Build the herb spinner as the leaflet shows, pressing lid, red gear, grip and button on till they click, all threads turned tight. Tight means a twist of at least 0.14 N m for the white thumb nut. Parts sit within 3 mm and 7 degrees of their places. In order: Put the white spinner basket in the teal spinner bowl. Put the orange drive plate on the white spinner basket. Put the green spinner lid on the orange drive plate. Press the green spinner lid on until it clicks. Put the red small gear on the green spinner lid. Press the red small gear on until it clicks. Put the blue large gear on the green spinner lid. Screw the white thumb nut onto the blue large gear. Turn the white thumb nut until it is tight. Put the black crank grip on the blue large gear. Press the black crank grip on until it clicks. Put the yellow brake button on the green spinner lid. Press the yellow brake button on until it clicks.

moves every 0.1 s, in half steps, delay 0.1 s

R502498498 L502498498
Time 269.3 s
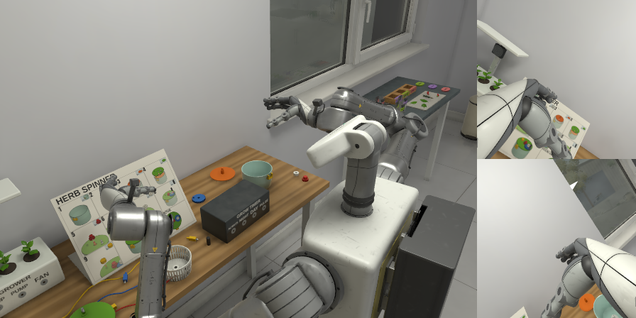C531 R520635548403524507501478597104t509490633i525612635m507613635r489613631e642660551 L418653475527530592596503471104t509510633i525388635m507387635r489387631e441716378

R501494496 L502494498
R501480496e498480500 L501480496e500482500
R502462498e500462500 L499464496e502466500
R502448498e500450500 L501448496e500452502
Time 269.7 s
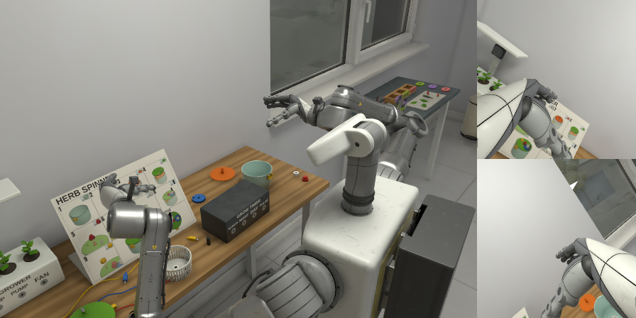C531 R520632548403524507501478598104t509490633i525612635m507613635r489613631e641658551 L418650475527530592596503471104t509510633i525388635m507387635r489387631e441715378

R501444496e498444500 L502444498e495448503
R501446496e498446500 L502446498e495450503
R502454498e498454500 L500456498e500458502
R502454498e500456500 L501456496e502458502
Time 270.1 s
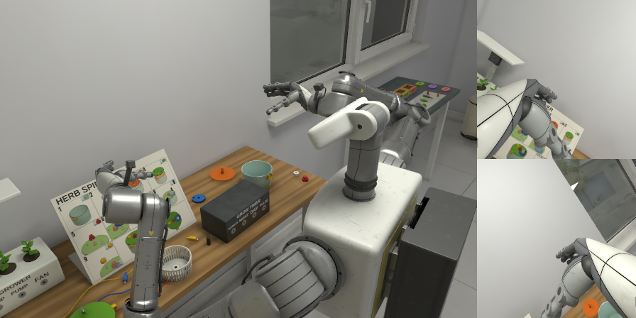C531 R520621547403524507501478598104t509490633i525612635m507613635r489613631e641648551 L418640475527530592596503471104t509510633i525388635m507387635r489387631e440704378

R502460498e500458500 L501458496e504460499
R502472498e500468500 L501470496e507470496
R501488496 Le505488497
hold
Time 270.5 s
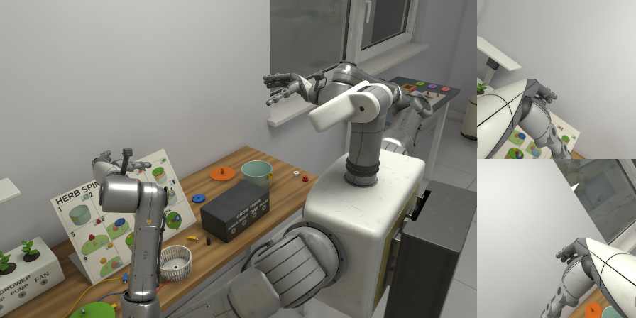C531 R520615548403524507501478598104t509490633i525612635m507613635r489613631e642640551 L418633475527530592596503471104t509510633i525388635m507387635r489387631e441697378

hold
hold
hold
hold
Ri498500500m499486499r500495501
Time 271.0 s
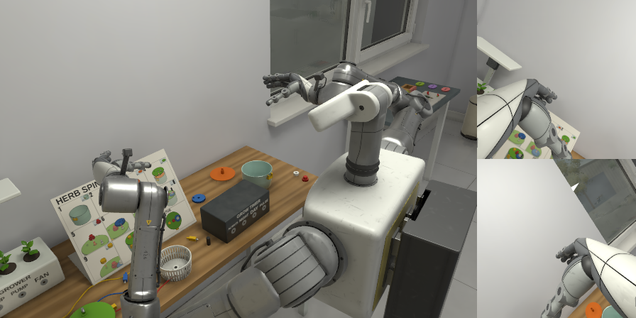C531 R520615548403524507501478598104t509490633i525612635m507613635r489613631e641640551 L418633475527530592596503471104t509510633i525388635m507387635r489387631e441696378

R502498498i495500500m498458489r499471498 L502498498
Ri493500500m499441463r499437474
Ri494500499m501454449r500439447
Rm502479460r506467449
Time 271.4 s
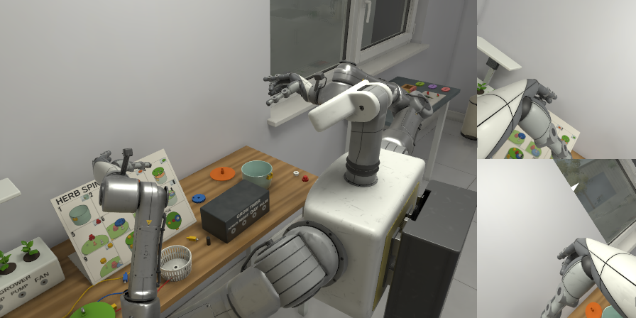C531 R520615548403524507501478598079t509490633i519612635m505558610r484560617e642640551 L418633475527530592596503471104t509510633i525388635m507387635r489387631e441696378

Rm501495482r502493469
Rm501499495r500498491
Rm500500498r500500495
R499496504498500500500t501505501i499500500 L500496500498502500500
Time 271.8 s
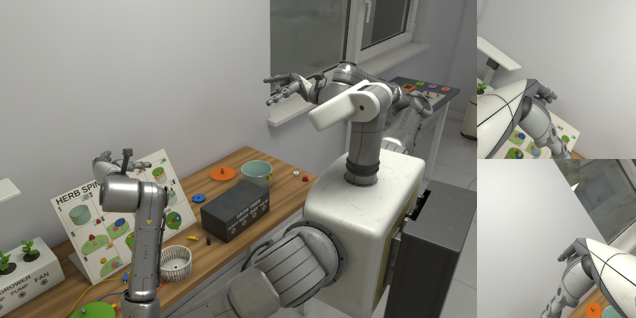C531 R520615548403524507501478598071t509490633i517608636m507547581r490542574e642640551 L418633475527530592596503471104t509510633i525388635m507387635r489387631e441696378

R496496519493498504500t501508501i499497500 L499490504495504503500
R489496535487494507500t502510501i500494500 L498482511489508506500
R483500548481492508500t501510500i500491500 L498474513486512511500
R478504553478488511500t501509500i500491500 L500470512483516516500
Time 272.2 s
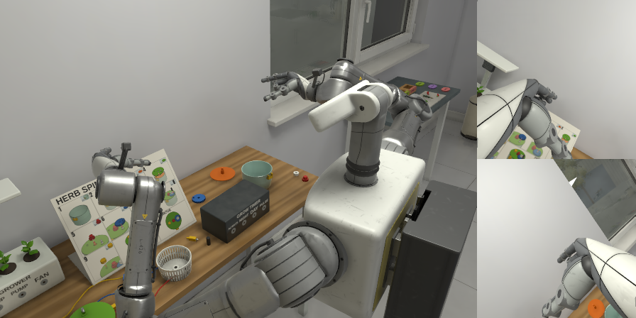C531 R518614553402522503499484599059t510500634i516602636m507547580r490543572e641643551 L418631477530536589594504467104t509510633i525388635m507387635r489387631e439693378

R471512547474482511500t502509500i500491500 L502468508482520520500
R467516537474478513500t501509500i500491500 L503466504482520524500
R462516522474476513500t500502500i500499500 L504468497483520528500
R461516508475474515500t501517499i501484499m500500498r500501498 L505474495484520530500
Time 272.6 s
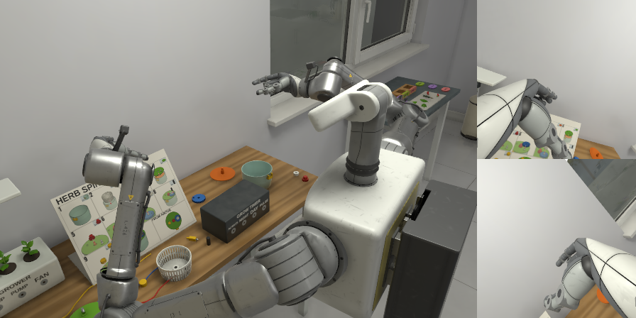C531 R511617562402513487487502599042t512511634i516590636m507547580r490543572e640650551 L419625479534551579588513453104t509510633i525388635m507387635r489387631e431680378

R460514496475474517500t500499500i500500499m500499500r500500499 L505480495486522529500
R461512489477474517500t500500499i500500499m500500501 L507484495487520529500
R462506483477472517500t499496500m500500501r500500501 L505488493488520531500
R463502477477472519500 L507492493488520531500
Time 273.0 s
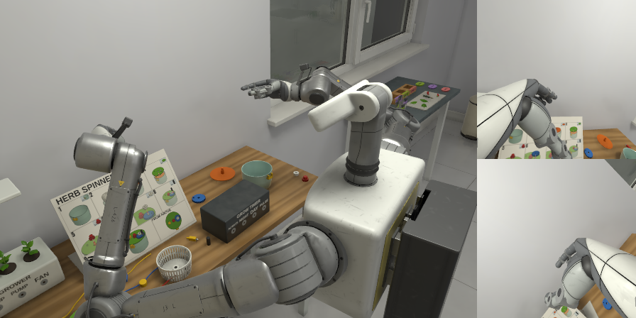C531 R503619561405498468468517593037t513514634i516588635m507547580r490543571e635657553 L420623478533566567576525439104t509510633i525388635m507387635r489387631e427669376

R466498472477474519500 L507496495490518531500
R468494472477476519500 L505496495490518531500
R470490471477476519500 L505498495490518533500
R472488471476476521500 L505500495488518533500
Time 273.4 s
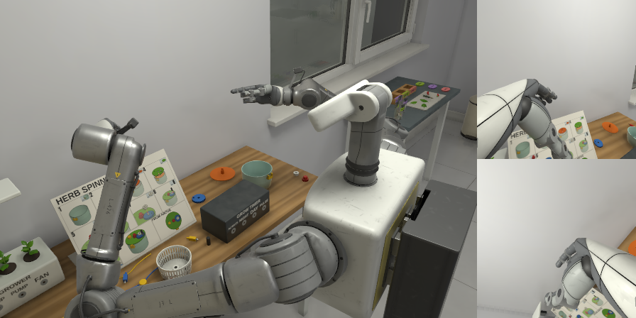C531 R496618555414479453449526582037t513514634i516588635m507547580r489544571e627666555 L420622477525578557560534427104t509510633i525388635m507387635r489387631e425663374

R476486470476476521500 L507504496488518533500
R478482472473478520500 L505504497488516533500
R481482475473478518500 L506506499488516533500
R483480477473480520500 L506506499488516531500
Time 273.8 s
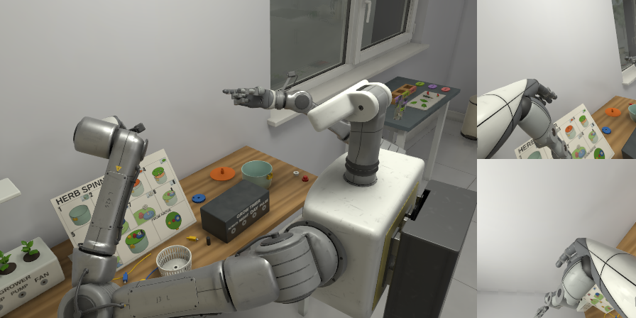C531 R491614549429456445431532564037t513514634i516588635m507547580r489544571e612681554 L421624477509588547539540417104t509510633i525388635m507387635r489387631e423657373

R484480479471480518500 L506508499486516531500
R484478481471480518500 L506508501486516531500
R487478484471482516500 L506508501484516532500
R487480486469482517500 L504508501484514532500
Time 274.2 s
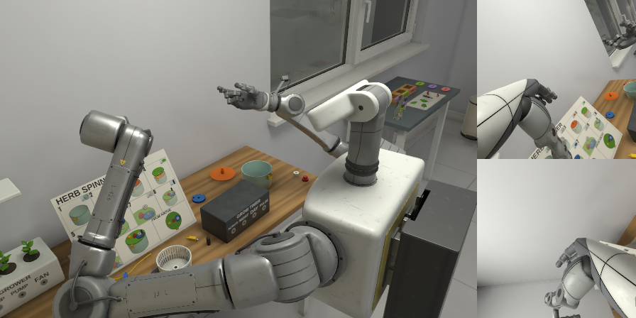C531 R488609546443437447419534547037t513514634i516588635m507547580r489544571e599692550 L421627477494593537520537409104t509510633i525388635m507387635r489387631e422652373

R488480490466482515500 L504506501484514532500
R486482493466482513500 L504506501482514530500
R485484495467484511500 L502504500482512530500
R485486499467484511500 L502504500480512531500
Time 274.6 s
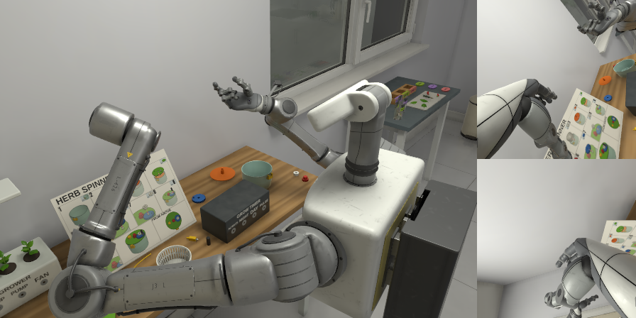C531 R485606545454423456411535530037t513514634i516588635m507547580r489544571e591697547 L420628477478594527505529404104t509510633i525388635m507387635r489387631e422647374

R486488501465484509500 L502504500480510531500
R484490501465486507500 L502502500479510529500
R482492502464486505500 L502500498481508526500
R480494504464486505500 L502498498484506522500
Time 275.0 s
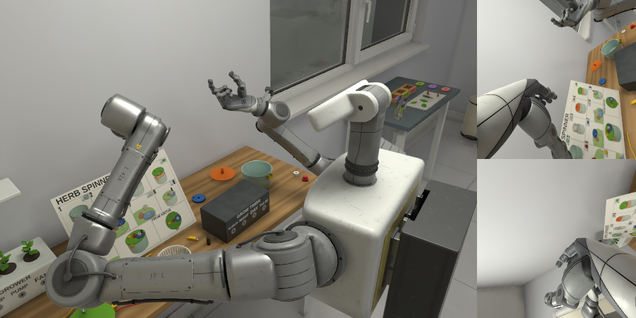C531 R482603547463411472407535511037t513514634i516588635m507547580r489544571e583701543 L420629477460590516493515401104t509510633i525388635m507387635r489387631e421641377

R479498506464484505500 L500496498487504517500
R477502507464484503500 L500496498492504512500
R475504505464484501500 L499498496495502505500
R472506504463486499500
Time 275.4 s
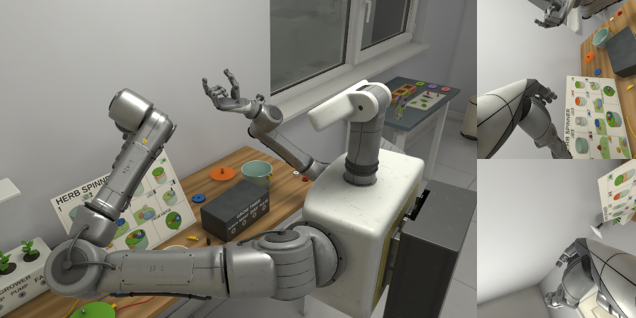C531 R477603549468406492406533492037t513514634i516588635m507547580r489544571e577703541 L419629477451586510489506401104t509510633i525388635m507387635r489387631e421637379

R472510504465486499500 L504498497
R472514504465486497500
R470516504465486497500
R468516504464486495500
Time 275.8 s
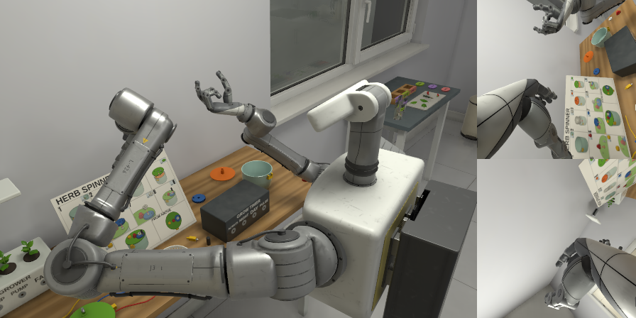C531 R471606551466407513408530474037t513514634i516588635m507547580r489544571e574702540 L419629476451587510489505401104t509510633i525388635m507387635r489387631e421636379

R465520501464484495500
R465524499464484493500
R465526497464486493500
R471522496470488492500
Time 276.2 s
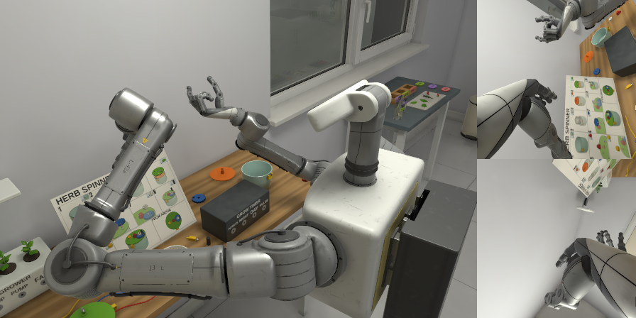C531 R463611553460414532413524457037t513514634i516588635m507547580r489544571e573700542 L419629476451587510489505401104t509510633i525388635m507387635r489387631e421636379

R485512495
R497502496495498497500
hold
R504498499500500500500
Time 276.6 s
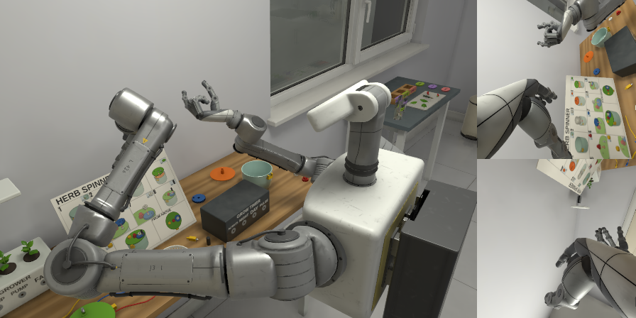C531 R460614553456419540415522451037t513514634i516588635m507547580r489544571e573697545 L419629476451587510489505401104t509510633i525388635m507387635r489387631e421636379

hold
R502498498
hold
hold
R503496495
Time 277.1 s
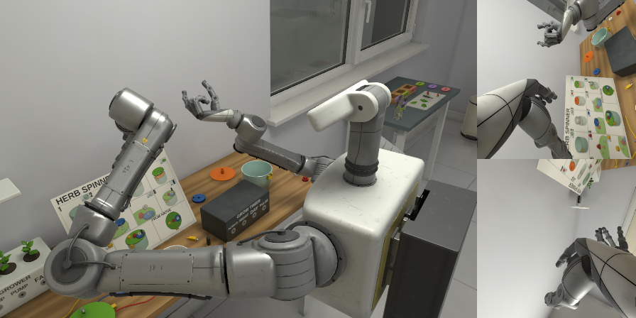C531 R460614553456419540416522451037t513514634i516588635m507547580r489544571e573697545 L419629476451587510489505401104t509510633i525388635m507387635r489387631e421636379

R505494495 L504496497
hold
hold
hold
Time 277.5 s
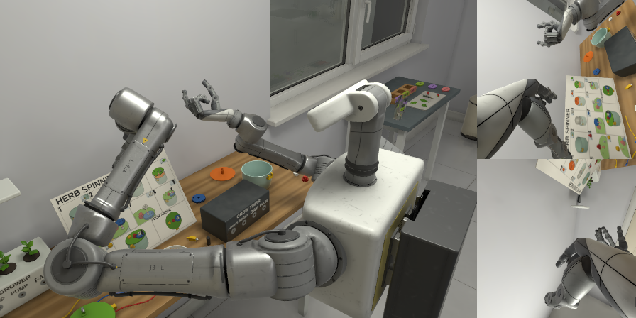C531 R460613552456419540416522451037t513514634i516588635m507547580r489544571e574696546 L419628476451587510489505401104t509510633i525388635m507387635r489387631e421636379

R485512495487494496500
R470524492472488493500
R461532489465486491500
R462536485465486489500
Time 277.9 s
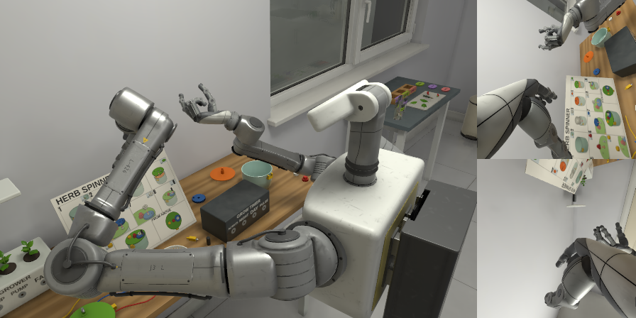C531 R456617552452426547419518444037t513514634i516588635m507547580r489544571e573695546 L419628476451587510489505401104t509510633i525388635m507387635r489387631e421636379

R464540483465486487500
R464540481465486487500
R463540479465488487500
R463542477465488487500
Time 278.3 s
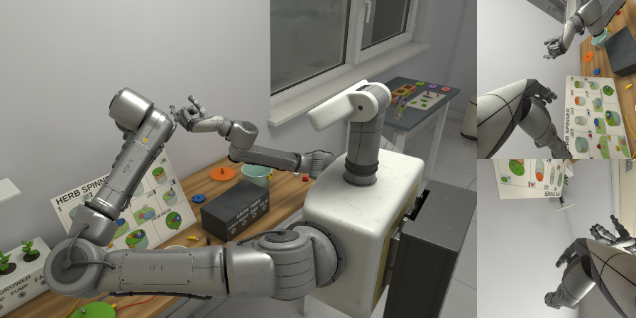C531 R447626549441444558426509433037t513514634i516588635m507547580r489544571e570692548 L419628476451587510489505401104t509510633i525388635m507387635r489387631e421636379

R466542472466486484500
R467544470466486484500
R469544467466488482500
R471546465466488482500
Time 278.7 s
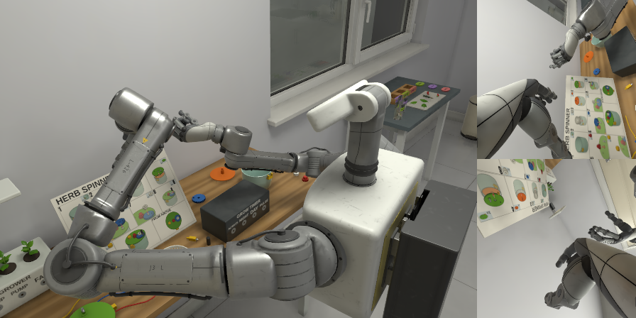C531 R439637544431465563433499426037t513514634i516588635m507547580r489544571e567689549 L419628476451587510489505401104t509510633i525388635m507387635r489387631e421636379

R472548463466490482500
R472548461466490482500
R475548458467490480500
R477548456467490480500
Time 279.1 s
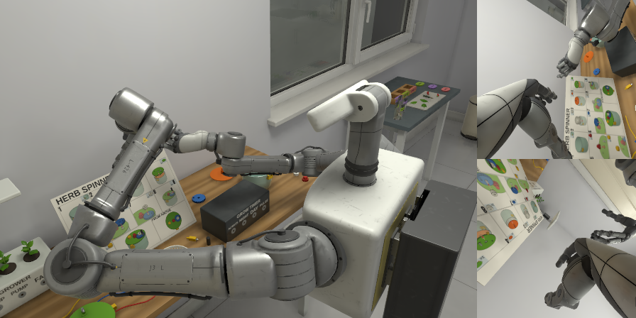C531 R432648537423490563438489423037t513514634i516588635m507547580r489544571e563687549 L419628476451587510489505401104t509510633i525388635m507387635r489387631e421636379

R481548455467492480500
R483550455467492480500
R484548452467492478500
R486548452467494478500
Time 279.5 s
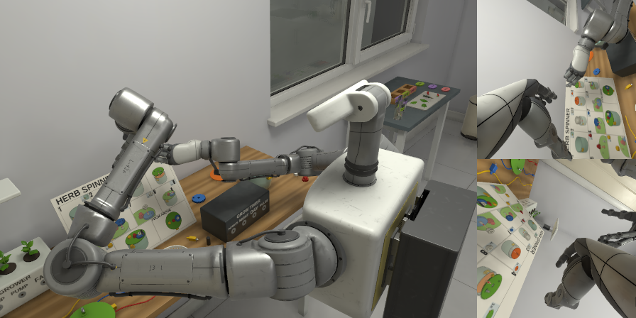C531 R428660527420515558440480423037t513514634i516588635m507547580r489544571e558686548 L419628476451587510489505401104t509510633i525388635m507387635r489387631e421636379

R490548449467494476500
R492548449469496476500
R496546448469496476500
R498546447469498476500
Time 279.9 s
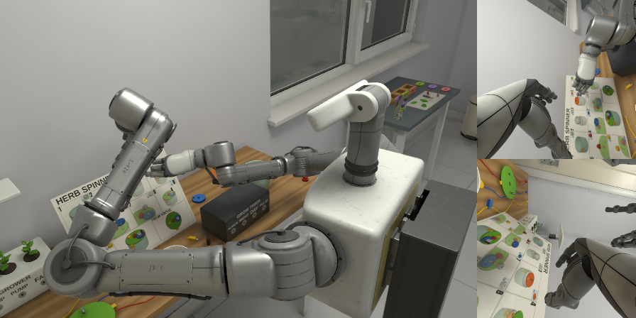C531 R425671517423541549438472426037t513514634i516588635m507547580r489544571e553685547 L419628476451587510489505401104t509510633i525388635m507387635r489387631e421636379

R500544449471500475500
R502544447470502473500
R504544448470502473500
R506542448472502473500
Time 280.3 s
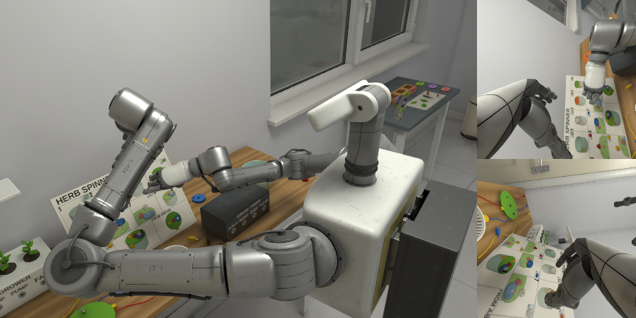C531 R425682506433564538433469433037t513514634i516588635m507547580r489544571e548686544 L419628476451587510489505401104t509510633i525388635m507387635r489387631e421636379

R510542449472504473500
R512538449474508473500
R515536452474510473500
R515534452476510470500
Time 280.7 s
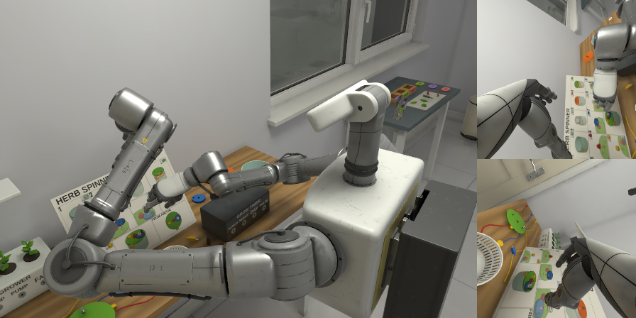C531 R427692495448581526424470442037t513514634i516588635m507547580r489544571e543687540 L419628476451587510489505401104t509510633i525388635m507387635r489387631e421636379

R517534454476512470500
R517532454478514472500
R518530456478516472500
R520526459480518471500
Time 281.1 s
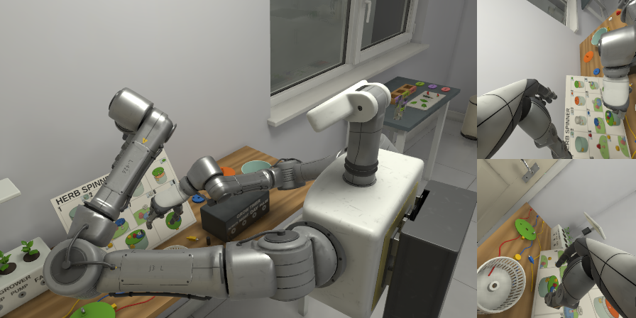C531 R431700485468594515414478454037t513514634i516588635m507547580r489544571e538689534 L419628476451587510489505401104t509510633i525388635m507387635r489387631e421636379

R521524461482520471500
R521522463484520473500
R518518470487520476500
R516514476490518480500
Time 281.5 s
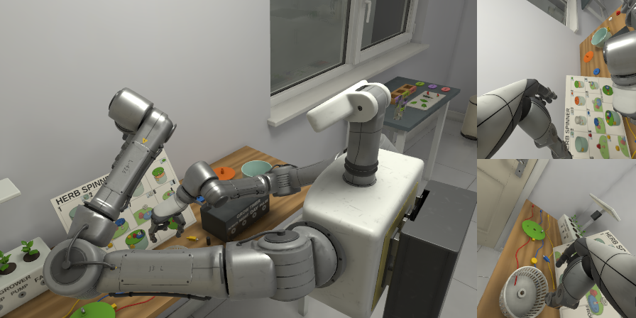C531 R436705476489599506405491469037t513514634i516588635m507547580r489544571e533691528 L419628476451587510489505401104t509510633i525388635m507387635r489387631e421636379

R513510481491514484500
R511506485493512487500
R508504490
hold
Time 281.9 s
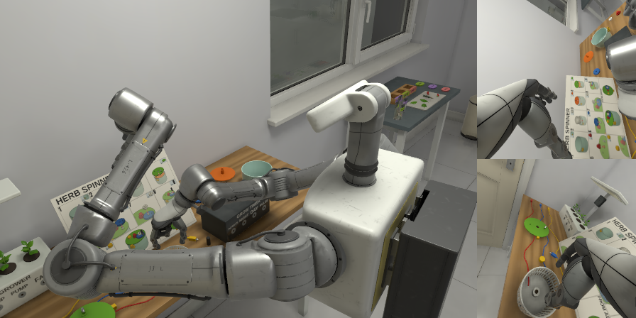C531 R438708472500600500402501479037t513514634i516588635m507547580r489544571e530692524 L419628476451587510489505401104t509510633i525388635m507387635r489387631e421636379

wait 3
R502498502
R503500504 L506498501
hold
hold
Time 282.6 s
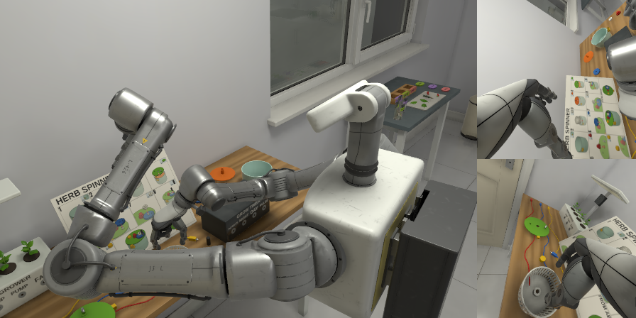C531 R438708473500600501402501479037t513514634i516588635m507547580r489544571e529693523 L419628476451587510489505401104t509510633i525388635m507387635r489387631e421636379

hold
R504502501499500504500
R504510501500500508500
R506526501500500508500
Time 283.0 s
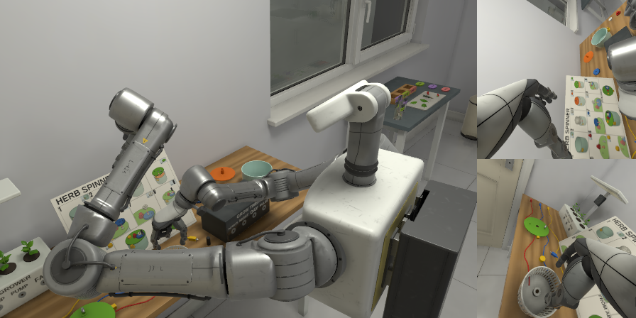C531 R438709473499600500402499479037t513514634i516588635m507547580r489544571e530693524 L419628476451587510489505401104t509510633i525388635m507387635r489387631e421636379

R504538499501500506500
R502542500500500498500
R500534500500500490500 L502498502
R500520502
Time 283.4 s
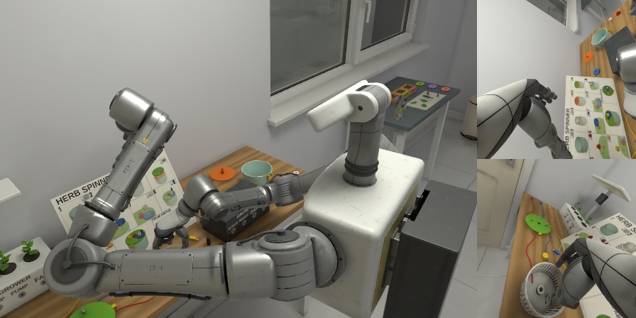C531 R438716473498600500402498479037t513514634i516588635m507547580r489544571e534697523 L419628476451587510489505401104t509510633i525388635m507387635r489387631e421636379

hold
hold
hold
hold
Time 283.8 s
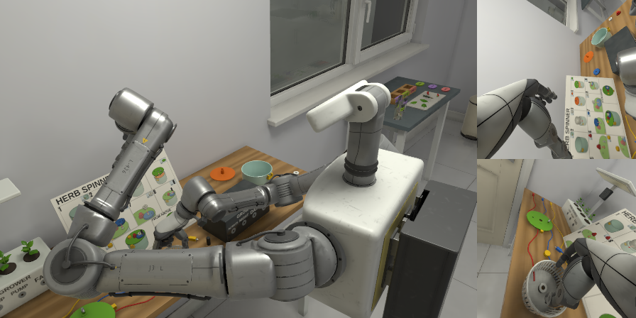C531 R438718473500600501402501479037t513514634i516588635m507547580r489544571e533697522 L419628476451587510489505401104t509510633i525388635m507387635r489387631e421636379

R502514502
R501530506
R503536505
R503532504
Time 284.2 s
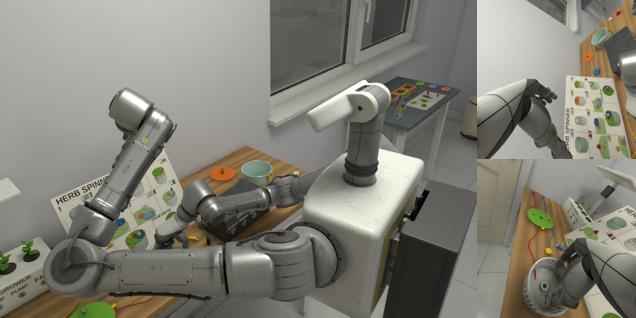C531 R438722474501600501402501479037t513514634i516588635m507547580r489544571e534699522 L419628476451587510489505401104t509510633i525388635m507387635r489387631e421636379

R502528502
R502522500
R504512499
hold
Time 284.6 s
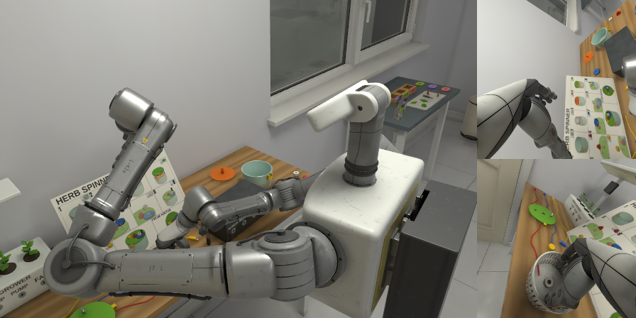C531 R438728474501600501402501479037t513514634i516588635m507547580r489544571e536701521 L419628476451587510489505401104t509510633i525388635m507387635r489387631e421636379

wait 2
Rt499495499i500504500
Rt499491499i500509500
Rt498486499i500514500
Rt497480499i500520499
Rt496473498i500526498
R502498500t495468495i501531494
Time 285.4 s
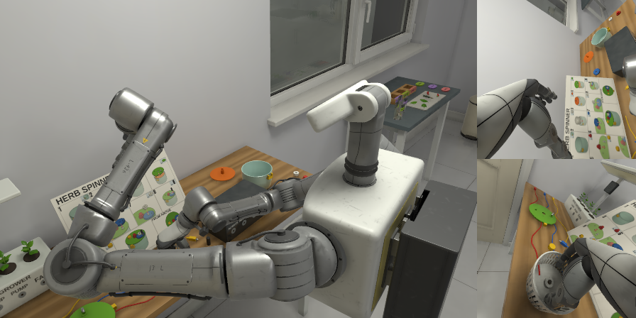C531 R438728474500600501402500479040t512512635i516590637m507547580r489544571e537701521 L419628476451587510489505401104t509510633i525388635m507387635r489387631e421636379

Rt495463491i502534491
Rt495465489i501537488
Rt495464488i501540486
Rt495463487i501543484
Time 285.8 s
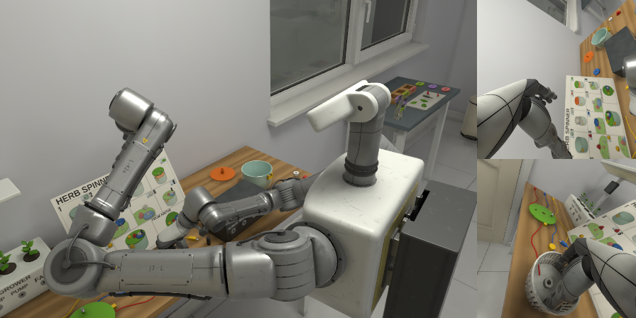C531 R438728474501600501402501479046t511507636i517591639m507547580r489544571e536701521 L419628476451587510489505401104t509510633i525388635m507387635r489387631e421636379

R502496502t495463487i501546482
R502478502t495460486i501548480
R505456503500502500500t494459485i501550479
R511430512500506500500t494457484
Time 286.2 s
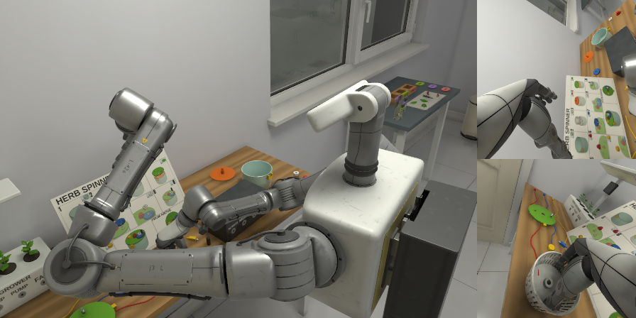C531 R438725474500600501402501479046t511507637i517591639m507547580r489544571e536701521 L419629476451587510489505401104t509510633i525388635m507387635r489387631e421636379

R517416525500510500500t494454482
R529412543500514500500
R539418562500516500500t494455481
R548428576500518500500t494454481
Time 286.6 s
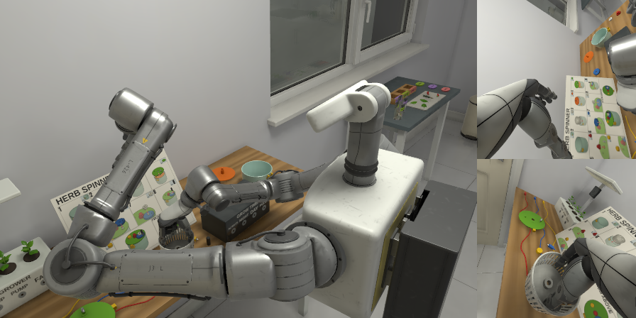C531 R442709480500600501401500487046t511506636i517590639m507547580r489544571e535696525 L419628476451587510489505401104t509510633i525388635m507387635r489387631e421636379

R551438583500518498500t494454480
R557450589500520498500
R557458593500522498500
R560466594500524500500
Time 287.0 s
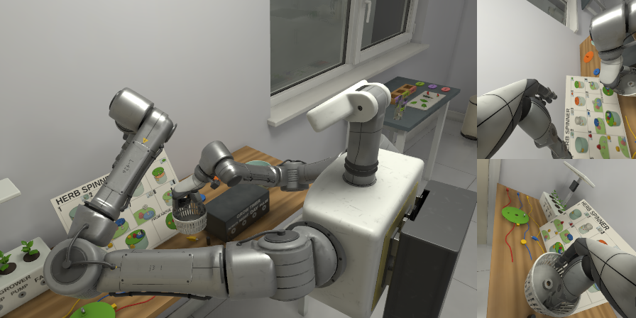C531 R452698497500600500400500500047t511504636i517588639m507547580r489544571e542692535 L419628476451587510489505401104t509510633i525388635m507387635r489387631e421636379

R560470594502524500500
R560476596502524498500
R560480596500526498500
R561484598500526500500
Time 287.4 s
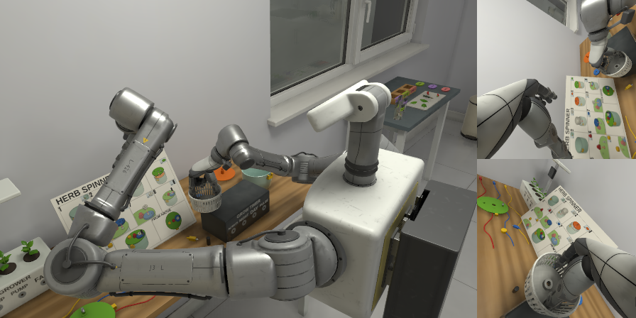C531 R464692517500600500402500517047t511504637i517588639m507547580r489544571e554690543 L419628477451587510489505401104t509510633i525388635m507387635r489387631e421636379

R560486596502526500500
R558490596502526498500
R558494596502526498500i500553478
R560496596500524500500
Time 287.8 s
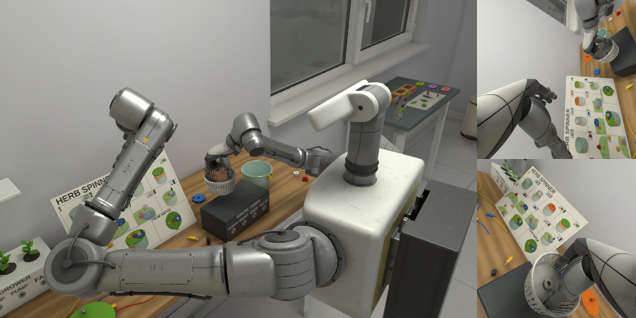C531 R476690537500600500406501535047t511504637i517588639m507547580r489544571e568689549 L419628477451587510489505401104t509510633i525388635m507387635r489387631e421636379

R560498596500524500500
R560502596502524500500t495456480
R558504596502524500500t495456481
R558508594502522500500
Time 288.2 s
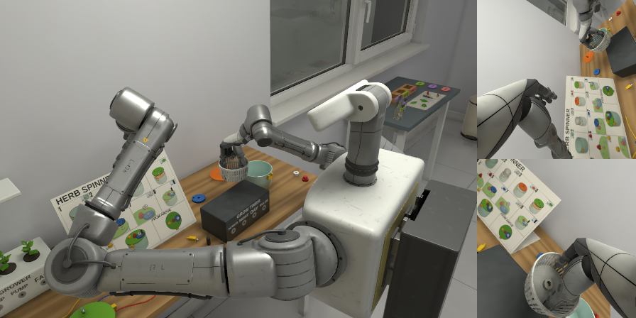C531 R488690557500600500414501551047t511504637i517588639m507547580r489544571e582687553 L419628477451587510489505401104t509510633i525388635m507387635r489387631e421636379

R560512594502522500500
R559516592502520500500
R557520593502518500500
R554528587502516500500t495455480
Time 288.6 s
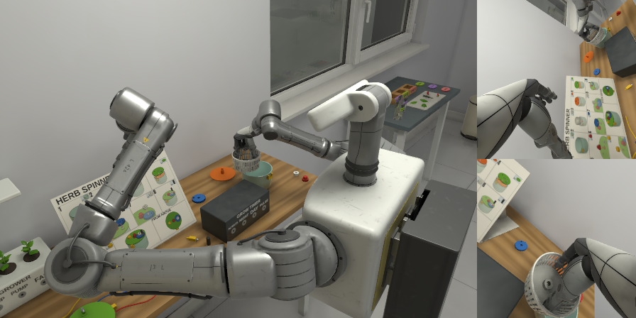C531 R499693577500600500422500563047t511504636i517588639m507547580r489544571e595686554 L419628477451587510489505401104t509510633i525388635m507387635r489387631e421636379

R548536578500514500500i501553478
R536542556500512500500
R523542534502508500500
R511528514
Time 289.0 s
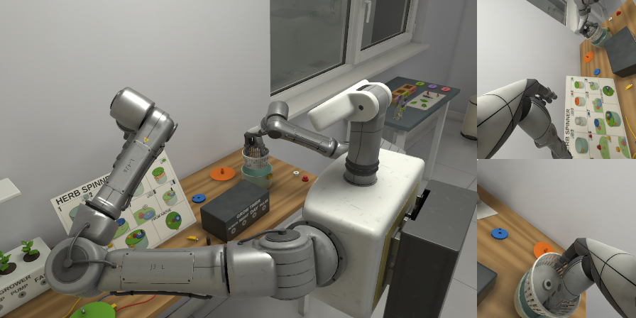C531 R508701592500600499428501570048t511503636i517587639m507547580r489544571e603687552 L420628477451587510489505401104t509510633i525388635m507387635r489387631e421636379

hold
hold
hold
hold
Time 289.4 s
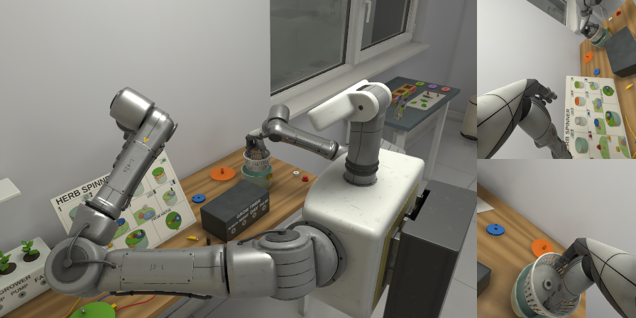C531 R509704593500600500429500570048t511503636i517587639m507547580r489544571e605688551 L419628477451587510489505401104t509510633i525388635m507387635r489387631e421636379

hold
R499496496
R499496494
hold
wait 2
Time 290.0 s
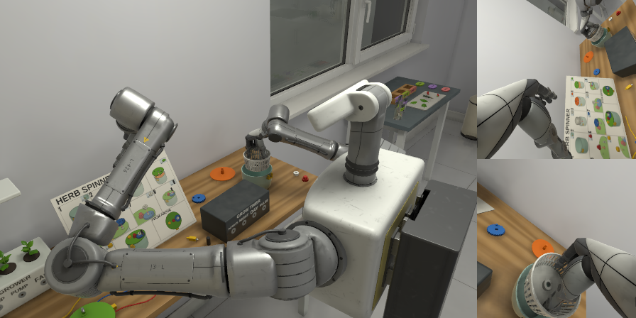C531 R509704593500600500429500570048t511503636i517587639m507547580r489544571e605688551 L419628477451587510489505401104t509510633i525388635m507387635r489387631e421636379

hold
hold
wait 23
R498508500
R496522503502500502500
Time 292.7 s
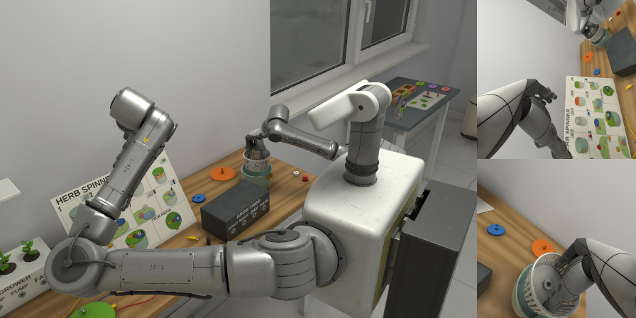C531 R509704593500600500429500570048t511503636i517587639m507547580r489544571e605688551 L419628477451587510489505401104t509510633i525388635m507387635r489387631e421636379

R498536502
R502542500
R502544498
R502542498
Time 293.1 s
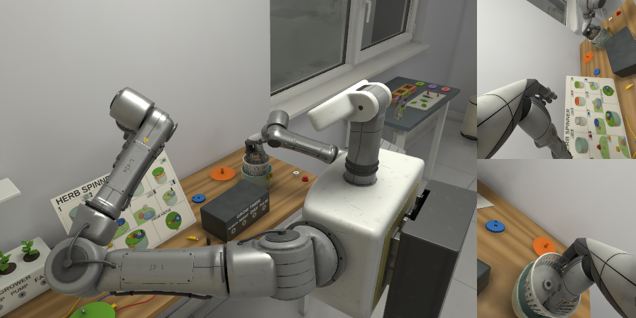C531 R508710594500600501429499570048t511503636i517587639m507547580r489544571e605691549 L419628477451587510489505401104t509510633i525388635m507387635r489387631e421636379

R502536498
R502528498
R500520498
R500516498
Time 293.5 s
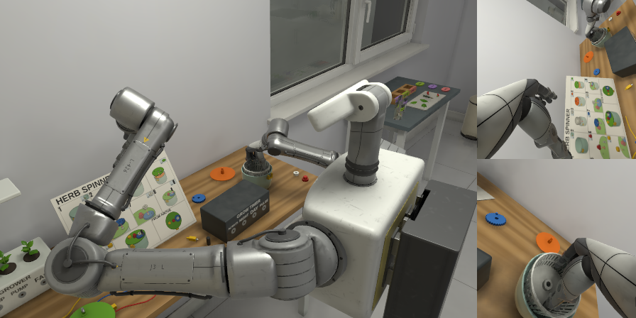C531 R508718594500600501429499570048t511503636i517587639m507547580r489544571e606695547 L419628477451587510489505401104t509510633i525388635m507387635r489387631e421636379

R502514498
R502514498
R502514498
R501512496
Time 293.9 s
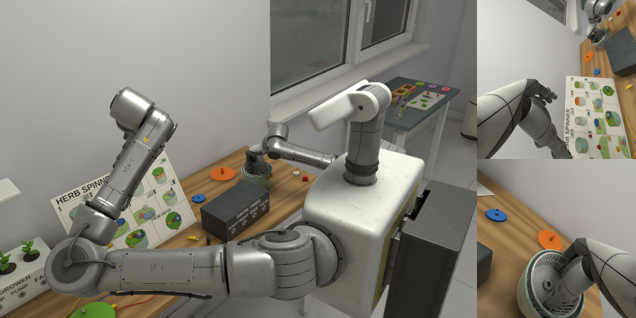C531 R508723594500600501429499570047t511503636i517587639m507547580r489544571e606697545 L419628477451587510489505401104t509510633i525388635m507387635r489387631e421636379

R501510496
R502510498
hold
hold
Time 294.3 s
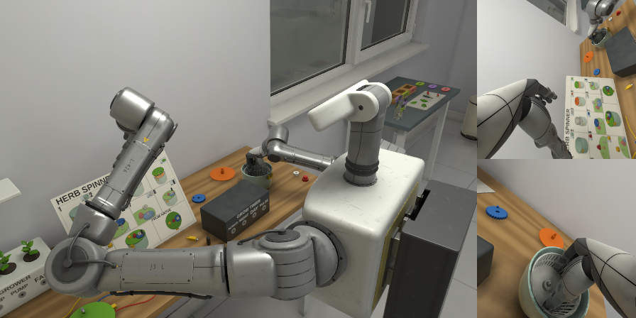C531 R508725594500600501429499570048t511503636i517587639m507547580r489544571e607698544 L419628477451587510489505401104t509510633i525388635m507387635r489387631e421636379

R500498498
hold
hold
hold
hold
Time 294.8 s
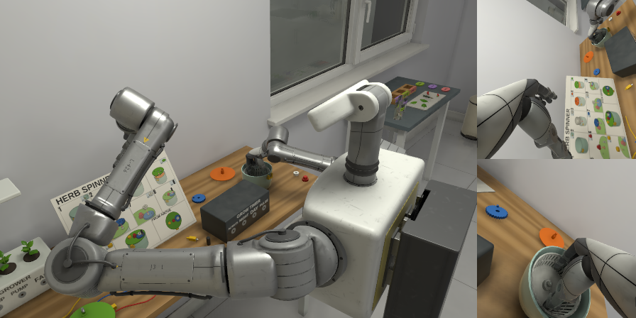C531 R508725594500600501429499570048t511503636i517587639m507547580r489544571e606698544 L419628477451587510489505401104t509510633i525388635m507387635r489387631e421636379

R502500498
hold
hold
R502500500
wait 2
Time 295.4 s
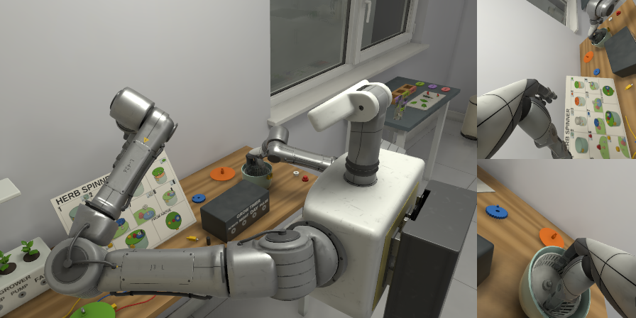C531 R508725594500600501429499570048t511503636i517587639m507547580r489544571e606698544 L419628477451587510489505401104t509510633i525388635m507387635r489387631e421636379

hold
hold
hold
hold
hold
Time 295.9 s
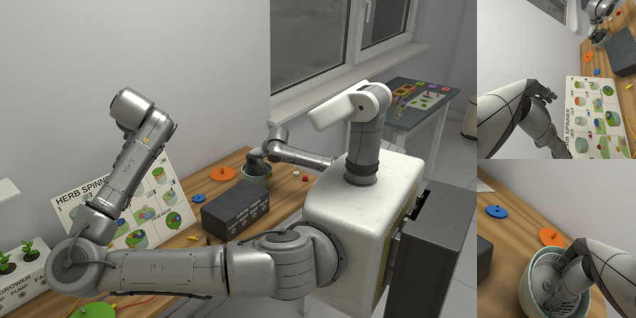C531 R508725594500600501429499570048t511503636i517587639m507547580r489544571e606698544 L419628477451587510489505401104t509510633i525388635m507387635r489387631e421636379

hold
hold
hold
hold
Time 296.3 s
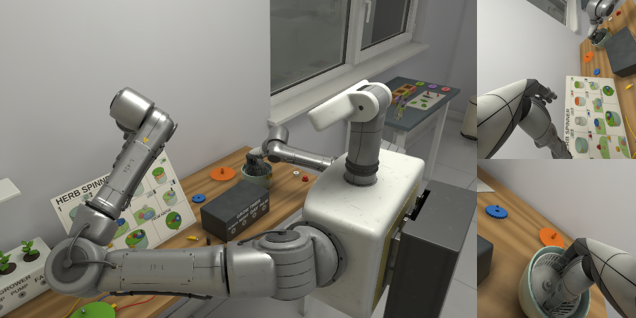C531 R508725594500600501429499570048t511503636i517587639m507547580r489544571e606698544 L419628477451587510489505401104t509510633i525388635m507387635r489387631e421636379

hold
hold
hold
hold
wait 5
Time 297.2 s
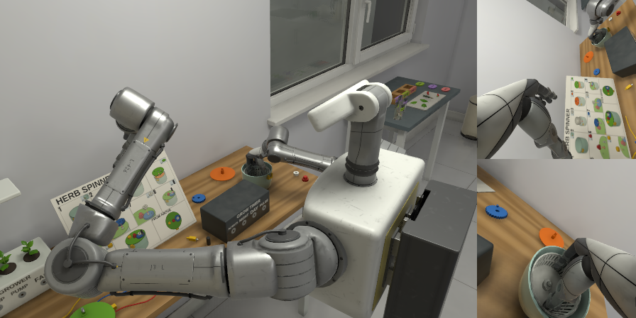C531 R508725594500600501429499570048t511503636i517587639m507547580r489544571e606698544 L419628477451587510489505401104t509510633i525388635m507387635r489387631e421636379

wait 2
Rt496468489i500542488
Rt498487496i499523495
Rt499494497i499515496
Rt500497498i499508497
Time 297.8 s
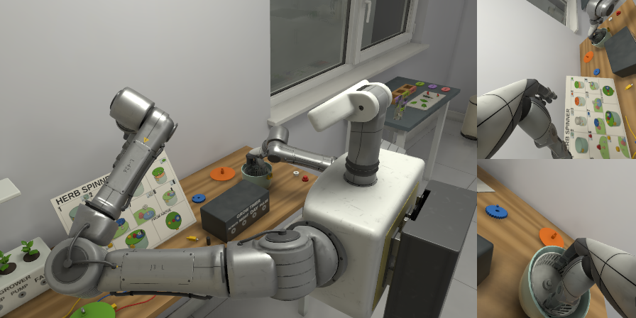C531 R508725594500600501429499570046t511506636i517590639m507547580r489544571e607698544 L420628477451587510489505401104t509510633i525388635m507387635r489387631e421636379

Rt500500499i499506497
Rt501502499i500505498
Rt501504499i500503499
Rt500500499i500500499
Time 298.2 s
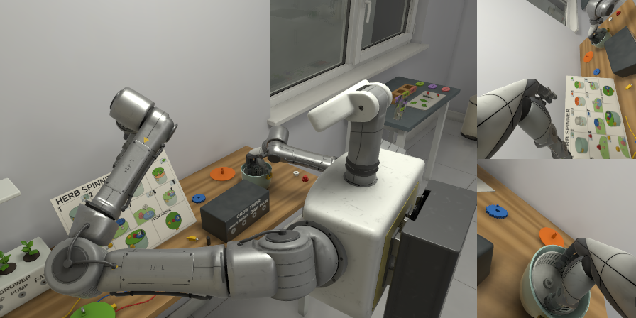C531 R508726594500600501429499570040t512511635i516587636m507547580r489544571e606698544 L419628477451587510489505401104t509510633i525388635m507387635r489387631e421636379

Rt501502500
Rt500503500i500494499r500500499
Rt501511499i501489499m500500497r500500497
Rt500501500i500502500m499500500r500499500
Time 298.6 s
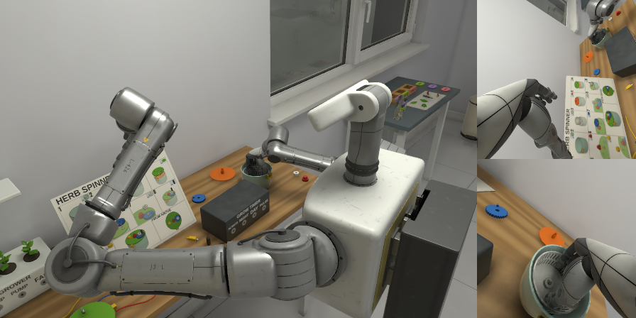C531 R508726594500600501429499570035t513515634i516585635m507547580r489544571e607698544 L419628477451587510489505401104t509510633i525388635m507387635r489387631e421636379

Rm500500501r500500501
Rt499495500
hold
hold
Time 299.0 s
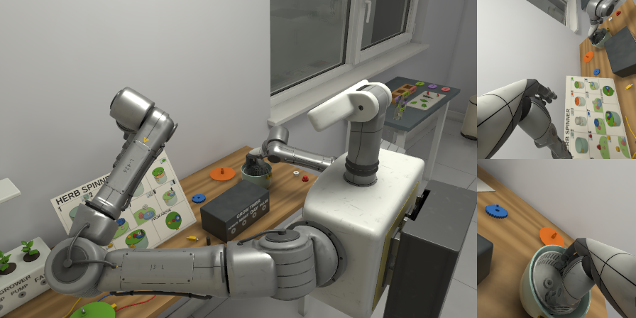C531 R508726594500600501429499570035t513516634i516586635m507547580r489544571e607698544 L419628477451587510489505401104t509510633i525388635m507387635r489387631e421636379

R502478498
R502458498
R500444498
R498442498t500502500i500498500
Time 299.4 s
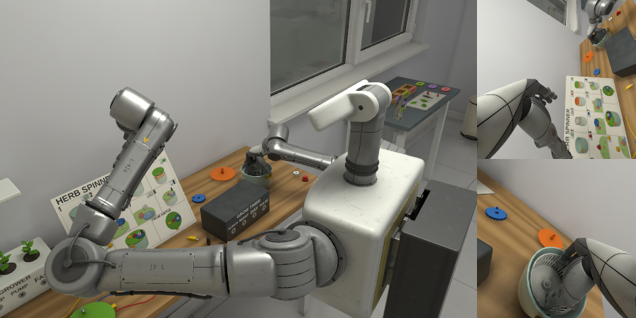C531 R508722594500600501429499570035t513515634i516587635m507547580r489544571e607696545 L419628477451587510489505401104t509510633i525388635m507387635r489387631e421636379

R490448502507494496500t501505500i500495500
R479458506515488493500t501508500i500491500
R464472513522482489500t502510500i500490500
R455482517524478489500t502509500i500494500
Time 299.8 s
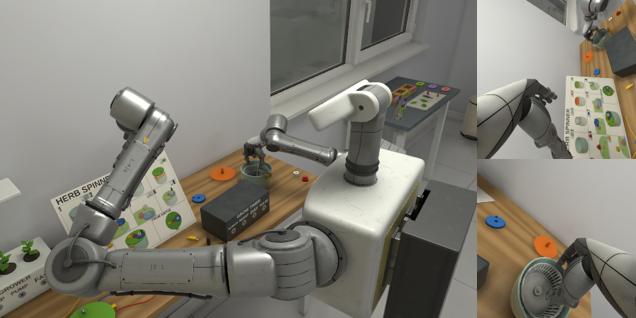C531 R506712595502600506426497567028t514520634i516582635m507547580r489544571e604692549 L420628477451587510489505401104t509510633i525388635m507387635r489387631e421636379

R453490518527476491500t501502500i500495500
R455496517527474491500t500501500i500496500
R455502517527472493500t500498500i500499500
R455504519525472493500t500504499i500496499m500500499r500500499
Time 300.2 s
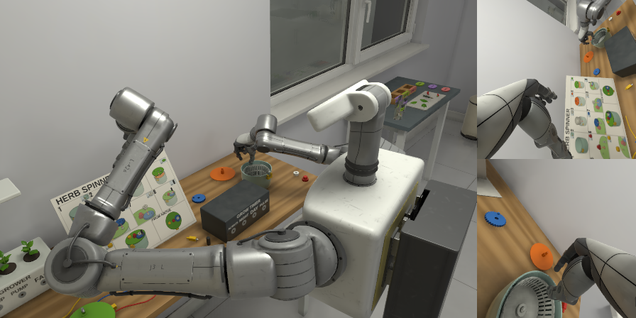C531 R496710601507596527414492551018t515526634i517574635m507547580r489544571e595687553 L419628477451587510489505401104t509510633i525388635m507387635r489387631e421636379

R455506519523470493500t500500501i500499500m499500500r499500500
R453508522521468494500i500501500m499500500r500500501
R451514522519466494500t500504499i500495499m500500499r500500499
R448518525515466495500t500502500i499500500m501500500r501500500
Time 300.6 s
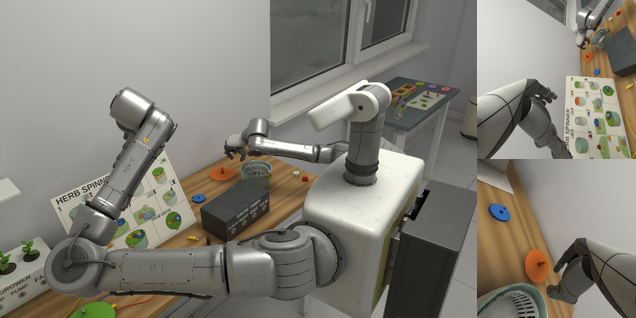C531 R486712606505590543405491529017t515527634i517573635m506547580r489544571e589685554 L419628477451587510489505401104t509510633i525388635m507387635r489387631e421636379

R446524527511468494500t500505499i500497500
R446530527507470495500t501510498i501492498m500500498r500500498
R457536521503474495500t500499500i500501500m500500501r499500501
R472536514502482498500i499504501
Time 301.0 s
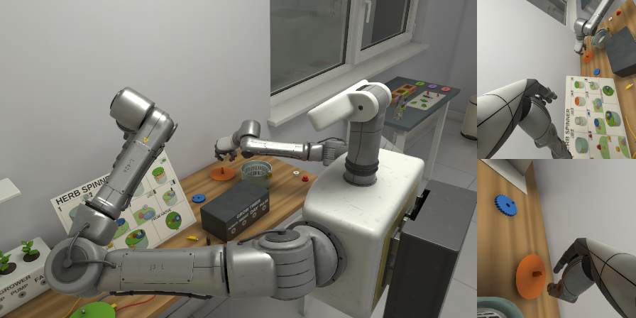C531 R476716612500587550401494510008t516533633i517569635m507547579r490544570e583683556 L419628477451587510489505401104t509510633i525388635m507387635r489387631e421636379

R489522506500490500500
R498508498500496500500
R502498498
hold
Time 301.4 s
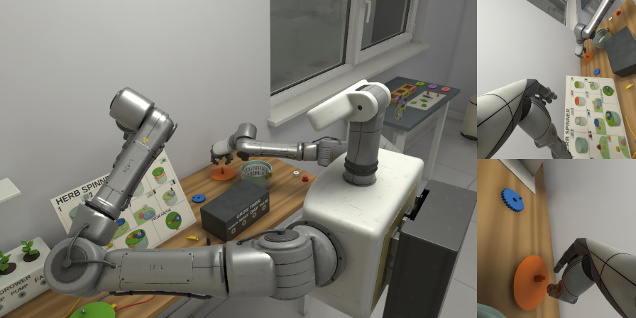C531 R472722614497586550400496501014t515529634i516572636m507547580r489544572e579682556 L419628477451587510489505401104t509510633i525388635m507387635r489387631e421636379

R502500498
R501514496
R501528496
R501534496
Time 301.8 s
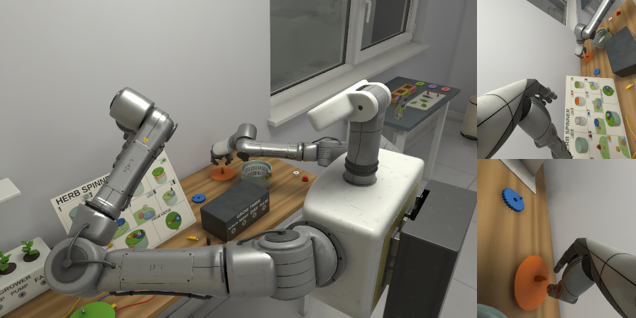C531 R472723614497586550400496501014t515529634i516572636m507547580r489544572e579682555 L419628477451587510489505401104t509510633i525388635m507387635r489387631e421636379

R502532498
R502526498
R502520498
R502512498
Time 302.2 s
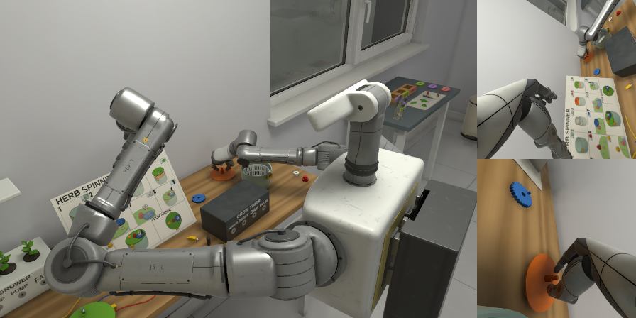C531 R472730614497587550400496501014t515529634i516572636m507547580r489544572e578686554 L419628477451587510489505401104t509510633i525388635m507387635r489387631e421636379

hold
hold
Rt500501500i500498500
Rt500504501i500494500
Rt501508501
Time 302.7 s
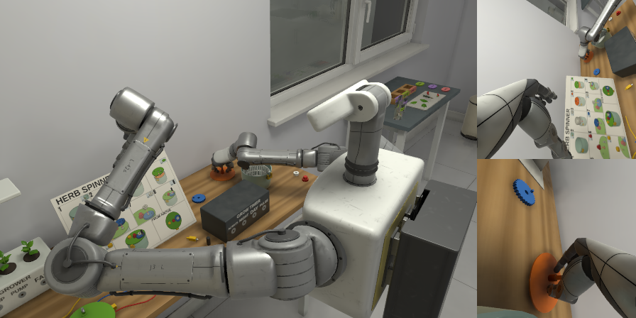C531 R472732614497586550400496501014t515529634i516572636m507547580r489544572e578686553 L419628477451587510489505401104t509510633i525388635m507387635r489387631e421636379

Rt501507500i500494500
Rt501505500i501494500
Rt500503499i500497499
Rt501507498i501494498m500500498r500500498
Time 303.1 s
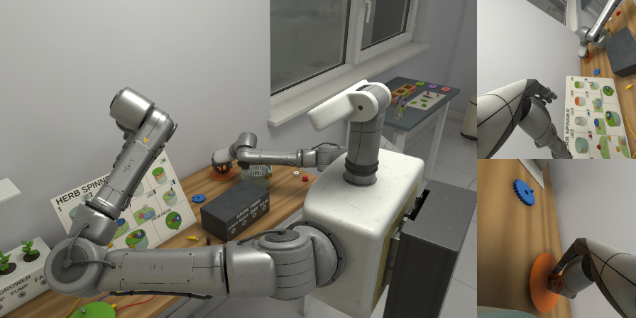C531 R472732613497586550400496501003t516536635i517565636m507547580r489544572e578686553 L419628477451587510489505401104t509510633i525388635m507387635r489387631e421636379

Rt501511496i502490496m500500496r500500497
Rt501512496i502489496r500500497
Rt501510497m500500496r500500497
Rt500510497m500500497r500500497
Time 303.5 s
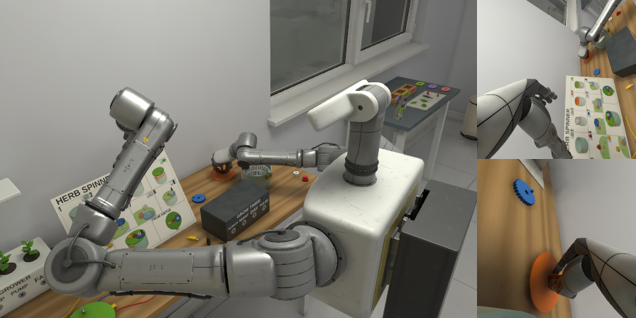C531 R472732614497587550400496501001t517538634i517563635m507547577r489544569e578686553 L419628477451587510489505401104t509510633i525388635m507387635r489387631e421636379

Rt500510497i501490497m500500497r500500497
Rt501510497m500500497r500501497
R500494498
R502478498t501510497m500500497r500501497
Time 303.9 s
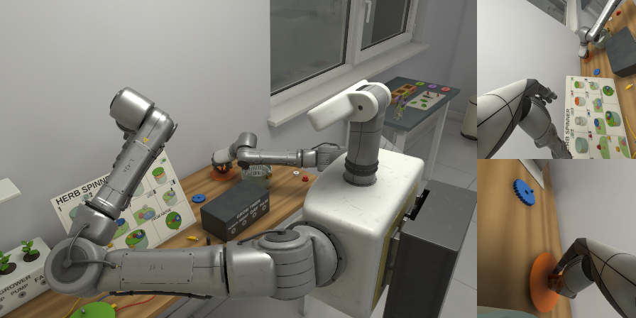C531 R472732614497587550400496501001t517538634i517563635m507547573r489544565e578686553 L419628477451587510489505401104t509510633i525388635m507387635r489387631e421636379

R504456497500502500500
R511434492t501510497m500500497r500501497
R522422485500504500500t501510497m500501497
R538420476500504500500t501510497r500501498
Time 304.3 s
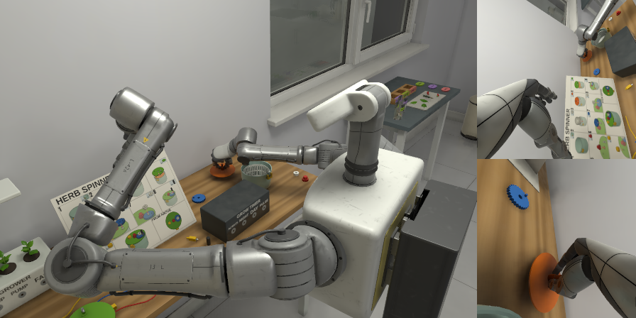C531 R472724613497586550400496502001t517538634i517563635m507547570r489545562e580684555 L419628477451587510489505401104t509510633i525388635m507387635r489387631e421636379

R555424469500506500500t501511497r500501499
R572434461500508500500t501511497
R581446455500508500500
R586462450498508498500
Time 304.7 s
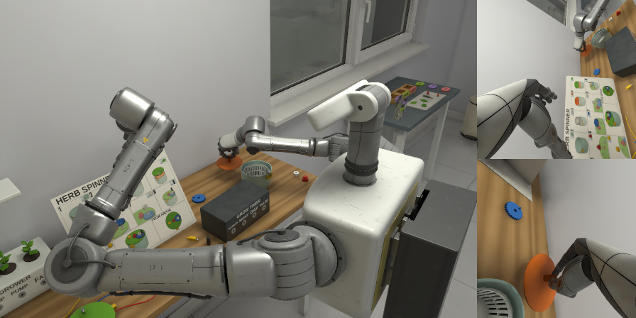C531 R483709607499586551400495506000t517541633i517561635m507548568r489547560e592679557 L419628477451587510489505401104t509510633i525388635m507387635r489387631e421636379

R586474450498506498500
R584490450500506498500e580484492
R577504456500506498500e573490487
R558520466
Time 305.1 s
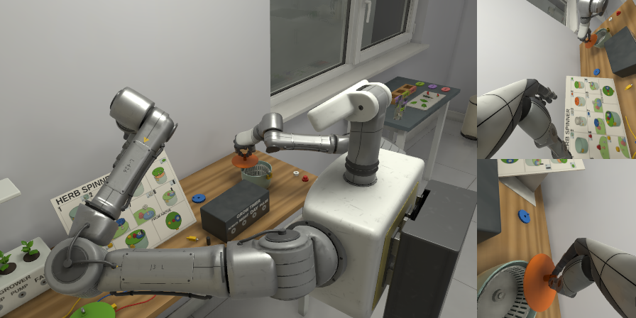C531 R500704598501586551401495510000t517541634i517561635m507548568r489547560e609676556 L420628477451587510489505401104t509510633i525388635m507387635r489387631e421636379

R538528478t500509497i501491497
R518522488t500509497
R507508495500502500500t500509497
Rt500509497
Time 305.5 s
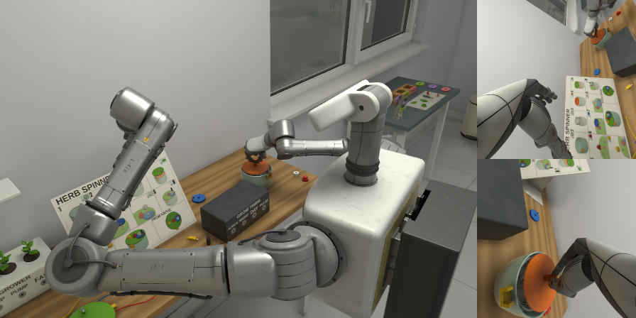C531 R509708593502586550401496512000t517541633i517561635m507548568r489547560e618677554 L420628477451587510489505401104t509510633i525388635m507387635r489387631e421636379

Rt500509497
R502496498t500509497
R502498502498500500500t500509497
R505498505t500509497
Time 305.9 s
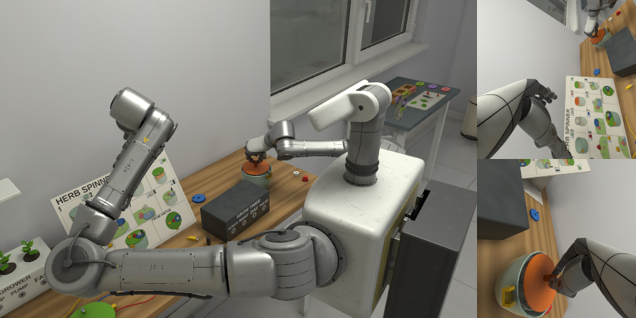C531 R509708593502587550401496512000t517541633i517561635m507548568r489547560e619677553 L420628477451587510489505401104t509510633i525388635m507387635r489387631e421636379

R507500505498500502500t500509497
R507500505498500502500t500509497
R505504503498500502500t500509497
R502508500t500509497
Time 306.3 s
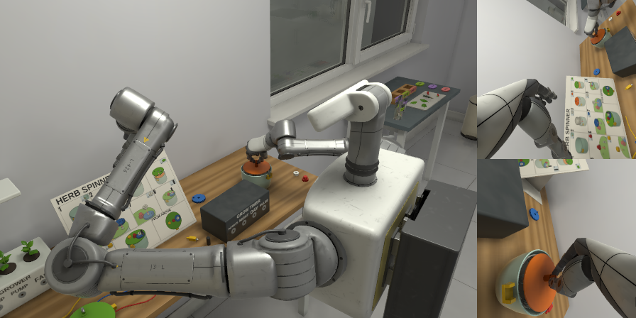C531 R510709594501587549401495512000t517541633i517561635m507548568r489547560e620677553 L419628477451587510489505401104t509510633i525388635m507387635r489387631e421636379

R501512496t500509497
R501512496t500509497
R502512498t500508498
R502512500t500508498
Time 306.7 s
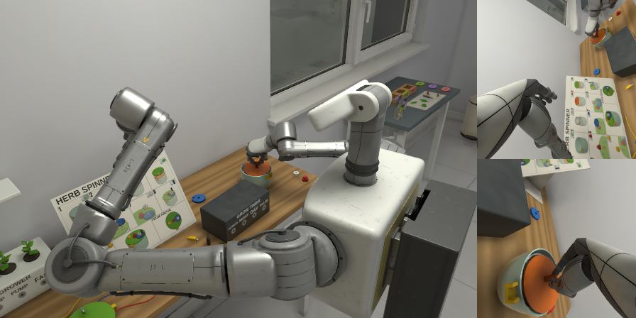C531 R510712594501588548401494512000t517541633i517561635m507548568r489547560e620678552 L419628477451587510489505401104t509510633i525388635m507387635r489387631e421636379

R502514500t500508498
R502516500t500508498i502490497
Rt500508498
Rt500508497
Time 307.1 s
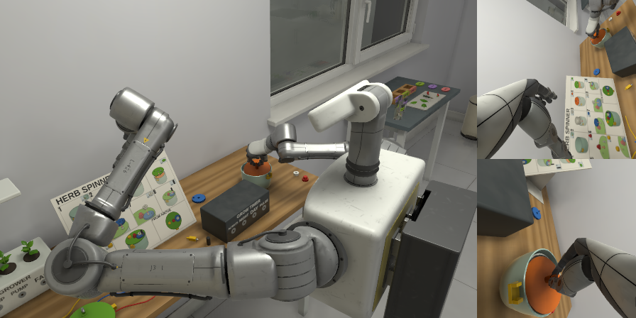C531 R510713594501587549401494512000t517541634i517561635m507548568r489547560e620679552 L420628476451587510489505401104t509510633i525388635m507387635r489387631e421636379

Rt500507497
Rt500507497
R502510502t500507498
R504498501t500507498
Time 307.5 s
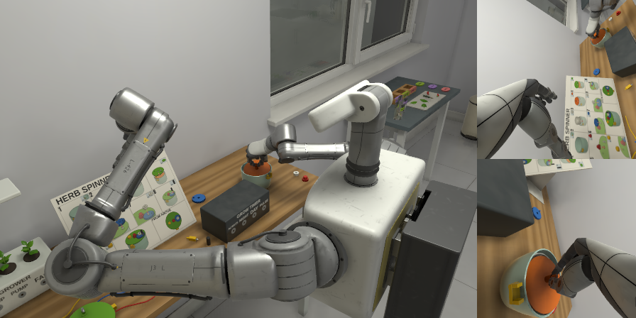C531 R510713594501587549401494512000t517541633i518561635m507548568r489547560e620679552 L419628476451587510489505401104t509510633i525388635m507387635r489387631e421636379

R504484501t500507498
R502474502t500507498i501490496
R502466500t500508497
R501474496t500509498
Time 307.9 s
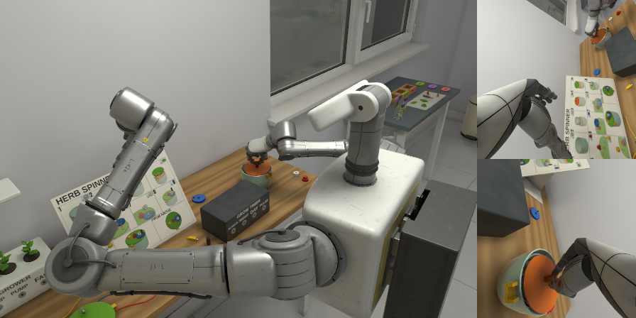C531 R510710595501588548401494513000t517540634i518561635m507548568r489547560e620678553 L419629477451587510489505401104t509510633i525388635m507387635r489387631e421636379

Rt500509497
Rt500509497i501492497
Rt500510497
Rt500509497
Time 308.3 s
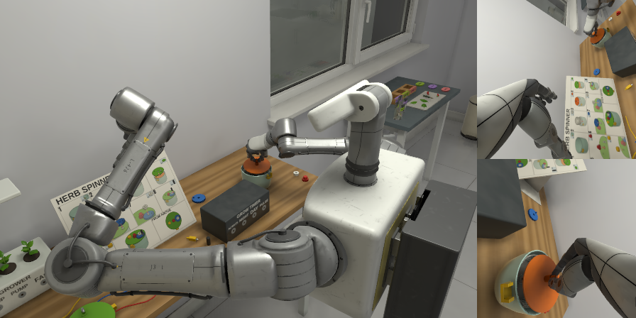C531 R510708594501588548401494512000t517540634i517561635m507548568r489547560e620676553 L419628477451587510489505401104t509510633i525388635m507387635r489387631e421636379

R500498498494500499500t500509497
R498498498487500498500t500509497
R498498498483500497500t500509497
R497500496483500497500t500509497
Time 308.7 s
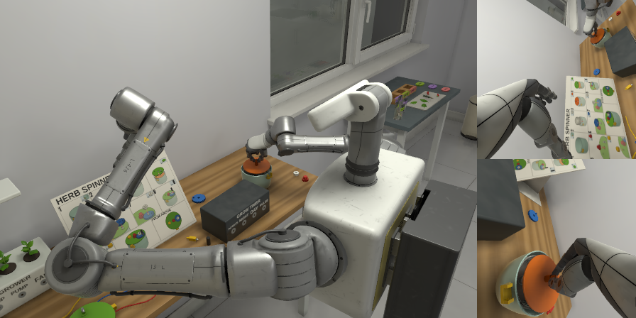C531 R509708594502590543401496513000t517541634i517561635m507548568r489547560e619675554 L420628477451587510489505401104t509510633i525388635m507387635r489387631e421636379

R498504498489500498500t500509497
R500508498t500509497
R501510496t500509497
R501510496t500509497
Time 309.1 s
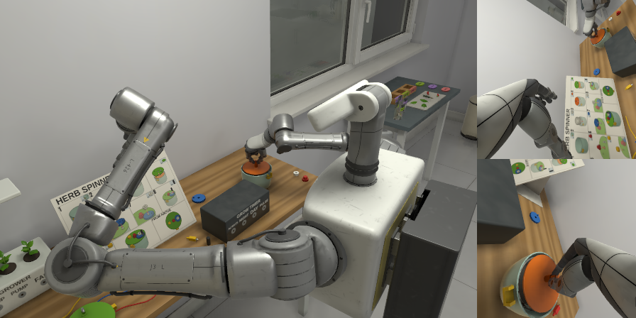C531 R509710594503593537401498513000t517541634i517561635m507548568r489547560e618673555 L419628477451587510489505401104t509510633i525388635m507387635r489387631e421636379

R502510498t500509497
R502512498t500509497
R502510498t500509497
R499508496t500509497
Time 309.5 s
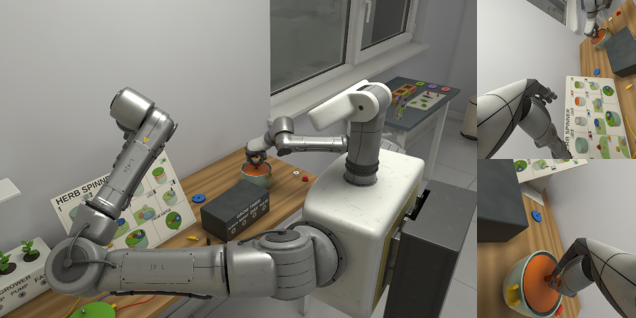C531 R509713594503593537401498513000t517541634i517561635m507548568r489547560e618675555 L420628477451587510489505401104t509510633i525388635m507387635r489387631e421636379

R500504498t500509497
Rt500509497
Rt500509497
Rt500509497
Rt500507498i501493498
Rt500502499i500498499
Rt500499500i500501500
hold
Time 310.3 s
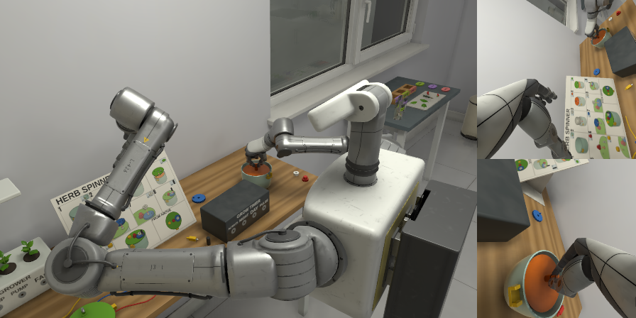C531 R509714594503593537401498513000t517540634i517561635m507548568r489547560e618676554 L419628477451587510489505401104t509510633i525388635m507387635r489387631e421636379

Rt500499500i500501500
Rt500499500i500501500
Rt499497500i499503500
Rt499492500i499508500m500500502r500499503
Rt499492500i499510500m500497505r500499506
Ri499506500m499499507r500499506
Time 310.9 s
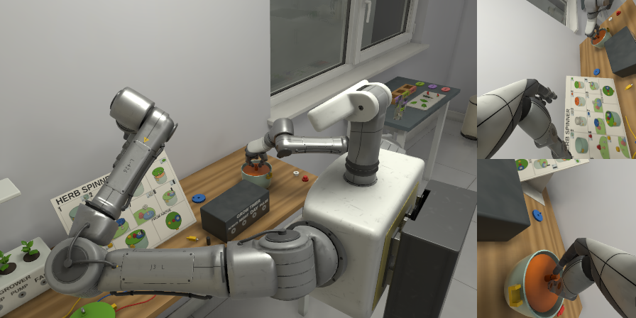C531 R509714594503593537401498513008t516534634i517568635m507548569r489546562e618676554 L419628477451587510489505401104t509510633i525388635m507387635r489387631e421636379

Ri500502501m499500504r500499506
Rm500500502r500499505
Rm500500502r500498504
hold
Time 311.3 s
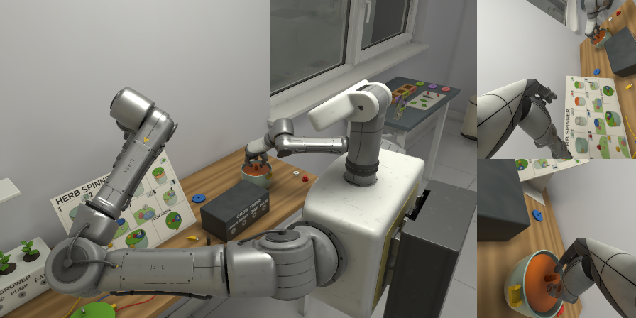C531 R509714594503593537401498513013t515530634i517572636m507546574r489544570e618676554 L420628477451587510489505401104t509510633i525388635m507387635r489387631e421636379

Rm500500502
R501494496m500500502 L499502494
R501478496m500500502 L495516487502498502500
R502458498m500500502 L489534478503496504500
R500442498502500502500m500500502 L481556465505492503500
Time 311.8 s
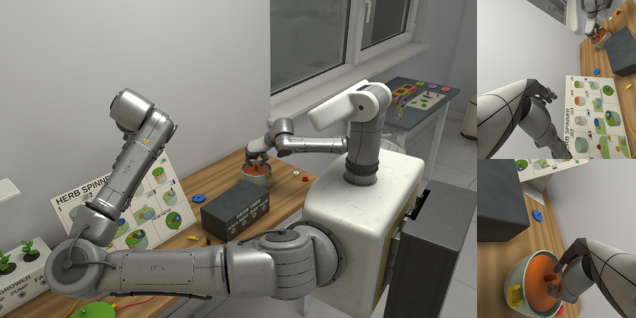C531 R509713594503593537401498513013t515530634i517572636m507546577r489543571e618675554 L419630476451586510489505401104t509510633i525388635m507387635r489387631e421637378

R500436502506502501500m500501502 L475572456505490505500
R500440520511504502500 L471582449507486505500
R500446541515506503500 L469588447507484505500
R500466563515506501500 L467588446507482503500
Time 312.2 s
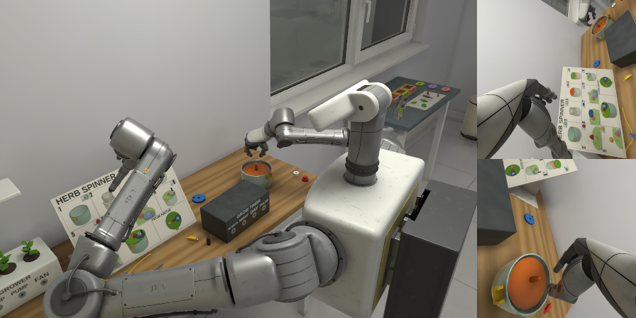C531 R509701596502591541401496514013t515530634i517572636m507547579r489543571e618669557 L414643468447584510496509400104t509510633i525388635m507387635r489387631e422648366

R501482577514506499500 L467588447504480501500
R502488573510506498500 L467586447504478497500
R501488555506506499500 L467586449503478493500
R502490528 L465584448502478489500
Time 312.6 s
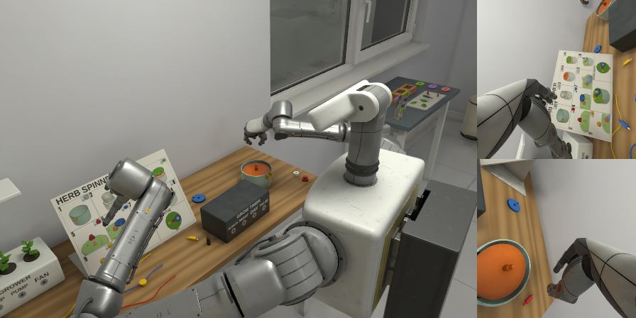C531 R509696611504587549402495518013t515530634i517572636m507547580r489543571e615667558 L407662458446584506510513401104t509510633i525388635m507387635r489387631e427661352

R502496508 L465584448504478487500
L467582447503476483500
R502498498502500500500 L467580449502476481500
L466578454502478477500
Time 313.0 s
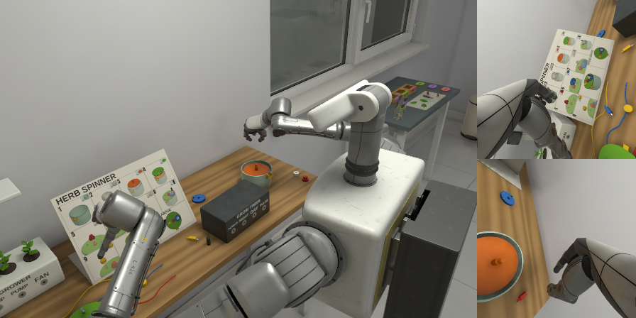C531 R509695615505587549402495519013t515530634i517572636m507547580r489543571e613667559 L400680447454589499527513405104t509510633i525388635m507387635r489387631e434670342

L467578456503480475500
L469576455505480474500
L469576455505482473500
L471578455505482473500
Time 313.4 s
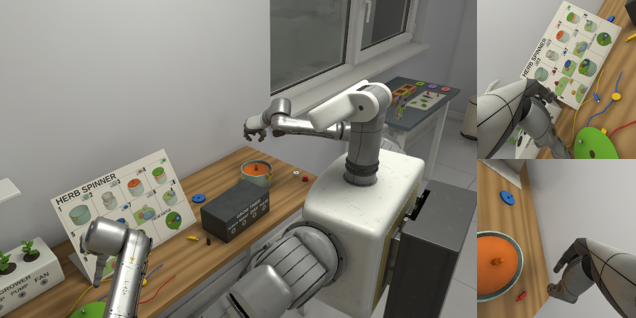C531 R509695615505587550402495519013t515530634i517572636m507547580r489543571e613667559 L394696438470595496543510410104t509510633i525388635m507387635r489387631e439676335

L471580457505484473500
L474580462507486474500
L475576468508486478500
L483566477505490483500
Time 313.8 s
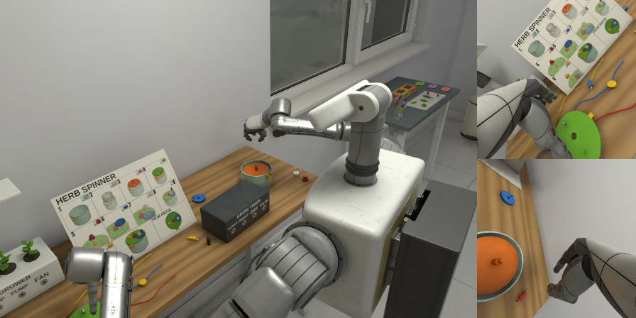C531 R509695615505587550402495519013t515530634i517572636m507547580r489543571e613667559 L388713430491600497554503416104t509510633i525388635m507387635r489387631e444680331

L491552484504494487500
L496528493
hold
hold
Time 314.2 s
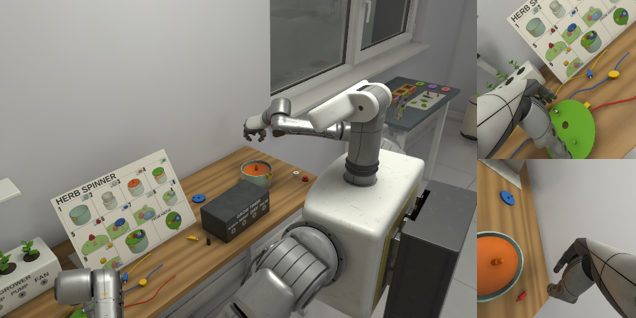C531 R509695615505587550402495519013t515530634i517572636m507547580r489543571e613667559 L386724426501600500559500419104t509510633i525388635m507387635r489387631e446684330

hold
hold
L502498498500498500500
hold
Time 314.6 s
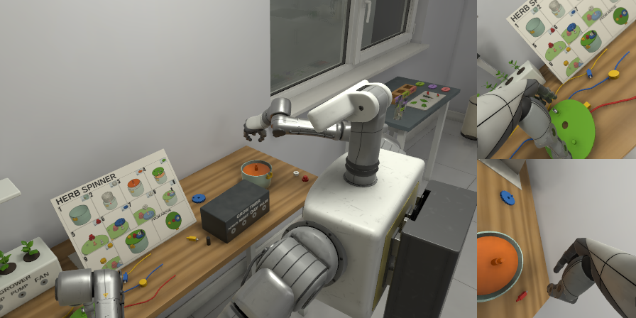C531 R509695615505587550402495519013t515530634i517572636m507547580r489543571e613667559 L386724426500600500559500419104t509510633i525388635m507387635r489387631e446684330

L500500498500500500500
hold
L502498498
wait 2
Lt499504499i500495498m500498499
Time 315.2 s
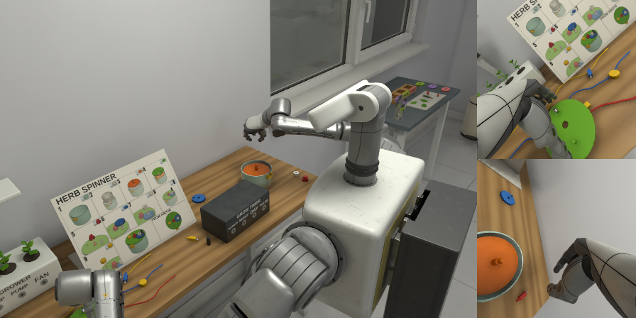C531 R509695615505587550402495519013t515530634i517572636m507547580r489543571e613667559 L386724426500600500559500419104t509510633i525387635m507387635r489387631e446684330

Lt498513494i500486493m500489494r500494497
Lt498522488i500475483m500480487r500486492
Lt498523486i500474479m500474481r500479485
Lt499516489m500484486r500480484
Lt499508493i500493491m500492492
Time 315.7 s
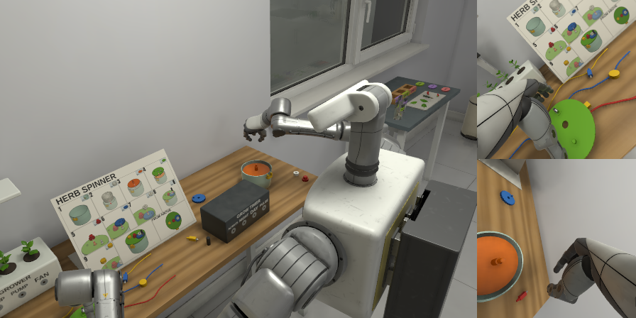C531 R509695615505587550402495519013t515530634i517572636m507547580r489543571e613667559 L386724426500600500559500419104t506534620i525362617m507363619r489369620e446684330

Lt500503496i500498497m500496495r500493493
Lr500495495
L500500498i500502502m500502502r500501501
L500512500t500497502i500505505m500504505r500503503
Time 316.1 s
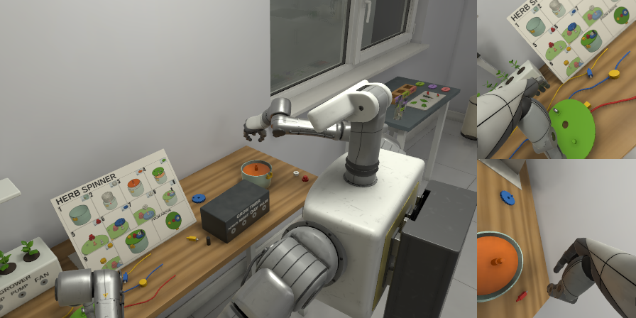C531 R509695615505587550402495519013t515530634i517572636m507547580r489543571e613667559 L386724426500600500559500419104t506539615i525358612m507358613r488359610e446684330

L500526500t500497502i500501501m500501500
L500532500t500499501i500501501m500501501r500501501
L500530500t500499501i500501501m500501501
L502526500t499497502i500503502m500503502
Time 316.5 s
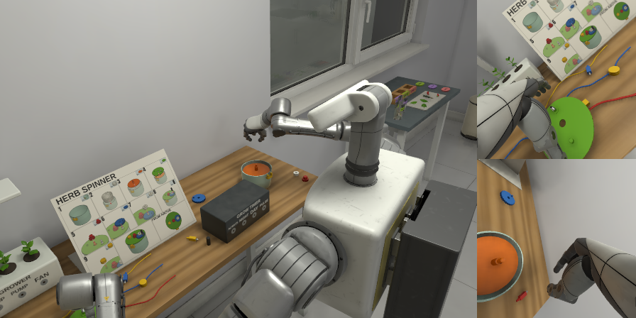C531 R509695615505587550402495519013t515530634i517572636m507547580r489543571e613667559 L386729426501600500559500419104t506537617i525361615m507360615r489362613e447686331

L502524498t500500499i500501500m500501500
L502522498t500500499i500500501m500500501
L502518500t500501499
L502510500
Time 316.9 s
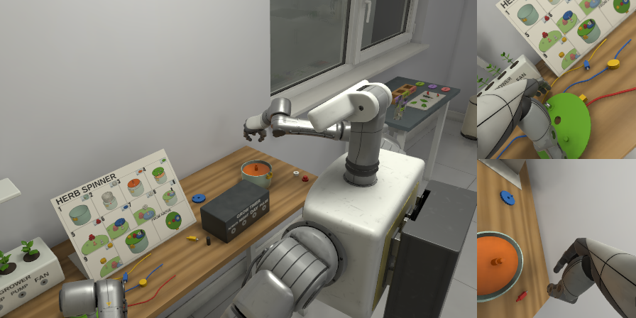C531 R509695615505587550402495519013t515530634i517572636m507547580r489543571e613667559 L386734426500600500559500419104t506535617i525362616m507362617r489362613e448689332

hold
hold
Lt500498502i500504503m500503502r500502502
Lt500496505i500507506m500506505r500505505
Lt501491508i500510508m500509507r500508507
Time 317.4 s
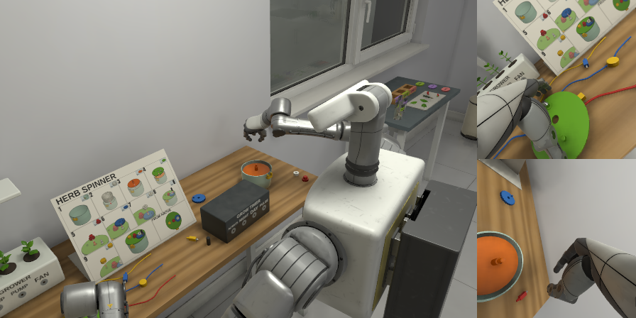C531 R509695615505587550402495519013t515530634i517572636m507547580r489543571e613667559 L386736427500600500559500419104t506535617i525363618m507363618r489362613e449689332

Lt501489507i500511508m500510508r500510508
Lt501488506i500511508m500511508r500511508
Lt501491504i500511507m500511508r500511508
Lt500503499i500503502m500508505r500511507
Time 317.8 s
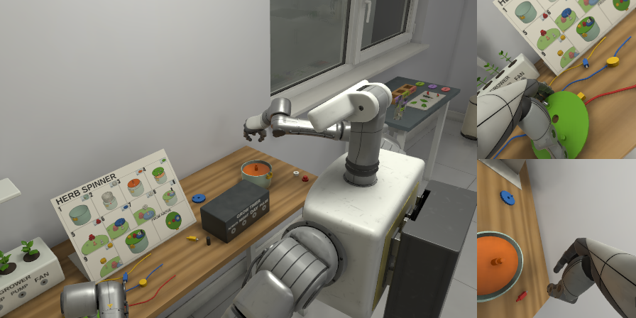C531 R509695615505587550402495519013t515530634i517572636m507547580r489543571e613667559 L386736426500600500559500419104t507525626i525375628m507374628r489373623e449689332

Lt499504497i500503500m500500498r500504503
Lt499499500i500504500m500499497
Lt499494503i500504501m500499498r500499499
Lt499494502m500502500
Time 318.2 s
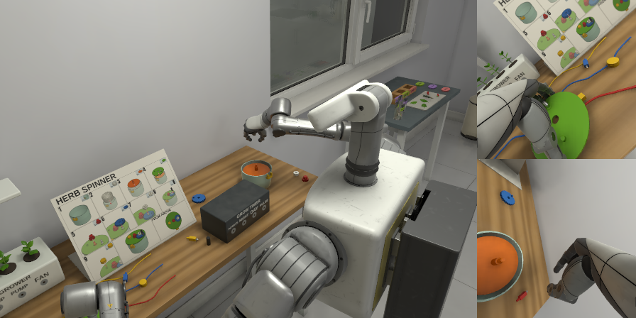C531 R509695615505587550402495519013t515530634i517572636m507547580r489543571e613667559 L386736427500600500559500419104t507525626i525378629m507376629r489381629e449690332

Lt499492504i500506503m500505502r500503501
Lt499492503
Lt499493503i499507503r500502501
Lt499492503i499506502m500503501
L502496498t499491504
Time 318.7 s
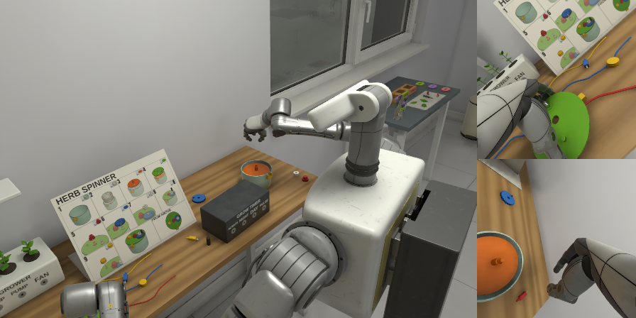C531 R509695615505587550402495519013t515530634i517572636m507547580r489543571e613667559 L386736427500600500559500419104t507525626i525379630m507378629r489382629e449689332

L502480500t499491504r500502500
L502458502t500491504i500505502
L511436514t500491504r500501500
L524424528t500490504
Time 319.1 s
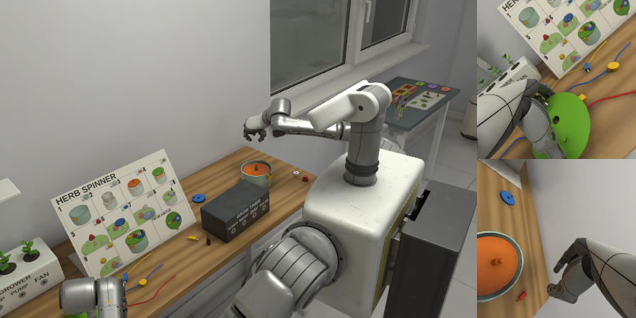C531 R509695615505587550402495519013t515530634i517572636m507547580r489543571e613667559 L386731427500600500559500419104t507525627i525379630m507378630r488382629e448688332

L536418546t500490504i499504502r501500500
L542418555t500491504
L547422560t500491504r500501500
L549428563t500491504
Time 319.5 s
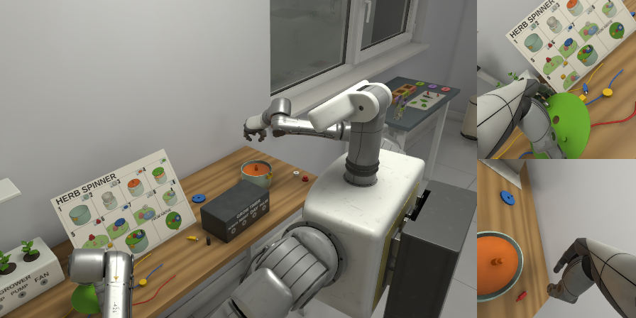C531 R509695615505586550402495519013t515530634i517572636m507547580r489543571e613667559 L393714437500600500559500419104t507525627i525379630m507378630r489382628e443684336

L552430565t500491504
L552430565
L552430565
L552432567
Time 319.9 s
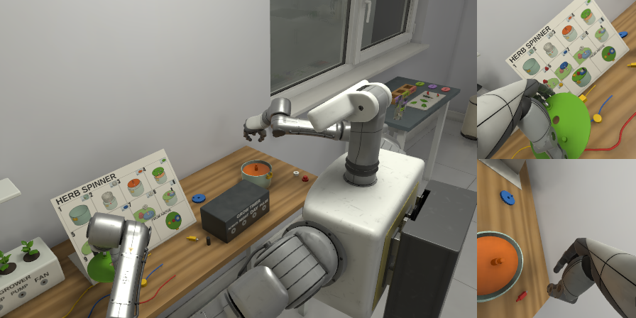C531 R509695615505586550402495519013t515530634i517572636m507547580r489543571e613667559 L403700450500600500559500419104t507525627i525378630m507378630r488382628e437682347

L552432567
L552432567
L552432565
L552434565
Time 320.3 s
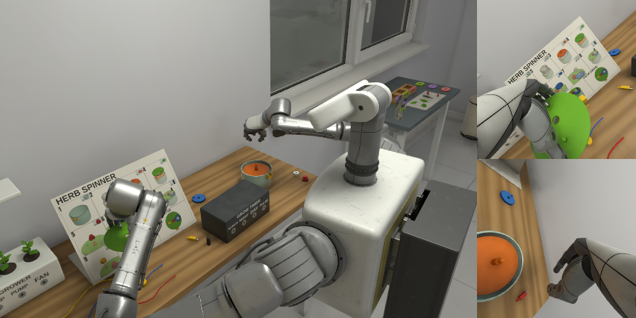C531 R509695615506587550402495519013t515530634i517572636m507547580r489543571e613667559 L415685466500600500559500419104t507525627i525378630m507378630r488382628e430676367

L549434562
L546438554
L537448543
L527460531
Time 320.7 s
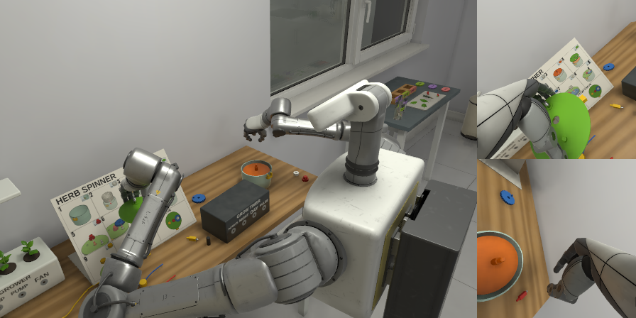C531 R509695615505587550402495519013t515530634i517572636m507547580r489543571e613667559 L423674477500600500559500419104t507525627i525378630m507378630r488382628e427671380

L513476516t500492503i499504501
hold
hold
hold
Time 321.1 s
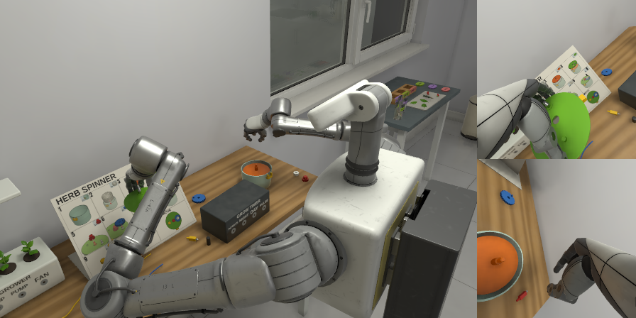C531 R509695615505587550402495519013t515530634i517572636m507547580r489543571e613667559 L426670481500600500559500419104t507525627i525378630m507378630r488382628e427668387

hold
L502498498
B500501497
B501504489
Lt500492504r500502501 B503509476
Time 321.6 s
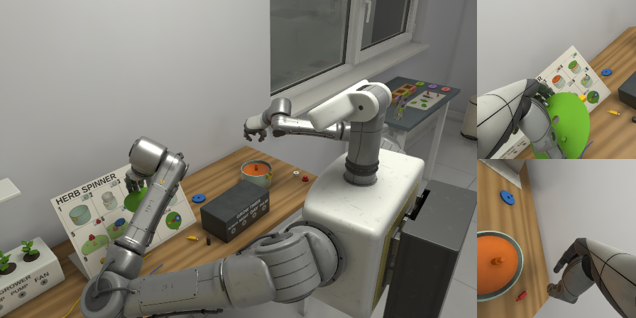C531 R510695615506587550402495519013t515530634i517572636m507547580r489543571e614667559 L426670481500600500559500419104t507525627i524378629m507378630r488382628e427668387

B505514463
B506518452
Lt501486504i500509505m500511505r501503501 B508521442
Lt502482504i500511506 B509524433
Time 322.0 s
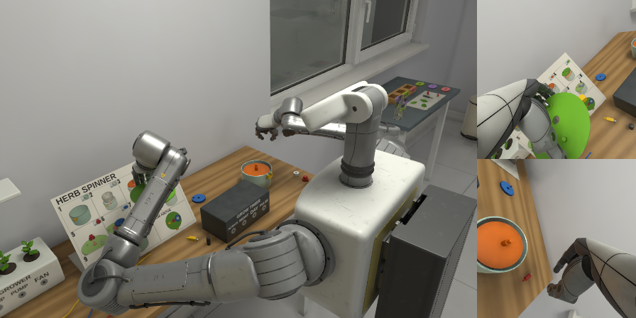C531 R525695617510587549404495529013t515530634i517572636m507547580r489543571e623667551 L429670492500600500551500414104t507525627i524379630m507378630r488382629e421668398

B510527425
Lt501484504r500504501 B511529421
B512530419
B512529419
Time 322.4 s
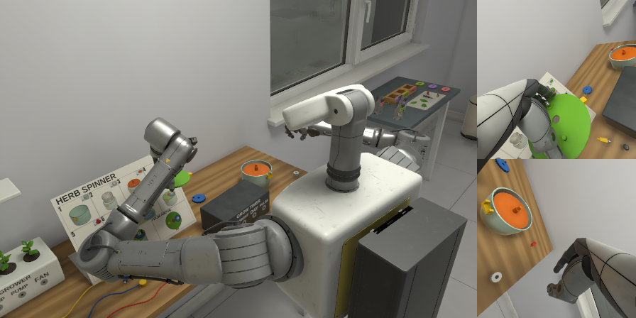C531 R559695616520587546412495548013t515530634i517572636m507547580r489543571e641667531 L439670513500600500532500405104t507522627i525379631m507377632r489381628e411668423

B511528420
B510527425
B509525431
B508522439
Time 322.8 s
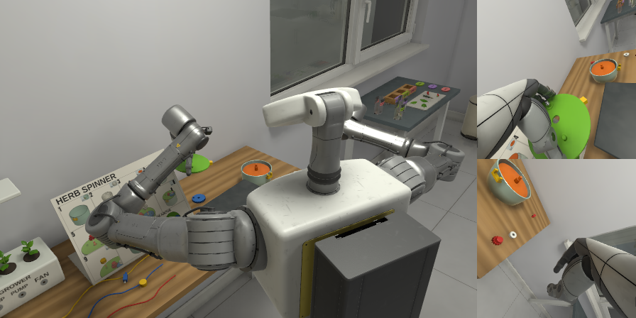C531 R594695607530587540425495566013t515530634i517572636m507547580r489543571e656667506 L454670534500600500510500400104t507522627i525379631m507377632r488381628e407668452

B507518450
B505514461
B503510473
B501505486
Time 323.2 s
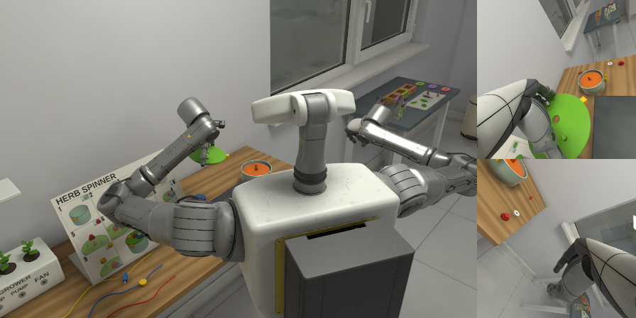C531 R616695597535587535436495577013t515530634i517572636m507547580r489543571e662667488 L467670545500600500495500400104t507522627i525379631m507377632r488381628e408668472

Lt501485504r501505502
Lt501484504m500511502
hold
Lt501484505r500507502
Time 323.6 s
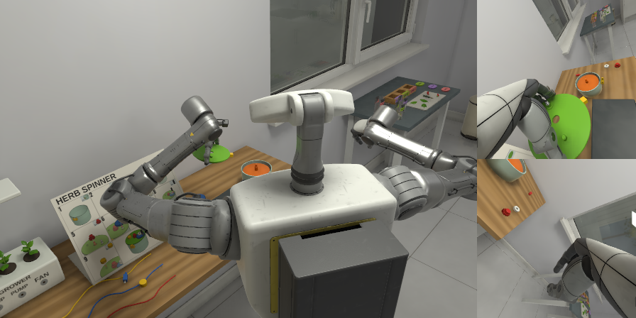C531 R620695595536587534438495578013t515530634i517572636m507547580r489543571e663667484 L469670547500600500492500400104t507521627i525378631m507377632r489381629e409668475

hold
hold
hold
hold
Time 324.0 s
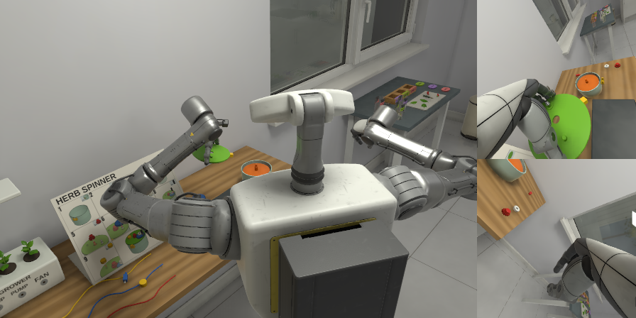C531 R620695595536587534438495578013t515530634i517572636m507547580r489543571e663667484 L469670547500600500492500400104t507522627i525379631m507378632r488382629e409668475

L510508510500504500500
L524520526500510500500
L539530543500516500500
L549534553502522500500
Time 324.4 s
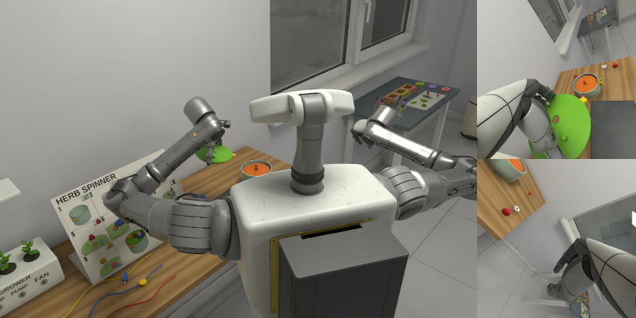C531 R620695595537587534438495578013t515530634i517572636m507547580r489543571e663667484 L474674552500600499486499401104t507522627i525379631m507378632r488382629e412669478

L553536559502528500500
L553536559502534500500t502482505i498511504m500510502r501506502
L552534557502536500500
L552534557502536498500
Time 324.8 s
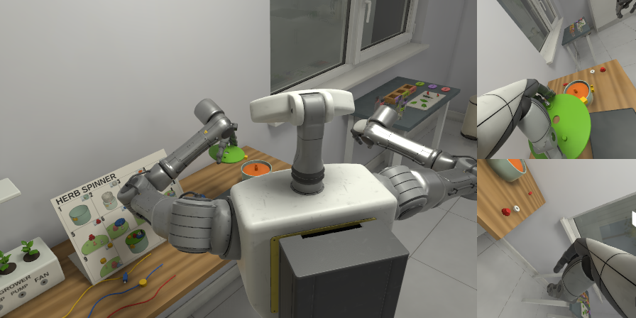C531 R620695595536587534438495578013t515530634i517572636m507547580r489543571e663667484 L484681563500600499467499405104t507522627i525379631m507378632r489382629e419670482

L552532555502536498500
L552532555502536500500
L550532555502536500500
L550536555502536500500
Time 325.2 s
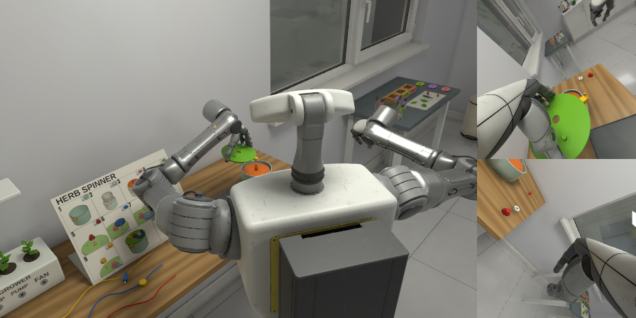C531 R620695595537587534438495578013t515530634i517572636m507547580r489543571e663667484 L494688575499600499444499417104t507522627i525378631m507377632r489382629e428668489

L552538555504534497500
L552544555504534497500
L547550552502530500500
L542556545502526500500
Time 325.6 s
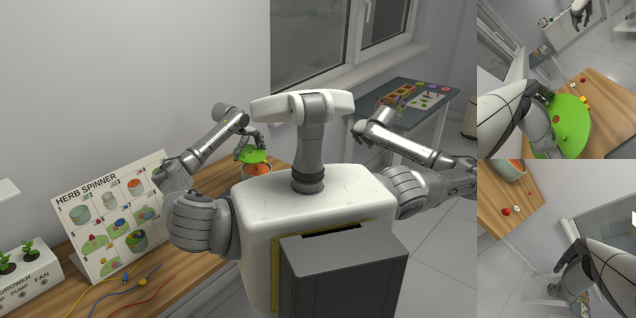C531 R620695595537587534438495578013t515530634i517572636m507547580r489543571e663667484 L506699589500600499424499435104t507522627i525378631m507377632r489382629e446664497

L528554529502520500500
L515546515502514500500
L505526503t501483505r501507502
L502508498502502500500t501483505
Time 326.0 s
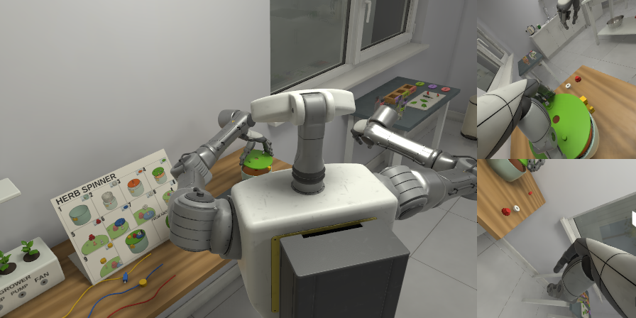C531 R620695595536587534438495578013t515530634i517572636m507547580r489543571e663667484 L510708594500600499418499443104t507522627i525378631m507377632r489382629e456663500

Lt501483505
L499496496502500500500t501482505
Lt501482505
L497498496t501482505i499512504
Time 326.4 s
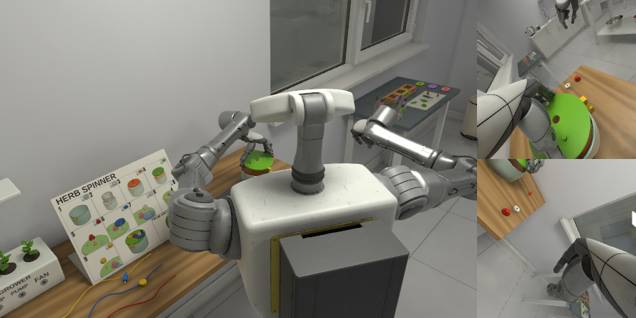C531 R620695595536587534438495578013t515530634i517572636m507547580r489543571e663667484 L511708594500600500418500443104t507522627i525379631m507377632r489382629e457663500

Lt501483505
Lt501483505
L497496495t501482505
Lt501482505
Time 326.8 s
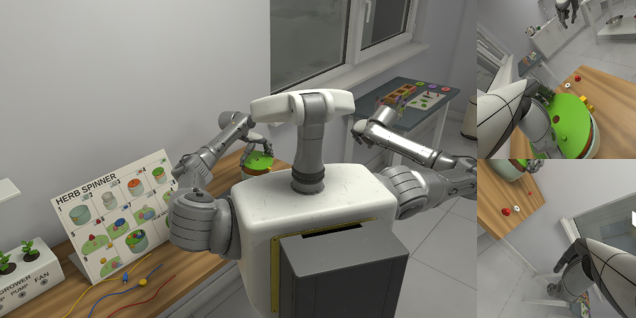C531 R620695595536587534438495578013t515530634i517572636m507547580r489543571e663667484 L510708594500600500418500443104t507522627i525379631m507378632r489382629e457663500

L497496495t501482505
Lt501482505
Lt501482505
Lt501482505
L499498496497500496500t501482505
L497498496494500491500t501482505
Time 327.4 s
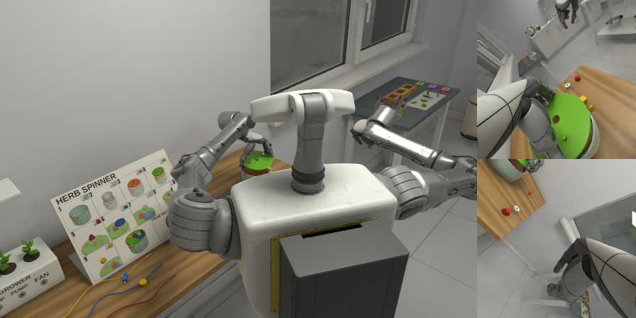C531 R620695595536587534438495578013t515530634i517572636m507547580r489543571e663667484 L510708594500600500418500443104t507522627i525378631m507378632r489382629e456663500

L495498497491500485500t501482505
L493500497489500486500t501482505
L495504495491498487500t501482505
L499510494t501482505
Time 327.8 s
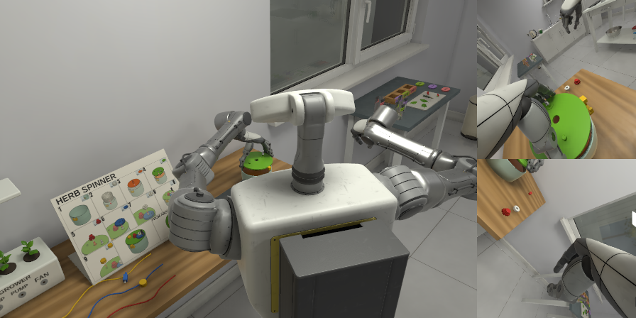C531 R620695595536587534438495578013t515530634i517572636m507547580r489543571e663667484 L510709594508599494418503443104t507522627i525378631m507378632r489382629e458662500

L499514494t501482505
L499514496t501482505
L497514496t501482505
L499512494t501482505
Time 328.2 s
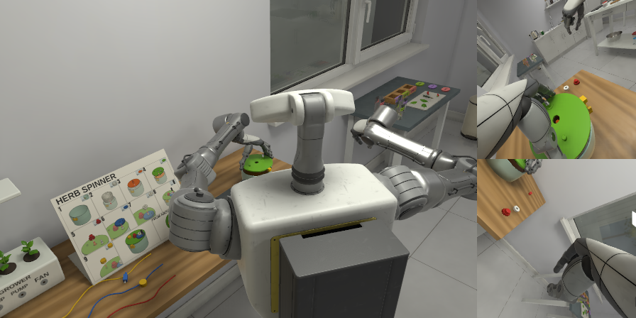C531 R620695595536587534438495578013t515530634i517572636m507547580r489543571e663667484 L510712594511599492418505443104t507522627i525378631m507378632r489382629e459663500

L499512494t501482505
L497510495t501482505
L497510496t501482505
L499510496500500500500t501482505
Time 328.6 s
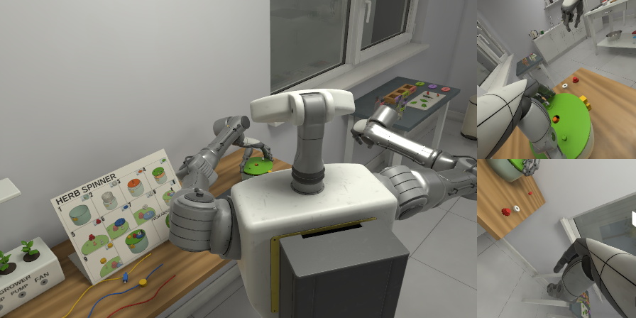C531 R620695595536587534438495578013t515530634i517572636m507547580r489543571e663667484 L510715594511599492418505443104t507522627i525378631m507378632r489382629e461664500

L499506494t501482505
L499500494t501482505
Lt501482505
Lt501482505i499512505
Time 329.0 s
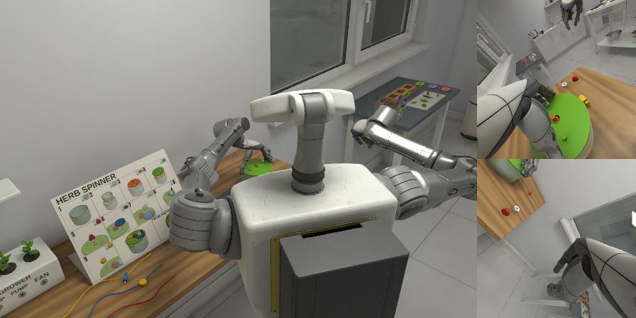C531 R620695595536587534438495578013t515530634i517572636m507547580r489543571e663667484 L510717594511599492418504443104t507522627i525378631m507378632r489382629e461664500

Lt501482505
Lt500491503i499506502m500505501r500503501
Lt500501500i500500499m500501500r500500501
Lm500499500r500499500
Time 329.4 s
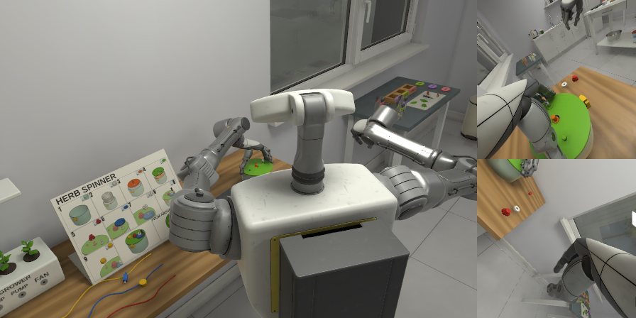C531 R620695595536587534438495578013t515530634i517572636m507547580r489543571e663667484 L510717594511599492418504443104t507523627i525378630m507377632r489381629e461664500

Lt500501500i500499500m500500499r500500499
Lt500501500i500499500m500499499r500499499
Lt500501500m500499499r500499499
Lt499506497i500496496m500495496r500495496
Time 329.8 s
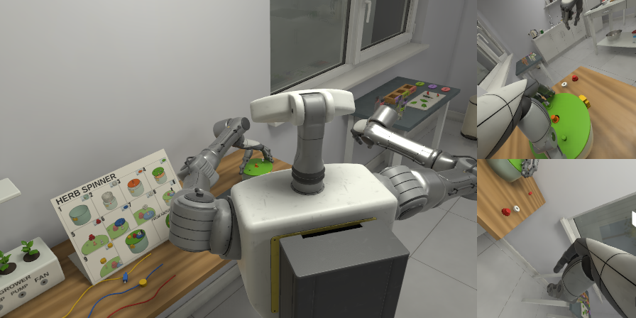C531 R620695595536587534438495578013t515530634i517572636m507547580r489543571e663667484 L510717594511599492418504443104t507525626i525377630m507375631r489380629e461664500

Lt500507492i499495494m500491492r500490492
Lt499509491i499488487m500490490r500487489
Lt499507493i500489489m500492491r500492493
Lt499506495i500492493r500493494
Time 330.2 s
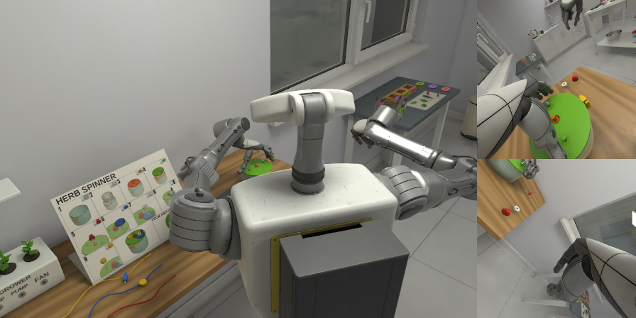C531 R620695595536587534438495578013t515530634i517572636m507547580r489543571e663667484 L510717594511599492418504443104t506533619i525369621m507366622r489368619e461664500

Lt500503498i500498499m499499498
L499488494t500499500
L499468494t500498501
L499452494t500497502
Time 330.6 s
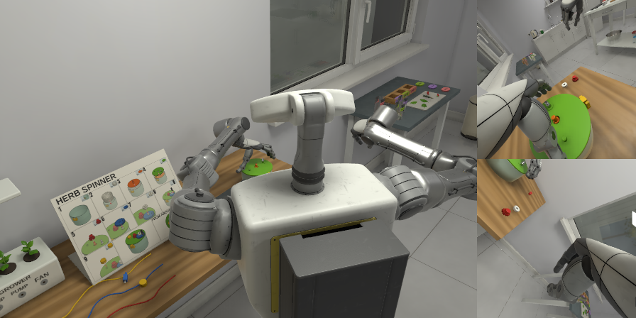C531 R620695595536587534438495578013t515530634i517572636m507547580r489543571e663667484 L510716593511599492418504443104t506536617i525364618m506364618r488363615e461664500

L497448495
L497460495
L499478496
hold
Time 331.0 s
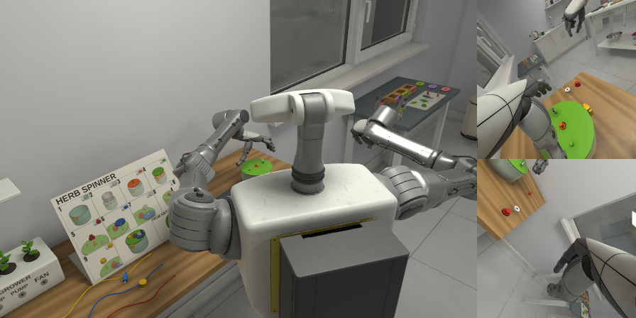C531 R620695595536587534438495578013t515530634i517572636m507547580r489543571e663667484 L510707593511599492418505443104t506534618i525364618m506364618r488363615e458662501

hold
hold
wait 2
L498498492
hold
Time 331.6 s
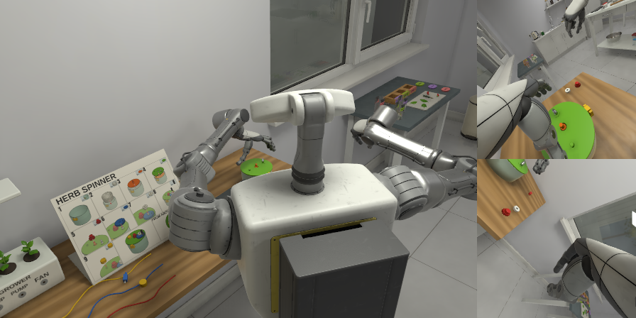C531 R620695595536587534438495578013t515530634i517572636m507547580r489543571e663667484 L510707593511599492418504443104t506534618i525364618m506364618r488363615e459661501

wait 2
Li500501501m500501501
Lt500495504i497506506m499516505r500509504
Lt501487510i494514512m499560499r498547508
Lt502481513i493521514m500577479r499583484
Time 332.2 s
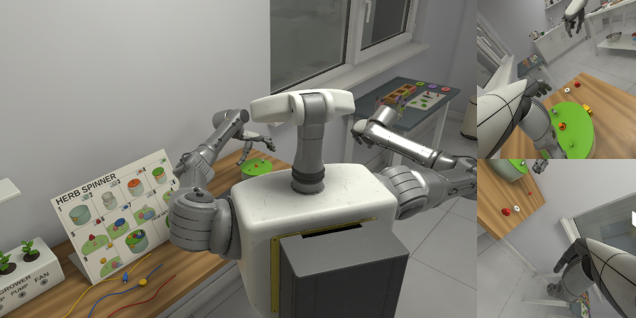C531 R620695595536587534438495578013t515530634i517572636m507547580r489543571e663667484 L510707593511599492418504443104t506533619i524366620m506368620r489366616e458662500

Lt502483510i495518510m501564457r500576460
Lt501488505r501541452
Lm501509482
Lm500502495r501502492
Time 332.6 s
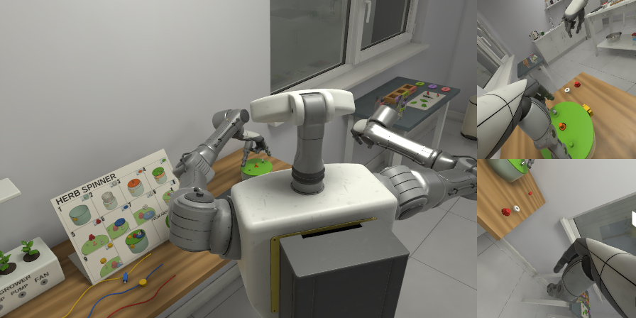C531 R620695595536587534438495578013t515530634i517572636m507547580r489543571e663667484 L510707593511599492418504443078t508513632i517387634m506451585r488455584e458662500

Lr500501496
L499498496505504503500t501494501i500503501
L499500494515508511500t501492501i499505501
L500502492524510516500i500505501
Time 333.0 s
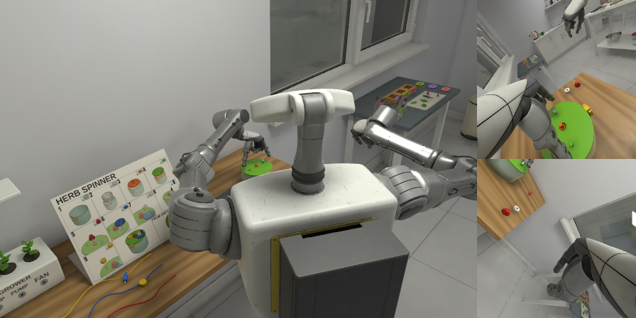C531 R620695595536587534438495578013t515530634i517572636m507547580r489543571e663667484 L510707593510599493418504443072t509509633i517388635m506453580r489457572e458662500

L500504490530512516500i500505500e467524486
L500504490532514516500t500497501i500504501m500500499
L498506490532514516500t500492501i500508501m500500497r500499498
L500506490532514516500t500501500i499500500m501500500r500499500
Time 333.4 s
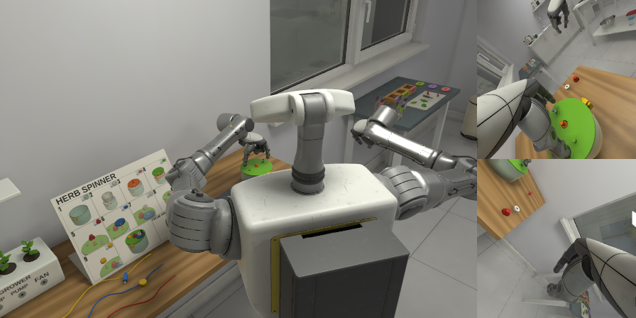C531 R620695595536587534438495578013t515530634i517572636m507547580r489543571e663667484 L510708593498599512413504451061t510502634i516396636m506453580r489457571e451667498

L500506492532512516500t500498500i500503500m501500500
L500506492531512514500t499495500i500506500m500500498r500500498
L498508490531514512500t500490501i501510501m500500496r500500497
L498512490527512511500t499504499i500495499m499500502r500500501
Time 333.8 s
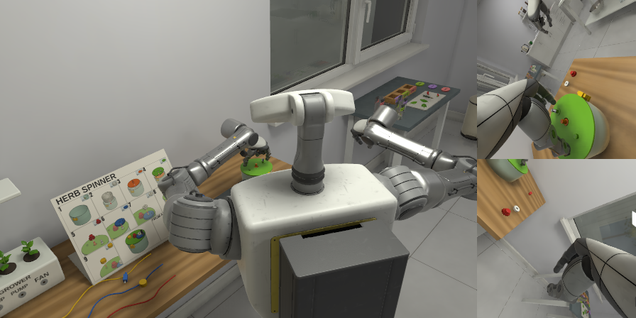C531 R620695595536587534438495578013t515530634i517572636m507547580r489543571e663667484 L510709593489592537408504462051t511496635i516403636m507453578r489456569e444674493

L499516494520508506500
L497516496511504504500m500500503
L495516497
L496514499
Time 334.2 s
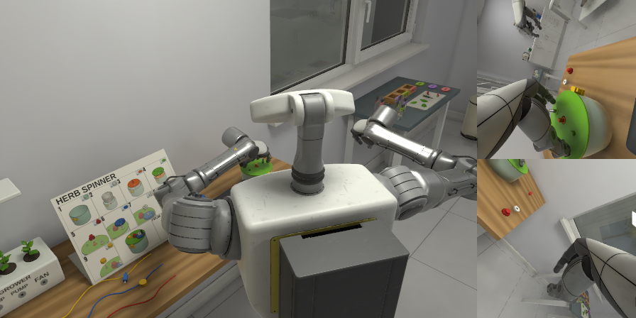C531 R620695595536587534438495578013t515530634i517572636m507547580r489543571e663667484 L509712593487587548406504467059t510501634i516397635m506453580r489456571e442678490

L496514499
L494516499
L492522500
L490528500
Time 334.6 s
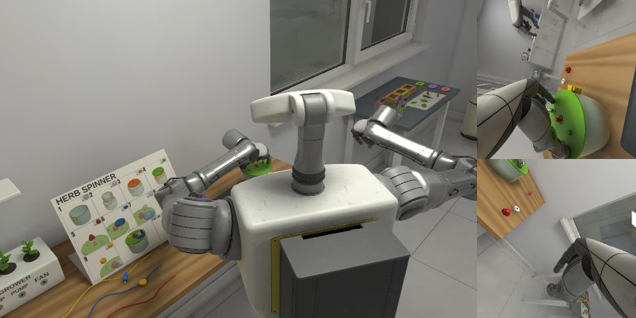C531 R620695594536587534438495578013t515530634i517572636m507547580r489543571e663667485 L509714593486586549405503468061t510502634i515396635m507453580r489456571e443679490

L488534502
L488536502i502500500
hold
Li503501501
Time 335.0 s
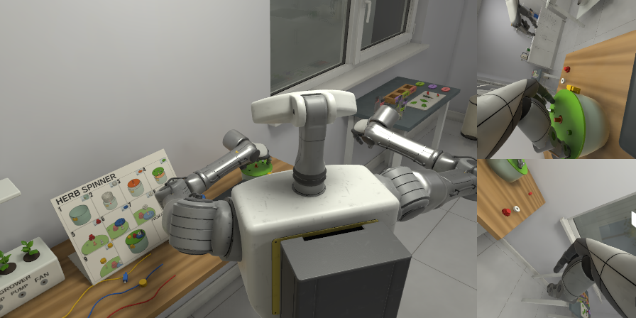C531 R620694594536586535438495578013t515530634i517572636m507547580r489543571e662667485 L509714593485585550405502468061t510502634i515396635m507453580r489456571e443679490

hold
hold
R476508503500498500500t500497501i500502500 L494516501t500503500i504498501
R454518503500496500500 L498498498t499506500i504495500
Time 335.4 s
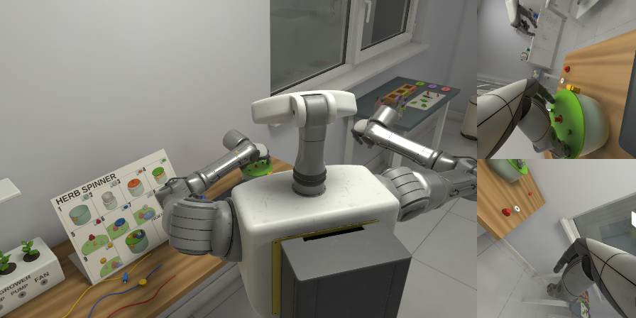C531 R620695594536586535438495578013t515530634i517572636m507547580r489543571e662667485 L509714593485585550405502468061t510501634i515396635m507453580r489456571e443679490

R427526502500490500500 L500480498t499508500
R412526499500486500500 L498460498499496496500t499506499i504495499
R399526496500484500500 L478444502502492498500t500501500i500498500
R395528495500482500500 L455444507502488498500t500498500i498500500
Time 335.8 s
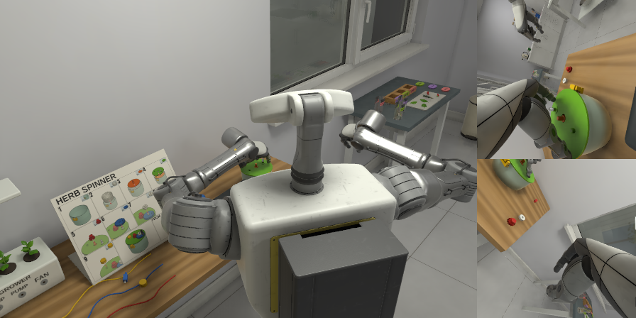C531 R604701596534587537432495573017t515527635i517574636m507547580r489543571e655674491 L508710593486586548406504466071t509509633i519390635m507453580r489456571e441676491

R389530498502478500500 L424458519500482498500i497501500
R390534502500478500500 L407472527500478498500
R393538503500478500500 L400484530500476500500
R396540500500480500500 L398490531500474500500
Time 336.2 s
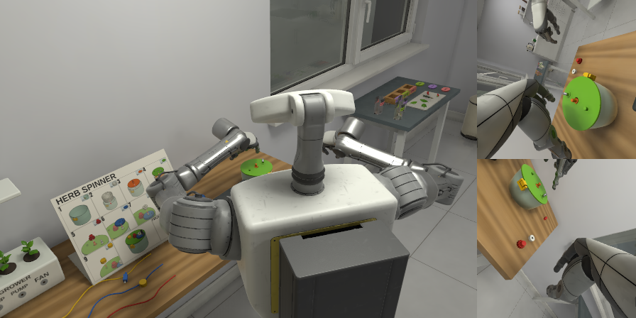C531 R585707596529586541424496564017t515527635i517574636m507547580r489543571e647679496 L496702597482587546410505456068t509506634i516391635m507453580r489456571e437673490

R406548499500482502500 L400494530500474500500
R418552498500484502500 L400494528502474500500
R444556497500488500500 L404494528502476500500
R469550496502492500500 L411492526502480502500
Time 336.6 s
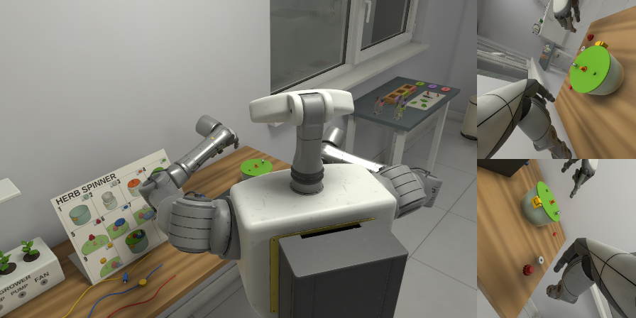C531 R565717597524587544416496554017t515527635i517574636m507547580r489543571e636686501 L474701604474587542420505440068t509506634i516391635m507453580r489456571e432671489

R487530496 L427490521500486502500
R495510497 L445490513500492500500
L469492506
hold
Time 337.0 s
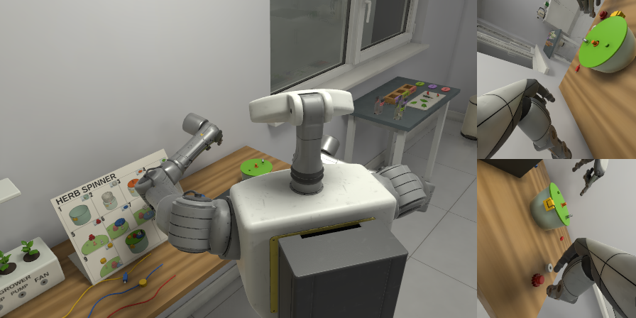C531 R561724597522586545414495551017t515527635i517574636m507547580r489543571e633690500 L459700608469587539427505432068t509506634i516391635m507453580r489456571e430668490

hold
hold
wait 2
L500500498
L502500498
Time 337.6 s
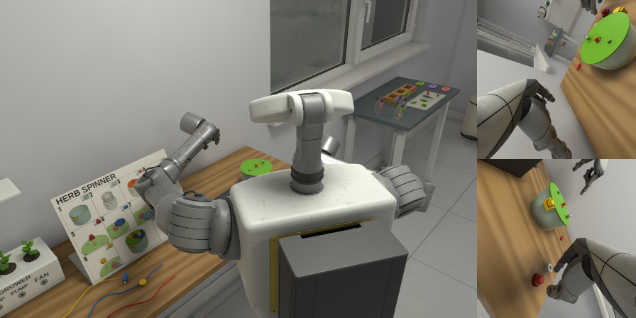C531 R561724597522586545414495551017t515527635i517574636m507547580r489543571e633690500 L457699609469587539427505432068t509506634i516391635m507453580r489456571e430668490

L502498498
hold
hold
R501510496
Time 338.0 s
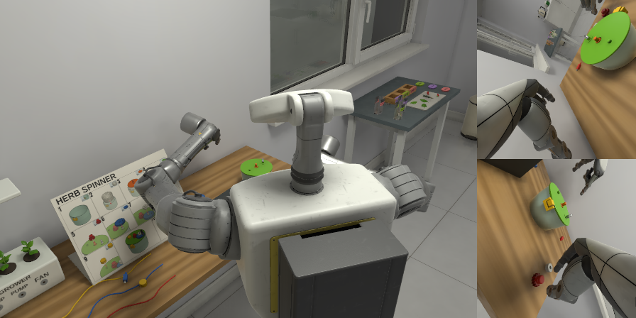C531 R561724597522586545414495551017t515527635i517574636m507547580r489543571e633690500 L458700609469587539427505432068t509506634i516391635m507453580r489456571e430668490

R503524495
R503530495
R501526496
R499524496
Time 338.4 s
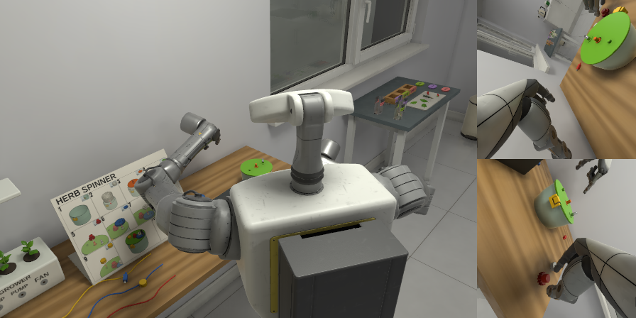C531 R561729596522586545414495551017t515527635i517574636m507547580r489543571e633692499 L458700609469587539427505432068t509506634i516391635m507453580r489456571e430668490

R500520498
R498510498
hold
hold
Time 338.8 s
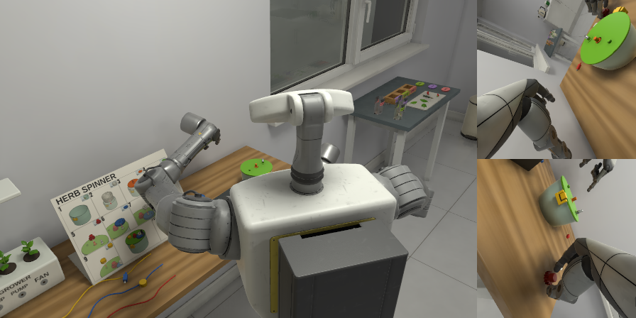C531 R561732596522586545414495551017t515527635i517574636m507547580r489543571e632694498 L458700609469587539427505432068t509506634i516391635m507453580r489456571e430668490

Rt501504500i500498500
Rt501507500i500495500
Ri500495500
Rt501506500i500494500
Rt501505500i500494500
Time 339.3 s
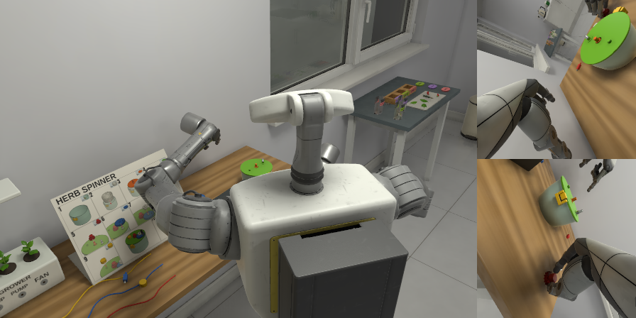C531 R561732596522586545414495551008t516533635i517569636m507547580r489543571e632694498 L458700609469587539427505432068t509506634i516391635m507453580r489456571e430668490

Rt500503499i500496499
Rt501507498i501492498m500500498r500501498
Rt501508497m500500496r500500497
Rt501509498i501492498r500500497
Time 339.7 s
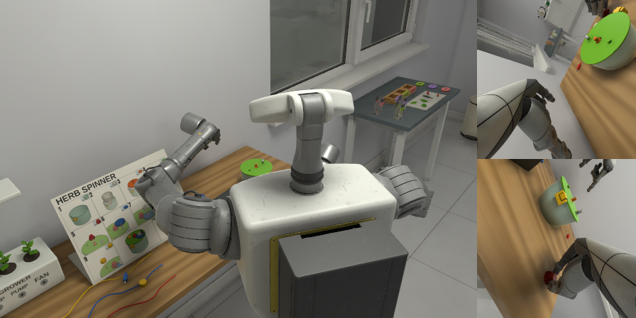C531 R561732596522586545414495551005t516536634i517566636m507547579r489543571e632694498 L458700609469587539427505432068t509506634i516391635m507453580r489456571e430668490

Rt500508498m500500497r500500497
Rt500508498m500500497r500500497
Rt500508498m500500497r500501497
Rt500509497i501492497m500500497r500501497
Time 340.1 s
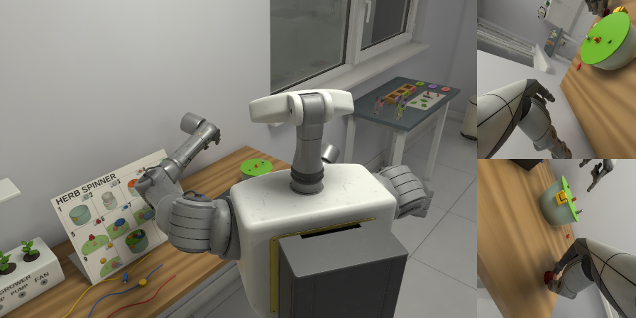C531 R561732596522586545414495551004t516536634i517565636m507547574r489544566e632694498 L458700609469587539427505432068t509506634i516391635m507453580r489456571e430668490

R499494496t500509497m500500497r500501497
R497478496t500509497m500500497r500501497
R491458498500498500500t500509498m500500497
R469442498500494500500t500508498m500500497r500501498
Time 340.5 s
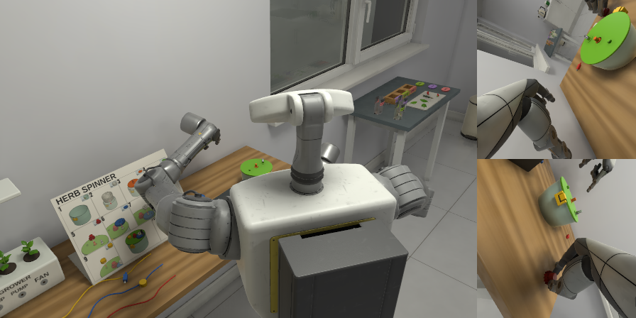C531 R561730596522586545414495551004t516537634i517566635m507548571r489545562e632692499 L458700609469587539427505432068t509506634i516391635m507453580r489456571e430668490

R444436495500490500500t500508498m500501498r500501498
R421434493500488500500t500509498r500501499
R407436494498484500500t500509498m500501499
R401440493498482500500t500509498
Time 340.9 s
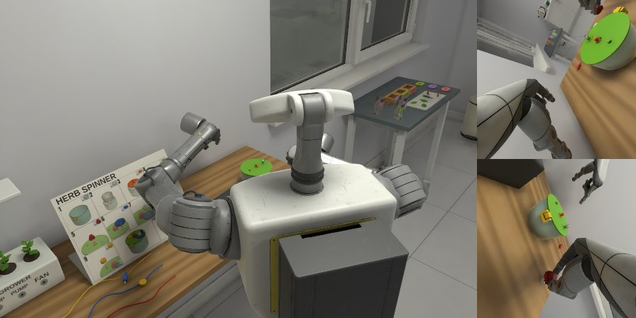C531 R551719596519586547411495546004t516537634i517565635m507548568r489546560e629688504 L458700609469587539427505432068t509506634i516391635m507453580r489456571e430668490

R399444494500480500500t500509497
R396452492500482500500t500509497
R394456493500482502500t500509497
R399466494500484502500t500508498
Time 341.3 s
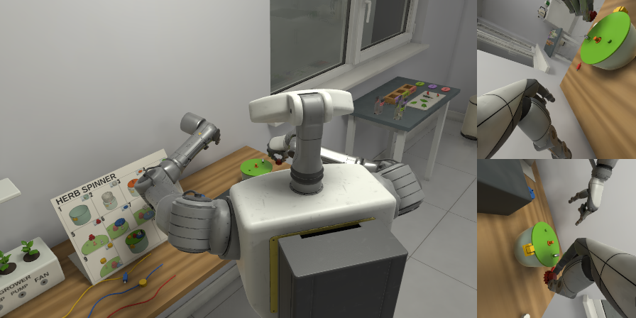C531 R528707595513587548406496532004t516537634i517566635m507549568r489546560e613681515 L458700609469587539427505432068t509506634i516391635m507453580r489456571e430668490

R409478494500486500500t500508498
R431496493500490500500t500508498
R454510495t500509497
R477512496t500509497
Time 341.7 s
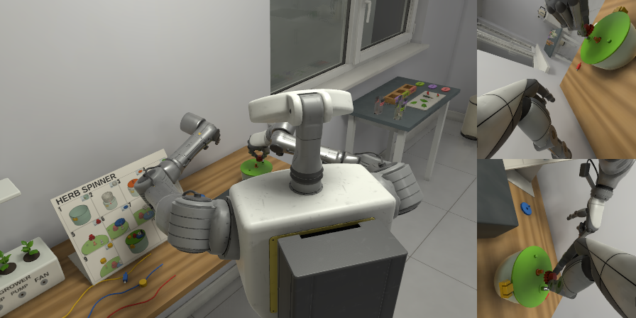C531 R511704594509587549403496524004t516537634i517566635m507549568r489546560e603679519 L457700609469587539427505432068t509506634i516391635m507453580r489456571e430668490

Rt500509498
Rt500508498
Rt500509498
Rt500509497
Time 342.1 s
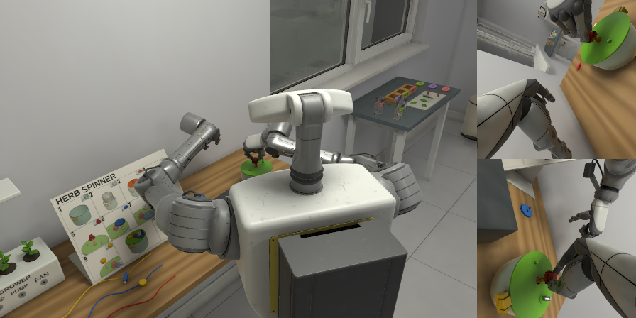C531 R508705594508587549403495524004t516537634i517566635m507549568r489546560e601680519 L457700609469587539427505432068t509506634i516391635m507453580r489456571e430668490

Rt500509497
R502498498t500509497
Rt500508498
Rt500508498
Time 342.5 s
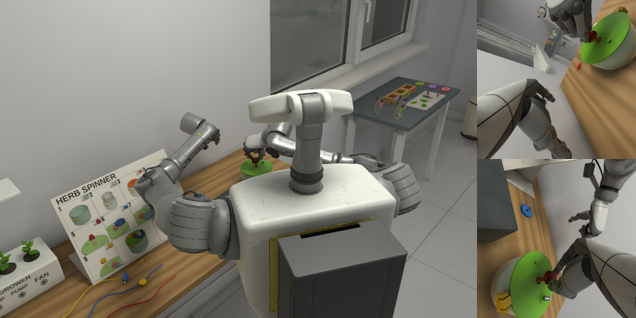C531 R508705594508587549403495524004t516537634i517566635m507549568r489546560e601680519 L457700609469587539427505432068t509506634i516391635m507453580r489456571e430668490

Rt500508498
Rt500509497
Rt500509497
R502498498t499509498
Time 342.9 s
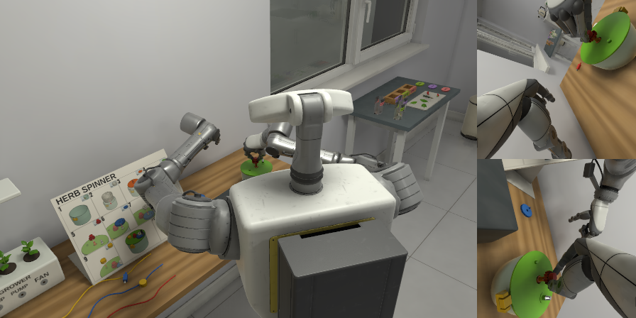C531 R509705594508587549403495524004t516537634i517566635m507549568r489546560e601680519 L457700609469587539427505432068t509506634i516391635m507453580r489456571e430668490

R504500497499498496500t499508498
R505504497t499509498
R504508497t499509497
R501514496t499509497
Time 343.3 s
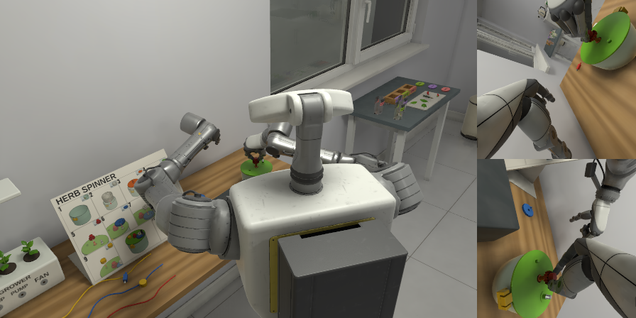C531 R509706594509587549403497523004t516537634i517566635m507549568r489546560e601680519 L457700609469587539427505432068t509506634i516391635m507453580r489456571e430668490

R499514496t499509497
R500514498t499509498
R500512498t499509498
R500508498t499509498
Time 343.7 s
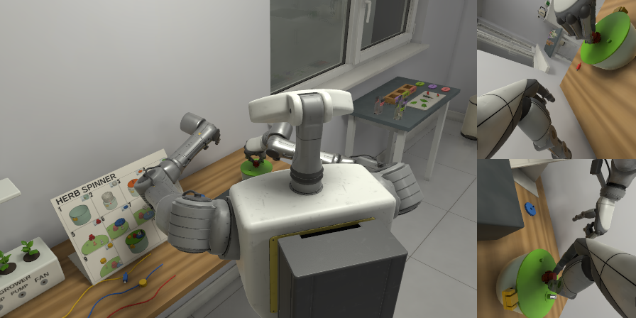C531 R509710594509587549403497523004t516537634i517566635m507549568r489546560e601682518 L457700609469587539427505432068t509506634i516391635m507453580r489456571e430668490

Rt499509497
Rt499509497
Rt499509497
R502500498t499509497
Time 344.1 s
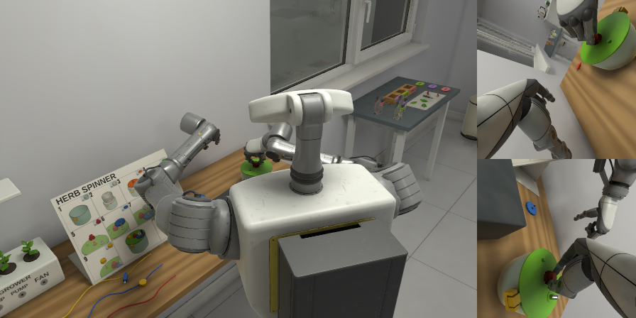C531 R509710594509587549403497523004t516537634i517566635m507549568r489546560e601682518 L457700609469587539427505432068t509506634i516391635m507453580r489456571e430668490

Rt499509497
Rt499508498
Rt499508498
R502500498t499508498
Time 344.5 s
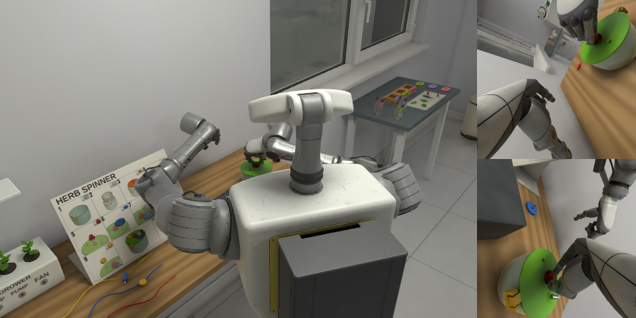C531 R509710594509587549403497523004t516537634i517566635m507549568r489546560e601682518 L457700609469587539427505432068t509506634i516391635m507453580r489456571e430668490

Rt499509498
Rt499509497
Rt499509497
Rt499506498i501493498
Rt500502500i501498500
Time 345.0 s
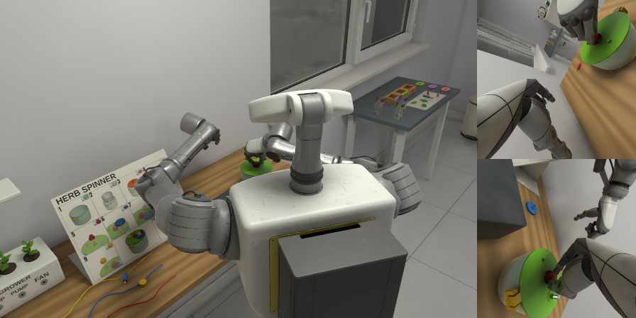C531 R509711594509587549403497523004t516537634i517566635m507549568r489546560e601682518 L457700609469587539427505432068t509506634i516391635m507453580r489456571e430668490

Rt500499500i500501500
hold
Rt500499500
Rt500499500i500501500
Rt500497500i500503500
Rt499493500i500506500m500499503r500499503
Rt499494500m500499505r500499506
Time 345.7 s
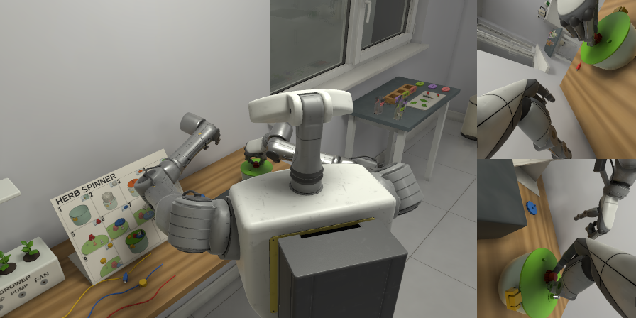C531 R509711594509587549403497523009t516534634i517570635m507549568r489546560e601682518 L457700609469587539427505432068t509506634i516391635m507453580r489456571e430668490

Ri499502500m499499506r500499506
R499496496t500499500i500499500m499500507r500499506
R499486496m500501504r500499505
R503476495i500499500m500501504r500499504
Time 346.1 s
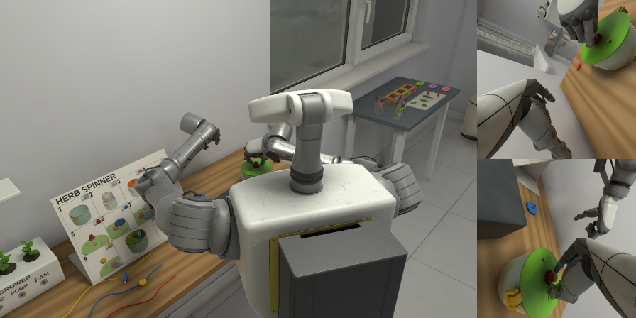C531 R509711594509587549403497523015t515529634i516573635m507547575r489545568e601682518 L457700609469587539427505432068t509506634i516391635m507453580r489456571e430668490

R511476494
R520484490
R526492489m500500502
R526496489
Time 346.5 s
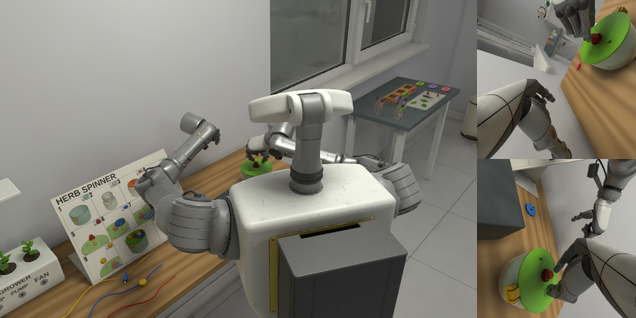C531 R512707593509587549403497523016t515529634i516573635m507548578r489544571e603681518 L457700609469587539427505432068t509506634i516391635m507453580r489456571e430668490

R516498491m500499501
Rm500499501
hold
hold
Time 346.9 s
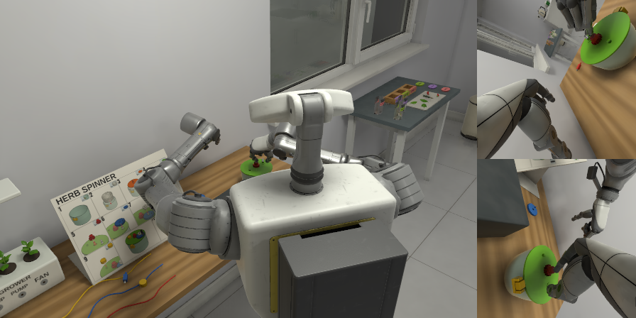C531 R515707592509587549403497523015t515529634i516573635m507547580r489544571e607681517 L457700609469587539427505432068t509506634i516391635m507453580r489456571e430668490

hold
hold
R500496498
hold
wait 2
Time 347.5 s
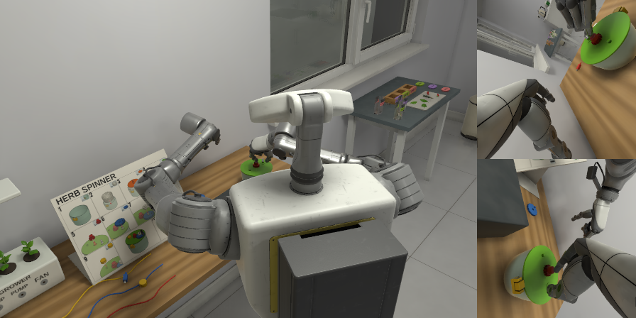C531 R515707592509587549403497523015t515529634i516573635m507547580r489544571e607681517 L457700609469587539427505432068t509506634i516391635m507453580r489456571e430668490

hold
R500502498
R502506498
R502510498
R504514499
R504520499
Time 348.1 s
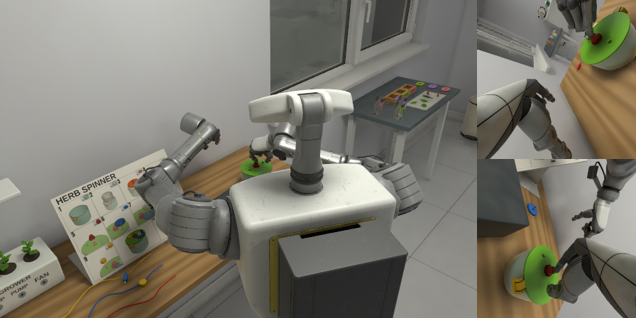C531 R515707592509587549403497523015t515529634i516573635m507547580r489544571e607682517 L457700609469587539427505432068t509506634i516391635m507453580r489456571e430668490

R506524501
R506530501
R507534503i501499500
R507538503i501498500
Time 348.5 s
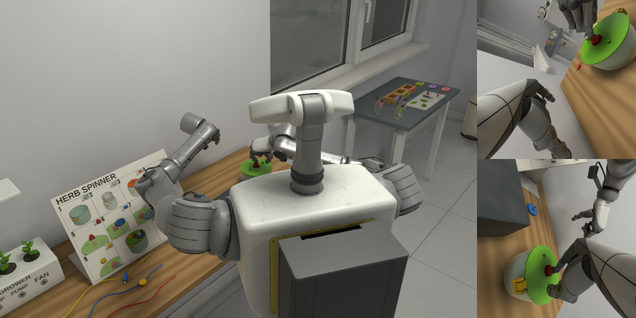C531 R515708592507586550403495523015t515529634i516573635m507547580r489544571e607683516 L457699609469587540427505432068t509506634i516391635m507453580r489456571e430668490

R507538503
Ri501498501
R509538502495502493500
hold
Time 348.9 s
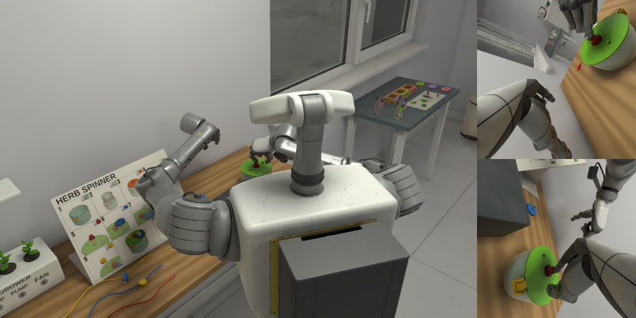C531 R515708592506586551403493522015t515529634i516573635m507547580r489544571e607683516 L457699608469587540427505432068t509506634i516391635m507453580r489456571e431668490

Ri501498501
R507534503 L498500500
R502518502 L491490494500498500500
R498500500t500499500i502499501 L480476484500496500500
R491486496497500495500t499495500i501504501 L467460470500496500500
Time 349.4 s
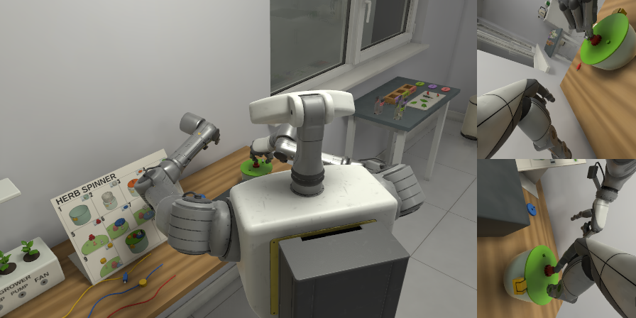C531 R515708592507586551403494523015t515529634i516573636m507547580r489544571e607683516 L457699608469587539427505431068t509506634i516391635m507453580r489456571e430668490

R482474489t499492500i502510500 L457448460500494500500
R457472480504500501500t498490500i500514500 L451438449500492500500
R435482470509500504500t498489500i499512499 L448434445500490500500
R413502464507500507500t498489499i499510499 L444434446500488500500
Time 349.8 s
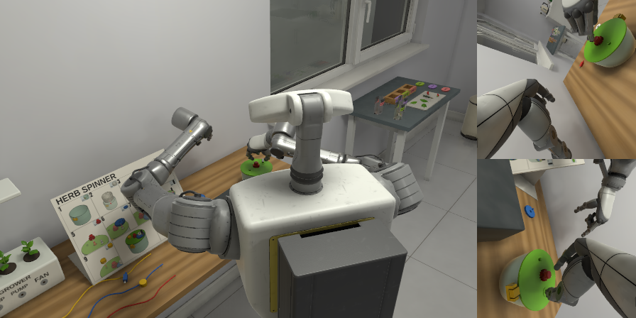C531 R511704591508586550403495523027t514521634i518581636m507547580r489544571e604681518 L449690601468586538430506429068t509506634i516391635m507453580r489456571e420667484

R403512464506500509500 L445438448498488500500
R397520466500498510500t499496500 L447442451498490500500e456470474
R399524465494498509500 L454446456498492500500
R402526467485500507500 L464452464
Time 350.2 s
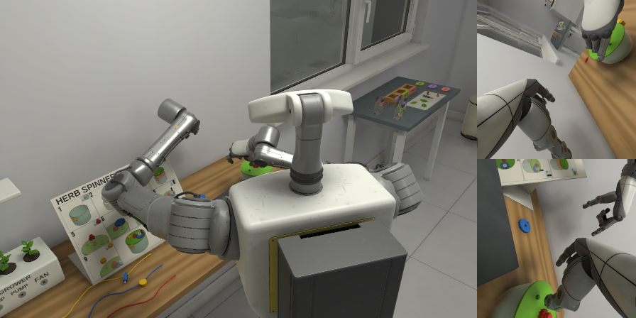C531 R491706584503585553403489522042t512510634i517591635m507547580r489544571e591687516 L438677591465586536436506423068t509506634i516391635m507453580r489456571e409662477

R406528468477502507500 L476464472
R413526473470502504500 L487480484500498500500
R420526475466500503500
R424526479464500503500
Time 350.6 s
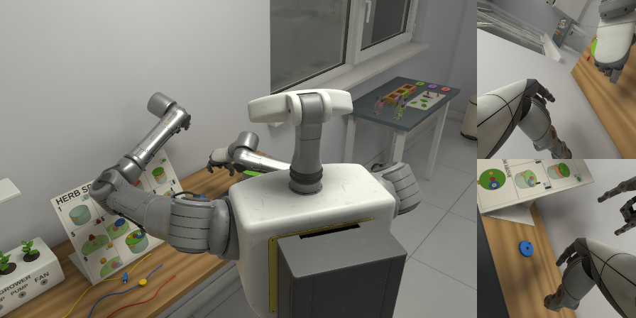C531 R471712577500592539404489525043t512510634i517591635m507547580r489544571e573687515 L432670585464586535438506422068t509506634i516391635m507453580r489456571e404659474

R431530479464502503500
R435532480465502501500
R441534481469500500500
R454534485476500501500
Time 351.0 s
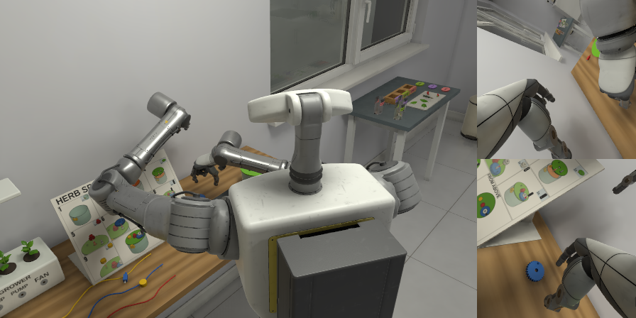C531 R454720572500599511404496528043t512510634i517591635m507547580r489544571e551678514 L432670585464586535438505422068t509506634i516391635m507453580r489456571e404659474

R469532490482502502500 L502498498
R489520494490502502500
hold
R504498497500500500500
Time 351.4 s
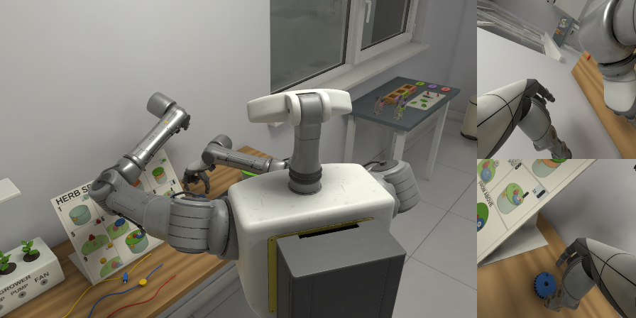C531 R448726570499600500404499529043t512510634i517591635m507547580r489544571e543676511 L431670585464586535438505422068t509506634i516391635m507453580r489456571e404659474

hold
hold
hold
hold
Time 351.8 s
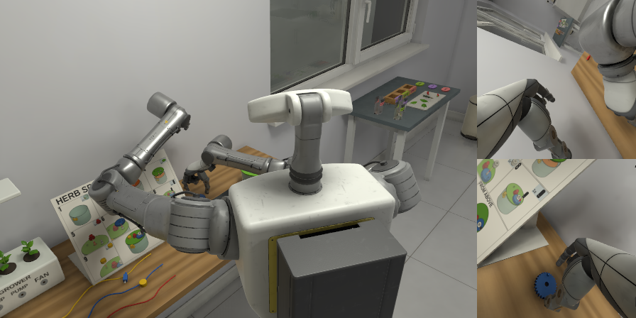C531 R448726570499600500404500529043t512510634i517591635m507547580r489544571e543675511 L431670585464586535438505422068t509506634i516391635m507453580r489456571e404659474

R508498498 L506498499
hold
hold
L504496497
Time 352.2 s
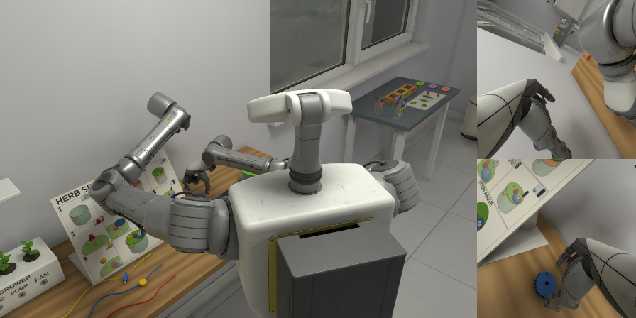C531 R448726570499600500404499529043t512510634i517591635m507547580r489544571e543676512 L432670585464586535438505422068t509506634i516391635m507453580r489456571e404659474

hold
hold
R505510495
R507522493
R507528493
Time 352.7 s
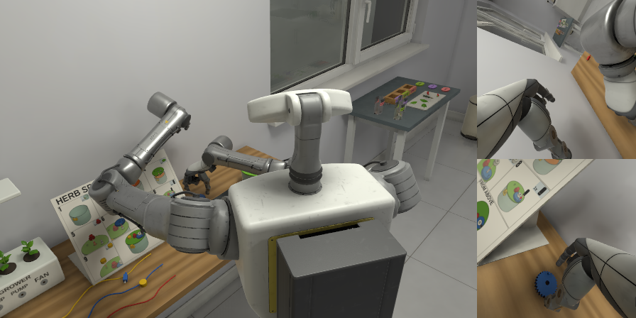C531 R448729569499600500404499529043t512510634i517591635m507547580r489544571e544677511 L432670585464586535438506422068t509506634i516391635m507453580r489456571e404659474

R505526493
R505522495e493498497
R503518495e494492501
hold
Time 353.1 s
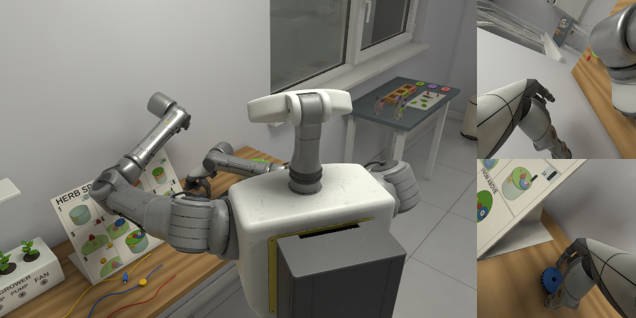C531 R449734569499600500404500529043t512510634i517591635m507547580r489544571e543678510 L432670585464586535438506422068t509506634i516391635m507453580r489456571e404659474

R504502497
hold
Ri500498500
Rt501503500i500494500
Rt501507500i500491500
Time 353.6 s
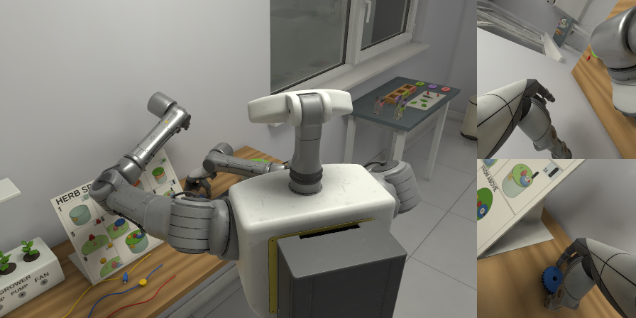C531 R449734569500600500404500529043t512510634i517591635m507547580r489544571e543677511 L432670585464586535438506422068t509506634i516391635m507453580r489456571e404659474

Rt502509500i500488500
Rt502509500i500489500
Rt501509500i500495500
Rt501508500i500496500
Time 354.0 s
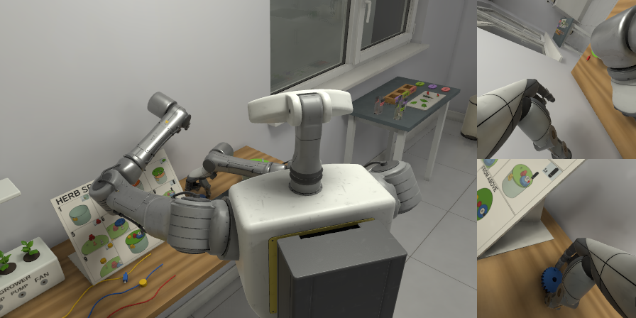C531 R449734569500600500404500529033t513514634i516581635m507547580r489544571e543677511 L432670585464586535438506422068t509506634i516391635m507453580r489456571e404659474

Rt499500500
Rt500504499i501492499m500500498r500500498
Rt500508499i502488498m500500496r500500497
Rt500509499r500500497
R505502497t500512499i501487498m500500497r500500497
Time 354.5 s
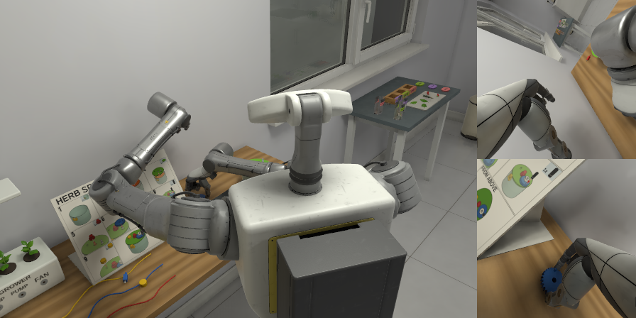C531 R448734569499600500404499529031t513515634i517578635m507547577r489544569e543677511 L432670585464586535438506422068t509506634i516391635m507453580r489456571e404659474

Rt501512499m500500497r500500497
Rt501512499m500500497r500500497
Rt501512499m500500497r500501497
R505498497t501512499m500500497r500501497
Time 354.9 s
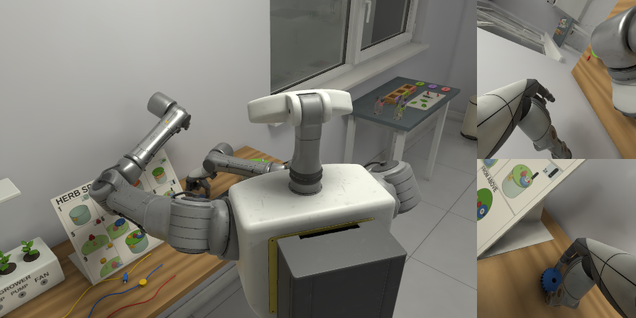C531 R448734569499600500404499529031t513515634i516578635m507547573r489544565e543677511 L432670585464586535438506422068t509506634i516391635m507453580r489456571e404659474

R508484498t501512499m500500497r500501497
R513466502500504500500t501512499m500500497r500501497
R526450509500510502500t501513499m500501497
R546446517500514500500t501513499r500501499
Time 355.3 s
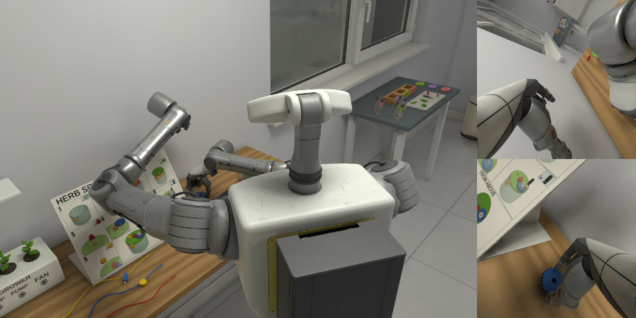C531 R450730570499600500405499530031t513515634i516578635m507547570r489546561e545677512 L432670586464586535438506422068t509506634i516391635m507453580r489456571e404659474

R567448529500522500500t501513499r500501499
R578450535500528500500t501512498m500501499
R581454539500532500500t501512498
R581458537500534500500t501512498
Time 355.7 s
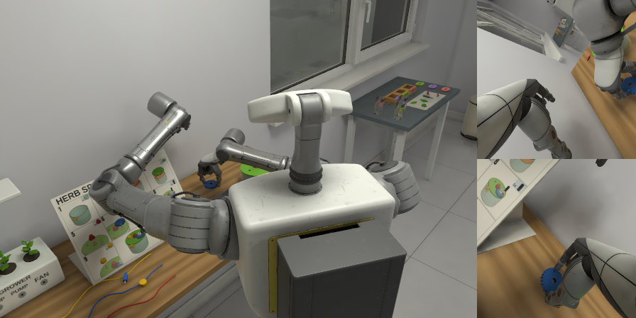C531 R463720576499600501411499546032t513515634i516578635m507549568r489547560e558679516 L432670585464586535438506422068t509506634i516391635m507453580r489456571e404659474

R578460535500534500500t500512499 L502498498
R578464535500534498500t500512499
R578466535500536498500t500512499
R578468535500536500500t501513499
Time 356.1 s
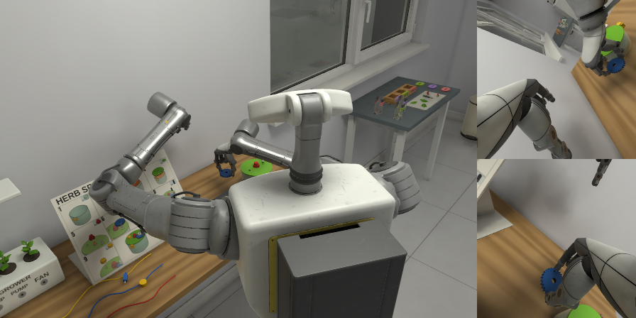C531 R479712584499600501425499566032t513515634i516578635m507549567r489547560e569681518 L432670585464586535438506422068t509506634i516391635m507453580r489456571e404659474

R579470537500536500500t501513499
R581472539500534498500t501513499
R584474540500534498500t500513499
R586476540500532500500t500513499e535488509
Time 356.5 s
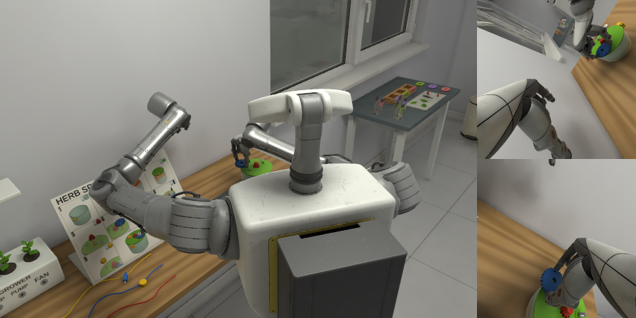C531 R495706592500600501444499583032t513515634i516578635m507549567r489547560e577681519 L432670585464586535438506422068t509506634i516391635m507453580r489456571e404659474

R586480540500528500500t500513499
R580488535500524500500t500513498
R562502526500518500500t500513498
R544512518500512498500t500513498
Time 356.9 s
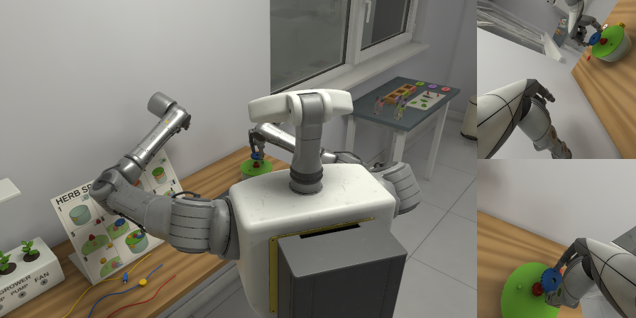C531 R512703601499600501462499592032t513515634i516578635m507549567r489547560e585679521 L432670585464586535438505422068t509506634i516391635m507453580r489456571e404659474

R522510510t500512499
Rt500512499
R502498498502500500500t500512499
Rt500513499
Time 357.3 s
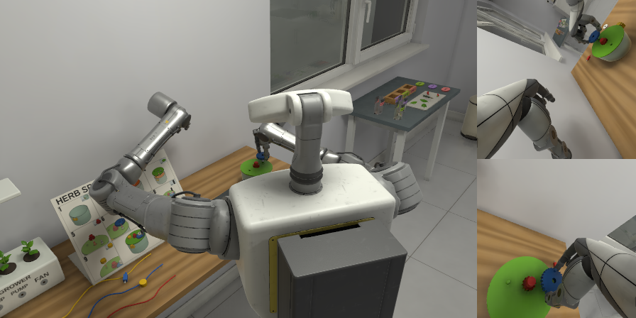C531 R516705603500600500465500594032t513515634i516578635m507549567r489547560e587680520 L432670586464586535438505422068t509506634i516391635m507453580r489456571e404659474

Rt500513499
Rt500513498
Rt500512498
R500498498t500512498
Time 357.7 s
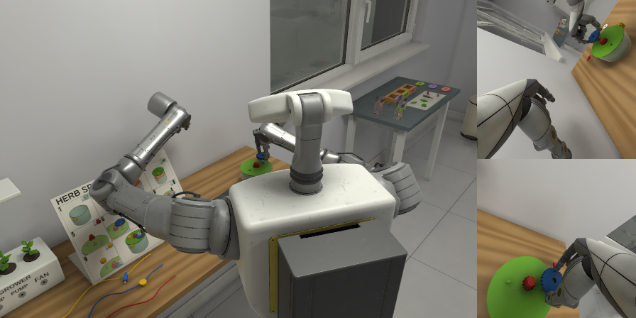C531 R516705603500600501465499594032t513515634i516578635m507549567r489547560e587680520 L432670585464586535438505422068t509506634i516391635m507453580r489456571e404659474

R498498498t500512499
Rt500513499
Rt500513499
Rt500513499
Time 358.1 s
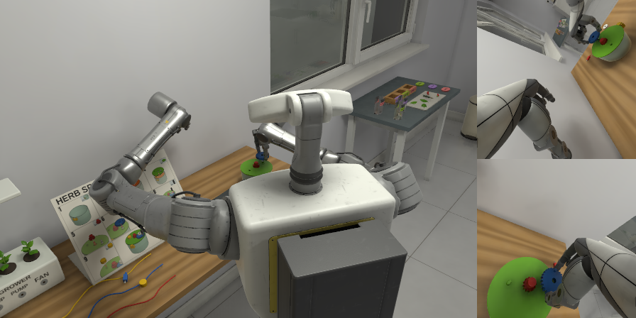C531 R515705603500600501465499594032t513515634i516578635m507549567r489547560e587680520 L432670585464586535438505422068t509506634i516391635m507453580r489456571e404659474

Rt500512499
R503498495498500500500t500512499
R505500493t500513498
R505504493498500500500t500513498
R503512495t500513498
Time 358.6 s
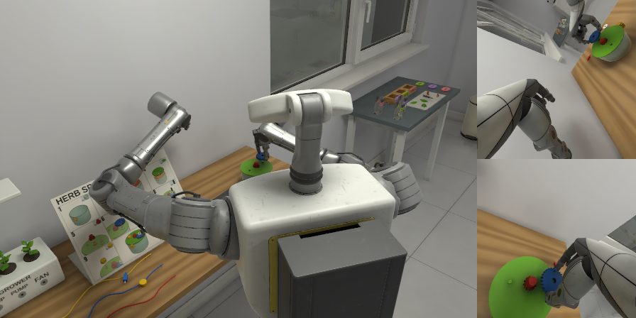C531 R516706602500600500465500594032t513515634i516578635m507549567r489547560e587680520 L432670585464586535438505422068t509506634i516391635m507453580r489456571e404659474

R501514496t500512499
R502516498t500512499
R502514498t500512499
R502514498t500513499
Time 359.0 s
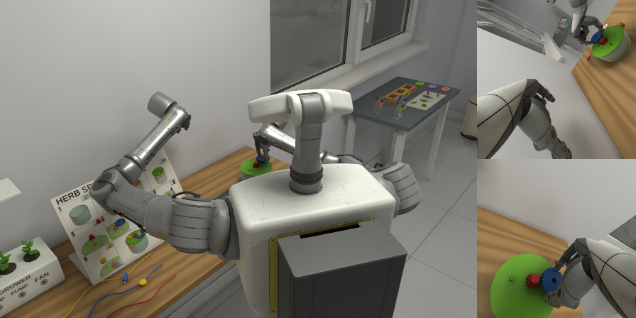C531 R516709602500600499465500594032t513515634i516578635m507549567r489547560e587682519 L432670585464586535438505422068t509506634i516391635m507453580r489456571e404659474

R502512498t500513499
R502512498t500513499
R502508498t500513498
Rt500512498
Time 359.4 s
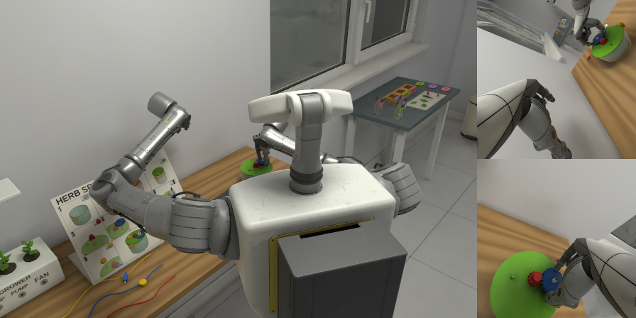C531 R516712602500600499465501594032t513515634i516578635m507549567r489547560e587683519 L432670585464586535438505422068t509506634i516391635m507453580r489456571e404659474

Rt500512498
R501498496t500512499
Rt500513499
R502498498500512500500t500513499
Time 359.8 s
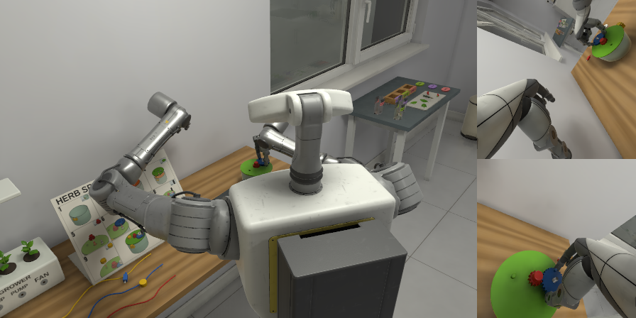C531 R516712602500600500465500594032t513515634i516578635m507549567r489547560e587683518 L432670585464586535438505422068t509506634i516391635m507453580r489456571e404659474

R502498498500534500500t500512499
R502498498500550500500t500512499
R502498498500558500500t500512499
R502498498500558498500t500512499
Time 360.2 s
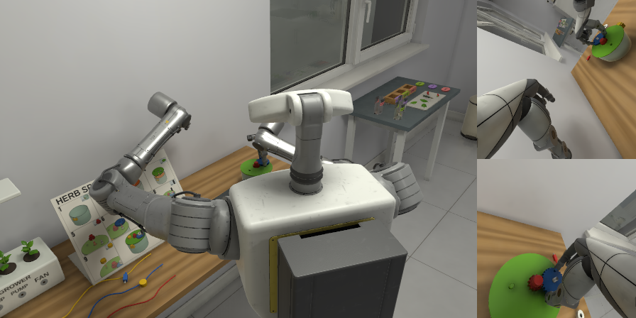C531 R516712602499600499489501599032t513515634i516578636m507549567r489547560e583685518 L432670585464586535438505422068t509506634i516391635m507453580r489456571e404659474

R499498496500558498500t500512498e443486501
R501498496500546498500t500512498
Rt500512498
R501498496500506500500t500506500i501494499
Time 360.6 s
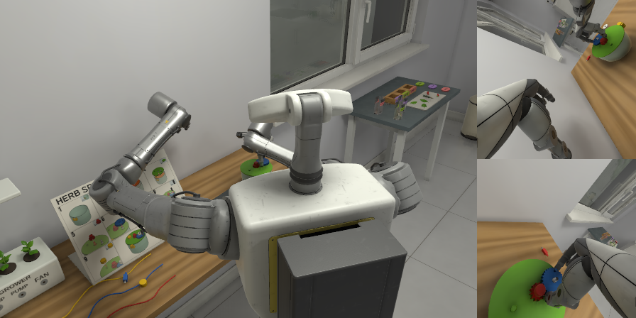C531 R516712602500600499524501597032t513516634i516578636m507549567r489547560e574683518 L432670586464586535438505422068t509506634i516391635m507453580r489456571e404659474

Rt500500501i500499500
Rt500499500i500501500
Rt500499500
Rt500499500
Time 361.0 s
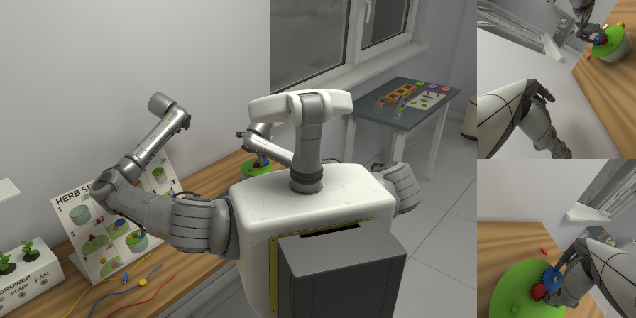C531 R516712602499600499525501597034t513515634i516580636m507549567r489547560e573683517 L432670585464586535438505422068t509506634i516391635m507453580r489456571e404659474

Rt500498500i500500499
Rt499495500i500504500m500500501r500500501
Ri500511500m500499506r500498505
Rt499498500i500509500r500499505
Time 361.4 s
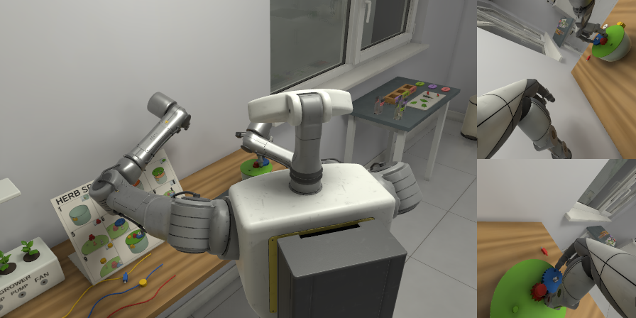C531 R516712602499600499525501597039t512511634i516583635m507549568r489547561e573683517 L432670585464586535438505422068t509506634i516391635m507453580r489456571e404659474

Rt500501500i500504500m500500506r500499506
R502498500500488500500t500502500m500500506r500499506
R502498500500464500500t500502500m500499506
R504498497500446500500r500499503
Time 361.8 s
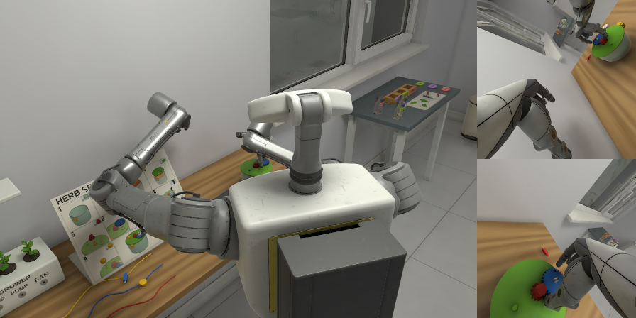C531 R515712602500600499514501599041t512512634i516590636m507548578r489544569e575684518 L432670585464586535438506422068t509506634i516391635m507453580r489456571e404659474

R504498497500440502500r500499502
R504498497500438502500m500500501
R504498497500438502500
R502496498500438502500
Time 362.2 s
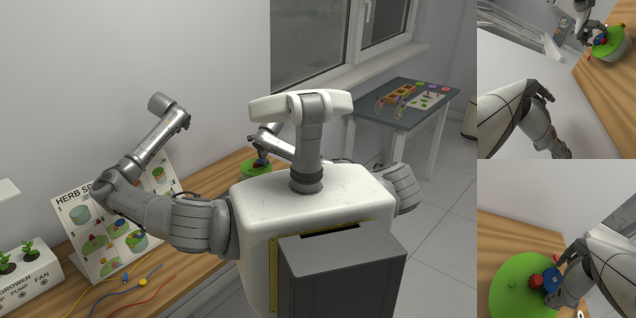C531 R516713602501600499477501597040t512512634i516589636m507547580r489543571e583684518 L432670585464586535438506422068t509506634i516391635m507453580r489456571e404659474

R502496500500438502500
R502496500500450502500
R502496498500474502500
hold
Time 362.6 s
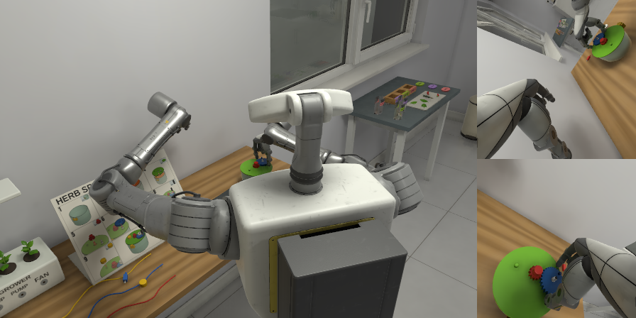C531 R516713602501600499443501582040t512512634i516590636m507547580r489543571e590682519 L432670585464586535438505422068t509506634i516391635m507453580r489456571e404659474

hold
Ri500497500
Rt500503500i500493500
Rt501507500i500490500
Rt501508500i500495500
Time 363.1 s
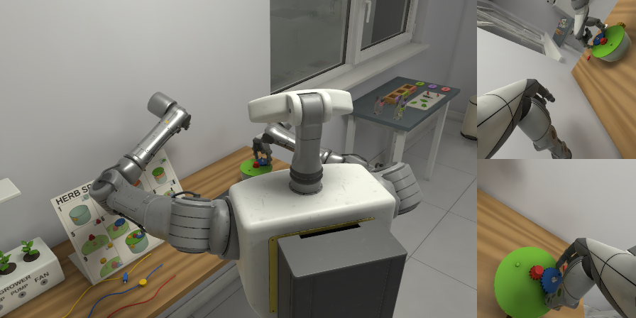C531 R516712602500600499442501581038t512512634i516586636m507547580r489543571e591681519 L432670585464586535438505422068t509506634i516391635m507453580r489456571e404659474

Rt499496500i500495500
Rt500499499
Rt500504499i501492499m500500498r500500498
Rt500510499i501489498m500500496r500500497
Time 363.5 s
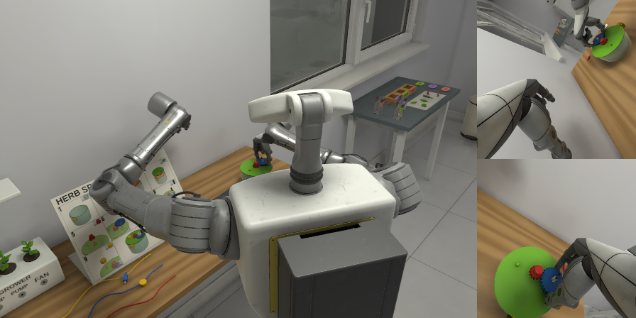C531 R516712602500600499442501581035t512513634i516580636m507547580r489543571e591681519 L432670585464586535438505422068t509506634i516391635m507453580r489456571e404659474

R502498498500512500500t500510499i501489498r500500497e492498502
R502498498500536500500t501513499i502487498m500500497r500500497
R502498498500554500500t501513499m500500497r500500497
R499498496500560500500t500513499m500500497r500500497
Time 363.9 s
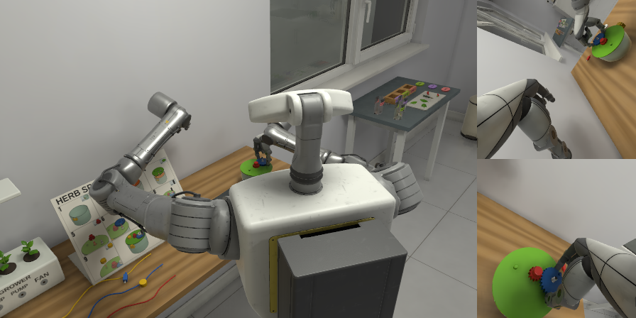C531 R516712602500600499456501590032t513514634i517578636m507547575r489543567e588683519 L432670585464586535438505422068t509506634i516391635m507453580r489456571e404659474

R499498496500562500500t501512499i501487497m500500497r500501497
R499498496500562498500t501512499m500500497r500501497
R499498496500562498500t501512499m500500497r500501497
R499498496500562498500t501512499m500500497r500501497
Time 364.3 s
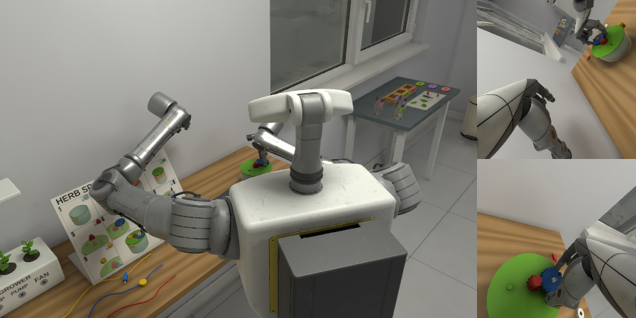C531 R516712602499600499492501600032t513514634i516578635m507547572r489544564e581685518 L432670586464586535438505422068t509506634i516391635m507453580r489456571e404659474

R499498496502550498500t501512499m500501497
R499498496502526498500t501512499r500501499
Rt501512499r500502499
Rt501512499
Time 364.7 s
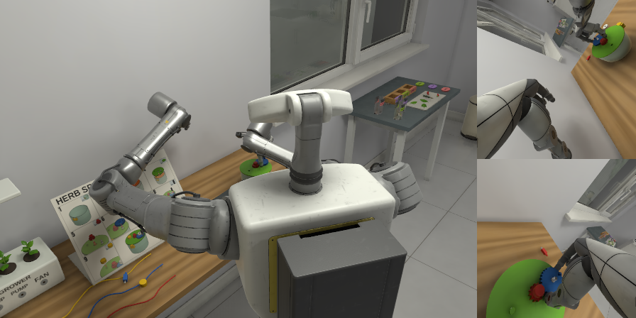C531 R516712602500600499525501597032t513514634i516578635m507548568r489545561e572684517 L432670586464586535438505422068t509506634i516391635m507453580r489456571e404659474

Rt501512499
R502498498500504500500t501512499
R502498498500510500500t501512499e489490504
R501498496500510500500t501512499e489490504
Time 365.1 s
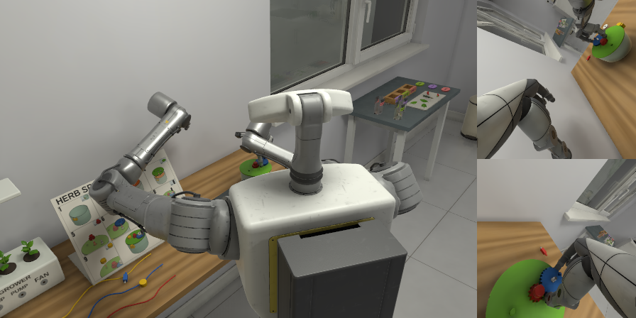C531 R516712602500600499527501596032t513514634i516578635m507548568r489547560e572684517 L432670585464586535438505422068t509506634i516391635m507453580r489456571e404659474

Rt501513499
Rt501512499
R502498498t501512499
Rt501512499
Rt500506499i500494499
Rt500501500i500501500
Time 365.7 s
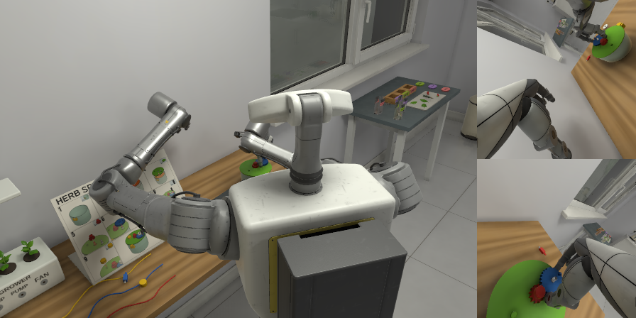C531 R516712602500600499530501595032t513514634i516578635m507548568r489547560e571683518 L432670585464586535438505422068t509506634i516391635m507453580r489456571e404659474

Rt500499500
hold
Rt500499500i501500500
Rt500499500i500501500
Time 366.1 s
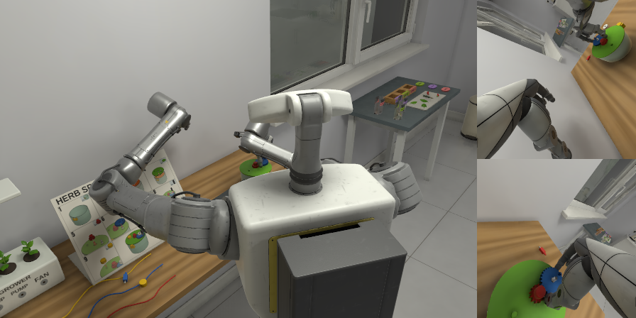C531 R516712602500600499530501595035t512513634i516580635m507548568r489547560e571683518 L432670585464586535438505422068t509506634i516391635m507453580r489456571e404659474

Rt499495500i500505500m500500501
Ri500510500m500499506r500498505
Rt500498500i500508500
Rt500501500i500504500m500500507r500499506
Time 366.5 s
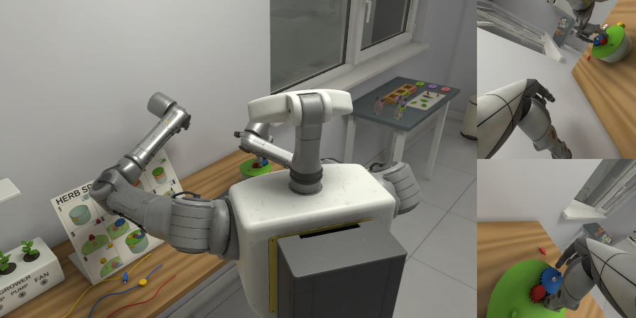C531 R516712602500600499530501595043t512509634i516587636m507547572r489546563e571683518 L432670585464586535438505422068t509506634i516391635m507453580r489456571e404659474

Rt501503500m500500506r500499506
Rt501503500m500500505r500499505
Rr500499504
Rm500500502
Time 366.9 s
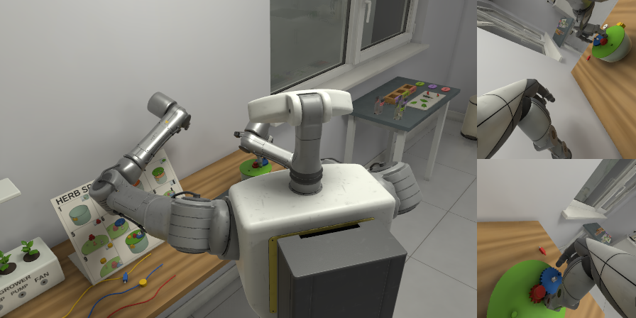C531 R516712602500600499530501595040t512511634i516589635m507547579r489544570e571683518 L432670585464586535438505422068t509506634i516391635m507453580r489456571e404659474

Rt500501500
R502488498
R502470498
R504458497502500502500i500497500
R510458498506496501500t501504500i500493500
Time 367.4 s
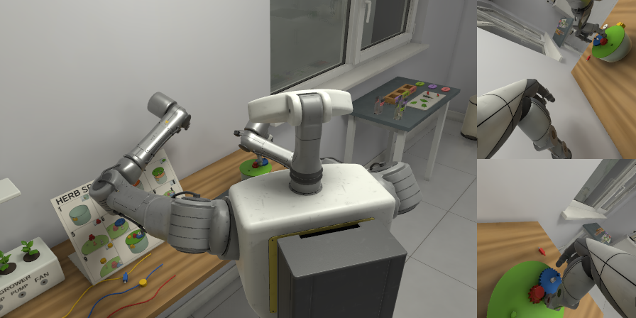C531 R516710602500600499530501595040t512512634i516589635m507547580r489544571e571682518 L432670585464586535438505422068t509506634i516391635m507453580r489456571e404659474

R522468500512492500500t501507500i500490500
R537482501518488500500t501509500i500495500
R549498502523484502500t501508500i500495500
R556512503525478501500t499499500i500496500
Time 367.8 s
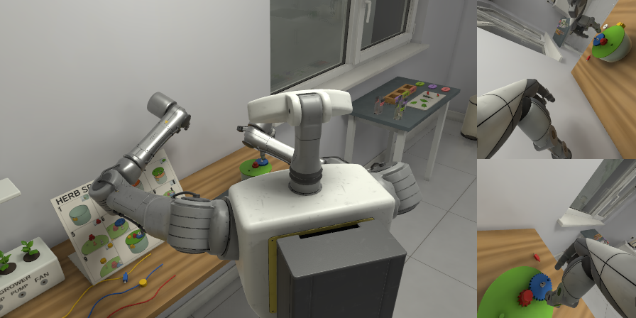C531 R519703602500600508525493596029t513519634i516580636m507547580r489544571e577683518 L432670585464586535438506422068t509506634i516391635m507453580r489456571e404659474

R558518503525474503500t500502499i501490498m500500497r500500498e593536477
R558522503521472504500t500500499i500499500m499500500r500499500
R560526504515470503500t500501500i500501500r500500501
R560528506509466502500t500503500i500499500m500500501r500500501
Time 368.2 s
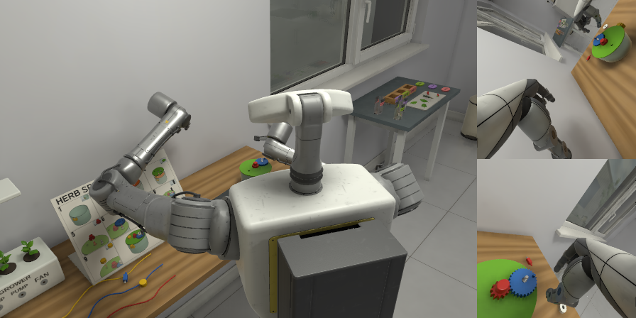C531 R531707604495597525506475597023t514522633i517575635m507547579r489543571e600692512 L432670585464586535438506422068t509506634i516391635m507453580r489456571e404659474

R558530507500464502500t500500501i500501500
R555532507494466499500
R551534510487468495500t500501500
R545534511480472490500i499501500
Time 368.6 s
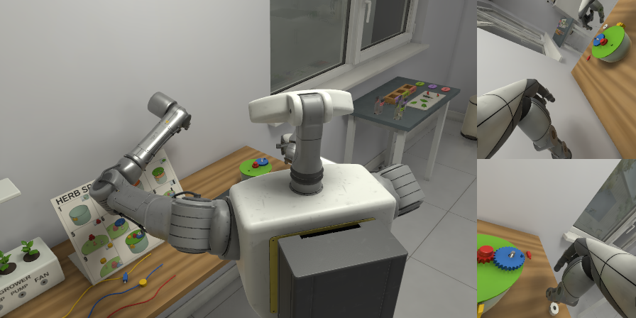C531 R541713606490597524485475596023t514522634i517576635m507547580r489544571e612692509 L432670585464586535438505422068t509506634i516391635m507453580r489456571e404659474

R538532509477476488500
R534534507479478488500e507458523
R527534505481482487500e498464521
R519530502485488489500
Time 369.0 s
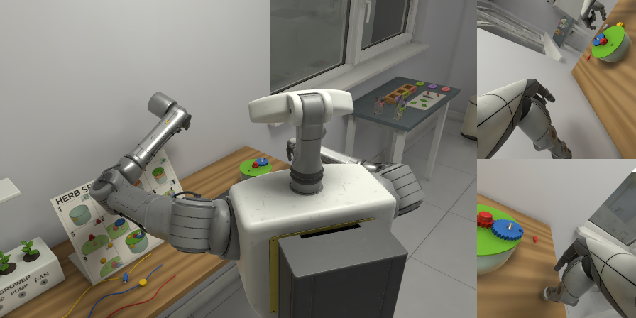C531 R551722608496600506465493593022t514524634i516577635m507547580r489544571e618683513 L432670586464586535438505422068t509506634i516391635m507453580r489456571e404659474

R510522500490492492500
R504510499
hold
hold
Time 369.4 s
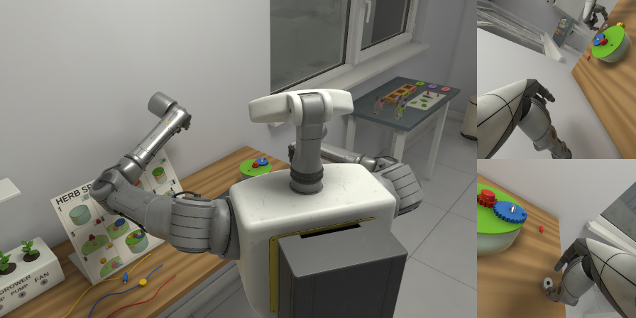C531 R553726608500600500460500592022t514524634i516577635m507547580r489544571e617681514 L432670586464586535438505422068t509506634i516391635m507453580r489456571e404659474

hold
R501510496
R503520495
R503526495
R501522496
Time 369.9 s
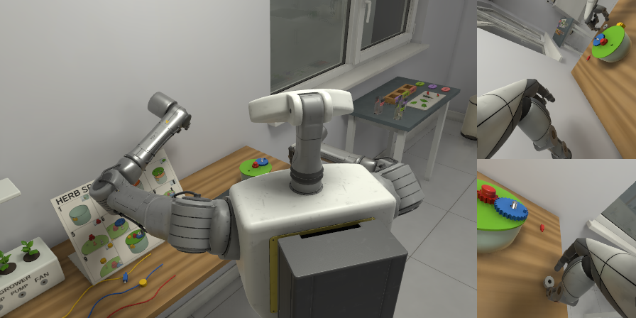C531 R553729608500600500460500592022t514524634i516577635m507547580r489544571e617682513 L432670585464586535438505422068t509506634i516391635m507453580r489456571e404659474

R499520496
R500518498
R502510498
hold
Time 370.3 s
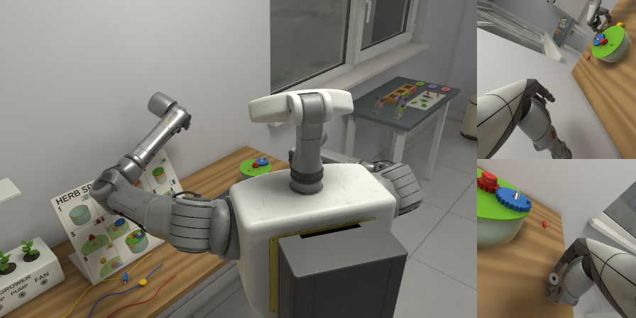C531 R553733608500600500460500592022t514524634i516577635m507547580r489544571e616684513 L432670585464586535438505422068t509506634i516391635m507453580r489456571e404659474

hold
Rt500501500i500499500
Rt501504500i500496500
Rt501508500i500492500
Rt502510500i501490500
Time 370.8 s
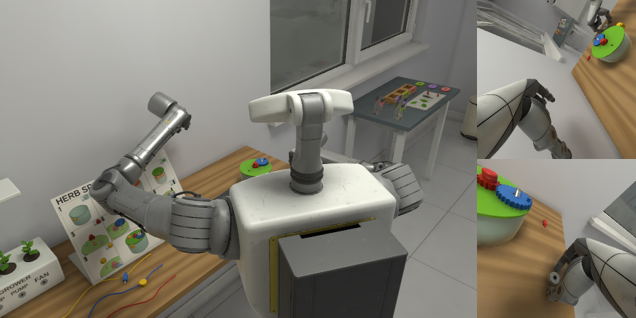C531 R553734607500600500460500592020t514525634i516576635m507547580r489544571e616685512 L432670585464586535438505422068t509506634i516391635m507453580r489456571e404659474

Rt500501500i500499500
Rt500504499i500495499m500500498r500500498
Rt500504499m500500496r500500497
Rt500505499r500500497
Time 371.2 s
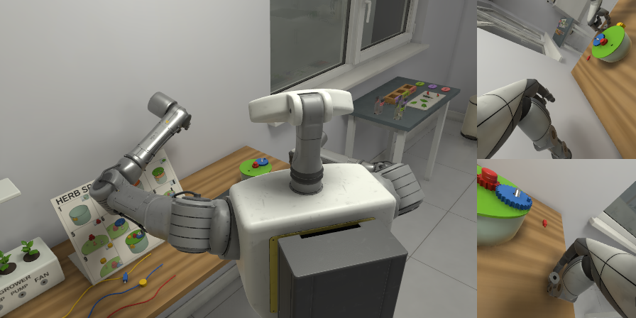C531 R553734608500600500460500592010t515531634i516569635m507547579r489544570e616685512 L432670585464586535438505422068t509506634i516391635m507453580r489456571e404659474

Rt500505499i501496499m500500497r500500497
Rt500505499m500500497r500500497
Rt500505499m500500497r500500497
Rt500505499m500500497r500501498
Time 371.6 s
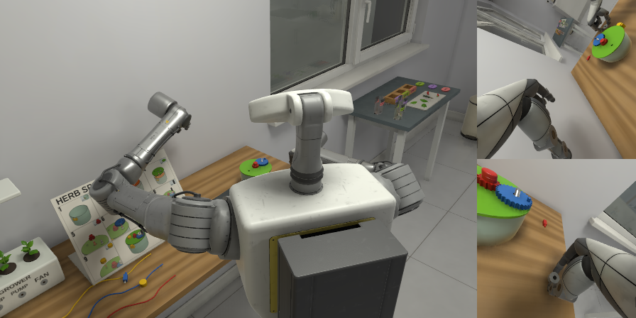C531 R553734608500600500460500592010t516532634i517568635m507547575r489544567e616685512 L432670586464586535438505422068t509506634i516391635m507453580r489456571e404659474

Li501500500m500500504r500501501
Lt500502500i504498500m499498522r500502514
Lt500503500i507497500m498477545r499491540
Rt500505499i500495499r500501499 Lt500503500i507497500m499442548r499451557
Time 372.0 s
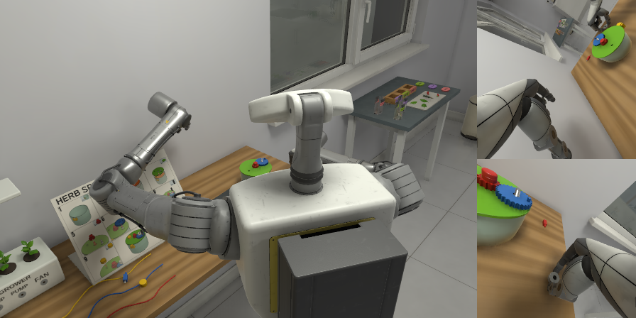C531 R553734608500600500460500592009t516532634i517568635m507547572r489545565e616685512 L432670585464586535438505422069t509507634i518390635m507454588r489458575e404659474

Lm501440530r499433542
Lm502460508r501450517
Lm501484500r501477500
Lm500495499r501489499
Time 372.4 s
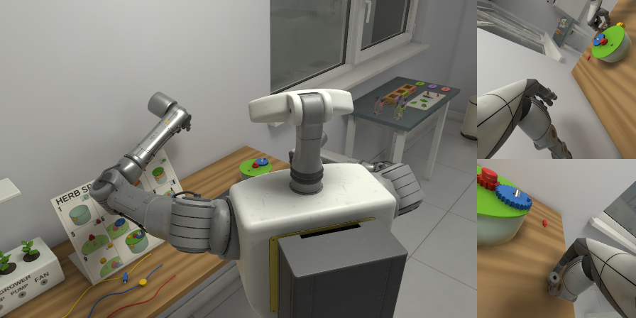C531 R553734608500600500460500592009t516532634i516568635m507547572r489545564e616685512 L432670586464586535438505422103t509510633i524389635m506391636r488396633e404659474

R500496498 L504500497r500492499
R500482498 L518510496502502498500
R497466496500496500500 L534522495505506493500
R491458496500488500500 L554534493510510490500
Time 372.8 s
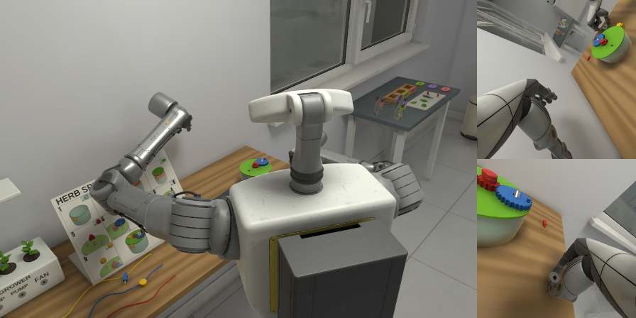C531 R553732608500600500460500592009t516532634i516568635m507547572r489545564e616683513 L434671585465587536437507422104t509510633i524389635m506388635r489387632e404661473

R483458495498480500500 L566542493511512485500
R474456495500472500500 L576548493512516479500
R470456494500466500500 L576548495511518475500
R468460492500462500500 L578548492509520474500
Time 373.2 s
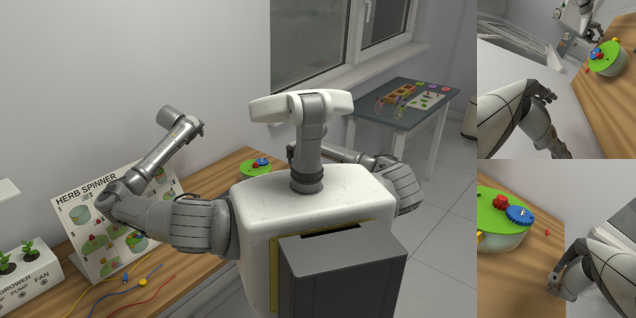C531 R549724607501600500446500584009t516532634i516568635m507547572r489545564e616678516 L449680585479587545432520430104t509510633i524389635m506388635r489387631e407673471

R468464492498462502500 L574546493507520472500
R468468492498462502500 L573546496502520471500
R468470492500464500500 L573546498496522472500
R468470492500464500500 L571544498493522473500
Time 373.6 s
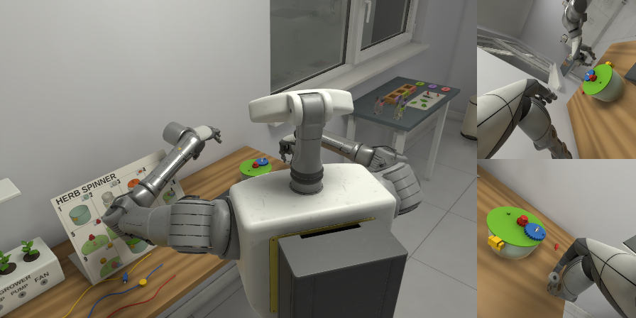C531 R543718606500600500427500569009t516532634i516568635m507547572r489545564e614673519 L463689585500587550429535439104t509510633i524389635m506388635r489387631e411680469

R468472492500464500500 L571546498489520474500
R470474492500462500500 L569552498485518475500
R468474492500462500500 L567556499483518477500
R468474492498462500500 L559562498484516479500
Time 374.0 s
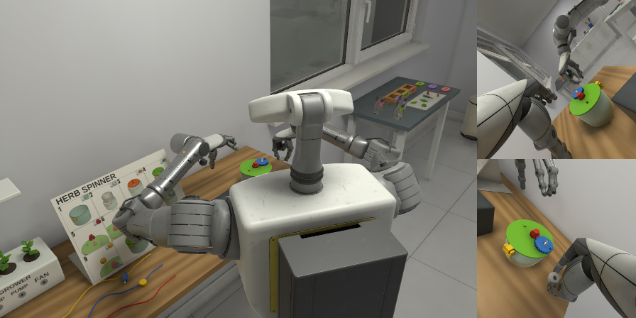C531 R537712605501600500412500547009t516532634i516568635m507547572r489545564e609668522 L479699585523588541428544447104t509510633i525389635m506388635r489387631e416684472

R468476492498464500500t500504499 L547566499484514483500
R466476493500464500500 L528564498487510488500
R464476491500464500500t500504499 L514554497
R459476490500462500500t500505499 L504540497498502498500
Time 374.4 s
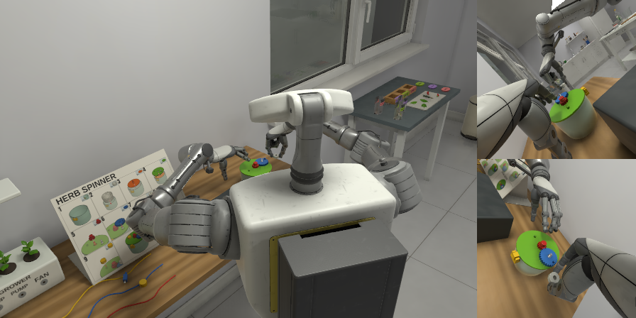C531 R530708604500600500403500523009t516532634i516568635m507547572r489545564e600662526 L489713585537588529428547449104t509510633i525389635m506388635r489387631e424687476

R457476490500462500500t500505499 L497530496
R455480489500466500500t500505499 L497522496
R455486489500470500500t499504499 L497518495
R463498489500474500500t499504499 L497514495
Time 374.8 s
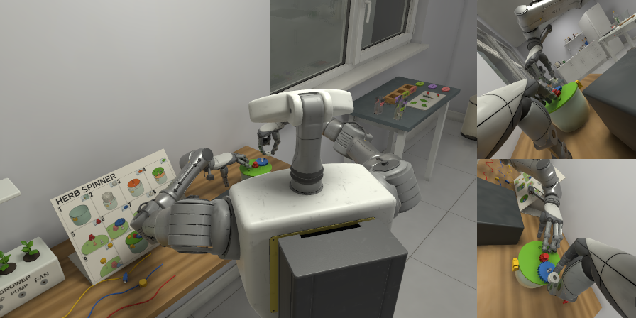C531 R521704603500600500400500496009t516532634i516568635m507547572r489545564e586655529 L489721584539588527428547449104t509510633i525389635m506388635r489387631e427690475

R473508489500480498500t499504499 L497518495
R488510490500490498500t499505499 L497522496
R496504493t499505499 L499524496
Rt499505499 L502522498i500504501m500505502
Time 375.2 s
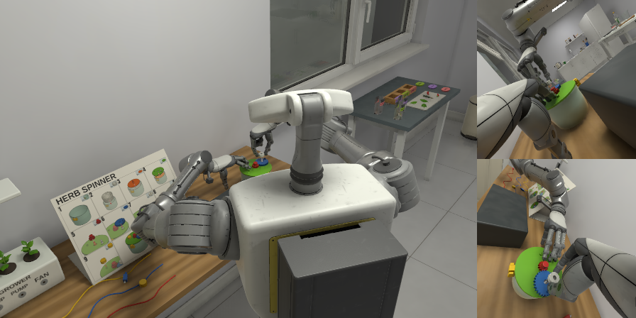C531 R515705602500600499402500482009t516532634i516568635m507547572r489545564e570649529 L489722584540587529429549450104t509510633i525384634m506383634r489386631e427691475

Rt499505499 L502520498m500507502
Rt499504499 Li501507502m500509503r500502500
Rt499504499 Li501507503m500510503
Rt499505499 Li501508503m500511503
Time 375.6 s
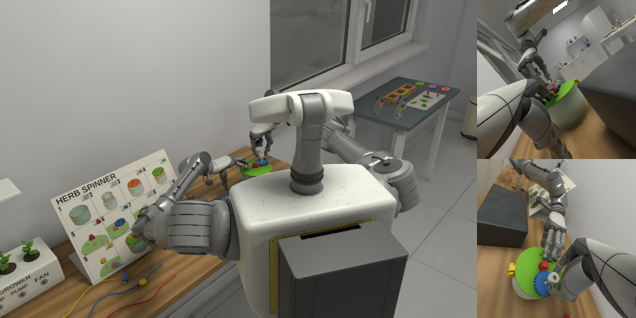C531 R515705602500600499402500482009t516532634i516568635m507547572r489545564e569648529 L489723584541586530429550450104t509510633i525384633m507382634r488386631e427692474

Rt499505499i501494499 Li500508503m500512503r500502501
R503498493t499505499 Li500510503
R504500491t499505499 Lm500514503
Rt499505499 Li500511503
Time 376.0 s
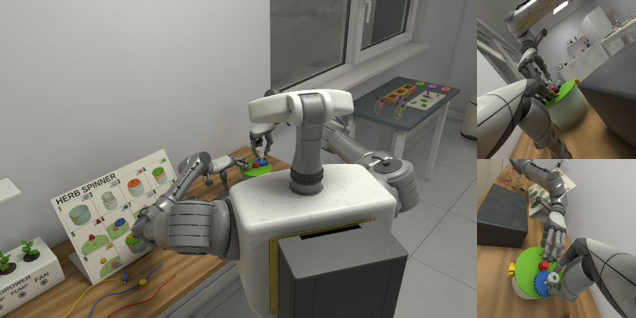C531 R515705602500600499402500482009t516532634i517568636m507547572r489545564e569649529 L489723584541586530430551450104t509510633i525384634m507382634r489386631e427692474

Rt499506498 Lm499515502
Rt499506498 Li500512504m499515503
Rt499506499 Lm499516503
R501498496500500502500t499505499i501494498 Li500512504
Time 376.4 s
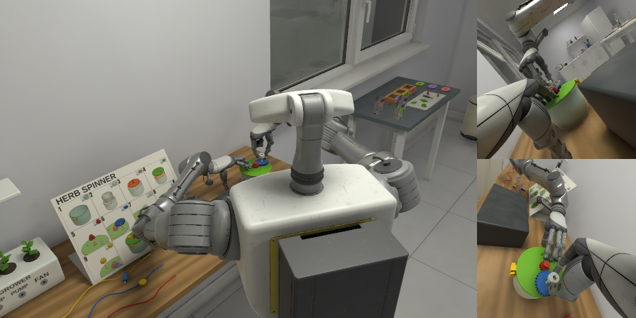C531 R515705601500600499402500482009t516532634i517568636m507547572r489545564e571650529 L489723584541586530430551450104t509510633i525385634m507384635r489387632e427692474

R501500496501500504500t499505499 Li500512504m500517502
R503506495t499505499 Li500512504m500517502r501501500
R503512495t499506499 Lm500518502
R501514496t499506499 Li500513503
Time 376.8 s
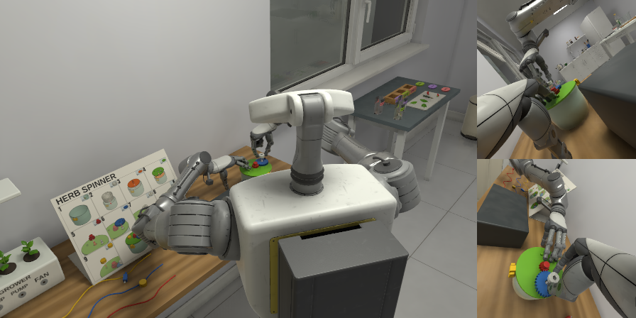C531 R515705601499600500402499482009t515532634i517568635m507547572r489545564e573651529 L489722584541586530430551450104t509510633i525386634m507385635r489388632e427692474

R501514494t499506499i500495499 Lm499518502r500499500
R501510494t499506499 Lm499518502
Rt499506499 Lm500518501
Rt499506498 Li500511503
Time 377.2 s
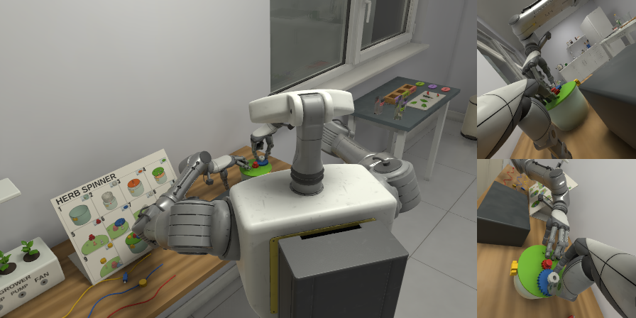C531 R515708601499600500402499482009t515532635i516568635m507547572r489545564e572652529 L489722584541586530430551450104t509510633i525388635m506386635r489387632e428692474

Rt499505498 Li500510503m500518501
Rt499505498
Rt499505499
Rt499507499i501493498
R499500496500500498500t500511498i502489497m500501498r500500499
R499502496499502496500t500512497r500501498 Lm500519501
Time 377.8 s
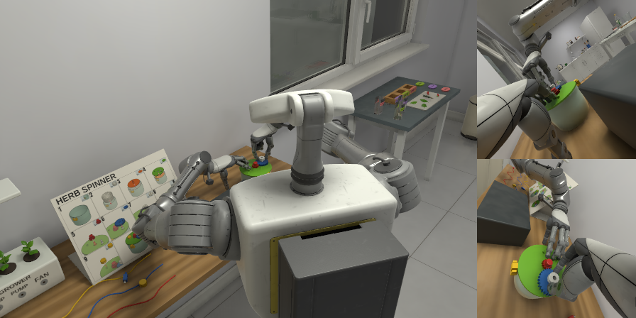C531 R515709601499600500402499482009t516532634i516568635m507547572r489545564e572653529 L489722584541586530430551451104t509510633i525388635m506386635r489387632e428692474

R499502496502520498500t500512497i502488497m500501497r500501497
R501502496502538498500t500513497e589546498 Li500510502
R503502495500548500500t500513497
R501502496498552502500t500513496
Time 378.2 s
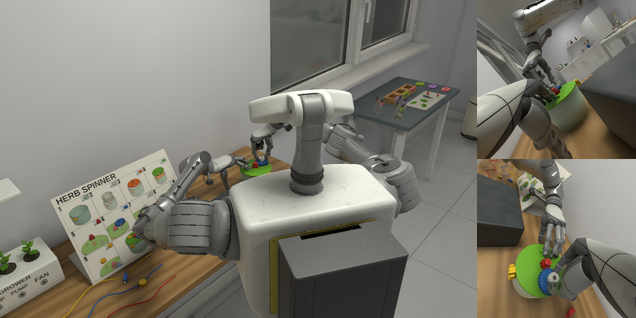C531 R515709601501600500400501499009t516533635i517567636m507548568r489546561e580657528 L489722584541586530430551451104t509510633i525388635m506387635r489387632e428692474

R500502498500568502500t500512496 Lm500519502
R499502496500590500500t500512496
R499502496500604500500t500512497 Li501508502
R499502496502610502500t500511497m500500499 Li501507501
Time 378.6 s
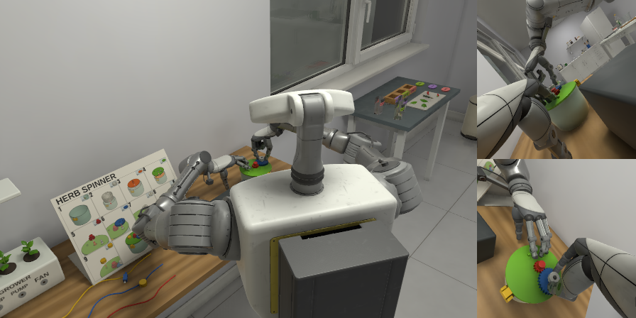C531 R515709601501600499414501550009t516533634i517568636m507548568r489546561e595664526 L489722584542586530430551451104t509510633i525389635m506387635r489387632e428692474

R497502496502612502500t500511497i502487496 Li501506501
R497502496502614500500t500510497
R497502496500614500500t500510497 Li501505501m500520501
R498500498502612498500t500510497i501487496 Li501504501
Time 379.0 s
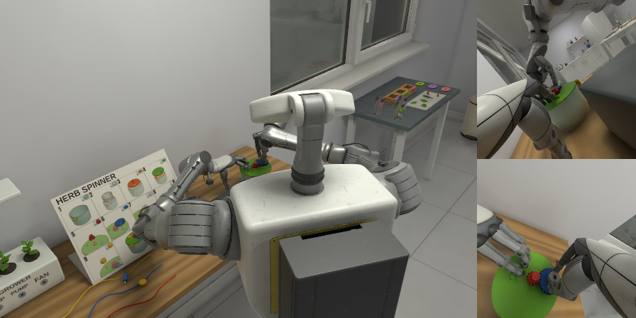C531 R515709601499600499485501599008t516534634i517568636m507548567r489546561e590674523 L489722584541586530430551451104t509510633i525389635m506387635r489387632e428692474

R498500498502556498500t500505499i501494498 Li501503500
R497500496502470498500t500501500i500501500e521492504
R502502498500408498500t500499500 Li500502500
R504500499498386500500 Li500502500
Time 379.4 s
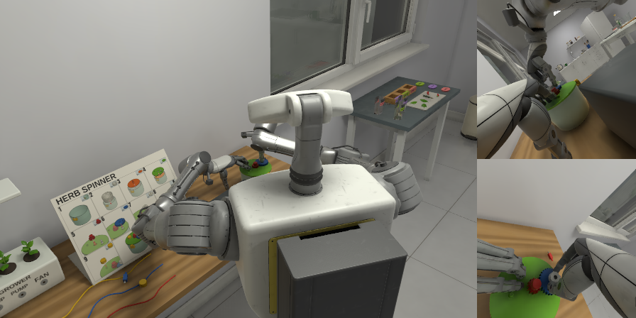C531 R515709600500600500490500600010t516533634i517570636m507548567r489546561e587674523 L489722584542586530430551451104t509510633i525388635m507386635r489387632e428692474

R502500500498382502500t500498500i501500500 Li501501500m500521502
R498498500498384502500t500498500i501500500
R500498500500386502500t499496500i500503500 Li501500500
R500496502498388502500t500497500m500500501r500500501 Li501500499
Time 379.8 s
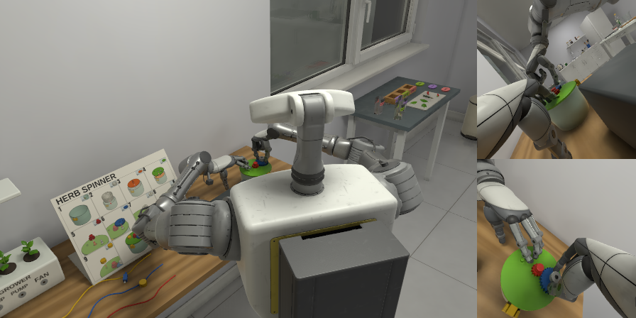C531 R515709600502600500415502553014t515530634i517572636m507548567r489546561e597665526 L489722584541586530430551450104t509510633i525387635m507386635r489387632e427692474

R500496502498404502500t500504500i499494499m499499513r500497511
R496494499499430504500 Li500500499m500523501
R498498498498452502500t501505500i500493499 Li500499499
R500498498498462500500t500502499i500497499
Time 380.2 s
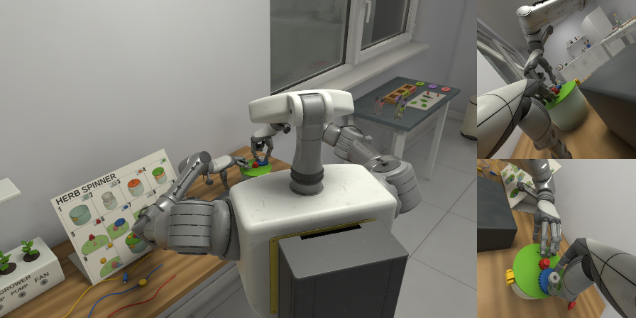C531 R515709601500600500400500505010t515531635i516569636m506547579r489543571e588659528 L489722584541586530430551451104t509510633i525387634m507386635r489387632e427692474

R500498498500464500500t501507498i501494498m500500499r500500499
R498496502502468500500t501510497i502490497m500500496r500500497 Li501498499m500524502
R500496500502480498500t500507498i501494498e388448492
R499498494500500498500t500507498i500493498m500500497r500500497
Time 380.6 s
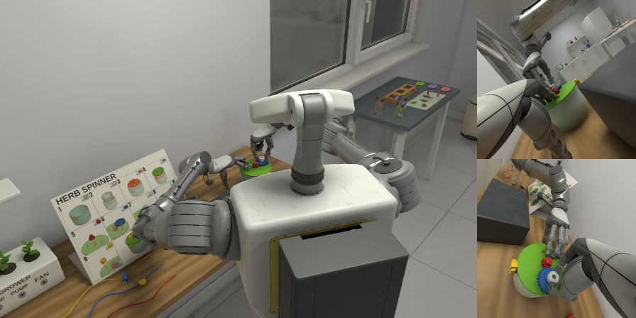C531 R515709602499600500402499481008t516533634i517568635m507547577r489543569e571651529 L489722584541586530430551451104t509510633i525387634m506386635r489387632e427692474

R502500487500516498500t500508498i500491498m500500497r500500497 Lm500525501
R508500488500522500500t501511497i501492498m500500497r500500497 Li500498499
R504498491500524500500t501512497i501491498m500500497r500501497 Lm500526501
R499500494500524500500t501510497i502489497m500500497r500501497 Li500497498
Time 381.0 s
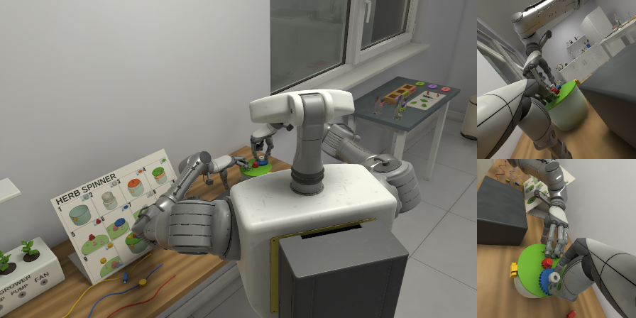C531 R515709601500600500400500491008t516533634i516568635m507548574r489544566e577656528 L489722584541586530430551451104t509510633i525387634m506386635r489387632e427692474

R499500494500524500500t501510498m500500497r500501497 Lm500526501
R501500496498524500500t501511497m500500497r500501497
R501500496498522500500t500511497m500500497
R499500496500522500500t500511497m500501497r500501498 Li501496498
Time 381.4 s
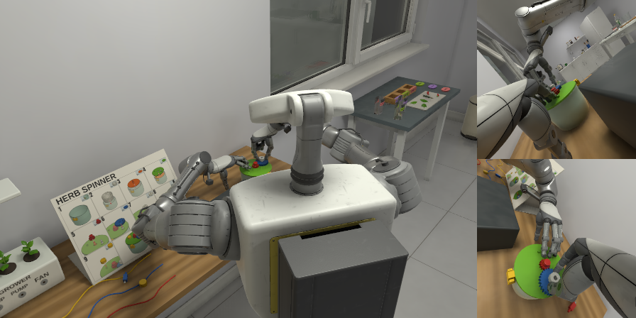C531 R515709601501600500400501509008t516533634i517568636m507548570r489545561e586662527 L489722584541586530430551451104t509510633i525386634m507386635r489387632e427692474

R499500496500530500500t500511497r500501499 Lm500527502
R501500496500560500500t500511497r500501499
R499500496500594500500t500511497e545554479 Lm499528502
R499500496502612500500t500510497 Li500496498
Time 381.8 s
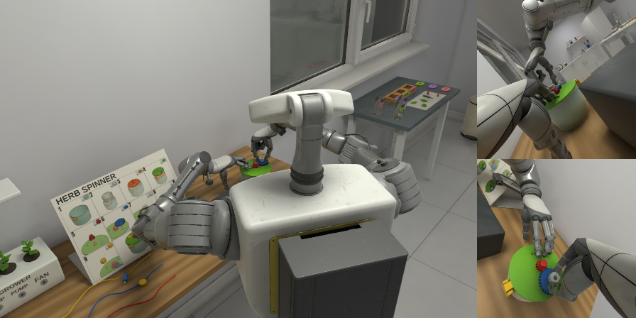C531 R516709601501600499408501539009t516534634i517569636m507549568r489546560e592666526 L489722584541586530430551451104t509510633i525386634m507385635r489387632e427692474

R499500496502616502500t500509497 Lm499529501
R497500496502618502500t500508497
R497500496502618500500t500508498
R498500498502618498500t500507498 Lm500530501
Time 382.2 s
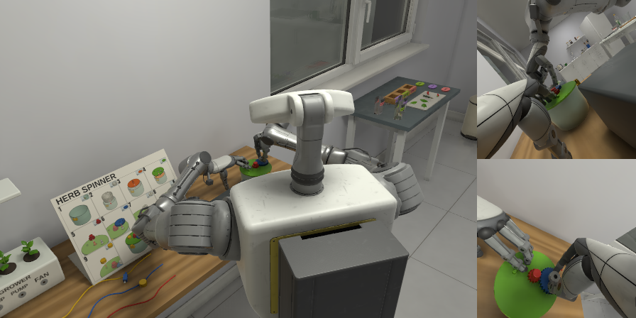C531 R516709600500600499474501597008t516535633i517570636m507549568r489546560e590678521 L489722584541586530430551451104t509510633i525386634m506386635r489387632e427692474

R498498498502604498500t500506499i501490497
R498498498502528498500t500502499i500497499
R500500498502442498500t500500499i500501500
R504500499500394500500t500499500e583484508 Lm499531501
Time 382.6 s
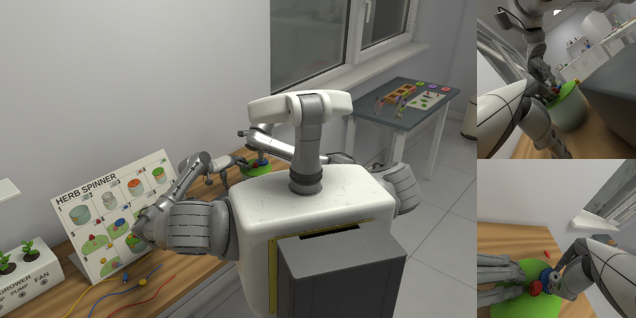C531 R515709600500600500506500600009t516535633i516571636m507549568r489546560e580679520 L489722584542586530430551451104t509510633i525385634m507385635r489387632e428692474

R504498499498384500500t500499500i501500500
R500498500498384502500t500498500i501500500
R498500500498384502500t499497500i500501500 Lm500531500
R500498502498384502500t500498500 Li501495497
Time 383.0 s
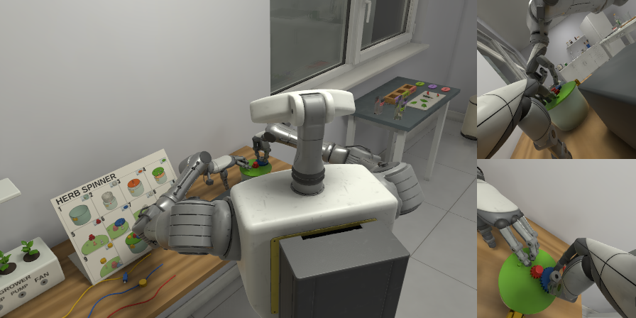C531 R515709600502600499432502573011t516533633i517573636m507549568r489546560e594675522 L489722584541586530430551451104t509510633i525386634m506386635r489387632e427692474

R500496502499390504500t500499501i500496499m500498513r500497511
R498494502499414504500t500502501i500492499
R496496501499440504500 Li500499500
R498498498500456502500t501504501i499500500 Li499502501
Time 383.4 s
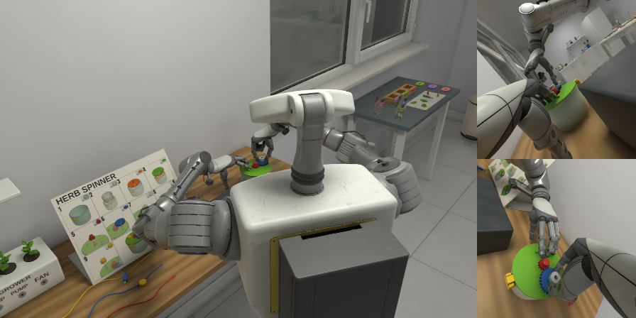C531 R516709600501600500401501513010t515532634i517569636m507546579r489543570e589663527 L489722584541586531430551451104t509510633i525385634m506386635r489387632e428692474

R500498498500460500500t500503499i500497499m500501500
R500498500500460498500t500508498i501492498m500500497r500500498 Li500503501
R498498500500472498500t501510496i502488496r500500497 Lm500531500
R497498496500500498500t500509497m500500496r500500497 Li500502501
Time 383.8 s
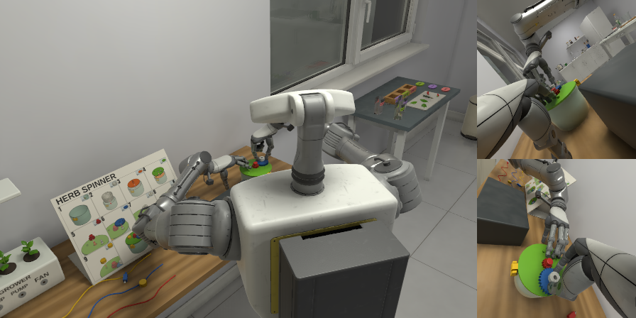C531 R515709601500600500401500484008t516533634i516568635m507547579r489544570e576655528 L489722584541586531430551451104t509510633i525386634m506387635r489387632e428692474

R501498496500528500500t501512497i502489497m500500497r500500497
R504498497500540500500t501513497m500500497r500500497 Li500503501
R502498498500542500500t501513497m500500497r500501497 Li500503501
R499500496500542500500t500511497m500500497r500501497e550524494
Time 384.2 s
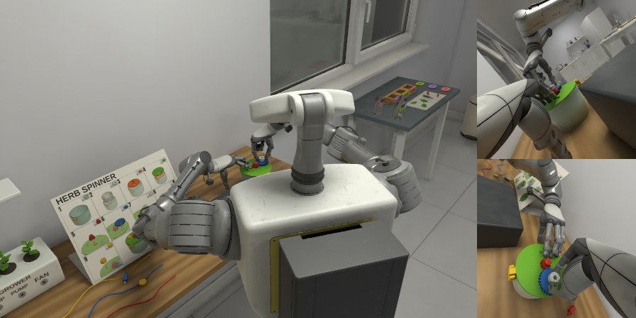C531 R515709601501600500400501502008t516533634i517568635m507547575r489544566e582659528 L490722584541586531430551451104t509510633i525387635m506387635r489387632e427692474

R499500496500558500500t500511497m500500497r500501497
R500500498500584500500t500512497m500500497r500501497
R499500496500606502500t500512497m500500497r500501497
R499500496502614502500t500511497m500500497r500501498
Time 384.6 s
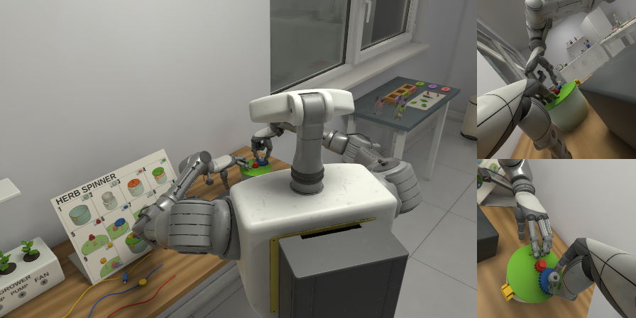C531 R515709601501600499412502548008t516534634i517568636m507547571r489545562e594665526 L489722584541586530430551451104t509510633i525387635m506387635r489387632e428692474

R497500496502616500500t500510497i501487496m500501498r500501499 Lm500530501
R498500498502618500500t500509497
R498498498502618500500t500509497m500501499 Li499503501
R498498498502618500500t500509497
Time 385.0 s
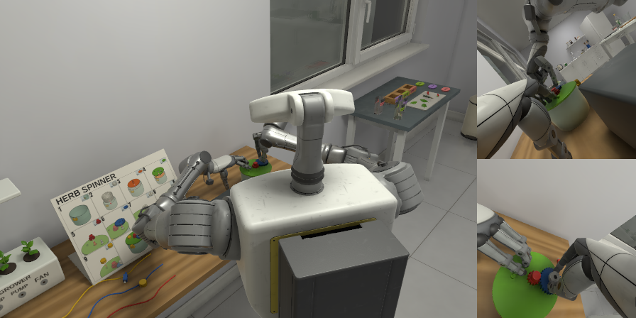C531 R515709600500600499475501597008t516535634i516569636m507548568r489546560e593674523 L489722584541586530430551451104t509510633i525387635m507387635r489387632e428692474

R498498498502568498500t500505499i501493499
R498498498502482498500t500501500i500501500m500500501
R502498498502414498500t500499500
R504500497500388500500e581478508
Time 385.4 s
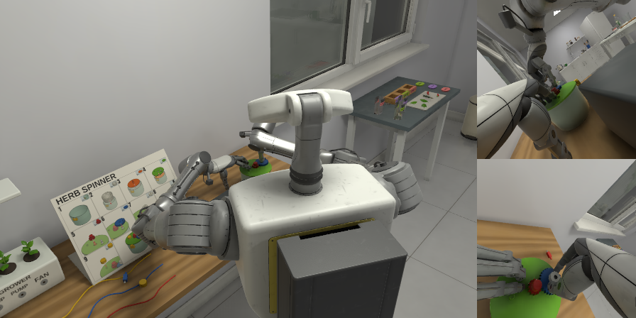C531 R515709600500600499497501600009t516534634i516571636m507548568r489546560e584677522 L489722584542586530430552451104t509510633i525387635m507387635r489387632e428692474

R502500500500382500500t500499500i500500499
R500500500498382502500t500498500
R498498502498384502500t499496500i500502500 Li500504501
R500496502498388502500
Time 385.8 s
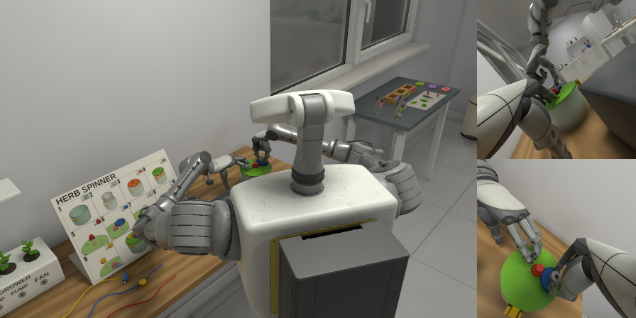C531 R515710600502600499424502566012t516532634i516572635m507548569r489546560e597670524 L489722584541586531430551451104t509510633i525387635m506387635r489387632e428692474

R498496502499402504500t500503500i500497500m499499512r500497511
R496496501499428504500i501494500
R496496499498448502500i501493500 Lm500530500
R500498498500458500500t500499500i501494500
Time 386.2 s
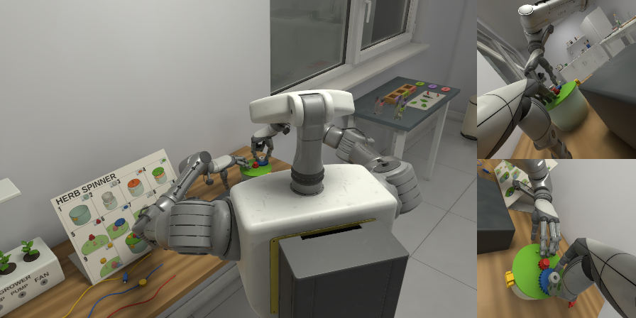C531 R515709600500600500400500510010t515532634i517570636m506547579r489543570e589661528 L489722584541586531430551451104t509510633i525387635m507387635r489387632e428692474

R500498500500460500500t500504499i500496499
R500498500500462498500t501508498i501493497m500500497r500500498
R497500496500482498500t501512497i501489496r500500497
R499498494500512498500t501511497m500500496e518524496
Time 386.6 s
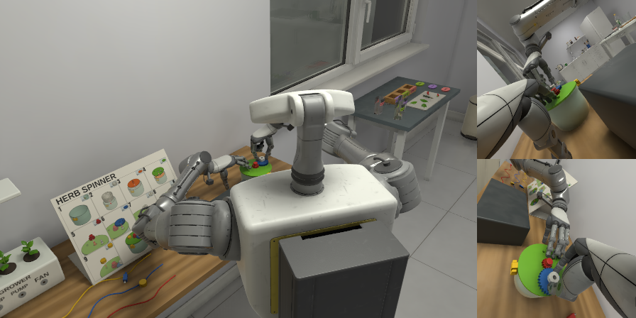C531 R515709601500600500402500482009t516532634i517567635m506548579r489543570e574653529 L489722584541586531430551451104t509510633i525387635m507387635r489387632e427692474

R503500495500534500500t501512497m500500497r500500497
R504498497500540500500t501512497m500500497r500500497
R501498496500542500500t501512497m500500497r500500497 Li500504501
R499498496500548500500t501511497m500500497r500501497
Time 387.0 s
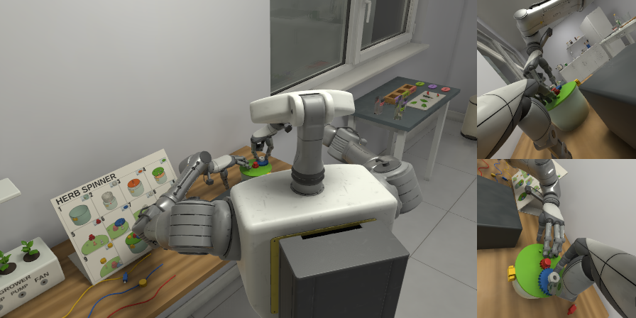C531 R515709601501600500400501504008t516533634i516568635m507548575r489543566e583660528 L489722584541586531430551451104t509510633i525388635m507387635r489387632e427692474

R500500498500572500500t501511497m500500497r500501497
R499500496502596500500t501511497m500500497r500501497
R499498496502610502500t501511497m500500497r500501497 Li499506501
R497498496502614502500t500510497m500500497 Li499507502
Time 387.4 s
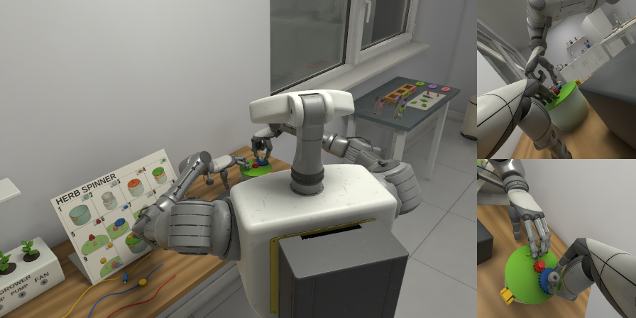C531 R516709600502600499417502555008t516534634i516569635m507548571r489545562e595668525 L489722584541586531430551451104t509510633i525388635m507387635r489387632e427692474

R497498496502614502500t500509498m500500497r500501498 Li499508502
R495498497502614500500t500509498m500501498r500502499 Li499509503
R496498499502614500500t500509498 Li499511503
R498498498502604500500t500509497 Li499512503m499529501
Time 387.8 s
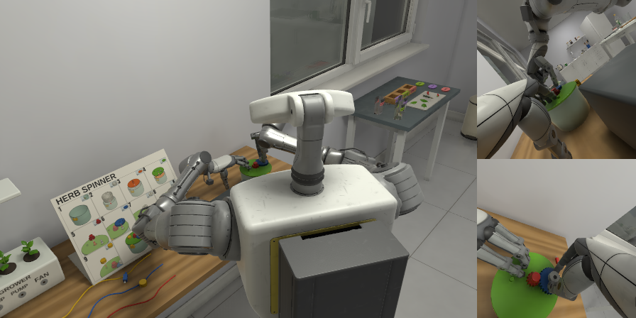C531 R516709600499600499491501600008t516534634i516569635m507549568r489547560e586678521 L490722584541586530430551451104t509510633i525389635m507388635r489387632e427692474

R498498498504566497500t500509497
R498498498t500509497
Rt499509497 Li500512502
Rt499509497
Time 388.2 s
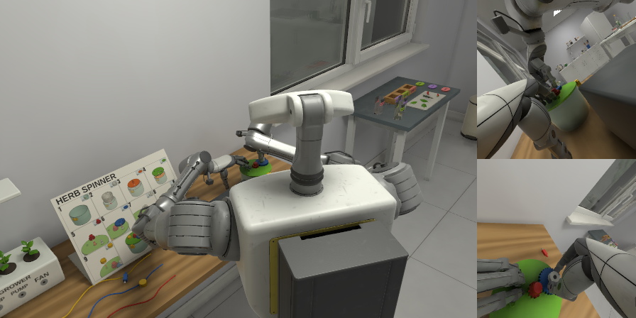C531 R515709600500600500520500598008t516534634i516569635m507549568r489547560e579678521 L490722584542586530430552451104t509510633i524390635m506388636r489387632e428692474

R500498498500500500500t499506499i501491498
R498498500t500502500i501498500 Li500512503m500527500
Rt500499500i500501500
Lm500527500
Ri500501500 Lm500526500
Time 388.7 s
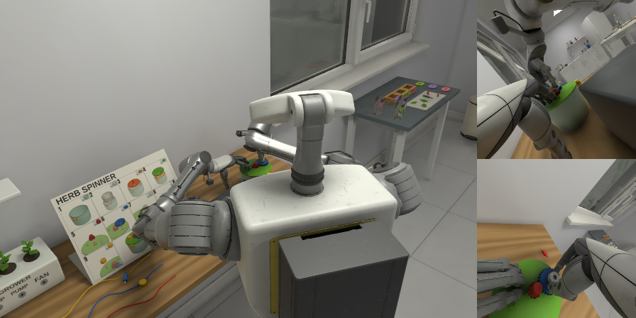C531 R515709600500600500520500598011t516532634i517570636m507549568r489547560e578678521 L490722584542586531430552451104t509510633i525390636m506389636r489387632e428692474

Rt500499500i500501500
Rt500497500i500503500
hold
Rm500499503r500499503 Lm500525500
Rt500499500m500498507r500497507
R500500500500490500500t500499500m500498508r500497507
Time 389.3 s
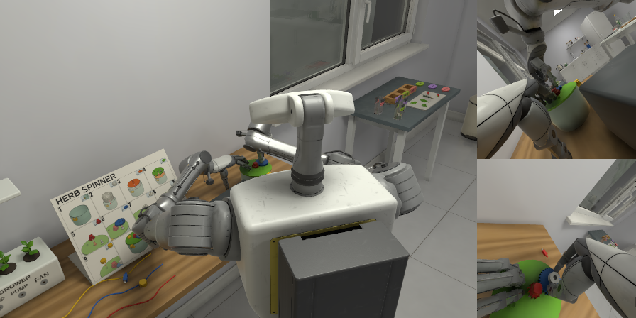C531 R515709600500600500520500598015t515530634i516573636m507549569r489547561e578678521 L490722584542586530430552451104t509510633i525390636m507388636r489387632e428692474

R500500500500452500500m500498505r500498507
R500500500498412500500t500499500m500499504
R504500499498392500500m500500502e581482506 Lm499524500
R502498500500388502500m500500502r500500501
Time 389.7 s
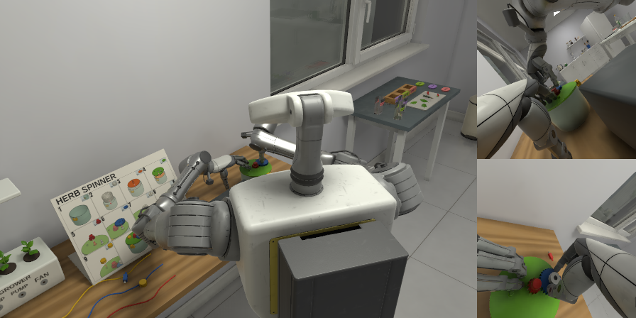C531 R515709600501600499489501599015t515529634i516574636m507546576r489543570e586678521 L490722584542586530430552451104t509510633i525390635m507388636r489387632e428692474

R500498500500388502500m500501502
R500498500498388502500
R500498502498388502500
R498496502499394504500t500501500i500497499m500501501r500500501 Lm500523500
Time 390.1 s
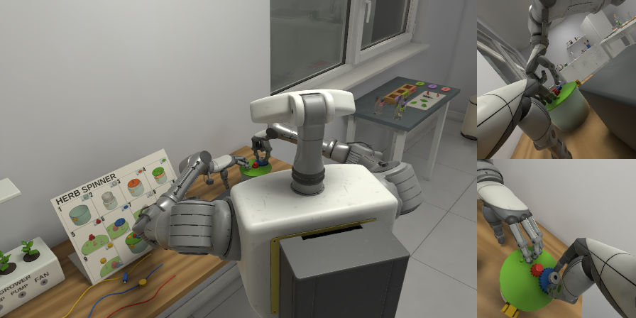C531 R515709600502600500422502562015t515529634i516574636m507546579r489543571e596670524 L490722584542586530430551451104t509510633i525390636m506388635r489387632e428692474

R496496501499418504500t501504501i500494500m500501501
R496496499498444502500
R500498498498458500500t501504500i500496500 Lm500522501
R500498498500460500500t500502499
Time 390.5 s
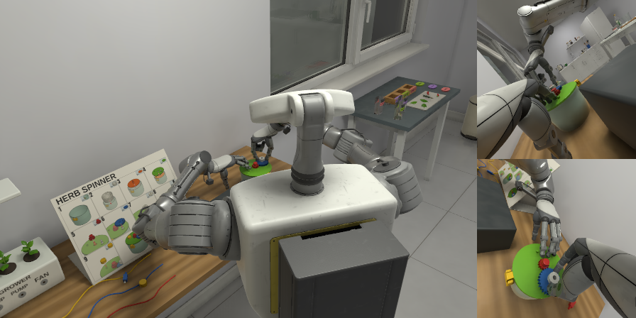C531 R515709600500600500400500504011t515531635i517569636m507547580r489543572e583659528 L490722584542586530430552451104t509510633i525390635m507388635r489387632e428692474

R498500500500460500500t501506498i501494498m500500499r500500499
R498498500t501509498i502489497m500500497r500500497
R497498496500508498500t501512497i502487496m500500496
R501500496500532498500t501513497i501489497r500500497 Lm499522501
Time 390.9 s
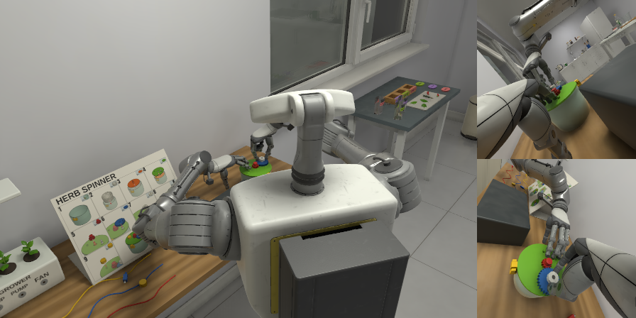C531 R515709601499600500402499483010t515532634i517568635m507547579r489543570e571652528 L489722584542586530430552451104t509510633i525390635m507388635r489387632e428692474

R505500495500540500500t501510497i500494498m500500497r500500497 Lm499522501
R503498495500542500500t501511497i501493498m500500497r500500497e562530496
R499498496500544500500t501511497i502490497m500500497r500501497 Lm499521501
R500500498500564500500t501511497i502488496m500500497r500501497
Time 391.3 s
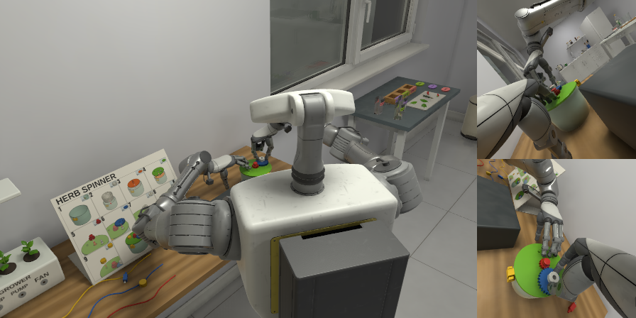C531 R515709601501600500400501507009t516533634i516568635m507548575r489543566e586660528 L489722584542586530430551451104t509510633i525390635m506388635r489387632e427692474

R500500498500590500500t501511497m500500497r500501497
R499500496502608502500t500511497i501488497m500500497r500501497
R497500496502614502500t500510497i501488497m500500497r500501497
R498500498502616502500t501510498m500501497r500501498 Lm500520501
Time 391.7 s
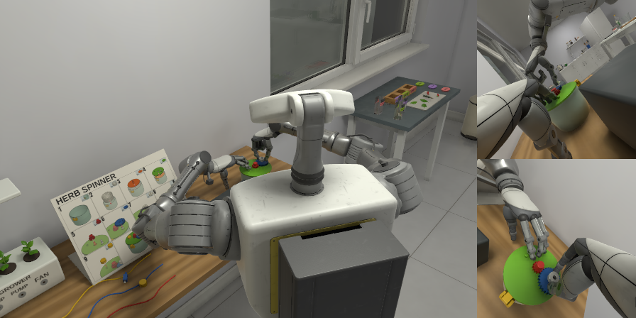C531 R516709600501600499420501560008t516534634i517568635m507548571r489545562e597667525 L489722584542586530430552451104t509510633i525390635m506388635r489387632e427692474

R496500499502618500500t500509497i502487496r500501499
R496498499502618498500t500509497
R496498499502614498500t500509498i502489497
R498498498502552498500t500504499i501495499
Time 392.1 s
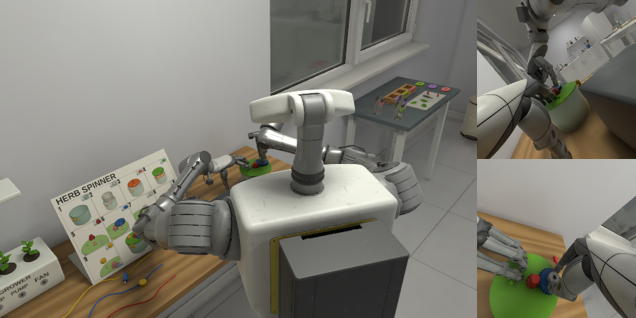C531 R516709600500600499490501599009t516533634i516568635m507549568r489546560e589675523 L489722584542586530430551451104t509510633i525390635m507388635r489387632e428692474

R498498498502464498500t500501500i500501500e527494503 Lm499520501
R502500500500404500500t500499500
R502500500500386500500i500501500 Li499513503m499520501
R500500502500384502500t500499500
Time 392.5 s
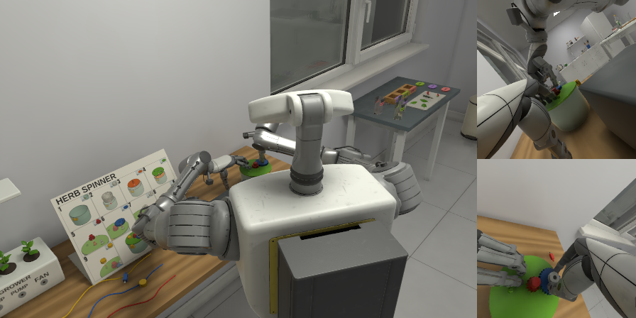C531 R515709600501600499483501599011t516533634i516571636m507549568r489546560e590675523 L489722584542586530430551451104t509510633i525389635m506388635r489387632e428692474

R498500502498384502500t500498500i500501500 Lm500519501
R500498502498384502500t499496500i500502500
R500496502498388502500t500499500i500499499m500499504r500499503
R498494502499406504500t501504500i501494499m499498513r501497511
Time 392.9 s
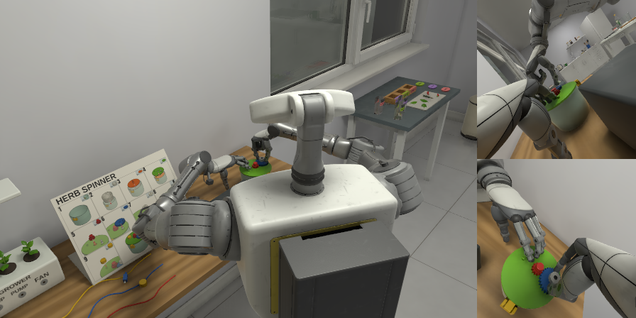C531 R515710600502600499417502555014t515530634i516572636m507549568r489546560e597667525 L489722584542586530430551451104t509510633i524389635m506388635r489387632e428692474

R496496501499432504500
R498498498500452502500t501504500i500501500r500499507
R500498498500458500500i500498499m500501501r500500501
R500498500500460498500t500507498i500494498m500501498r500501498
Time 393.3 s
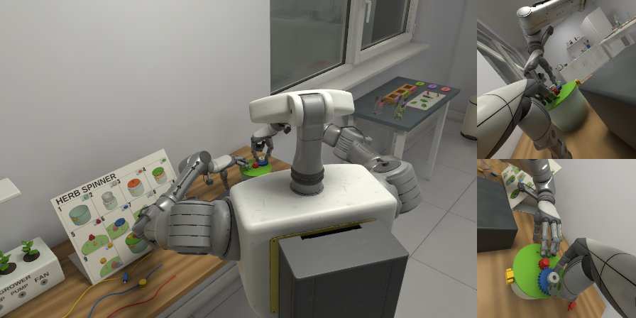C531 R515709600500600500400500505010t515532634i517570635m506546580r490543571e586659528 L489722584542586530430551451104t509510633i525389635m506388635r489387632e428692474

R498498500500464498500t501510497i501489497m500500496r500500497
R498500498500488498500t500510497r500500497
R499498496500518498500t500510497m500500497r500500497e530530496
R504500497500538500500t501511497m500500497r500500497 Li500513503m500519502
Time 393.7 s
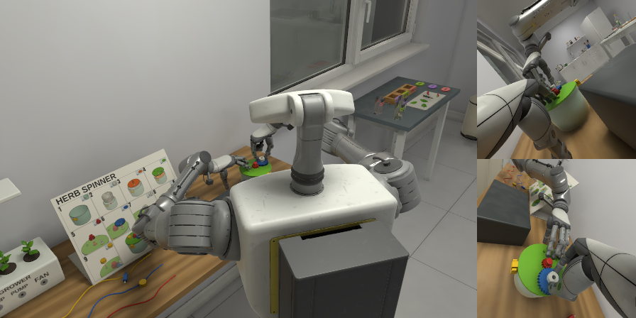C531 R515709601500600500401500483008t516533634i517568635m507547577r489544568e572652529 L489722584542586530430552451104t509510633i524389635m506387635r489387632e428692474

R504500497500542502500t501512497m500500497r500500497
R499498496500542500500t500511497m500500497r500500497
R500500498500550500500t500511497m500500497r500501497
R500500498500576500500t500510497m500500497r500501497
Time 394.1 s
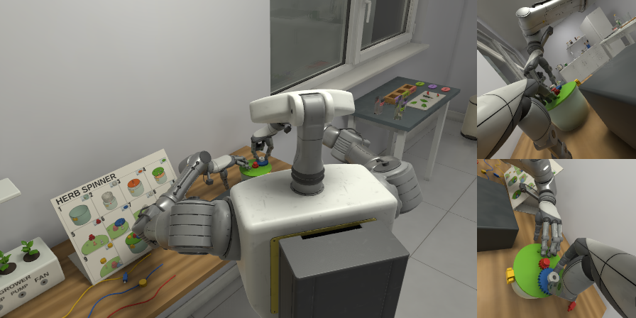C531 R515709601501600500401501510008t516534634i517568635m507547573r489544564e587662527 L489722584542586530430551451104t509510633i525389635m507387635r489387632e427692474

R500500498500602500500t500510497m500500497
R497500496502614500500t500510497m500500497r500501498
R497500496502618500500t500510497i501490497m500501498 Lm499519501
R496500499502618502500t500509497m500501498r499502499
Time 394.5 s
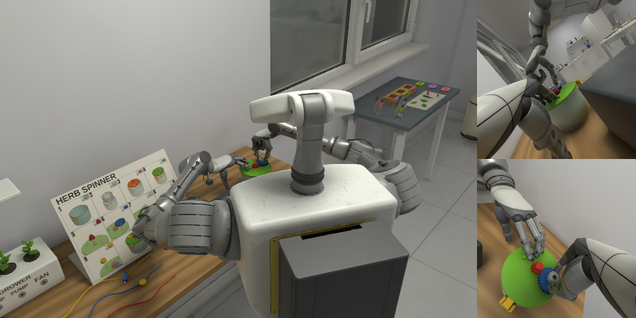C531 R516709600501600499426502568008t516534634i516569635m507547569r489545561e596671524 L489722584542586530430551451104t509510633i525389635m507387635r489387632e427692474

R496500499502618500500t500509497i502489497m500501499
R498498498502618498500t500509498e407512496
R496498499502590498500t500506499i501493499
R496498501502508498500t500501500i500498500
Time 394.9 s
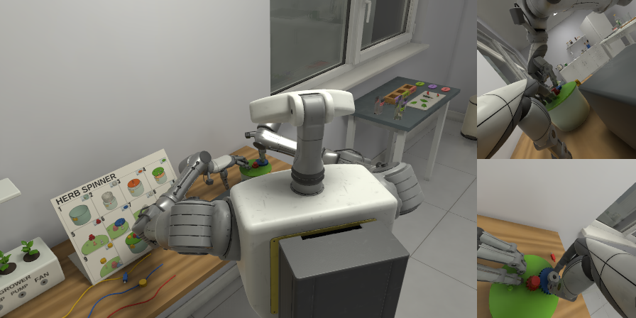C531 R516709600499600499500501600008t516534634i517569635m507548568r489547560e585677522 L489722584542586530430551451104t509510633i525389635m506388635r489387632e428692474

R498498500502430498500t500499500i499500500r500499500
R504500499502392500500i500500499e583484506
R504500499500384502500t500499499i500501499
R500500500498382502500 Lm500518502
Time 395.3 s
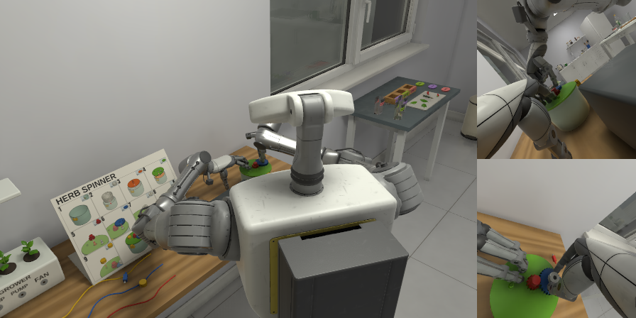C531 R515709600501600500474501596011t516532634i516571635m507548568r488546560e590676522 L489722584542586530430551451104t509510633i525389635m506388635r489387632e428692474

R498498500498384502500t500499500i501500500
R500498502498386502500
R500496502498394502500i500501501m500499513r501498511
R496496501499418504500t500503501i499502501
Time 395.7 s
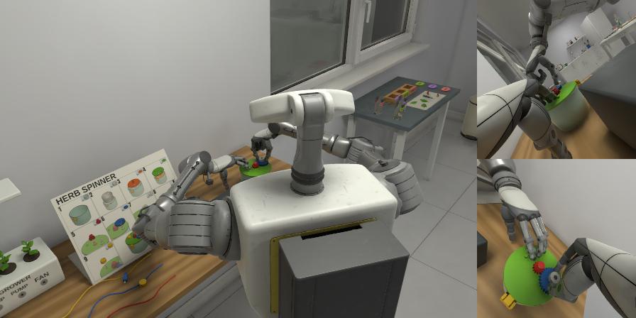C531 R516709600502600500412502547013t515531634i517572635m507548568r488546560e596666525 L489722584541586530430551451104t509510633i525389635m507387635r489387632e428692474

R496498499498444502500
R500498500500458500500t500499500i500499500
R500498500500460500500t500504499i501494499m500500499r500499500
R498498502500460500500t500508497i501490497m500500496r500500497
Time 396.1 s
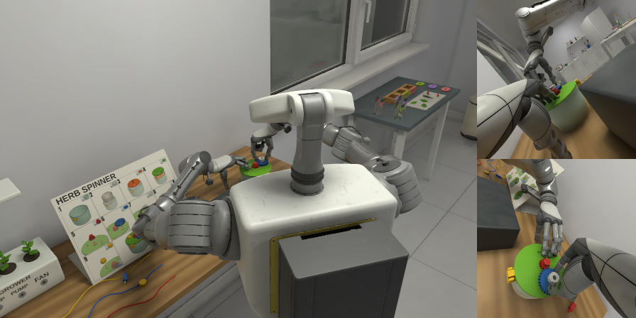C531 R515709600500600500400500501012t515532635i516574636m507547580r489544571e584659528 L489722584542586530430551451104t509510633i525389635m507387635r489387632e428692474

R498500498500474498500t501512497i501487497
R499500496500504498500t501511497m500500497r500500497
R501500496500528498500t501512497i501492498m500500497r500500497
R504500497500540500500t501512497m500500497r500500497
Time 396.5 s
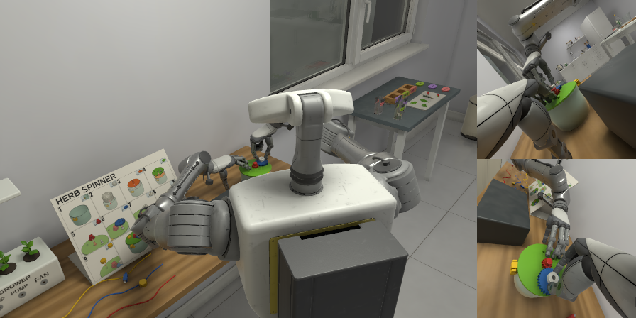C531 R515709601500600500401500486008t516533634i517567635m507547576r489544568e574653529 L489722584542586530430552451104t509510633i525389635m507387635r489387632e428692474

R501500496500542500500t501512497m500500497r500500497e566528495 Li499513503
R499500496500542500500t501511497m500500497r500501497 Lm499518501
R500500498500564500500t501511497m500500497r500501497
R500500498500592500500t501511497m500500497r500501497
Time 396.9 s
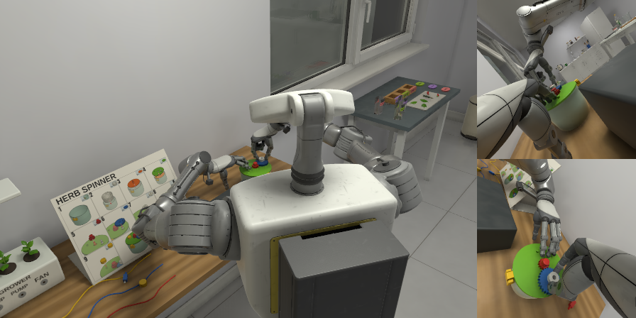C531 R515709601501600500402501518008t516534634i517568635m507547572r489544564e592661527 L489722584542586530430552451104t509510633i525389635m507387635r489387632e427692474

R499500496502608502500t500511497m500500497
R497500496502612502500t500510497i501490497m500501497r500501498
R496500499502612502500t500509497i502490497
R496500499502614500500t500509497r499502499
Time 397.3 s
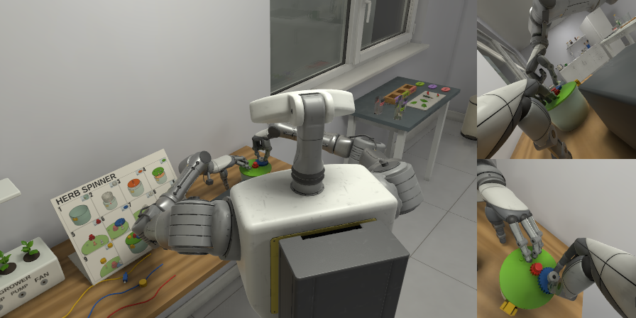C531 R516709600501600499433501574008t516535634i516569635m507548569r489545561e598667525 L489722584542586530430551451104t509510633i524389635m506387635r489387632e427692474

R496500499502614500500t500510497
R496500499502610500500t500510497
R496498499502578498500t500510497
Rt500510497i501491498
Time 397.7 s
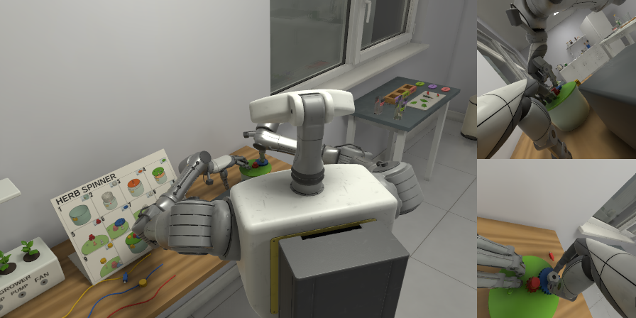C531 R516709600499600499505501600008t516534634i517569635m507548568r489547560e586674523 L489722584542586530430551451104t509510633i524389635m506387635r489387632e428692474

R498498500502508498500t500510498
Rt500510497
Rt500509498i501492498 Li500513503m500518502
Rt500504499i500497499
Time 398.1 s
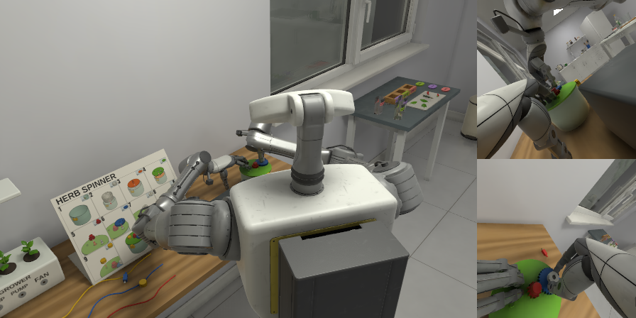C531 R515709600500600500520500598008t516534634i517569635m507548568r488547560e581674523 L489722584542586530430551451104t509510633i524389635m506388635r489387632e428692474

R496500503500498500500t500500499i500501500
R496500503500466500500t500499500
R498500502500422500500i500501500
R504502501500396500500t500499500i500501500e582484504
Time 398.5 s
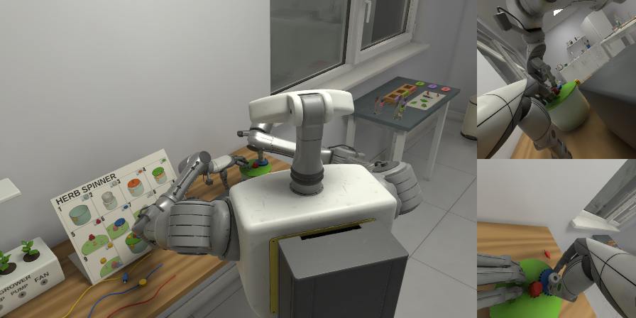C531 R514709600501600500505500600011t516532634i517570635m507548568r488547560e583674523 L489722584542586530430551451104t509510633i525389635m507387635r489387632e428692474

R506500501500388502500t500499500i500502500
R504500501498386502500i500501500
R502498502498386502500
R500498502498390502500t500498500m500499504r500498503
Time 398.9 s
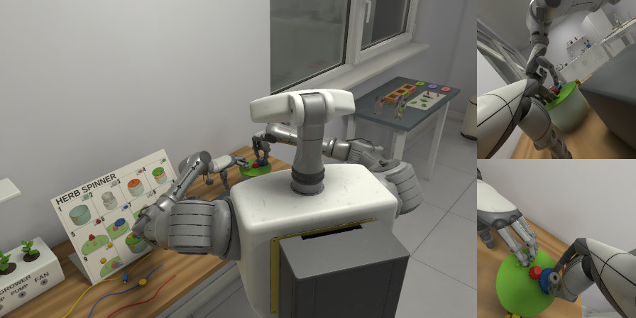C531 R515709600502600499425502566013t515531634i517572635m507548568r488547560e598666525 L489722584541586530430551451104t509510633i525389635m507387635r489387632e428692474

R500498502498392502500t500501500i499501500m499499510r501497510
R498498500499406504500t500501500i500497500m499499512r501497511
R498496500499428504500t500500501
R498496500500442502500t500499500i500496500
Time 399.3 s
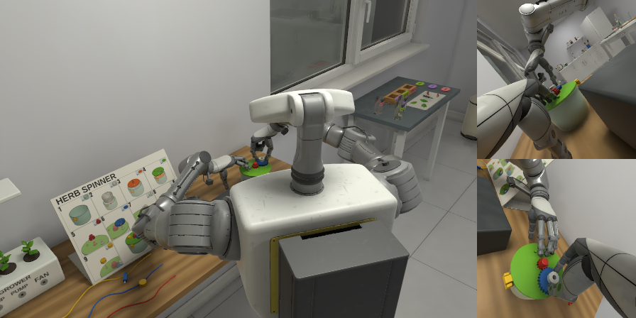C531 R515709601500600500401500513012t515531634i517571635m507547578r489544570e590659528 L489722584542586530430551451104t509510633i525389635m507387635r489387632e428692474

R500494500500446500500i500496500
R499500496i500496500e404478497
R499502494498510498500t500503500i500499500e496538491
R505506495498542498500t501508499i501496499m500500499r500500498
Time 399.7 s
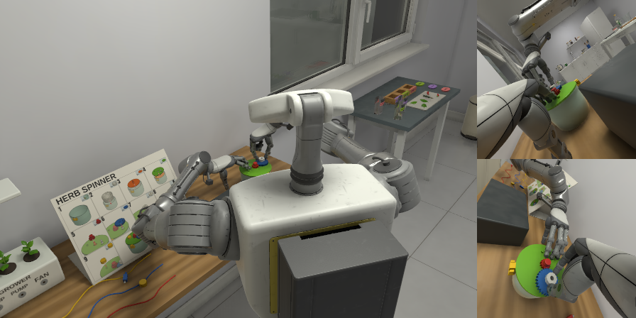C531 R514709601500600500401500488012t515529634i517567635m506547580r489544572e574656528 L489722584542586530430552451104t509510633i525388635m507387635r489387632e428692474

R507500496500554500500t501513497i501492497m500500496r500500497 Lm499519501
R504500497502564500500t501513497i501489497r500500497
R500500498500586498500t501511497i501488496m500500497r500500497
R498500498500606500500t501511497m500500497r500500497
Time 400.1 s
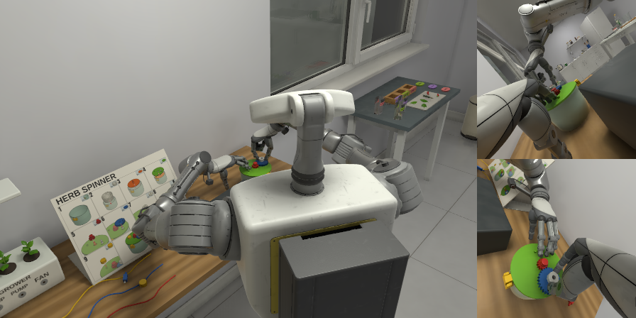C531 R515709601501600499406502533008t516533634i517567635m507547577r489544568e590669525 L489722584542586530430551451104t509510633i525389635m506387635r489387632e427692474

R500500498502616502500t501511497m500500497r500500497
R497500496502616502500t501511497i502489497m500500497r500500497
R497500496502618502500t501511497m500500497r500501497 Lm499518502
R496500499502618500500t501511497m500500497r500501497
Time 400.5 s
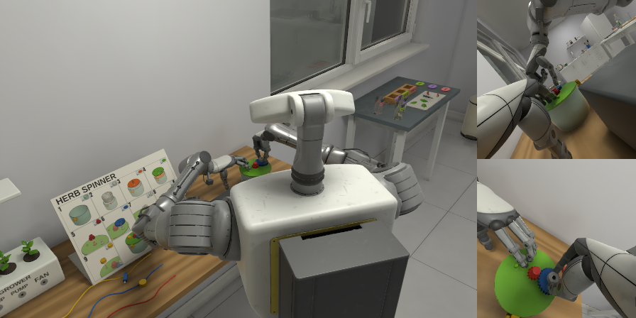C531 R516709601500600499459501591008t516533634i517568635m507547573r489544564e590679521 L489722584542586530430551451104t509510633i525389635m506388635r489387632e427692474

R496500499502618500500t500511497m500500497r500501497
R496498499504590497500t500507498i501493498m500500499r500500499
R496498499504508497500t500502500i500499500m500500501r500500501
R498500500502430500500t500499500i500501500m500500502
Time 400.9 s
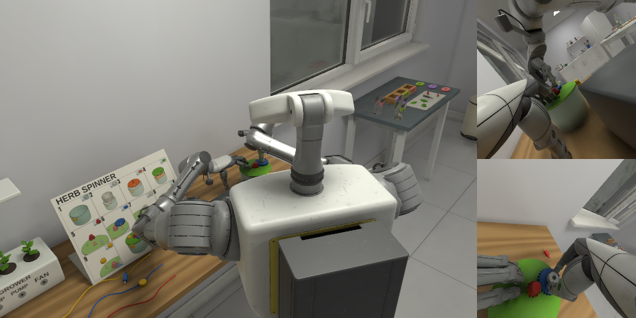C531 R515709601500600499515501599009t516532634i517568635m507547571r489545562e577681519 L489722584542586530430552451104t509510633i525389635m506387635r489387632e428692474

R502500500500392502500
R502500500500384502500i500500499
R500498500500384502500t500499500i500500499
R500498500498384502500t500497500i500503500
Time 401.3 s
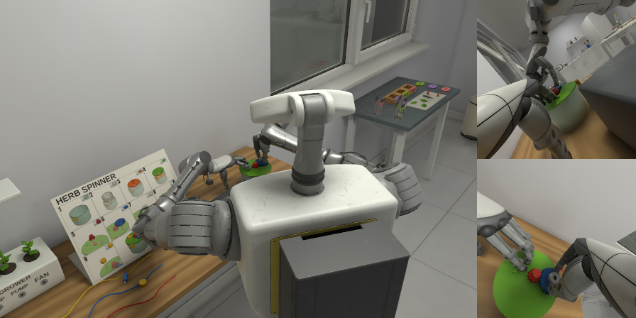C531 R515709600501600500445501583011t515531634i517570635m507547572r489545563e590680520 L489722584541586530430551451104t509510633i525389635m506387635r489387632e427692474

R500498502498384502500
R500496502499398504500
R498494500499438504500m500500502r500499504e454464513
Rm500498504r500499506e464498501
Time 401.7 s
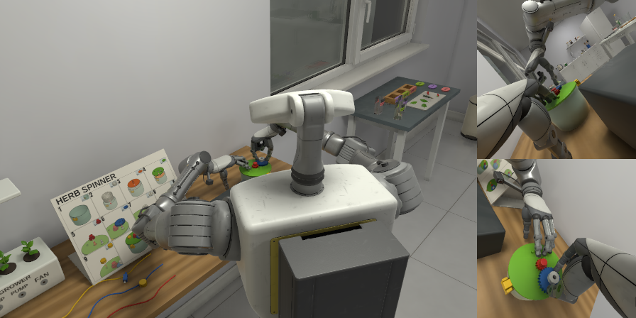C531 R515709601501600500403501524016t515528634i517573635m507547573r489545563e590668525 L489722584542586530430551451104t509510633i525389635m506387635r489387632e427692474

R500500498500494500500t500503500i499498500m500500507r500499507e471512498
R500500500500486500500t501505500i500495500e467496500
R500500500500472500500t501505500i500495500 Lm500518501
R498500500500466500500t501504500i500495500
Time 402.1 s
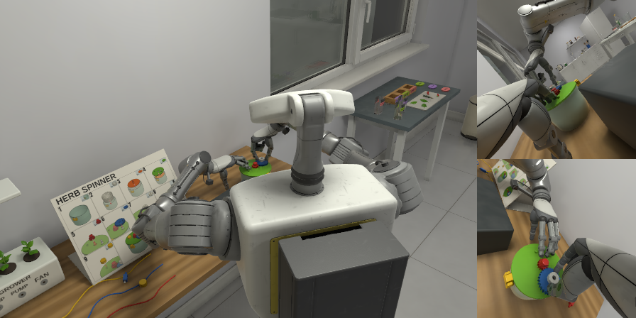C531 R515709601500600500401500513011t515531634i517570636m507547579r489543571e584668525 L489722584542586530430551451104t509510633i525389635m506387635r489387632e427692474

R500500500500464498500t500502499i500498499
R500500498500464498500t500506498i500494498m500500499r500500499
R499502496500464500500t501510497i502490497m500500496r500500497e406412509
R500498498500484500500t501511497i502489497
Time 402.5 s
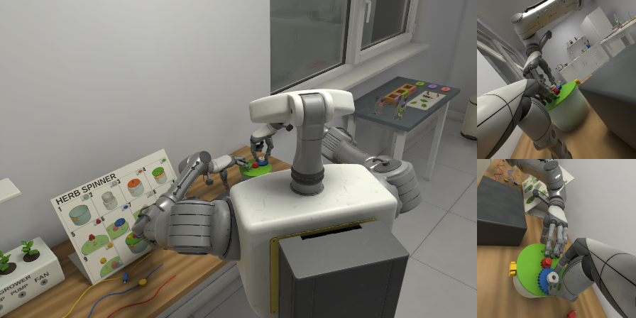C531 R515709601500600500401500487009t516532634i516568635m507547579r489543570e574659527 L489722584542586530430551451104t509510633i525389635m507387635r489387632e428692474

R502496500500512498500t501511497m500500497r500500497e533506502
R504500497500532498500t501512497i501492497m500500497r500500497
R504498497500536500500t501511497m500500497r500500497
R502498498500536502500t501511497i501491497m500500497r500500497 Lm500518502
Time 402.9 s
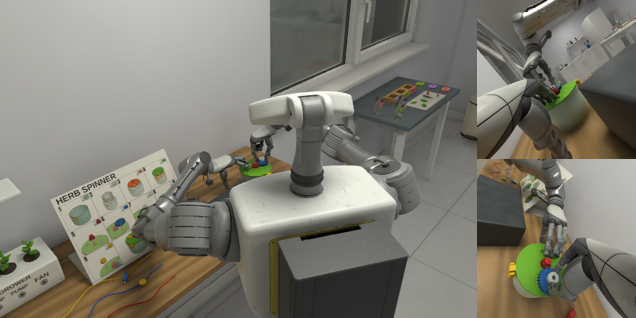C531 R515709601501600500400501495009t516533634i517567635m507548574r490543566e577657528 L489722584542586530430551451104t509510633i525389635m507387635r489387632e427693474

R499498496500536502500t501510497m500500497r500501497
R500498498500546500500t501510497m500500497r500501497
R500500498500574500500t501510497m500500497
R500500498502602500500t501510497m500500497r500501498e548556474
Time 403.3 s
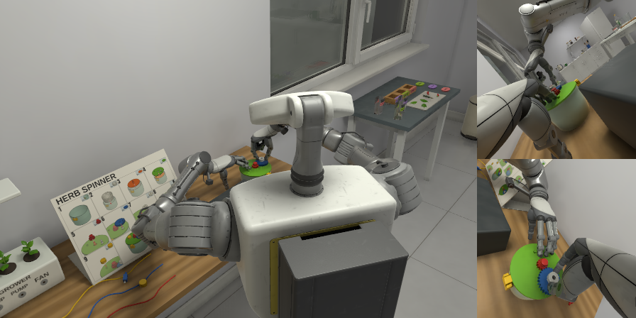C531 R515709601501600499403501526009t516533634i517567635m507548571r489544562e588664527 L489722584542586530430551451104t509510633i525389635m507387635r489387632e427692474

R499498496502614502500t501510497m500501498
R497498496502616502500t500510498m500501498r499501499
R496498499502616500500t500509498r499502499 Lm499517502
R496498499502616500500t500509498i501489497
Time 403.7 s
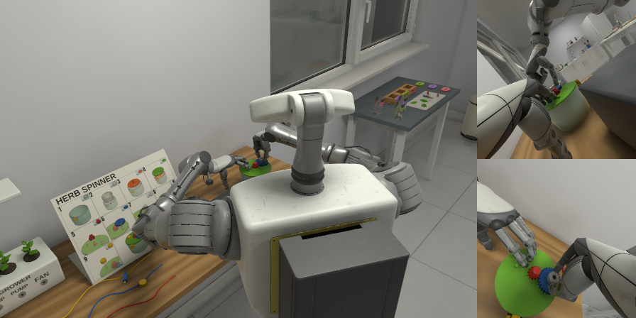C531 R515709601500600499450501587009t516533634i517568635m507549568r489546561e594675522 L489722584542586530430551451104t509510633i525389635m507387635r489387632e427692474

R496498499502618498500t500510497
R498498498502592498500t501507498i501494498
R496498499502508498500t500502500i500499500r500499500
R498498500502428498500t500499500i501500500
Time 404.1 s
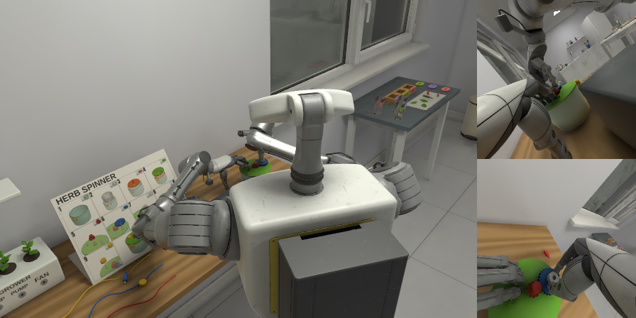C531 R515709600499600499516501599009t516533634i517568635m507549567r489547560e579679520 L489722584542586530430552451104t509510633i525389635m506387635r489387632e428692474

R502500500500390500500i501500500e584484510
R504500499500384500500t500499500i501500500
R502500500498384502500t500499500i500500499
R500498502498384502500t500498500i500501500
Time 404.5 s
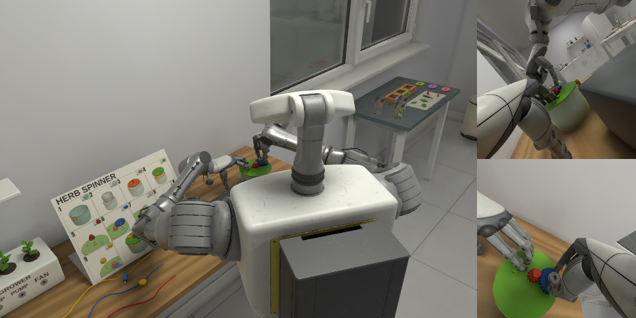C531 R515709600502600500445501583012t515531634i517570635m507549567r489546560e592677522 L489722584541586530430551451104t509510633i525389635m506387635r489387632e427692474

R501498504498384502500i500501500
R500498502498394502500t500503500i499500500m500498513r501497511
R498496500499424504500t501505500i500496500
R498496498498452502500i500501500
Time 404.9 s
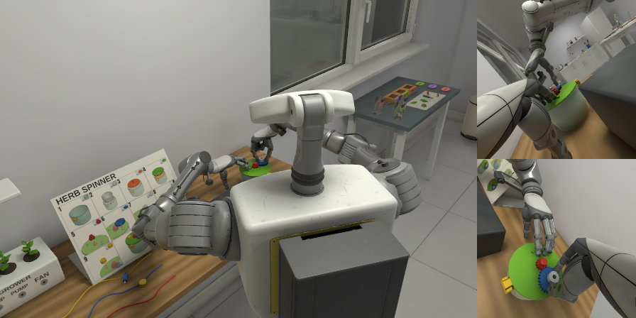C531 R515709601501600500402501522011t515531634i517571635m507546574r489543566e591665526 L489722584542586530430551451104t509510633i525389635m506387635r489387632e427692474

R500498498498466500500t500502500i500499500
R500498498500468500500t500505498i500496498m500501499r500501499
R498498500500470500500t501510497i501491498m500500496r500500497
R498498502500470500500t501511497i501491498r500500497
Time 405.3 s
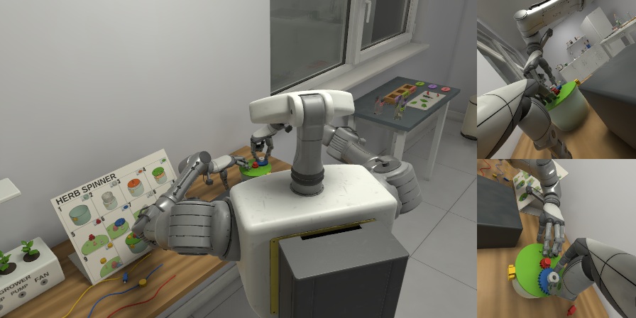C531 R515709601500600500400500496009t516533634i517569635m507547579r489544570e582659528 L489722584542586530430551451104t509510633i525389635m506387635r489387632e427692474

R500498500500472500500t501510497m500500497r500500497 Lm500518502
R500498498500488498500t501510497m500500497r500500497
R499498496500510498500t501510497m500500497r500500497
R501500496500526498500t501510497m500500497r500500497
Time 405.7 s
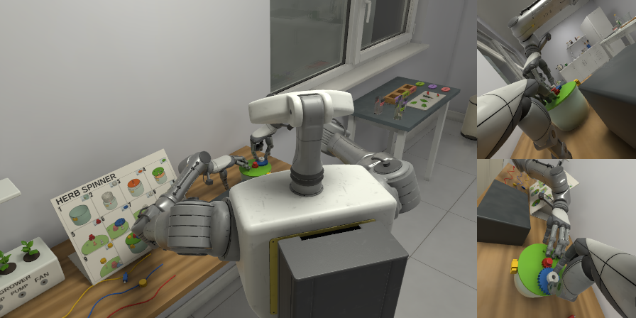C531 R515709601500600500401500483008t516533634i517568635m507547575r490543566e569651528 L489722584542586530430552451104t509510633i525389635m506387635r489387632e427692474

R504500497500530500500t501511497m500500497r500501497
R502498498500532500500
R499498496500532500500t501511497m500500497r500501498
R499500496500530500500t501511497m500500497r500501498
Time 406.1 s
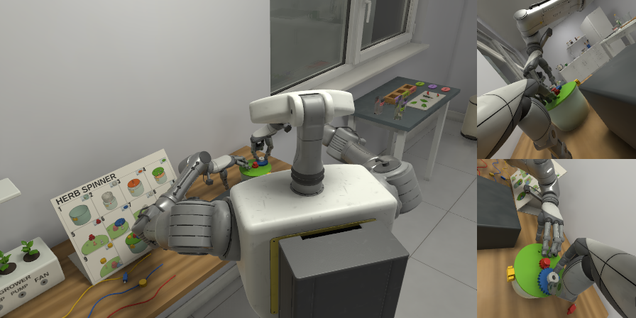C531 R515709601501600500400501504008t516533634i517568635m507547571r489544563e582660528 L489722584542586530430552451104t509510633i525389635m507387635r489387632e427692474

R500500498500544500500t501511497m500501497e534538487
R500500500500576500500t501511497r499501499
R500500498502602500500t501511497r499502499
R499500496502610502500t501510497
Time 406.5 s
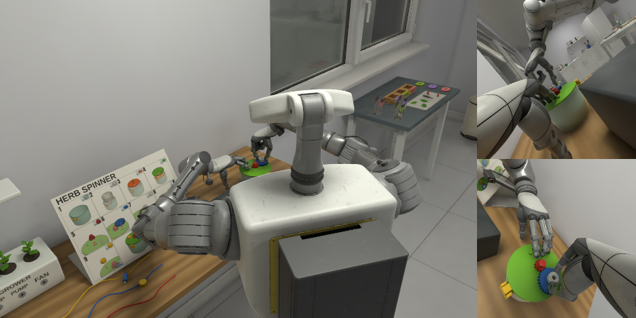C531 R515709601501600499410501544008t516534634i517568635m507548568r489546561e591667525 L489722584542586530430552451104t509510633i525389635m507387635r489387632e427692474

R498500498502612502500t500510497i501491497
R498500498502612500500t500509497
R496498501502614498500t500509498
R498498500502614498500t500510498
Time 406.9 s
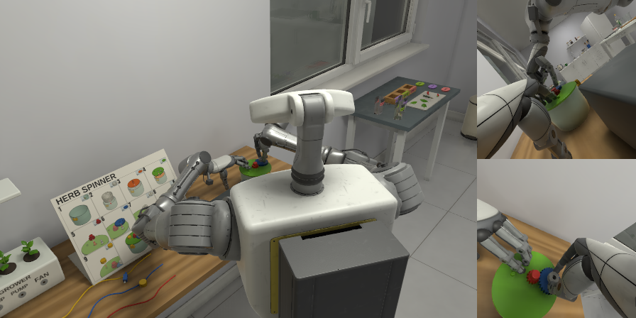C531 R515709601499600499468500595008t516534634i516569635m507548568r488547560e592677521 L489722584542586530430551451104t509510633i525389635m507387635r489387632e427692474

R498498498502592498500t500510498
R498498498502552498500t501511497
Rt501511497 Lm499517501
Rt500511497
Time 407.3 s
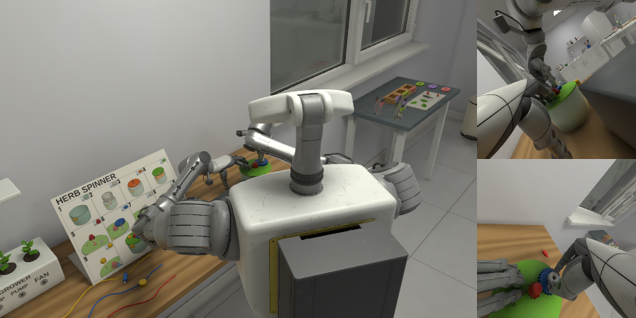C531 R515709601499600500520500598008t516534634i516568635m507548568r488547560e578680520 L489722584542586530430552451104t509510633i525389635m507387635r489387632e427692474

Rt500511497
Rt500506499i501495499
Rt500501500i500499500
Rt500499500i500501500 Lm500517502
hold
Rt500499500i500501500
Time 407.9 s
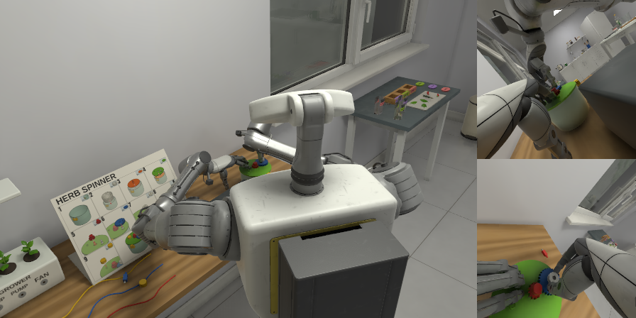C531 R515709601500600500520500598011t515532634i516570635m507548568r488547560e577680520 L489722584542586530430551451104t509510633i525389635m506387635r489387632e427692474

hold
Rt500498500i500502500
hold
Rt500497500m500499504r500498503
Rm500499506r500499505
R500502500500480500500m499500506r500499506
R500502500498438500500m499500506r501499506e556496505
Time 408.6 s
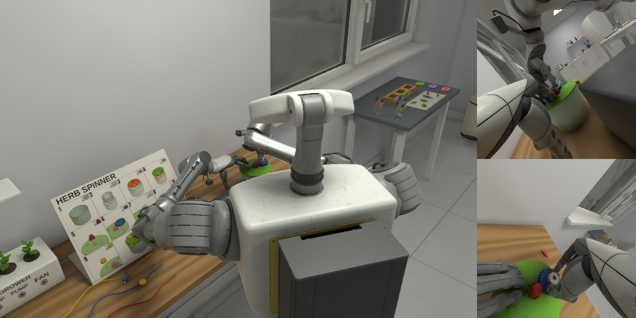C531 R515709601500600500519500598015t515529634i516572635m507547573r489546564e577679520 L489722584542586530430551451104t509510633i525389635m506387635r489387632e427692474

R502500502498404500500m500500505r501499505
R504498501500388500500m500500505r500498504
R502498500500386502500
R500500500498386502500i500500501
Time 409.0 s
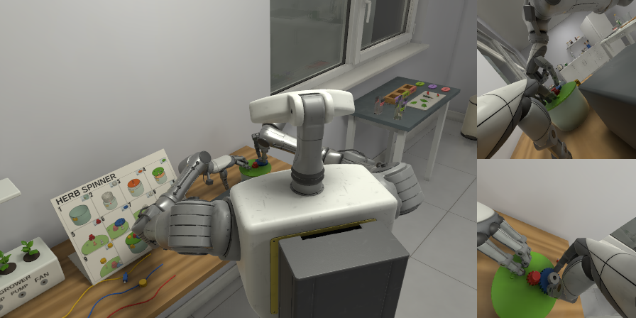C531 R515709601502600500455501589015t515529634i516573635m507547579r489544570e590678521 L489722584541586530430551451104t509510633i525389635m506387635r489387632e427692474

R500498502499386504500m500500501r500500501
R500496502498386502500
R498494500499406504500
R496494499499448504500e465452517
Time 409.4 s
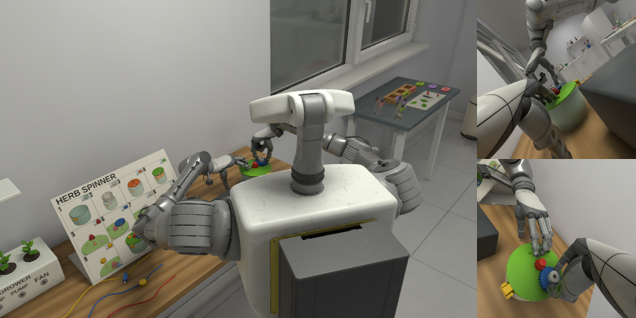C531 R515709601502600500405502531015t515529634i517573636m507547580r489543571e593668525 L489722584541586530430551451104t509510633i525389635m506387635r489387632e427692474

Re492464512
R502498500500494500500t501504500i500495500e498468509
R502498500500486500500t501506500i500493500
R500498500500478500500i500492500
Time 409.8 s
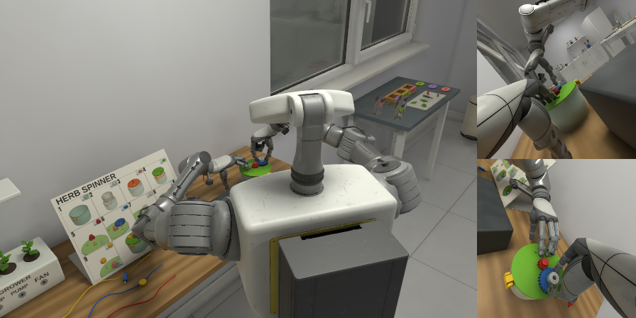C531 R515709601501600500401500515012t515531634i517571636m507547580r489543571e590660528 L489722584541586530430551451104t509510633i525389635m506387635r489387632e427692474

R498500500498474500500t501505500i500497499
R500500500498474500500t500504499i501493498r500500499
R500500498500474500500t501509497i502489496m500500497r500500497
R500500498500474500500t501512496i502486496
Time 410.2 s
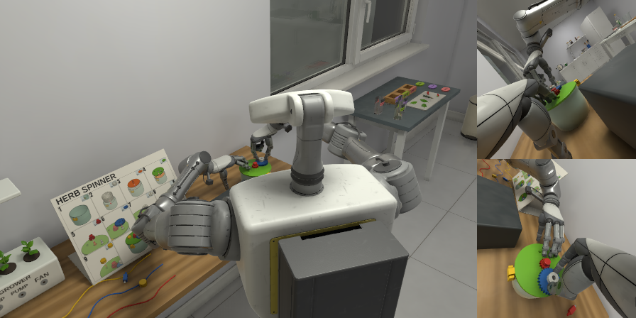C531 R515709601500600500400500497009t516533635i516568636m507547580r489543571e583656529 L489722584542586530430551451104t509510633i525389635m506387635r489387632e427692474

R501494506502474500500t501512496m500500496r500500497
R500496500502476500500t501511497m500500497r500500497e380444490
R499500496500494498500t501511497m500500497r500500497e456492493
R500500492498514498500t500510497m500500497r500501497e547544499
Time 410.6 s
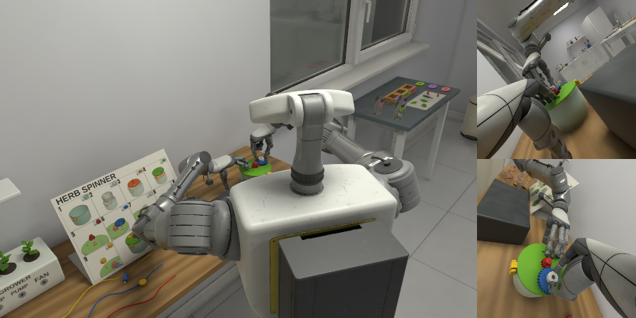C531 R515709602499600500402499480008t516533634i516567636m507547576r489544567e566649528 L489722584542586530430551451104t509510633i525389635m506387635r489387632e427692474

R507500493500526498500t501512497i502489496m500500497r500501497
R505500493500528500500t501512497m500500497r500501497 Li499514503
R503500493500528500500t501512497i502488496m500500497r500501497
R501500496500528500500t501511497i502487496m500500497
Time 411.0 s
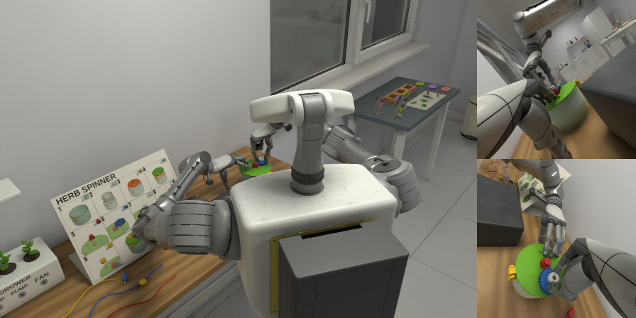C531 R515709601500600500400500497008t516533634i517568636m507547572r489545563e578658528 L489722584542586531430551451104t509510633i525389635m506387635r489387632e427692474

R501500496500528500500t501511497m500500497r500501498
R501500496500528500500t501511497m500501498r500501499
R501500496500548500500t500511497m500501498r500501499
R501500496500580500500t500511497
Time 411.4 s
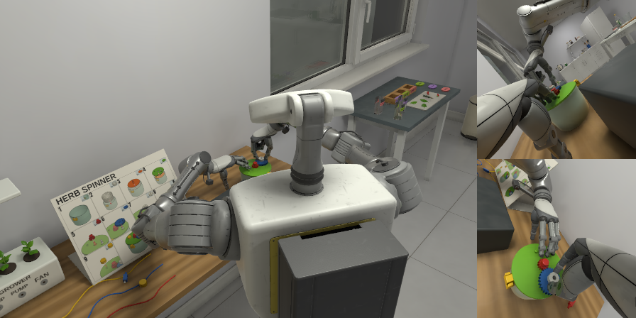C531 R515709601501600500401501517008t516533634i516568636m507548568r489546561e586663527 L489722584542586530430552451104t509510633i525389635m506387635r489387632e427692474

R501500496500606502500t500511497
R499500496500616502500t500510497
R497500496502618502500t500509497
R497500496502618500500t500509497
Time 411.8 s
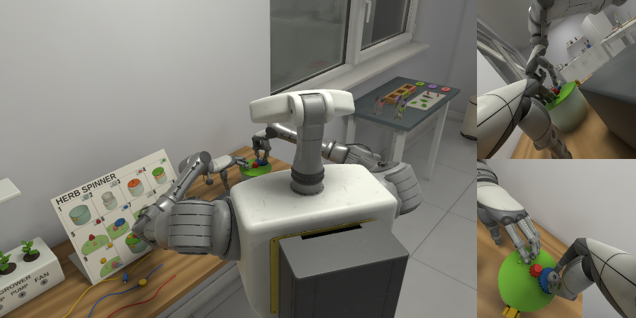C531 R515709601500600499438501578008t516535634i516569636m507548567r489546560e595673523 L489722584541586530430551451104t509510633i525389635m506387635r489387632e427692474

R497500496502618500500t500509497 Lm501518502
R498500498502618500500t500509498
R498498498502568498500t500505499i501493498
R498498498502480498500t500501500i500501500
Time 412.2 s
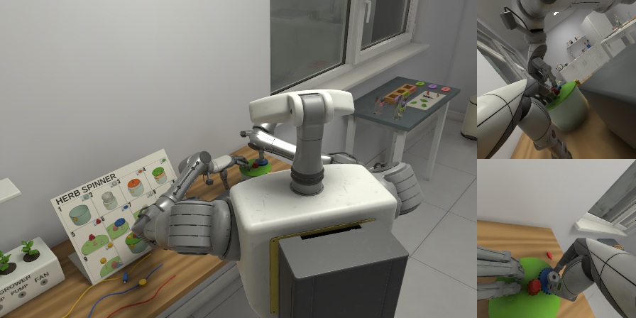C531 R515709601499600499513501599008t516534634i516569636m507548567r489546560e581680520 L489722584542586530430551451104t509510633i525389635m507387635r489387632e427692474

R500500498502412498500t500500499
R504500499500388500500t500499500e582478510
R502500500498384502500i500500499
R500498500498384502500t500498500i500500499
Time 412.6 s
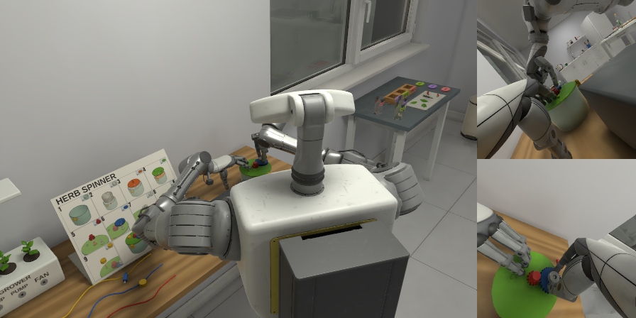C531 R515709601502600500456501590011t516533634i516572636m507548567r489546560e589678521 L489722584541586530430551450104t509510633i525389635m506387635r489387632e427692474

R498498500499384504500t499497500i500502500
R500496502498384502500
R498494500499408504500m500500501r500500501e441454520
R496494499499452504500t500499500m500499506r500498505e442496504
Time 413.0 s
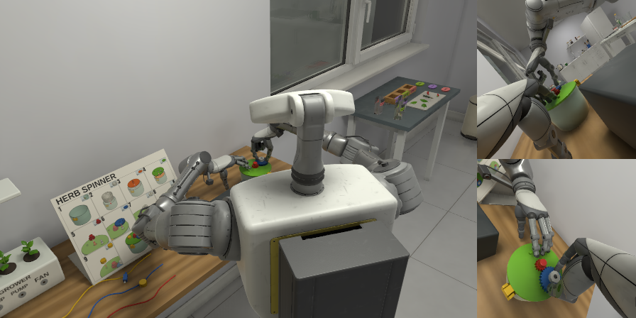C531 R515709601502600500405502530015t515530634i516574636m507548567r489546560e593667525 L489722584541586530430551450104t509510633i525389635m507387635r489387632e427692474

R498498498498486502500t500499500i501500499m500498508r500497507e451528489
Rt500499500m500498508r500498507e452536485
Rt500499500i500499500m499500505r500499505e450532486
R500502498m499501504r500500504e448528486
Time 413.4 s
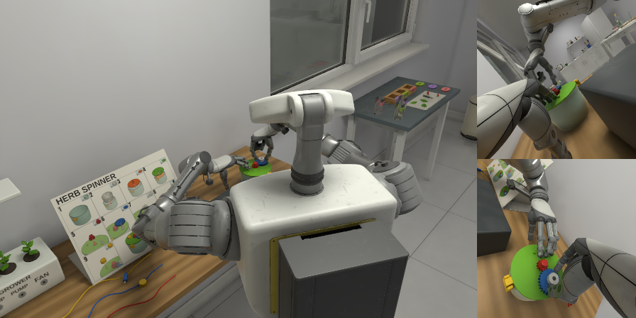C531 R515709601500600500402500518014t515529634i517574635m507546576r489544568e583670525 L489722584541586530430551451104t509510633i525389635m507387635r489387632e427692474

Rt500501500i499500500m500501503e451518487
R500502498500492498500t501503501i500497500
R500502498500482498500i500495500
R500498500502478500500t500504500i500495500 Lm500518502
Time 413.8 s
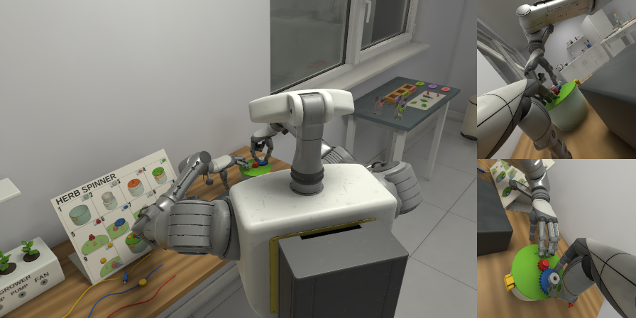C531 R515709601500600499401500515013t515531634i516573636m507547579r489544571e575675522 L489722584541586530430551451104t509510633i525389635m507387635r489387632e428692474

R500498500502478500500t500501500i500494500
R500500500500478500500t500502499i500498499
R500498500500478500500t501507498i501494498m500500499r500500499
R500500500500478500500t501511497i501491497m500500497r500500497
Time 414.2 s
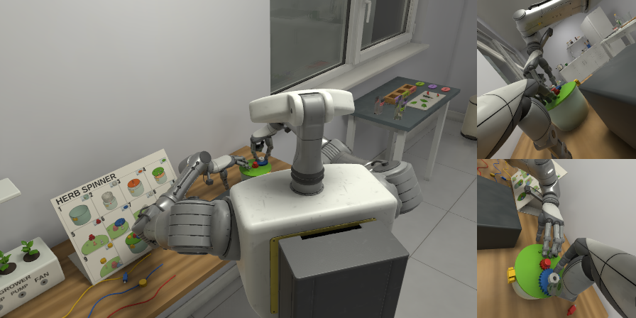C531 R515709601500600500400500499010t515531634i516569635m507547580r489544571e572668524 L489722584541586530430551451104t509510633i525389635m506387635r489387632e427692474

R500498500500478500500t501512497i502489497
R492500491500476498500t501511497m500500497r500500497e456426515
R494500491500476498500t501511497m500500497r500500497e464410511 Lm500518501
R502496500500498500500t501512497i501492498m500500497r500500497e515460511
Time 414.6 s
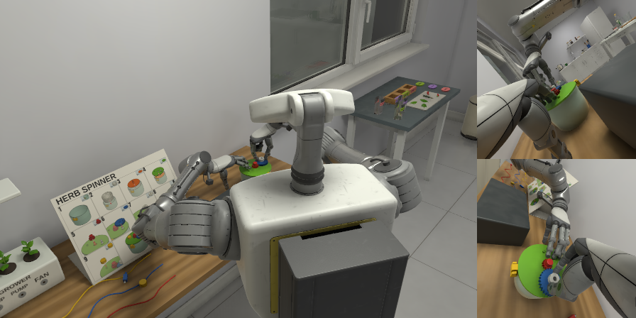C531 R514709600501600500402501482009t515531634i517565635m507547576r489544567e567658526 L489722584541586530430551451104t509510633i525389635m506387635r489387632e427692474

R507496505500526500500t501515497i500496499m500500497r500501497e572532502
R506500499500540502500t501514497i500493498m500500497r500501497
R505500497500546502500t501512497i501491497m500500497r500501497
R502498498500546502500t501510497i502489497m500500497r500501497
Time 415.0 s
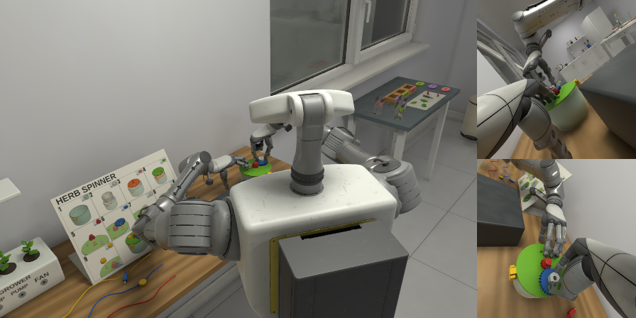C531 R515709601501600500400501498008t516534634i516569635m507547572r489545563e577659528 L489722584541586530430551451104t509510633i525389635m506387635r489387632e427692474

R500500498500560500500 Lm501518502
R500500498500588500500t501509497m500501497r500501498
R502500498500608502500t500510497r500501499
R502500498502616502500
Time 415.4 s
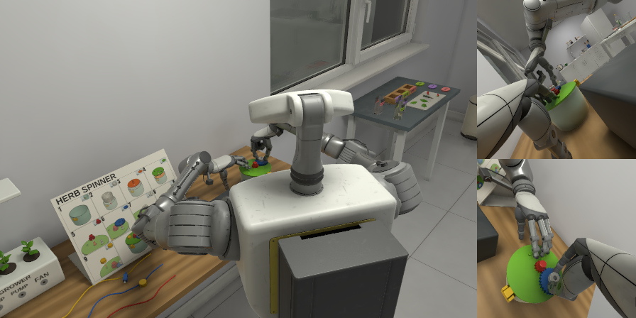C531 R515709601501600499412501547008t516534634i517569636m507548569r489546560e590670525 L489722584542586530430551451104t509510633i525389635m506387635r489387632e427692474

R500500498502616500500t500509498
R500498498502616500500t500508498
R500500498502618498500t500509497
R502500500502618498500
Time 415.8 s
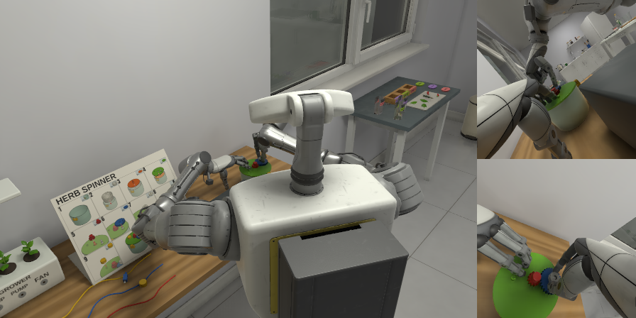C531 R514709601499600499473501596008t516535634i518569636m507548568r489546560e588680520 L489722584541586530430551451104t509510633i525388635m506387635r489387632e427692474

R506500499t500504499i500494498
R508500498502482498500t500499500i500501500 Lm500519502
R510500500500414498500i500502500 Li499514503
R512500500500388498500t500498500i500502500
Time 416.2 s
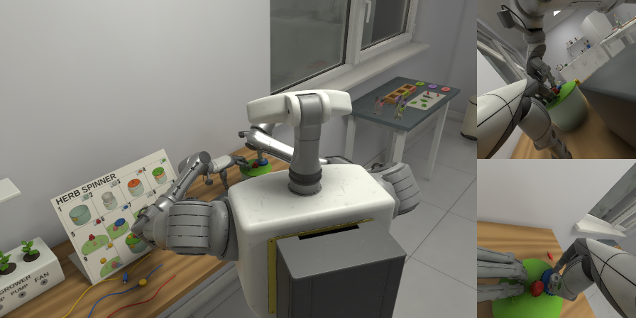C531 R514709601500600500496500600008t516534634i518569635m507548568r489546560e579682519 L489722584542586530430551451104t509510633i525388635m507386635r489387632e428692474

R506500501500384500500t500498500i500502500
R502500502500382502500 Lm500519502
R500498500498382502500t499496500i499504500
R500496500498382502500 Lm500519502
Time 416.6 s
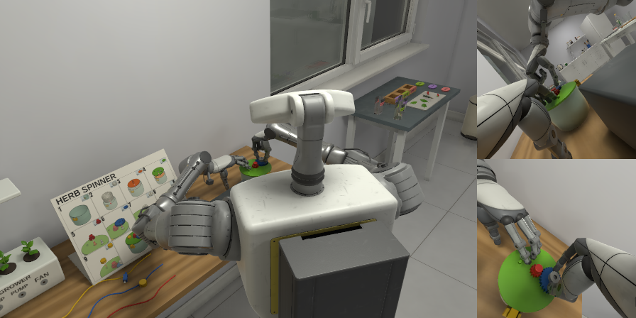C531 R515710601502600500418502557013t515531634i518573636m507548568r489546560e592674523 L489722584541586530430551451104t509510633i525389635m506387635r489387632e427692474

R498496500498396502500t500503501i498496500m499499512r500497511
R496496501499420504500t501504501i499495500
R498496498498440502500t501504500i500494499
R498498498500448502500t500501500i500494500
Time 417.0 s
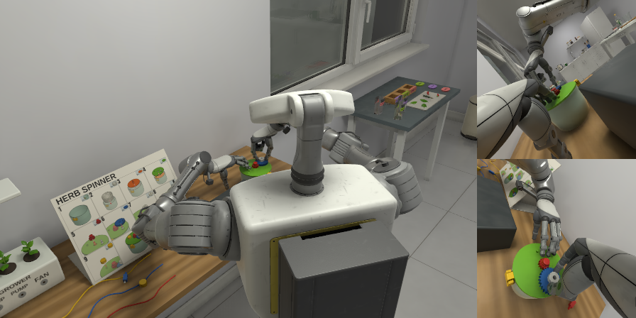C531 R515709601501600500400501505010t515532635i516570636m507547579r489543570e584664527 L489722584541586530430551451104t509510633i525389635m507387635r489387632e427692474

R499498496500456500500t501505499i501495499
R499498496500490500500t501510497i501491497m500500498r500500498
R499498496500526498500t501514496i502488496m500500496r500500497
R504500497500548500500t501511497i501493498r500500497e587556495 Lm500519502
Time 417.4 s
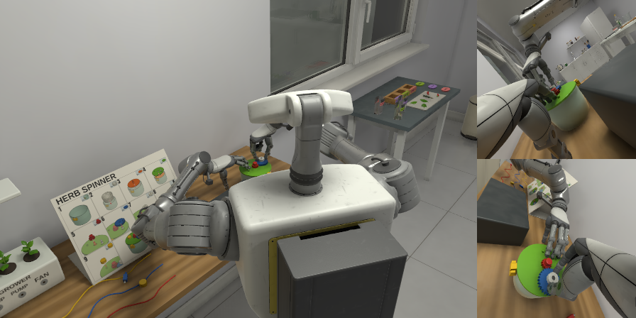C531 R515709601500600500401500487010t515532635i517568635m507547579r489543570e571654528 L489722584542586530430552451104t509510633i525388635m507387635r489387632e427692474

R503498495500554500500t501512497i501492498m500500497r500500497
R501498496500570500500t501513497i501491498m500500497r500500497
R500500498500592500500t501512497i501489497m500500497r500500497
R498500498500608502500t501511497m500500497r500501497
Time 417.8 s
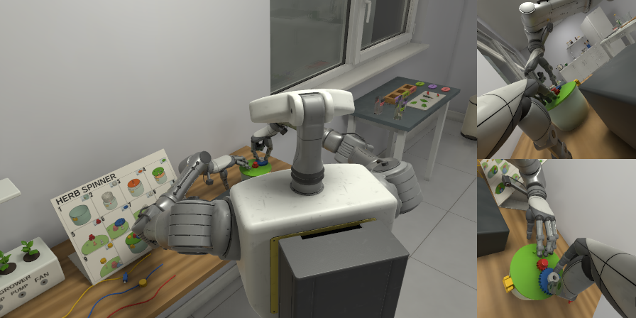C531 R515709601501600499405501531008t516534634i517568636m507548574r489543566e589665526 L489722584542586530430551451104t509510633i525389635m507387635r489387632e427692474

R498500498502612502500t501511497m500500497r500501497
R498500498502614500500t501512497m500500497r500501497
R502500502502614500500
R505500503502614498500t501511497m500501497r500501498
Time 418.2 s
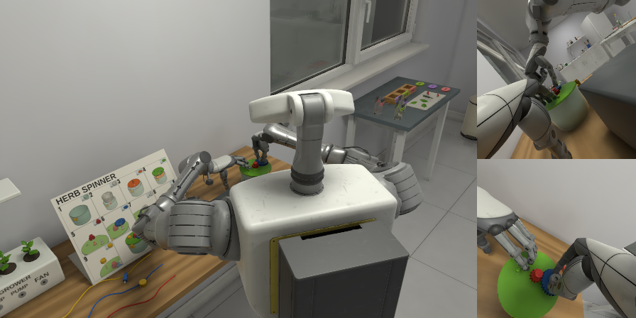C531 R514709600500600498454501589007t516534634i517568635m507548570r489545562e593675522 L489722584541586530430551450104t509510633i525388635m507387635r489387632e428692474

R509500504502612498500
R506500501504582497500
R508500498503542495500
hold
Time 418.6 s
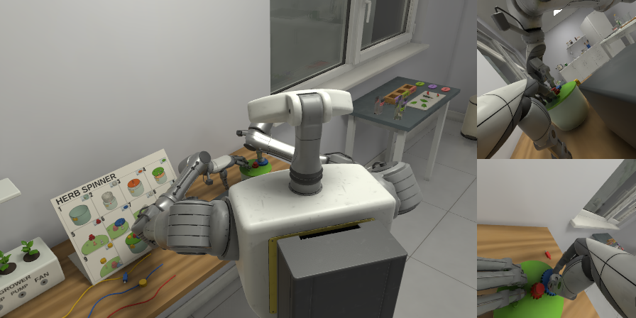C531 R514709601499600500518500598006t516536634i517567635m507549568r489546561e577679520 L489722584542586530430552451104t509510633i525388635m507386635r489387632e428692474

hold
R515502501t501508497i501491497r500501500 Lm499520501
R517504503t500504499i500496499
R521504502t500501500i500501500r500499500 Lm499521501
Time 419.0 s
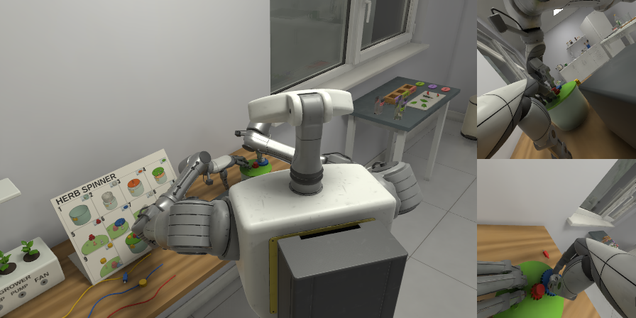C531 R514709601500600501519499598007t516535634i518567635m507549568r489546560e577679520 L489722584542586530430551451104t509510633i525388635m507386635r489387632e428692474

R523504502498494498500t500501500r500499500
R521506502498462498500t500501500i499501500
R511504502498424500500t500501500i499500500 Li499514503
R505502503500404500500t500500499i500502500
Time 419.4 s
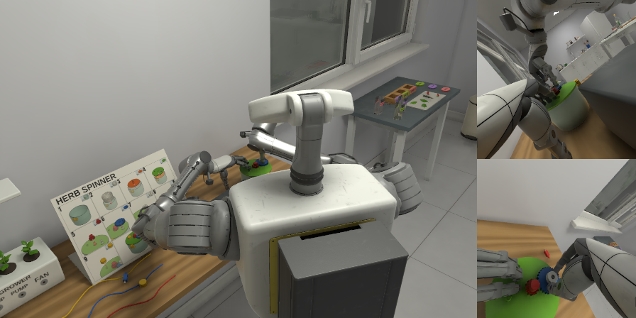C531 R517710601500600500494500600010t516533635i517569635m507549568r489545561e585680520 L489722584541586530430551451104t509510633i525389635m506387635r489387632e428692474

R502500502500406500500t499497499i500504500e565478509
R500498500500438502500
hold
Rt500498500m500499504r500499504
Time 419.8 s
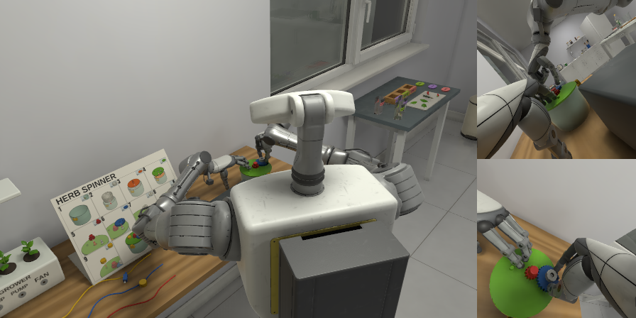C531 R517709601500600500452500588014t515530634i517573635m507549568r489545561e594677521 L489722584542586530430551451104t509510633i524389635m506387635r489387632e427692474

Rt500501501i499499500m500498512r500498511
Rt500504501i499495500
hold
Rt501506500i500494500
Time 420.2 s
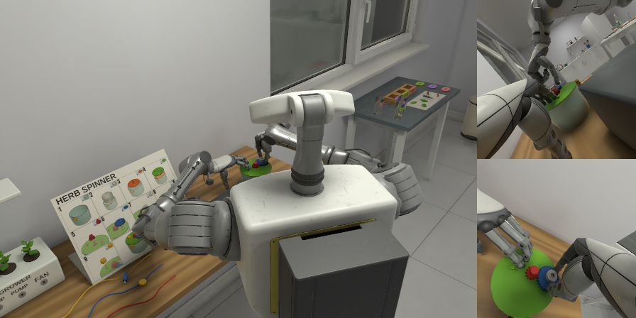C531 R517709601500600500451500587011t515532635i516571636m507546579r489543571e594677521 L489722584542586530430551451104t509510633i524389635m506387635r489387632e428692474

Rt500504499i500495499 Lm499520502
Rt501511496i502488496m500501498r500501498
Rt502518493i504480493m500500496r500500497
Rt502521492i504478491r500500497
R498500498500502500500t502523491i504475490m500500497r500500497
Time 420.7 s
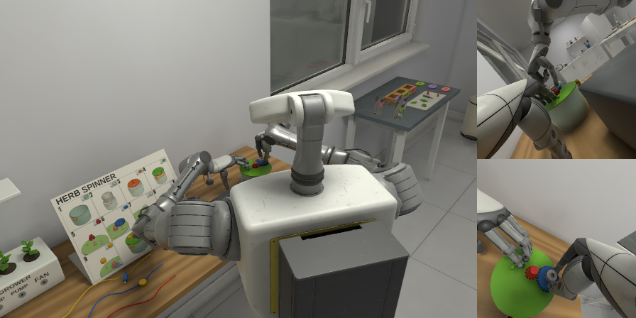C531 R517710601500600500451500587006t516536633i517568635m507547577r489544569e594677521 L489722584542586530430551451104t509510633i524389635m506387635r489387632e427692474

R497500496500516500500t502523491m500500497r500500497 Lm500520502
R495498497500532500500t502523491m500500497r500500497
R493498497500540500500t501521492i504477491m500500497r500501497 Lm500519502
R491498498500542500500t502522492m500500497r500501497
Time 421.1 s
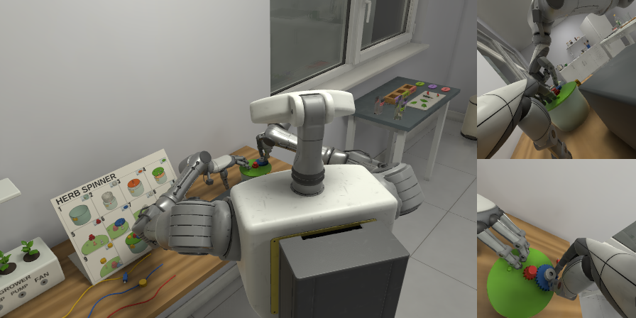C531 R518710601500600500462500592001t517538633i517565634m507547574r489544566e593678521 L489722584542586531430552451104t509510633i524390635m506388635r489387632e427692474

R491500498500542500500t502523491m500500497r500501497 Li500512503
R491500498500542500500t502523491m500500497r500501497
R491500498500544500500t502523491i504479491m500501497 Lm500518502
R489500498500542500500t501518493i503483493r500501499
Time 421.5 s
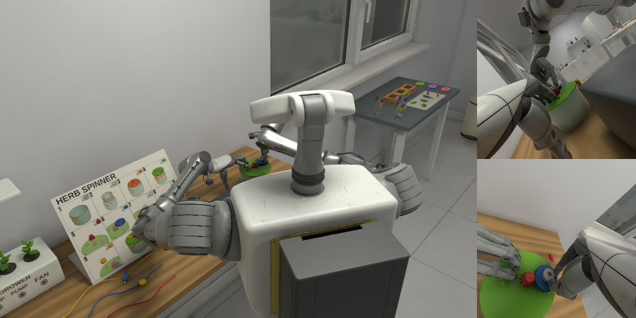C531 R518710601500600500490500600000t518543632i518559633m507547570r489545562e587680520 L489722584542586531430552451104t509510633i524390636m506389635r489387632e427692474

R489500498500526498500t500509496i502491496m500500502r500500502 Lm501517502
R489500498500510498500t498495501i499505501m500500505r500499506
Rt497485503i498515503m499499510r500500507 Lm501516502
Rt497483503i498516503r500499506
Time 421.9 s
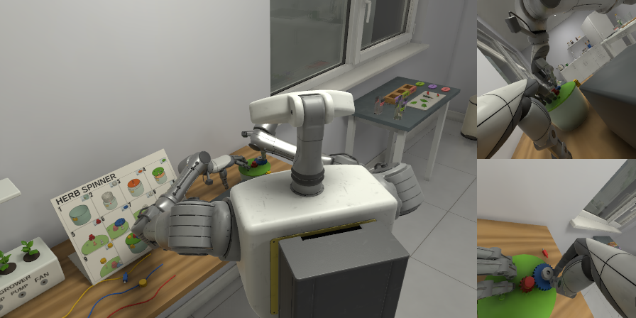C531 R518709601501600500510500600000t518544632i518558633m507547571r489545564e582680520 L489722584542585531430552450104t509510633i524390635m506389635r489387632e427692474

Rt497485502i498514502m500500505r500499505
Rt499495500m500500502 Li500513503
Ri500501500m500500502
R502500500500492500500t500502500i500498500
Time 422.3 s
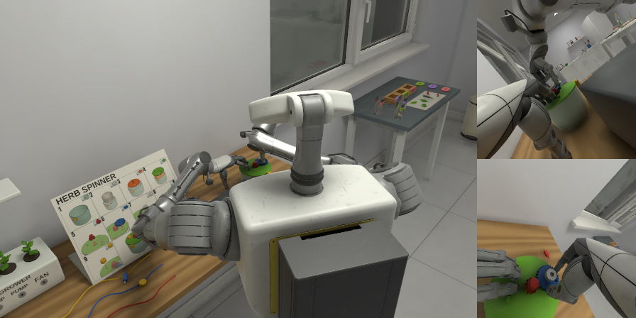C531 R517710601500600500510500600019t515527634i516576636m507547579r489544571e581680520 L489722584541586531430552450104t509510633i525389635m506387636r489387632e427692474

R500500500500456500500i500497500e539494502
R500502500500416500500
R504500499498394502500
R504500499498398502500 Lm501517501
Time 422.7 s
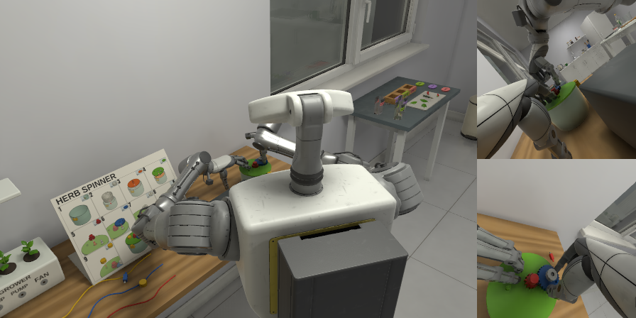C531 R517710601501600500481500598016t515528634i516574636m507547580r489544571e588679521 L489722584541586531430551450104t509510633i525389635m506387636r489387632e427692474

R500498500501432504500
Lm501517501
Ri501496499
Rt501502500
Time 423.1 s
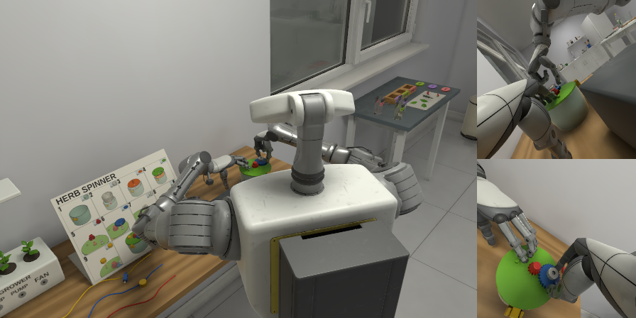C531 R517710601500600500437500577017t515528634i516576636m507547580r489544571e596676522 L489722584541586531430551450104t509510633i525389635m506387635r489387632e427692474

Rt501506500i500497500
R500498498i500498500
Rt501505500 Lm501517502
Rt500502499i501494499
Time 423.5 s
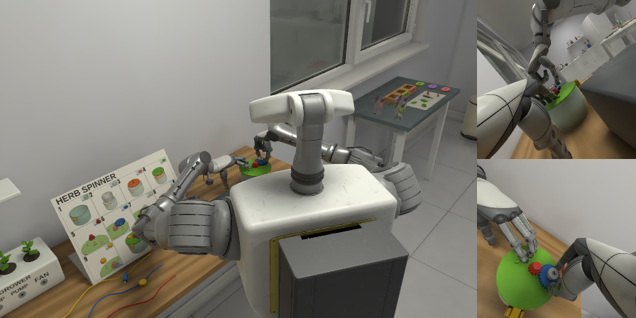C531 R517710601500600500437500578012t516533634i516576636m507547580r489544571e596676522 L489722584541586530430551450104t509510633i525389635m506387635r489387632e427692474

Rt501509497i502485497m500500498r500500498
Rt502518494i504476493m500500496r500500497
Rt502522491i505470489r500500497
Rt501519492m500500497r500500497
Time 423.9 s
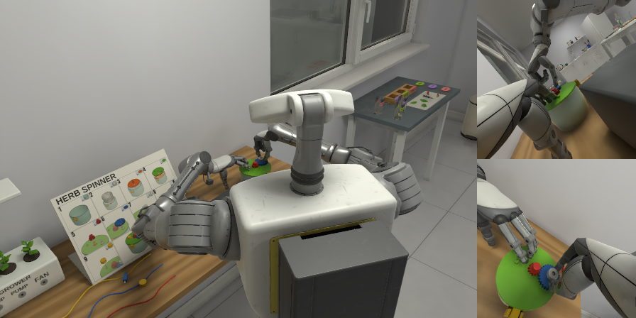C531 R517710601500600500437500578005t517539633i516573636m507547578r489544569e596676522 L489722584541586530430551450104t509510633i525389635m507387635r489387632e427692474

Rt502520492i504472490m500500497r500500497
R497500496500502500500t501520492m500500497r500500497
R497500496500516498500t501520492m500500497r500501497
R497500496500532498500t502521492m500500497r500501497
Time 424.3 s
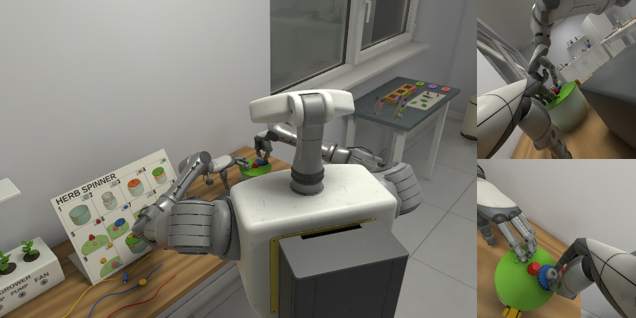C531 R517710601500600500437500578003t517539633i517571635m507547574r489544566e596676522 L489722584541586530430551450104t509510633i525389635m507387635r489387632e427692474

R497500496500540500500t502521491m500500497r500501497
R499500496500544500500t502522491i503474490m500500497r500501497e479508498 Li499513503
R498500498500544500500t502522491m500501497 Lm500518502
R496500499500544500500t502521491i503475491r500501498
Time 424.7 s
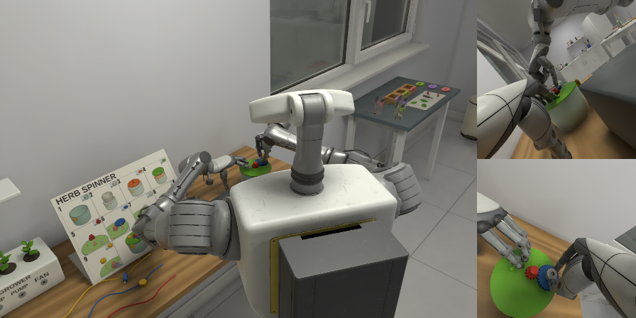C531 R518710601500600500459500591003t517539633i518570635m507547570r489545562e593678521 L489722584541586530430551450104t509510633i525389635m507387635r489387632e427692474

R493500497500544500500t502522491i503478492
R493500497500540500500t502517494i502484495 Li499513503
R494498499500526500500t501506498i501495499r500500501
Rt500500499i501501500
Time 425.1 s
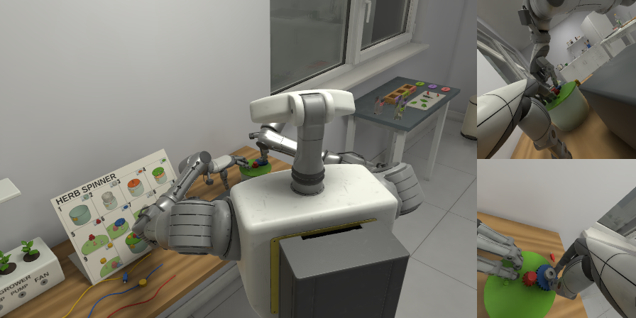C531 R518710601500600500488500599002t517539633i517567634m507548568r489546560e588680520 L489722584541586530430551450104t509510633i525389635m506387635r489387632e427692474

Rt500500499
Rt500500499i500501500
R496500499i500501500
Rt500499500i500502500
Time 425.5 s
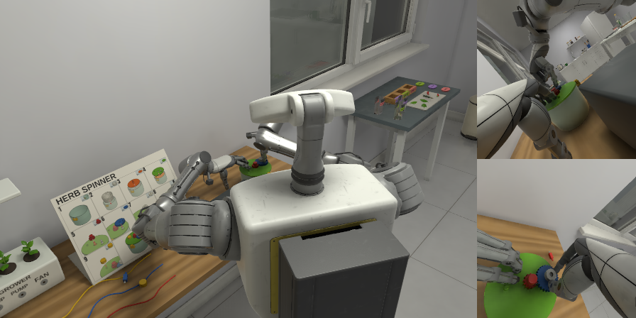C531 R517710601500600499492500600006t516537633i517569635m507548568r489546561e586680520 L489722584541586530430551450104t509510633i525389635m506387635r489387632e427692474

hold
Ri500502499
Ri500501500
Ri500499500
hold
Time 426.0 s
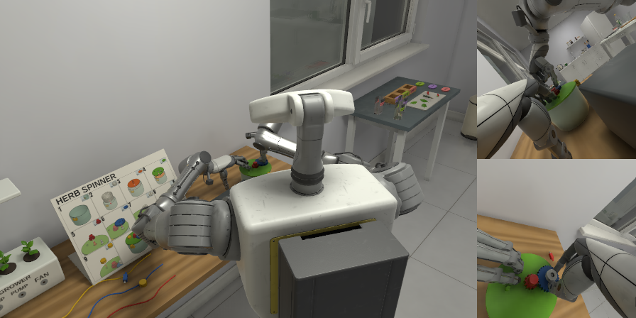C531 R517710601500600500492500600008t516535633i517571635m507548568r489546561e586680520 L489722584541586530430551451104t509510633i525389635m506387635r489387632e427692474

Rt500501500i500498500
Ri500498500
hold
R500500502
R499502504
Ri500498500
R498502502i500499500
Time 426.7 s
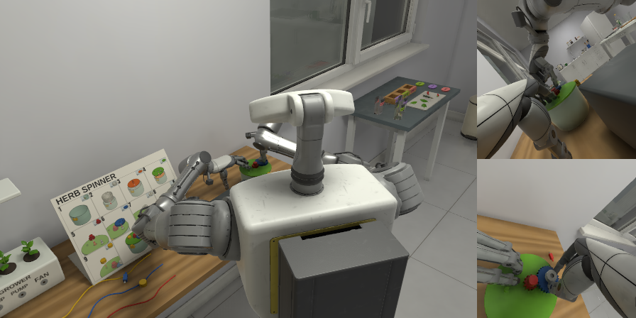C531 R517710601500600500492500600008t516534633i517570635m507548568r489546561e586680520 L489722584541586530430551451104t509510633i525389635m506387635r489387632e427692474

Rt501503499
Lm501519502
Rt501504499
R494500501
R488500502500496500500
R490500502500468500500t501505499 Li500513503m501519501
R492500500500438500500
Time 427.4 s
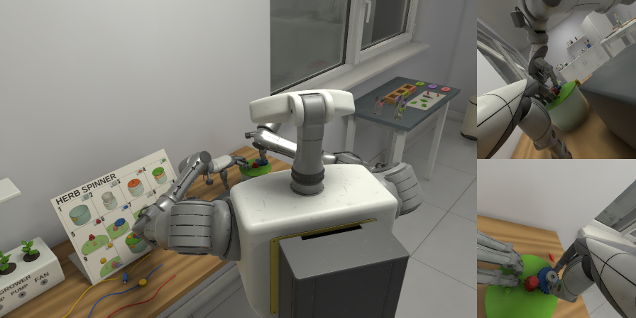C531 R516710601500600499484501599010t516533633i517569635m507548568r489546561e586679521 L489722584541586530430551450104t509510633i525389635m506387635r489387632e428692474

R496500501500422500500t501507498
R498500500500418502500t501508498
R500498500500416502500i500499499
R500498502500422502500t501508498
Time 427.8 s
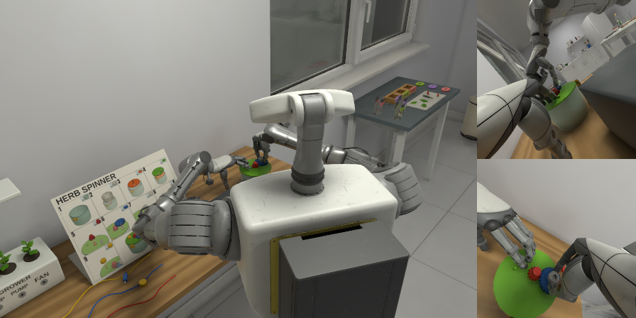C531 R515710601501600500439501580009t516534633i517570635m507548568r489546561e593676522 L489722584541586530430551450104t509510633i525389635m507387635r489387632e428692474

R499498504500450502500
R501498504500480502500t500504500i500498500m500499512r500497510
R499496504t501512497i502489497m500499509r500497508
Rt502521493i503479493m500500504r500499503 Li499513503
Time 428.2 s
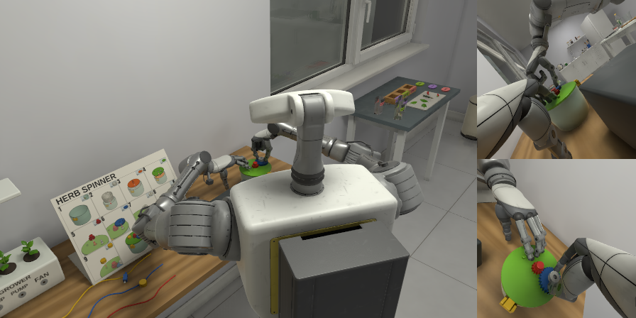C531 R515710601501600500419500558009t516534634i517571635m507546575r489544566e594671524 L489722584541586530430551450104t509510633i525389635m507387635r489387632e428692474

R498498502t502524491i503477492m500500497r500500497
R498498500500502502500t503525491
R500498500500516500500t502525491m500500497r500501497
R500498500500532500500t502525491m500500497r500501497 Lm500518502
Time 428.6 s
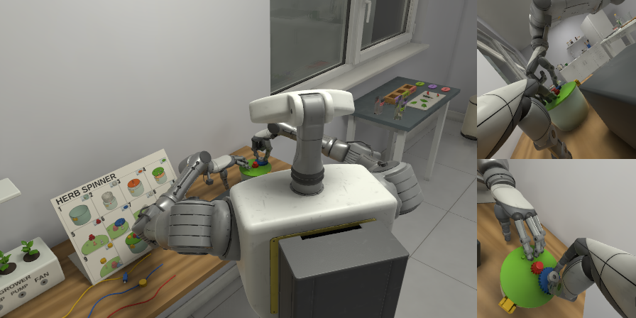C531 R515710602500600500420500560007t516534634i517569634m507547574r489544565e595671524 L489722584541586530430551450104t509510633i525389635m507387635r489387632e428692474

R498498500500542500500t503525490m500500497r500501497
R498498500500544500500t502523492i503481494m500500497r500501497e491512496
R498500500500542500500t502525490i503480492m500501497
R498500500500542500500t502526490r500501498
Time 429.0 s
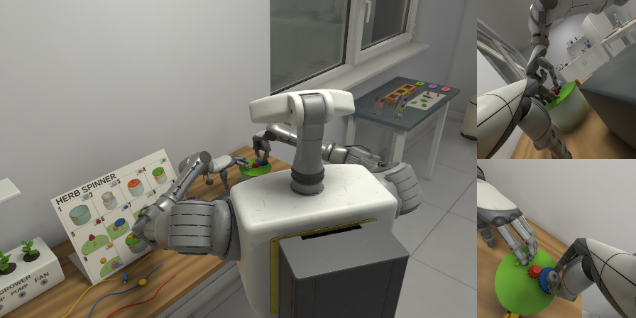C531 R515710602500600500440500580007t516534634i517568634m507547570r489545561e594674522 L489722584541586530430551450104t509510633i525389635m506387635r489387632e427692474

R498500500500544500500t502526490i503480493m500501498r500501499
R498500500502542500500t502520493i503485495m500501499
R498498500502528500500t501507498i501495499m500500501
Rt500500499i499501500r500499501
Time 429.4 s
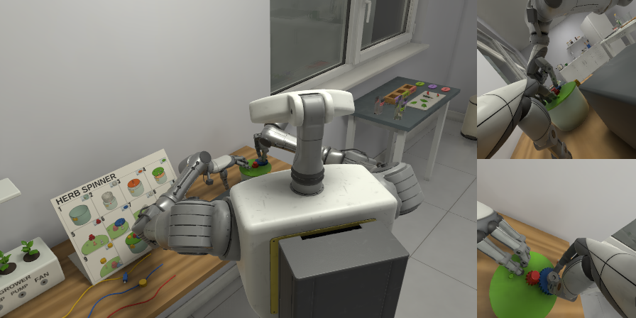C531 R515710602500600500464500593008t516533634i518567634m507548568r489546560e591677521 L489722584541586530430551451104t509510633i525389635m506387635r489387632e427692474

Rt500500499
Rt500501500i499501500
Rt500501500i500501500
Rt500501500i500502500
hold
Ri500501500
Ri500499500
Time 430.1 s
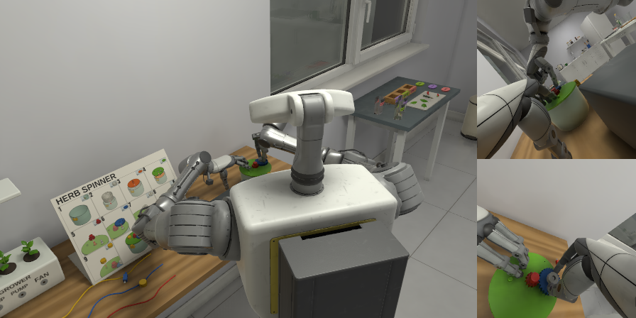C531 R515709602500600500467500594012t515531634i517569634m507548569r489545561e590678521 L489722584541586530430551451104t509510633i525389635m506387635r489387632e427692474

Ri500498500
Ri500498500
R500502498
R500502498500496498500
R500500498500478498500
R500500500500460500500i500498500 Lm501519502
R502500500498450502500
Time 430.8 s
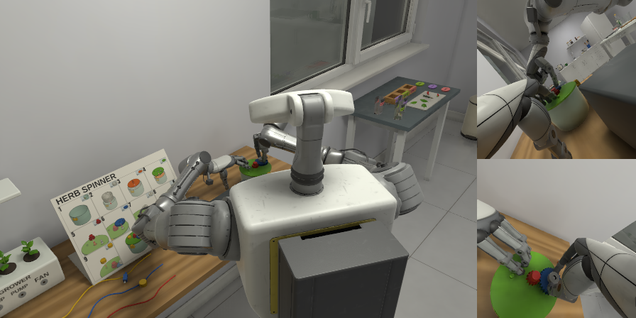C531 R515710601501600500457500590011t515531634i516569635m507548569r489545561e591677521 L489722584542586530430551451104t509510633i525389635m506387635r489387632e427692474

R502500500498452500500i500498499
R500498500500468500500
Ri501497499
Rt500500499
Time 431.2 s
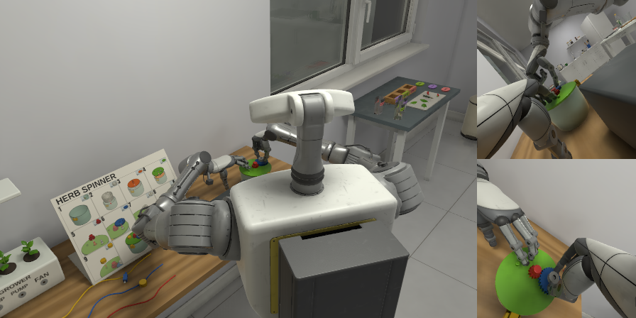C531 R515710601501600500434500575011t515531634i516569634m507548569r489545561e594674523 L489722584541586530430551450104t509510633i525389635m507387635r489387632e427692474

Rt500502499i500500501m499499511r500498510
Rt501510498i501494499m499499509r500498508
Rt501517496i502487496m500500503r500500503
Rt500510498i501491497m500500497r500500497
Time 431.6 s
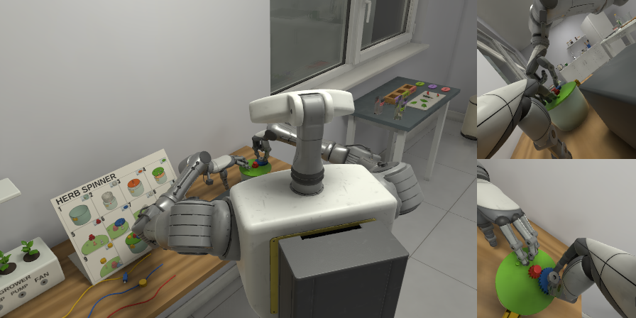C531 R515710601500600500434500576009t516533633i517569635m507546577r489543569e595674523 L489722584541586530430551450104t509510633i525389635m507387635r489387632e427692474

R500500500500502500500t500510498i501491498r500500497
R500500500500516500500t500510498m500500497r500501497 Lm500519501
R500500500500532500500t500510498m500500497r500501497
R498500500500542500500t500510497i501491497m500500497r500501497
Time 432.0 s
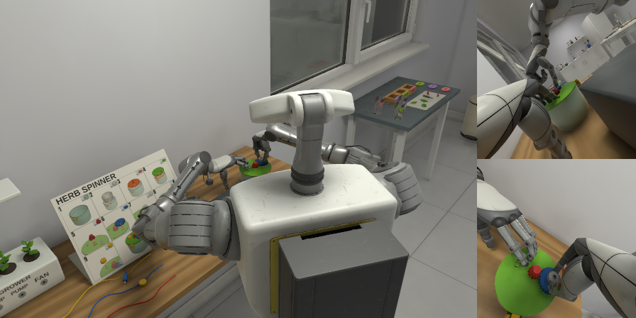C531 R515709601500600500440500580008t516533634i517569635m507547573r489544564e594675522 L489722584541586530430551450104t509510633i525389635m507387635r489387632e427692474

R498502500500544500500t501513497i501488497m500500497r500501497
R498502498500542500500t501513497m500501497e477506498
R500500498500542500500t502516496i502487496r500501498
R500502500500544498500t502519494i502484494m500501498r500501499
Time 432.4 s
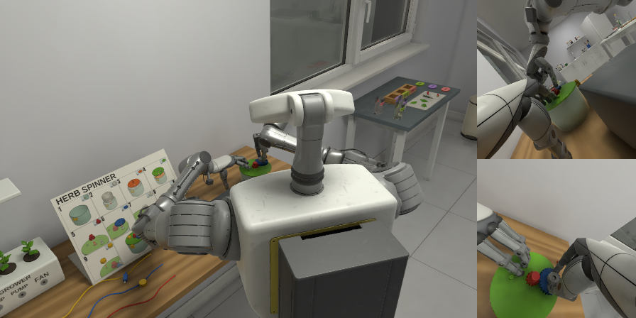C531 R515709601500600500467500594008t516533634i517567635m507547569r489546561e591677521 L489722584541586530430551451104t509510633i525389635m506387635r489387632e427692474

R500502500500542498500t501515495i501487495m500501499
R500500500500526498500t501505499i500496499m500500501
Rt500500499i500501501r500499501
Rt500499500m500499501 Lm500519502
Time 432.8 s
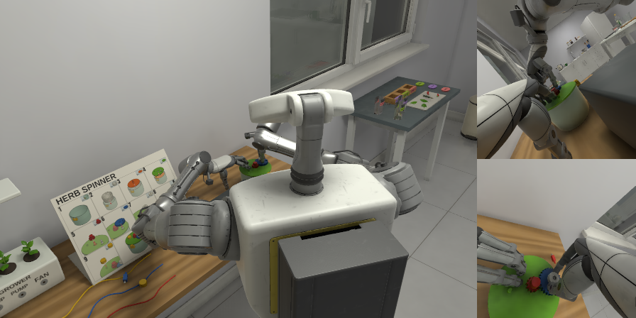C531 R515709601500600500488500599009t516532634i517568635m507548569r489546560e586678521 L489722584542586530430551451104t509510633i525389635m506387635r489387632e428692474

R502502500500502500500i500501500
Ri500501499
Rt500498500i500503499
R500500500t500497500
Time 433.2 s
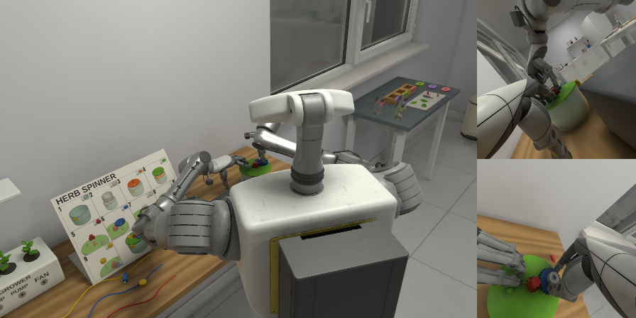C531 R515710601500600500489500599012t515531634i517570635m507547569r489545561e586678521 L489722584541586530430551451104t509510633i525389635m506387635r489387632e428692474

hold
Ri499501501m500500505r500499504
Rm500500507r500499506
Rm500500507r500499506
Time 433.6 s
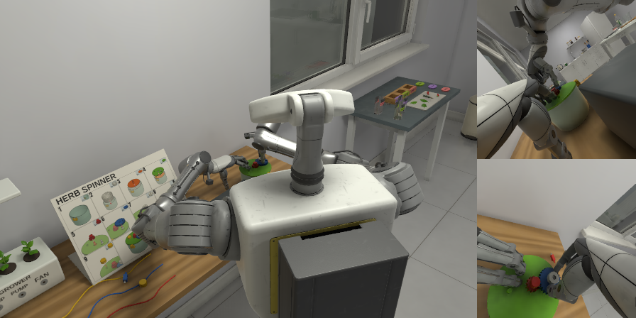C531 R515710601500600500489500599015t515528634i517573635m507547572r489545563e585678521 L489722584541586530430551451104t509510633i525389635m506387635r489387632e428692474

Rm500500505r500499506
hold
Rm500500502
R500498500500496500500m500500502r500500501
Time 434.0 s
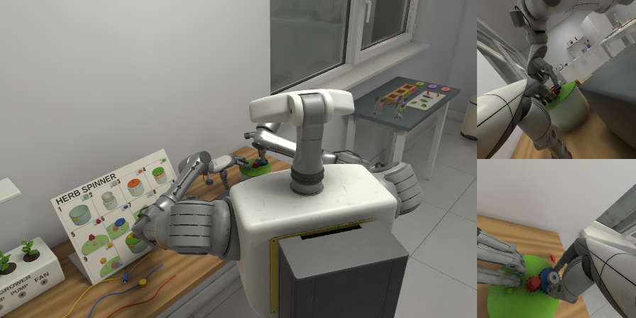C531 R515710601500600500489500599016t515528634i517573636m507547578r489543570e585678521 L489722584541586530430551451104t509510633i525389635m506387635r489387632e428692474

R500498500500472500500
R500498500500448500500
R502500500500434500500 Lm501519502
R502500500500436502500
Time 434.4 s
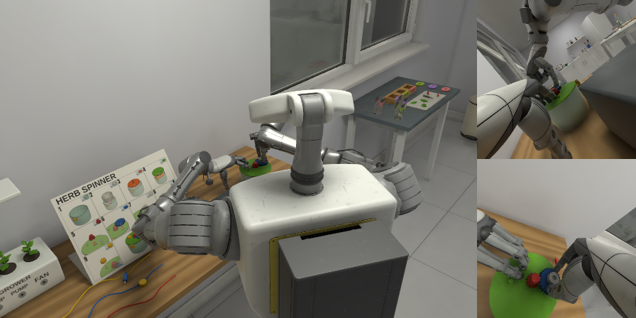C531 R515710601501600500460501592015t515528634i517573636m507547580r489543571e591677522 L489722584541586530430551451104t509510633i525389635m506387635r489387632e427692474

R500500500500458502500
hold
hold
Rt501502500i500498500
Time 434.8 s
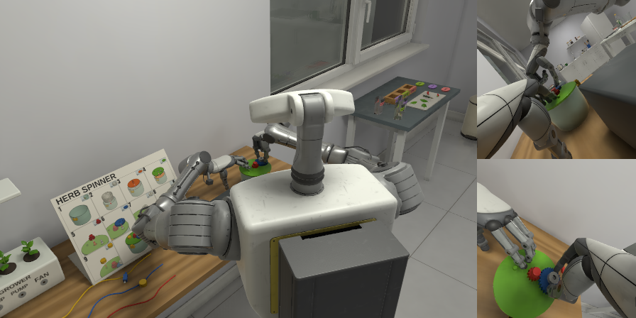C531 R515709601500600500444500583015t515528634i517573636m507547580r489543571e594675522 L489722584541586530430551450104t509510633i525389635m507387635r489387632e427692474

R500500500t501505500i500494500
Rt501505500
Rt501504500i500494500
Rt500505499i500494498
Rt501515495i502484494m500500497r500500498
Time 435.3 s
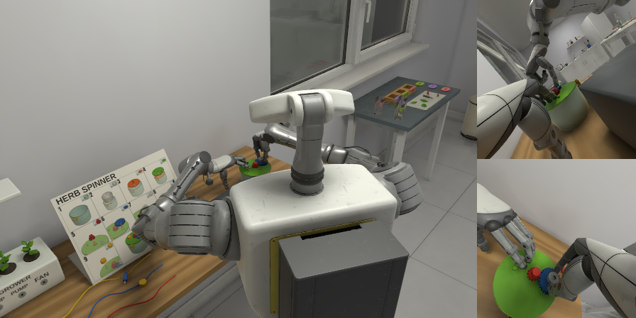C531 R515709601500600500444500583009t515532634i516568636m507547580r489543571e594675522 L489722584541586530430551450104t509510633i525389635m507387635r489387632e427692474

Rt502524491i504476490r500500497
Rt503526490i505474489m500500496r500500497
R500498500500502500500t503526491m500500497r500500497 Lm500519502
R500498500500516500500t502526491m500500497r500500497
R498500498500532500500t502525491i501474489m500500497r500501497
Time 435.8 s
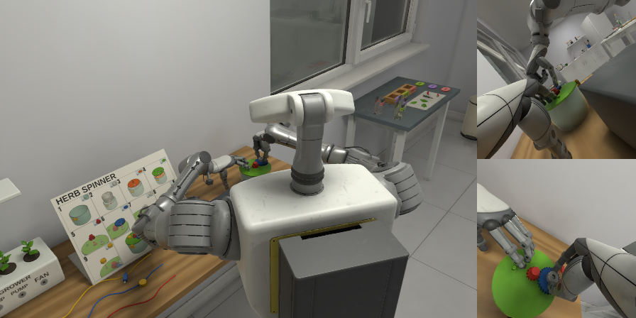C531 R516710602500600500446500584008t516533634i521567636m507547575r489543567e594675522 L489722584542586530430551451104t509510633i525389635m507387635r489387632e427692474

R495500497500540500500t503526490m500500497r500501497 Lm500518501
R498500498500542500500t503526490m500500497r500501497e474504501
R500498498500542500500t503526490i504475490m500500497r500501497 Li499513503
R500498498500544500500t503526490m500500497
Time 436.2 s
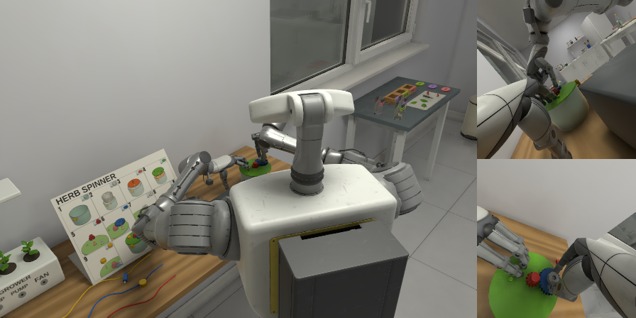C531 R515710601500600500471500596007t516533634i517566635m507547571r489545563e590677521 L489722584542586530430552451104t509510633i525389635m507387635r489387632e427692474

R498500500500544500500t503526491m500501498r500501498
R498498500500542498500t502519494i501481493
R500498498500528498500t501507498i500494498m500500501r500500501
Rt500501500i499501500
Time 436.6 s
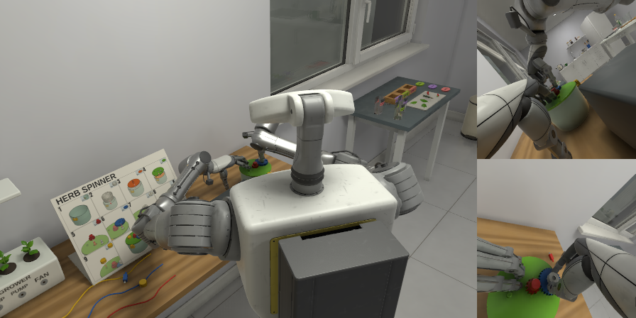C531 R515709601500600500499500600009t516532634i519566635m507548569r489546561e584678521 L489722584542586530430551451104t509510633i525389635m506387635r489387632e427692474

R500500500t500501499 Lm500518502
Rt500500499i499501500
hold
Rt500499500i500503500
Rt500498500i501503500
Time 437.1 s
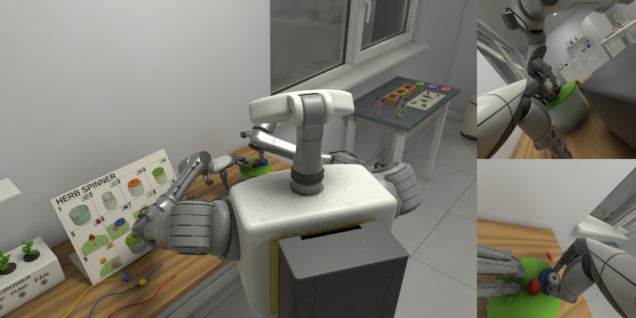C531 R515709601500600500502500600012t515530634i518569636m507547570r489545562e582678521 L489722584542586530430551451104t509510633i525389635m506387635r489387632e427692474

hold
Ri500501500
Ri499501500m500499505r500499504
Ri498501500m500500507r500499506
Ri498501500m500500507r500499506
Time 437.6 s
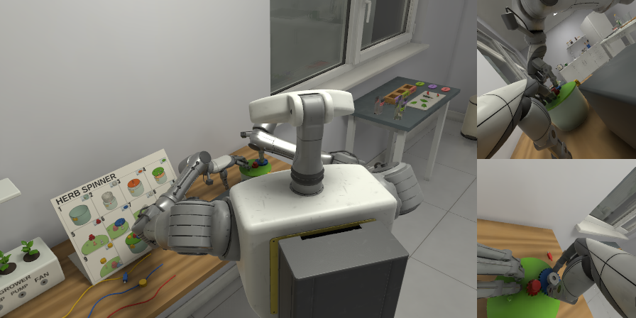C531 R515709601500600500502500600015t515528634i519572636m507547571r489545563e582678521 L489722584542586530430551451104t509510633i525389635m506387635r489387632e427692474

Rm499501505r500499505
hold
Rt499498501i499502500m500500502
Rt499494501i499506500r500500501
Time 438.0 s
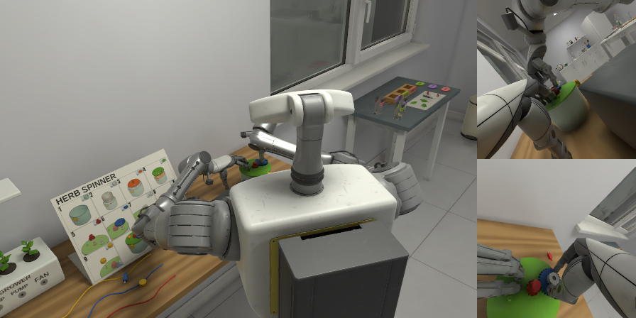C531 R515709601500600500502500600016t515528634i517573636m507547579r489543570e582678521 L489722584542586530430551451104t509510633i525389635m506387635r489387632e427692474

Rt499491500i500509500m500500501
Rt498490500i500510500 Lm501518502
Rt498489500i500511500
Rt499492500 Li500513503
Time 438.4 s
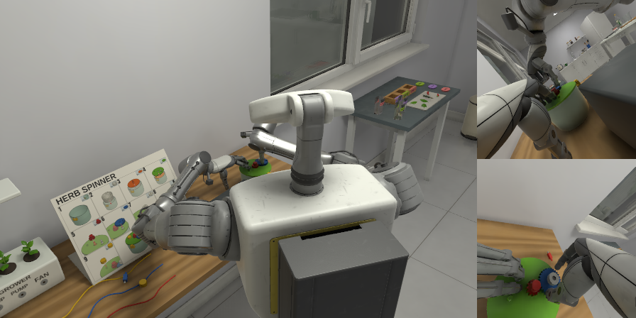C531 R515709601500600500502500600029t513520634i516582636m507547580r489543571e582678521 L489722584542586530430551451104t509510633i525389635m506387635r489387632e427692474

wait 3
Lm500518502
hold
R500504498 Li499513503
R500510498
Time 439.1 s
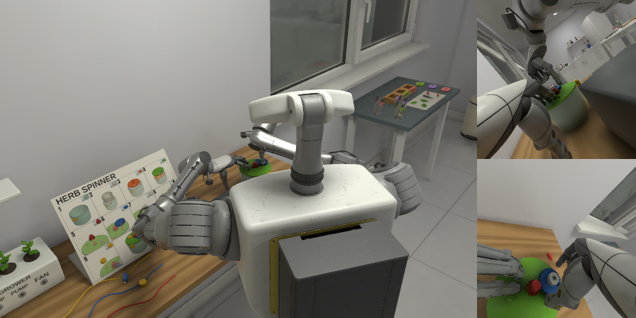C531 R515709601500600500502500600040t512512634i516590636m507547580r489543571e582678521 L489722584542586530430551450104t509510633i525389635m507387635r489387632e427692474

R500512498502500500500
R500512500
R498512498
R498512498
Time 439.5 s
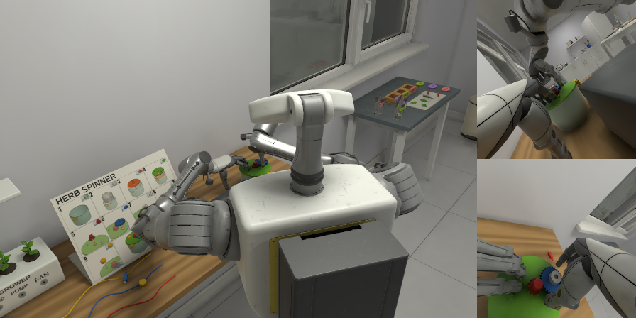C531 R515712601500600501502499600040t512512634i516590636m507547580r489543571e582680520 L489722584542586530430551451104t509510633i525389635m507387635r489387632e427692474

hold
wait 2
Rt501505500i500497500
Rt501509500i500493500
Rt502512500i500490500
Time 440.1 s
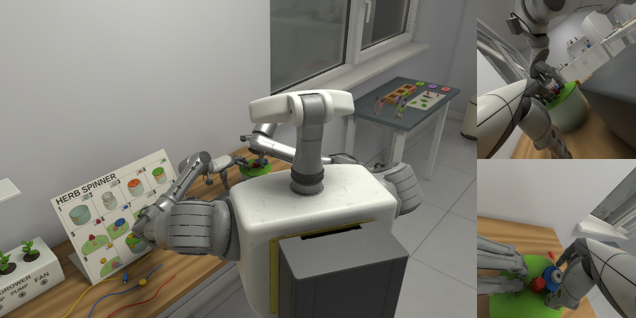C531 R515713601500600500502500600040t512512634i516589636m507547580r489543571e582680520 L489722584541586530430551451104t509510633i525389635m507387635r489387632e427692474

Ri500494500
Rt499497500i500498500
Rt500501499i501494499m500500499r500500499
Rt500506499i501490499m500500497r500500497
Rt500510498i501488498m500500496 Li499513503
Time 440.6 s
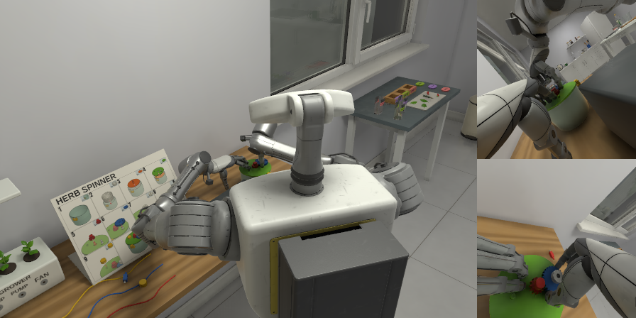C531 R515713601500600500502500600032t513517634i516583636m507547579r489544570e582680520 L489722584542586530430551451104t509510633i525389635m507387635r489387632e427692474

R502502500500488500500t500510499r500500497
R502502500500466500500t500511499i501486498m500500497r500500497
R502502500500448500500t500510499m500500497r500500497
R500502500500440500500t500511499m500500497r500501497
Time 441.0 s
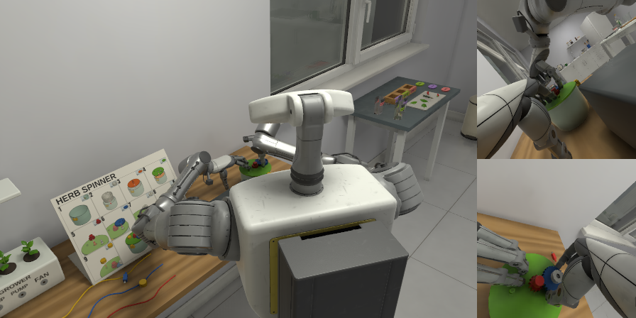C531 R515713601501600501482499598030t513518634i516582635m507547574r489544566e587680520 L489722584542586530430551451104t509510633i525389635m506387635r489387632e427692474

R502502500500440500500t500511498m500500497r500501497e540482508
R502502500500440500500t500511498m500500497r500501497
R502502500498440500500t500511498m500500497r500501497
R500502500498440502500t500511499m500500497
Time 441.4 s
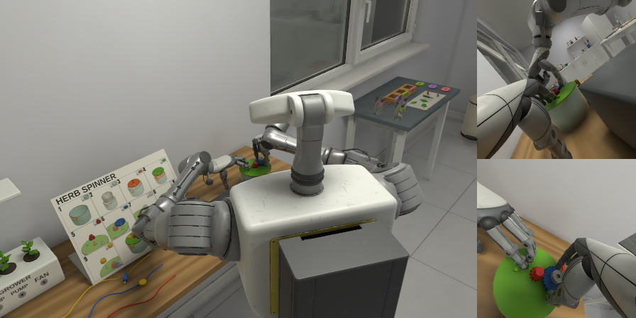C531 R515713601501600501447499585030t513518634i515582635m507547571r489545563e593677522 L489722584541586530430551451104t509510633i525389635m506387635r489387632e427692474

R500502500498452502500t500511499m500501497r500501498
R500502500500474500500t500512499r500501499
R500502500500492500500t500511499m500501499
Rt500511498
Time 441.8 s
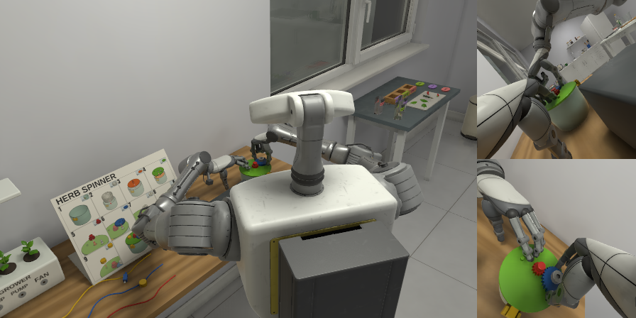C531 R515713601500600502426499568031t513517634i516581635m507548568r489546560e596673523 L489722584542586530430551451104t509510633i525389635m506387635r489387632e427692474

Rt500511498 Lm500518501
Rt500506499i501494499
Rt500500501i499500500
Ri500501500
Rt500499500
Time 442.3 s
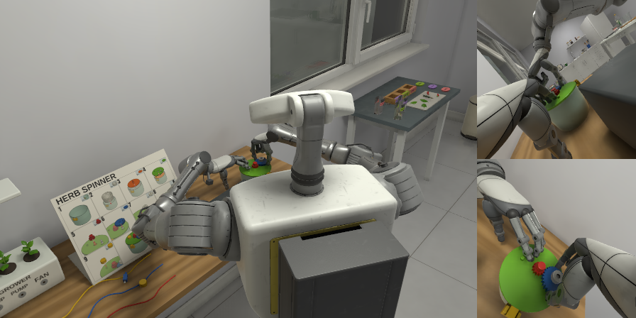C531 R515713601500600501426499568033t513517634i515583635m507548568r489546560e596673523 L489722584542586530430551451104t509510633i525389635m506387635r489387632e427692474

Ri501500500
Rt500498500i500501500 Lm500518502
Rt499494500i500505500m500500501
Rt499493500i500507500m500499506r500498505
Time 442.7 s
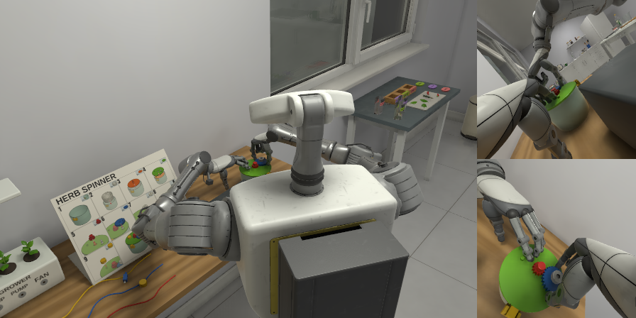C531 R515713601500600501426499568034t513516634i516584635m507548568r489546560e596673523 L489722584542586530430551451104t509510633i525389635m506387635r489387632e427692474

Rt499493500m500498508r500499506
Rt499493500i501502500m500498508r500499506
Rm500500506r500499506
Rt500499500i500499500m500501505r500499505
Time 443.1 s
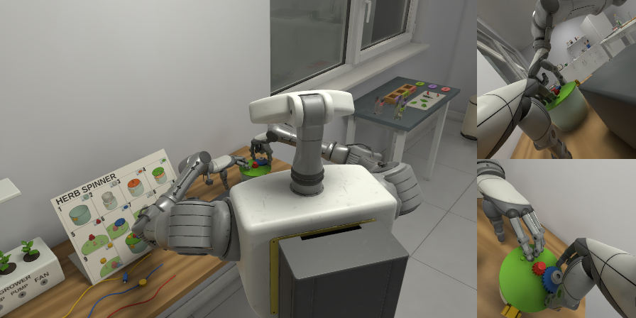C531 R514713601500600501426499568042t512510634i516590636m507546576r489545566e596673523 L489722584542586530430551451104t509510633i525389635m506387635r489387632e427692474

Rt500503500i500497500m500501502
Rt500509500i500492500m500500499r500500499
Rt501513499i501488499m500500496r500500497 Li500513503
R500492500t501512499i501490499
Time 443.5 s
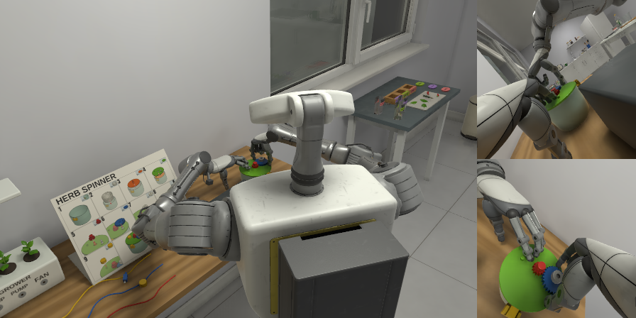C531 R515713601500600501427499568040t512511634i516587636m507547579r489544571e596673523 L489722584542586530430551451104t509510633i525389635m506387635r489387632e427692474

R500472500t501509499i501493499m500500497r500500497
R500452502t500499500i500501500m500500497r500500497
R500442500t499494500i500507500m500500497r500501497 Lm500518502
R497438495502500500500t500502500i500498500m501500500r500501500
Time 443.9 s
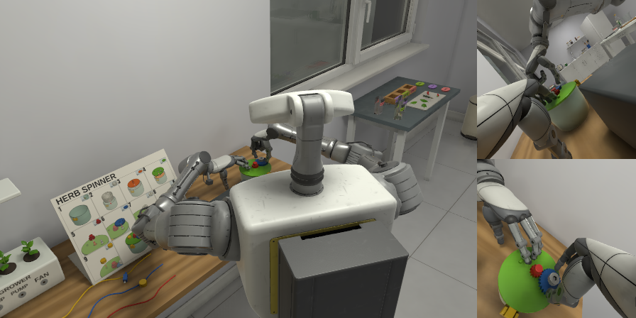C531 R515706601500600501427499568028t514519633i517581635m507547574r489544566e596670524 L489722584542586530430552451104t509510633i525389635m507387635r489387632e427692474

R491432485505498497500t500501500i499498500m500500507r500499506
R493452487505498497500t501505500i500494500m500500507
R497478495t501505501i500497501
Rt501509501i500496501 Lm500518502
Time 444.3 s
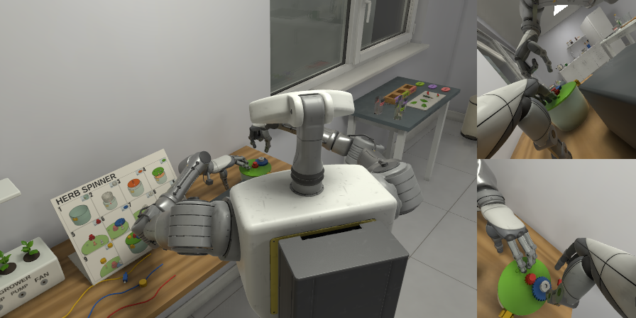C531 R514695599501600505426498567026t514521634i517579635m507547580r489543571e597666525 L489722584542586530430551451104t509510633i525389635m507387635r489387632e427692474

Rt500503500i499496500 L500500500500500500500i499513503
Rt501504500i500495500
Rt500503499i500495499
Rt501507498i501492498m500500498r500501498 Lm500510500
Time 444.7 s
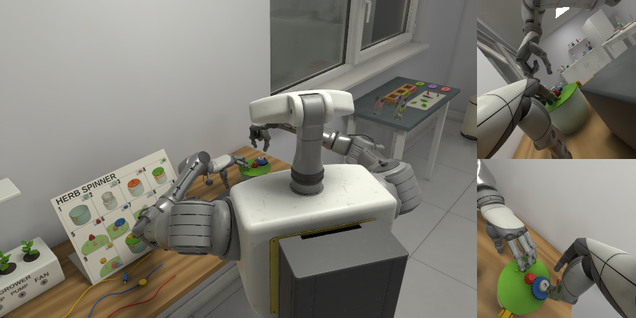C531 R514696600501600504426498567018t515526634i516575636m507547580r489543571e597666525 L490721585544584532431554451100t509510633i525394637m507394637r489387632e428693474

Rt501511498i501489497m500500496r500500497 Li499507501m500508500
R499498496t500509498i501491498r500500497 Li499506501m500507500
R499494494502496500500t499495502i499506502m499500500r501500500 Li499505501m500506500
R500484488504490499500i499509502m500500502r500500503 Lm500505500
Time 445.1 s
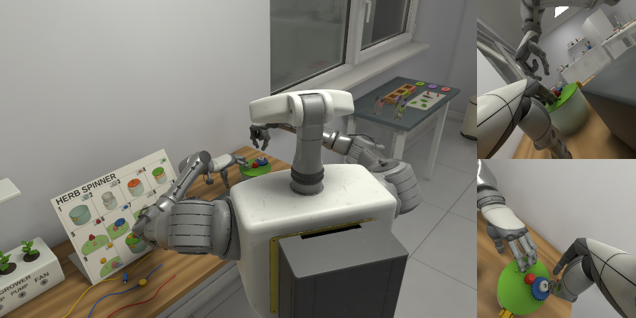C531 R514695599501600504426498567003t516537632i518564633m507547577r489543568e598666525 L490721585543585531431553451100t509510633i525394637m507394637r489387632e427692474

R487462468510490498500t499493502r500500503 Lm500504500
R472440444516492497500m500500502 Lm500503500
R460432422521492494500 Lm500502500
R456438413523492493500 Li499506501m500501500
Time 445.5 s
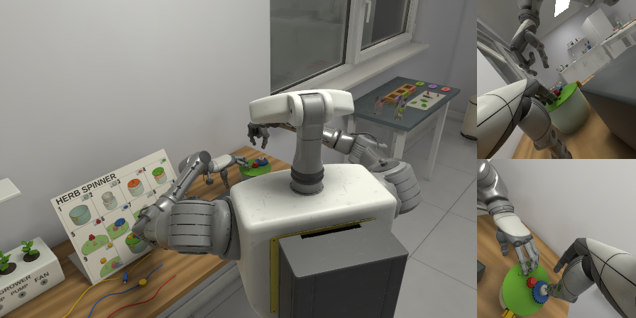C531 R511688594502599511422495562015t515529634i517572635m507547579r489543571e600665525 L490721585543585531430553451101t509510633i524393636m507392636r489387632e427692474

R452450406523492493500
R450458404523492493500 Lm499500500
R447466400523490493500
R447472398521490494500 Lm500499499
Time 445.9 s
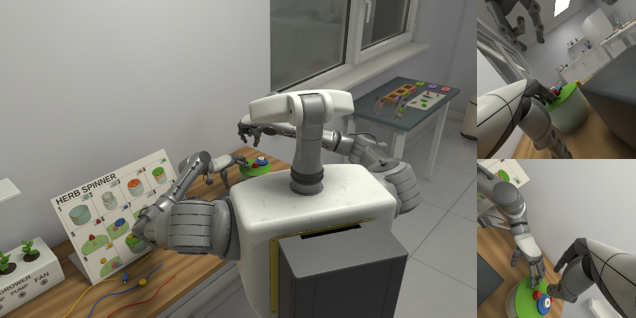C531 R501676574506595531418487556015t515529635i517573635m507547580r489543571e598665526 L489721584542585531430552451102t509510633i524392636m506391636r489387632e427692474

R447480397521490494500 Li500508502
R447486397519490492500 Lm500499500
R447496397517490493500 Li500509502m500498500
R447502397515490493500 Li499509502
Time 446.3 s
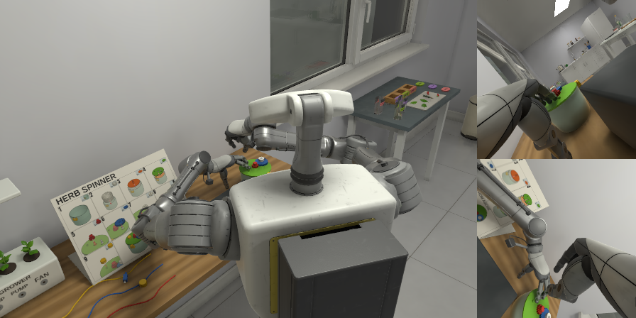C531 R492673556507590544414483548015t515529635i517573635m507547580r489543571e591665526 L489721584542585531430552451103t509510633i525392636m507390635r489387632e427692474

R447510398513490495500e438504498
R447516398509490494500 Li499509502m500499500
R449526400507490495500
R450534404505490493500
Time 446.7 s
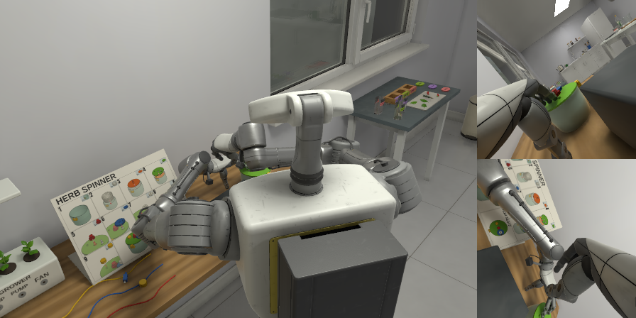C531 R481674536507585553410482540015t515529635i517573635m507547580r489543571e577666526 L489721584542585531430552451104t509510633i525392636m506388635r489387632e427692474

R453548409501490494500
R456558415499492494500
R462570424499492494500e455524478
R466580431497492495500e467506488
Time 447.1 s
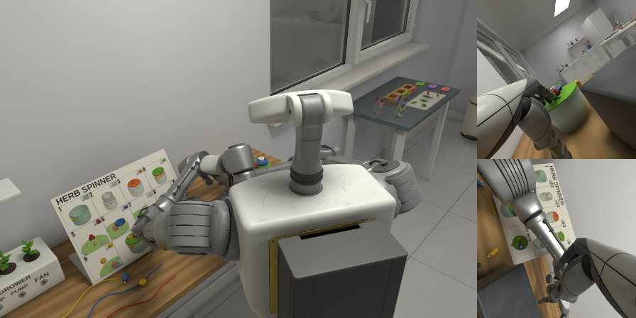C531 R471684517507583555407486534015t515529635i517573635m507547580r489543571e563672521 L489721584542585531430552451104t509510633i525392636m506388635r489387632e427692474

R472590444495492495500e479512488
R479598455493494493500e488534482
R485600468493494493500e498546478
R492598479493494495500e508546480
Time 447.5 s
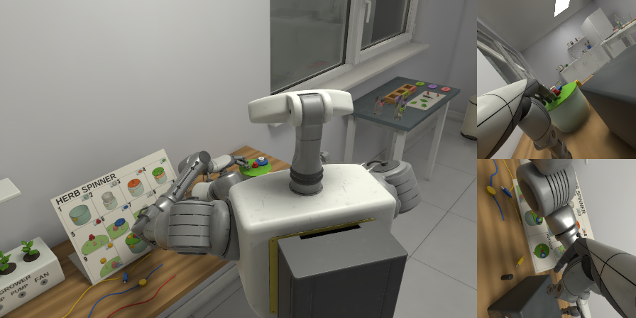C531 R464702505508584553405491530015t515529635i517573635m507547580r489543571e557675518 L489721584542585531430552451104t509510633i525392636m506388635r489387632e427692474

R495586487493496497500e513538483
R499568494496498499500
R502540498 Li498509502
R502516500498498500500
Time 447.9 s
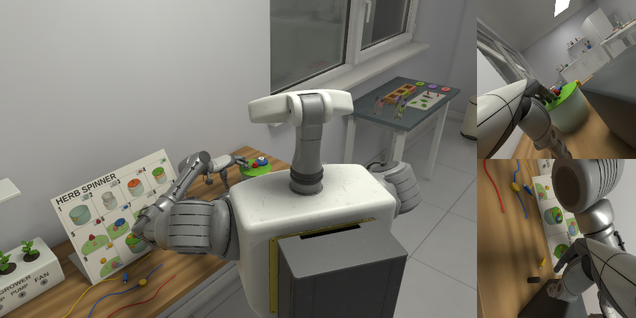C531 R463720502510586550404495527015t515529635i517573635m507547580r489543571e558683514 L489721584542585531430552451104t509510633i525392636m506388635r489387632e427692474

hold
R502498500
hold
Li499509502
hold
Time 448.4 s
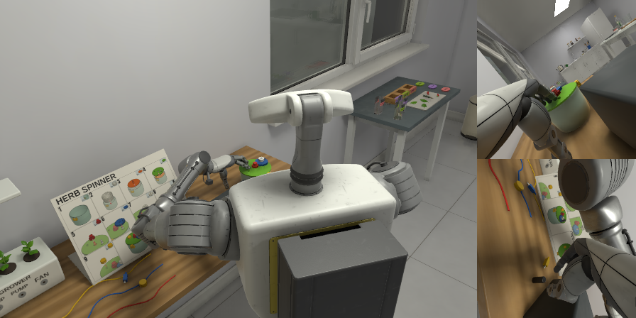C531 R463722502509586550404495527015t515529635i517573635m507547580r489543571e559684513 L489721584542585531430552451104t509510633i524391636m506388635r489387632e427692474

R502496498
hold
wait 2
R504512501 Li499508501
R506526501
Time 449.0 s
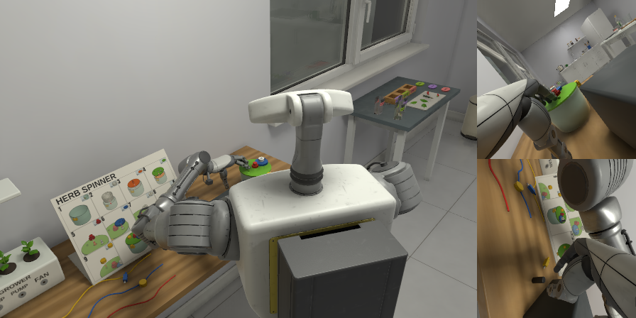C531 R463722502509586550404495527015t515529635i517573635m507547580r489543571e559684513 L489721584542585531430552451104t509510633i524391636m506388635r489387632e428692474

R506532501
R504528499 Li499509502
R502524500 Li499510502
R502520500 Li499511502
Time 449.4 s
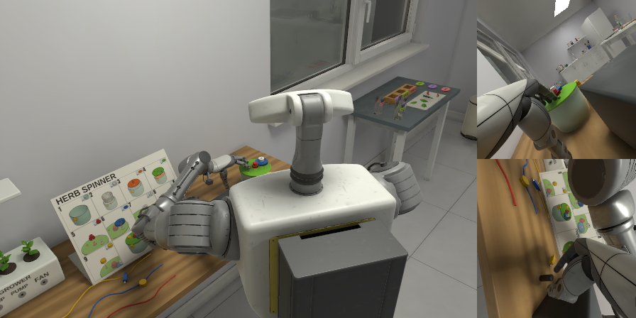C531 R464729502509586550404495527015t515529635i517573635m507547580r489543571e561688512 L489722584542585531430552451104t509510633i524391635m506388635r489387632e428692474

hold
R502504500
Li500510502
Rt501505500i500498500
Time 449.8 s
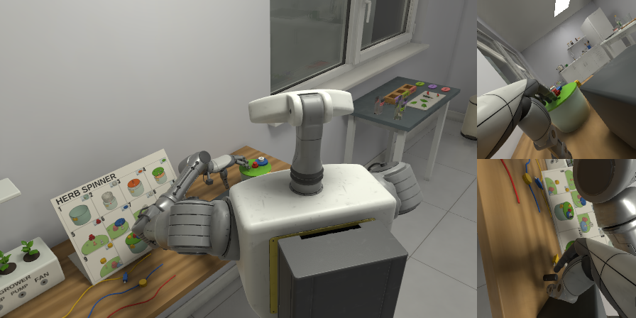C531 R464730502509586550404495527015t515529635i517573635m507547580r489543571e561689512 L489721584542585531430552451104t509510633i524392636m506388635r489387632e428692474

Rt501506500i500494500
Rt501506500i500491501
R502498498t501505500i500491500
Rt501505500i500496500
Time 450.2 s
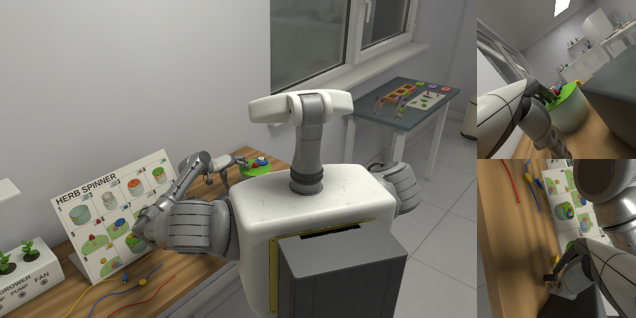C531 R464730502509586550404495527004t516536635i517565636m507547580r489543571e561689512 L489721584542585531430552451104t509510633i525392636m506388635r489387632e428692474

Rt500502499i500496499 Li499510502
Rt500506498i501492498m500500498r500500498
Rt501508497i502490496m500500496r500500497
Rt501508497i502491497r500500497
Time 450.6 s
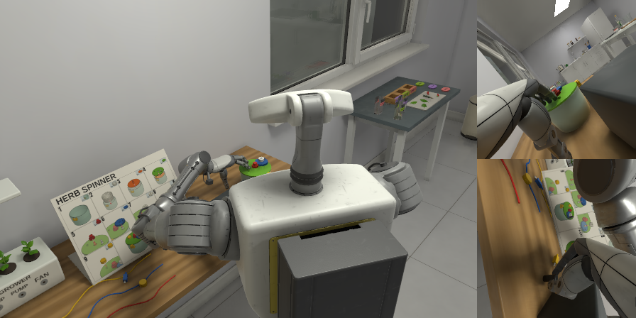C531 R464730502509586550404495527002t516537634i517563636m507547579r489543570e561689512 L489721584542585531430552451104t509510633i525392636m506388635r489387632e428692474

Rt501509497m500500497r500500497
Rt501509498i501492498m500500497r500500497 Li498510502
Rt501509498m500500497r500500497
Rt501508498m500500497r500501497
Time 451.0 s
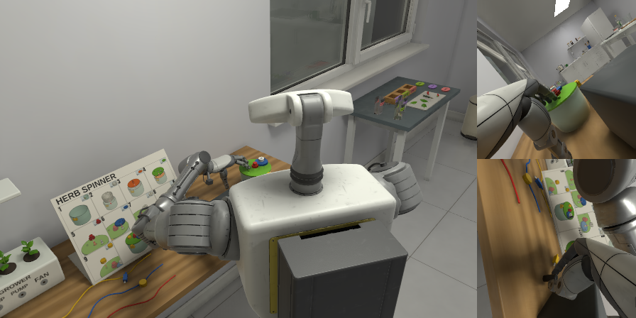C531 R464730502509586550404495527002t516537634i518562636m507547574r489544566e561689511 L489721584542585531430552451104t509510633i525392636m506388635r489387632e428692474

R502488498t501508498m500500497r500501497
R504468497500502500500e494482509
R511454484t501508498m500500497r500501497 Li499510502
R525452464
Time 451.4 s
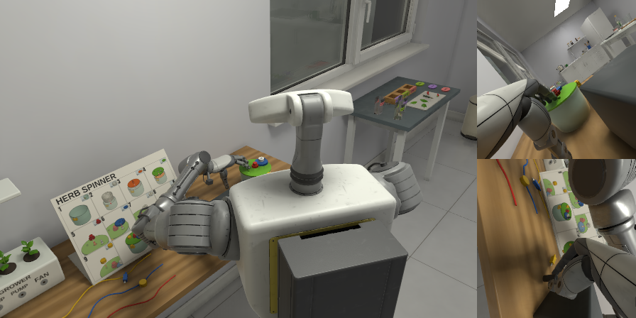C531 R464726502509586550404495527002t516537634i517562636m507547571r489545563e561687512 L489721584542585531430552451104t509510633i524392636m506388635r489387632e428692474

R545456448500502500500m500501497r500501498
R566454444500504500500
R580450453500504498500e524500507
R589442474500506498500e534490518
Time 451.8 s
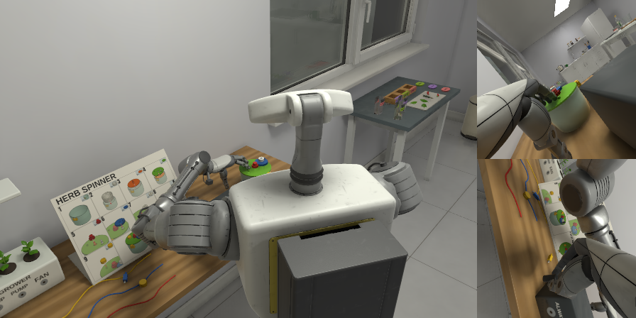C531 R474717492510587549404494529002t516537634i517562636m507548568r489546560e562687512 L489721584542585531430552451104t509510633i524392636m506388635r489387632e428692474

R588438503 Li500510502
R584436530502506498500
R576440552502506498500
R569444568500508498500
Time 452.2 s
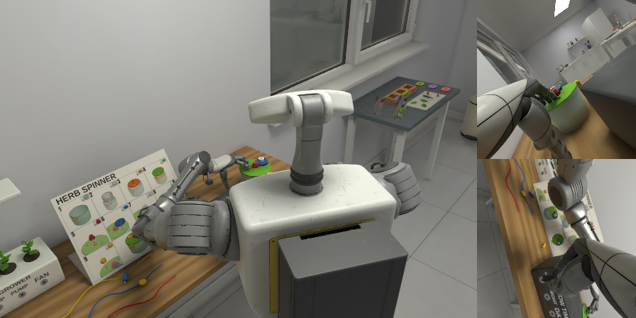C531 R491705494511586549405494532002t516537634i517562636m507549568r489546560e571685517 L489721584542585531430552451104t509510633i525392636m506388635r489387632e427692474

R559448580500508500500e591452529
R552454587502506500500e593446524
R545460593502506500500 Li499510502
R540466598502506498500
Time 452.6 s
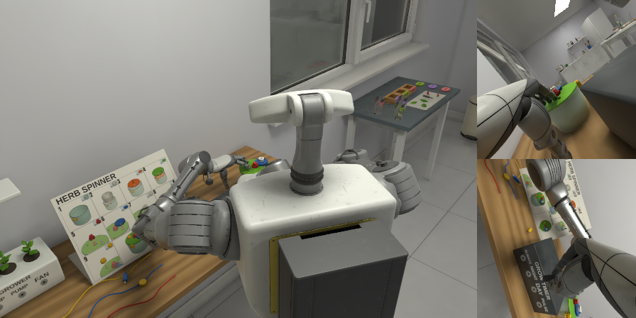C531 R503695511514586548407495536002t516537634i517562636m507549568r489546560e589676522 L489721584542585531430552451104t509510633i525392636m506388635r489387632e427692474

R535472601502508500500
R531476604500508500500
R529482604500506500500
R525484605502506500500e559466498
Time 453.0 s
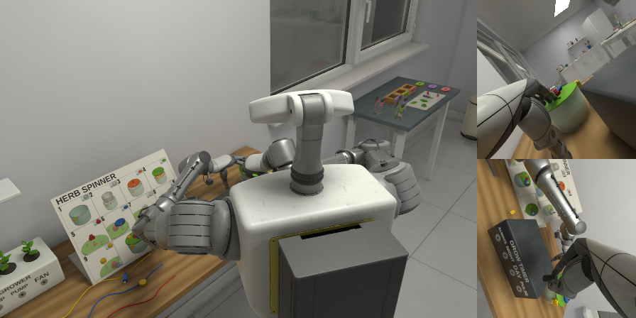C531 R510690532517587547409496541002t516537634i517562636m507549568r489546560e605667524 L489721584542585531430552451104t509510633i525392636m506388635r489387632e427692474

R521490606502506502500 Li499510502
R520494608502506502500
R517500607500506502500
R515502607
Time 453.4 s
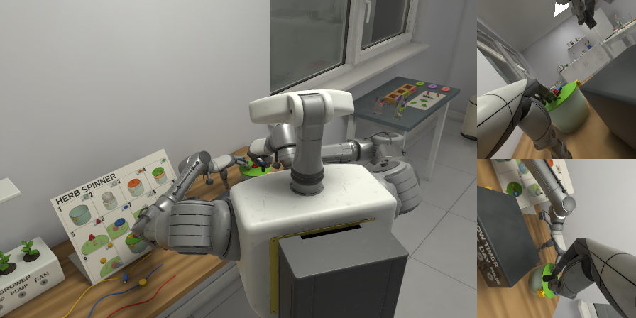C531 R515688555519586547411495544002t516537634i517562636m507549568r489546560e614661523 L489721584542585531430552451104t509510633i525392636m506388635r489387632e427692474

R511508608502504500500
R510512608502506500500
R507520607e481494508
R505524605502504502500
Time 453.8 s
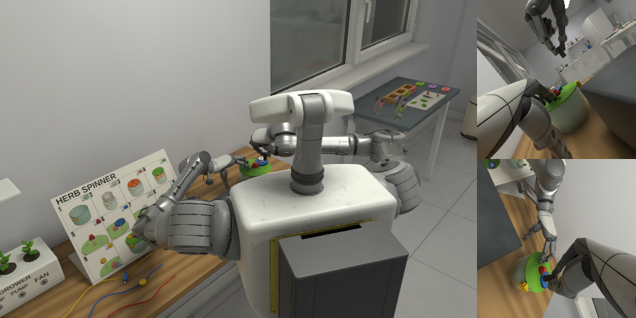C531 R517690577521587546412496548002t516537634i517562636m507549568r489546560e615659523 L489721584542585531430552451104t509510633i524393636m506388635r489387632e427692474

R504530601502504502500
R502538593
R499542576502502500500
R498542551
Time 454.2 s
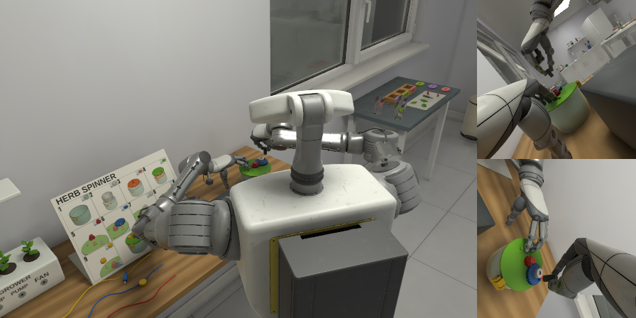C531 R519696598521587545413495550002t516537634i517562636m507549568r489546560e610659525 L489721585542585531430552451104t509510633i524393636m506388635r489387632e427692474

R497534527
hold
R498506498
hold
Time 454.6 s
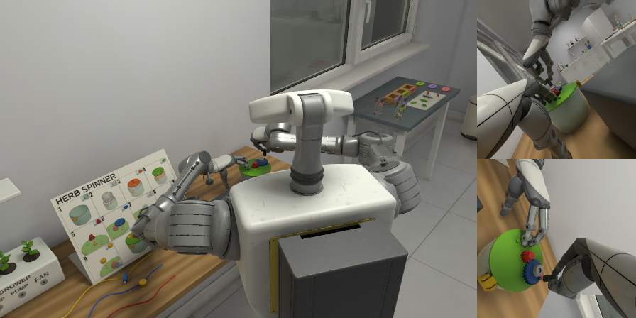C531 R518702604522586546414495550002t516537634i517562636m507549568r489546560e606662525 L489721585542585531430552451104t509510633i524393636m506388635r489387632e427692474

hold
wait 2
R497500496
hold
R497498496
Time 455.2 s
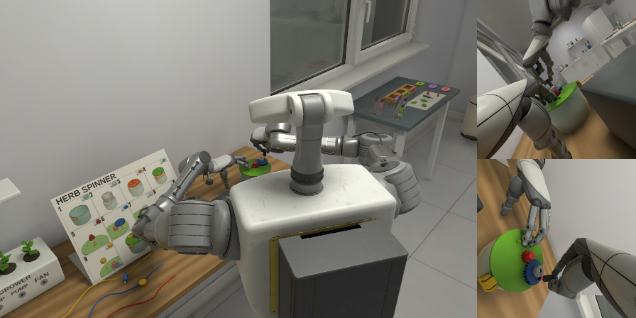C531 R518702604522586546414495550002t516537634i517562636m507549568r489546560e606662525 L489721584542585531430552451104t509510633i524393636m506388635r489387632e427692474

hold
hold
R502500502496500503500
R503502505495500505500
R503506505
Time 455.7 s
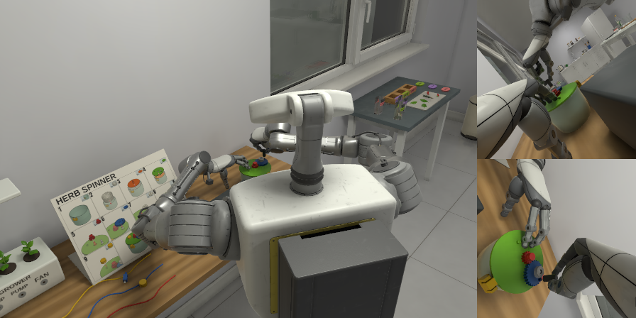C531 R518702604521587545414495550002t516537634i517562636m507549568r489546560e606662525 L489721584542585531430552451104t509510633i524393636m506388635r489387632e427692474

R500510500
R500512498
R500512498
R500512498
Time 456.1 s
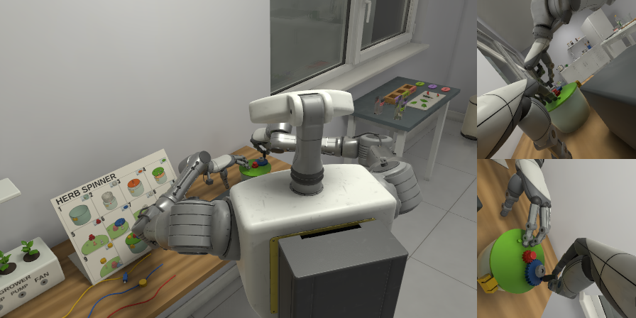C531 R518704604520588544414494550002t516537634i517562636m507549568r489546560e606663525 L489721584542585531430552451104t509510633i524393636m506388635r489387632e427692474

R500510498
hold
hold
hold
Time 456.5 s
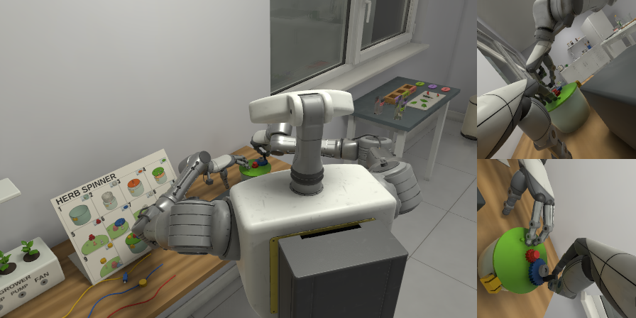C531 R518706604520588544414494550002t516537634i517562636m507549568r489546560e605665524 L489721584542585531430552451104t509510633i524393636m506388635r489387632e427692474

hold
hold
R502500498
hold
hold
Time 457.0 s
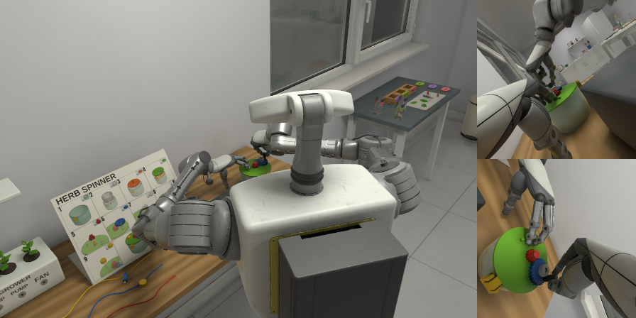C531 R518706604520588544414494550002t516537634i517562636m507549568r489546560e605665524 L489721584542585531430552451104t509510633i524393636m506388635r489387632e427692474

hold
Rt501504499i500496499
Rt500501500i500499500
Rt500499500i500501500
Rt500499500
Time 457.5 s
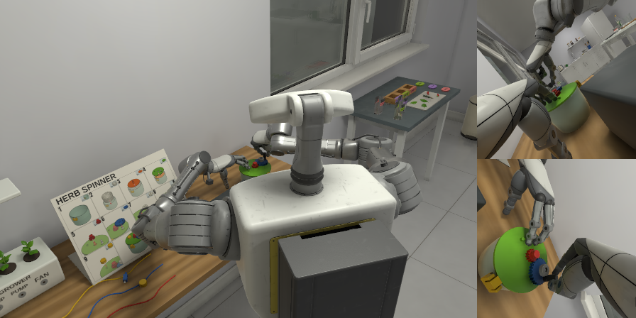C531 R518706604520588544414494550003t516537634i517563636m507549568r489546560e606665524 L489721584542585531430552451104t509510633i524393636m506388635r489387632e427692474

Rt500499500i500501500 Li500510502
Rt500499500i500501500
Rt499495500i499505500m500500501r500500501
Rt499494500i499507500m500501504r500498505
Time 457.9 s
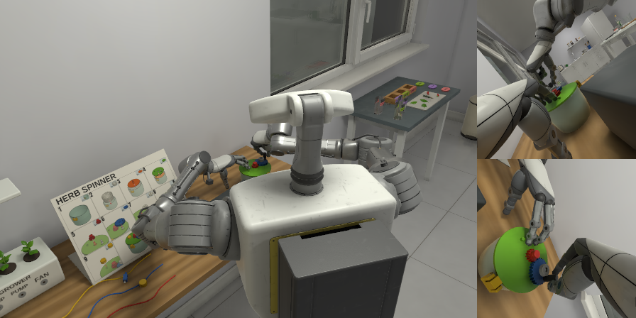C531 R518707604520588544414494550005t516535634i517564636m507549568r489546560e606665524 L489721585542585531430552451104t509510633i525393636m506388635r489387632e427692474

Rt499496500m500500505r500499506
Rt500499500m500498508r500499506
Rm500498506r500499506
Rm500501504 Li499509502
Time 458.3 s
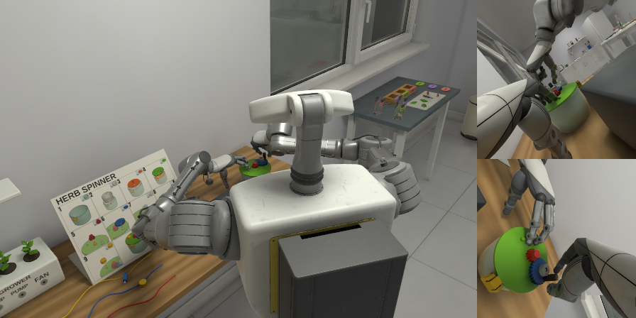C531 R518707604520588544414494550013t515530634i516571636m507548574r489544566e606665524 L489721585542585531430552451103t509510633i525393636m506388635r489387632e427692474

R500488500m500500502
R500472500498500502500m500500502r500500501
R500466500493500504500t501504500i501494500m500499503r500500501
R502472500481500508500t501506500i501493500
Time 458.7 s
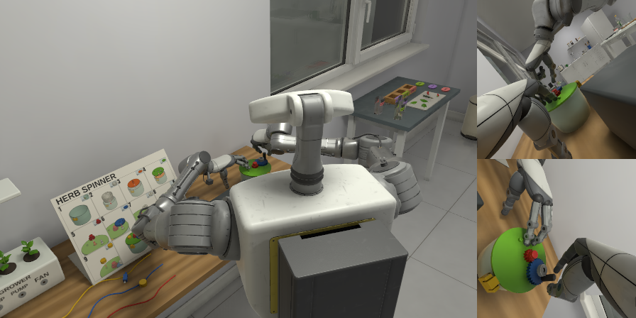C531 R518704605519588544414494550013t515530634i516572636m507547578r489543571e606664525 L489721584542585531430553451104t509510633i525393636m506388635r489387632e427692474

R503482504474500511500i501492499
R503490505468502515500t501505500i501492499
R501494506466502515500t501505500i500494500e480472510
R501496506466500515500i500496500
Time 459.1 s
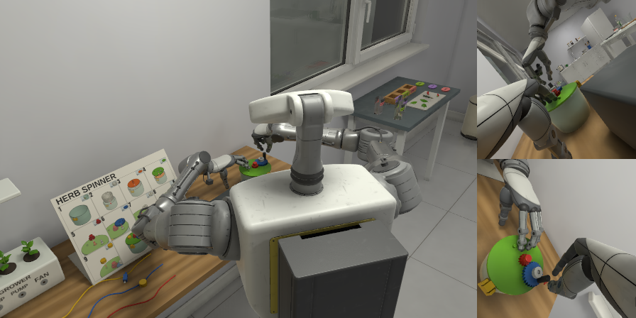C531 R518701605513595528414496551002t516536634i518562635m507547580r489543571e605658526 L489721584542585531430552451104t509510633i524392636m506388635r489387632e427692474

R503496504468500515500t501505500i501495500
R503498504470500514500t501505500i501496500
R500496502478500511500t501505500
R500496500489500506500t500502499i500496499
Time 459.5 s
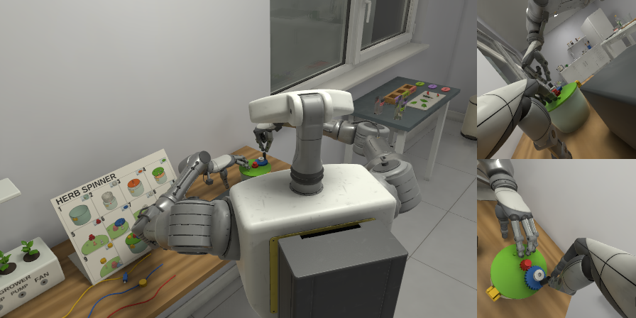C531 R519701605503600506415499552000t517542635i518557636m507547580r489543571e601654528 L489721584542585531430553451104t509510633i524393636m506388635r489387632e427692474

Rt501511496i502487495m500500498r500500498
Rt501514495i502485494m500500496r500500497
R500498498500500500500t501505499i501495499r500500497
Rt501504499i501496499m500500496r500500497
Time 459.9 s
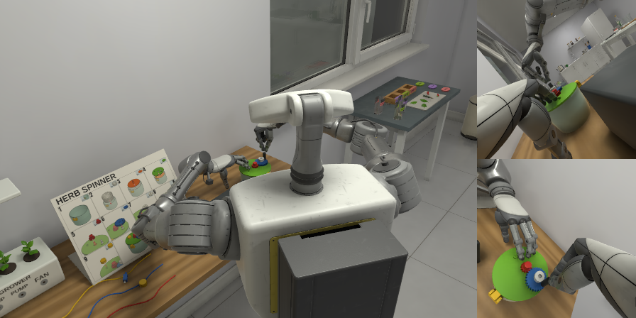C531 R518701605500600501415500552000t517543634i518554635m507547578r489543570e600654528 L489721584542585531430553451104t509510633i524393636m506388635r489387632e427692474

Ri501496499m500500497r500500497
R499502496m500500497r500501497
R499506496t501504498
R499512496t501504498
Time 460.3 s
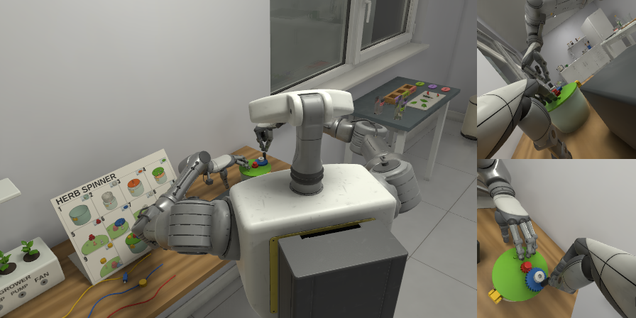C531 R518701605500600500414500552000t517543635i518555636m507547574r489544566e600654528 L489721584542585531430553451104t509510633i524393636m506388635r489387632e427692474

R499516496i501496498
R499518496t501504499i501497499
R501520496t503514495i502488495m500500501
R502528498t504520493i503483493m500501500
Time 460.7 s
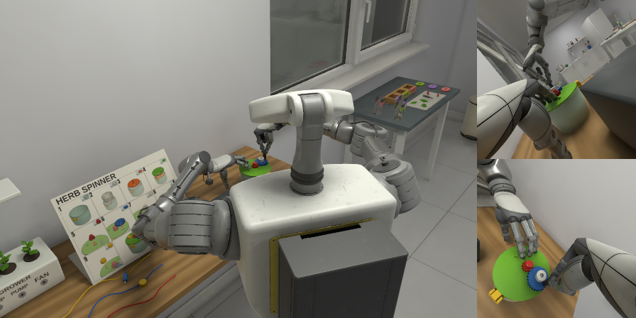C531 R518703605500600501415499552000t517542634i519553635m507547573r489544565e600655528 L489721584542585531430552451103t509510633i524393636m506388635r489387632e427692474

R500534498t505523491i503480491m500501498r500501499
R500536498i504482491r500501498
Rt504522492i503483492m500500498
R501536496t503530487i505474486m500500498r500501498 Li501509502
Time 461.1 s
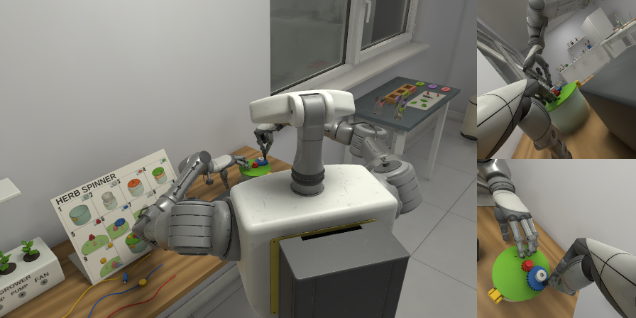C531 R518703605499600501415499552000t517542634i518553635m507548572r489545564e599656528 L489721584542585531430552451103t509510633i524393636m506388635r489387632e428692474

Rt503530487m500500498r500501498
Rt504530487m500501498
R499528496t504530487m500501498r500501499
R499516496t503529487r500500499
R499504496t503529487r500500499
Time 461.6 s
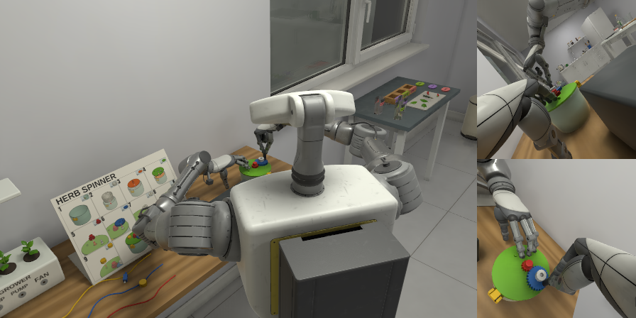C531 R518703605500600501415499552000t517543634i519553635m507549568r489547561e599656528 L489721584542585531431552451104t509510633i524392636m506388635r489387632e428692474

R499490494t503529487
R499484494t503529487 L500494498
Rt503529487i505473486 L501474496
Rt503528487 L501454496
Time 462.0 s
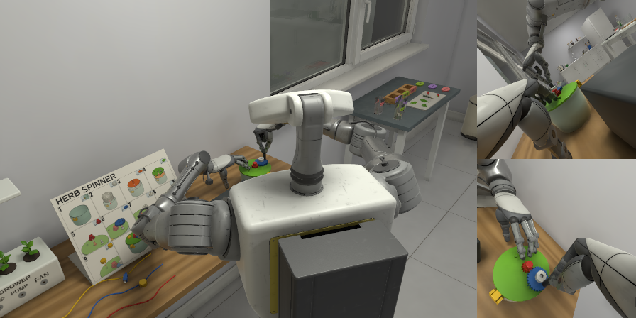C531 R518702605500600500414500552000t517544634i519554635m507549568r489546560e599655528 L489721585543585531431553451103t509510633i526393636m506388635r489387632e427692474

R501496496t503528487 L501440496501498504500i499500500
Rt503528487 L496430491505496507500i500490498
Rt503528487 L486420480512494510500i500488497
Rt503528487 L476414470517490513500i500491497
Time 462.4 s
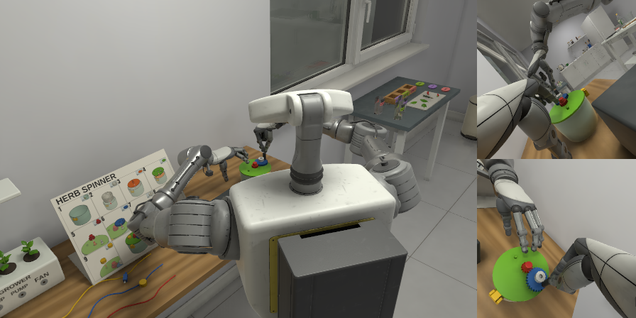C531 R518701605500600500414500552000t518545634i518554635m507549568r489546560e600655528 L489710584540586532430551450101t509510633i525397637m506388635r489387632e423689474

Rt503528487 L468412462518486519500
R496488491502498500500t505523490i505477489r500500501 L465412458516486521500
R491472484504496499500t501505496i501496497m500499505r500498504e500484502 L465414456515486524500
R478462464508492498500t498485499i499517500m500498509r500500507 L463418457513486526500
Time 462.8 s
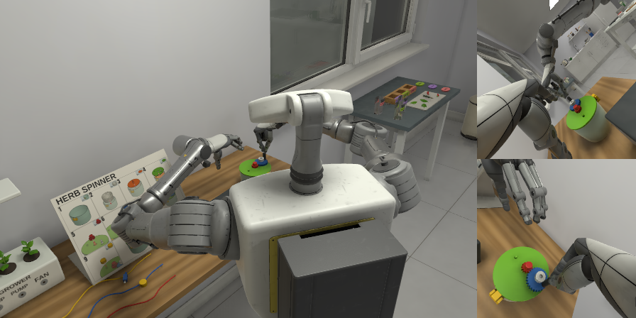C531 R518701605500600501414500551000t518544634i518554635m507549568r489546561e600654528 L482692578525585545428548450104t509510633i524392636m506388635r489387632e414686468

R461464440512488498500t496478500i498527502m499501508r500498509 L463420457509484527500
R447474421516484497500i498522501m500500503r500498507 L460418455506484527500
R441484410518482496500i499511500m500500502 L458418455500484529500
R438494406518480496500t500497500m500500502 L459416457496484529500
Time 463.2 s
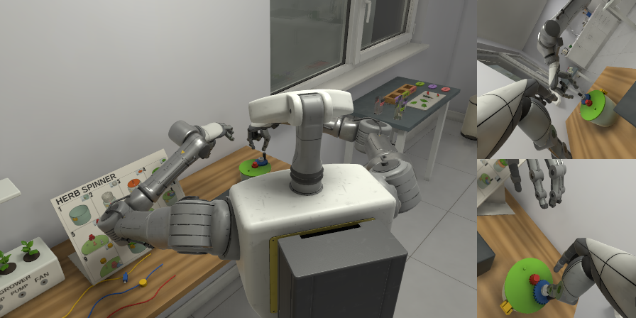C531 R511694595501600509410497544021t514525634i517577637m507548577r489544570e604652528 L473676570504585553426538445104t509510633i524392636m506388635r489387632e406679465

R438502406518478498500 L459416459491486528500
R439504408518476500500t500501500i500499500m500500502 L459416459489488525500
R441506408518476500500 L460418461488488521500
R441508408518474500500m500499501 L465426466489490516500
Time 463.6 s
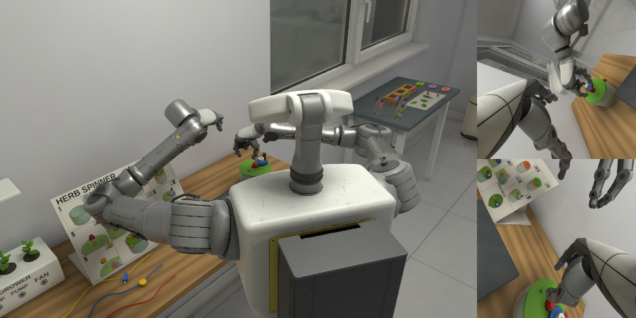C531 R498693576501597523405494530025t514523634i516580636m507548579r489543571e604656527 L464659561482585549426521436104t509510633i524393636m506387635r489387632e400663467

R441510410518474500500 L474440471492494512500
R443514411516472501500i500499500 L484460481493496507500
R443516411517472503500 L494482491
R444516413517472503500e467526497 L500494498
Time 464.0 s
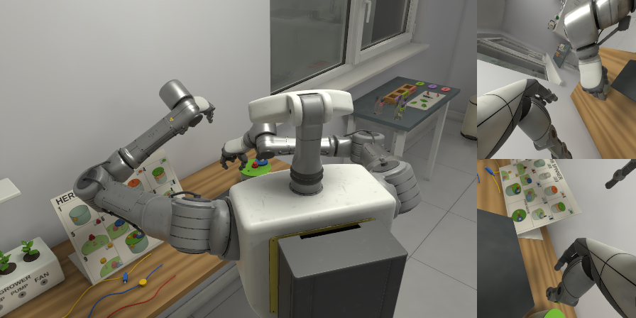C531 R484696556494593537401491508023t514523634i516578636m507547580r489543571e597664526 L457646555472586542428510431104t509510633i524393636m506387635r489387632e397650468

R446516413515472503500e467522497
R446514413513470504500 L502498498
R446516413511470504500
R444518413511470504500
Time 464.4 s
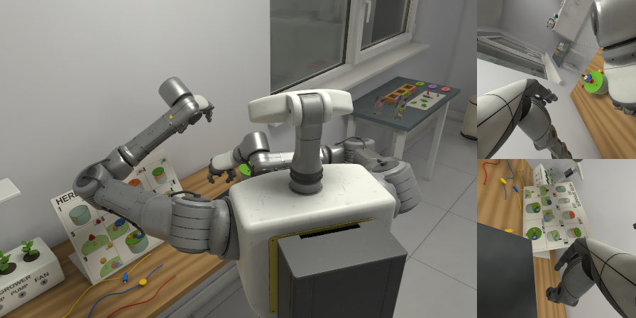C531 R471699539484588544402489486023t514523634i516578636m507547580r489543571e590668525 L457646555472586542428510431104t509510633i524393636m506387635r489387632e397650468

R444520413509470504500
R444520413509470504500
R446520413507470503500
R444520413504470501500t500501501
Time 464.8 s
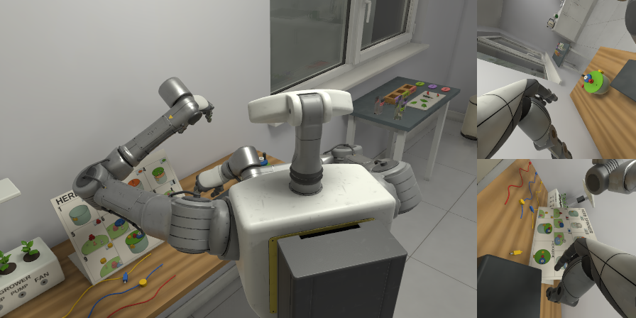C531 R461703524474585546406488468023t514523634i516578636m507547580r489543571e583672524 L457646555472586542428510431104t509510633i524393636m506387635r489387632e397650468

R444520413504470501500
R444522413502470502500t500501500
R444524413502472500500
R442524414502472500500
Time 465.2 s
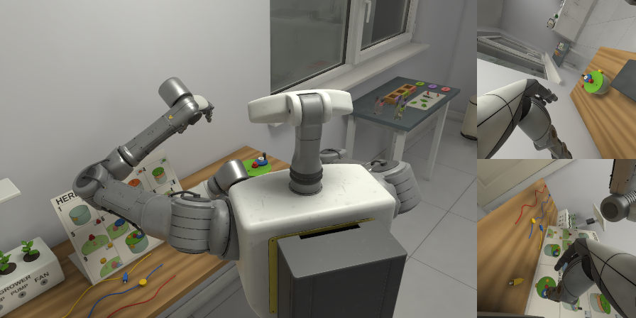C531 R446708503463583541416489446022t514524634i516578636m507547580r489543571e567674521 L457646555472586542428510431104t509510633i524393636m506387635r489387632e397650468

R442524414502474498500
R442524414499474496500
R442526414499476496500
R442528414499478496500
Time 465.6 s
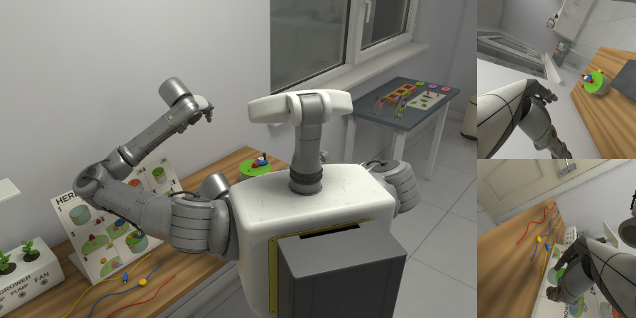C531 R435713488458584535426491433022t514524634i516578636m507547580r489543571e555673518 L457646555472586542428510431104t509510633i524393636m506387635r489387632e397650468

R441530412499478496500
R444532415499480496500e416470468
R447532421499484496500e414448470
R457530437499488496500e427450472
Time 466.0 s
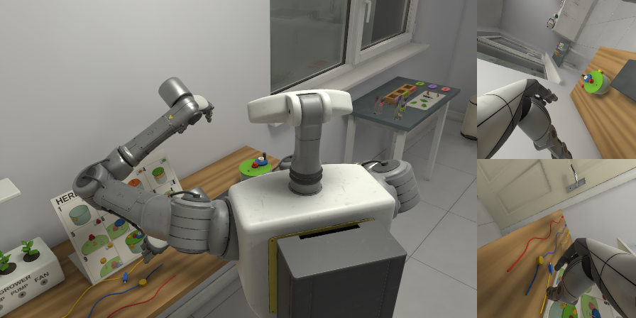C531 R422720470456585529437494423022t514524634i516578636m507547580r489543571e538671511 L457646555472586542428510431104t509510633i524393636m506387635r489387632e397650469

R470530453499492496500e447474472
R484522473500494498500
R496510489
R502500498
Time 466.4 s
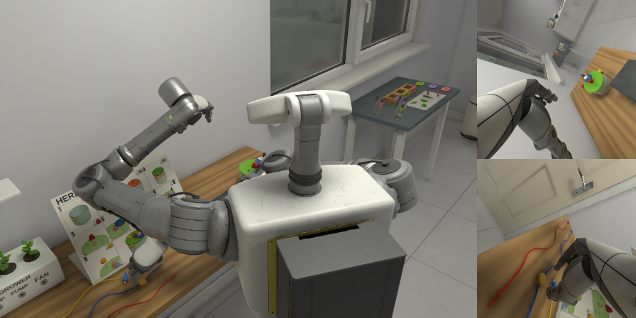C531 R415726460457587526442495419022t514524634i516578636m507547580r489543571e527664506 L457646555472586542428510431104t509510633i524393636m506387635r489387632e397650469

hold
hold
hold
hold
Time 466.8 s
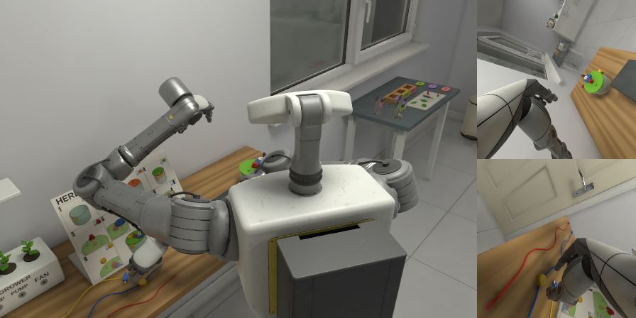C531 R415727459457587525443495418022t514524634i516578636m507547580r489543571e527665505 L457646555472586542428510431104t509510633i524393636m506387635r489387632e397650469

R504498499
R506498499
hold
hold
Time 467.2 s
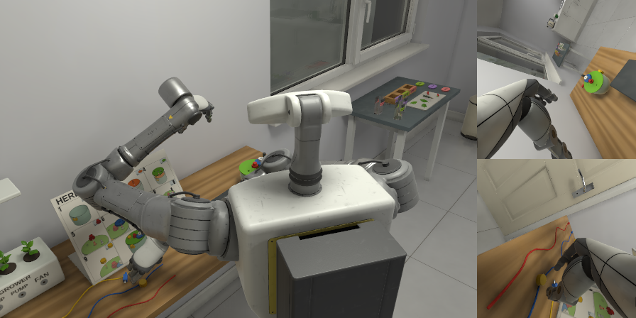C531 R415726459457587525443495418022t514524634i516578636m507547580r489543571e527665505 L457646555472586542428510431104t509510633i524393636m506387635r489387632e397650469

hold
R502510500
R504522501
R504526501
R504524499
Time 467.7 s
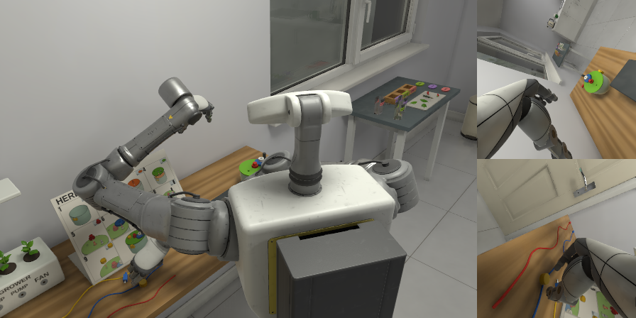C531 R415730460457587525443495418022t514524634i516578636m507547580r489543571e527666505 L457646555472586542428510431104t509510633i524393636m506387635r489387632e397650469

R504522497
R504518497
R502508498
hold
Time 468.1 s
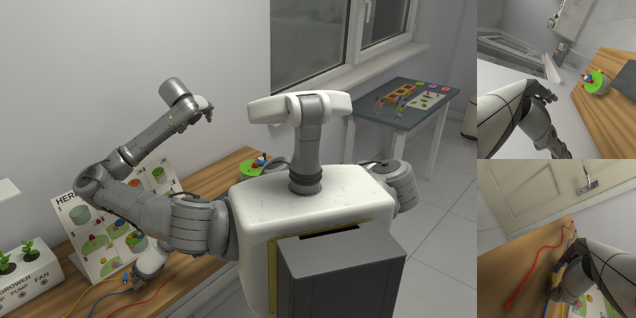C531 R416734460457586525443495418022t514524634i516578636m507547580r489543571e528670504 L457646555472586542428510431104t509510633i524393636m506387635r489387632e397650469

Rt500501500i500497500
Rt501505500i500494500
Rt501508500i500491500
Rt502511500i500494500
Rt501505500i500494500
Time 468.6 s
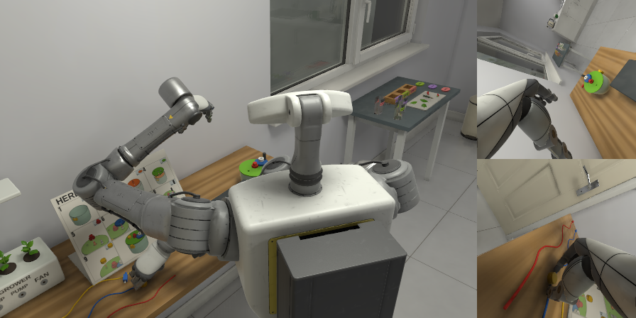C531 R416734460457586525443495418017t515527634i517573636m507547580r489543571e527670504 L457646555472586542428510431104t509510633i524393636m506387635r489387632e397650469

Rt501505500
Rt500502499i500497499
Rt501506498i501494498m500500499r500501499
Rt501509498i501492498m500500496r500500497
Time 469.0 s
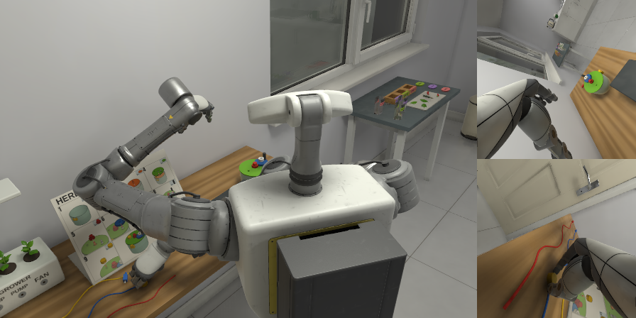C531 R416734460457586526443495418011t515531635i517568636m507547580r489543571e527670504 L457646555472586542428510431104t509510633i524393636m506387635r489387632e397650469

Rt501508498i501493498r500500497
Rt501508498m500500497r500500497
Rt501508498m500500497r500500497
Rt501508498m500500497r500500497
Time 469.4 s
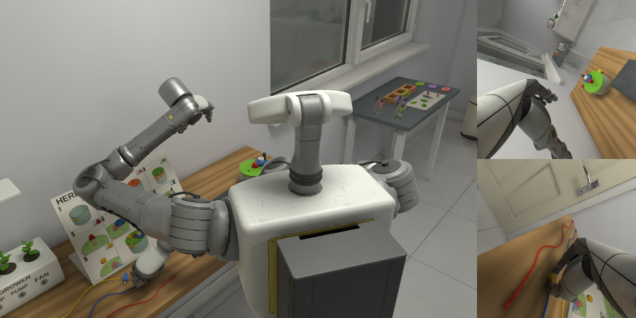C531 R415734460457586526443495418010t515531634i517566635m507547576r489543568e527670504 L457646555472586542428510431104t509510633i524393636m506387635r489387632e397650469

R504496497
R504478499t501508498m500500497r500501497
R507456505500502500500t501507499i501495499m500500497
R518440521500506500500t500505499i500497499m500500498r500501499
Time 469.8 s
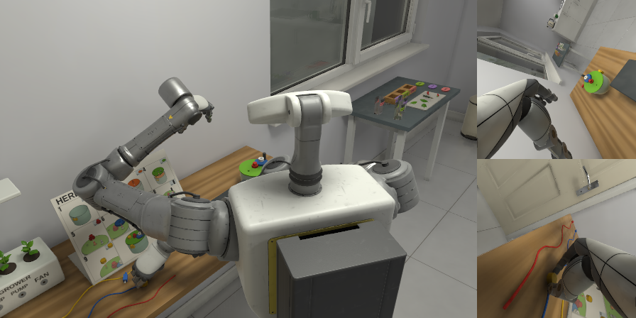C531 R416733460457586525443495418010t515531634i517567635m507547573r489544565e528669504 L457646555472586542428510431104t509510633i524393636m506387635r489387632e397650469

R533434542500512500500m500500501
R545436560500514502500i500496499r500500501e549458549
R553442573500516502500m500500502r500500501e559460551
R557452580500518500500i501494499e567470548
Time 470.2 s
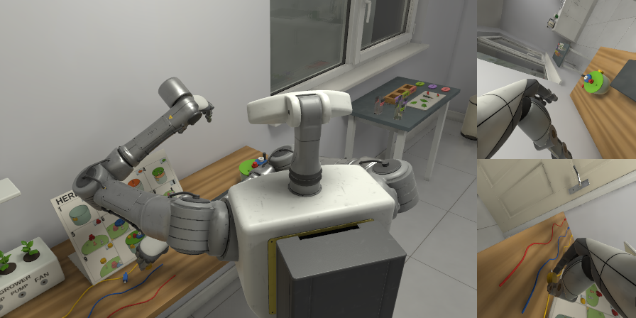C531 R421720468458586528437495422010t515532634i516568635m507547572r489545564e534662512 L457646555472586542428510431104t509510633i524393636m506387635r489387632e397650469

R557458582500520498500t500506499i501493498e568476542
R559462582500522498500t500507499m500500499r500501499e569480537
R560466584500524500500i501492498e572482534
R560470584500524500500t501508498i501493498m500501498r500501498e573486530
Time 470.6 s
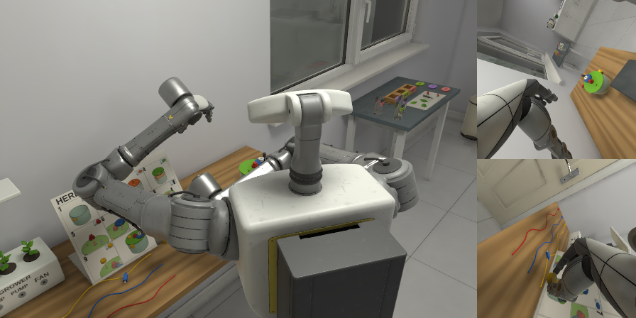C531 R434710487463586534426495433009t515532634i517567635m507547572r489545564e552656523 L457646555472586542428510431104t509510633i524393636m506387635r489387632e397650468

R560472586500526500500t501508498m500501498e570488525
R562474583500526500500t501508498
R562476585500526500500
R560478586502526500500
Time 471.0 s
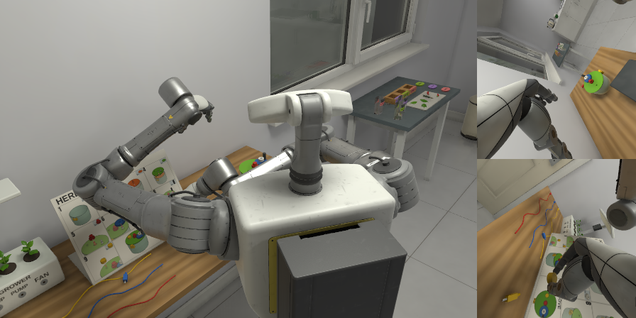C531 R447705506470586540415494448010t515532634i517567635m507548570r489546562e567654527 L457646555472586542428510431104t509510633i524393636m506387635r489387632e397650468

R560478586502528500500t500506498i501494498
R560482586500528498500t500507498i501493498
R560482586500526500500t500505499i500495499m500500501r500500501
R560484586502526500500t500505499r500499501
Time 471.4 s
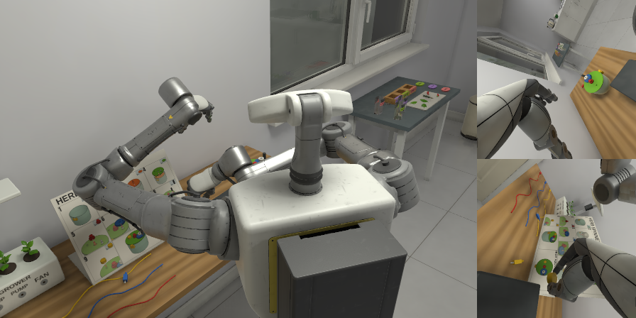C531 R458701522477587545407494463010t515532634i517567635m507548570r489546562e577653529 L457646555472586542428510431104t509510633i524393636m506387635r489387632e397650468

R562486585502528500500t500504499m500499502r500499502
R560488588500528500500t500504499i501495499
R560490588500526500500
R562492587500524500500
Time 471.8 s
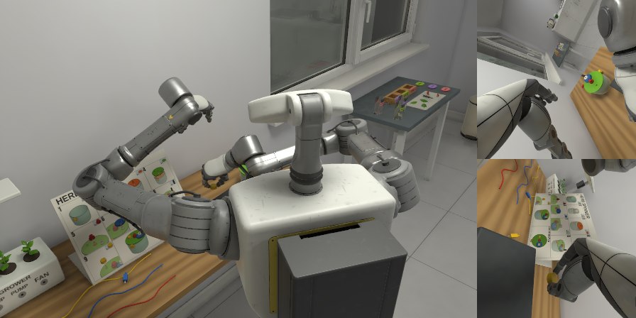C531 R471699543487587548402494484010t515532634i517568636m507547572r489545564e591651529 L457646555472586542428510431104t509510633i524393636m506387635r489387632e397650468

R562494587502524500500
R563498589502524500500t500505499m499500501r500500501e536490497
R561502590502522500500
R561506590500520500500
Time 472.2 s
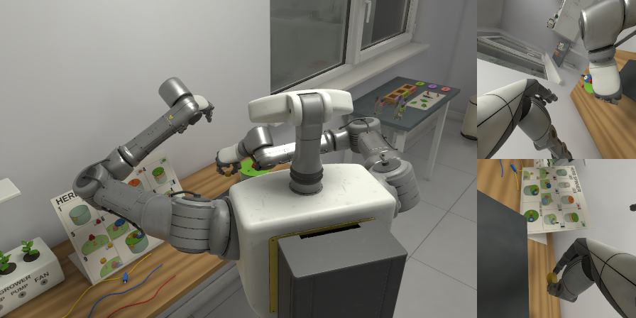C531 R483698559494586550400494498010t515532634i517568636m507547572r489545565e598650529 L457646555472586542428510431104t509510633i524393636m506387635r489387632e397650468

R562514587500520500500
R559522582502518500500
R551532571502514500500
R534538548502510500500
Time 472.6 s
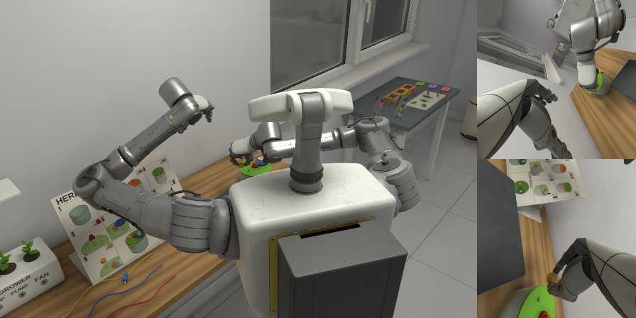C531 R495701578501587550401495512010t515532634i517568636m507547573r489545565e604650528 L457646555472586542428510431104t509510633i524393636m506387635r489387632e397650468

R522540528500506500500t500506499i501494498
R510526510t500506499i501493498r500500499
R504510501502502500500t500505499i500495499
Rt500505499
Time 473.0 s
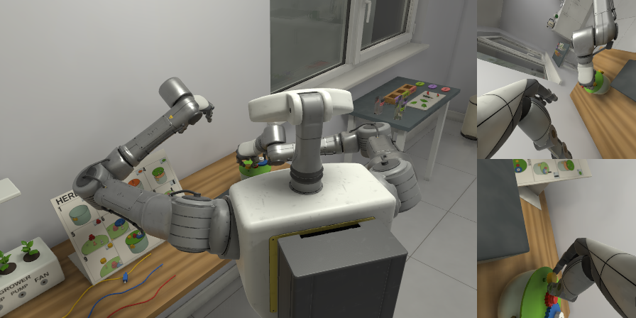C531 R501709585504587550402495517009t515532634i517567635m507547573r489545565e606655527 L457646555472586542428510431104t509510633i524393636m506387635r489387632e397650468

Rt500505499
Rt500505499r500500501
hold
hold
R500496498
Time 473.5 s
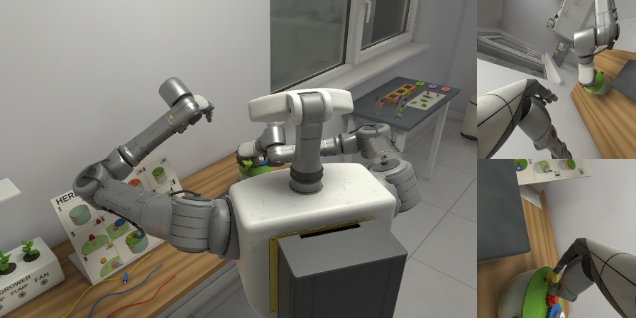C531 R500709585504586551402495518010t515532634i516568636m507547573r489545565e605655527 L457646555472586542428510431104t509510633i524393636m506387635r489387632e397650468

hold
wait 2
R504500497
R504504499502500502500
R504506499
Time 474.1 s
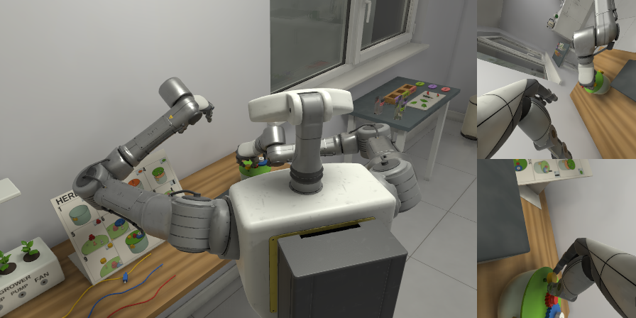C531 R500709585504586551402495518010t515532634i516568636m507547573r489545565e605655527 L457646555472586542428510431104t509510633i524393636m506387635r489387632e397650468

R502510500502500500500
R502510498
R502510498
R502508498t500504499m500500501
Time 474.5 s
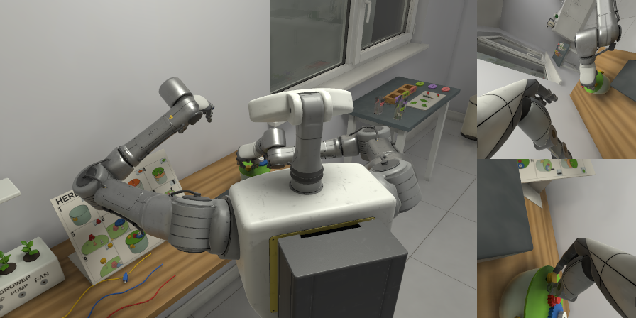C531 R501711585504586552402494517010t515532634i516568636m507547573r489545565e605657526 L457646555472586542428510431104t509510633i524393636m506387635r489387632e397650468

R502508498t500504499
Rt500504499
R502500498t500505499
Rt500505499
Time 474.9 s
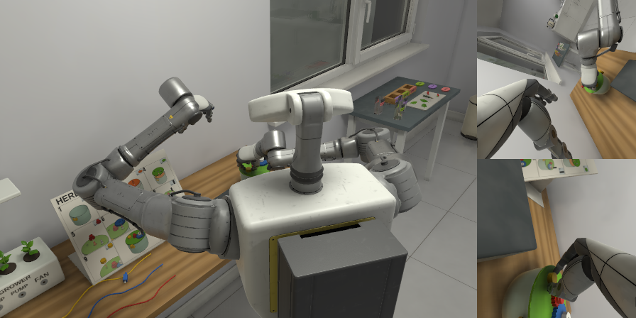C531 R501712585504585552402494518010t515532634i516568636m507547573r489545565e605658526 L457646555472586542428510431104t509510633i524393636m506387635r489387632e397650468

Rt500505499
Rt500503499i501496499
Rt500501500i500499500
Rt500499500i500501500
hold
Rt500499500i500501500
Rt500499500
Rt499497500i499503500
Rt499493500i500507500m500500502r500499502
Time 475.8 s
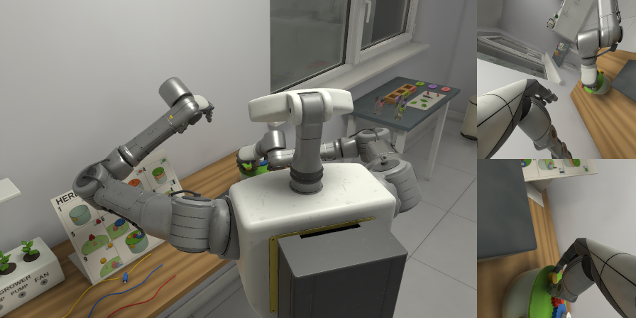C531 R501713585504585552402494518013t515530634i516570636m507547574r489545565e605659526 L457646555472586542428510431104t509510633i524393636m506387635r489387632e397650468

Rt499493500i500506500m500499503r500499504
Rm500499504r500499504
Rt500500499i500500499m500500502r500500503
Rt501503500m500500502r500500502
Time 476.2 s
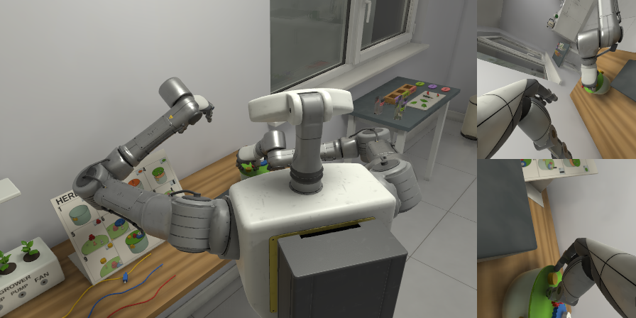C531 R501713585504586552402494518021t514523634i517576636m507546578r489544570e605659526 L457646555472586542428510431104t509510633i524393636m506387635r489387632e397650468

R502496498m500501502
R504486497
R505478497m500501502r500500501
R515480495m500500501
R527488491
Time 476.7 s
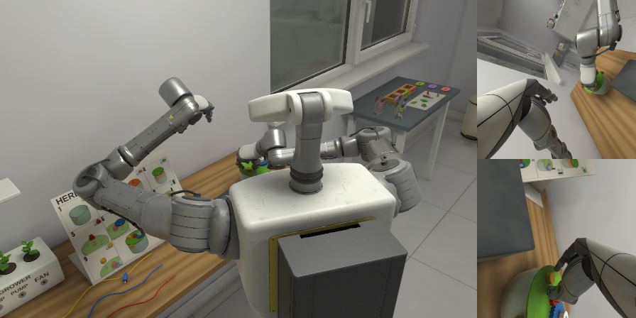C531 R501711585504585552402494518019t515526634i517575635m507547579r489544571e606657526 L457646555472586542428510431104t509510633i524393636m506387635r489387632e397650468

R533496489e526490497
R531498492
R519498494
hold
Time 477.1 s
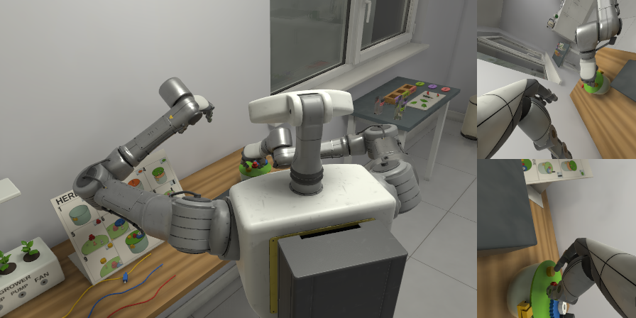C531 R507709584504585552402494518019t515526634i517575635m507547580r489544572e612655525 L457646555472586542428510431104t509510633i524393636m506387635r489387632e397650468

hold
hold
R502500498
R502502500
R504506499
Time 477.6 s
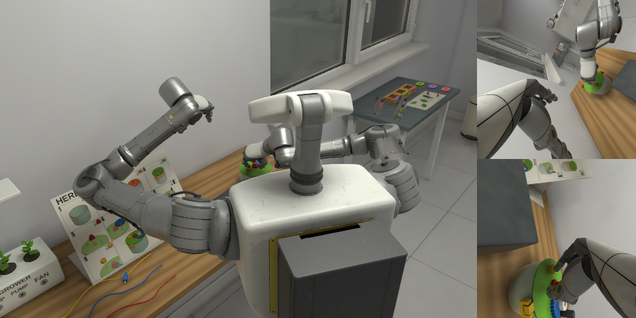C531 R507709584504585552402494518019t515526634i517575635m507547580r489544572e612655525 L457646555472586542428510431104t509510633i524393636m506387635r489387632e397650468

R504510499
R504514499
R504520501i500499501
R506524501
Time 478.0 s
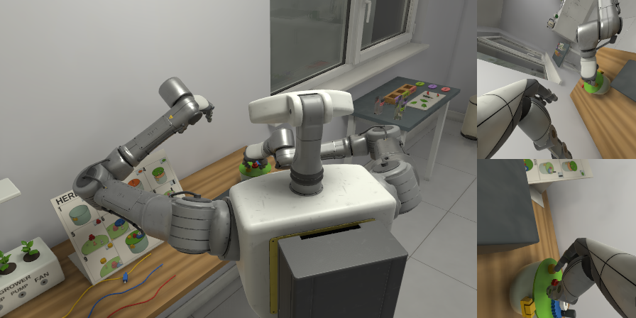C531 R507710584503585552402493517019t515526634i516575635m507547580r489544572e613657525 L457646555472586542428510431104t509510633i524393636m506387635r489387632e397650468

R507530503
R507536505
R507540505
hold
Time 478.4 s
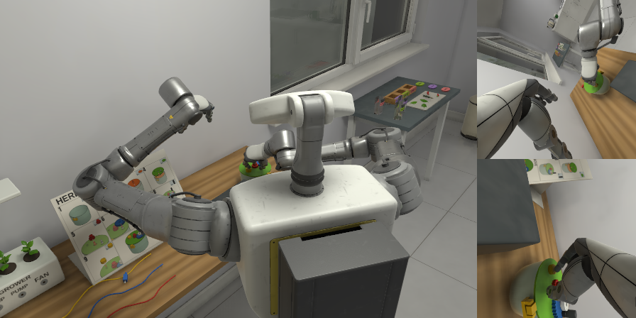C531 R507710584502585553402492517018t515526634i516575635m507547580r489544572e613658524 L457646554472586542428510431104t509510633i524393636m506387635r489387632e397650468

Ri501500501
hold
hold
R505520503i502500501
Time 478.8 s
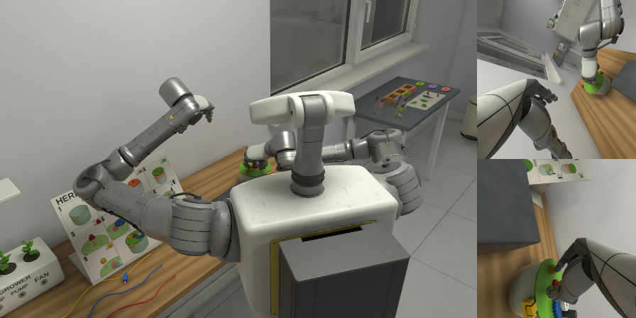C531 R507710584501584554402490516018t515526634i516575635m507547580r489544572e613659524 L457646554472586542428510431104t509510633i524393636m506387635r489387632e397650469

R502500502t500498500i502502501
R501480504495504495500t499495500i502505501
R503460505498508500500t499492500i502510501
R516442511499514506500t498490500i500512500
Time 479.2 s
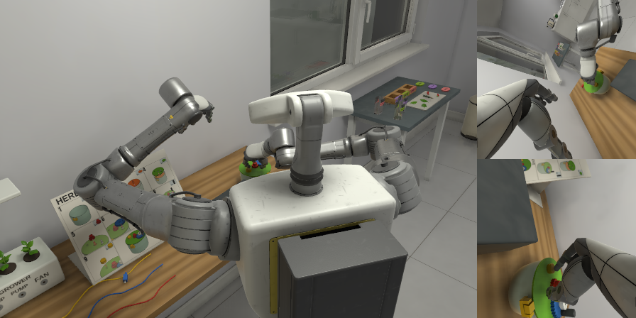C531 R508709585503586551402492519023t514523634i517579636m507547580r489544572e613656525 L457647556472586542428510431104t509510633i524393636m506387635r489387632e397650469

R533436520498518513500t498489500i499511499
R546442534497524517500t498489500i498510499
R551454543498528519500t498489499i499509499
R552464547500530518500i500507500
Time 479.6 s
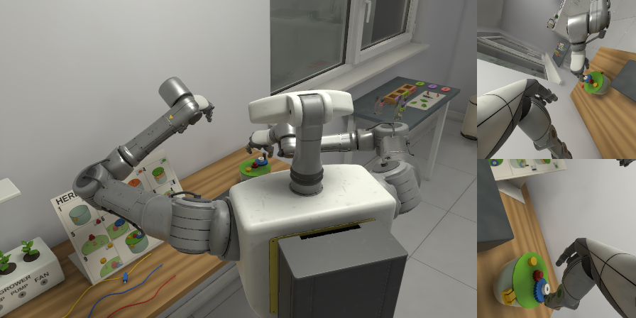C531 R514697590502587550407484532044t512510634i516593636m507547580r489544572e617653524 L457646555472586542428510431104t509510633i524393636m506387635r489387632e397650468

R552470547500532518500t499495500i500504500e518512490
R552470545502532518500e515514491
R551472543502532518500t500499500e511518492
R551474543504532518500e507522493
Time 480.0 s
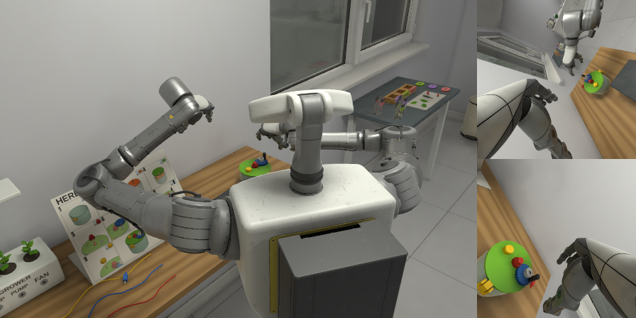C531 R525691600502587549419472552053t511503634i516598635m507547580r489544572e623655521 L457646555472586542428510431104t509510633i524393636m506387635r489387632e397650468

R552476545504532518500
R554474546504532518500
R557474548501532516500
R555470550503530514500
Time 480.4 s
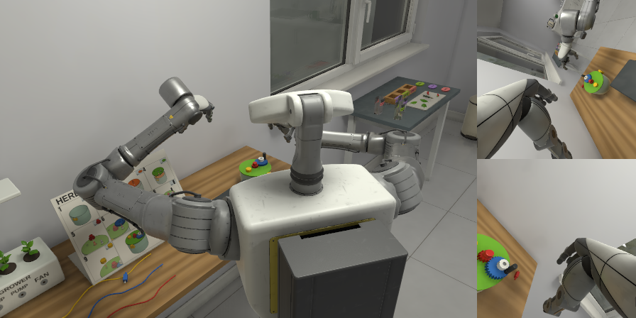C531 R536686610502587550437462568053t511503634i516598635m507547580r489544572e625659519 L457646555472586542428510431104t509510633i524393636m506387635r489387632e397650468

R555468548502526512500
R547470540502520510500
R537474529501514506500
R522484516503508504500
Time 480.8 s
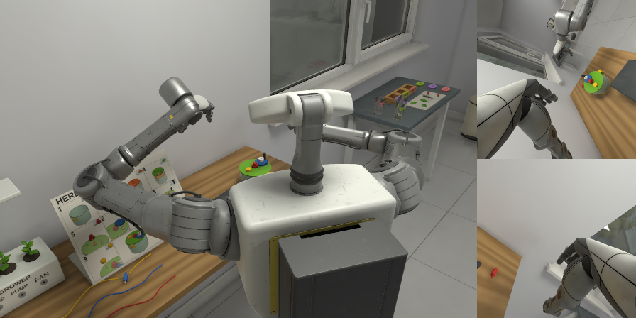C531 R546680619503587549453457577053t511503634i516598635m507547580r489544572e625659519 L457646555472586542428510431104t509510633i524393636m506387635r489387632e397650468

hold
hold
hold
hold
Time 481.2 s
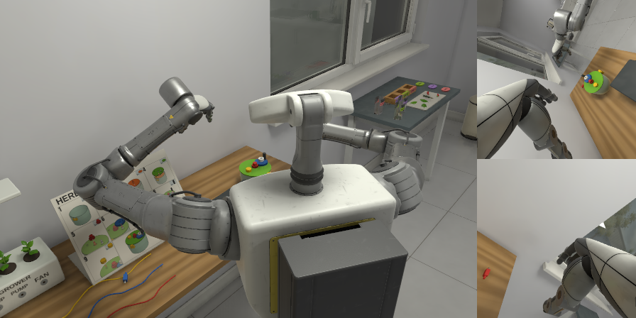C531 R548679621503586550455456578053t511503634i516598635m507547580r489544572e625659519 L457646555472586542428510431104t509510633i524393636m506387635r489387632e397650468

hold
hold
hold
hold
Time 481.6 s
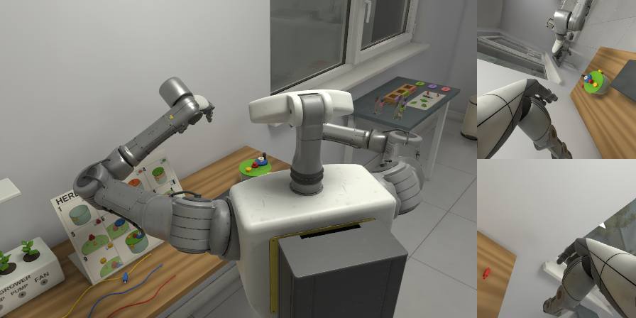C531 R548679621503586550455456578053t511503634i516598635m507547580r489544572e625659519 L457646555472586542428510431104t509510633i524393636m506387635r489387632e397650468

hold
hold
hold
hold
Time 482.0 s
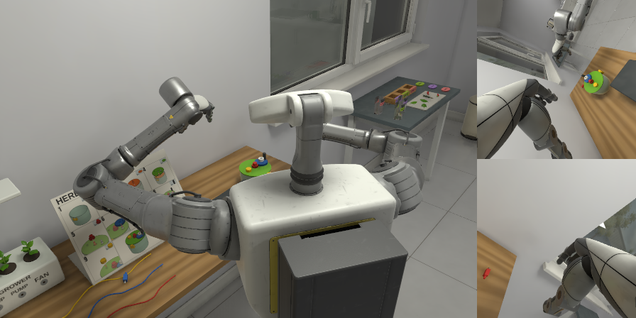C531 R548679621503586550455456578053t511503634i516598635m507547580r489544572e625659519 L457646555472586542428510431104t509510633i524393636m506387635r489387632e397650468

done
